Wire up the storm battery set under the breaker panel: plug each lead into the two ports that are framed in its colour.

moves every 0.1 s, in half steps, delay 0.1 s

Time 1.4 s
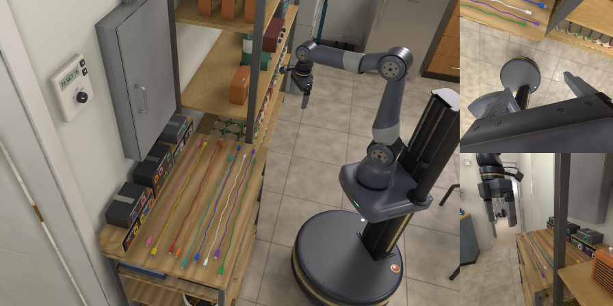C544 R584748586500600500470500595110e651671538

hold
B502502497
B508508489
B517515477
B526522466
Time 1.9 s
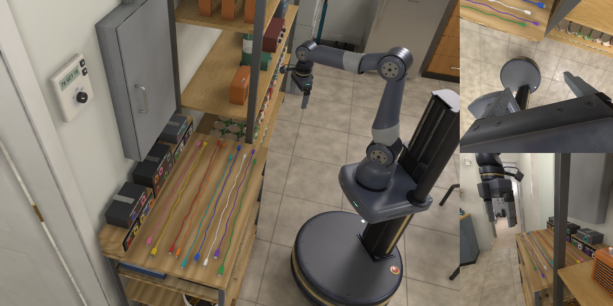C544 R584748586500600499473501596110e649671535

B533528455
B540533447
B545537440
B549540435
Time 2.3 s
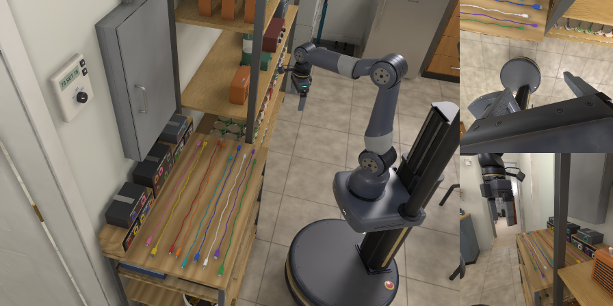C544 R581748582500600500488500599110e637671523

B551542433
B551541433
B550540433
B547538437
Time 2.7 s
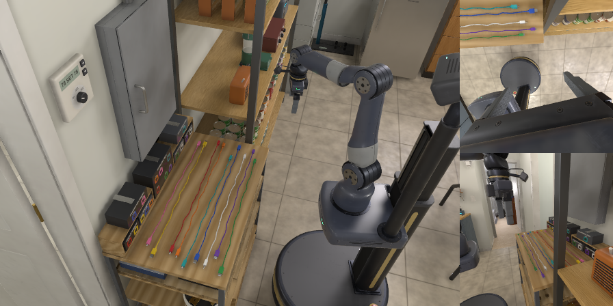C544 R577748578500600500509500600110e619671508

B543536443
B538532449
B532527457
B523520468
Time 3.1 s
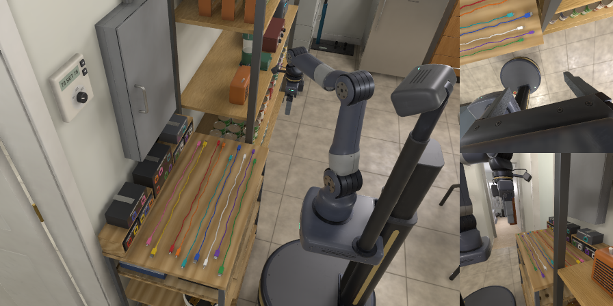C544 R573748576500600500523500597110e607671502

B516514478
B507506490
hold
hold
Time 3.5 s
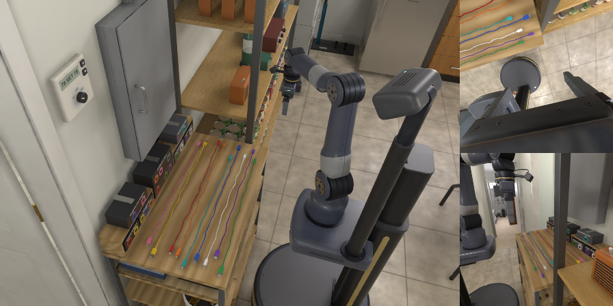C544 R572748576500600500528500596110e600671499

hold
hold
hold
R500504500
R500514500e500514500
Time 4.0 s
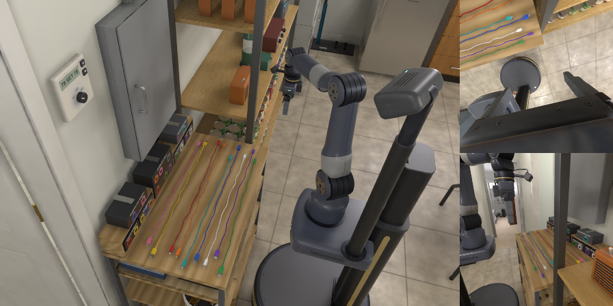C544 R572748576500600500528500596110e600671499

R500526500e500528500
R500536498e500538498
R500542498e500540500
R500552500e500542502
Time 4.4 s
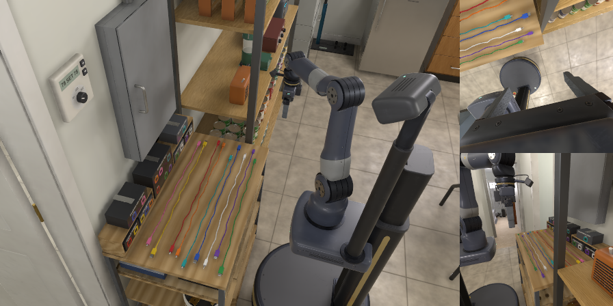C544 R572753576500600500528500596110e600676499

R500548500e500542502
R500540500e500542500
R500538500e500540498
R500542500e500542500
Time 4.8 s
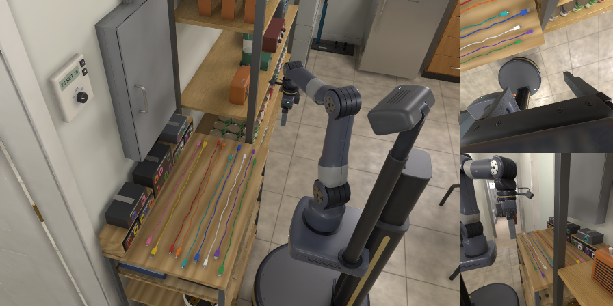C544 R572765576500600500528500596110e600687499

R500542498e500542500
R500542498e500542500
R500538500e500540500
R500540500e500540500
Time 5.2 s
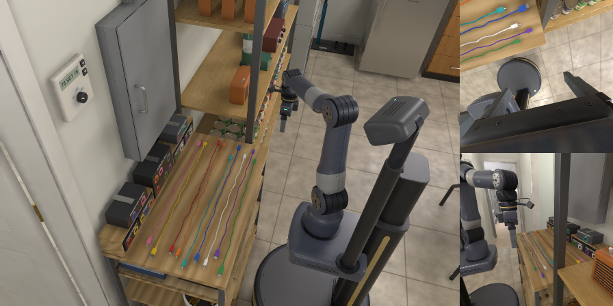C544 R572774575500600500528500596110e600696499

R500538500e500540500
R500538500e500540500
R502536500e500540500
R502538499e500540500
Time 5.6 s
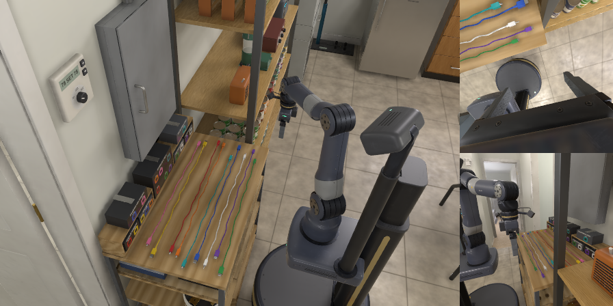C544 R572781576500600500528500596110e600703499

R500542498e500540500
R500540500e500540500
R500536500e500540500
R500532500e500540498
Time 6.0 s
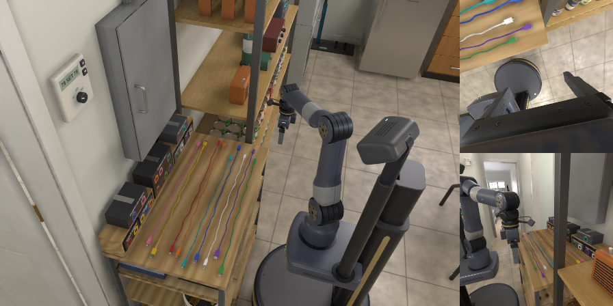C544 R572791576500600500528500596110e600714499

R500524500e500536498
Re500520498
hold
hold
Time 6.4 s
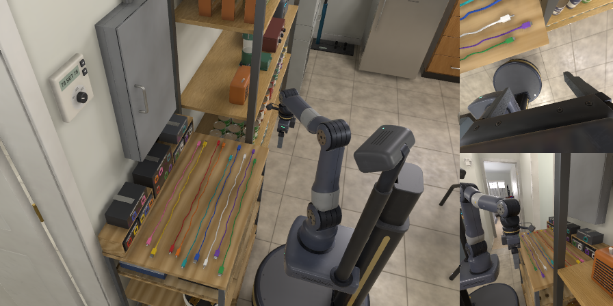C544 R572795576500600500528500596110e600719499

hold
hold
R487502487501496502460
R471504473501492504460
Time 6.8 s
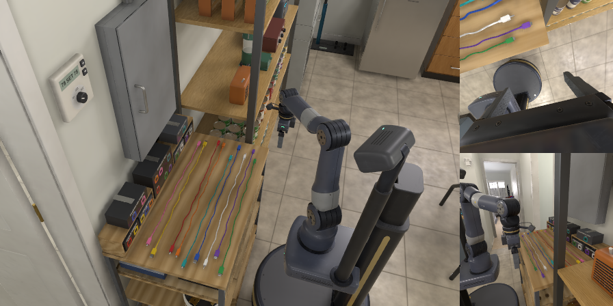C544 R571795575500600500528500596109e600719499

R449504453503486507460
R432506439502482511460
R424506429502478511460
R421508426501476513460
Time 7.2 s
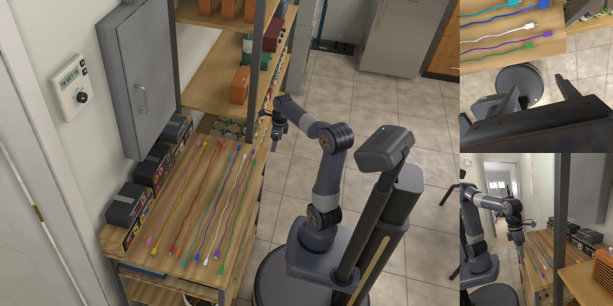C544 R558797562493600501515500599068e601717491

R419508424501478513460
R421506426499478512462
R419506426499476514500
R420508428499478514500
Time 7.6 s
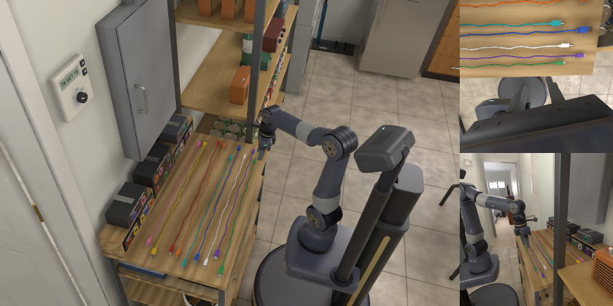C544 R542798548485599500499500600037e602717486

R421508426499478514500
R419506426499476514500
R420506428497478514500
R420508428495478513500
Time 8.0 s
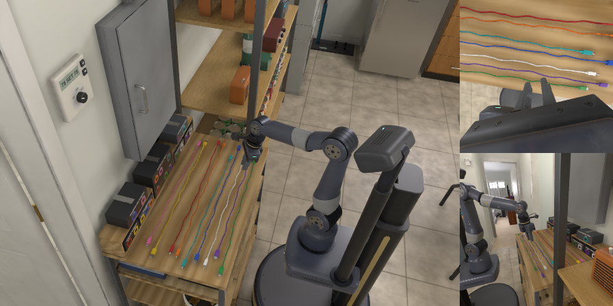C544 R523800530475597495481500598021e602717485

R419508426495476513500
R419508424497476514500
R421506426497478514500
R419506426495476513500
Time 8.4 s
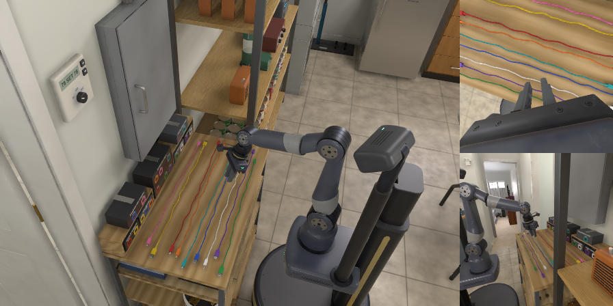C544 R506802513468594488464500593021e596717486

R420506430493476511500
R418508428493476511500
R419508426493478513500
R421508426493478513500
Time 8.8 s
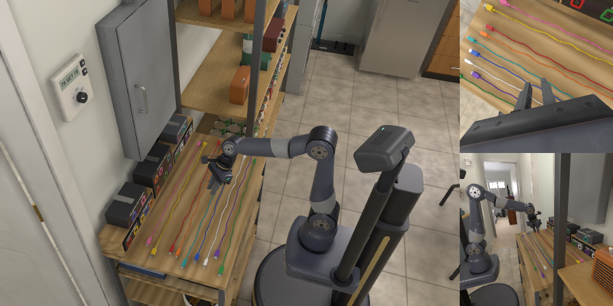C544 R491803499464591479450500587021e588719487

R419506426493476513500
R418506428491476512500
R420506428491476510500
R420508428491476510500
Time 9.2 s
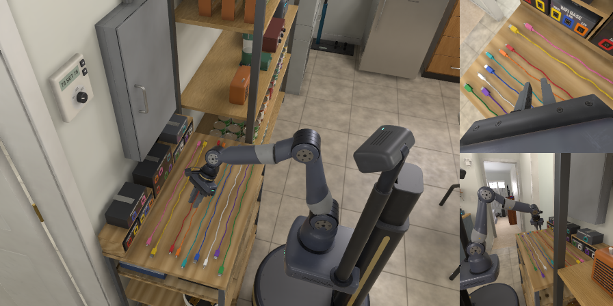C544 R474805483462587468436500576021e575722487

R422508429489478510500
R422508429489478510500
R425514433492478508500
R430522439492480508500
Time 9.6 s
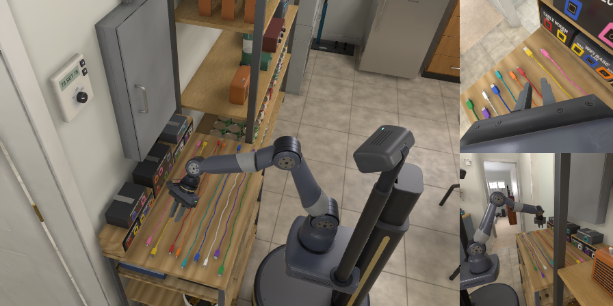C544 R457807467463582456423500564021e560730486

R437532444490482506500
R449536453492486506500
R464532469495492505500
R478522480497494503500
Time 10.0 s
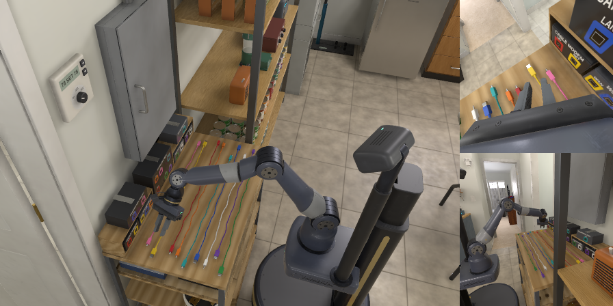C544 R443815454466577447416500554021e543742483

R492510492
hold
hold
hold
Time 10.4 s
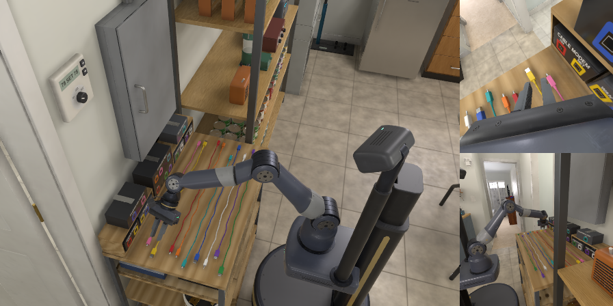C544 R442816453466577446415500553021e542744483

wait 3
R503496503
R505496503
R503496503
hold
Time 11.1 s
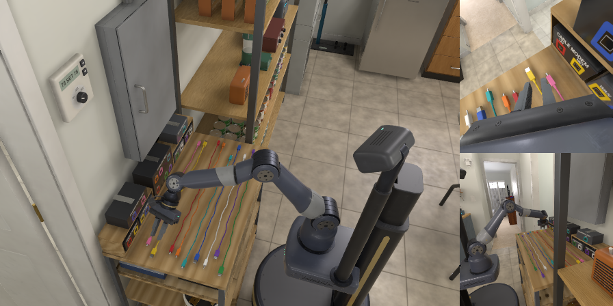C544 R442816454466577446415500553021e542743483

hold
R495502503498500500516
R488508506
R477518509
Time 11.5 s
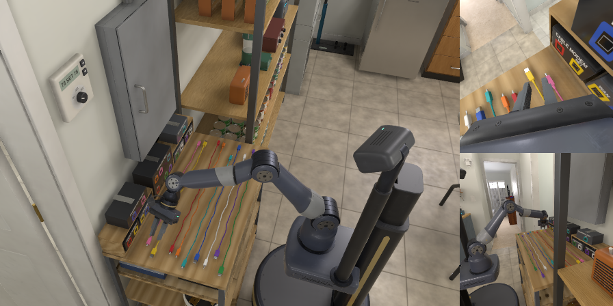C544 R441817454466577445415501553033e541745484

R471526512
R475532511
R488532506
R497522503
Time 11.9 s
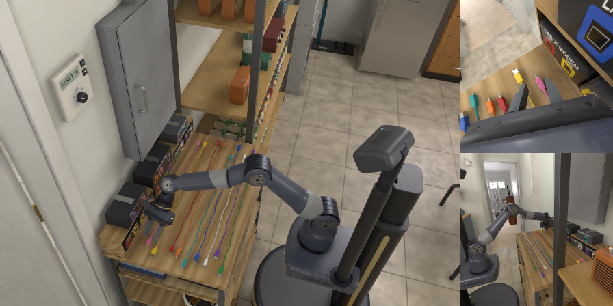C544 R436824456467577445415501553037e535751485

R501514502
hold
hold
hold
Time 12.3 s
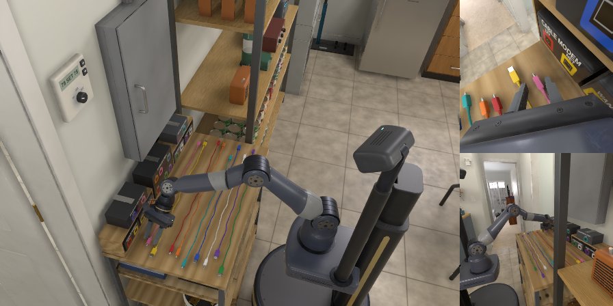C544 R436826456466577445415501553037e535752485

R502498500
hold
hold
R502498500500500500463
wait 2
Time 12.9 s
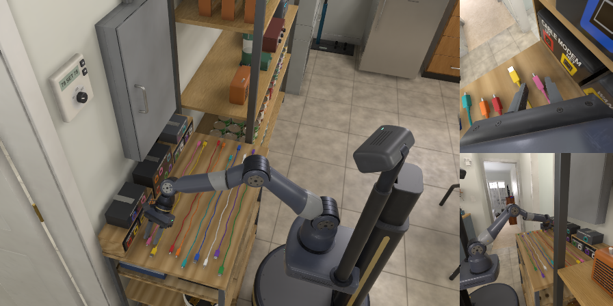C544 R436826456466577445415501553029e535752485

hold
hold
hold
R504492501
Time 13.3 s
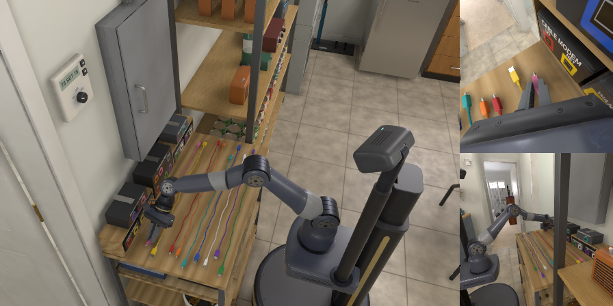C544 R436826456466577445415501553011e535752485

R506482499
R512466503500504502500
R519448506500514502500
R522442511500526500500
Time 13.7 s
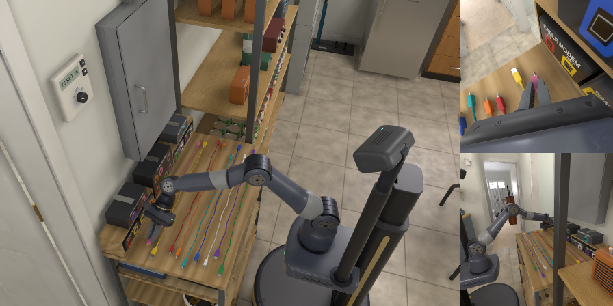C544 R437823456466576446416500554011e537749485

R521454515500532498500
R520462519500536500500
R520464521500536500500
R520464521500536500500
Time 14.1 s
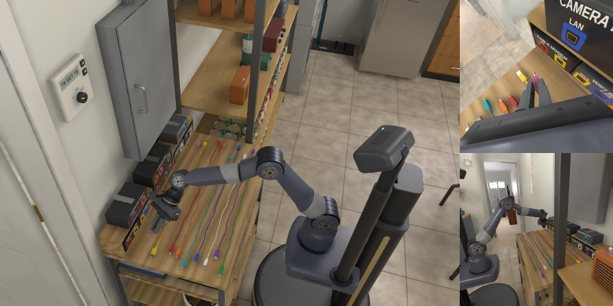C544 R441812459454576455430500572011e547739483

R520464521500536500500
R520464521500536500500
R520466521500536500500
R518468521500536500500
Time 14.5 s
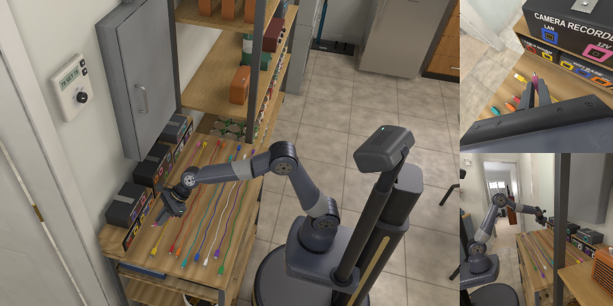C544 R445804464443576471455501589011e559730481

R518466521500538500500
R515470522500538500500
R511472523500538500500
R507476524500536498500
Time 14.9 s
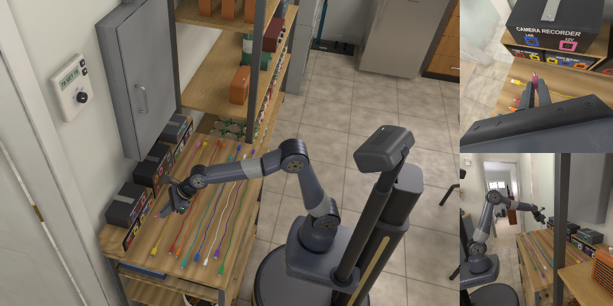C544 R448798469437576488482500598011e566726479

R500480527500538498500
R489486530500538500500
R478496534500538502500
R468504534500534502500
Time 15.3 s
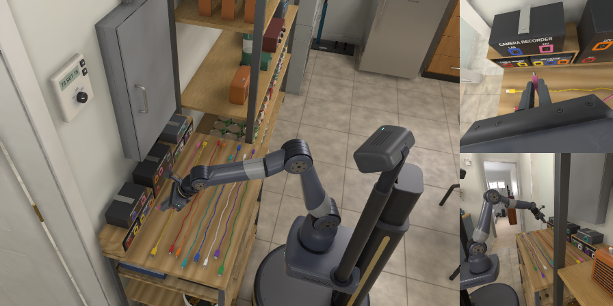C544 R447794475436577506509500600011e564727478

R460510532500528500500
R462512524500520500500
R474508515
R488502507
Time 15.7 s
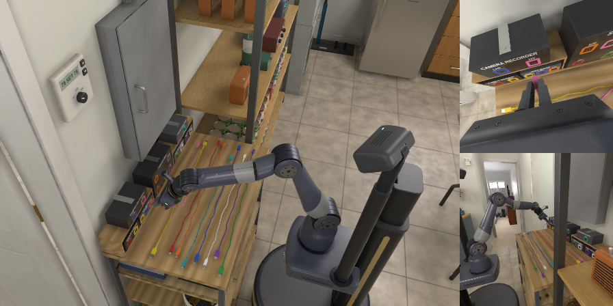C544 R439797480438577517527500596011e556732477

R497498503
hold
hold
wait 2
R497500503
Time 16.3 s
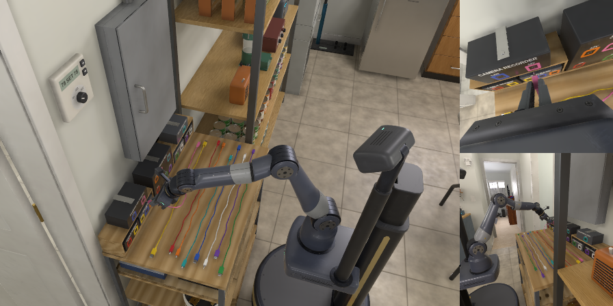C544 R437797481438577517527500596011e556732477

R492500506
R488500507500500502500
R488498507
R486498507
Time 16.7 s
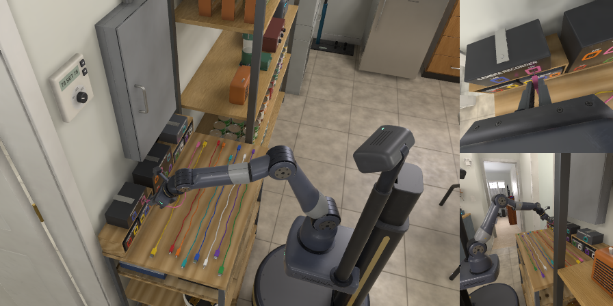C544 R435797482438576517527500596011e554733477

R487498505
R482498506
R478500507
R473500508
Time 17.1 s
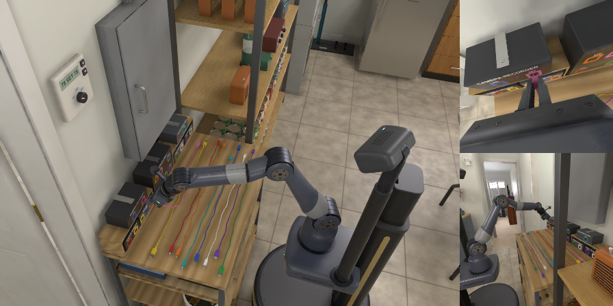C544 R433797482439577517527500596011e552735478

R473500508
R475500509
R478500507
R489500504
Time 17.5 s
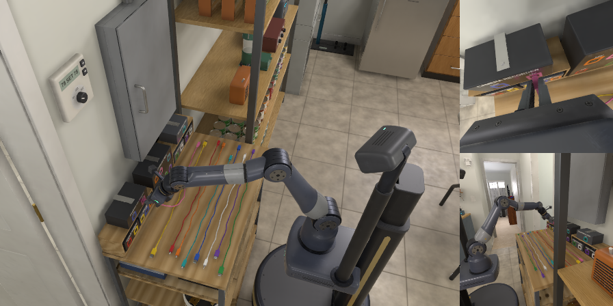C544 R432797483440579517527500596011e550737478

R502500500
R504500501
R504500501
hold
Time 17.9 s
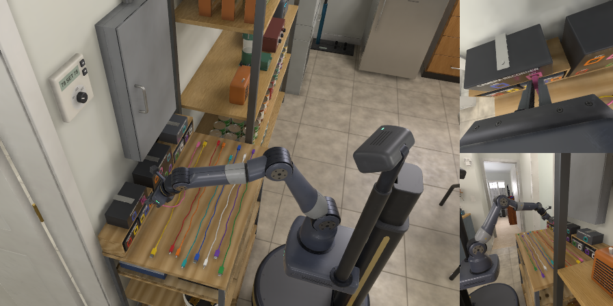C544 R432797483438576517527500596011e552735478

hold
R502500500500500500511
hold
hold
R502496500
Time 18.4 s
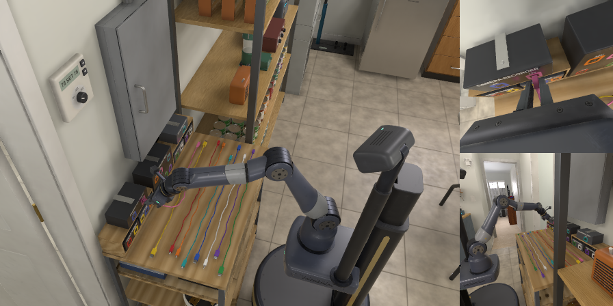C544 R433797483438576517527500596020e552735478

R506492499
R513486499
R526474496
R543462492500504500500
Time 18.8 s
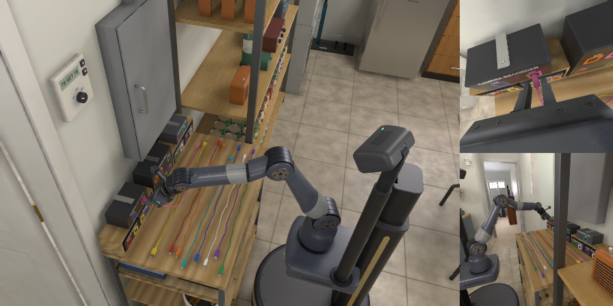C544 R434796482438576517527500596022e553734478

R564460496500510500500
R585468505500520500500
R583484532500528500500
R568500569500532500500
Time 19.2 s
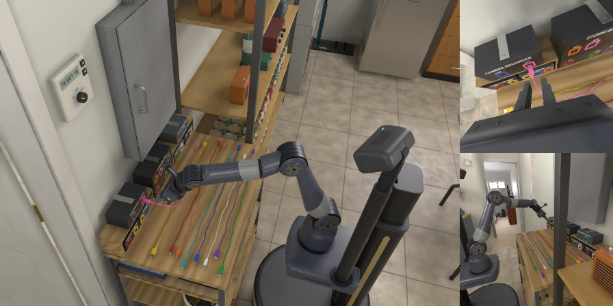C544 R449789482440576524537500593022e568725477

R547514599500534498500
R535518607500534498500
R531518606500532500500
R529518605500530500500
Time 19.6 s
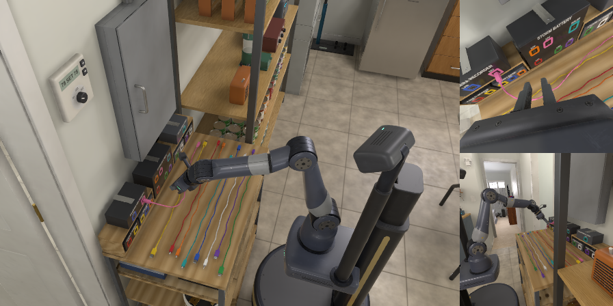C544 R458791500447576536556500583022e570724480

R530520608500532500500
R530520608500532500500
R531518604500532500500
R531518606500532500500
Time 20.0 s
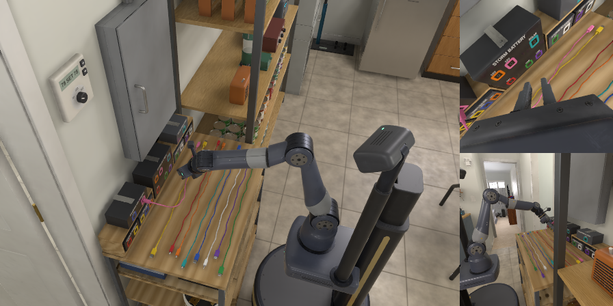C544 R464796526458576549576501565022e568725487

R531518606500532498500
R531518606500532498500
R531518606502532500500
R531518604502530500500
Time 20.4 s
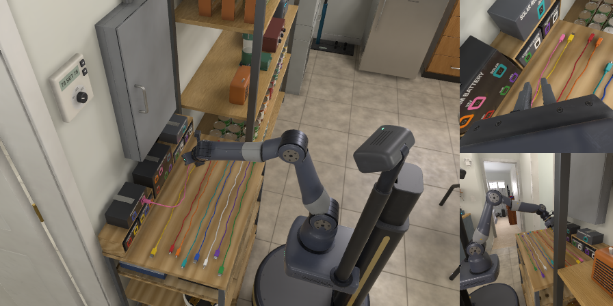C544 R470800549471577557589500545022e563729494

R531518606500530500500
R532520602500530500500
R527522597500530500500
R520528593500528500500
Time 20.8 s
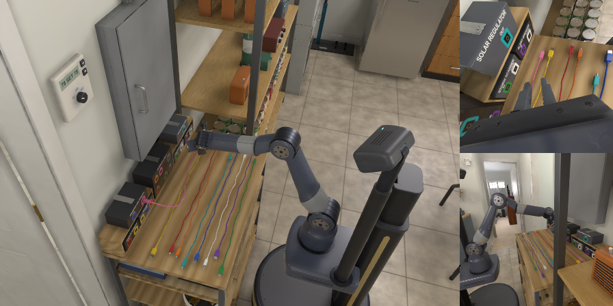C544 R477805572485577562597500523022e558734504

R509534586502524500500
R501540576502520500500
R497536559500516500500
R497528540500512500500
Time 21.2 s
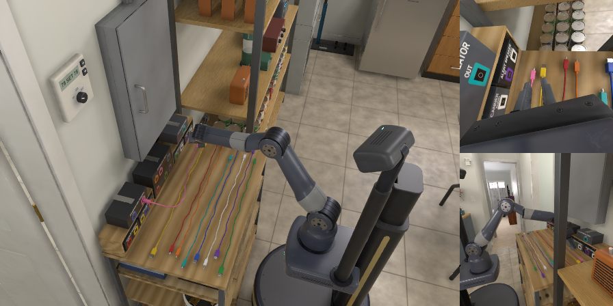C544 R478812588495577564600500508022e551742512

R497514520
R500504508
hold
hold
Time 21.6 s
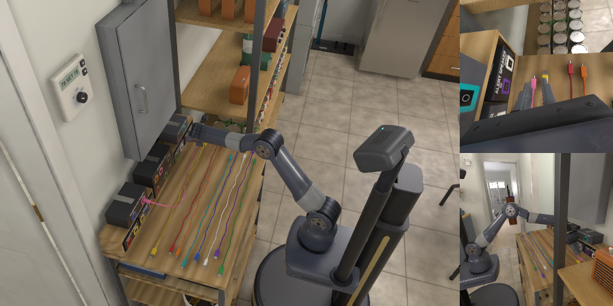C544 R477816594499577564600500502022e548747516

R500498498
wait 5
R502498499
hold
R500498498
hold
hold
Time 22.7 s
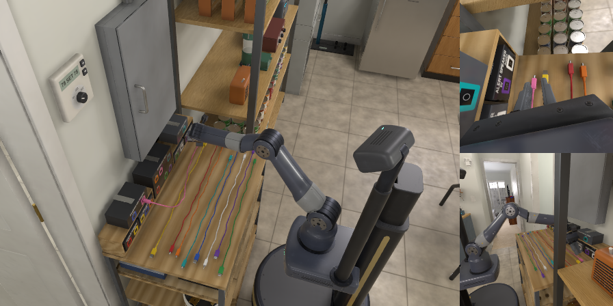C544 R477816593499577564600500503022e548747515

R497504503501504506500
R490512508500508510500
R485522511501510513500
R485530511501510515500
R490530508502506511500
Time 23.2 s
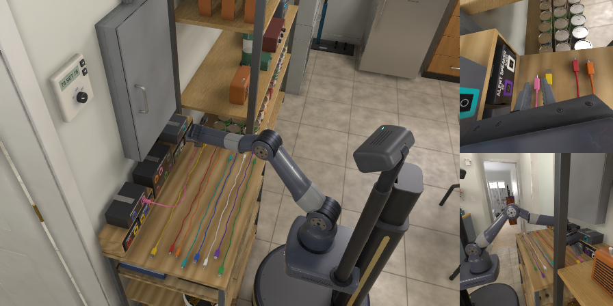C544 R474820595497576564600507497022e546751517

R497528503501504506500
R500520498
R502514499
hold
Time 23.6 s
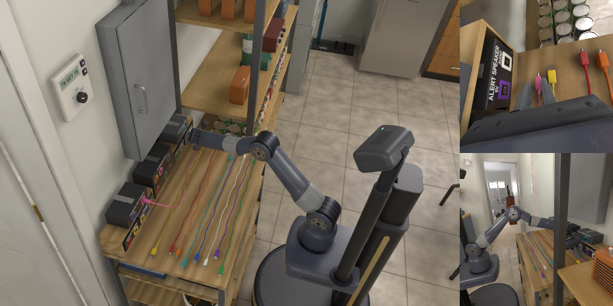C544 R473825596495576565599511494022e545752518

hold
hold
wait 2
R500500500500500500478
hold
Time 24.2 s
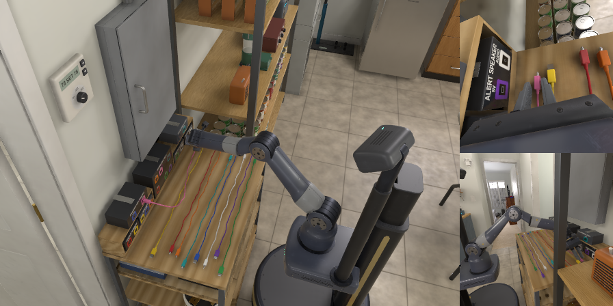C544 R473826596495576565599511494020e544753518

hold
hold
R504494499
R507484497
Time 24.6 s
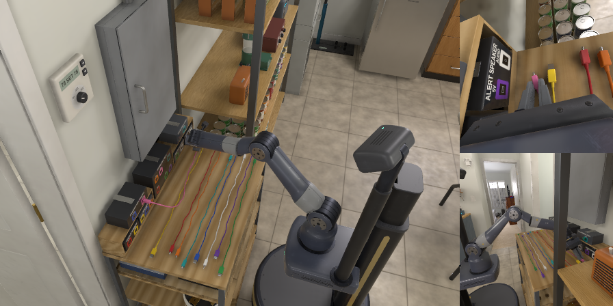C544 R473826596495576565599511494011e544753518

R512464491500496500500
R520446476500488498500
R524440460500478498500
R525444444500470498500
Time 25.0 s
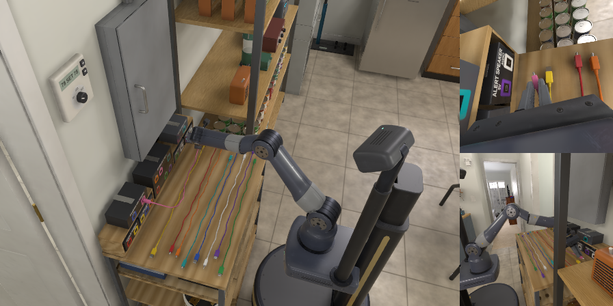C544 R476817592492576564599510500011e551743513

R519454435499466498500
R510462429499464496500
R501468424501462496500
R491474424500464498500
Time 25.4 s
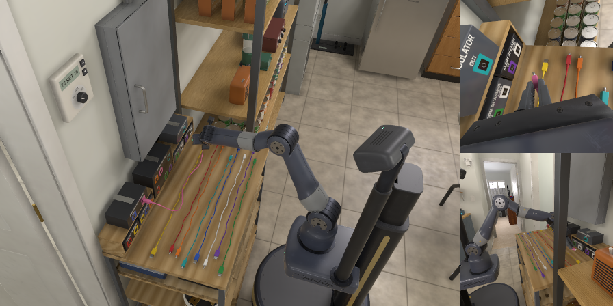C544 R479808578477576560596508526011e563731504

R485476423500464498500
R479480421501464496500
R478482419501462496500
R478484419500464498500
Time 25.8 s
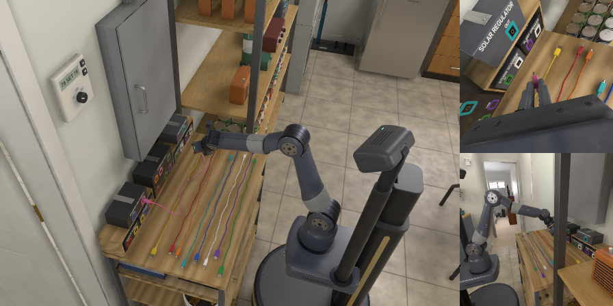C544 R475804561463576553586506552011e569726497

R478480417500462498500
R478480419500464498500
R478482419500464498500
R478482417502462499500
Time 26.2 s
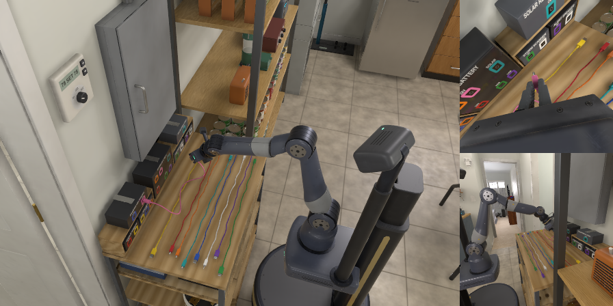C544 R471800543451577542568504573011e574723492

R475484420502462499500
R470486425502462499500
R457492439502464499500
R443498454502466499500
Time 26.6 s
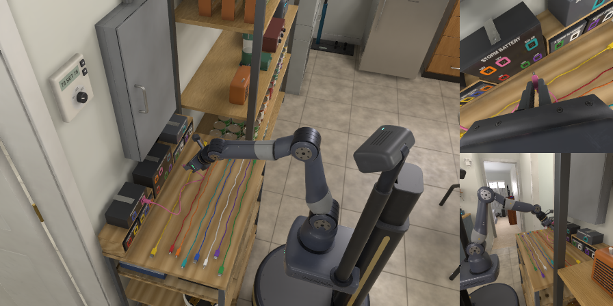C544 R466797528443577530548501588011e575723490

R436508473500472500500
R437512489500480500500
R452510501500488500500
R470506505
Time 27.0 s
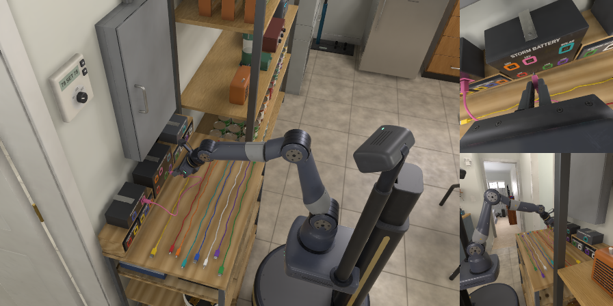C544 R452798521439577518529500596011e566727491

R487502505
hold
hold
hold
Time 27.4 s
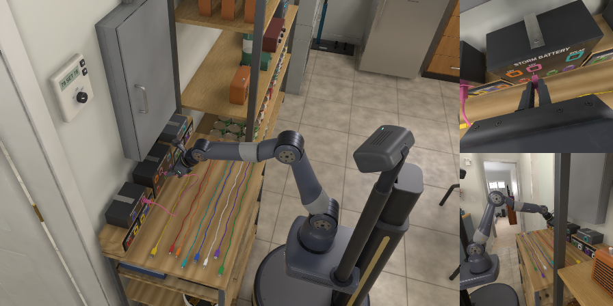C544 R448799521438577517527500596011e562729492

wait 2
R501498504501500504500
R499498506503500507500
R494498507
R489498504
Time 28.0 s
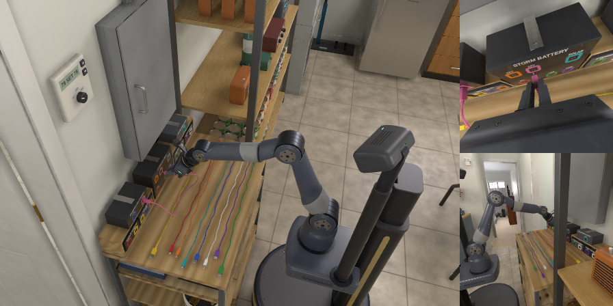C544 R447799522436575518527500596011e562729492

R485498505
R485498505
R483500504
R478500505
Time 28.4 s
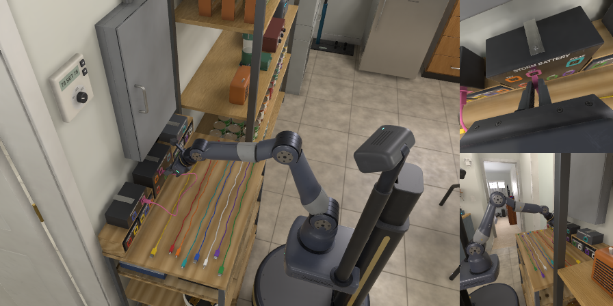C544 R445799523437576518527500596011e560730493

R474500506
R474500506501498504500
R473500508
R476500507
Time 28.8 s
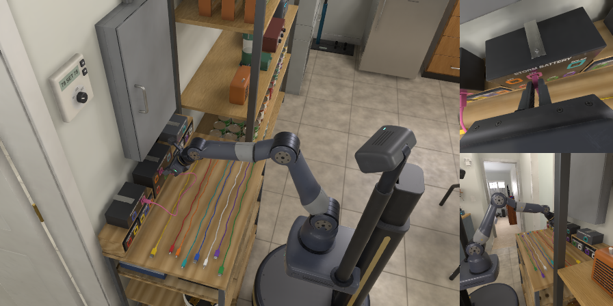C544 R444799523438577517526500596011e558731493

R487500503
R500500500
R502500499
hold
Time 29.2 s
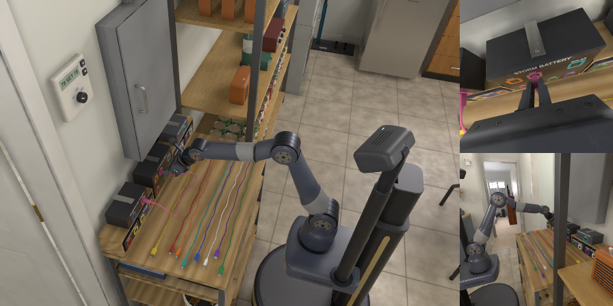C544 R444799523436575517526500596011e559731493

hold
R500498500500500500514
hold
hold
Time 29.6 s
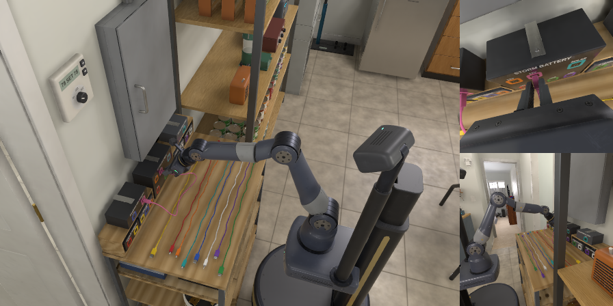C544 R444799523436575518526500596022e560730493

hold
R504498499
R509492498
R517482496
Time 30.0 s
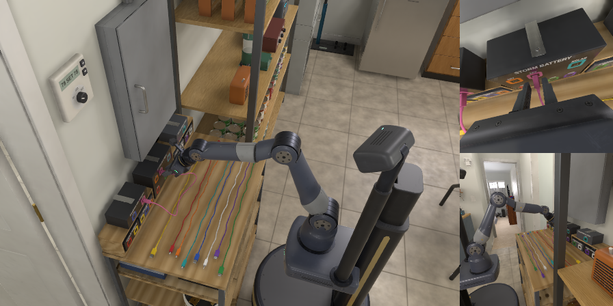C544 R445799523436575518526500596025e560730493

R533468489500496500500
R547460482500490500500
R560464471500478500500
R561474459500468500500
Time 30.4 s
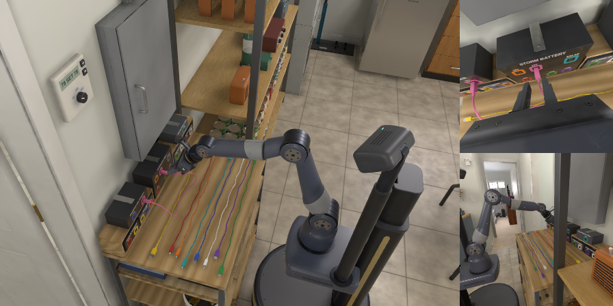C544 R454792519435575512518500598025e570725491

R543484448500464500500
R519496443499462498500
R498504438499462498500
R487506433500464500500
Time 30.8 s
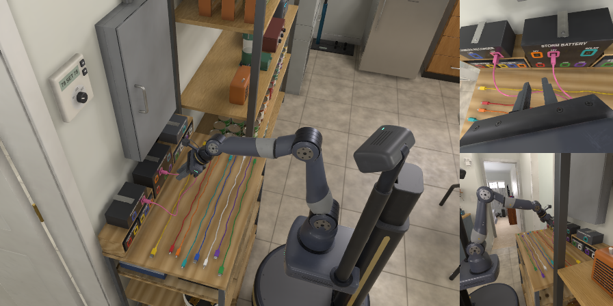C544 R459790507434575494490500600025e576722489

R481508430500464500500
R479506431500462500500
R479506431500462498500
R481508430500462498500
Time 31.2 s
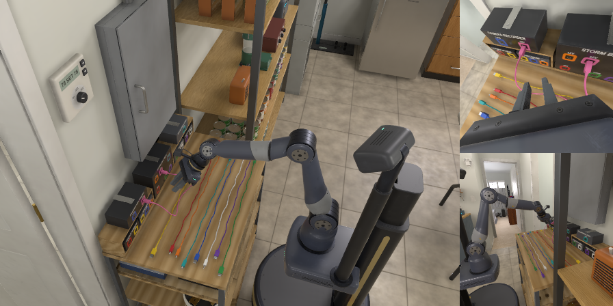C544 R455792494438575478467500594025e572724489

R481508430500462500500
R481508432500462500500
R481506432500464500500
R483506432498464500500
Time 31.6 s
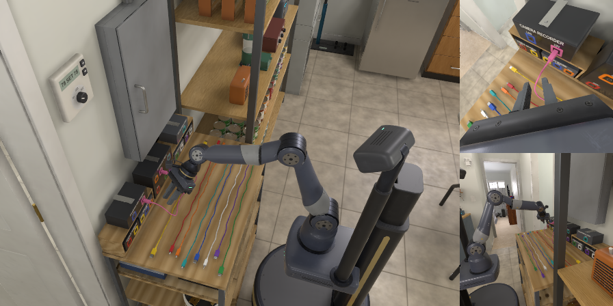C544 R450794476448576461439499579025e562729488

R483508432498462500500
R483512432500462500500
R483518432500462500500
R484526437500464500500
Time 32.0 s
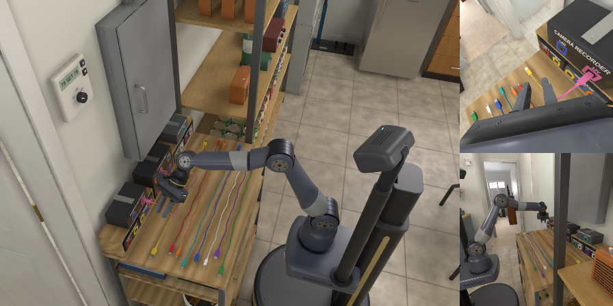C544 R446797461462576448419500559025e551735486

R484538443500464500500
R486552445500464500500
R488562454500468500500
R492562463500472500500
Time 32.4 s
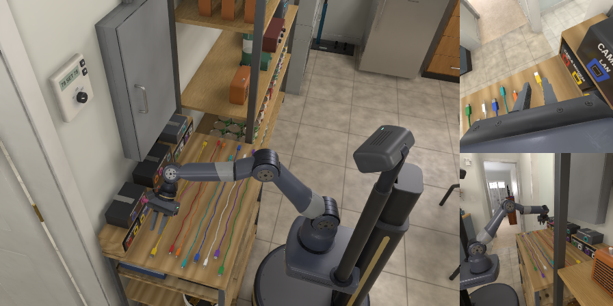C544 R443808450477577440407500536025e539746483

R496548474500480500500
R497528485500488502500
R500512492500494502500
hold
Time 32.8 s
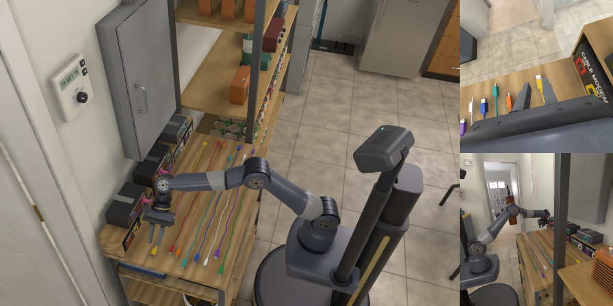C544 R442816445484577438403500525025e534752482

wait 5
R501498502
hold
hold
hold
R500510500
R498522500
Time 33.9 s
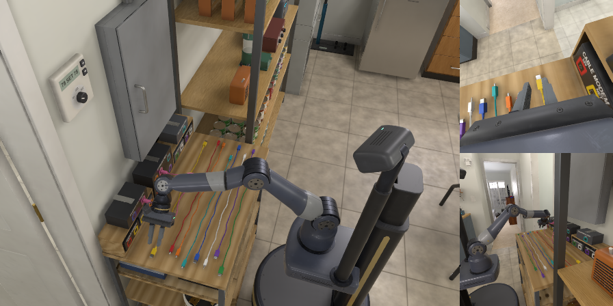C544 R442816446483577438403500525025e534753482

R497536497
R497540497
R498534500
R500520500
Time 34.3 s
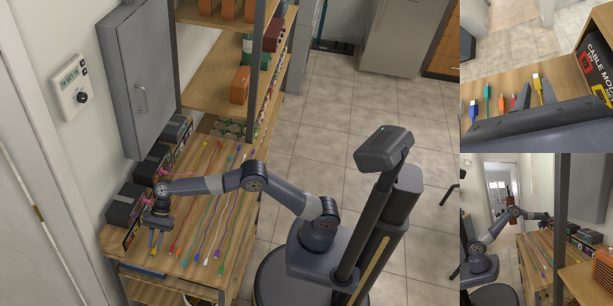C544 R441823445484577438403500525025e532755482

R502508500
hold
hold
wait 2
R504498501500500500475
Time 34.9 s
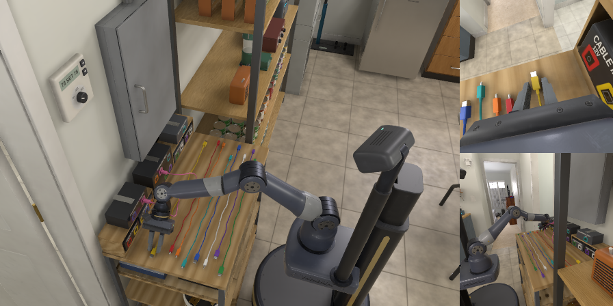C544 R441826445484577438403500525025e531756482

hold
hold
hold
hold
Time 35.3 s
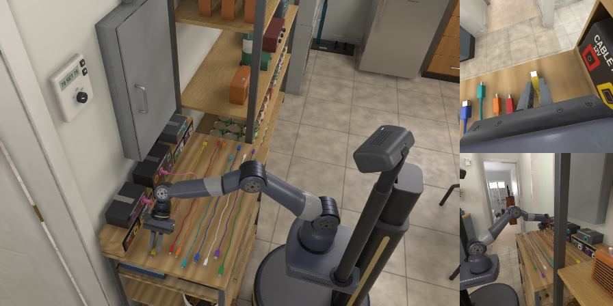C544 R441826445484577438403500525014e531756482

hold
R502492500
R504482501
R508470502500506500500
R514458503500518500500
R515454506500528500500
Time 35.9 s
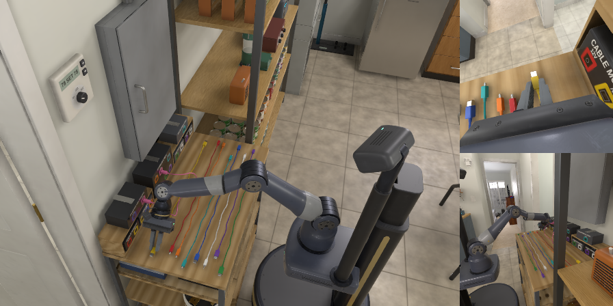C544 R441823445483577438404500527014e533754481

R510462509500532500500
R508474510500536500500
R507480512500536500500
R507480512500536502500
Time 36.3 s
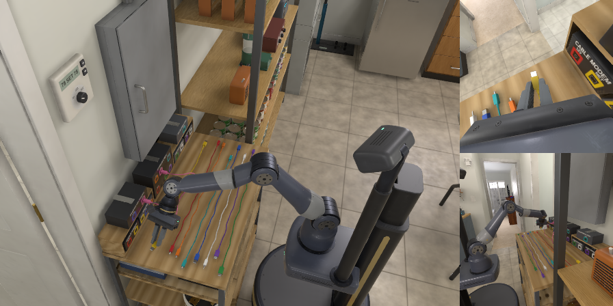C544 R444815447467577445414500552014e544741480

R506482512500536502500
R506482512500536500500
R504484511500536500500
R502488511500536500500
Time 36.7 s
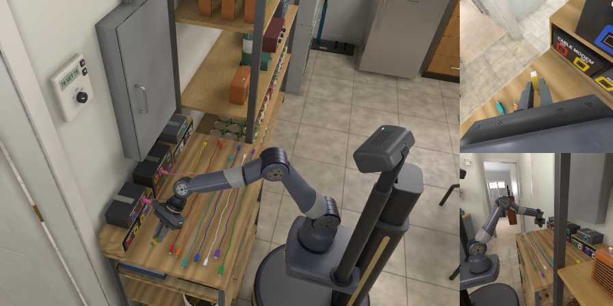C544 R445812449453576456431500573014e551735478

R502490511500536500500
R500492510500536500500
R497494512500538500500
R495496513500538500500
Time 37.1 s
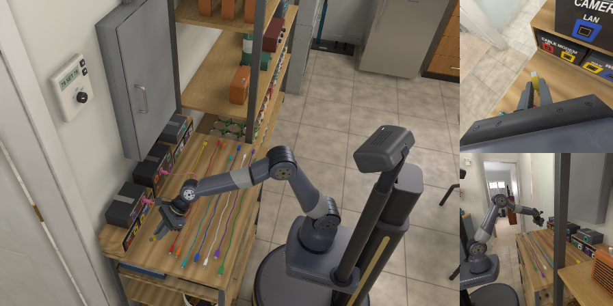C544 R444810451444577468450500587014e555733477

R495498513500536500500
R493502513500536500500
R489506512500536500500
R487508511500536500500
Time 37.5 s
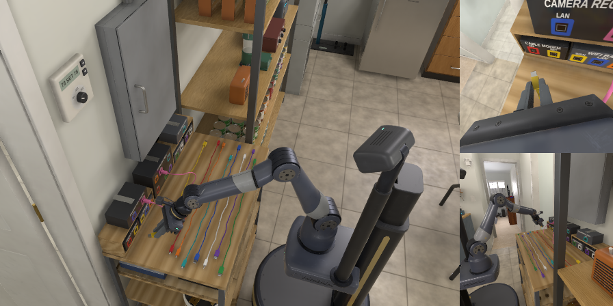C544 R443810454438577485476500597014e556732474

R487510511500536500500
R485510513500536500500
R483512512500536502500
R478514515500536502500
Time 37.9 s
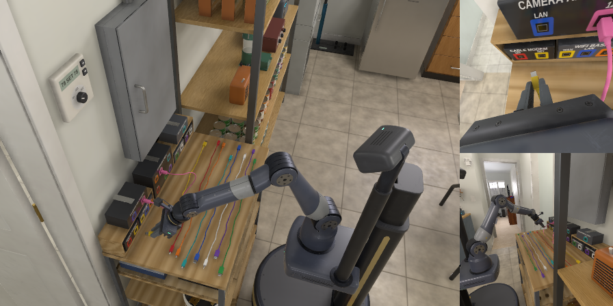C544 R439813456436577502502500600014e553735470

R472514516500534502500
R472512514500524500500
R479508510
R490502506
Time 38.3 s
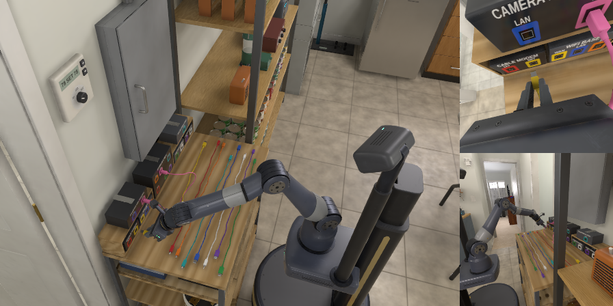C544 R433816459438577517526499597014e546741467

R499500504
R501498502
hold
hold
hold
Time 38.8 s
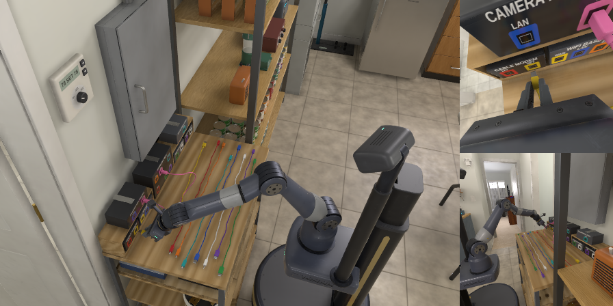C544 R432817459438577517526499597014e545742467

R497498505
R490498508500500502500
R486498507
R488498506
R487498505
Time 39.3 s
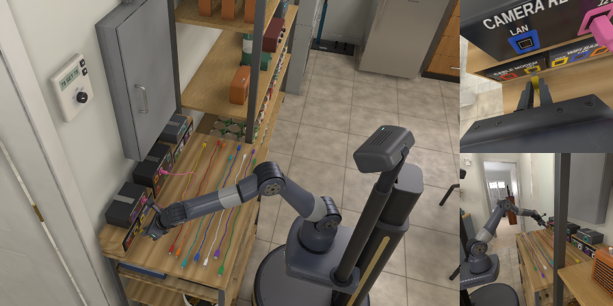C544 R429817460438576517526500597014e543743468

R484498507
R480498508
R477498509
R473498510
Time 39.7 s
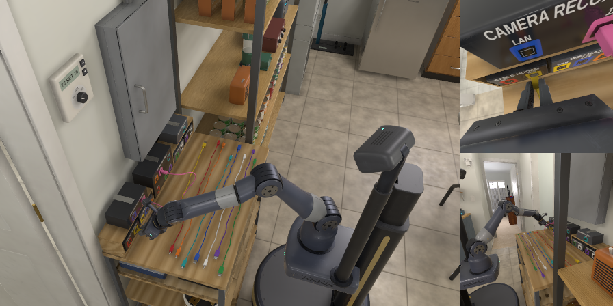C544 R427817461439577517526500596014e541746468

R473498510
R473498510
R477500509
R488500506
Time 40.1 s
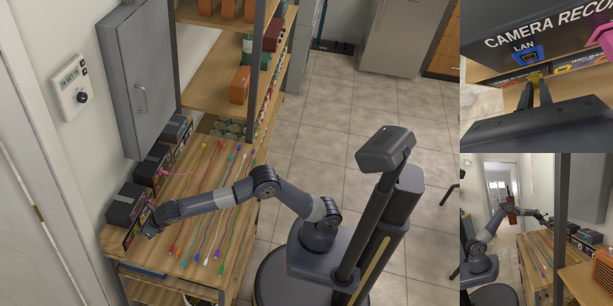C544 R426817461440578517527499596014e540747468

R501498502
R503498503
hold
hold
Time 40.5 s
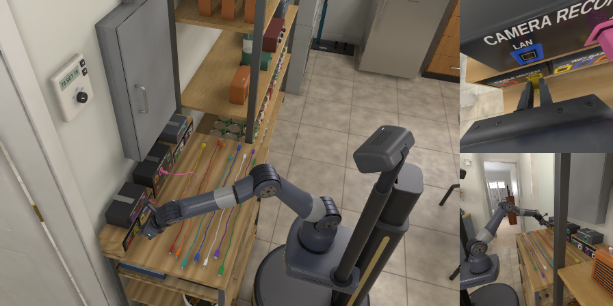C544 R426817461438577517526500597014e541746468

R501498504500500502511
hold
hold
hold
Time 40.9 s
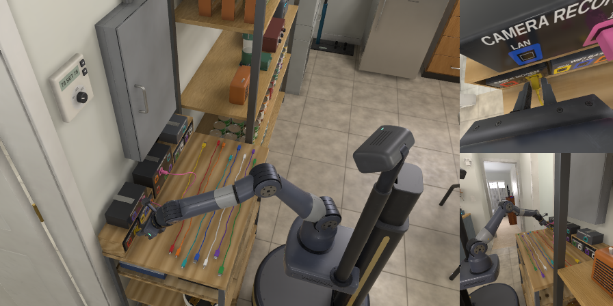C544 R426817462438576517526500597025e541746468

R504496499
R509490498
R517480498500502500500
R530462495
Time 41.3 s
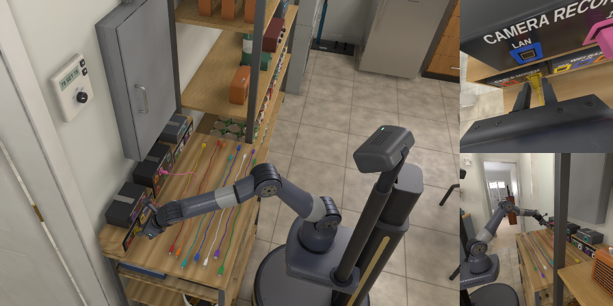C544 R426816461437576517526500597025e542745468

R545444492500506500500
R555426492500512500500
R563418496500520500500
R567416513500528500500
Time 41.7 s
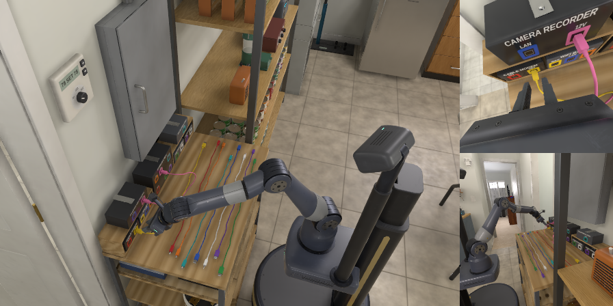C544 R436803459439576521533500595025e553735467

R566426536500532500500
R556454570500532498500
R541484596500532498500
R534500611500532500500
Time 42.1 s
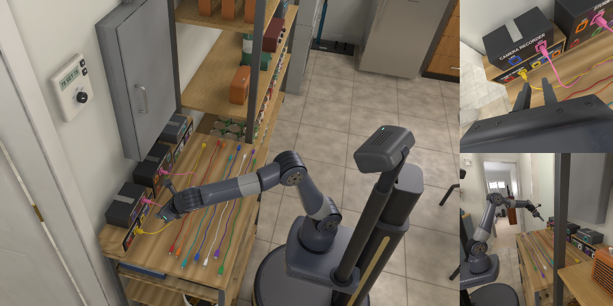C544 R449791470445576535553500585025e562729471

R532504610500532500500
R531504612500532500500
R530504610500530500500
R532504610500530500500
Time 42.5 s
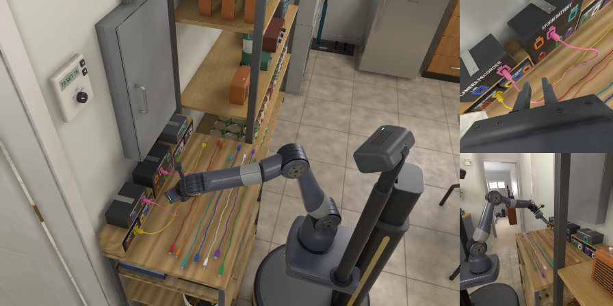C544 R454792491454576545570500572025e563728475

R532504610500530500500
R532504610500532500500
R532504608500532500500
R532504608500530500500
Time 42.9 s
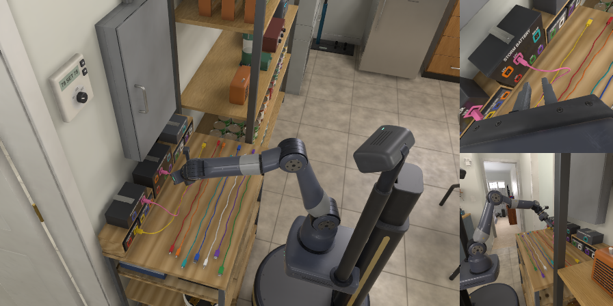C544 R461793515465577554584500554025e563728482

R531504606500530500500
R532504608500530500500
R532504610500530500500
R532504608500530500500
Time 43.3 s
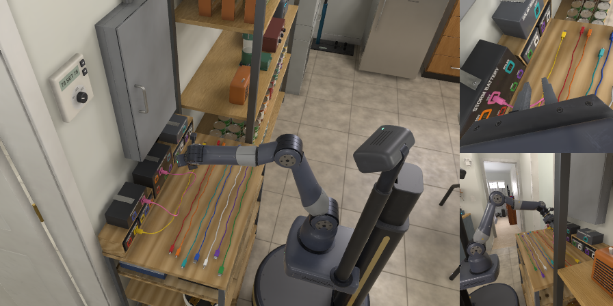C544 R467794538478577560594501534025e561729489

R531504606502530500500
R533504606502530500500
R533506606500530500500
R530510601500530500500
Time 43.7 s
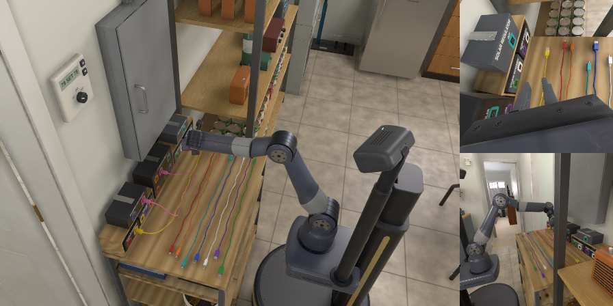C544 R474795564494577564600500509025e555735501

R529522597500530500500
R524538584502526500500
R517552568502522500500
R510562554500518500500
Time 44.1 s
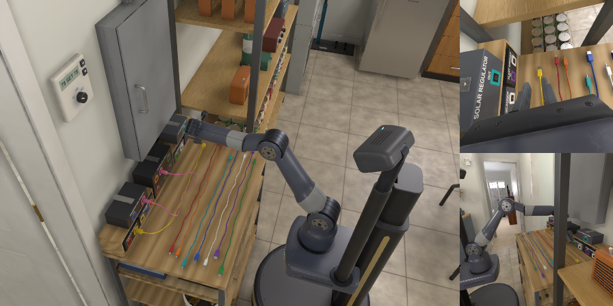C544 R479802584507577564599501488025e549744511

R507564543500516500500
R506550528502510500500
R504532517502506500500
R503512507500504500500
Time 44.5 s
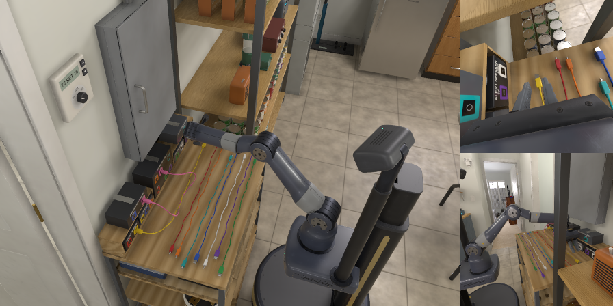C544 R480814592514577563598500478025e544751516

hold
hold
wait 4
R500500498
hold
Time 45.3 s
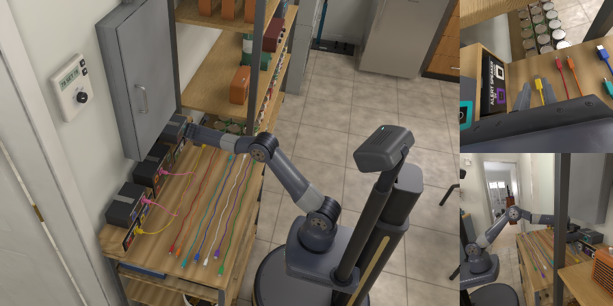C544 R480816593515577562597500477025e544752516

hold
R502498499
hold
R502500500
R501510502500498500500
R503522507
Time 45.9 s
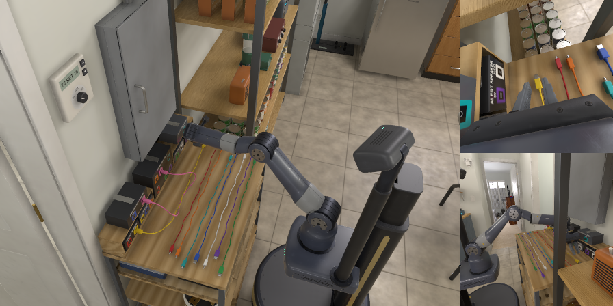C544 R480816592515577562597500477025e544752516

R503534507
R501542504
R501536502500498500500
R502522500
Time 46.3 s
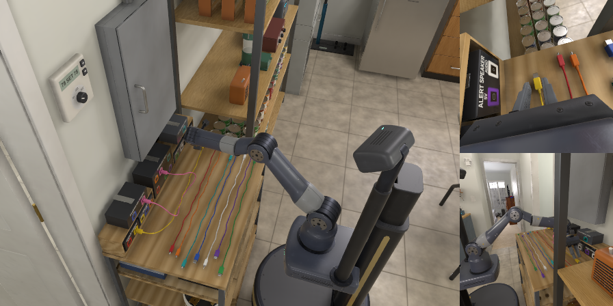C544 R480823594515577562597500477025e542754517

R502506500
hold
hold
hold
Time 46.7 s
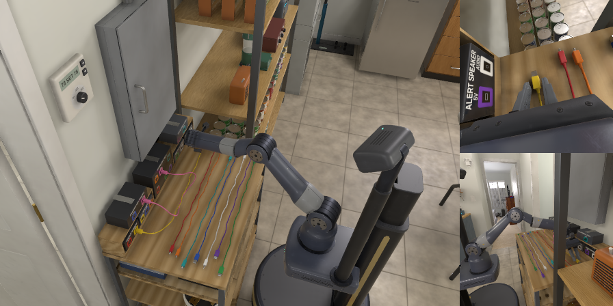C544 R480826594514577563598500478025e542755518

hold
R502498499500500500475
hold
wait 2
R502494500
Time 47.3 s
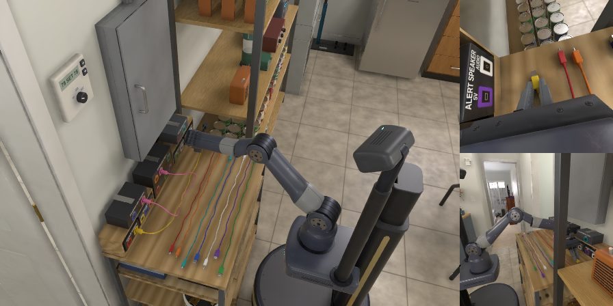C544 R480826594514577563598500478014e542755518

R506482499
R518466492500498500500
R533450481500494500500
R552442469500488500500
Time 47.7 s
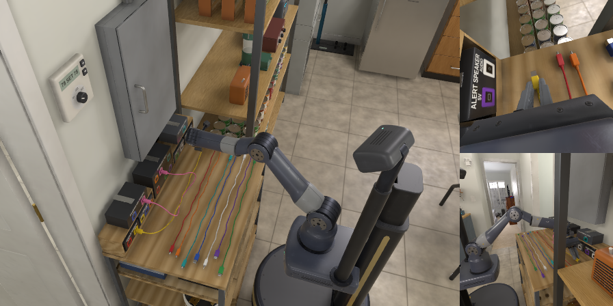C544 R483821593513577563598500480014e547749515

R570450457500484500500
R580456449500480500500
R585458444500478500500
R580460438500476500500
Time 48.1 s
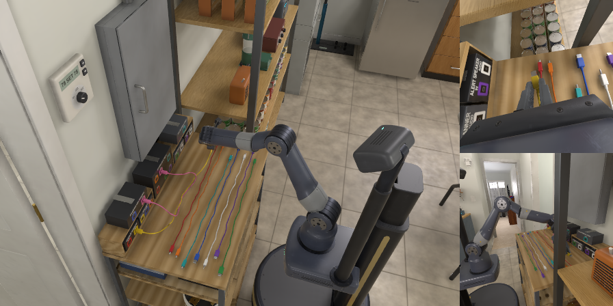C544 R496812585506576564600500491014e560735508

R572462430498476500500
R556468419498474500500
R539472404498472500500
R516480395500474498500
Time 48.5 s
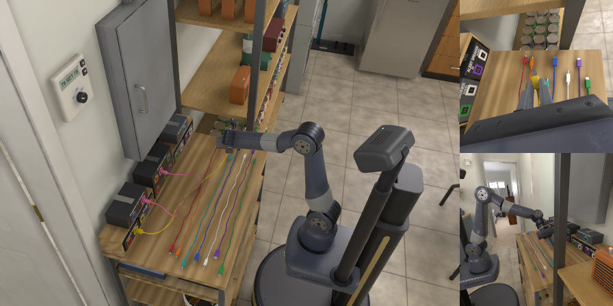C544 R511804570493576564599501510014e581721495

R495488390500474498500
R480494393498476500500
R474496391498476500500
R474498391498476500500
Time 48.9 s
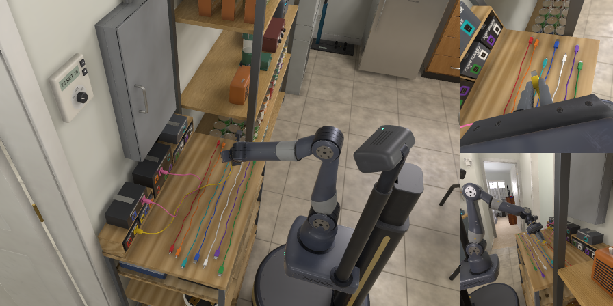C544 R511800544480576561595500531014e595717484

R472498389498476500500
R470498390498478500500
R470498388498476500500
R472498391498476500500
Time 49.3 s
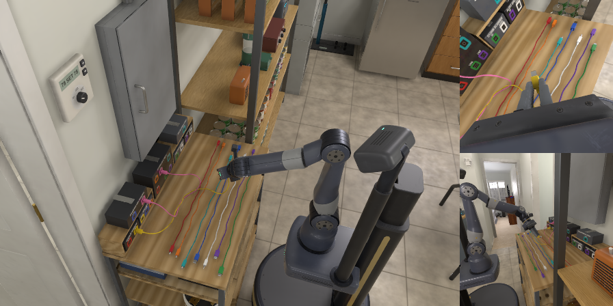C544 R505800520470576557588500547014e598717481

R472498389500476502500
R470498388500476502500
R470498390498476500500
R466498389498476500500
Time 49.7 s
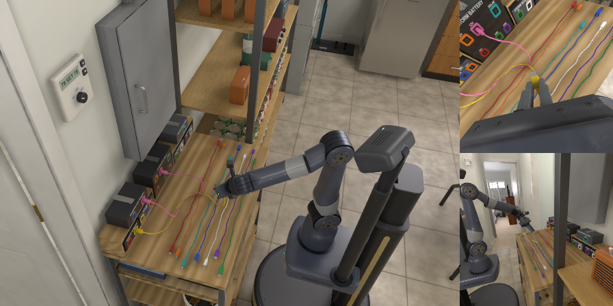C544 R501800499460576551579500561014e598717479

R459498392498474500500
R445500403498472500500
R424502419500470500500
R407506441500470500500
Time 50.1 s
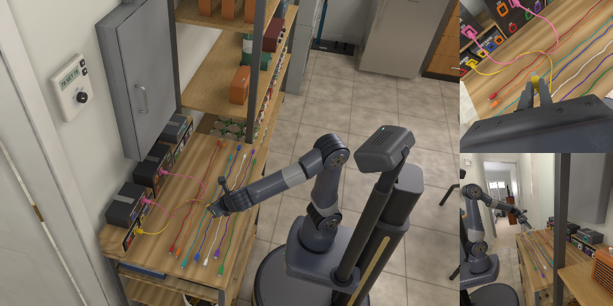C544 R492799476452577542566500575014e592718476

R397508468500472500500
R389510491500474502500
R388510505500474502500
R393516512500476502500
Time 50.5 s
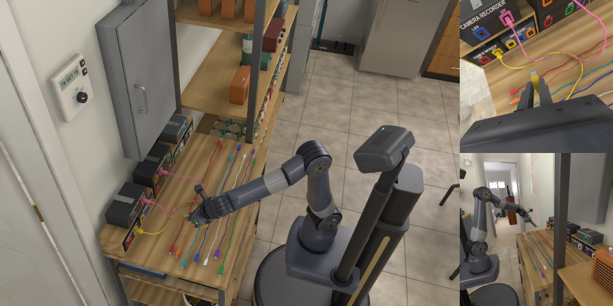C544 R471801467444577532549499587014e577722472

R402526514500478502500
R414538517500480502500
R428548518500484500500
R438550519500488500500
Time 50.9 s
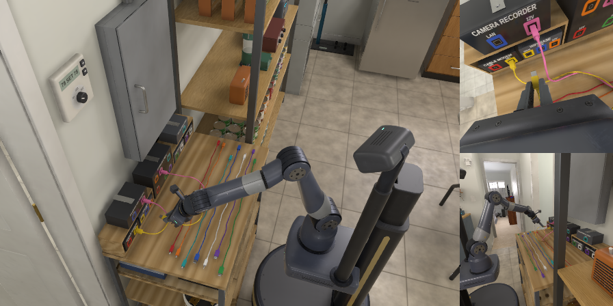C544 R448808470439577521532500595014e558731472

R447542516500490502500
R457528517
R473514510
R486506507500498500500
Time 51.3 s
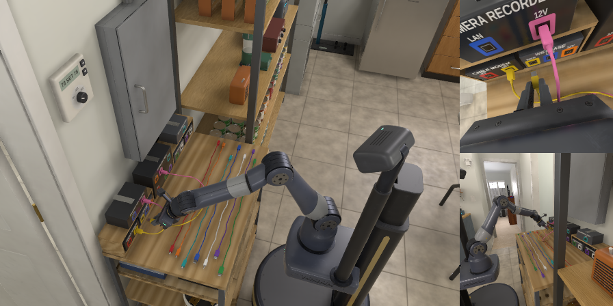C544 R438816472438577517527500596014e550736473

R497500503
hold
hold
hold
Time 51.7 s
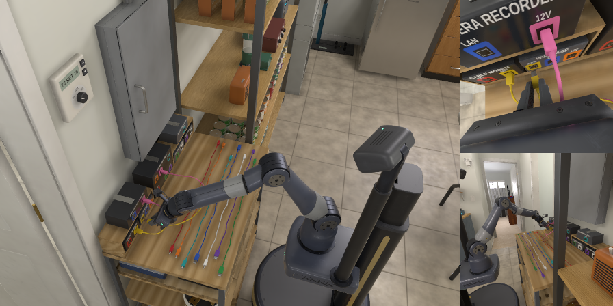C544 R435817473438577517526500597014e548738473

hold
hold
hold
R501498502
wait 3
R499498504500500502500
R494496507
R490498508
R486498507
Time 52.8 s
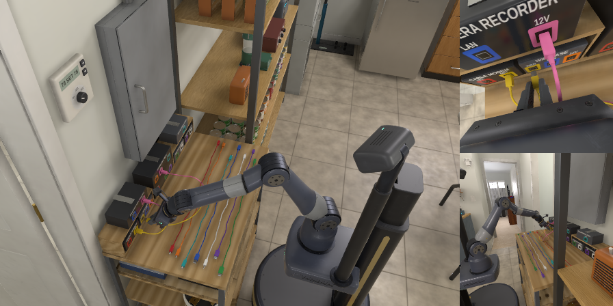C544 R434817474438576517526500597014e547739474

R487498505
R491498504
hold
hold
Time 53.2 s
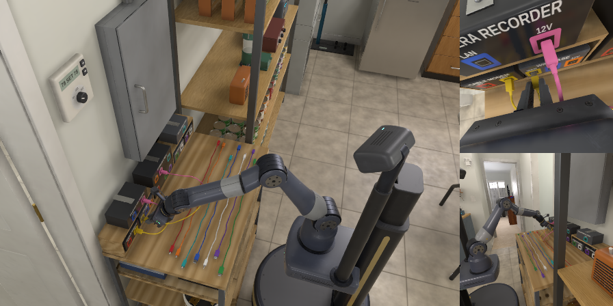C544 R432817474438577517526500597014e546740474

hold
R506498499
R515498497
R515496499
hold
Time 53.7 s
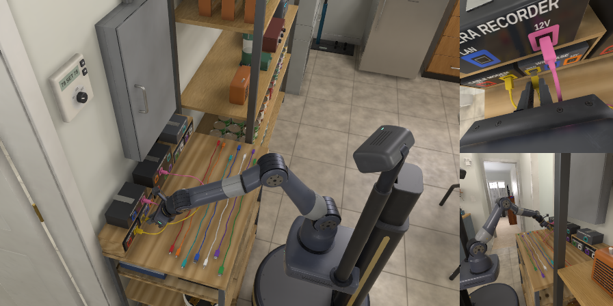C544 R434817474438576517526500597014e547739474

R497496503
R493498504
R491498504
R490498506
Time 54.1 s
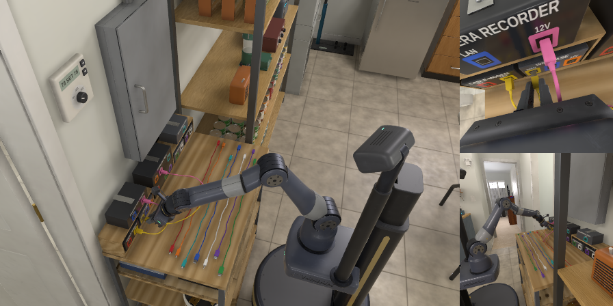C544 R432817474438577516526500597014e546739474

R495498505501502502500
hold
hold
R490496506
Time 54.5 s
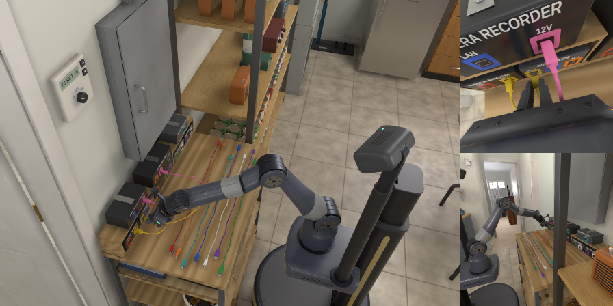C544 R432817475438576517526500596014e546740474

R484496509
R481498510500500502500
R477498509
R473498512
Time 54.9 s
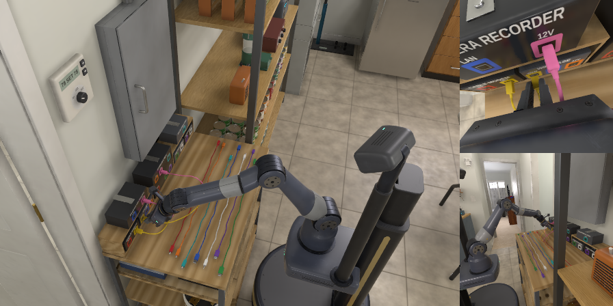C544 R430817475439577517526500597014e544741474

R475498511
R473498512
R477498511
R488498507
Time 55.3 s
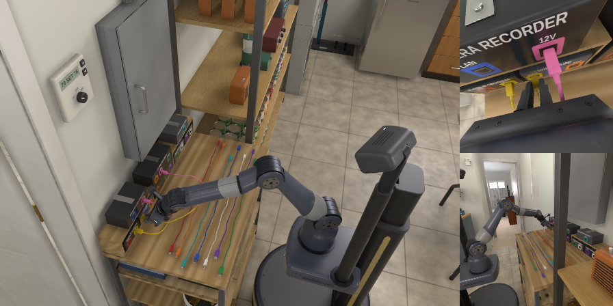C544 R430817475440578517527500596014e544742474

R501498504
R503496503
hold
hold
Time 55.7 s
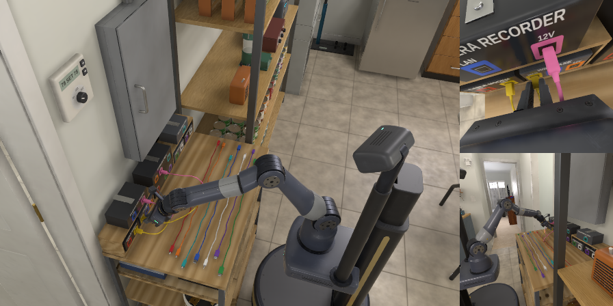C544 R430817475438576517526500597014e545741474

R501496504501502502510
R501496504501502502509
R501496502500500500500
hold
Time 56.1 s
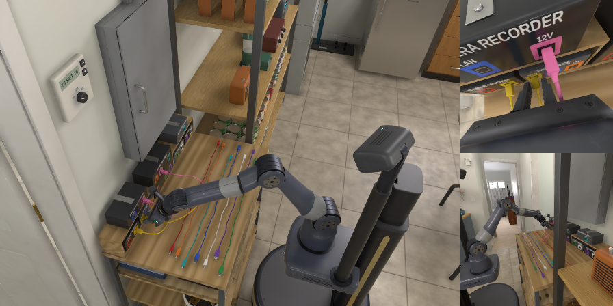C544 R430816475437576517526500596023e545741474

R504496501
R510490500
R517482498
R529470490500490502500
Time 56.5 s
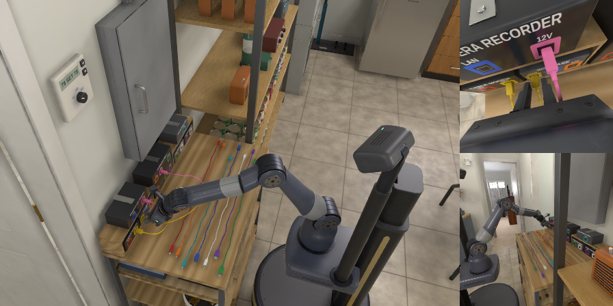C544 R431815475437576517526500597023e546740474

R541464483500480500500
R541470481500472500500
R533484481500466500500
R526492484500462500500
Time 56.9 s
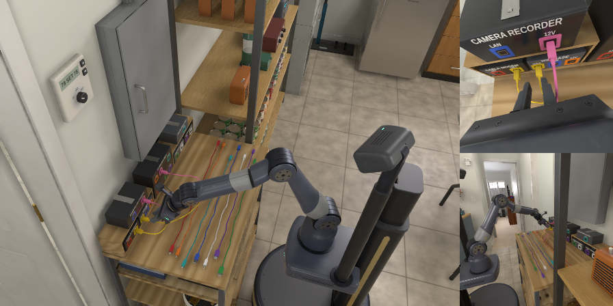C544 R439809471435576506510500600023e554734475

R526492484500462500500
R527494482500462500500
R527494482500462500500
R527496482500462500500
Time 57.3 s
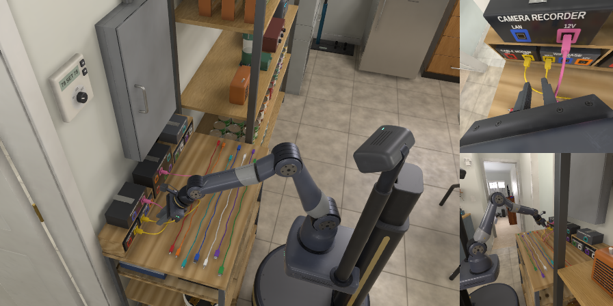C544 R444808467436576488482500598023e559730478

R526494484500462500500
R527496482500460498500
R525498481500460498500
R523500481500462500500
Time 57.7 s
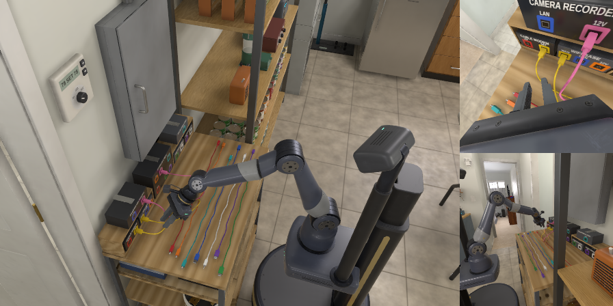C544 R450808463444576469451500587023e561729481

R523502481500460500500
R521504480500460500500
R519506480500462500500
R520508478500462500500
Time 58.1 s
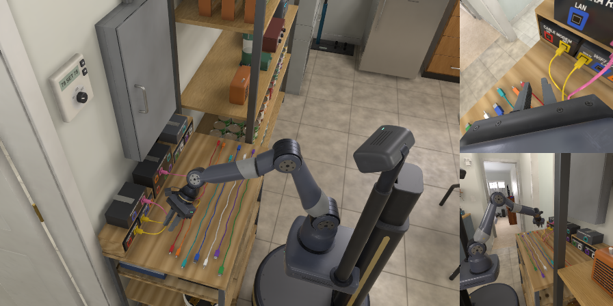C544 R454809459453576455431500572023e559730483

R517510479500462500500
R513512478500462500500
R512514476500462500500
R512518476500462500500
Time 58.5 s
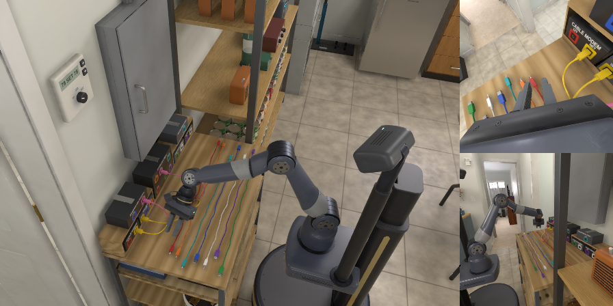C544 R458812453470576443411500546023e553734484

R509520478500464500500
R506516483500472500500
R505510489500482500500
R503504495500492500500
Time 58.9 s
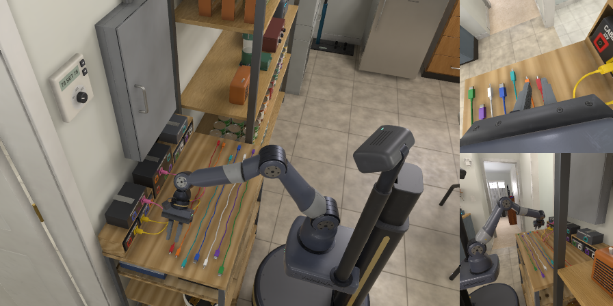C544 R459815449483576438404500527023e547739483

hold
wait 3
R498508500500498500496
R497522497
R497538495
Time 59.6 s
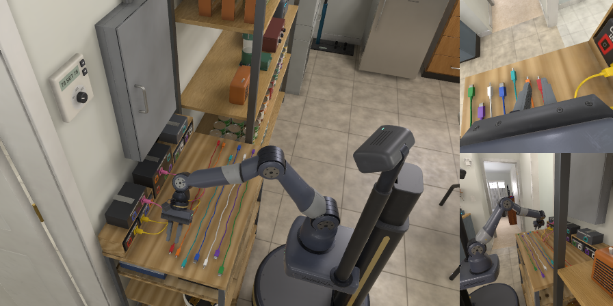C544 R458816449484577438403500525020e546740483

R499542496
R499534498
R500522500
hold
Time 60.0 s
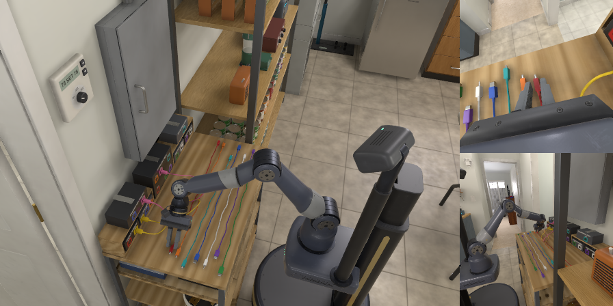C544 R457825448484577438403500525019e543743483

hold
R502498500
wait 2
R502498500500500500481
hold
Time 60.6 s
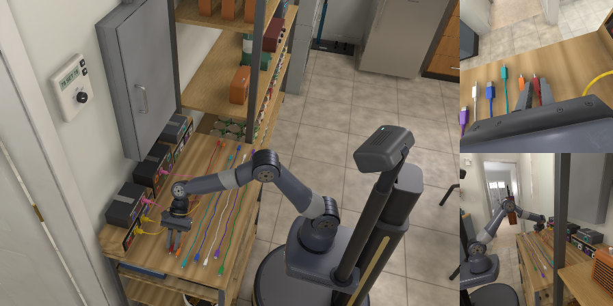C544 R458826448484577438403500525019e542743483

hold
hold
R501492502
R501482502
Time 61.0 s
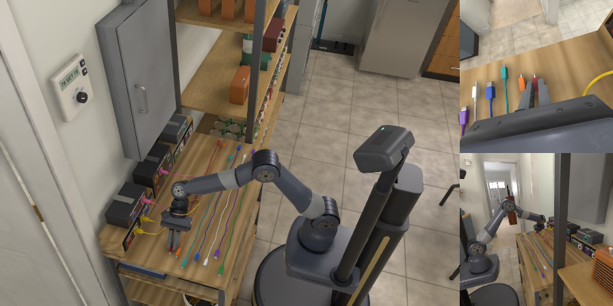C544 R458826448484577438403500525011e542743483

R500468500500506502500
R495456497500518502500
R487456495500528500500
R483466494500532500500
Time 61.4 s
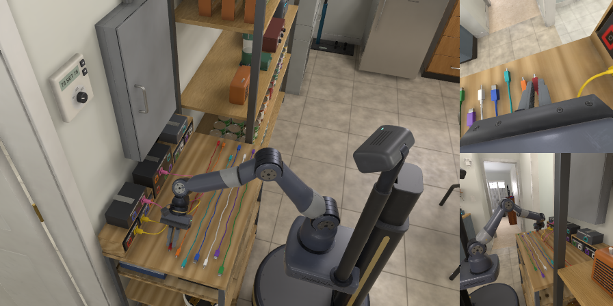C544 R456819448478576439406500533011e547739482

R483476494500536500500
R485480494500536500500
R484484496500536502500
R482484496500536502500
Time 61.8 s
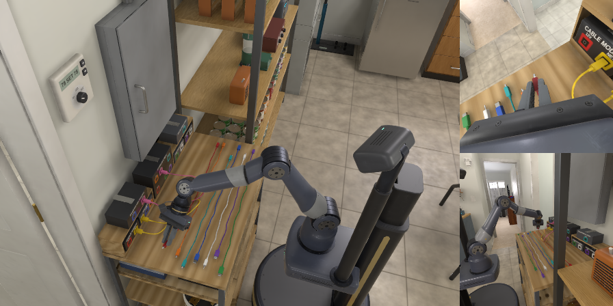C544 R452814446464577447418500557011e552735479

R483484494500536500500
R482484496500538500500
R482486496500538500500
R482488498500536500500
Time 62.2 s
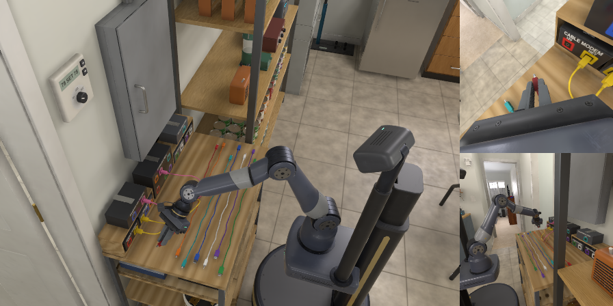C544 R449812445452577457434500575011e554733477

R482490498500536500500
R482492498500536500500
R482494498500536502500
R482496500500538502500
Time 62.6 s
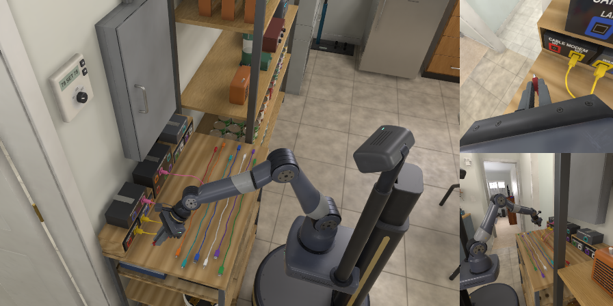C544 R444810444442577472456500590011e555733473

R480500499500538500500
R480502499498536500500
R479506503498536500500
R481510504500538500500
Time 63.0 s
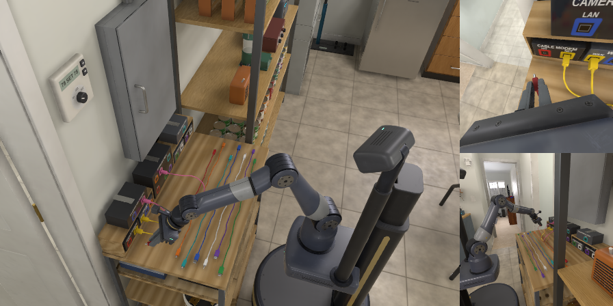C544 R440810444437577489482500598011e553735469

R479512503500538500500
R476512505500538502500
R472514508500536502500
R467516509500530502500
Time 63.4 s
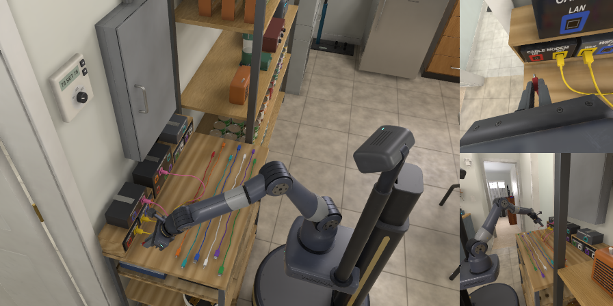C544 R434814445436577509513500599011e546742463

R469516509500522500500
R478510507500510500500
R488502506
hold
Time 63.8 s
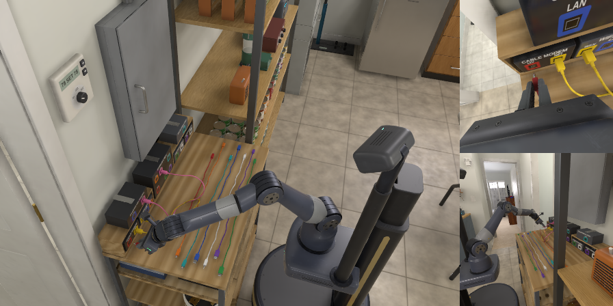C544 R428817446438576517526500597011e541747461

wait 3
R502498500
hold
hold
R495496503
R487496505500502500500
R484498507
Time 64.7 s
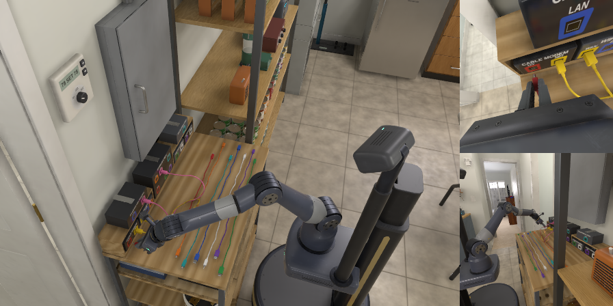C544 R427817446438576517526500597011e541748461

R486498507
R488498507
R487498505
R482498506
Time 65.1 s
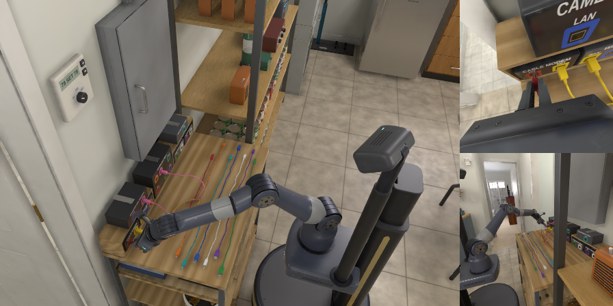C544 R423817447438577517527500596011e537752461

R478498507
R475498509499498504500
R475498509
R473498508
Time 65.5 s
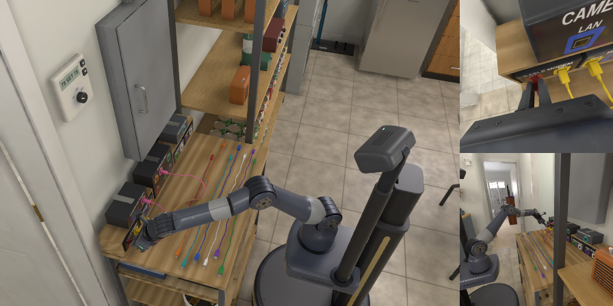C544 R422817448440578517527500596011e536754461

R478498507
R489498504
R502498500
R504498501
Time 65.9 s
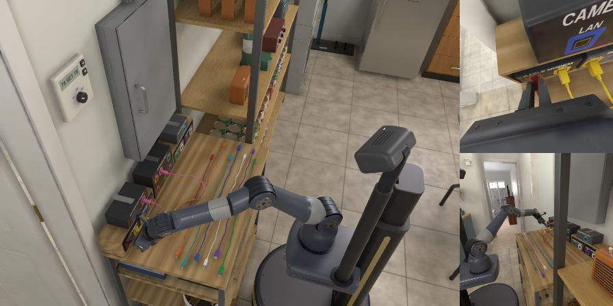C544 R422817448439577517527500596011e537752461

hold
hold
R501496502500500500511
hold
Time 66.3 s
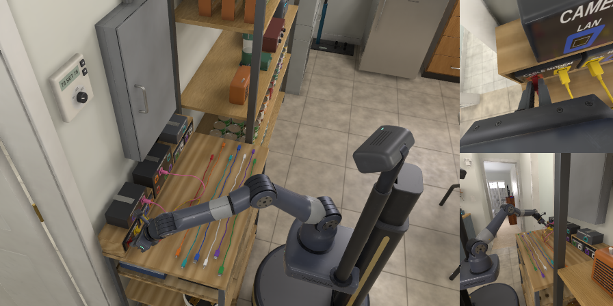C544 R422817448438577517526500596011e537752461

R502498500
hold
R504496499
R509490498
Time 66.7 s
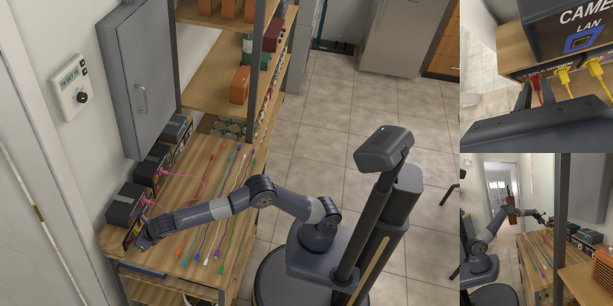C544 R422817448438577517526500596022e537752461

R517480498
R530464495500502500500
R543444492500506502500
R555430492500514500500
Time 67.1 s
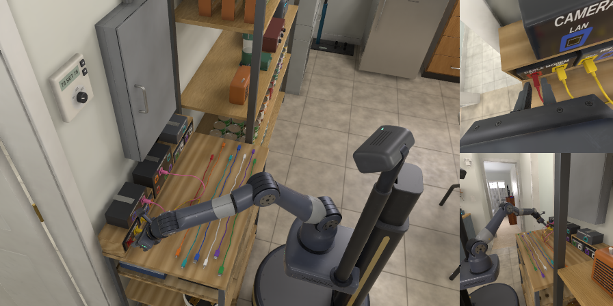C544 R426811447438576517527500596022e543746461

R564420498500520500500
R569418512500526500500
R569428530500530500500
R560456561500532498500
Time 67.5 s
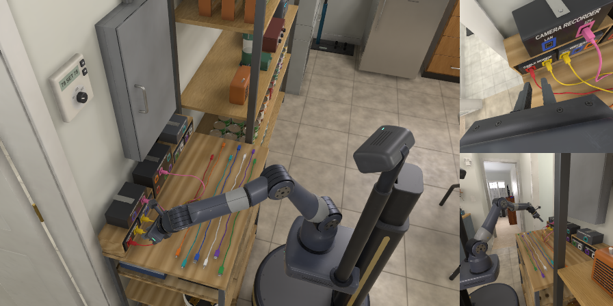C544 R438797447440576525540501592022e551738461

R551482590500532498500
R545498605500532500500
R543502606500532500500
R542504604500530500500
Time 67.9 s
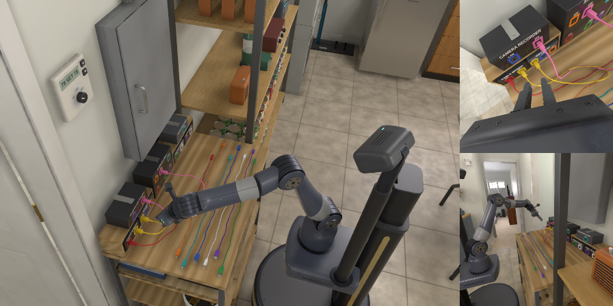C544 R450791467449576540563501578022e560730468

R543504606500532500500
R542504604500532500500
R542506604500530498500
R542504604500530498500
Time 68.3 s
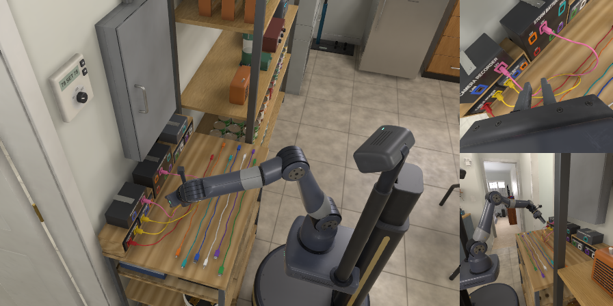C544 R458792487459576550577501563022e563728473

R543504606500530500500
R542504604500530500500
R542504602500530500500
R542504602500530500500
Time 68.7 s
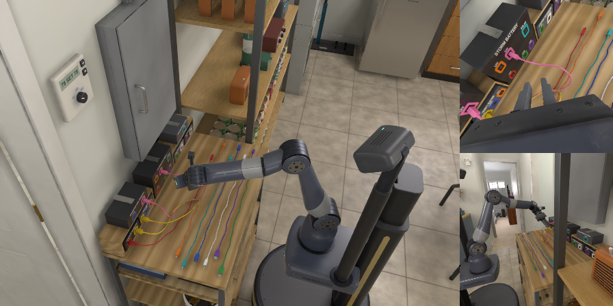C544 R467794510471577557590500544022e565727479

R543504605500532500500
R542504602500530500500
R543504605500530500500
R542502602502530500500
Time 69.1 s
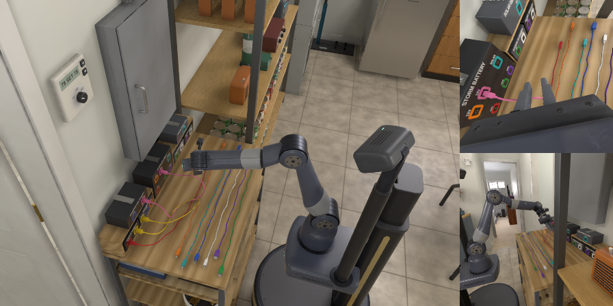C544 R475795532485577562597500523022e564727486

R541506600502530500500
R539514595500530498500
R538522593500528500500
R533538579500526500500
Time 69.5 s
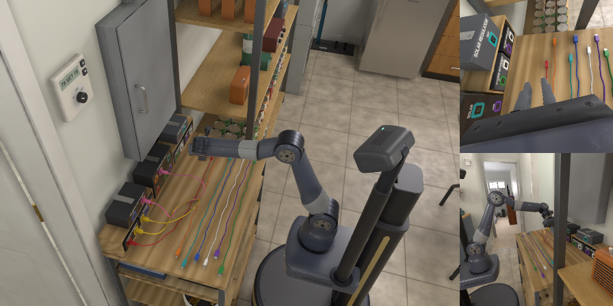C544 R484797554500577564600500500022e562729494

R528552564500522500500
R524564549500520500500
R518562537502516500500
R513550525502510500500
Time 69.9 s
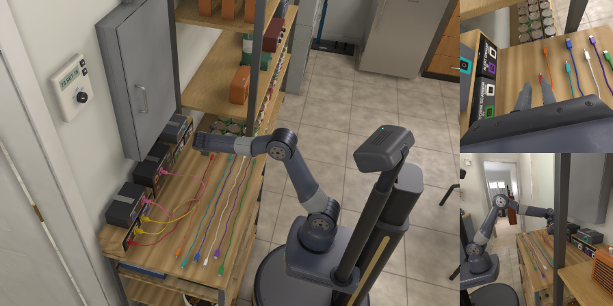C544 R489807569511577563598500483022e557734502

R509532516500506500500
R504516507
hold
hold
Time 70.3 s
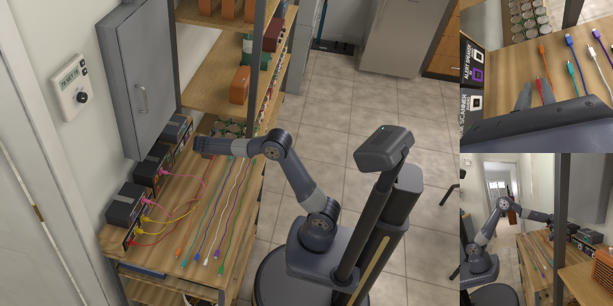C544 R491816573515577562597500477022e553738505

hold
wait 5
R501510502
R503524505
R505536505
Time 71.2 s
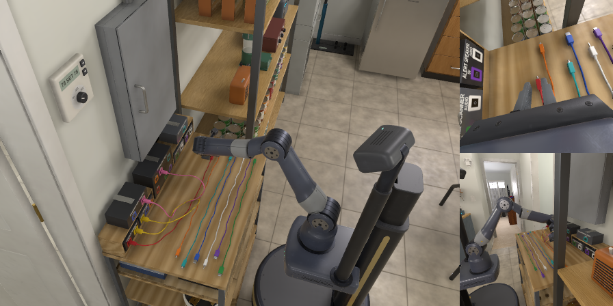C544 R491817573515577562597500477022e553738505

R505542505
R503536505
R502522500
R502510500
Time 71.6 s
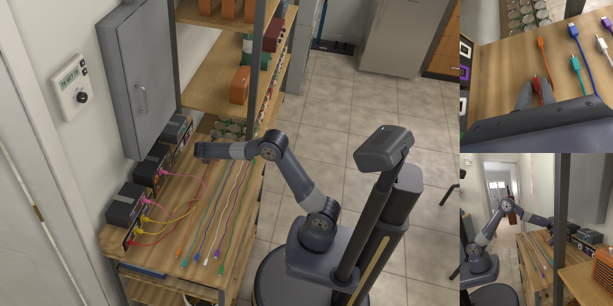C544 R491825574515577562597500477022e551740507

hold
R502498500
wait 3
R500498498500502500478
hold
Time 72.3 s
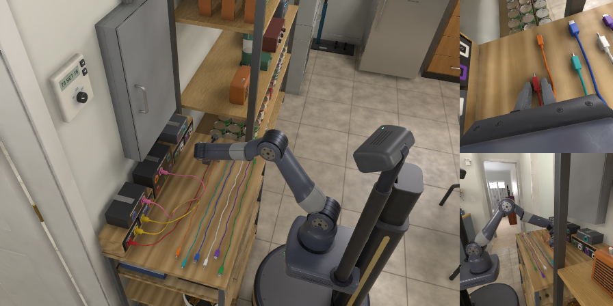C544 R491826574515577562597500477022e550741507

R502500500
hold
hold
hold
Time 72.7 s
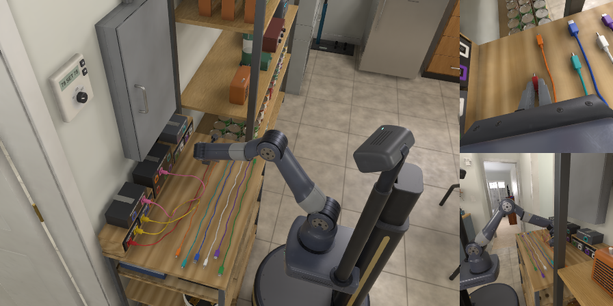C544 R491826574515577562597500476011e550741507

R502494500
R502482500
R510462494500496500500
R523444481500490500500
R539434464500480500500
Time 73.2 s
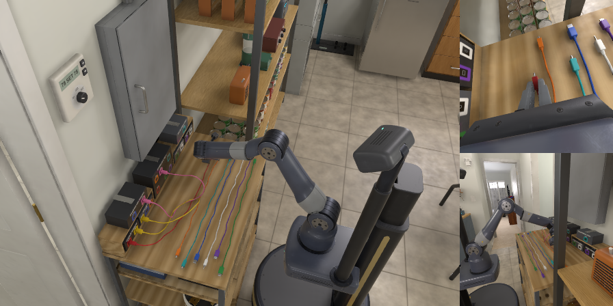C544 R493821573514577563598500479011e555736504

R554438451500472500500
R562444436500468500500
R558448427500466500500
R544456418500464500500
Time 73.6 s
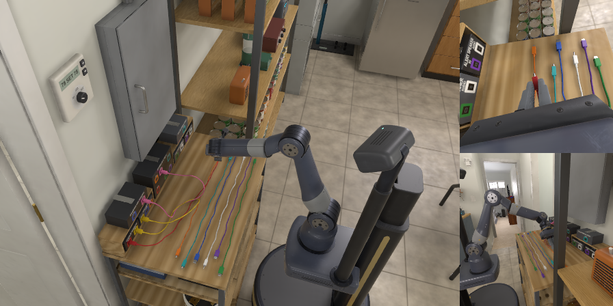C544 R503809564502577564600500497011e570726497

R529464408500464500500
R510474402498464500500
R496482394498462500500
R485490390498464500500
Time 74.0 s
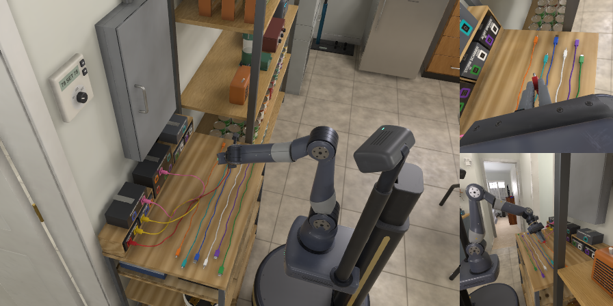C544 R509801541482576562596500528011e594718484

R478494390498464500500
R469496394498464500500
R459498402500462500500
R445500419500462500500
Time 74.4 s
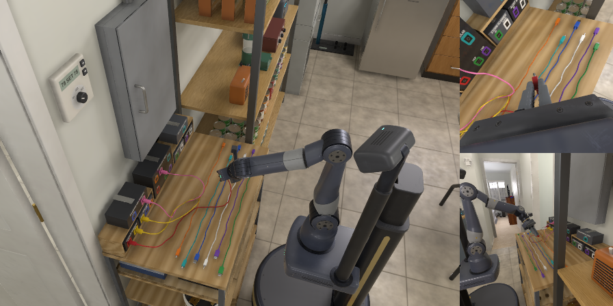C544 R504800518466577555585500553011e599717481

R431500437498462500500
R415504458498462500500
R402508479500462502500
R394510496500462502500
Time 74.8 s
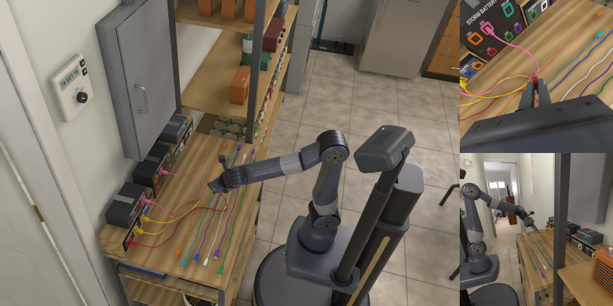C544 R489800505453577543567500575011e590718481

R390510505500464500500
R395516511500466500500
R400526514500468502500
R416536517500472502500
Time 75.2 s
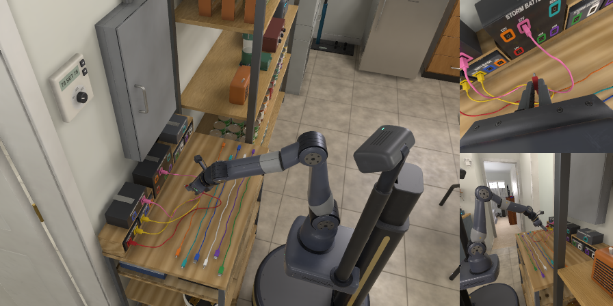C544 R468803506444577530547499588011e577722483

R428546518500476502500
R439548517500480502500
R447542516500486500500
R460530513500492500500
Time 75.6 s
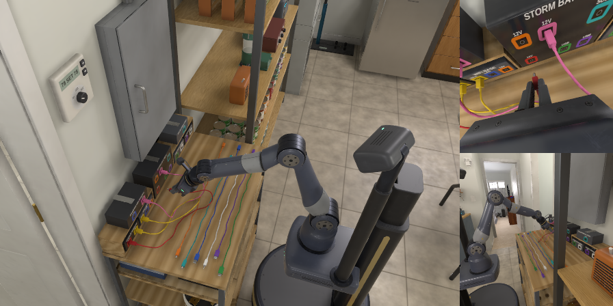C544 R452812509439577519530500595011e562729487

R473518510
R487504505
hold
R502498500
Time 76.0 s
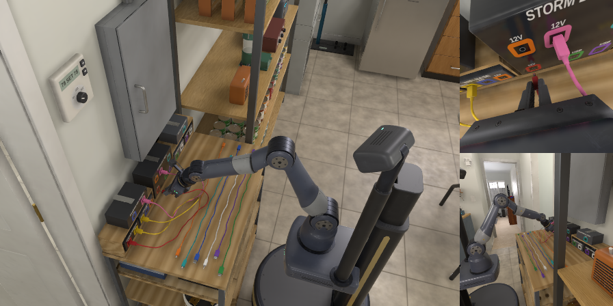C544 R445817511438577517527500596011e555733489

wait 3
R500498502
R495496505
R490496506
R488498506500500502500
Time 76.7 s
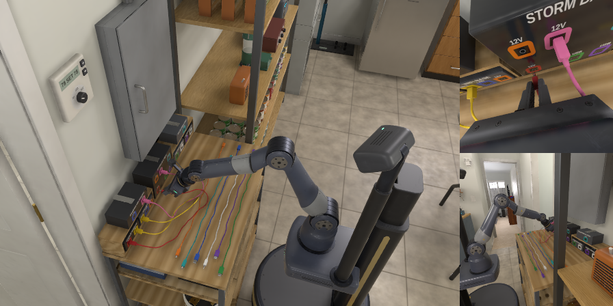C544 R444816511438577517527500596011e554734490

R487500505
R485500505
R482500506
R478500507
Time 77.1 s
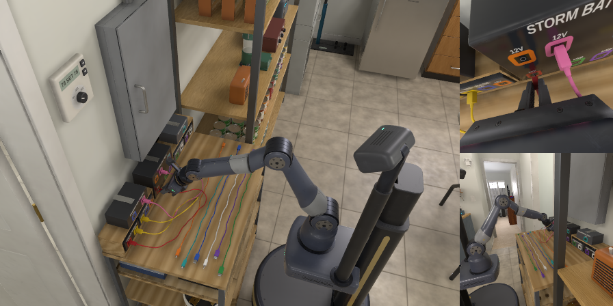C544 R442816512438577517527500596011e553735490

R474500506
R474500506
R472500508
R476500507
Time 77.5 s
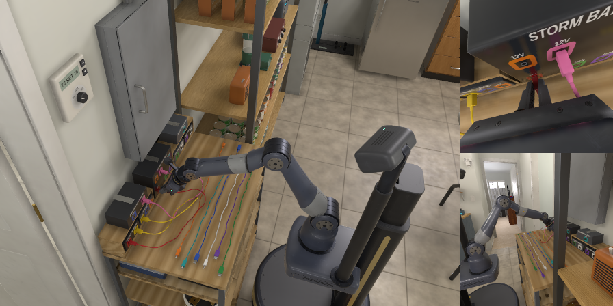C544 R440816512440578517527500596011e551736490

R487500503
R500500500
R502500499
hold
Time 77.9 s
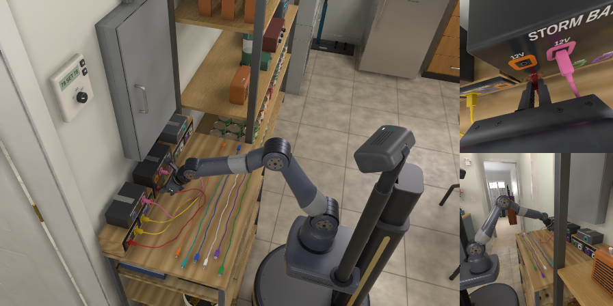C544 R440816512439577517527500596011e552735490

hold
R500498500500498500511
hold
hold
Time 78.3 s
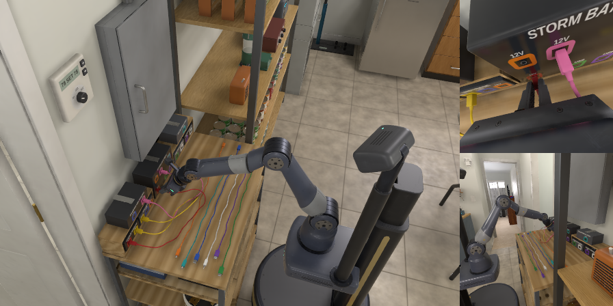C544 R440816512438577517526500596018e552735490

hold
hold
R509492498
R517482496
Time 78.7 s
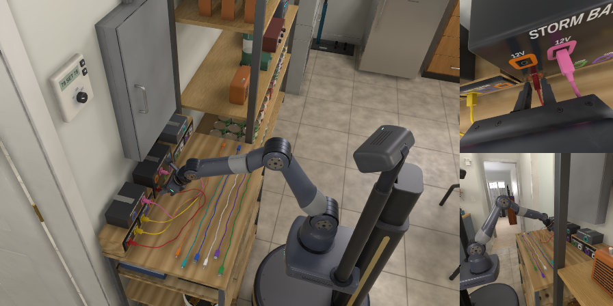C544 R441816512438577517526500597022e553735490

R529464490500496500500
R540448487500492500500
R545436484500480500500
R546430478500468500500
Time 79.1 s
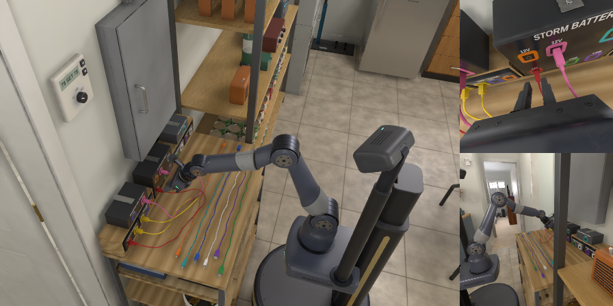C544 R447808510437577514521500598022e559731489

R545436475500464500500
R539440472500464500500
R533454465500464500500
R527466455500462500500
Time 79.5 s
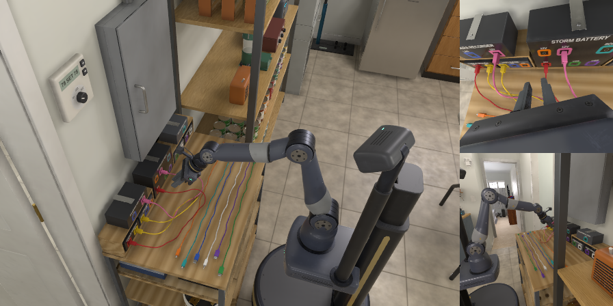C544 R457793503436576495492500600022e573723489

R519484447500462500500
R512496441500464500500
R509504436500464500500
R507508434500462500500
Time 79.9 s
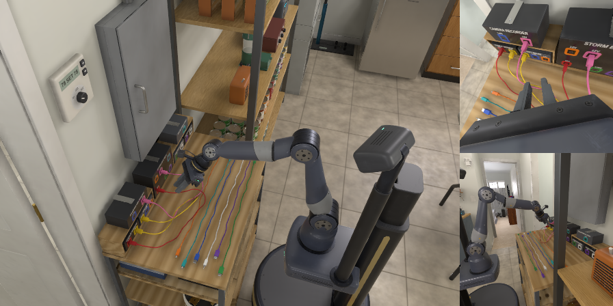C544 R460792490440576477465500594022e574723487

R507510434500462500500
R508508432500462500500
R507506434500464500500
R509506434500464500500
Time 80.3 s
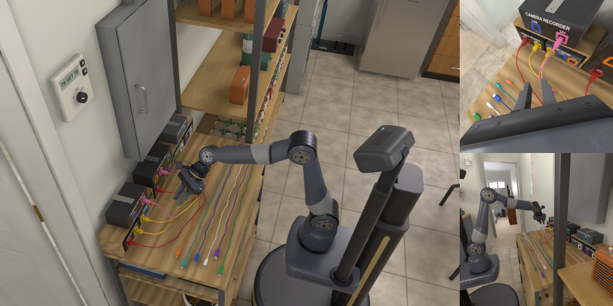C544 R461794477447577463443499582022e572724487

R509510436498464500500
R509512436498462500500
R509518436500462500500
R508526438500464500500
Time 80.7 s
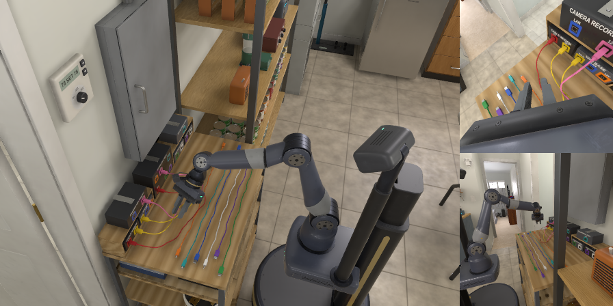C544 R463797462461577449420500560022e566726485

R507540442500464500500
R508552446500464500500
R507560452500466500500
R507560463500470500500
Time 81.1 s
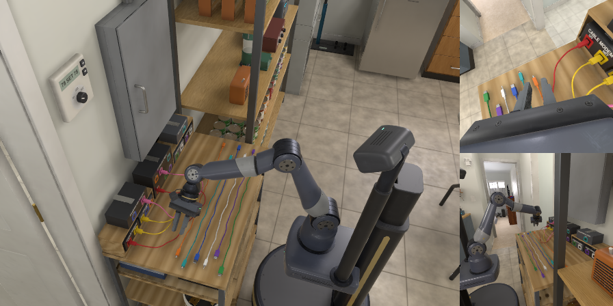C544 R464808450476577441407500537022e557731482

R506550473498478500500
R504532484500486500500
R501514494
R502502499
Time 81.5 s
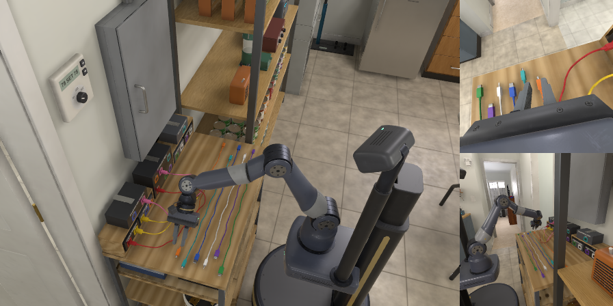C544 R465816445484577438403500526022e551735481

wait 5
R501498502
hold
R501498502
hold
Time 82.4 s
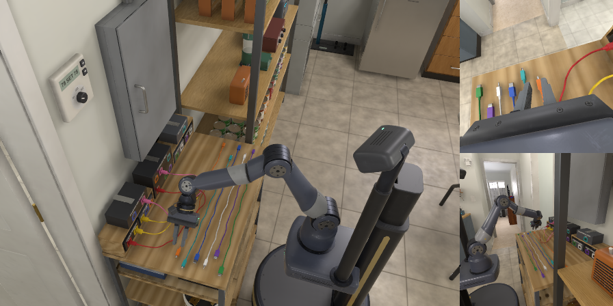C544 R465816446483577438403500526022e551735481

hold
R500510498
R499522496498498501500
R497536495
R497542497
R500536498
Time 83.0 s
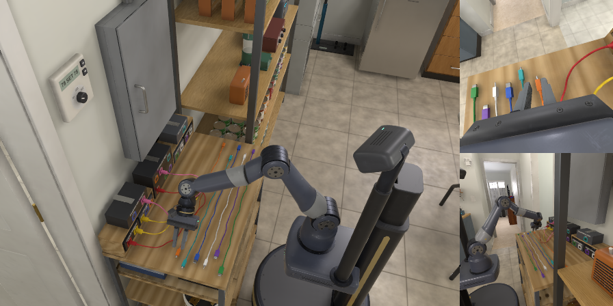C544 R464822445484576437403500525022e548738481

R502522499
R502508500
hold
hold
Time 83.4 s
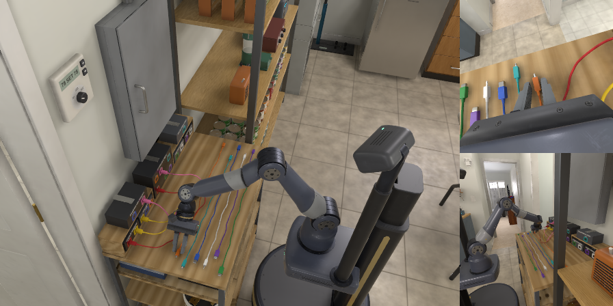C544 R464826444484576437403500525022e547739481

hold
hold
R502498500500500500478
hold
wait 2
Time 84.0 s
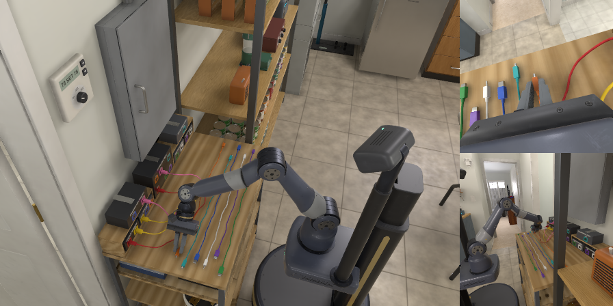C544 R464826444484576437403500525011e547739481

hold
hold
R502492500
R502482500
R508464502500504500500
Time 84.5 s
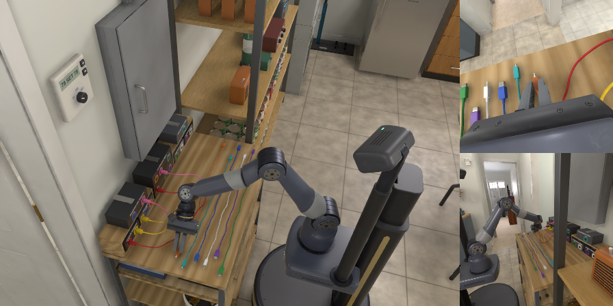C544 R464825444484576437403500525011e547739481

R522444503500510500500
R537432507500520500500
R554434508500528500500
R560442514500534500500
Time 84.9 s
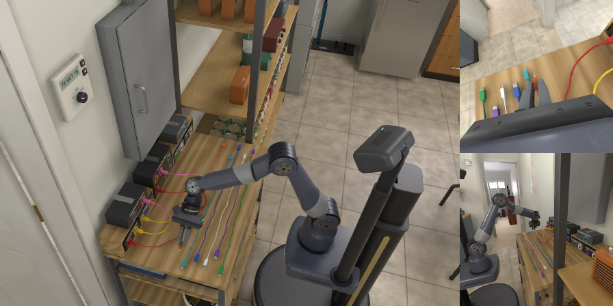C544 R469814445477576440407500536011e556732481

R563448521500536500500
R558456532500536500500
R552464543500536500500
R547472554500538500500
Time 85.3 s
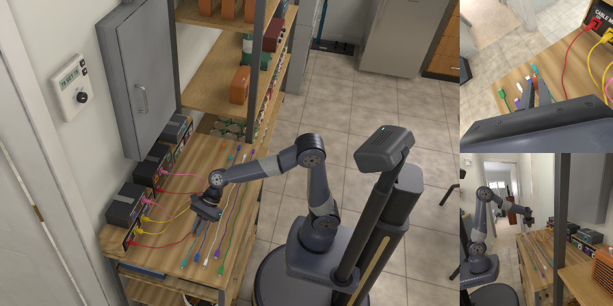C544 R482803451461576448419500559011e577721481

R542482565500536498500
R531488571500536498500
R515492569500536500500
R494498562500536500500
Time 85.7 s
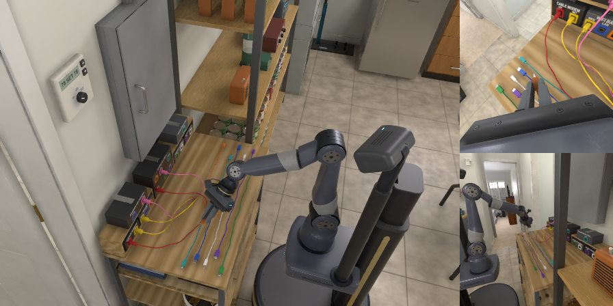C544 R490800467447576462442500581011e595717482

R477500556500536500500
R460502550500538500500
R446504545500536500500
R435506540500536500500
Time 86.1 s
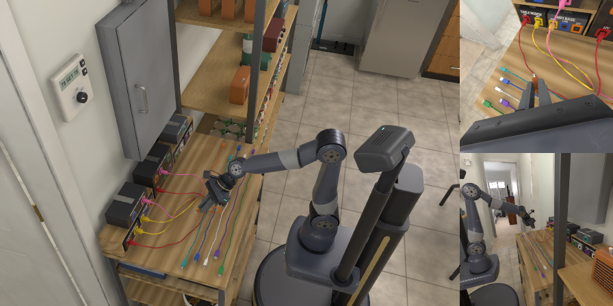C544 R481800477439576477466501594011e592718482

R425506538500538500500
R422508535502536500500
R421510533501536502500
R423516531500536502500
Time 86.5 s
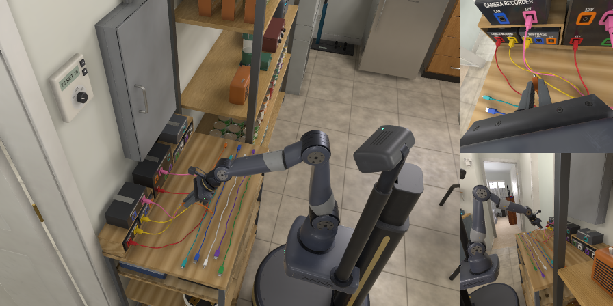C544 R467802484436577493489500599011e582720483

R425528530500536502500
R432540527500534500500
R439548523500532500500
R446546518500526502500
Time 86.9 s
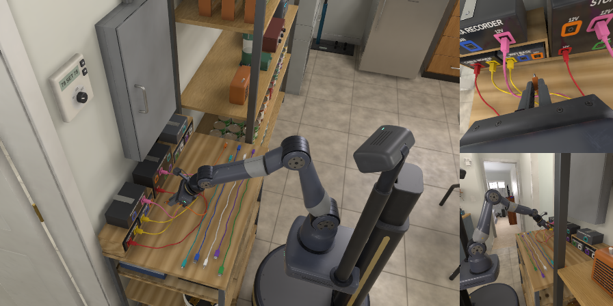C544 R451809490436577510515500599011e566726482

R453538516500518502500
R462526514500510500500
R475514509500504500500
R489504504
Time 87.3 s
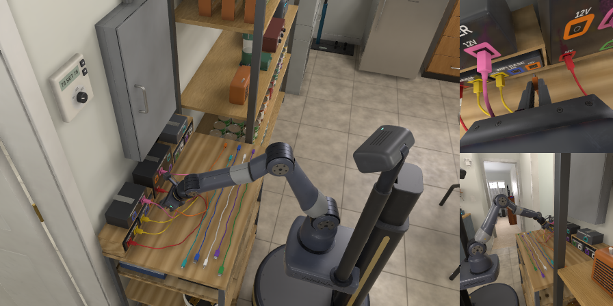C544 R441817493438576517526500597011e554734482

R498500501
hold
hold
hold
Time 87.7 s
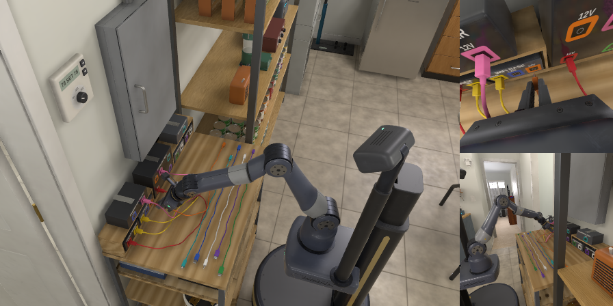C544 R440817493438576517526500597011e552735482

hold
R497496503
R492496506500502502500
R490496508
R488498506
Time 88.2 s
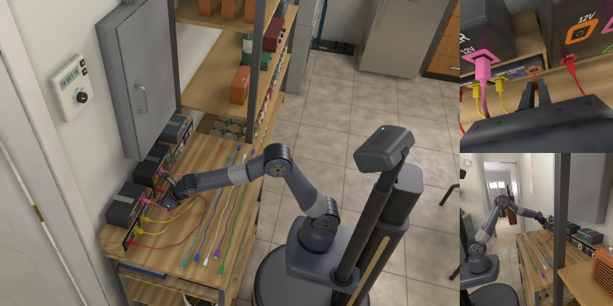C544 R439817494437576517527500596011e551735482

R487498505
R484498507
R482498506
R478498507
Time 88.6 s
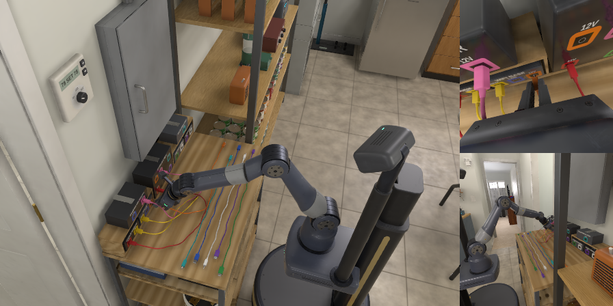C544 R436817495438577517527500596011e549737483

R473498508
R473498508
R473498508
R475498509
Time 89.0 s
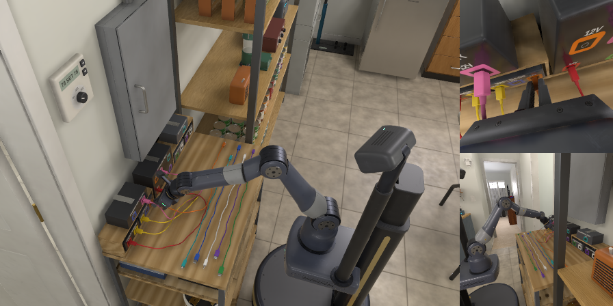C544 R435817495439578517527500596011e548738483

R488498506
R502498500
R504498501
hold
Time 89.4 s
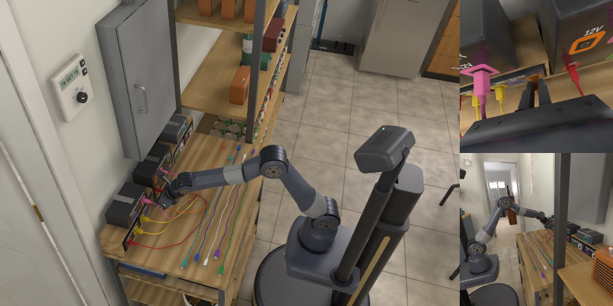C544 R435817495438577517527500596011e548738483

hold
R501496502500500502511
hold
hold
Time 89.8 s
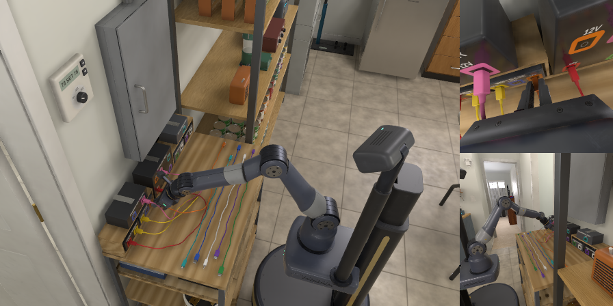C544 R435816495437576517527501596021e549737483

hold
R504498499
R509492498
R515480495
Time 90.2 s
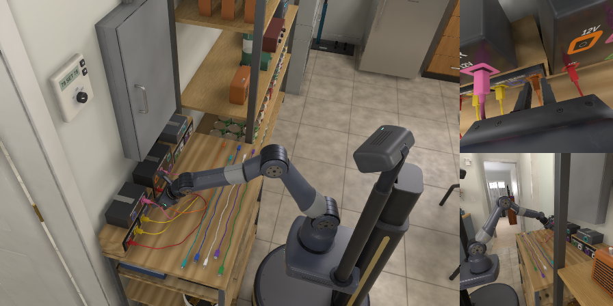C544 R435817495437576517527501596022e549737483

R530462493500502500500
R545446492500506500500
R555428494500514500500
R562418498500524498500
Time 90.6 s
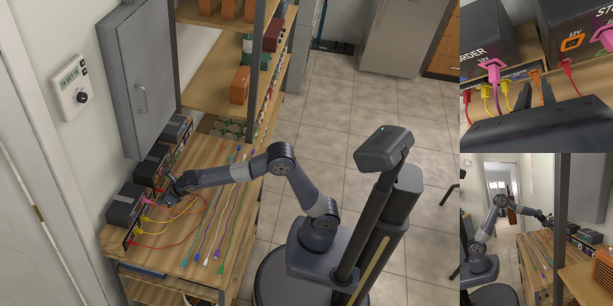C544 R443808493438576519530501595022e559730481

R567418511500530498500
R569430530500534500500
R560460559500536500500
R556484585500538500500
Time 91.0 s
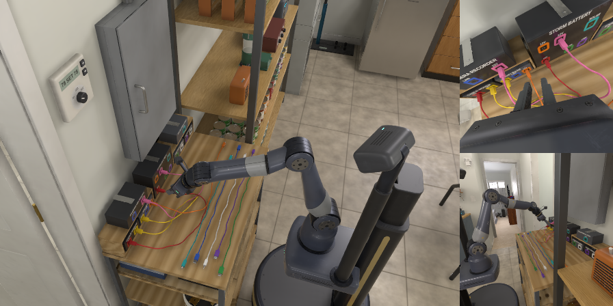C544 R457792498444576533551501586022e571724481

R551500598500538498500
R552504604500538498500
R550508602500538500500
R552508604500538500500
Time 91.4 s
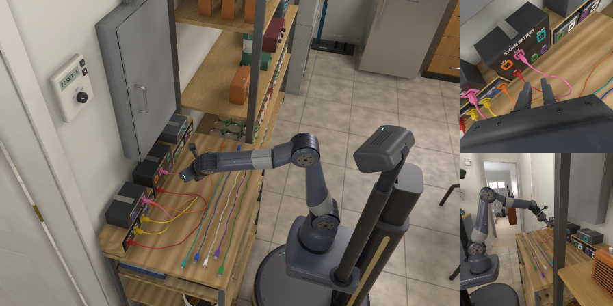C544 R467792519456576547573500568022e574723484

R552506602500536500500
R552506602500538500500
R550506602500538500500
R552506604500538498500
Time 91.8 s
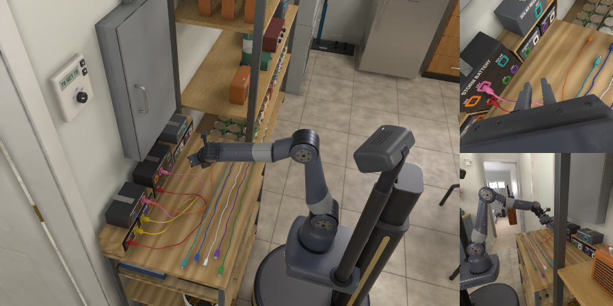C544 R478794541470576557589501545022e573723490

R552506602500536498500
R549506598500536500500
R549506598500536500500
R551506600500536500500
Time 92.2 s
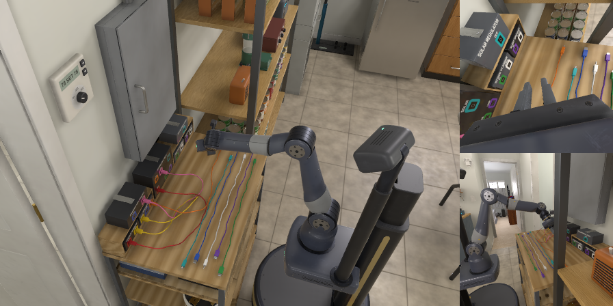C544 R488795563487577563598500519022e570726497

R549514598502536500500
R547524591502536500500
R540538577500532500500
R533552561500526500500
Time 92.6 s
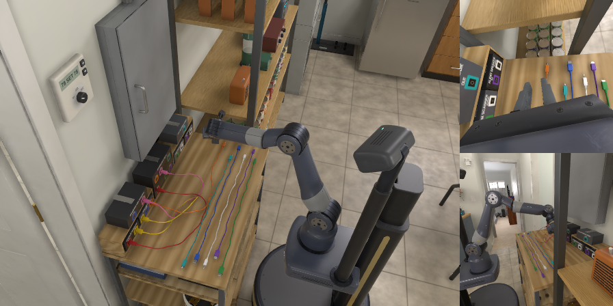C544 R498799584505577564600500492022e565731507

R526562547500522500500
R520564536500518500500
R515552526500514500500
R509534514502508500500
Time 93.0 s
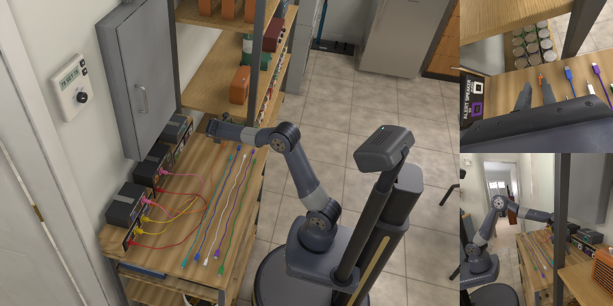C544 R503813594515577562597500477022e559737514

R505514505
hold
R502498500500500500500
hold
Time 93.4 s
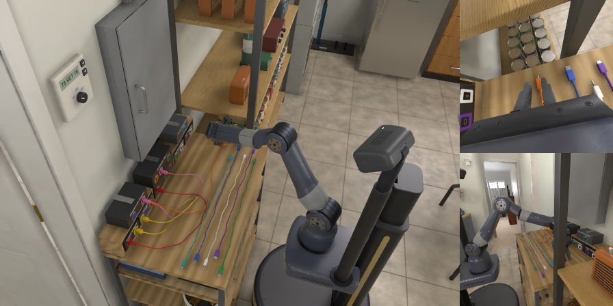C544 R504816595516577562597500474022e559738515

hold
hold
hold
R500498498
hold
R500498498
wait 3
R503510503500504500500
R505522505500508500500
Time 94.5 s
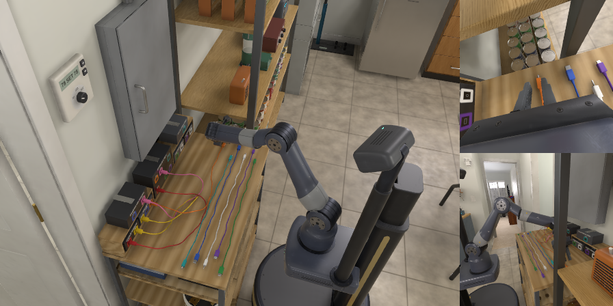C544 R504816595516577562597500474022e558739515

R505536505500508500500
R505542505500506500500
R503534503500504500500
R502522500
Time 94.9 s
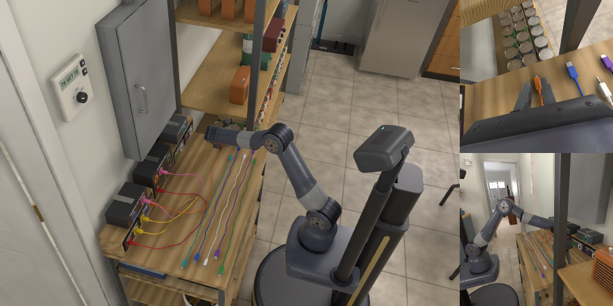C544 R505823596520577561595500469022e556741517

R502508499
hold
hold
hold
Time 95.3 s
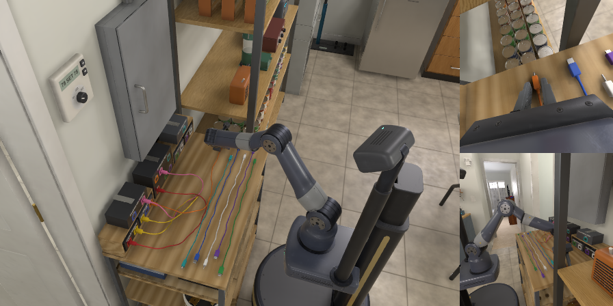C544 R505826596520577561595500469022e555742518

hold
R502500500500500500478
hold
hold
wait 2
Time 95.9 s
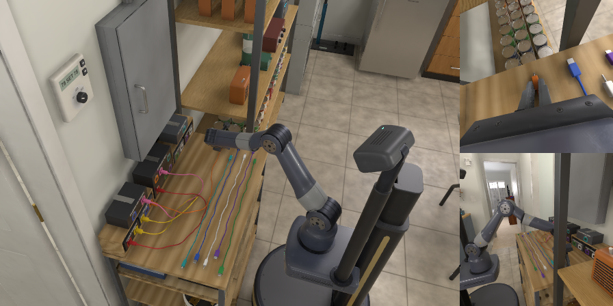C544 R505826596520577561595500469011e555743518

hold
R500492498
R500480498
R508462494500496500500
R519442482500490500500
R531430462500482500500
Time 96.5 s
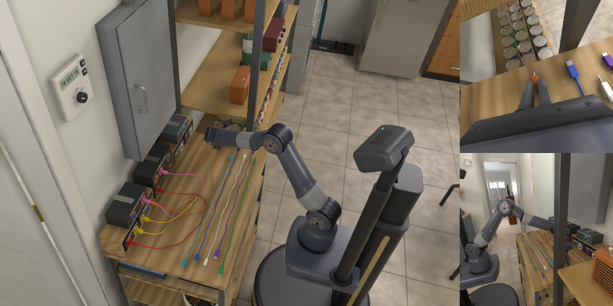C544 R506821595519577561596500471011e559738515

R544430444500474500500
R545436428500468500500
R535448418498466500500
R522458405498464500500
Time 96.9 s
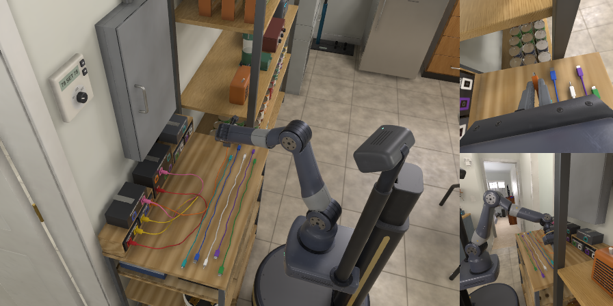C544 R513808585508576564599500488011e572727505

R507470397500464500500
R491480395500466500500
R480488393498468500500
R476494392498468500500
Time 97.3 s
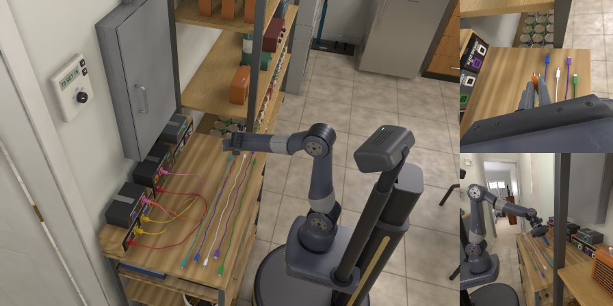C544 R515801560489576564598500518011e590718488

R474496389498466500500
R474496391498466500500
R472496389500466502500
R472498391500466502500
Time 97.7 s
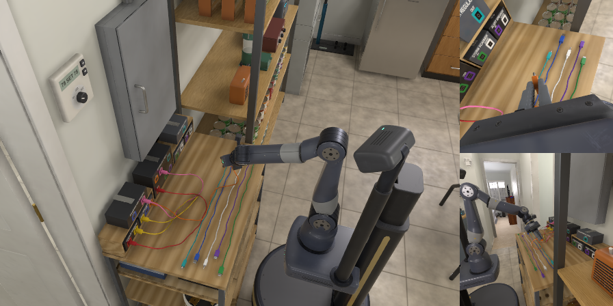C544 R510800536474577559591499542011e599717482

R467498394498466500500
R457496404498464500500
R442494413498462500500
R426494431498462500500
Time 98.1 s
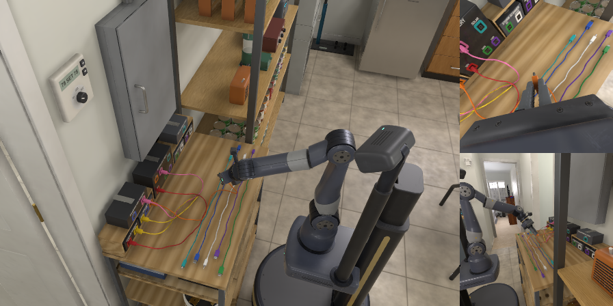C544 R502799514459577549577500564011e601717481

R410496454498462500500
R400494479500462502500
R390494495500464502500
R391494508500468502500
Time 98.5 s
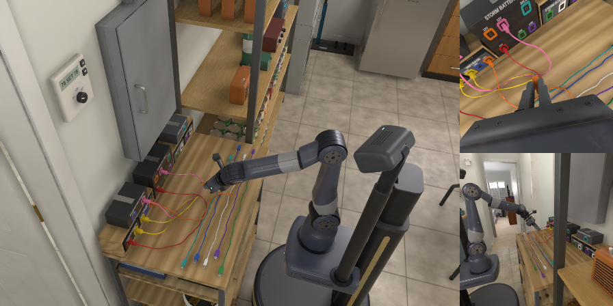C544 R485798505448577537558500581011e592718481

R393496512500468500500
R400498514500470502500
R408502518500474502500
R419504520500480502500
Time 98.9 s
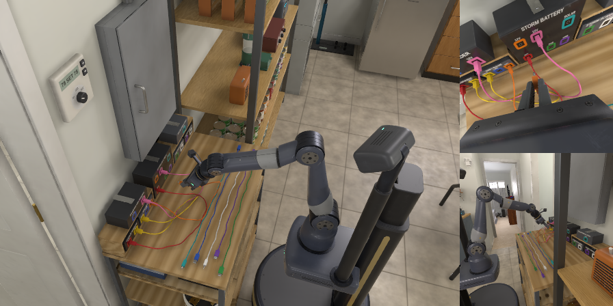C544 R460798507440577522535500594011e572724485

R431506521500486500500
R449508517502492500500
R469506509
R485504505
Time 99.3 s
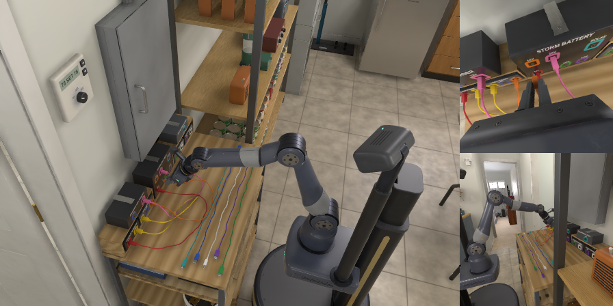C544 R446799510439577517527500596011e561729488

hold
hold
hold
hold
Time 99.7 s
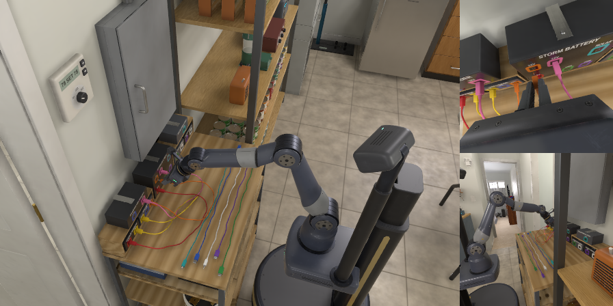C544 R445800511438577517527500596011e561729488

hold
hold
hold
R504498501
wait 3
R499498504
R497496505500498502500
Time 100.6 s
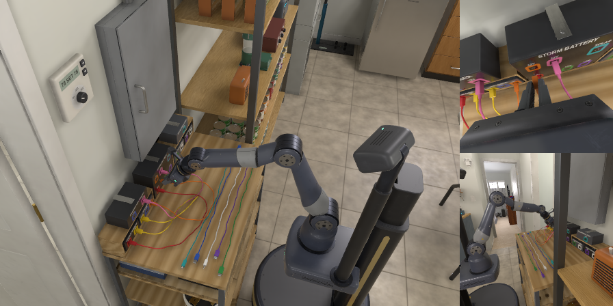C544 R445800511438577517527500596011e561729488

R493496504
R488498506
R487498505
R485498505
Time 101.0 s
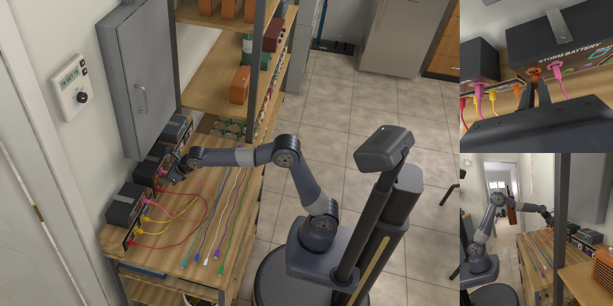C544 R442799512438577516526500597011e559731489

R482498506
R480498506
R478498507
R476498507
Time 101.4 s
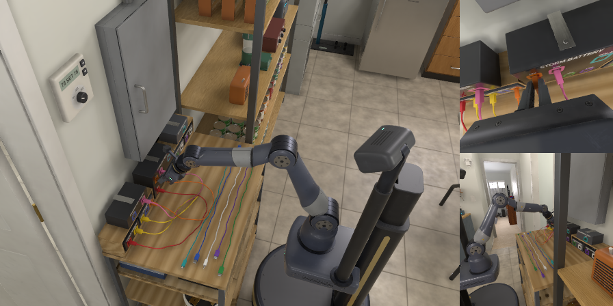C544 R441799512439578516526500596011e556732490

R475500509
R478500507
R491500504
R502500500
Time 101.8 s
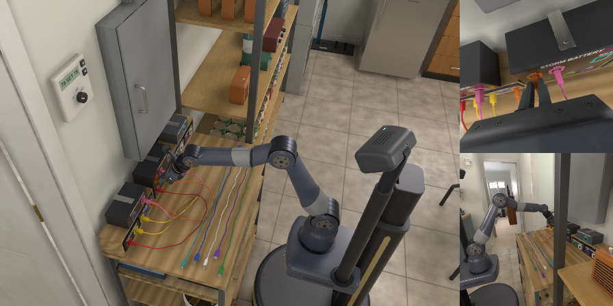C544 R441799512440578516526500596011e556733490

R504498499
R504498501
hold
hold
hold
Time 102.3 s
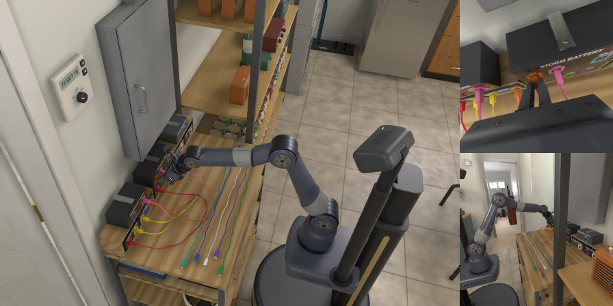C544 R441799512438576516526500597011e557731489

hold
R504498499
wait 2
R506498499500500500511
hold
R504496501
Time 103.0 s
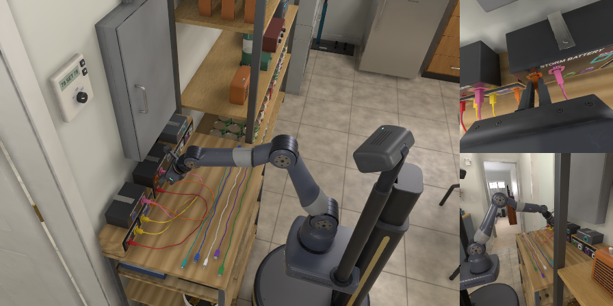C544 R441800512438576517526500597014e558731489

hold
R504494499
R511488496
R526476494500502500500
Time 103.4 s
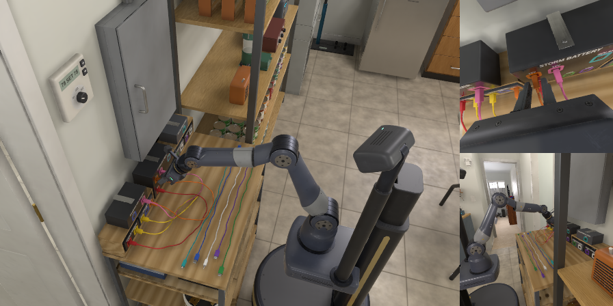C544 R442799512437576517526500597022e559730489

R543464492500506500500
R561458494500514500500
R576468499500526500500
R577482512500534500500
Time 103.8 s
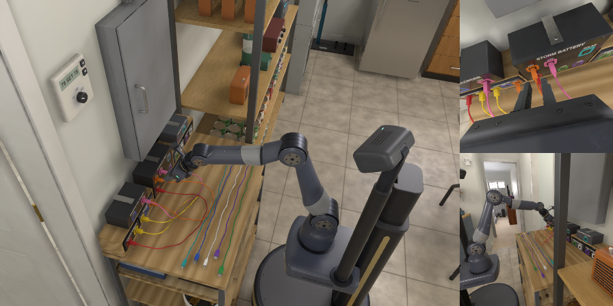C544 R450793511438576520531500595022e567726487

R572496527500538500500
R560506541498538500500
R552512551498536500500
R549516556500538498500
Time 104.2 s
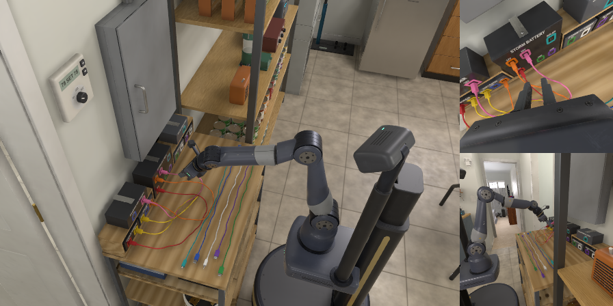C544 R465791516446576535555501583022e577722485

R549516556500538498500
R549518556500536500500
R550516559500536500500
R550516557500538500500
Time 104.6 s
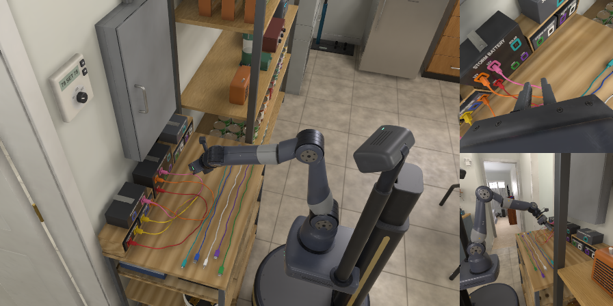C544 R475795528458577549576500565022e578721486

R549516556500538500500
R550518559500538500500
R549518556500536500500
R550518557500538498500
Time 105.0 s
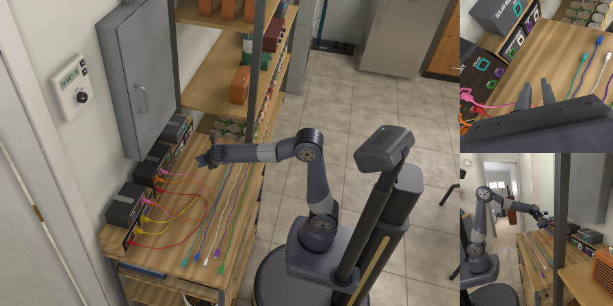C544 R486799541473577558591501541022e577722488

R549516554500536498500
R550516557500536500500
R549518554500536500500
R549522554500538500500
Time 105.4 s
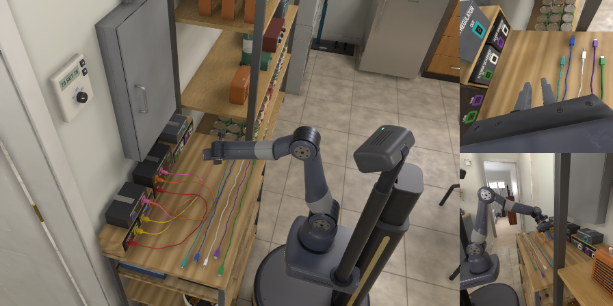C544 R497803555492577563599500512022e574724493

R550526557500538500500
R551534555500536500500
R549542554500534500500
R541540544500528500500
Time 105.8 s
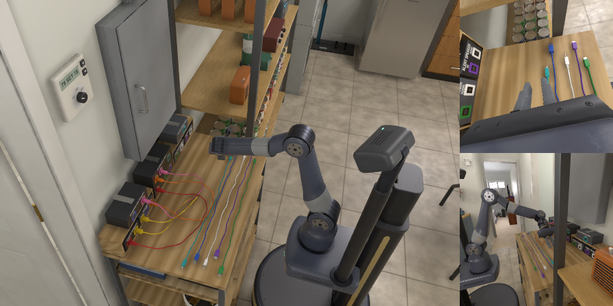C544 R507809566508577563599500487022e570726497

R528528529500518500500
R515516516500508500500
hold
hold
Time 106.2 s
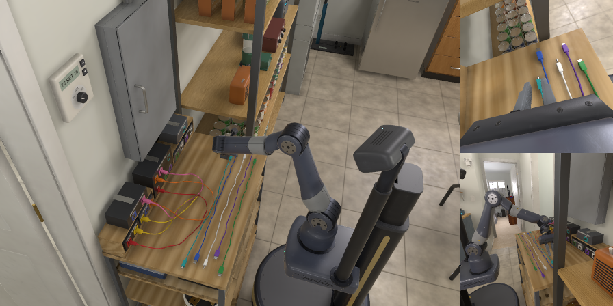C544 R513816573518577561596500472022e567729502

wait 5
R500500500
hold
hold
hold
R502510500
R503524503
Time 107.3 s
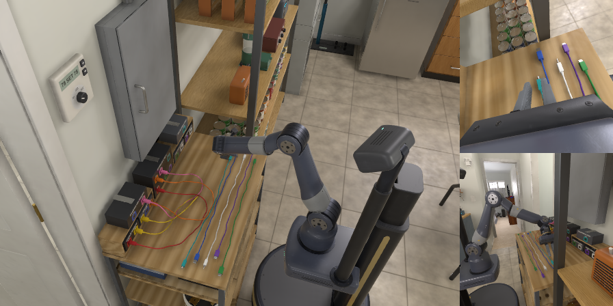C544 R513816573518577561596500472022e567729502

R505538505
R505544503
R504536501
R502522500502500500500
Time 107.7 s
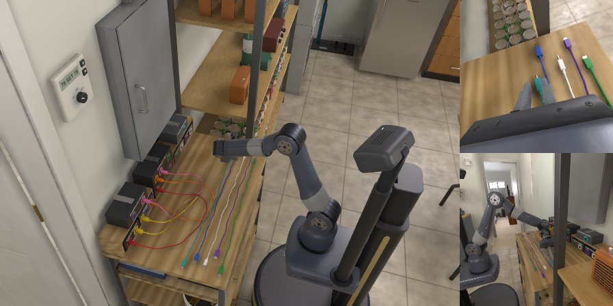C544 R513823574518577561596500472022e564731504

R500510500
hold
hold
hold
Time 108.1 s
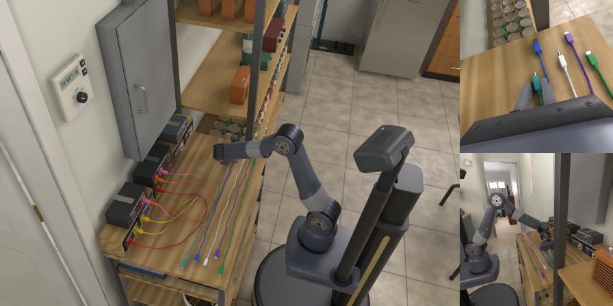C544 R513826574518577562596500472022e563732505

hold
R502498500500500500478
hold
hold
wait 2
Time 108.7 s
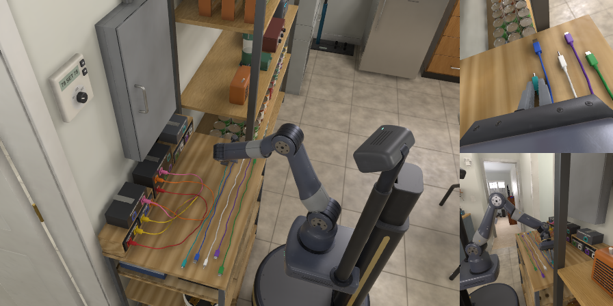C544 R513826574518577562596500472011e563732505

hold
R500492500
R500482500
R498466500500494500500
R493448503500484500500
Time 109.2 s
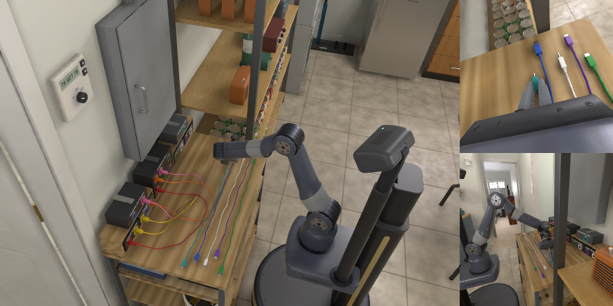C544 R513824574518577562596500473011e563731505

R487442505500474500500
R482450508500468500500
R477460509500464500500
R475466509500462500500
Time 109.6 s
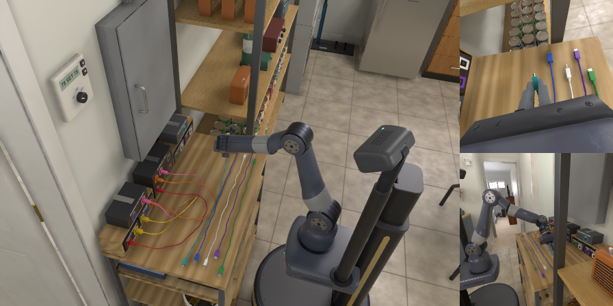C544 R510813575505577564600500493011e570727502

R473470510500462500500
R471472512500464500500
R469476511500464500500
R469476511502462500500
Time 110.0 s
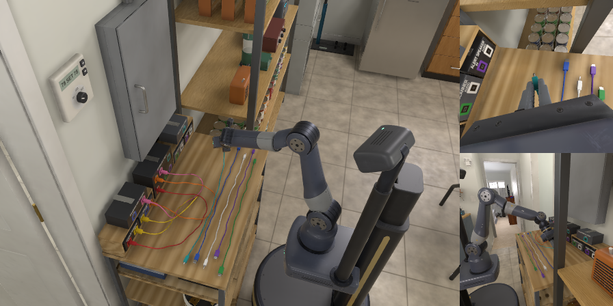C544 R503807577487577563598500520011e575725501

R469476511502462500500
R467476509500464500500
R467478511500464500500
R465478510500462502500
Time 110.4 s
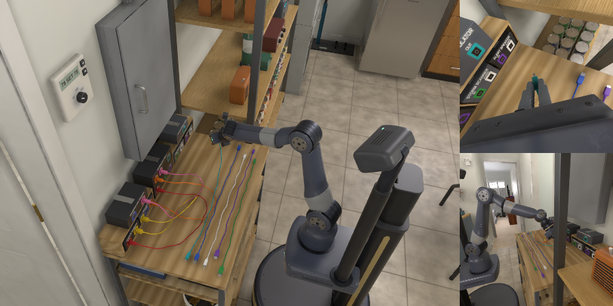C544 R496802579470577557588500547011e577724501

R465482510500462500500
R465480510500462500500
R465480510500462500500
R465482510500462500500
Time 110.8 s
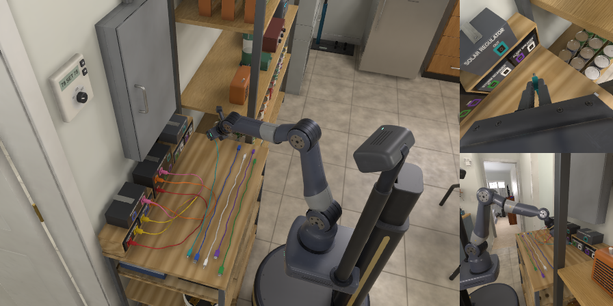C544 R487797582454577545570500572011e576725506

R462486512500462500500
R462488512500462500500
R462494512502462500500
R460500513502462500500
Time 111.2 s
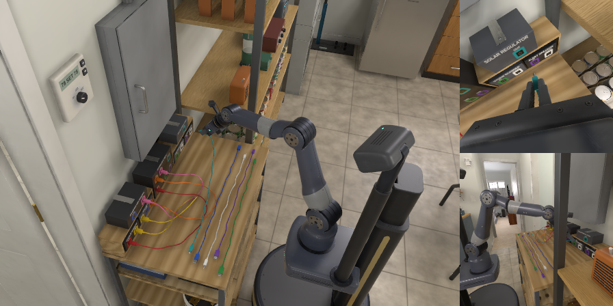C544 R479795584444577532550500587011e574728510

R454506514500466500500
R450510513500472500500
R458512511500482500500
R472508508
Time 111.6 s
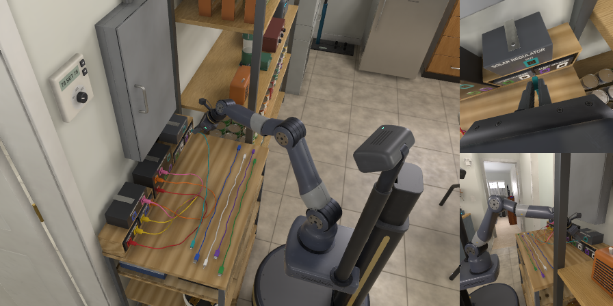C544 R469797587439577518528500596011e567735519

R487502503500498502500
hold
R502498500
hold
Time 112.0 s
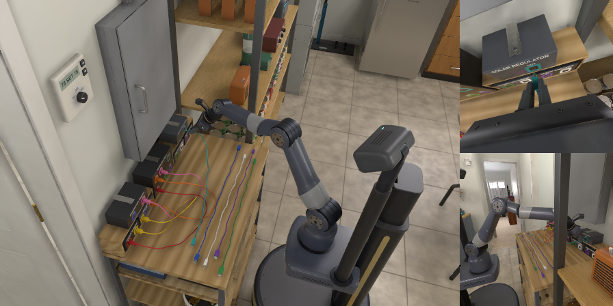C544 R466798588438577517526500596011e564738521

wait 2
R498496501
R495494505502500500500
R491496504
R489498504
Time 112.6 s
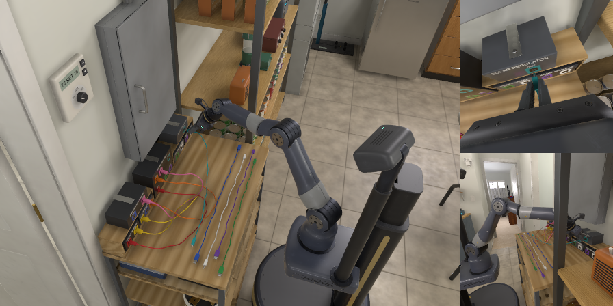C544 R465797589438576517526500596011e563739522

R487500505
R485500505
R483500504
R480500506
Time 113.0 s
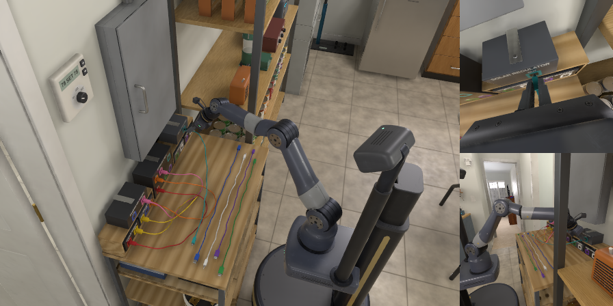C544 R463797589438577517526500596011e561741523

R476500507
R476500507
R474500506
R478500507
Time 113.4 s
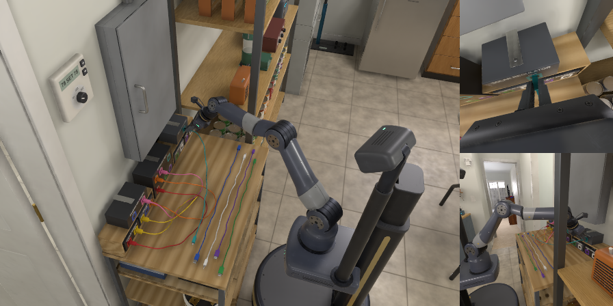C544 R462797590439578516527500596011e559743524

R489500504
R502500500
R504500499
hold
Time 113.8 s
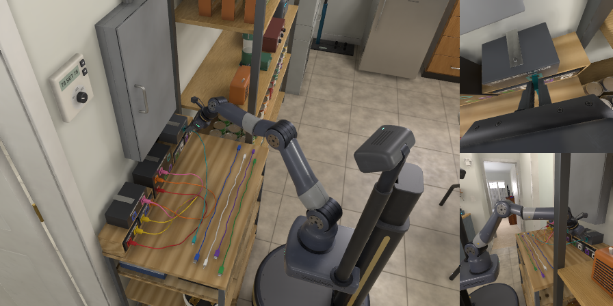C544 R462797590438577517526500596011e560742523

hold
R500500498500500500511
hold
hold
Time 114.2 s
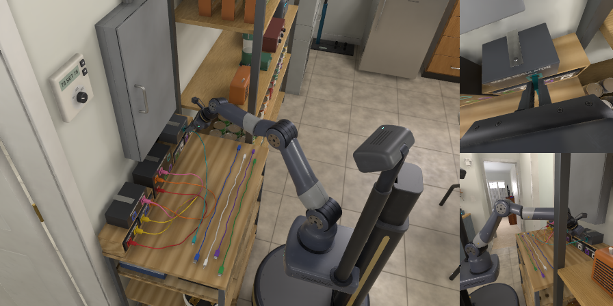C544 R462797589438576517527500596019e560742523

hold
R504496499
R509490498
R515482495
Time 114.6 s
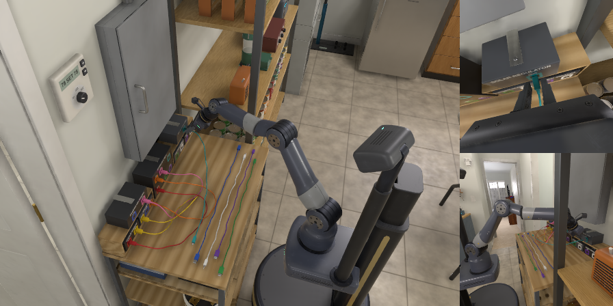C544 R462797589438576517527500596022e561741523

R531468489500498500500
R548460480500492500500
R564462463500482500500
R568476446500474500500
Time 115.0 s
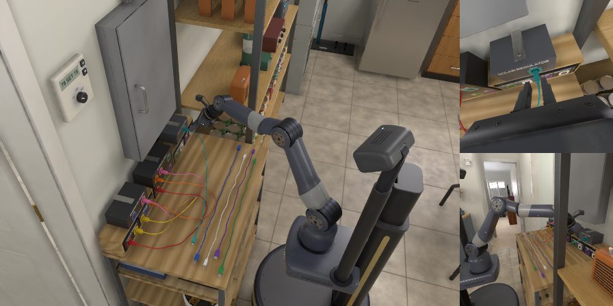C544 R470791586437576515522500597022e569734519

R552490426500468500500
R528504408498464500500
R507512399499462498500
R500516395500462498500
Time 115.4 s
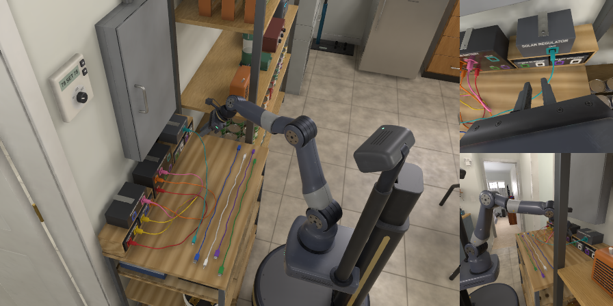C544 R479789569435576499498500600022e576727511

R498518395500462500500
R500516395498464500500
R499516397498464500500
R499516397500464500500
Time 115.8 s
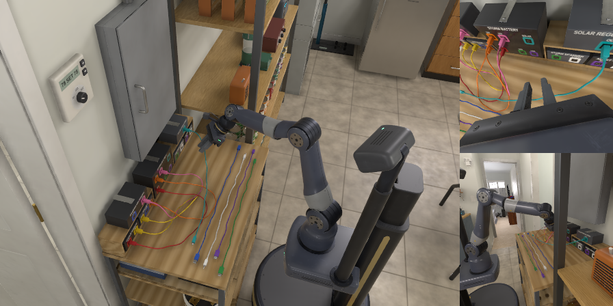C544 R479793550438576483474500597022e577725506

R499518397500464500500
R500516395500462500500
R501516400500462500500
R500518395498462500500
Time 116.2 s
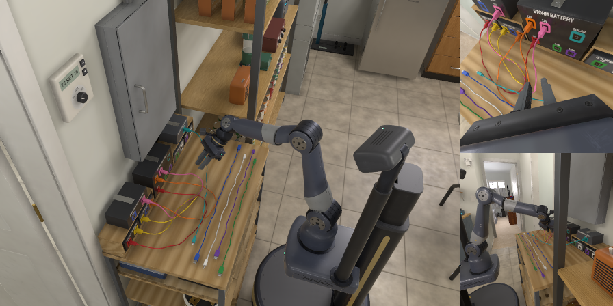C544 R479797527444576468449499586022e577724501

R499516397498464500500
R500518395500464498500
R501516400500464500500
R502516396500462500500
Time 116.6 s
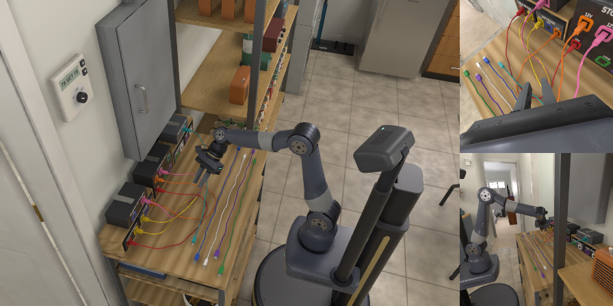C544 R479801505456577454427500569022e575724497

R501516400500464500500
R501518400500464500500
R502524404498466500500
R501530408498468500500
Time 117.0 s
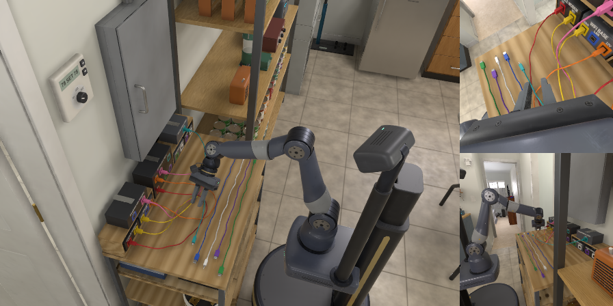C544 R479805479472577442410500543022e568726491

R500536420500472500500
R501540433500476500500
R501534451500484500500
R500522471500490500500
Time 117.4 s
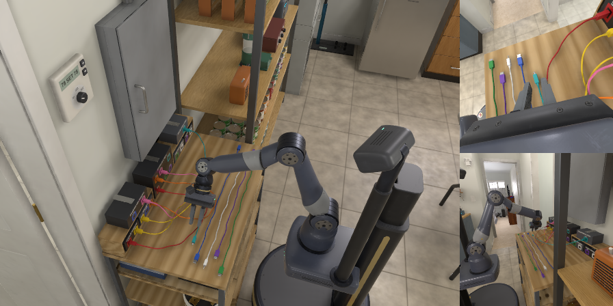C544 R479814463485577438403500524022e561729488

R503510488
hold
hold
hold
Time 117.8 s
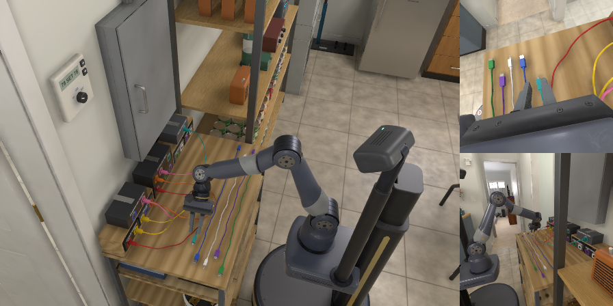C544 R479816460487577438402501521022e560730487

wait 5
R500508498
R497522493
R498536491498502501500
R497544493
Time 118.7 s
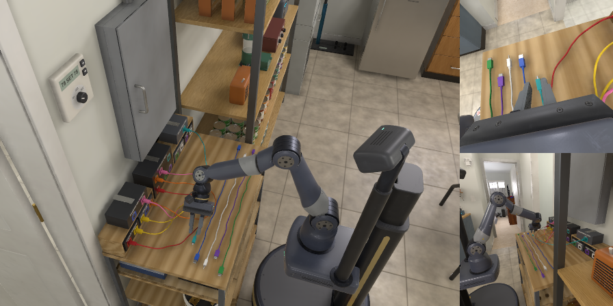C544 R479818459487577438402500521022e559730487

R500536498500500500500
R500522498
R502510500
hold
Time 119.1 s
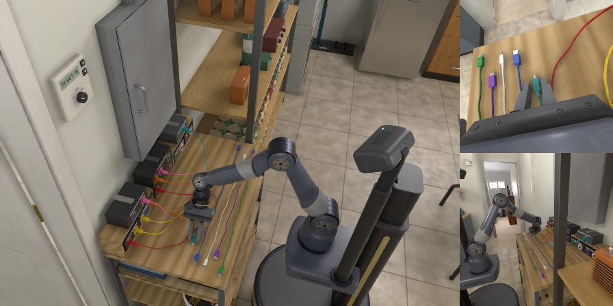C544 R478826458486577437402500522022e555733487

hold
hold
hold
R502498500500500500478
hold
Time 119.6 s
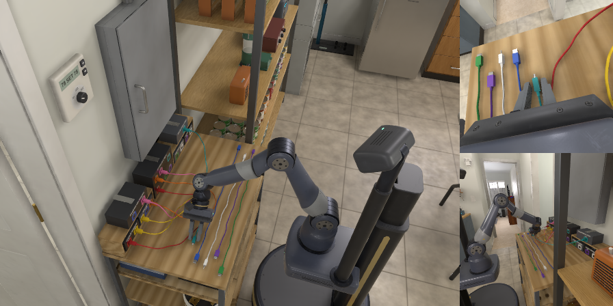C544 R478826458486577437402500522022e555733487

hold
hold
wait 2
R500492500
R502482500
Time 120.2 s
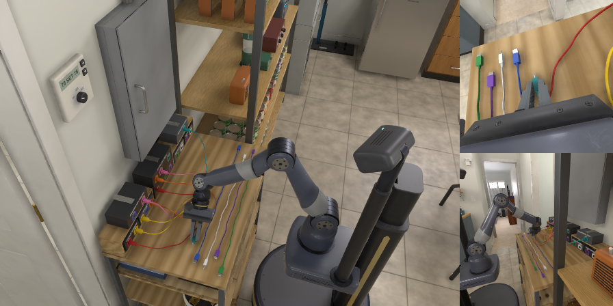C544 R478826458486577437402500522011e555733487

R507462506500504502500
R513440513500510500500
R527426525500520500500
R540424538500530500500
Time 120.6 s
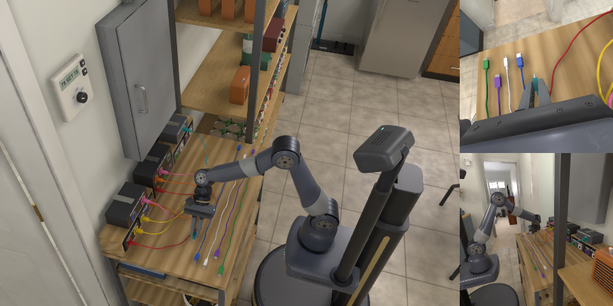C544 R480817460483577438404500527011e564727487

R547430552500536500500
R545448562500536500500
R542462575500536500500
R540474583500536500500
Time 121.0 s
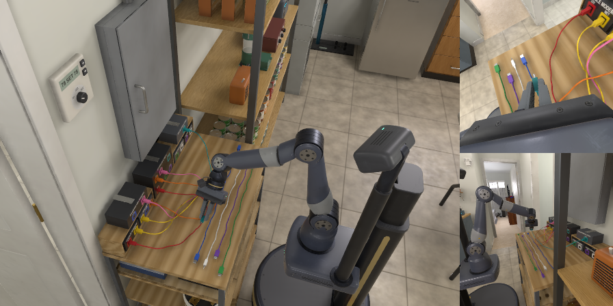C544 R489803472466576445414500552011e584720487

R537484589500536500500
R538490595500538498500
R535494596500538498500
R533494596502538500500
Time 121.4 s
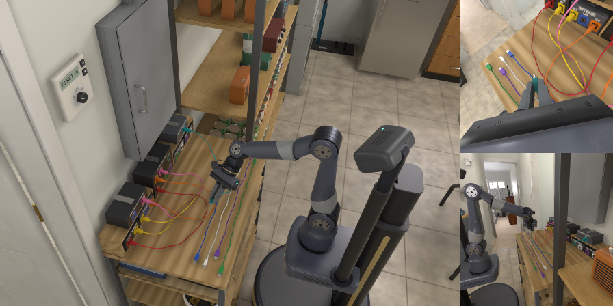C544 R496800489454576454429500571011e592718487

R524496592502536500500
R512496589500538500500
R498496582500538498500
R482494576500538500500
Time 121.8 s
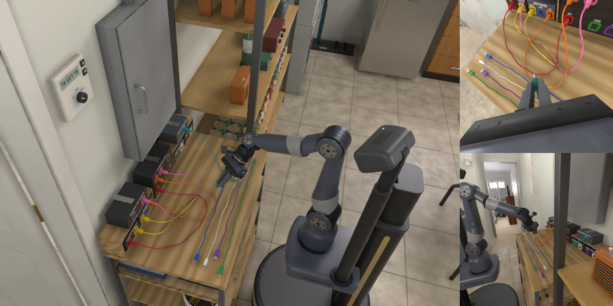C544 R501799510443576469452500588011e598717487

R463496571500538500500
R446496563502538500500
R431494558502538500500
R418494551500538500500
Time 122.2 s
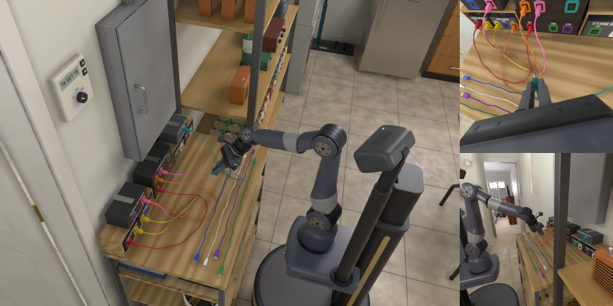C544 R494799525437577486479500598011e593718490

R411496547500538500500
R410496543501536502500
R411496539501534502500
R416500534500530500500
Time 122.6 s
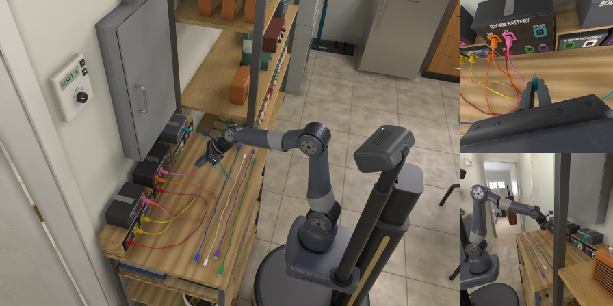C544 R475798535436577504507500600011e581721495

R424504526500522500500
R434508520501516502500
R452508513501510502500
R471506510
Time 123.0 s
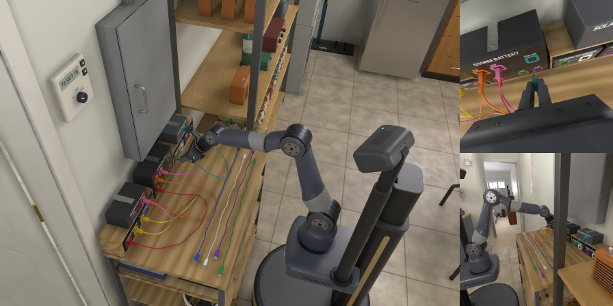C544 R457799542438577516525500597011e565729500

R488502506
R498500501
hold
hold
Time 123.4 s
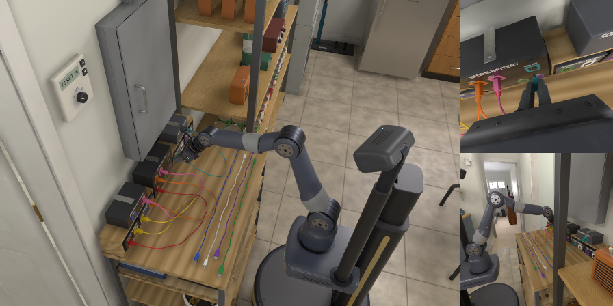C544 R454800543438577517526500597011e564730500

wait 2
R496496501
R491496504
R488498506
R488498506
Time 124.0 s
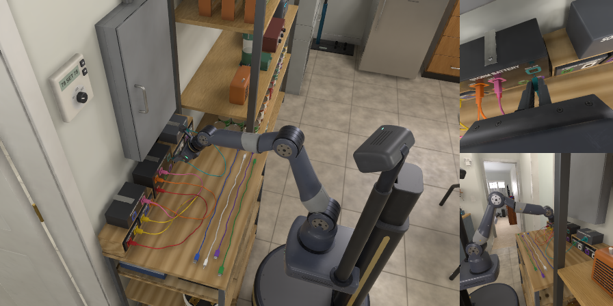C544 R452800543438577517526500597011e562731501

R487498503
R485498503
R483498504
R478500505500500502500
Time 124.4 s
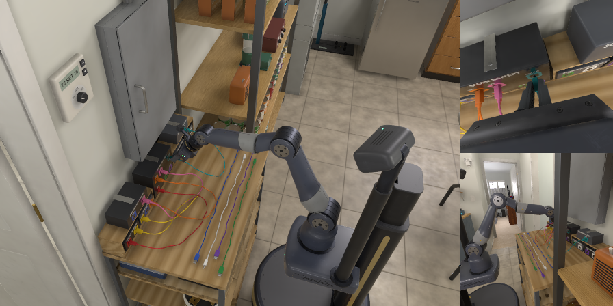C544 R450799544439577517526500596011e560732502

R476500507
R476500507
R476500507
R478500505
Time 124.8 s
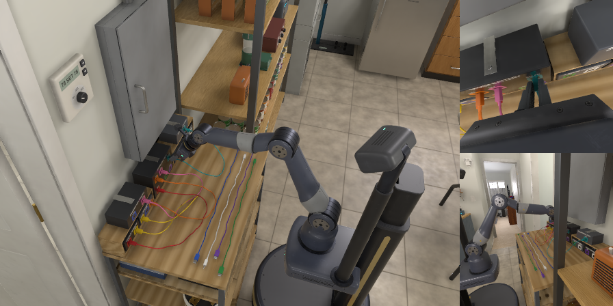C544 R449799544440578516527500596011e558733502

R491500502
R502500499
R504500499
R504498499
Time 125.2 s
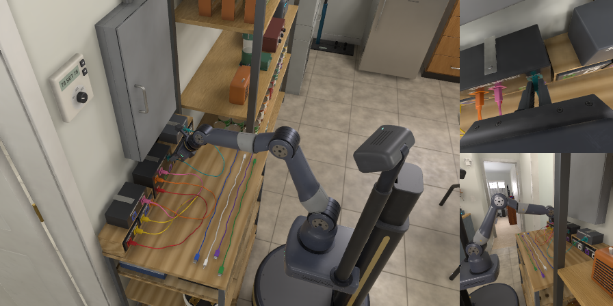C544 R449800544438576517526500596011e560732502

hold
hold
R504498499500500500514
hold
R502498499
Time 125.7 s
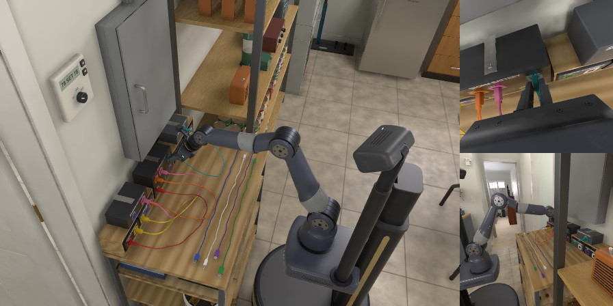C544 R449800544438576517526500596019e560732502

hold
R504494499
R513486497
R526476494500498500500
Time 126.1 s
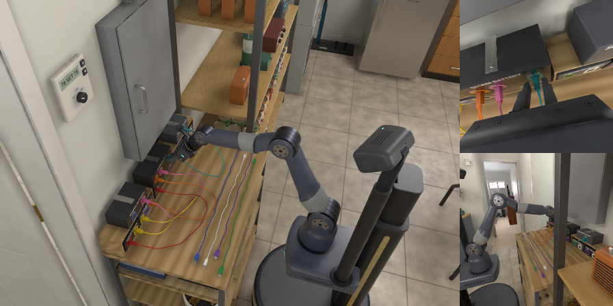C544 R449799544438576517526500596025e560732501

R542464487500494500500
R557460474500486500500
R571468459500476500500
R569482442500466500500
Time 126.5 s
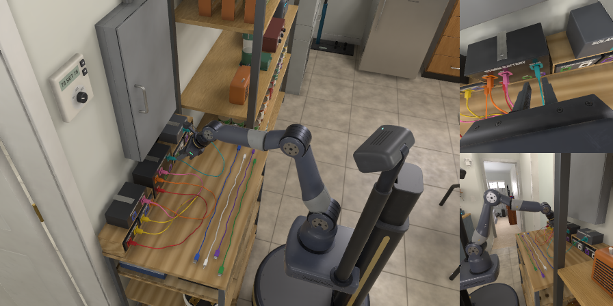C544 R462791538436576510516500599025e573725497

R549496431500464500500
R530508423500464500500
R519514416500462498500
R514516411499462498500
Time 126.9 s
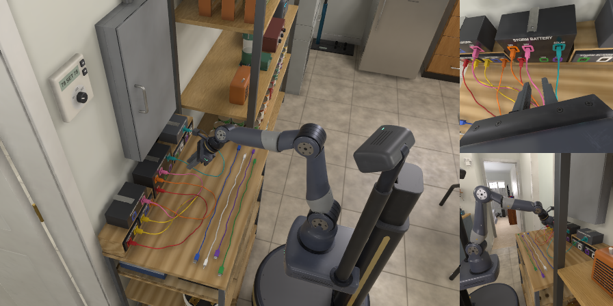C544 R469792524435576495492500600025e579722494

R514516413498462500500
R514516415500462500500
R514516413500462500500
R514516413498462500500
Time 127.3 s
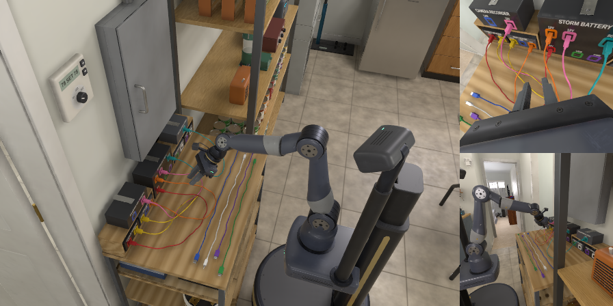C544 R472796505440577477464500593025e581721491

R516516413498462500500
R516516415500464500500
R516516413500464500500
R516516413500462500500
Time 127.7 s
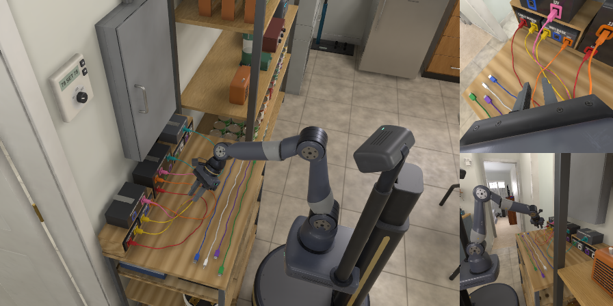C544 R475799487448577462440500580025e580721489

R516516415500462500500
R516516415498462500500
R516516415498462500500
R516520415500464500500
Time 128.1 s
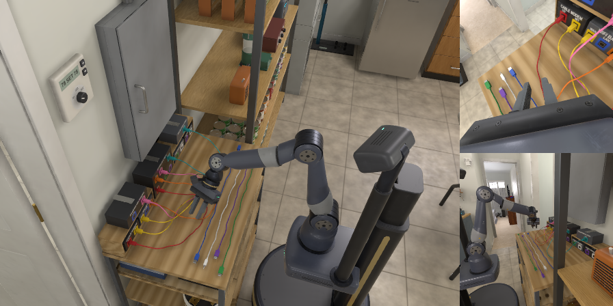C544 R479803468462577448420500560025e577722486

R516526413500464500500
R515534417500464500500
R514542423500468500500
R512540439500476500500
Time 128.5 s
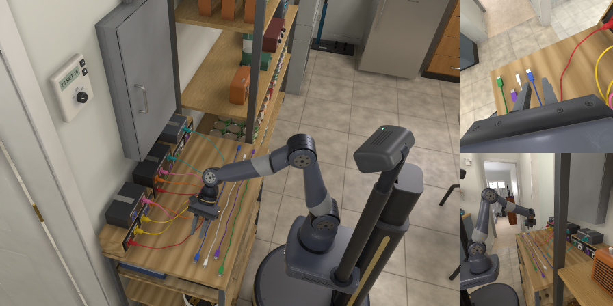C544 R482810449477577440407500536025e571724483

R509528459498484500500
R507516479498490500500
hold
hold
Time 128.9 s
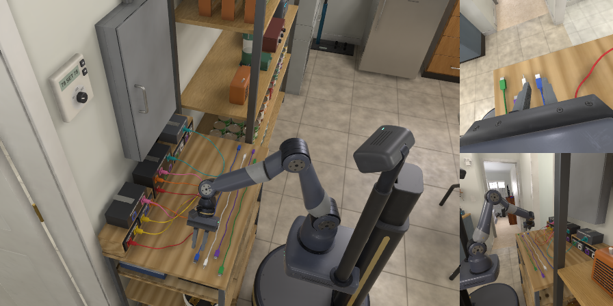C544 R484815441484577438403500526025e565726480

hold
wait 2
R499510498
R496522493
R496536491
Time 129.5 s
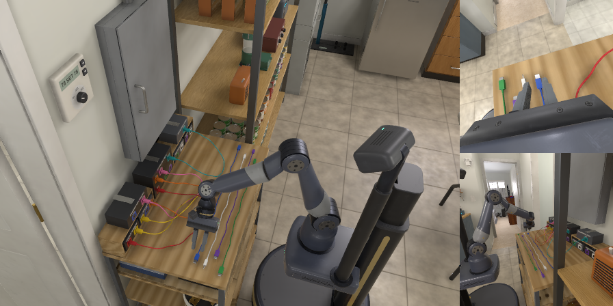C544 R483818441484577438403500526025e564727480

R497544493
R499538496
R500522500
R501508502
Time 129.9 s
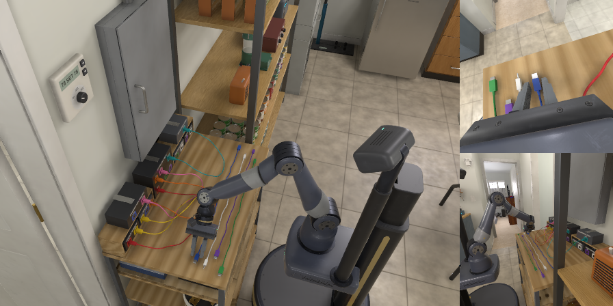C544 R482825439484577438403501526025e560730479

hold
R502498500
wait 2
R502498500500498500475
hold
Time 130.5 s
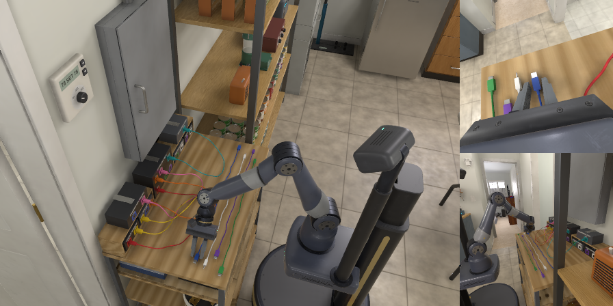C544 R482826440484577438403500525022e559730479

hold
hold
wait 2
R501494502
R501482502
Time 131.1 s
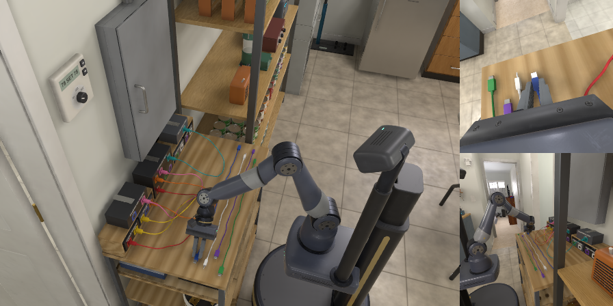C544 R482826440484577438403501525014e559730479

R497464503500506502500
R490446506500516502500
R484442509500526500500
R479450512500532500500
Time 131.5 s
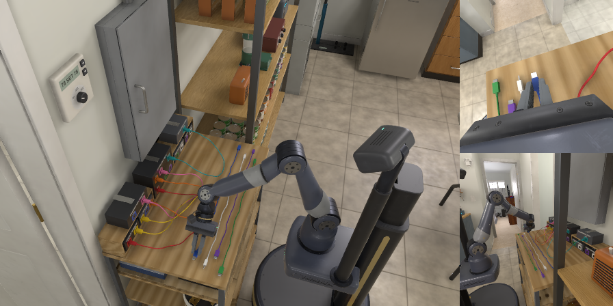C544 R481819440480576439405500530014e563728479

R475460513500536500500
R472464514500538500500
R470470514500538500500
R468472515500538502500
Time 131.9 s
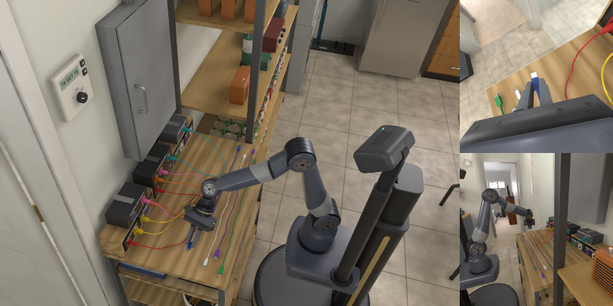C544 R475809443464577447418500557014e571724479

R465474517500536502500
R465476519500536500500
R463476518500538500500
R463476518500538500500
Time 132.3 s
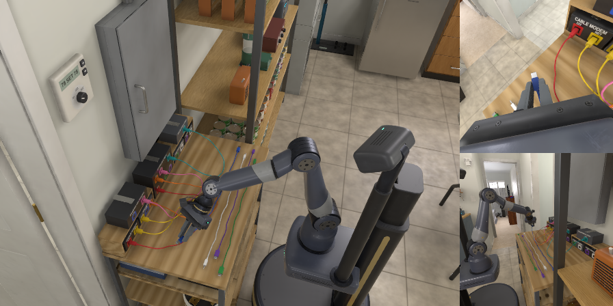C544 R468805446452577457434500575014e572723478

R463478518500536500500
R463480518500538500500
R463480518500538502500
R463480518500538502500
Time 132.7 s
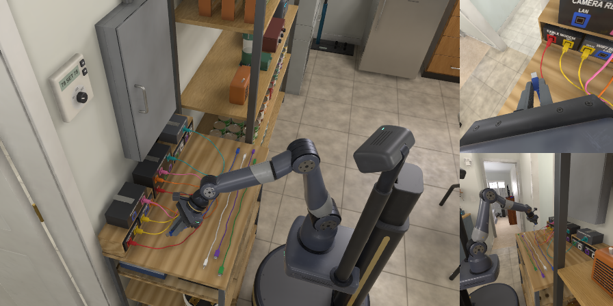C544 R458800450441577475461500592014e571724476

R464482520500538500500
R462482520500538500500
R462484522500538500500
R462486520500538500500
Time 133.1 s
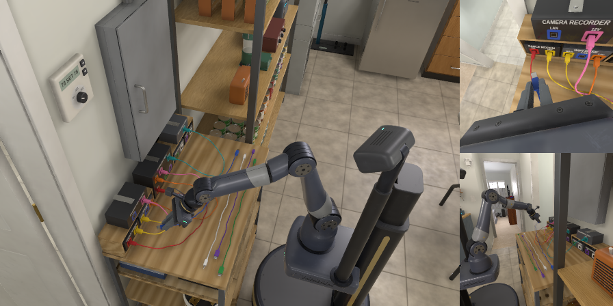C544 R451796454437577490484500599014e567726474

R460492522500538502500
R455498525500538502500
R453504524498534500500
R452510522498526500500
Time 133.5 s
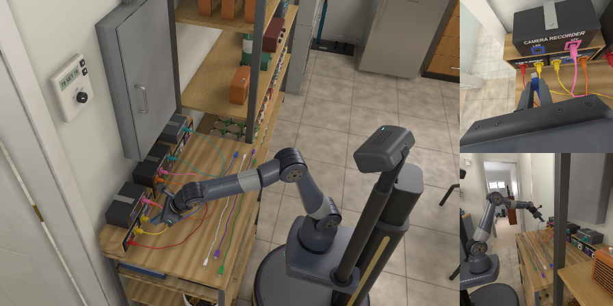C544 R442795458436577508512500599014e559730471

R459510519500518502500
R475508513
R488502506
R497498503
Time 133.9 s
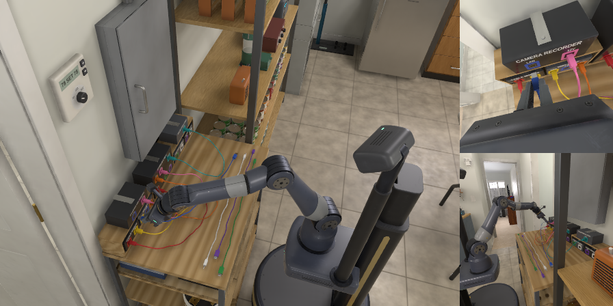C544 R433797462438577517526500596014e550737469

hold
hold
hold
hold
R495498503
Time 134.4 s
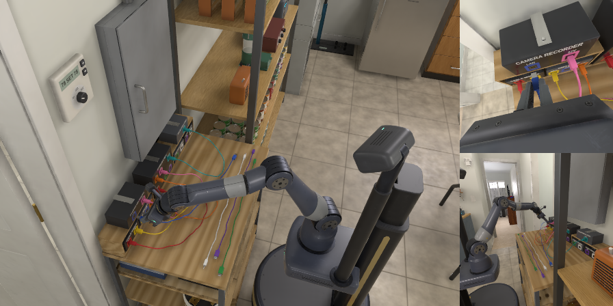C544 R432797462438576517526500597014e550737469

R490498506
R488498507
R488496507
R486496507
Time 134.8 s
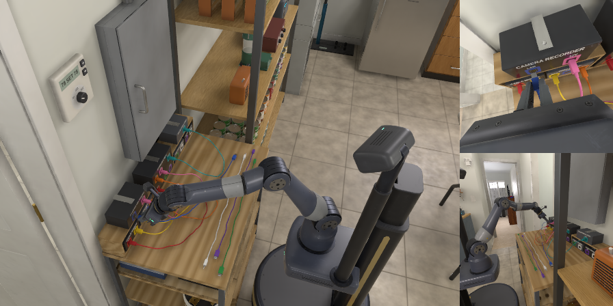C544 R430797463438577517526500597014e548739469

R482498506
R482500506
R480500508
R475500509
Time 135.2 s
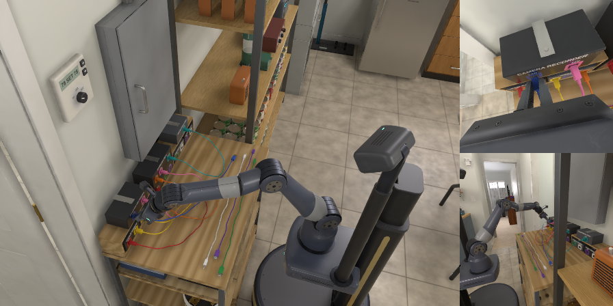C544 R426797464438577517526500596014e545741470

R475500509
R475500509
R477500509
R491500504
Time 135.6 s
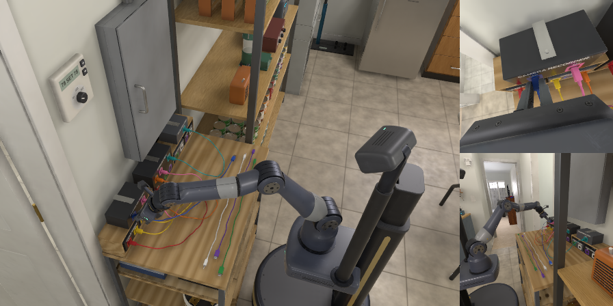C544 R426797464440578517527500596014e543743469

R502500500
R504500501
hold
hold
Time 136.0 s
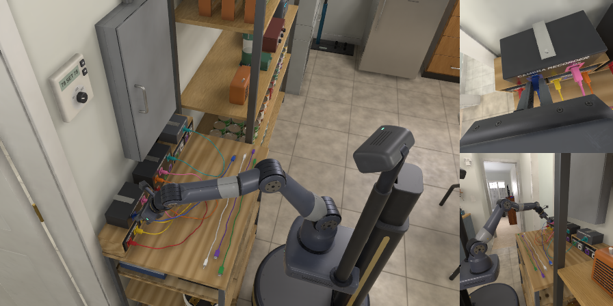C544 R426797464438577517526500596014e545741470

R501498502500500500511
hold
hold
R504498501
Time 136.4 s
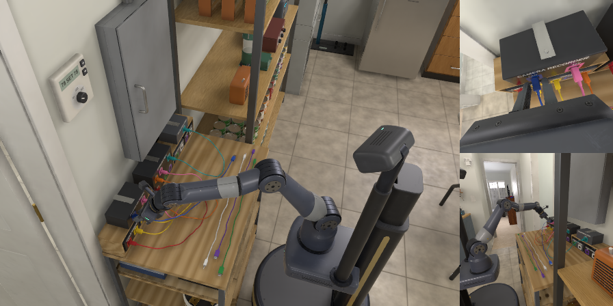C544 R426797464438577517526500596025e545742470

hold
R509490498
R519480496
R538466494500504500500
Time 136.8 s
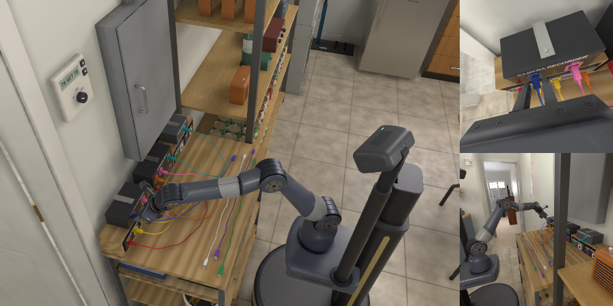C544 R428795463438577517526500597025e547740470

R557458493500508500500
R579462498500518500500
R594474512500528500500
R591490540500536500500
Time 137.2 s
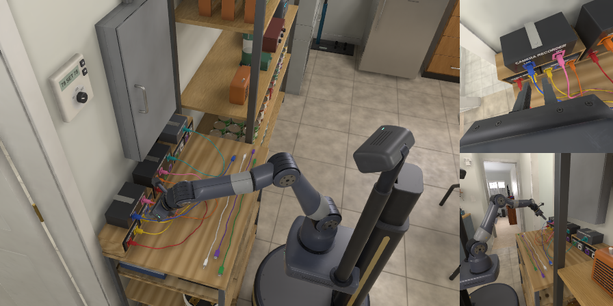C544 R441789463440577523536500593025e555733469

R576504569500538500500
R567514590500540498500
R564514595500540498500
R562516596500540500500
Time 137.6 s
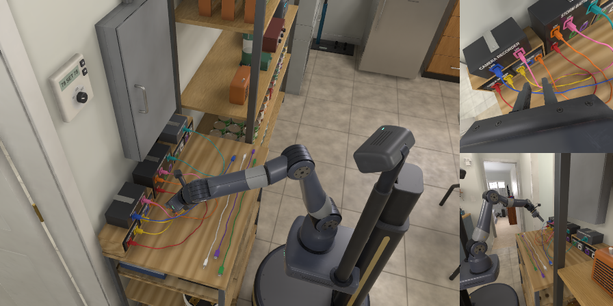C544 R458791480450577541563500578025e568726473

R562516596500538500500
R562518596500538500500
R560516594500538500500
R562516595500538498500
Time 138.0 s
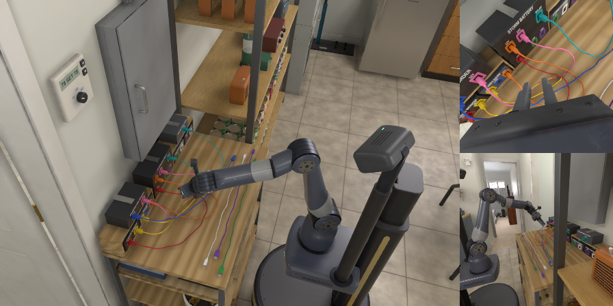C544 R470794499461576552580500559025e572724477

R562516595500538498500
R562516596500540500500
R562516595500540500500
R559516590500538500500
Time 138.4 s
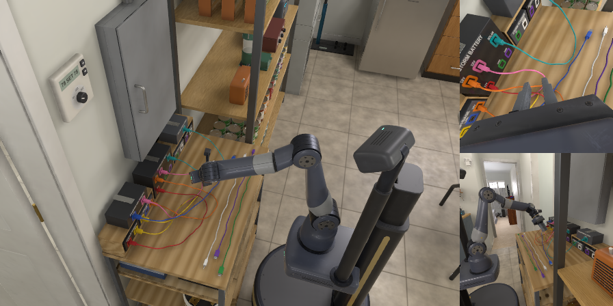C544 R484798522480577561595500530025e574723482

R561516592500538500500
R561518592500538500500
R561518592500538498500
R561516592502538499500
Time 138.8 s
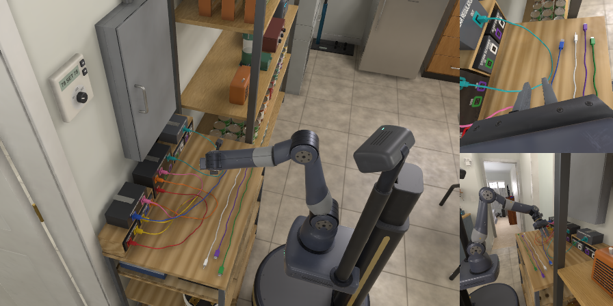C544 R495802539496577564600500506025e574723486

R561516592502536500500
R559522590500536500500
R557530583500534500500
R547536571500530500500
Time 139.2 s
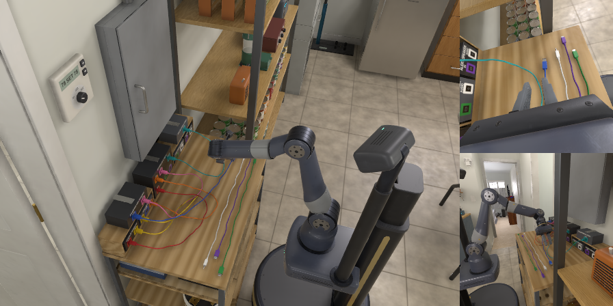C544 R508806559514577562598500478025e571725494

R541540561500524500500
R530536546500516500500
R518524527502510500500
R508510510
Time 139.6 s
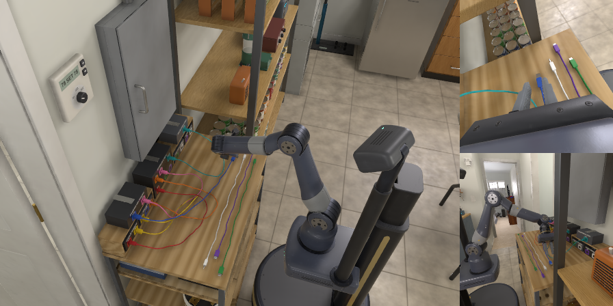C544 R515814571524577559593500463025e567728502

R503502503
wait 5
R500500498
hold
hold
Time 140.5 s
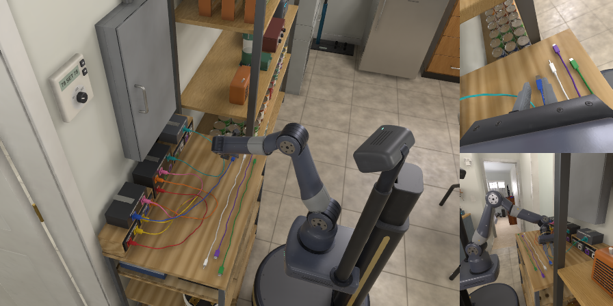C544 R516815572525576560592500462025e566729502

hold
R504510501
R505524503
R505538503
R503544503
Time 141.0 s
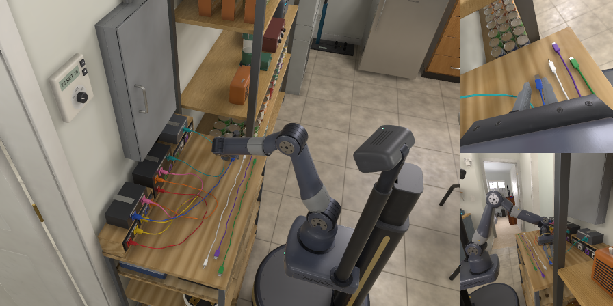C544 R516818572525576560592500462025e566729503

R502534500
R502524500
R502508500500498500500
R502502500
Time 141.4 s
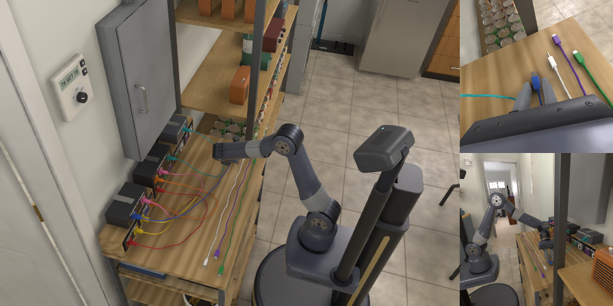C544 R517826572525576560592500462025e563732505

hold
hold
hold
R500498500500500500475
hold
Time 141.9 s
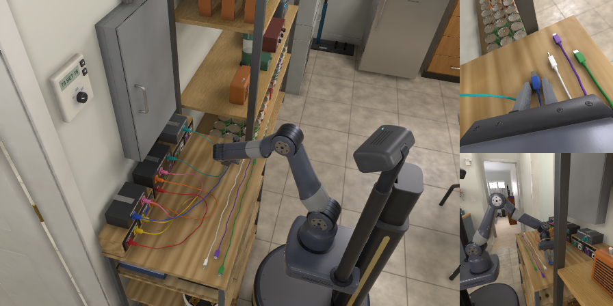C544 R517826572524576560593500462020e563732505

hold
hold
R502494500
R502482500
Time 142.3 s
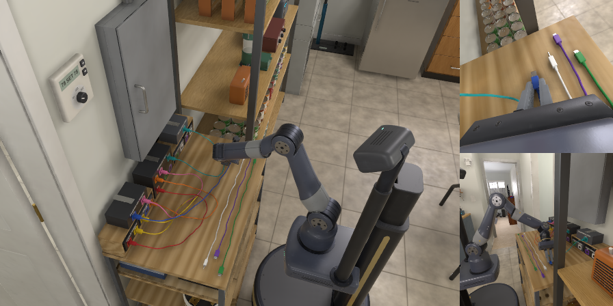C544 R517826572524576560593500462014e562732505

R499462494500498500500
R493440486500492500500
R483430467500484500500
R474430445500474500500
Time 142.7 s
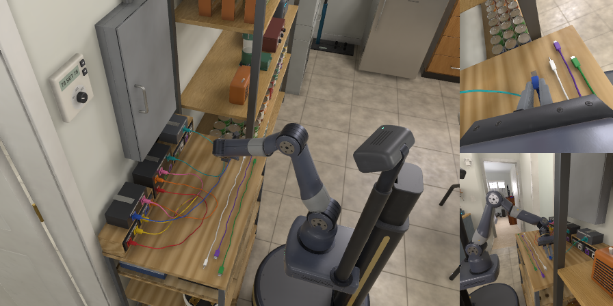C544 R515815569521576561595500468014e568728500

R471440421500468500500
R472458407500466500500
R476476400500466500500
R479486397498466500500
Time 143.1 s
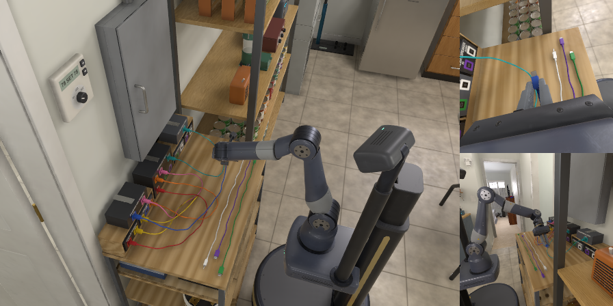C544 R509805553507576564599500489014e575723492

R479490395498466500500
R479490395498468500500
R480490393500468502500
R480490393500466502500
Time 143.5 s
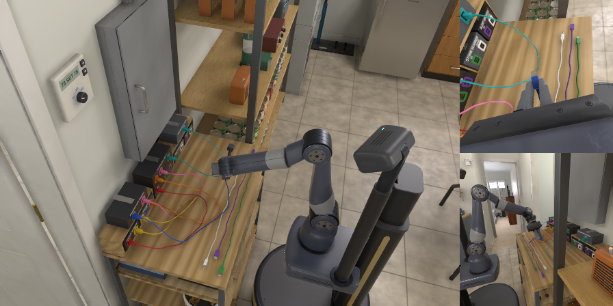C544 R505803527489576564599500517014e585719483

R480492393498466500500
R479492395498468500500
R477490394498466500500
R477490396500466500500
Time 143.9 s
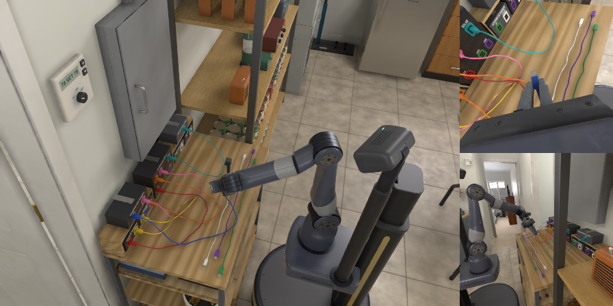C544 R500801504473576559591500542014e590718479

R470492399500466500500
R458494406498464500500
R444498423498462500500
R430500441500462500500
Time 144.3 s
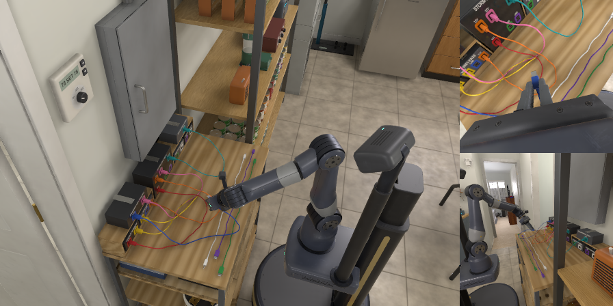C544 R493800485461577551579499562014e590718476

R416502462500462502500
R405506484498464501500
R397508501498466501500
R393512508500466500500
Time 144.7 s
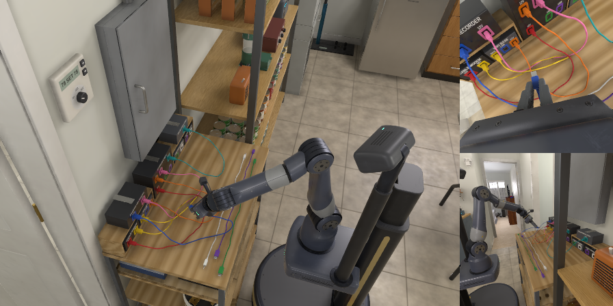C544 R471801478447577536557500582014e577722474

R397518511500468502500
R406528515500470502500
R424538517500474502500
R434548518500478502500
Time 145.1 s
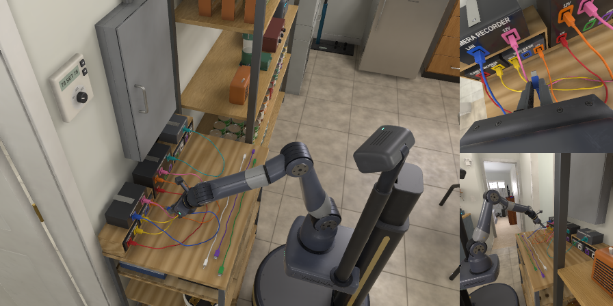C544 R451807479440577523537500593014e563728475

R442548519500482502500
R448542519500486500500
R462528514500492500500
R475516511
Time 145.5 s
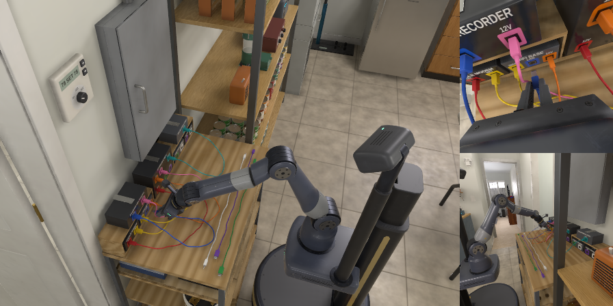C544 R441816482438577517527500596014e554733477

R487504505
hold
hold
hold
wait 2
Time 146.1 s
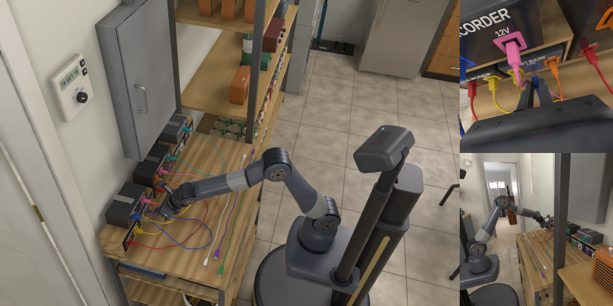C544 R438817483438577517527500596014e551736478

R497498503
R492498506501500502500
R490498508
R488498506
R487498505
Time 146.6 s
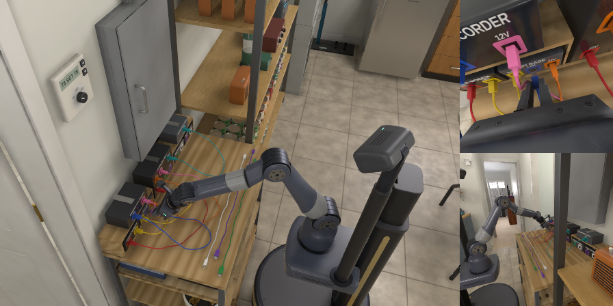C544 R436817484437576517527500596014e549737478

R489500504
hold
hold
hold
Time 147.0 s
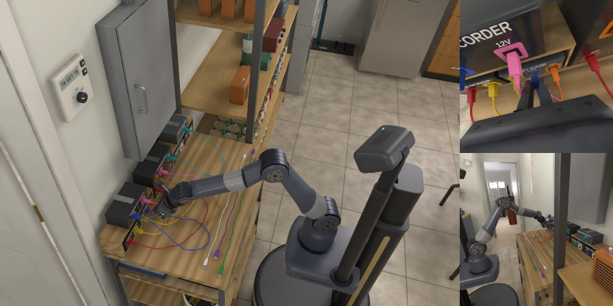C544 R435817484438576517527500596014e548738478

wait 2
R491498504
R485498505
R480500506
R476500507
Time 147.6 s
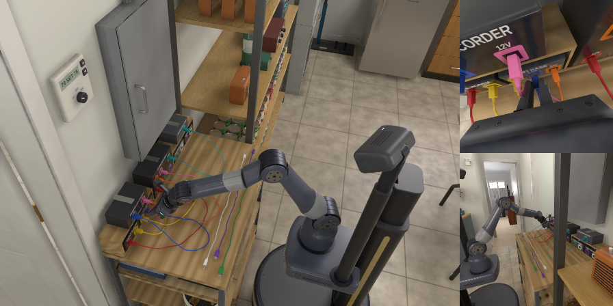C544 R434817485439577517527500596014e547739478

R473500508
R473500508
R472500508
R473500508
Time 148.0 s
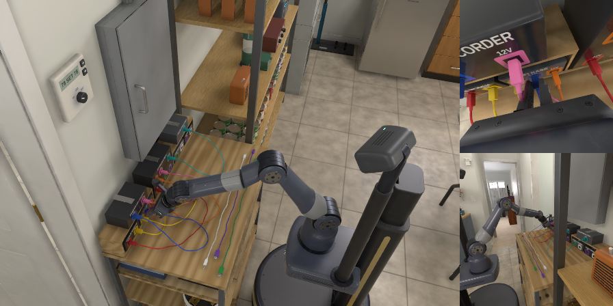C544 R433817485439578517527499596014e546740478

R487500503
R498500500
R502500500
hold
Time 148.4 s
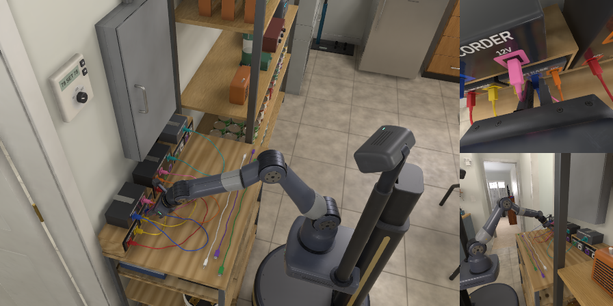C544 R433817485438577517527500596014e547739478

hold
R500498502500498502510
R500498502500498502509
hold
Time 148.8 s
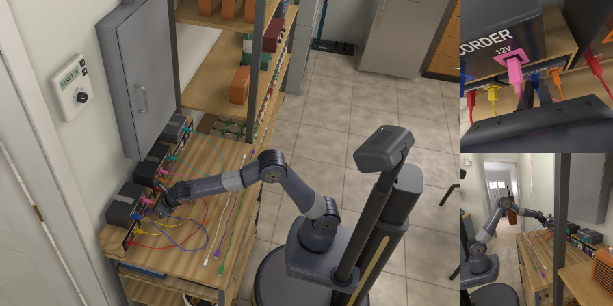C544 R433817485437576517526500597022e547739479

hold
R502498500
R509492498
R517482496
R530462495500504500500
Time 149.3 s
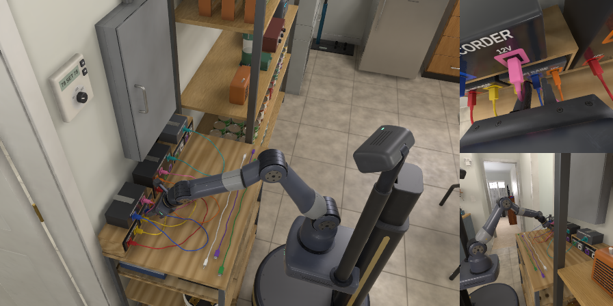C544 R433816485437576517526500597023e548738478

R543446493500508500500
R553426492500514500500
R561418496500522500500
R568420508500530500500
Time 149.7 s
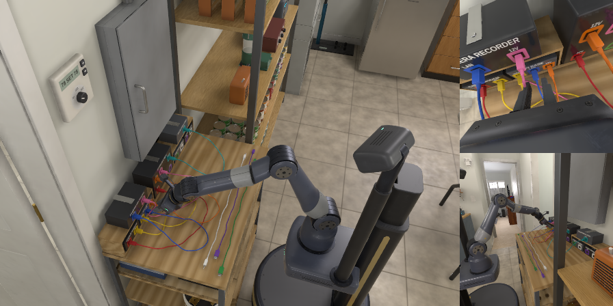C544 R442806483438576521532500595023e557732477

R573428523500534500500
R573458550500536500500
R574488571500538500500
R575508585500538500500
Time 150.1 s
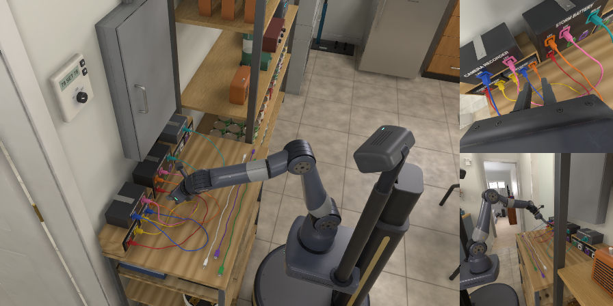C544 R458792490446576536556500583023e572724478

R574514587500536500500
R574516589500536498500
R572516587500536498500
R574516587498538500500
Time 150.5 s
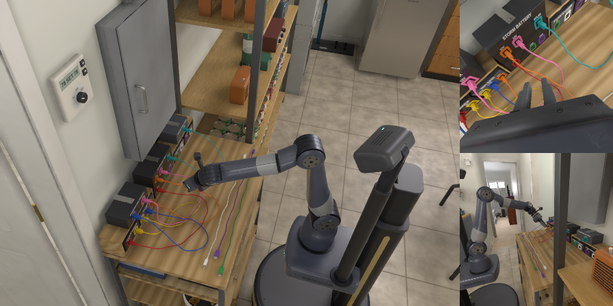C544 R472794507456576548574500567023e577721480

R574514587500538500500
R574516587500538500500
R574516587500538500500
R575516585500536498500
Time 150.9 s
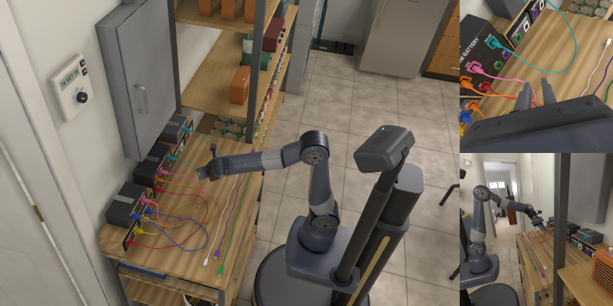C544 R487798525471576558590501544023e581720483

R573516585500536498500
R571514584500536500500
R571514584500536500500
R575516585500536500500
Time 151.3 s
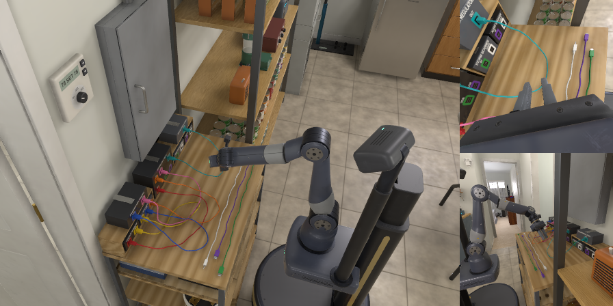C544 R503802544488577563598500518023e583720487

R573518583500536500500
R566522577500534500500
R563528574500530498500
R558536567500528498500
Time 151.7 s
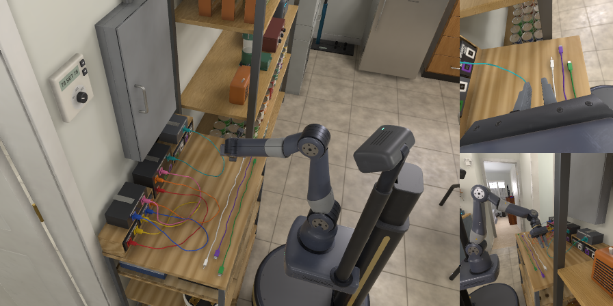C544 R520807564507577564599500489023e581721494

R549540554500524500500
R534534539502516500500
R521524523502508500500
R510512511500504500500
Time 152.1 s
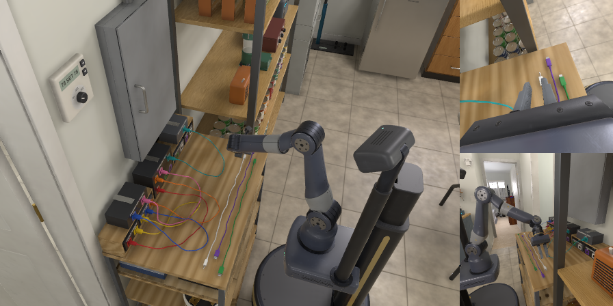C544 R528814574516577562597500475023e578723499

hold
hold
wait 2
R504510501
R505524503500498500500
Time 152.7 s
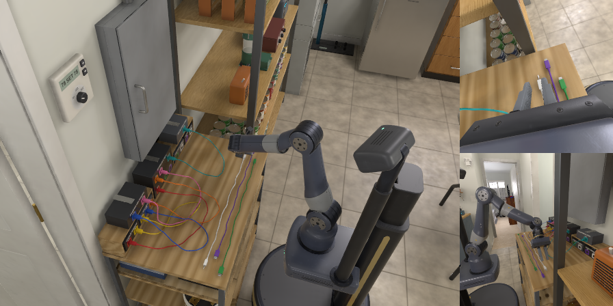C544 R529815576517577562596500473023e577724500

R505538505
R505544503500498500500
R504536501
R502522500
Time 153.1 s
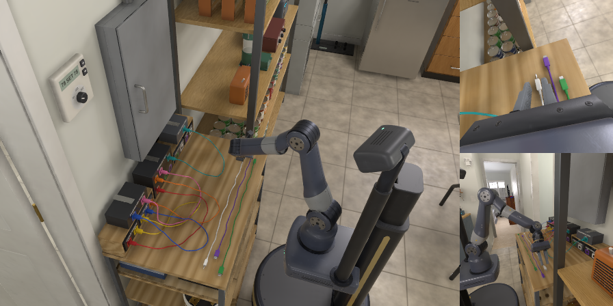C544 R530823576517577562597500474023e575725503

R500510500
hold
hold
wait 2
R502500500500500500477
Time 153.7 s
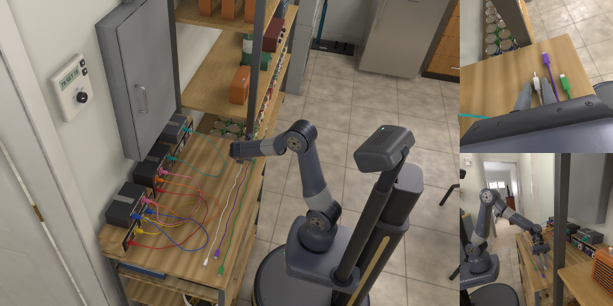C544 R530826577517577562597500474023e573726504

hold
hold
hold
hold
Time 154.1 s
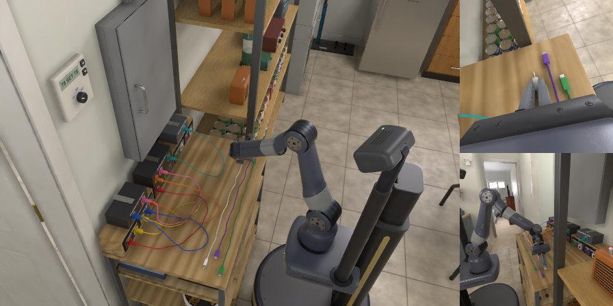C544 R530826577517577562597500474010e573726504

hold
R500492498
R500482498
R500462502500496500500
R498438508500486500500
R495426513500476500500
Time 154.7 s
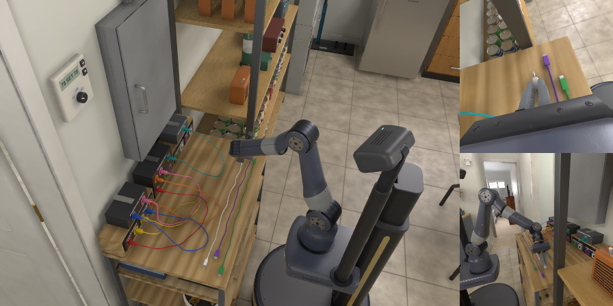C544 R530820577515577562597500477010e578724501

R492430517500470500500
R492442527500466500500
R493450537502462500500
R492460543502462500500
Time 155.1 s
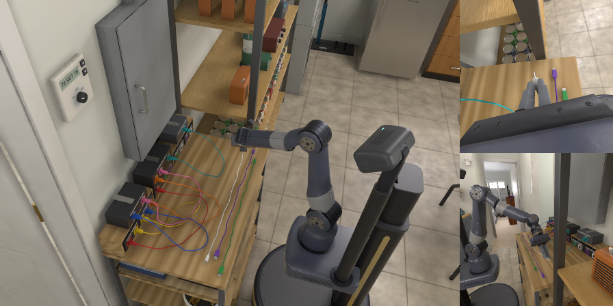C544 R529808580502577564600500496010e585721498

R485468546500462500500
R476478544500462500500
R464488539500462500500
R454494530502462500500
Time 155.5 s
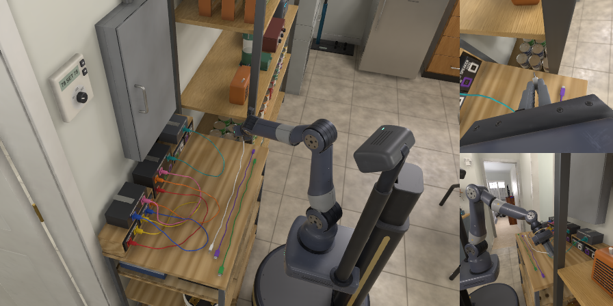C544 R525801590484577562597500525010e588720499

R447498525502462500500
R444502522500462500500
R440504521500462498500
R438504520500462500500
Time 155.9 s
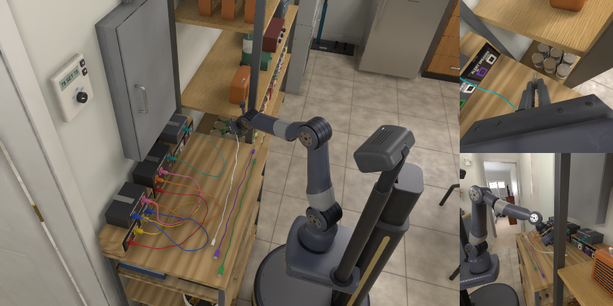C544 R512800596465577554584500554010e583724507

R436504520500460500500
R436506518502460500500
R437510516502462500500
R439516517500462500500
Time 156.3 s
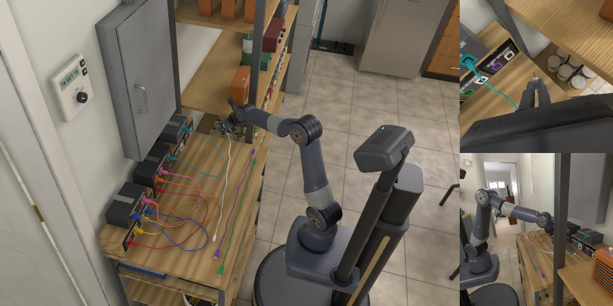C544 R499801600453577544568500573010e579728514

R439524517500462500500
R439534515500462500500
R442544513500462500500
R445546514501468502500
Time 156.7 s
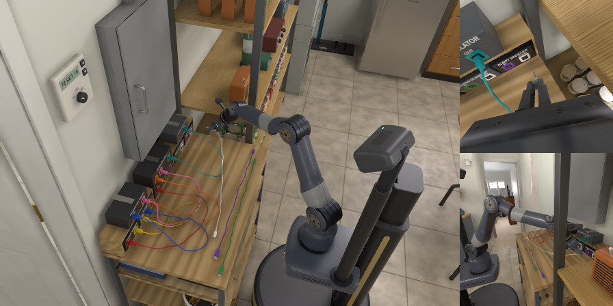C544 R486807604443577528545500590010e571737525

R448540513501474502500
R459526509500484500500
R472514506
R485506503
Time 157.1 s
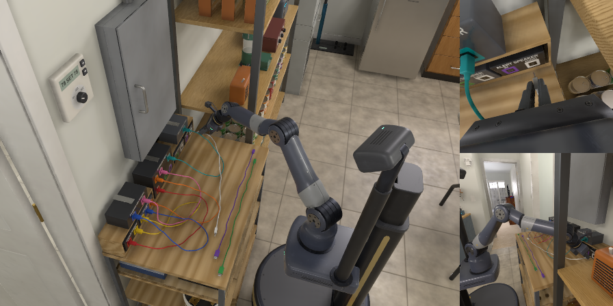C544 R474816607438577517526500597010e562749535

hold
hold
hold
hold
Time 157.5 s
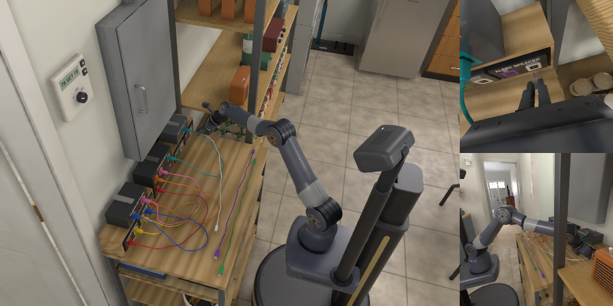C544 R473817607438577517526500596010e562750535

hold
R499496504
R494494507
R490496506
R487498503
R485498503
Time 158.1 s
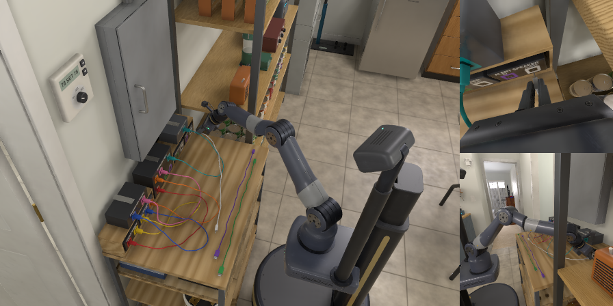C544 R471816608438577517526500596010e561751536

R483498504501500502500
R481496504
R478496505
R474496506
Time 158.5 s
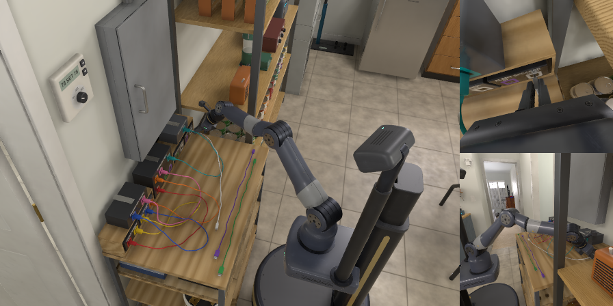C544 R468816609439577517526500597010e558755537

R472496508
R476496507
R478496505
R491496502
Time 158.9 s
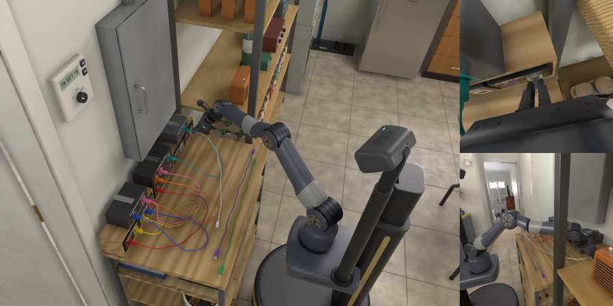C544 R467816609440578516526501596010e557757538

R502496499
R504496499
hold
R502496499
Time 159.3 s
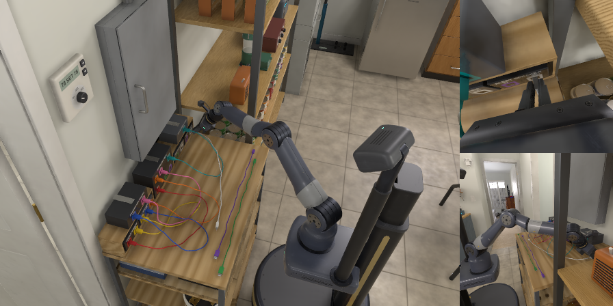C544 R467816609438577517526500596010e558755537

hold
hold
R502496499500500500511
hold
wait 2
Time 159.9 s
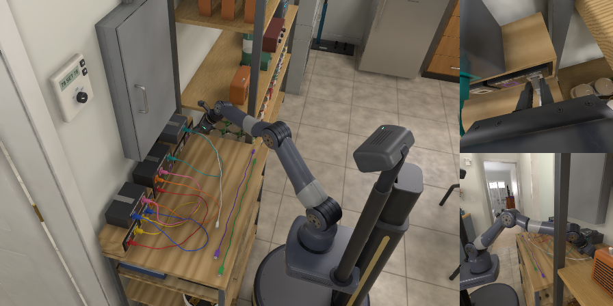C544 R467816609438576517526500596021e558755537

R505494497
R511488496
R522474493500498500500
R534458487500496500500
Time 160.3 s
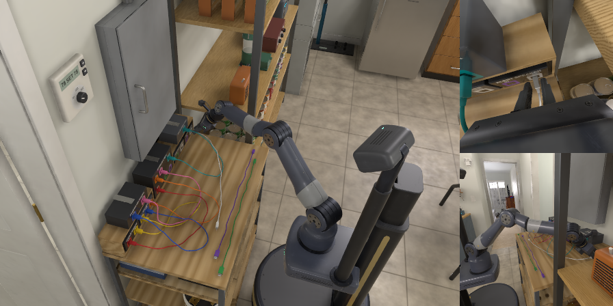C544 R469814609438576517526500596021e560752536

R543438481500490500500
R551424477500480500500
R553420467500472500500
R552426454500468500500
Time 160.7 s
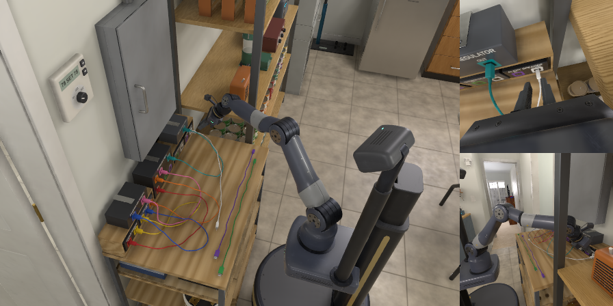C544 R476803605437576512519500598021e566745533

R541446438500466500500
R531472419500464500500
R520496406498462500500
R513508400499464498500
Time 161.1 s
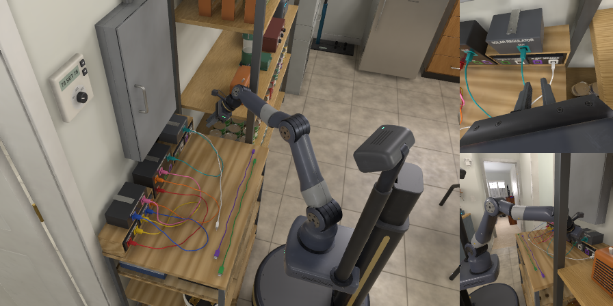C544 R486792592435576496493499600021e573737527

R512514396500464498500
R513514392500462500500
R514514394500462500500
R514514394498462500500
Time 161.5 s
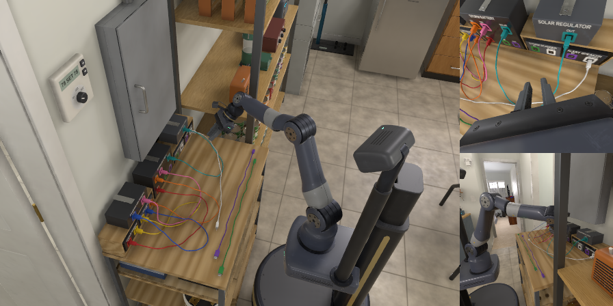C544 R489794571439577479467499594021e576731519

R513514398498464500500
R513514398500464500500
R513512398500464500500
R512514394500464498500
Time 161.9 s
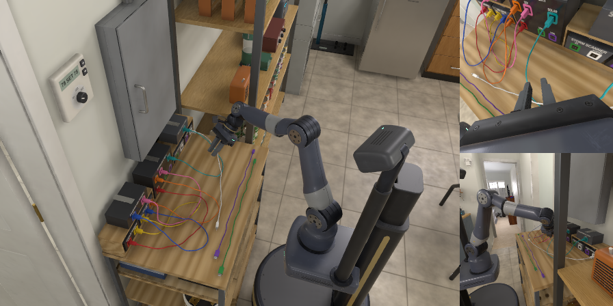C544 R492798548447576463442499582021e578727512

R514514396500464498500
R514514396500462500500
R513514398498462500500
R513514398498464500500
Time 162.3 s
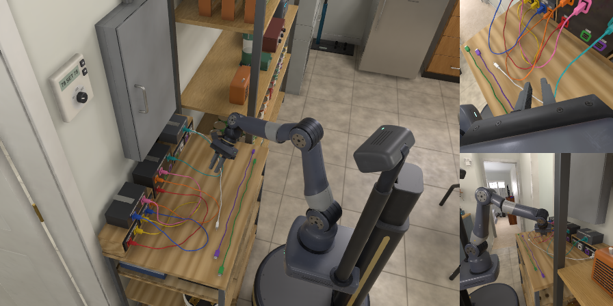C544 R495801523461577449420499560021e578724503

R516514397500464500500
R515514399500464500500
R514518403500464500500
R513524407498466500500
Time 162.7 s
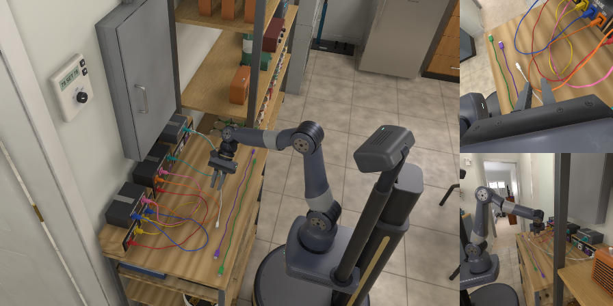C544 R498804503475577441408499539021e578723498

R512532412498470500500
R511538427500476500500
R510538441500480500500
R505528462500488500500
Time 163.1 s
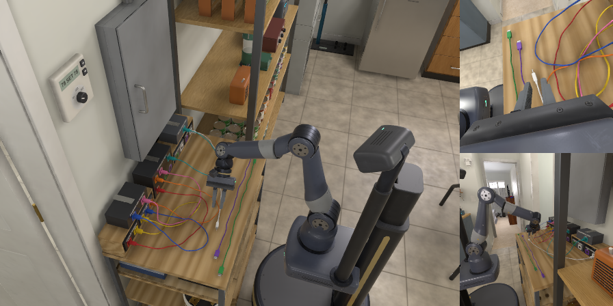C544 R501812483490577437401500515021e573724493

R503516480500494500500
hold
R502500500
hold
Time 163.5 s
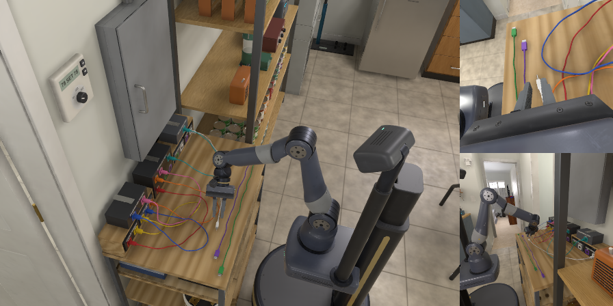C544 R501816478493577436401500511021e572724493

hold
hold
R500510498
R499524494
R500536492
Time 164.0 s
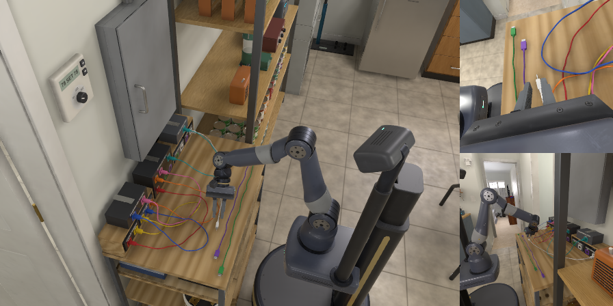C544 R501818478493577436401500511021e571725493

R501544494500498500500
R501536496
R500522498
R502508500
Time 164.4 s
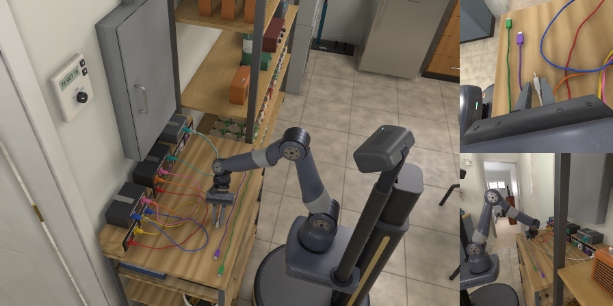C544 R501825477493577436401500510021e567727494

R502502500
hold
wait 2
R500498500500500500479
hold
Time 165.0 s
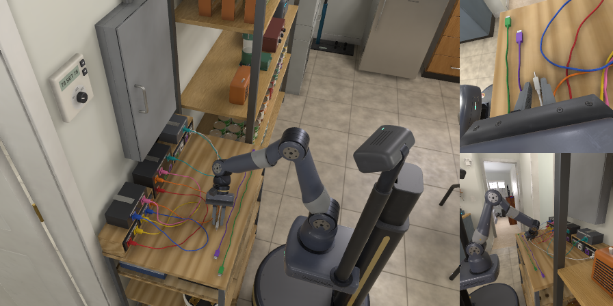C544 R501826477493577436401500511021e566727494

hold
hold
hold
hold
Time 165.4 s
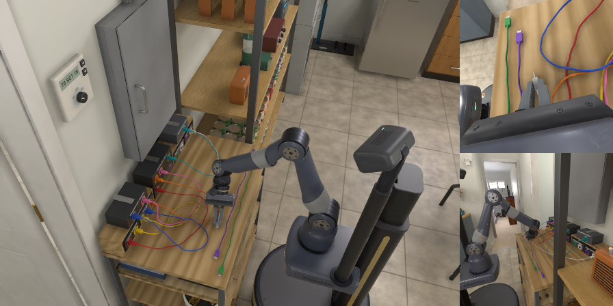C544 R501826477493577436401500510010e566727494

R502494500
R502482500
R503462507500504500500
R502440519500510500500
R502428537500518500500
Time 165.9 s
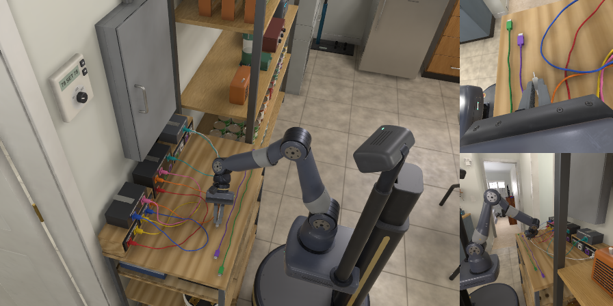C544 R501821478492577437401500513010e571725493

R505430559500528500500
R509442576498536500500
R515458588500538500500
R520476593500538500500
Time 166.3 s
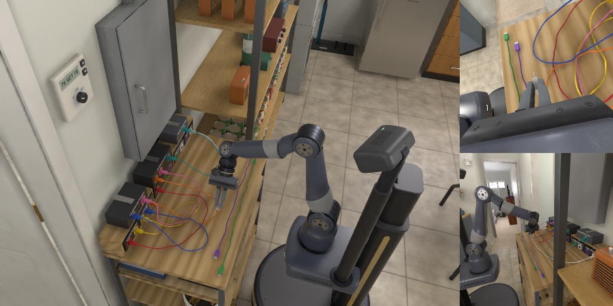C544 R502807491478577439406500534010e582721494

R524484598500538500500
R524488600500536500500
R524488600502536500500
R526488600502538500500
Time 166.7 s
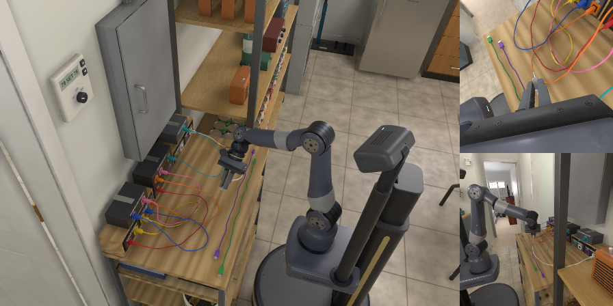C544 R507803513462576448419500559010e588720497

R526488600500538500500
R522488600500538500500
R519490597500536500500
R510492591502536499500
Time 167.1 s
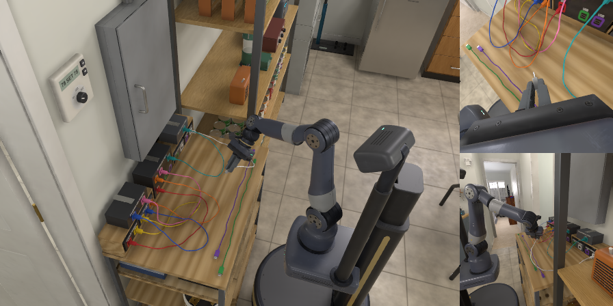C544 R511801535449576461439500579010e591720500

R496494589502538499500
R481496580500538500500
R466500574500538500500
R450502566502538500500
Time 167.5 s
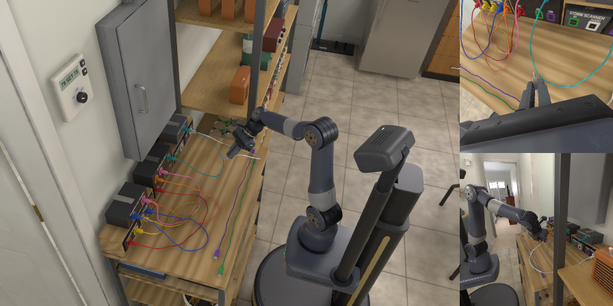C544 R510800551441577474460501592010e590721504

R431504558502538500500
R420506553502538500500
R411510549500538502500
R410516545500536502500
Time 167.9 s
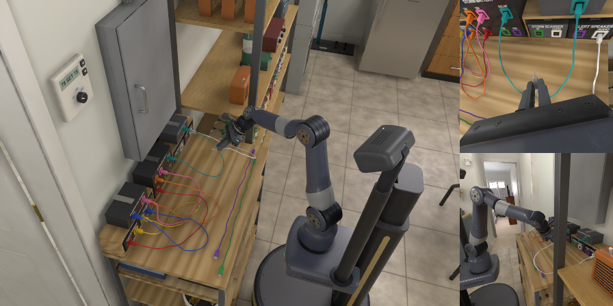C544 R496801565437577492487500599010e583724509

R415528540502534500500
R425538530502532500500
R433546522500528502500
R443546516500522502500
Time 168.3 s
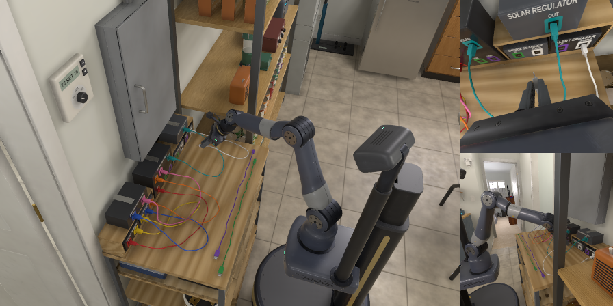C544 R478807573437577509514500599010e572730514

R447542514502516500500
R457528510502510500500
R474514506
R487504503
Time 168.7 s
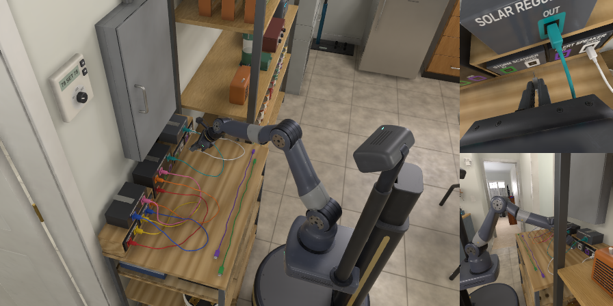C544 R466816577438577517526500597010e563737518

hold
hold
hold
hold
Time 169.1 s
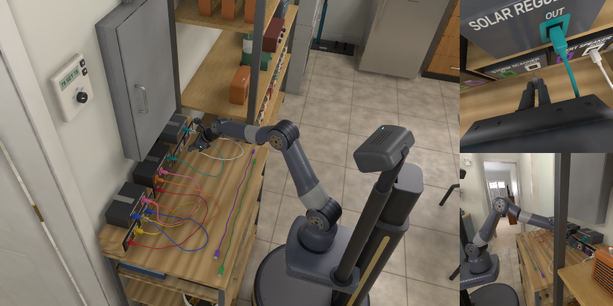C544 R465817577438577517526500596010e561738518

hold
R498498501
R491496504
R488498506
R487498505
R485498505
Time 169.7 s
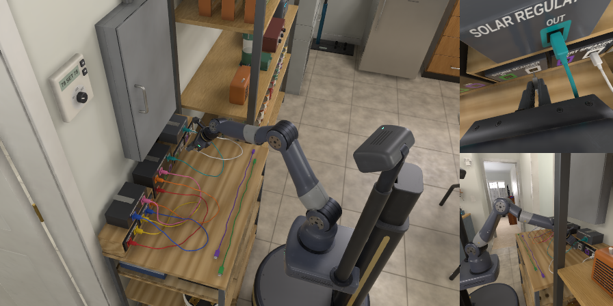C544 R463816578438577517526500597010e560739519

R483498504
R480496506
R476496505
R474496506
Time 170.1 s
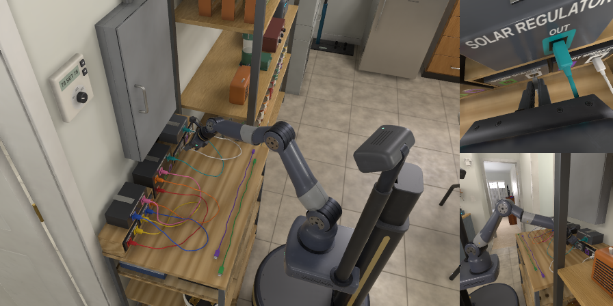C544 R460817579439578516526500597010e558742520

R470498507
R472498508
R478498505
R489498502
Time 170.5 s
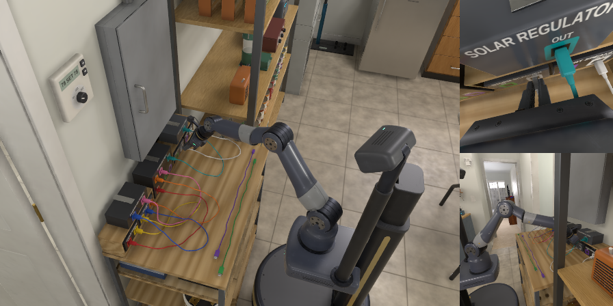C544 R458816579440579516526501596010e556744521

R502498499
R504498499
hold
R502496499500500500500
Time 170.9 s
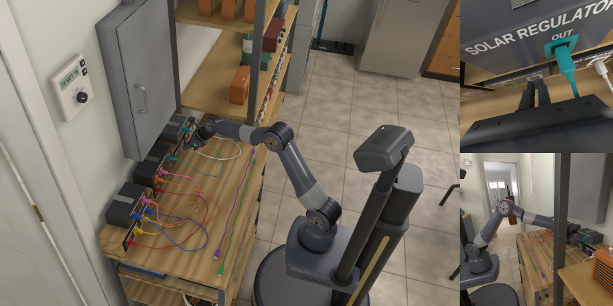C544 R458817579438577517526500596010e557742520

hold
hold
R502496499500500500513
hold
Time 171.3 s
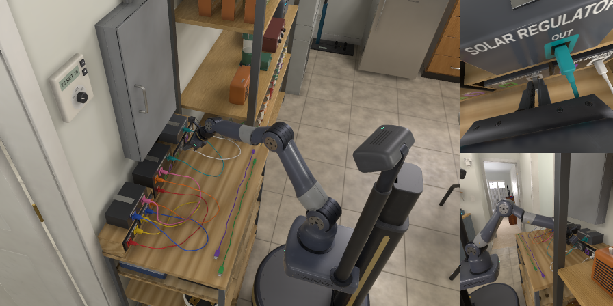C544 R458817579439577517526500596011e557742520

hold
hold
R502498499
R509492498
R515482495
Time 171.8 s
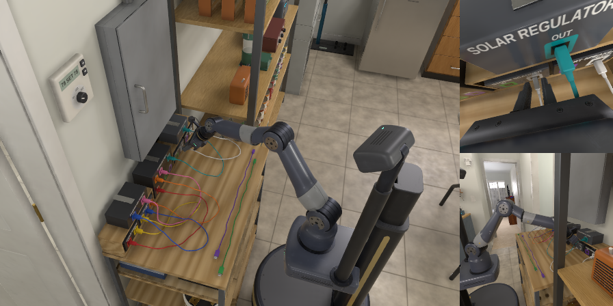C544 R459816579439577517526500596023e558742520

R528464492500502500500
R539450491500508500500
R549436493500520500500
R550432495500530500500
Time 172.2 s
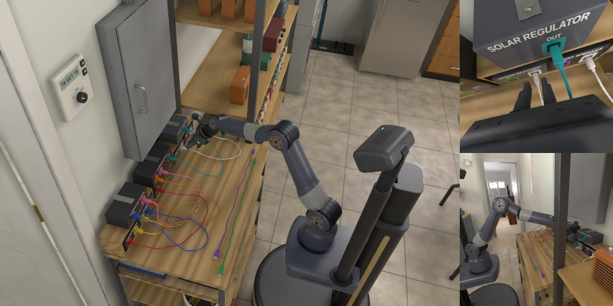C544 R464810578439577519529500596023e562737517

R550432497500536500500
R551440500500538500500
R553456500500536500500
R555474502500536500500
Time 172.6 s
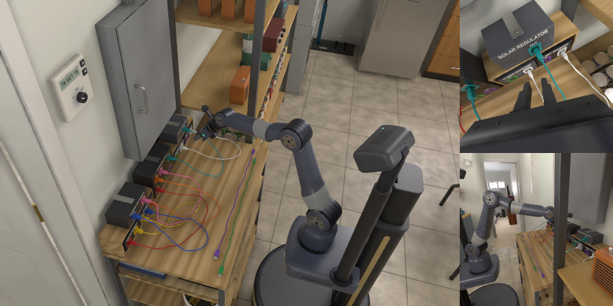C544 R476795577447577535555500584023e573727506

R558490505500536500500
R562502506500536500500
R564512509500536500500
R562518508500536500500
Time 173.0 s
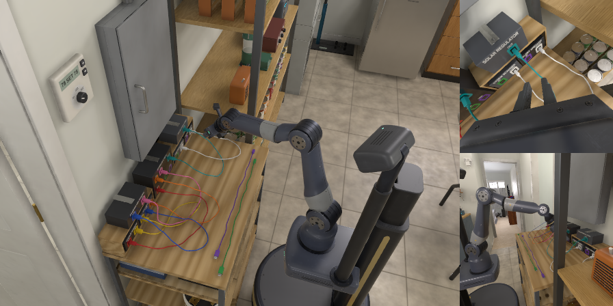C544 R489793579458577548575500566023e579723502

R566520509500538500500
R566518509500538500500
R564518509500536500500
R564520507500536500500
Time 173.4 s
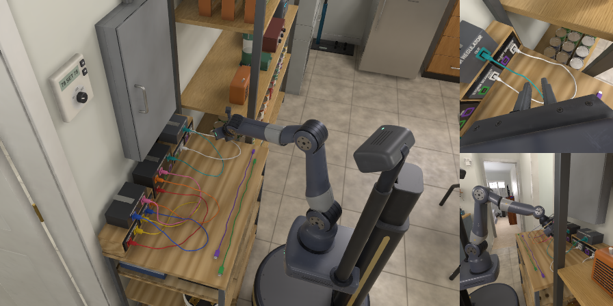C544 R503798581472577558590500543023e582722499

R566520507500538500500
R566520509500538500500
R564520509500536500500
R566522507500536500500
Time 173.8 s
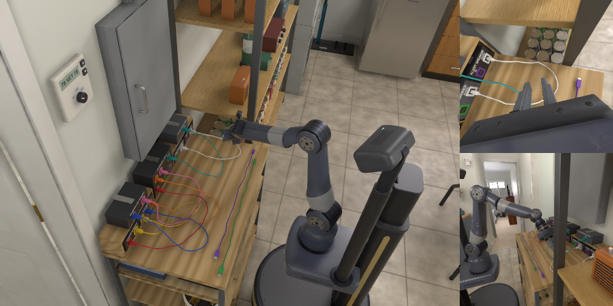C544 R517802583489577563599500517023e584721499

R566526507500536500500
R566530507500536500500
R568540508500536500500
R564542507500534500500
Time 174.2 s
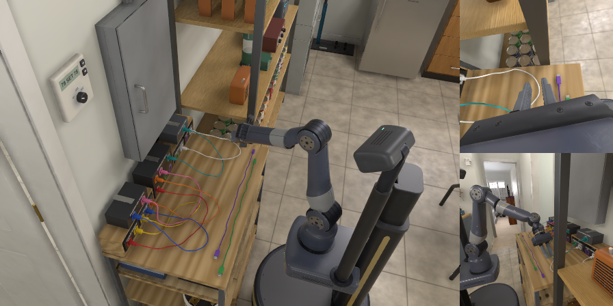C544 R529807584504577564600500494023e584722500

R548536505500526500500
R532524503500516500500
R515512499
R504502499
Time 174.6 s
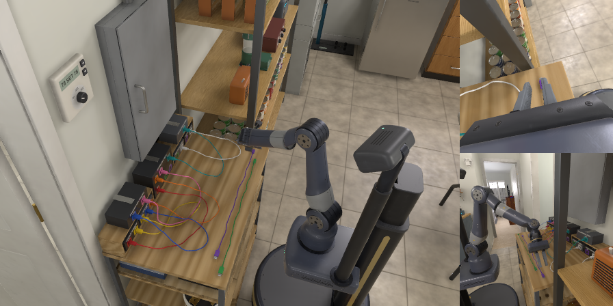C544 R540815586517577562596500474023e582723503

hold
hold
hold
R502512500
R505526503
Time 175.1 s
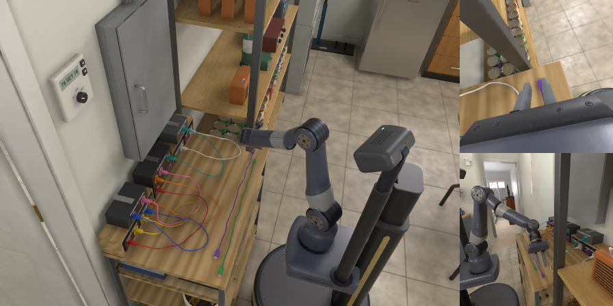C544 R541815586516577562597500474023e582723503

R507538504
R506544501
R502536500
R502524500
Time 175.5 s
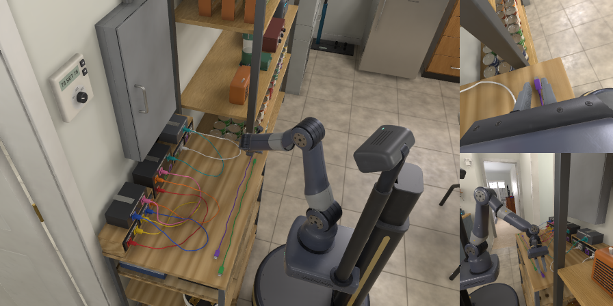C544 R542824586517577562597500474023e580724506

R502508500
hold
R500500500
hold
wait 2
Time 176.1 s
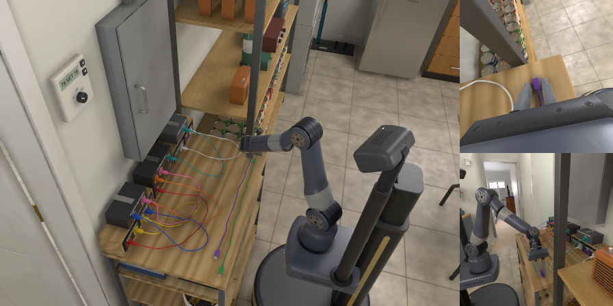C544 R542826586517577562597500474023e578725507

R500498498500500500477
hold
hold
hold
hold
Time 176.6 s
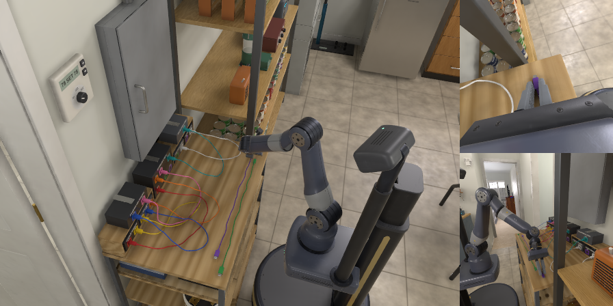C544 R542826586517577562597500474012e578725507

hold
R502494500
R502482500
R498462500500494500500
R494438499500486500500
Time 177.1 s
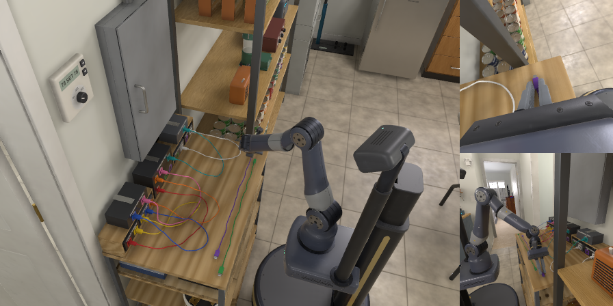C544 R541822586515577562597500476012e580724505

R488426497500478500500
R481430495500470500500
R471440493500464498500
R460450489500462500500
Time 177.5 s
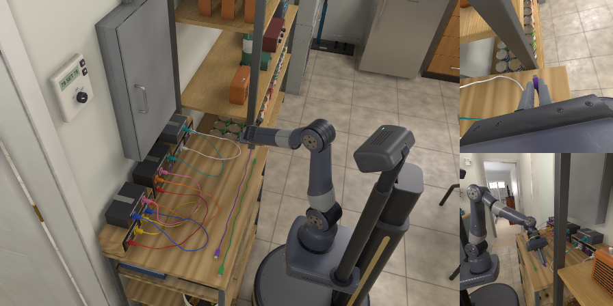C544 R538809585504577564600500493012e587721499

R449462488500462500500
R443470491500462500500
R435480495500462500500
R434488501500462500500
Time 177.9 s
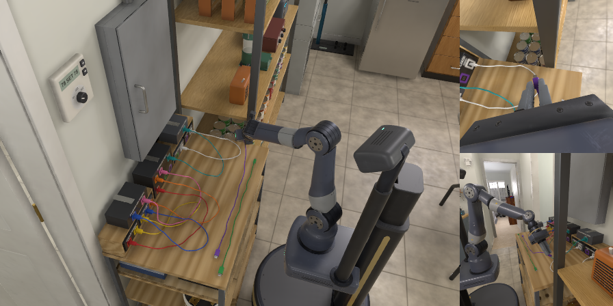C544 R525801583484577562597500525012e590719496

R433496507500460500500
R434498509500462500500
R434500511500462502500
R433504513500462502500
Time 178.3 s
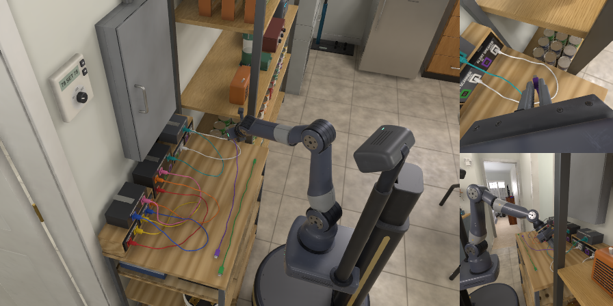C544 R510800585467577555586500551012e586721500

R433506515502462500500
R433504515502462500500
R431506515500460500500
R431508515500460500500
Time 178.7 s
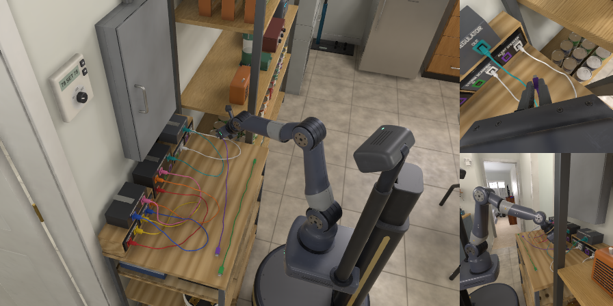C544 R497801587455577546571500571012e581724506

R433514515500462500500
R435522516500462500500
R439534515500462500500
R440544513501462502500
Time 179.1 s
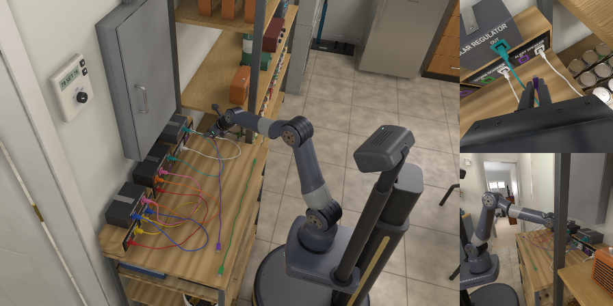C544 R482805591444577530548500588012e572731515

R443546514501468502500
R448540513500476500500
R459526509500486500500
R474514506
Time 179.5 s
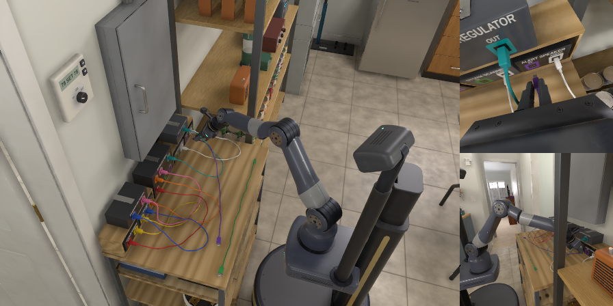C544 R470815594439577518528500596012e563741526

R487506503500498500500
hold
R500498500
hold
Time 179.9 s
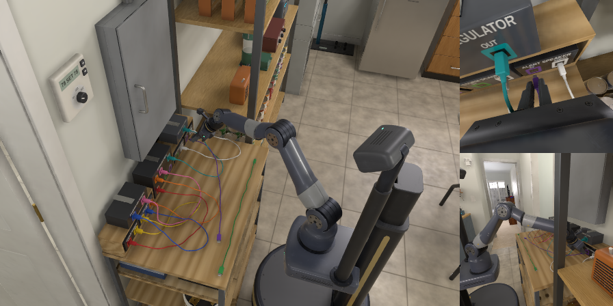C544 R467816594438577517526500597012e560745528

hold
hold
R498496501501500502500
R493494504
R489496504
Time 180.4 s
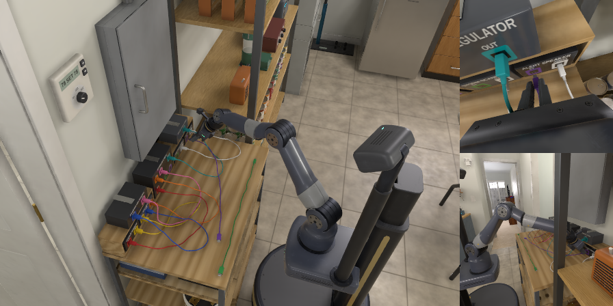C544 R466816595438576517526500596012e560746528

R487498503
R487496503
R487496505
R482496506
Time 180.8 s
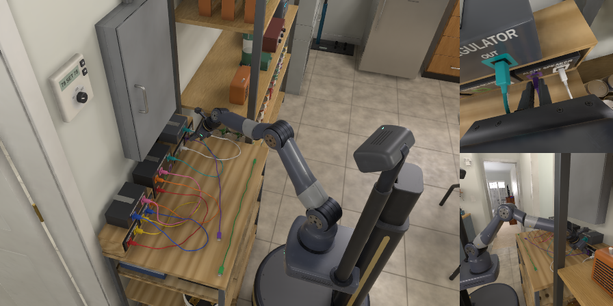C544 R464816595439577516526500597012e558748529

R478496507
R478496507
R473498508
R473498508
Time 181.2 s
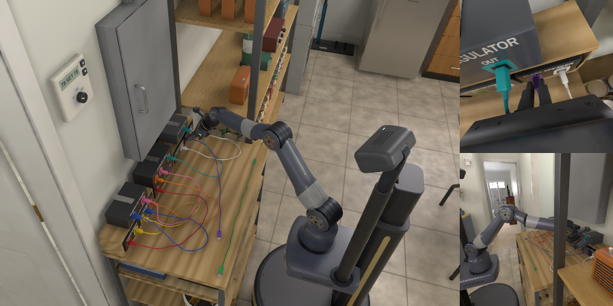C544 R463816596440578516526501597013e557750530

R478498507
R491498504
R502498500
R502498499
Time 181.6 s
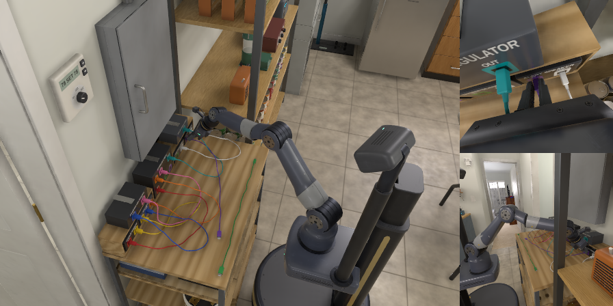C544 R462816596439577517526500596012e557749530

R502498499
hold
hold
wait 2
R502496499
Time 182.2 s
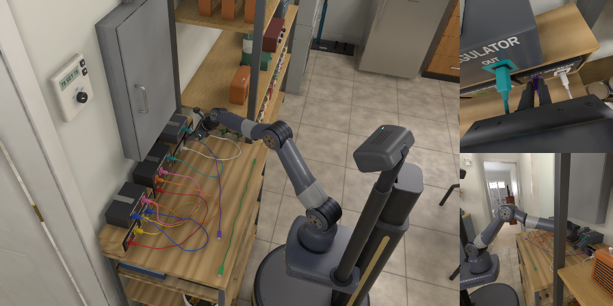C544 R462816596438576517526500596012e557748529

hold
hold
R504496499500500500515
hold
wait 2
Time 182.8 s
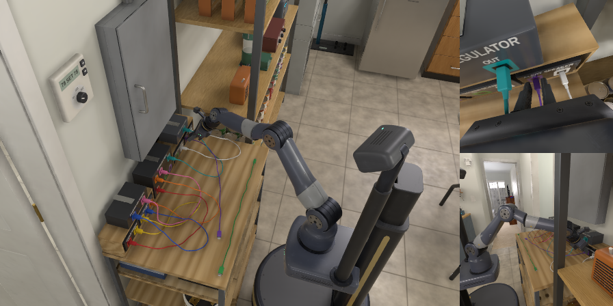C544 R463816596438576517526500596027e558748529

R505494497
R511486496
R522472493500498500500
R536456488500496500500
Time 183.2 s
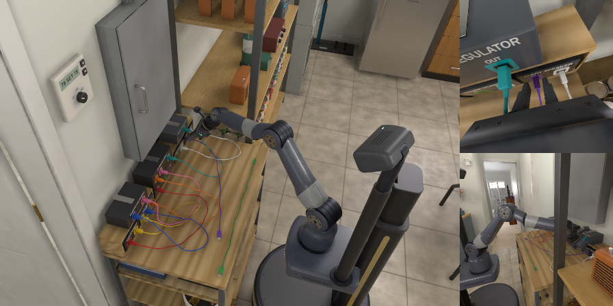C544 R464814596438576517526500597027e560746528

R548436480500488500500
R553424473500478500500
R555422466500470500500
R554428453500464500500
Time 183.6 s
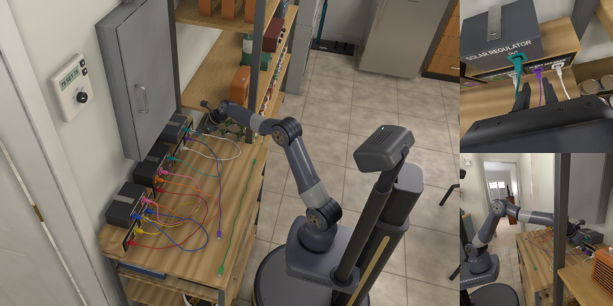C544 R473803592437576512518500598027e566739525

R545450437500462500500
R533478419500462500500
R523498409498462500500
R518510404498462500500
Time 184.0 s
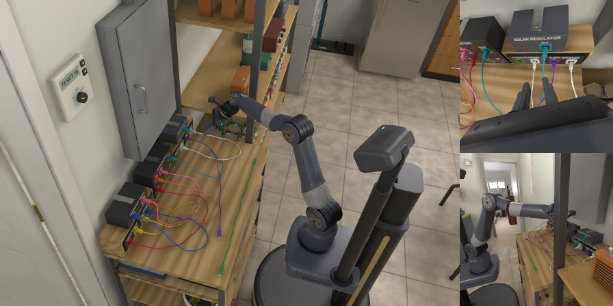C544 R483792576436576492487499599027e575730518

R517514401500462498500
R517514399500462498500
R517514401500462500500
R517514401498462500500
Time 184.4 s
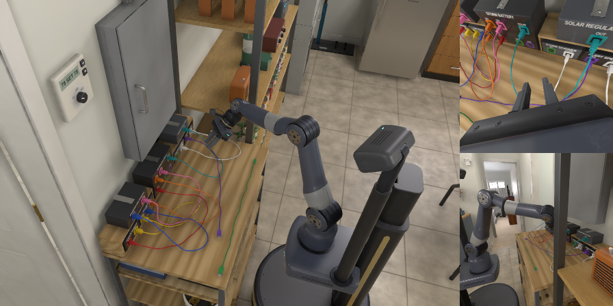C544 R487794558440577476463499593027e577727512

R519514402498464500500
R519514402500464500500
R519512402500462500500
R516512403500462500500
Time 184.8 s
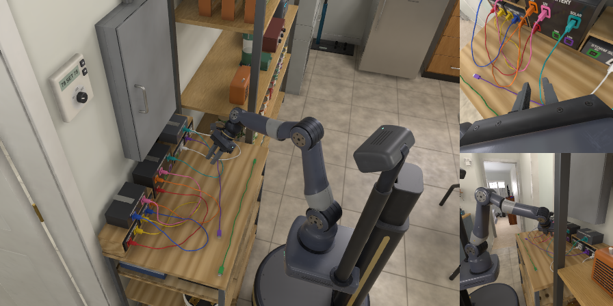C544 R491798533450577459436499577027e580724504

R516514403499462498500
R519514402499462498500
R519514402500464500500
R519514402500462500500
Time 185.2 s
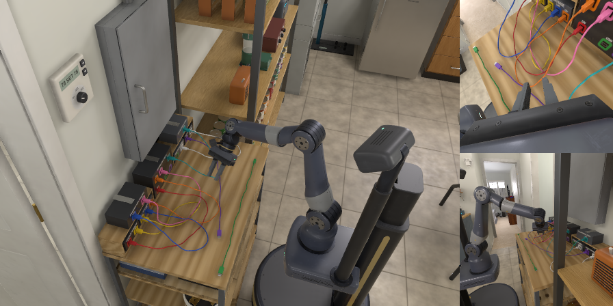C544 R495801512464577447417500556027e580723499

R518514404500462500500
R521512402500462500500
R520516404500464500500
R518524406498464500500
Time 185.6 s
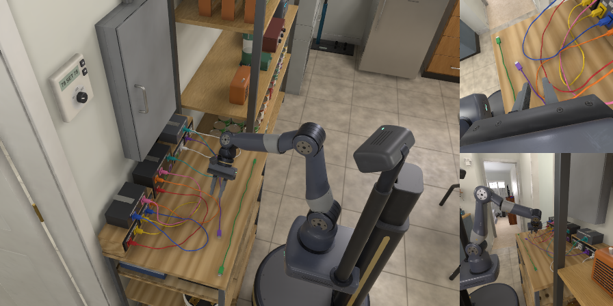C544 R499804491481577439405500530027e579722493

R516532413498468500500
R516540422500470500500
R514538440500478500500
R507530461500486500500
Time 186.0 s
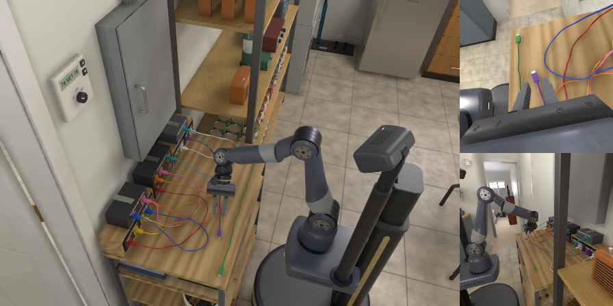C544 R502811474494577436400500509027e575723491

R505516479498492500500
R504506493
hold
hold
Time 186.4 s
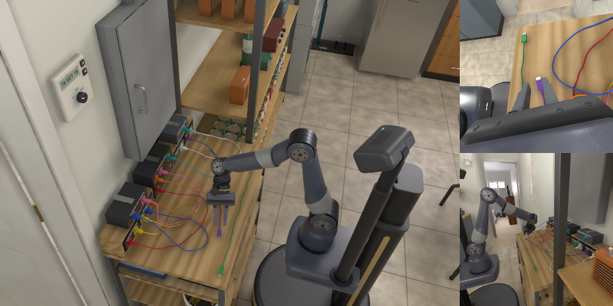C544 R504815469499576436400500502027e572724490

hold
hold
R500498500
hold
R498500501
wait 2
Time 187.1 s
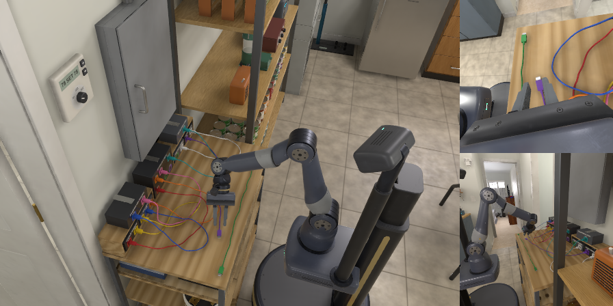C544 R503815469499576436400500502027e572724490

R502498500
hold
R502500500
R500510498500498500500
R501524494
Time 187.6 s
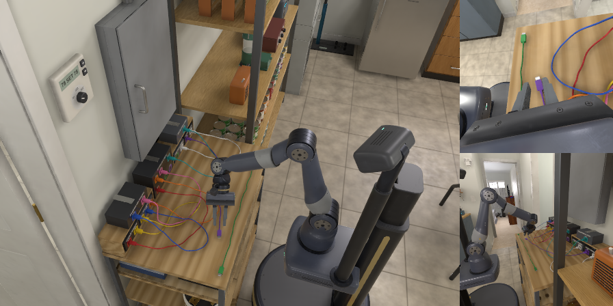C544 R503816469499576436400500501027e571724490

R499538494502498500500
R499544496502496500500
R500536498
R502522499
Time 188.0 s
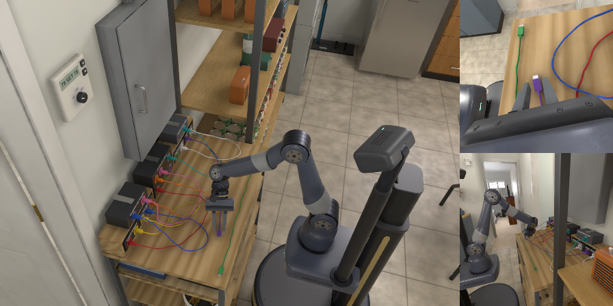C544 R503825467501577436400500499027e566726490

hold
R502502500
hold
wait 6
R502500500500500502473
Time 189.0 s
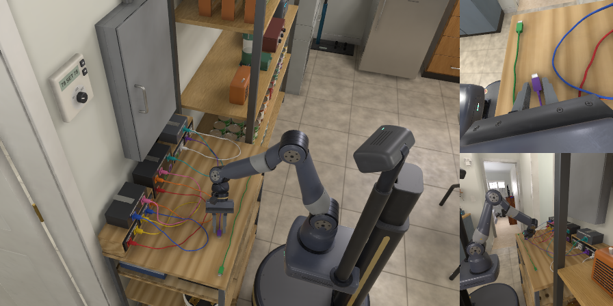C544 R503826467501577436400500499027e566727490

hold
hold
hold
hold
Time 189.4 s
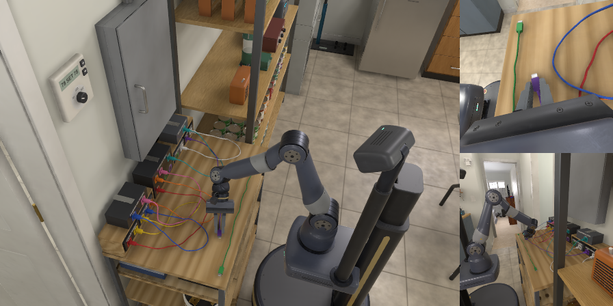C544 R503826467500577436400500499016e566727490

hold
R500492502
R501482502
R503462507500506500500
R500438516498514500500
R501428531498522500500
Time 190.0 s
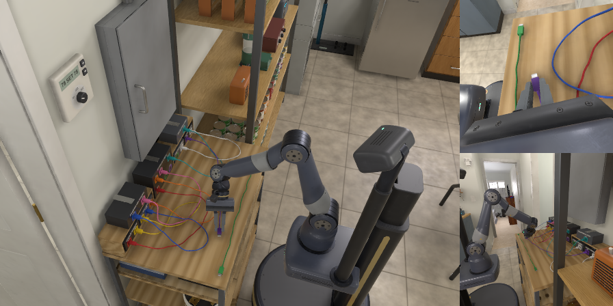C544 R503820468498577436400500502016e571724490

R502434546500530500500
R503446558500536500500
R505460565500538500500
R508470574500538500500
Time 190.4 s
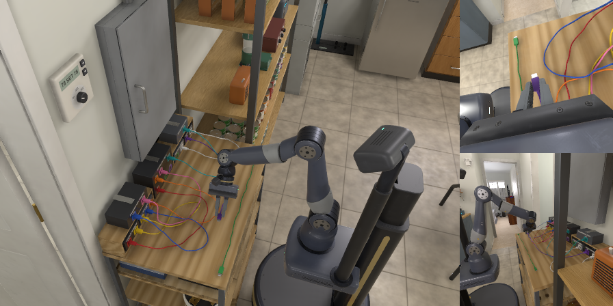C544 R503808477486577437402500522016e580721490

R509478578500538500500
R510484580500538500500
R512486583500540500500
R509488578502538499500
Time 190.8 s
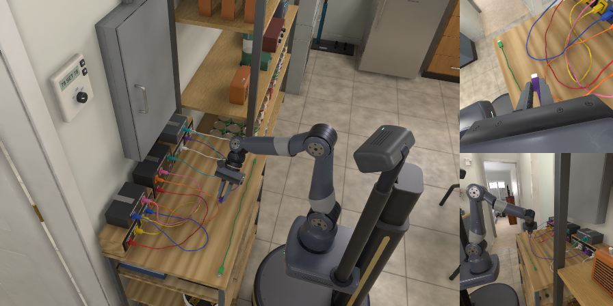C544 R504803494468576444413500549016e588719491

R503488577502538499500
R493490572500538500500
R486492569500536500500
R477494562500538500500
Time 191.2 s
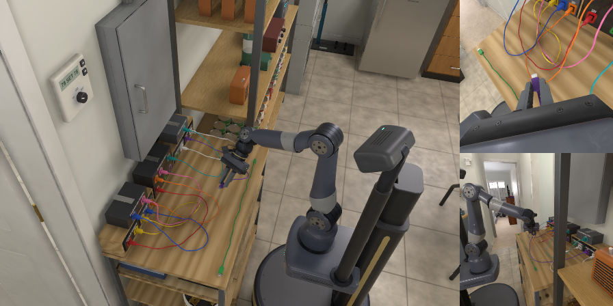C544 R505801510454577455431500572016e592718492

R468496558502538500500
R459498554502538500500
R450500548500538500500
R441502544500538500500
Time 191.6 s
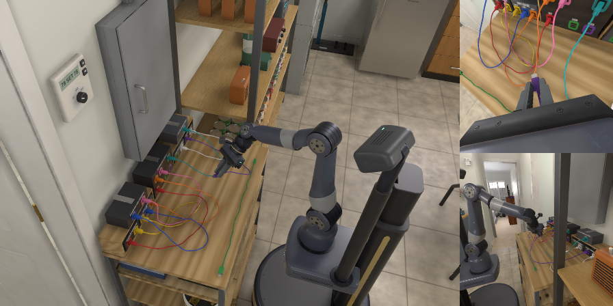C544 R496800525443577472457500590016e589719494

R433504540501538502500
R430506537501538502500
R426508534500538500500
R427514532500538500500
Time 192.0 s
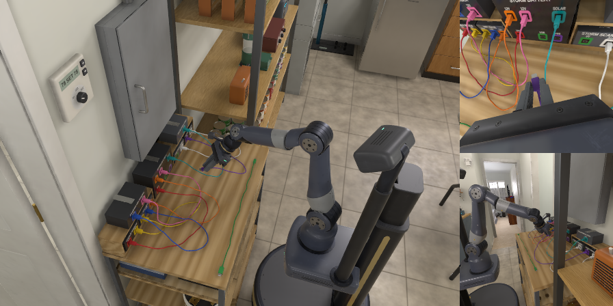C544 R483801532437577488481500598016e584721497

R427522530500538502500
R432534529500536502500
R437546524500534500500
R442548519502530500500
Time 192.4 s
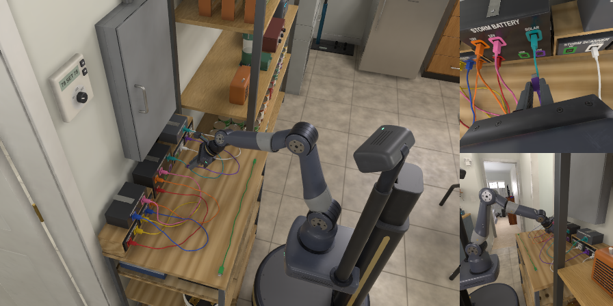C544 R467806539436577505509500600016e572726500

R447542516502522500500
R458528513500514500500
R473514508
R487504505
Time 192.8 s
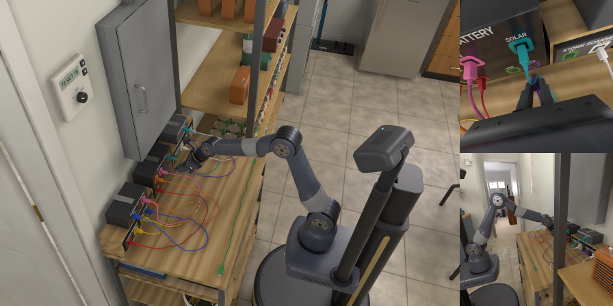C544 R456815543439577516526500597016e560732502

R496500501
hold
hold
hold
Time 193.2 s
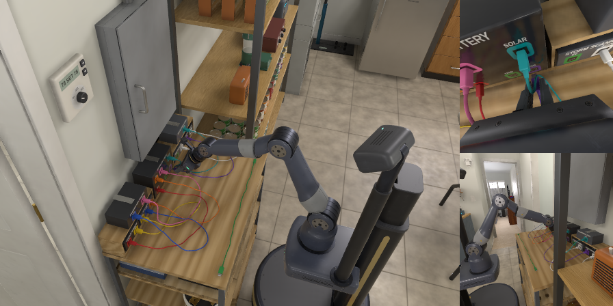C544 R454816543439577517526500597016e559733503

hold
R497498503
R492498506
R488500506
R487498505
R487498505500500500500
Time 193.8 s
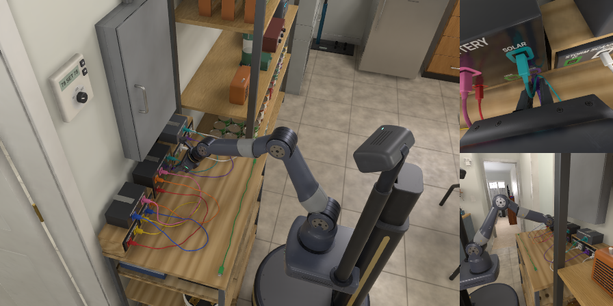C544 R452816544439577517526500597016e557734503

R485498505
R483498504
R478498505
R476498507
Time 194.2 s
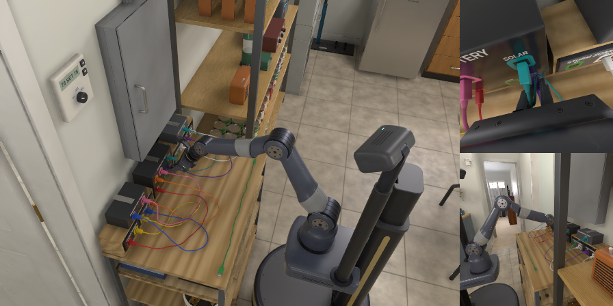C544 R449816545440578516526500597016e555737504

R473498508
hold
hold
R487500505
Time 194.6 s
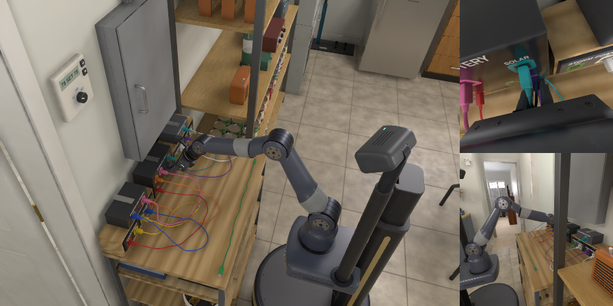C544 R449816545442580516527500596016e554737504

R498500501
R500498500
hold
hold
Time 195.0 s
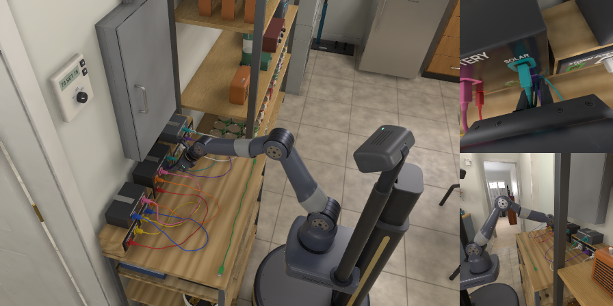C544 R449816545440578516526500596016e555736504

R498498501500500500510
R498498501500500500509
hold
hold
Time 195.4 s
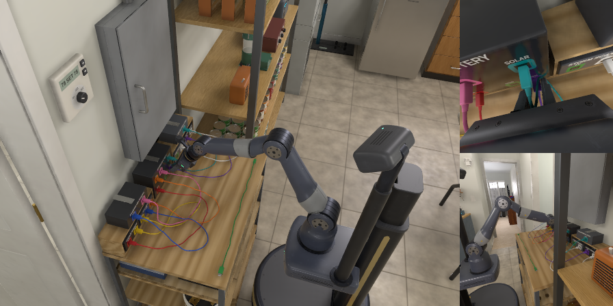C544 R449816545440578516526500596025e555736504

R504498499
R509492498
R515482497
R528464494500502502500
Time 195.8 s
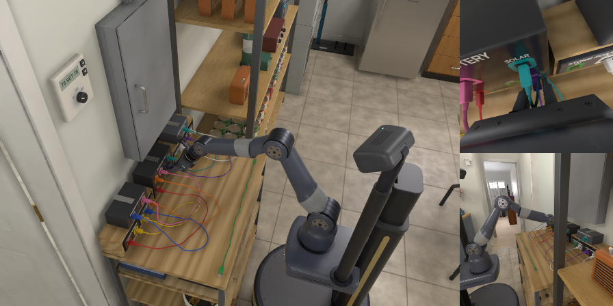C544 R449816545440578516526500596025e555736504

R541450491500508502500
R553434492500520500500
R559426493500530500500
R562428498500534500500
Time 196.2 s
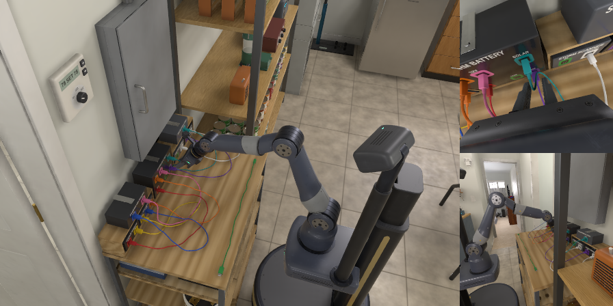C544 R457806543440578521533500594025e564729500

R563438502500536500500
R564460509500536500500
R569480514500536500500
R571500521500536500500
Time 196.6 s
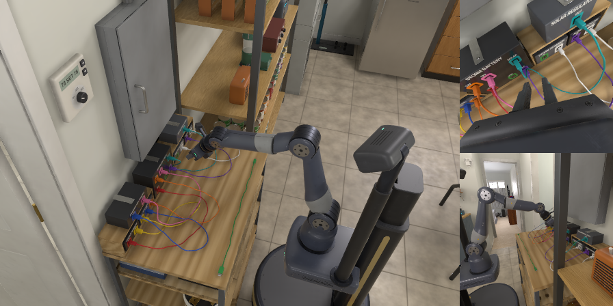C544 R471793544448577536557500582025e576723493

R572510525500538500500
R574516527500538500500
R576518528500536500500
R576518528500536500500
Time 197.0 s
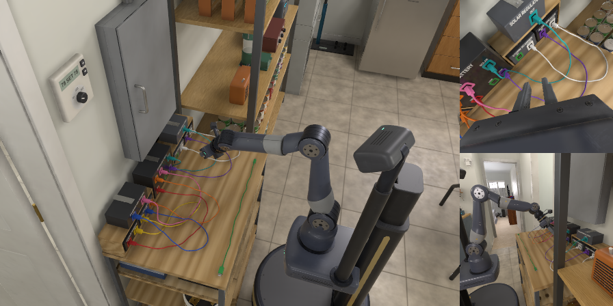C544 R486794549459577549577500564025e583720490

R576518528500538500500
R572518525500538500500
R574520525500538500500
R574518525500536500500
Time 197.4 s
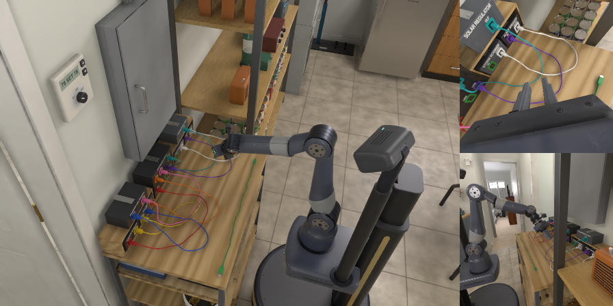C544 R504799556476577559593501537025e588719489

R576518526500536498500
R576520526500536498500
R576522526500538500500
R574524525500536500500
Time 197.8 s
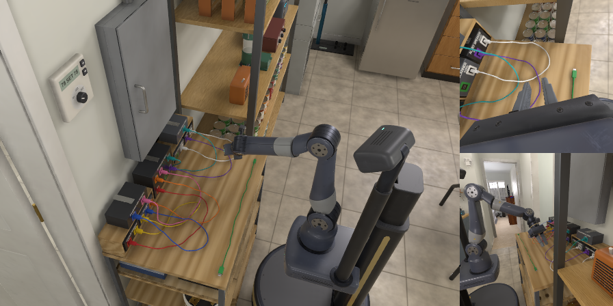C544 R521803562493577564599500511025e590718490

R574530525500536500500
R572540525500534500500
R564542523500530500500
R550536516500522498500
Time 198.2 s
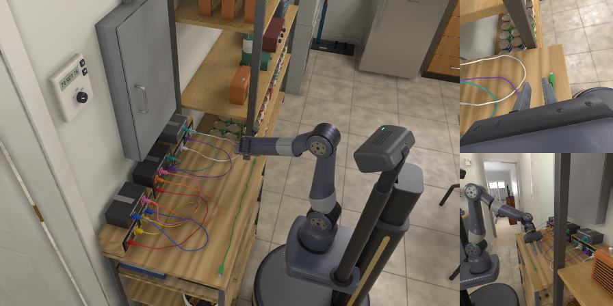C544 R534810566508577563599501487025e590719491

R529524509500512498500
R514512503500506500500
hold
hold
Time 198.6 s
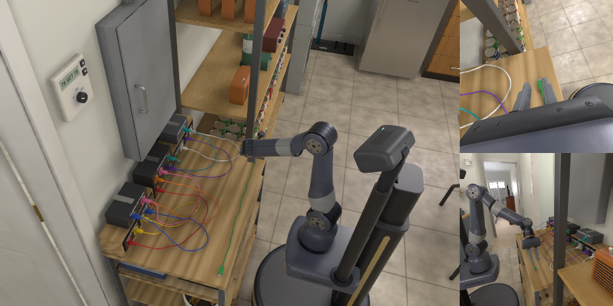C544 R542816569515577562597500476025e588719494

hold
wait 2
R501510502
R503524503
R505540503
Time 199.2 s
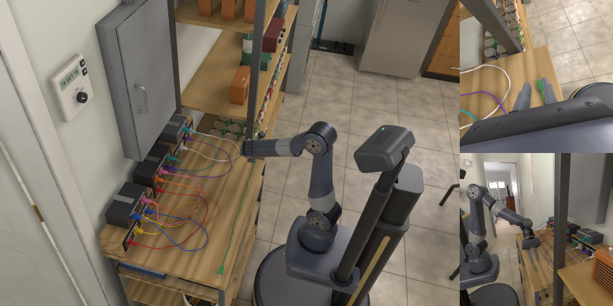C544 R542817569515577562597500476025e587720494

R505546503500498500500
R503538503
R502524500
hold
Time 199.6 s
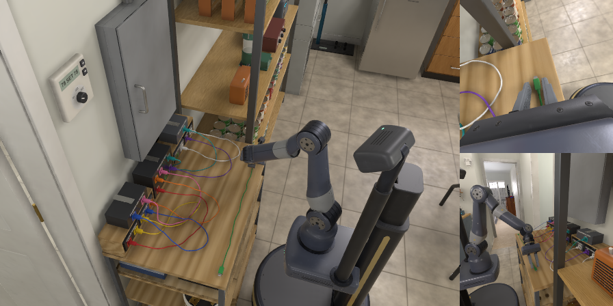C544 R543826570515577562597500477025e583722498

hold
hold
R500500500
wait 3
R500498500500500500475
hold
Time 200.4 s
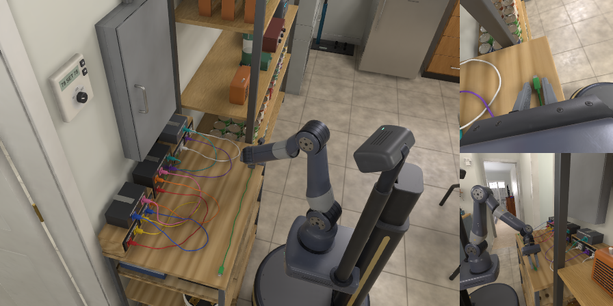C544 R543826570515577562597500477025e582722498

hold
R502500500
hold
hold
R500494500
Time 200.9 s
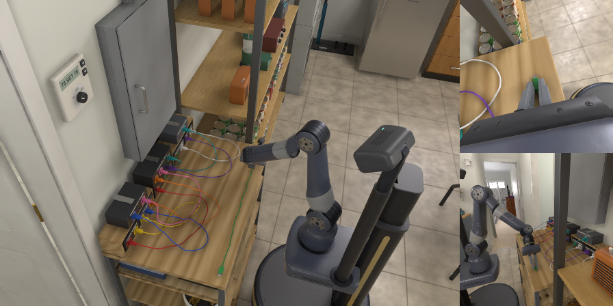C544 R543826570515577562597500477012e583722498

R500482500
R499462498502496500500
R493438494502488500500
R485426486500480500500
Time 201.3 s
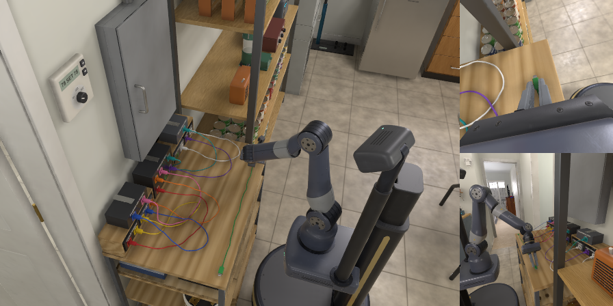C544 R542822570514577563598500478012e585721496

R474428478500470498500
R464440469500464498500
R454452461500462500500
R446466457500462502500
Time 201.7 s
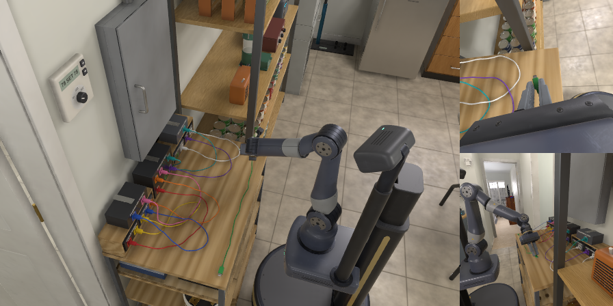C544 R536806564499576565600500502012e598717486

R440474457500462500500
R433480462500460500500
R432488474498462500500
R427492485498462500500
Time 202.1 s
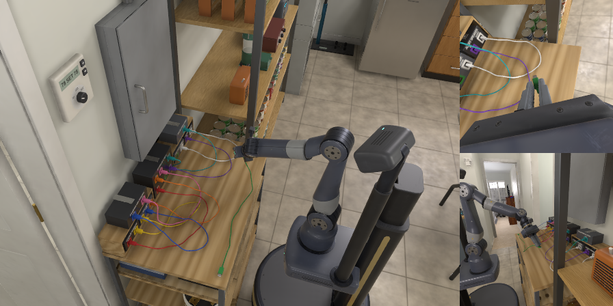C544 R524801556483576562596500527012e600717484

R423498496500462500500
R423500503500462502500
R420502508500460502500
R421504512500462500500
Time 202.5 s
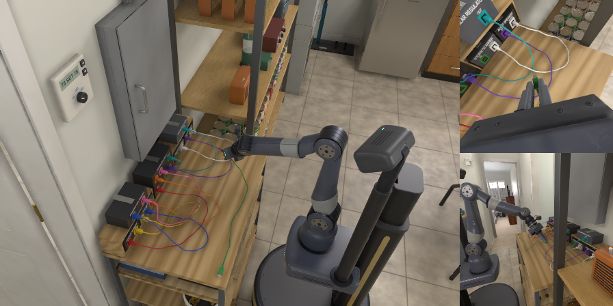C544 R505800554464577553583500556012e592718488

R421506514500462500500
R420506516500462500500
R420506516502462500500
R422514517502462500500
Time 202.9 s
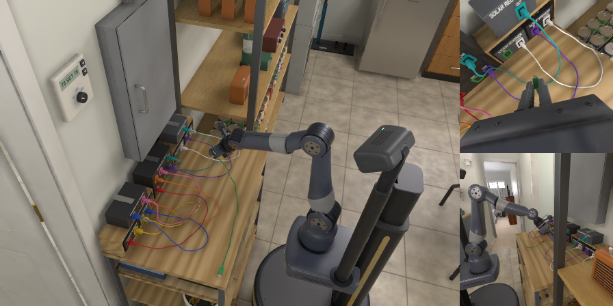C544 R490801557452577542566500575012e584720494

R422522517500462502500
R427534516500462502500
R433544515500464500500
R439548515500470500500
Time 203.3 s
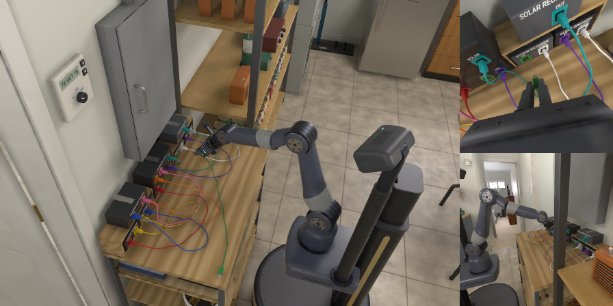C544 R473806560442577527543500590012e572727503

R446542512500478500500
R458528511502488500500
R474514506502494500500
R487504503
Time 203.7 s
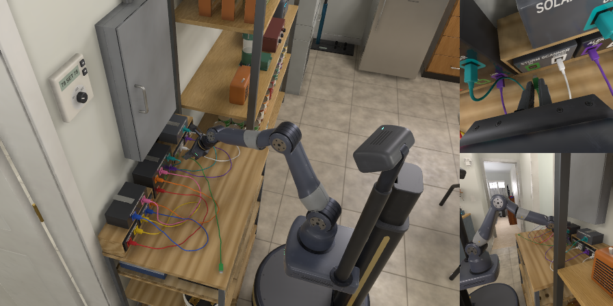C544 R460815563439577517527500596012e561735511

hold
R500498500
hold
hold
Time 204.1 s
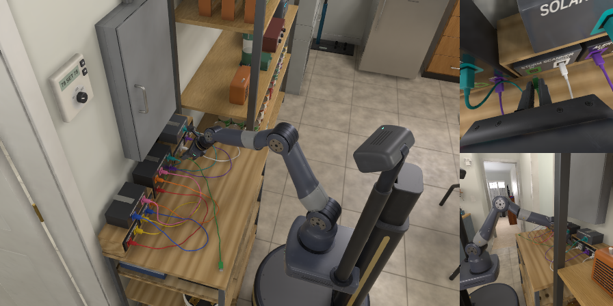C544 R458816563438577517526499597012e559736512

R502498499
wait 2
R498498501
R493496504500500502500
R489496504
R489498504
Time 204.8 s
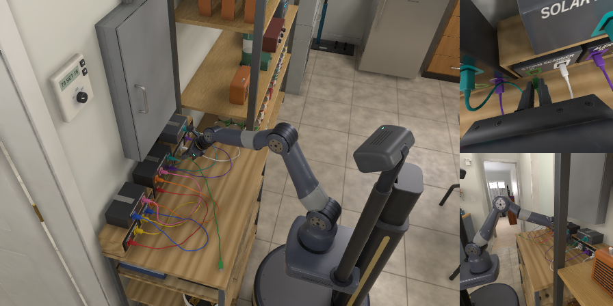C544 R457816564438576517526500597012e558737512

R487500503
R487500505
R483500504
R478500505
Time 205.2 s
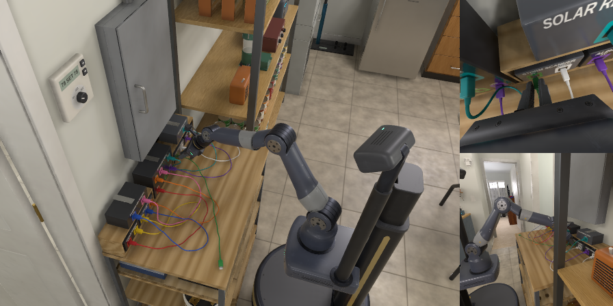C544 R455816564438577516526500597012e557739513

R476500507
R476500507
R473498508
R478498507
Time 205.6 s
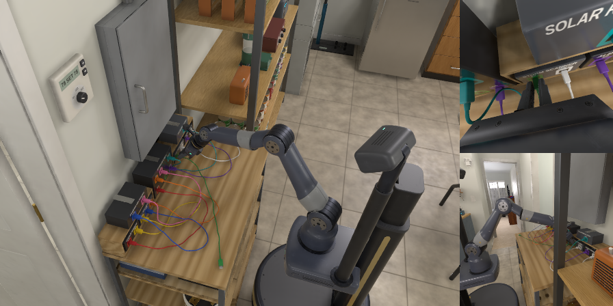C544 R454816565440578516526500597012e555740514

R491498502
R502498500
R504498499
hold
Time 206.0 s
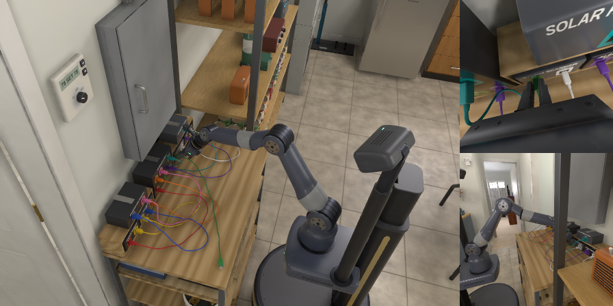C544 R454816565438577517526500597012e556739513

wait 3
R502496499
R505496497
hold
hold
R505496497498500500515
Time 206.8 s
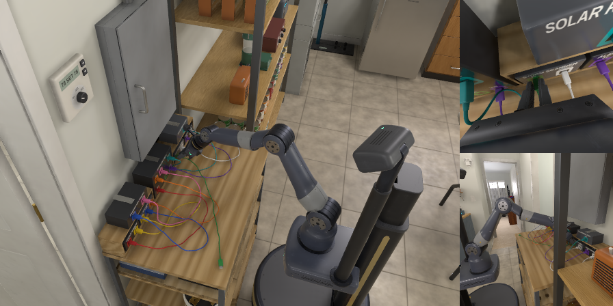C544 R454816565438576517526500597012e557739513

hold
R504496499500500500500
hold
R504494499
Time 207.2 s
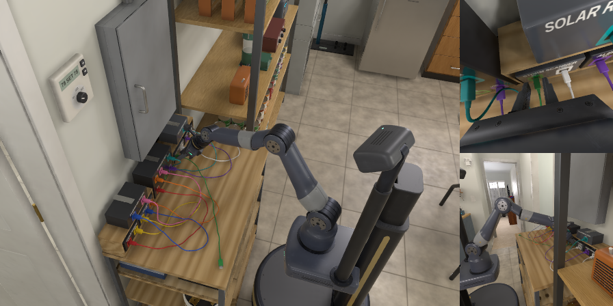C544 R455816564438577517526500597027e557738513

R511486496
R522474493
R533458489500496500500
R545440484500488500500
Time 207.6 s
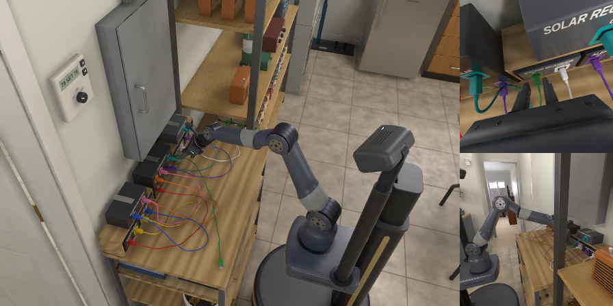C544 R459811563438577516525500597027e561735511

R554424478500478500500
R557422468500470500500
R553430459500466500500
R548448445500464500500
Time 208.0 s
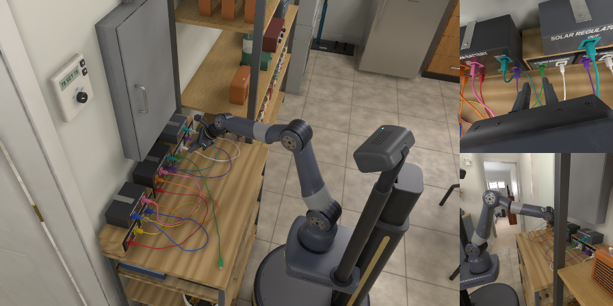C544 R470795556435576503505500600027e573727506

R537474430500462500500
R529494418500462500500
R525508411499464498500
R526512407499464498500
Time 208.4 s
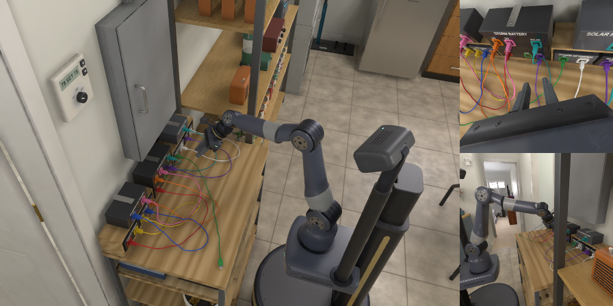C544 R477792542436576488481499598027e578724502

R524512405500462500500
R523512409500462500500
R523512409498462500500
R526514407498462500500
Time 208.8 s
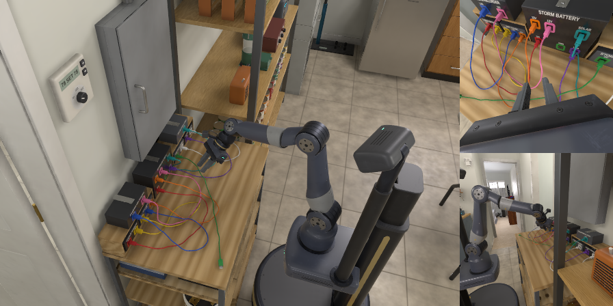C544 R482795519444576468451500587027e582721496

R525512409500464500500
R525512409500464500500
R525512409500462500500
R526514407500462500500
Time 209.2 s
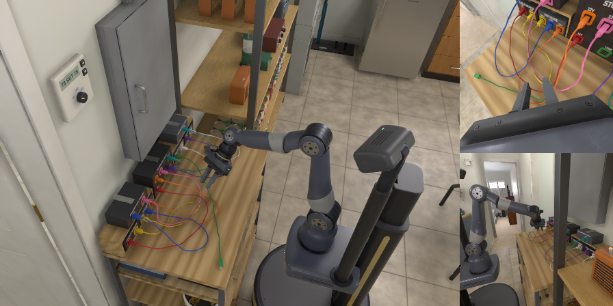C544 R487798502453576456432500573027e584720493

R525514409500464500500
R525512411498464500500
R525512411498464500500
R525512411500464500500
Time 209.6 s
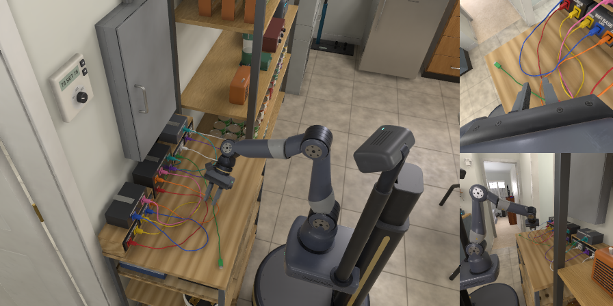C544 R493801480468576444413500549027e584720489

R527512410500462500500
R527512410500462500500
R525512411500464500500
R525516411499464498500
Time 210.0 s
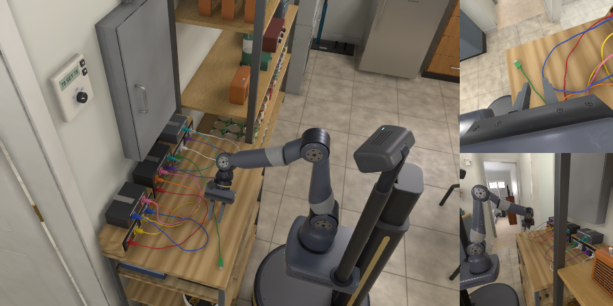C544 R499804462483577438403499525027e582720486

R524524413498464500500
R523532417500466500500
R523538427500472500500
R517538442500478500500
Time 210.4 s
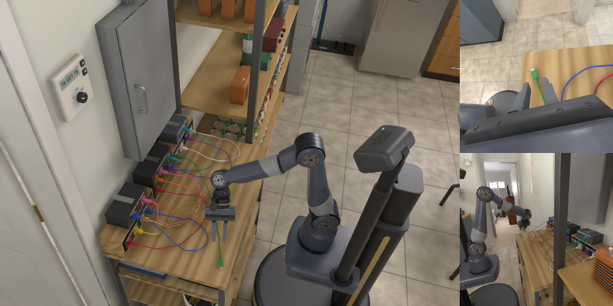C544 R504811442502577436400500498027e575722481

R511530461500486500500
R507516479498492500500
hold
hold
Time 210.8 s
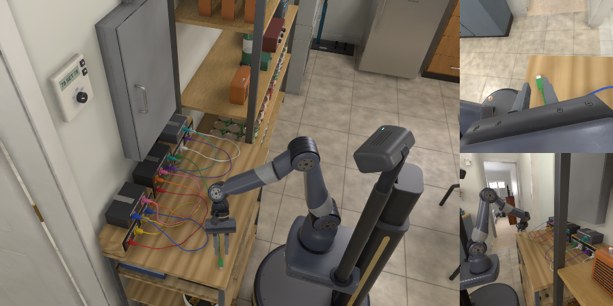C544 R506815437507576436400500490027e572723479

hold
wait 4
R500500502
hold
R500500502
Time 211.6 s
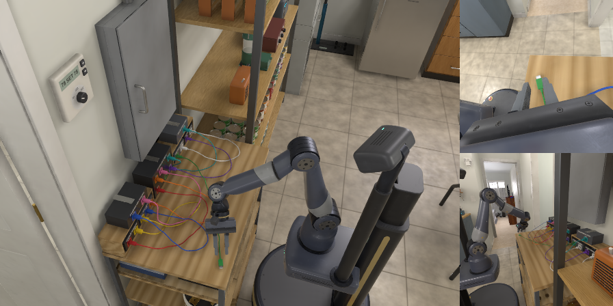C544 R506815437506576436400500490027e572723479

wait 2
R501510496
R500522492502498500500
R498536489
R498544491500498502500
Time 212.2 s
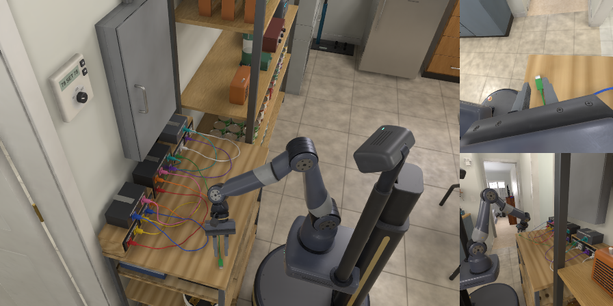C544 R505818436507577436401500490027e570724478

R499536496
R502524500
R501510502500500500500
hold
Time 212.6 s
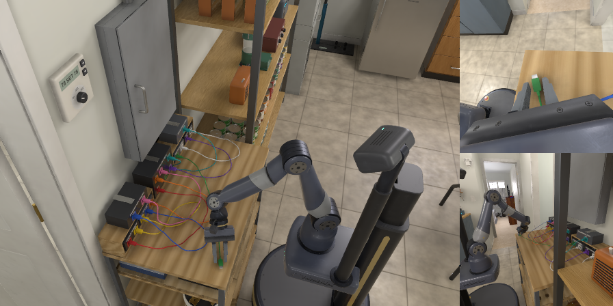C544 R505826435507577436401500489027e565727478

hold
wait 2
R502498500500500500473
hold
hold
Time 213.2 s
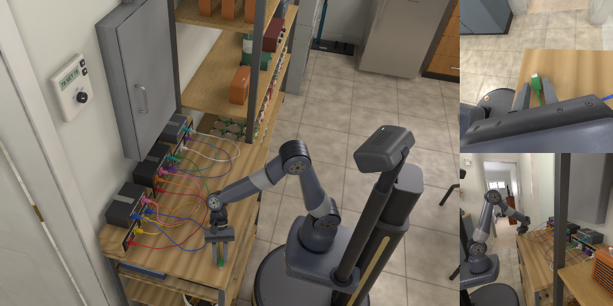C544 R505826435507577436401500489025e565727478

hold
hold
hold
R500494500
R500482500
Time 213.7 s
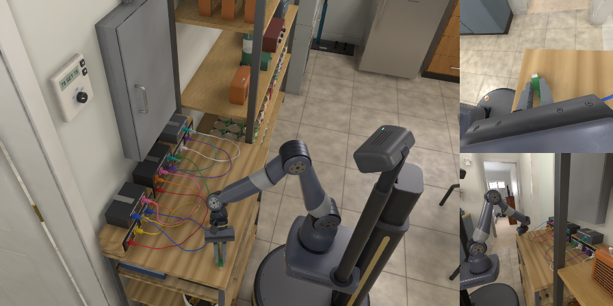C544 R505826435507577436401500489016e565727478

R500462508500504500500
R501440521500512500500
R504428538500520500500
R502432554500530500500
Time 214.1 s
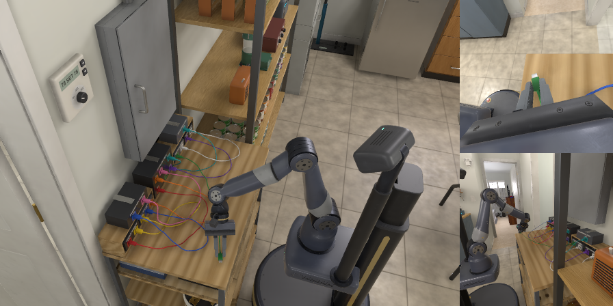C544 R505816437503577436400500495016e570724479

R503444566500536500500
R505460577500538500500
R505474585500538500500
R504482589500538500500
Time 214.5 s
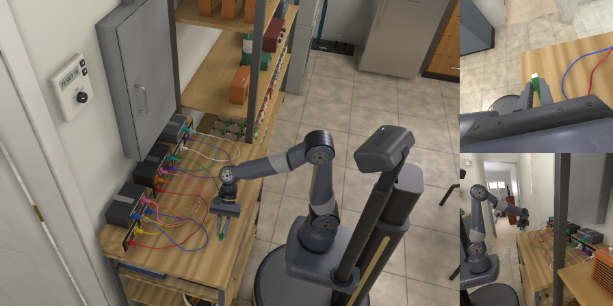C544 R505806452486577437402500521016e585719482

R503486591500538500500
R505488592500538500500
R505488595502538500500
R505488594502538500500
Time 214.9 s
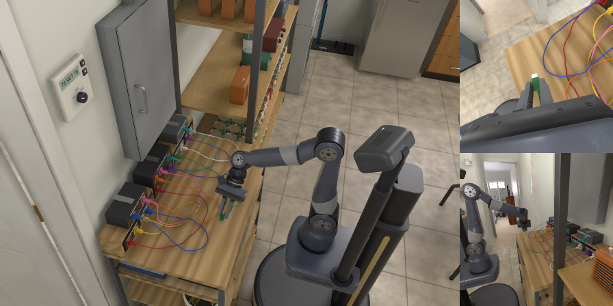C544 R506802475467576445414500552016e596717484

R504490589500538500500
R500490590500538500500
R492492586500538500500
R483494582502538500500
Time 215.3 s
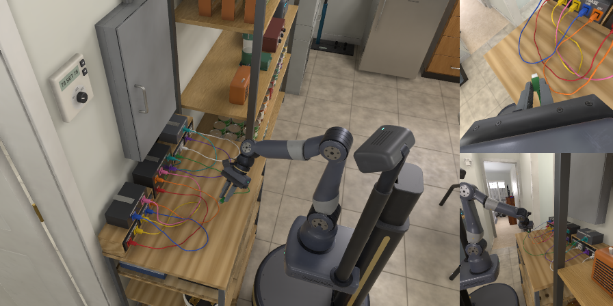C544 R506800492454576454430500571016e599717484

R472496576502538500500
R463496570500538500500
R455498563500538500500
R443500559500540500500
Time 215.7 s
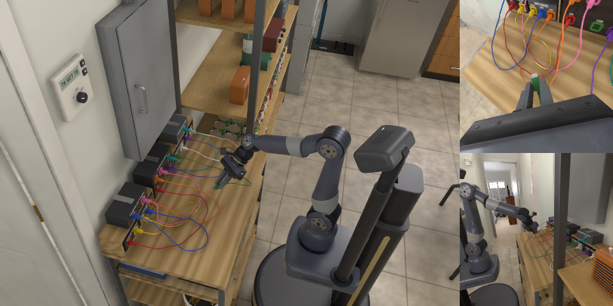C544 R498800509442576471456500590016e596717487

R435504551500538500500
R426506546500538500500
R420506543502538500500
R421508541502538500500
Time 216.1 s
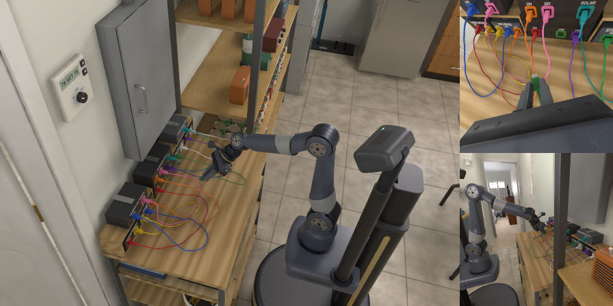C544 R482801520437577489483500599016e586720491

R419514539500538502500
R420524537500538502500
R425534532500536502500
R435544524502532500500
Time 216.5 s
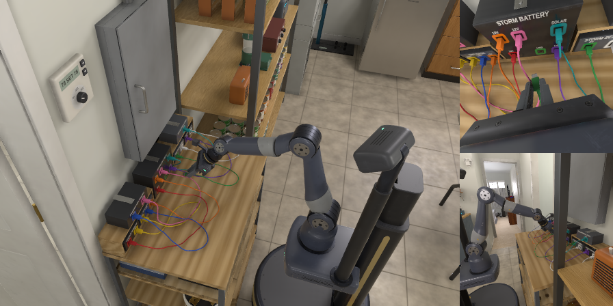C544 R466805527436577505508500600016e576723494

R440548519502526500500
R447542516500518500500
R458528513500512502500
R473514508
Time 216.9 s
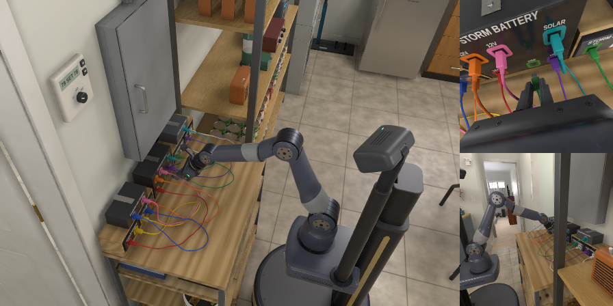C544 R453815531438577516525500597016e562730497

R488504506
R497500503
hold
hold
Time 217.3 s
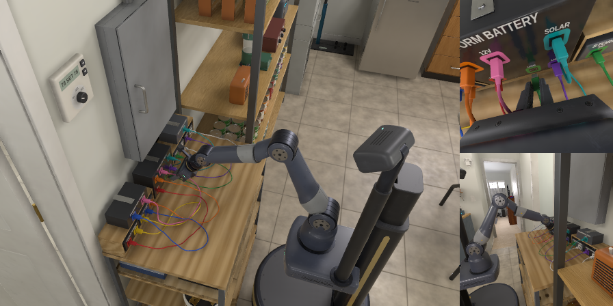C544 R450816532438576517526500596016e558732498

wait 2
R498498501
R493496504
R488496506
R487498505
R487498505
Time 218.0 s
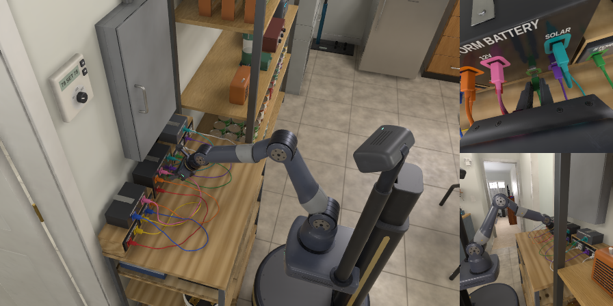C544 R448816533438576517526500596016e556734498

R487500505
R480500506500500500500
R476500507
R472500508
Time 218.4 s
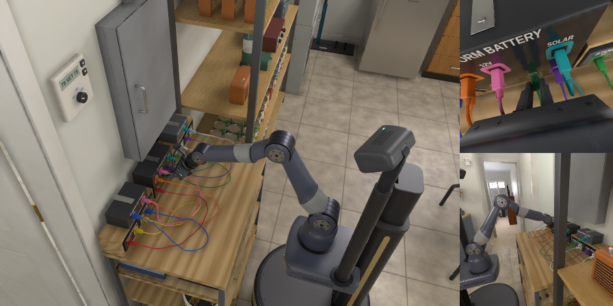C544 R447815533439577517526500596016e555735499

R471500510
hold
R475500509
R487500505
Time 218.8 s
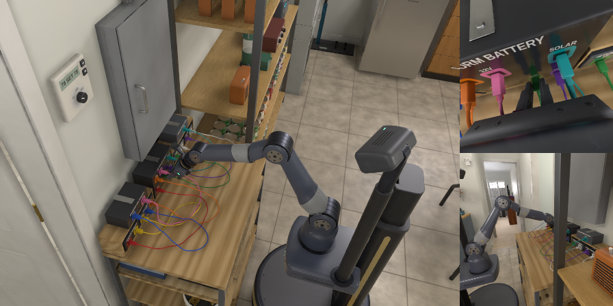C544 R446815533441579516526500596016e553736499

R498500501
R500500502
hold
hold
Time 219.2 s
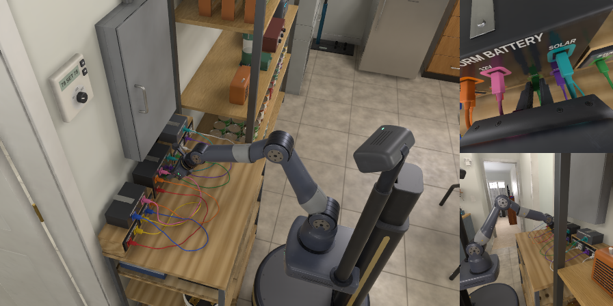C544 R446816533438577517526500597016e554735499

R498498501500500502511
hold
hold
hold
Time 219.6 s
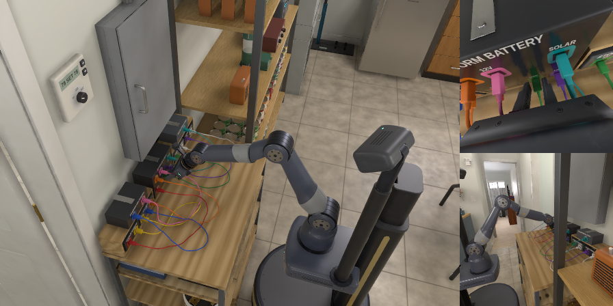C544 R445816533438577516526501597027e554735499

hold
R509492498
R517482496
R530468493
R544460488
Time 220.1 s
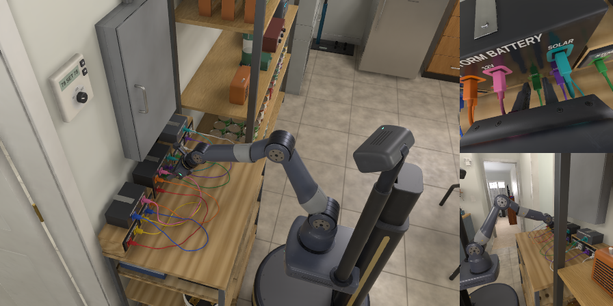C544 R447814533438576516526501597027e556734498

R563454478
R579452471
R586452467
R585456468
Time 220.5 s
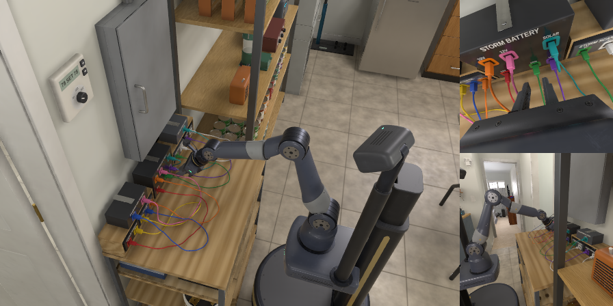C544 R460805529437576517526501597027e569726494

R587456469500500498500
R588456467
R588456465
R586456467
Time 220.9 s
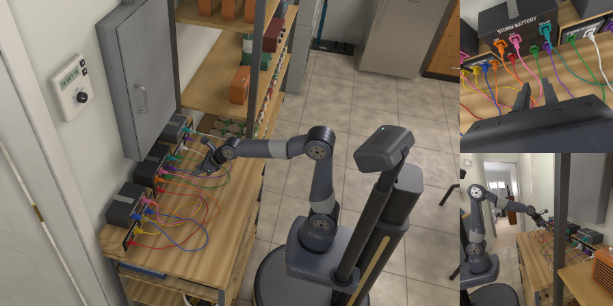C544 R479795522438576517526500596027e589718487

R585456468
R581460470
R561470477
R539480484
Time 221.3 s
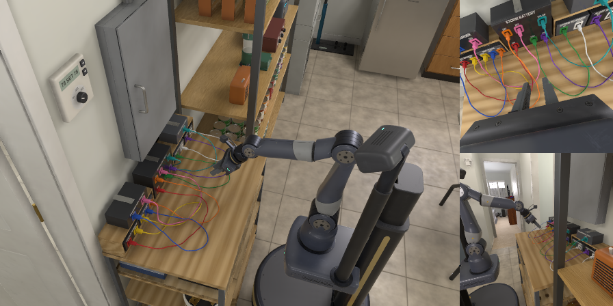C544 R497786515438576517526500596027e610717479

R518490494
hold
hold
hold
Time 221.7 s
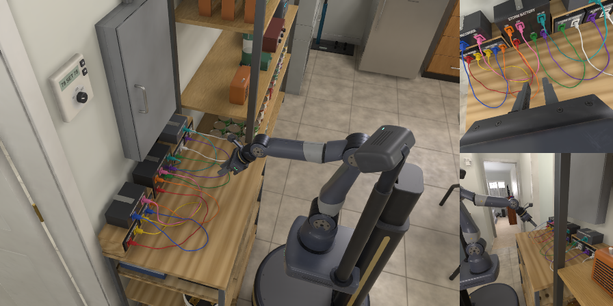C544 R502783513438577517526500597027e616717477

R500500500
hold
hold
hold
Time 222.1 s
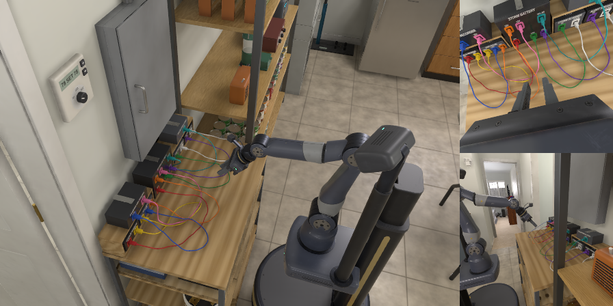C544 R502784513438577517526500597027e616717477

hold
hold
hold
hold
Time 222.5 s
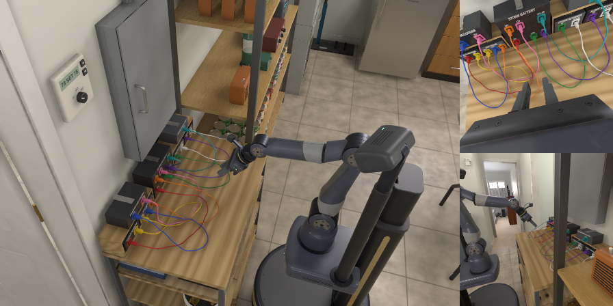C544 R502784513438577517526500597027e616717477

done
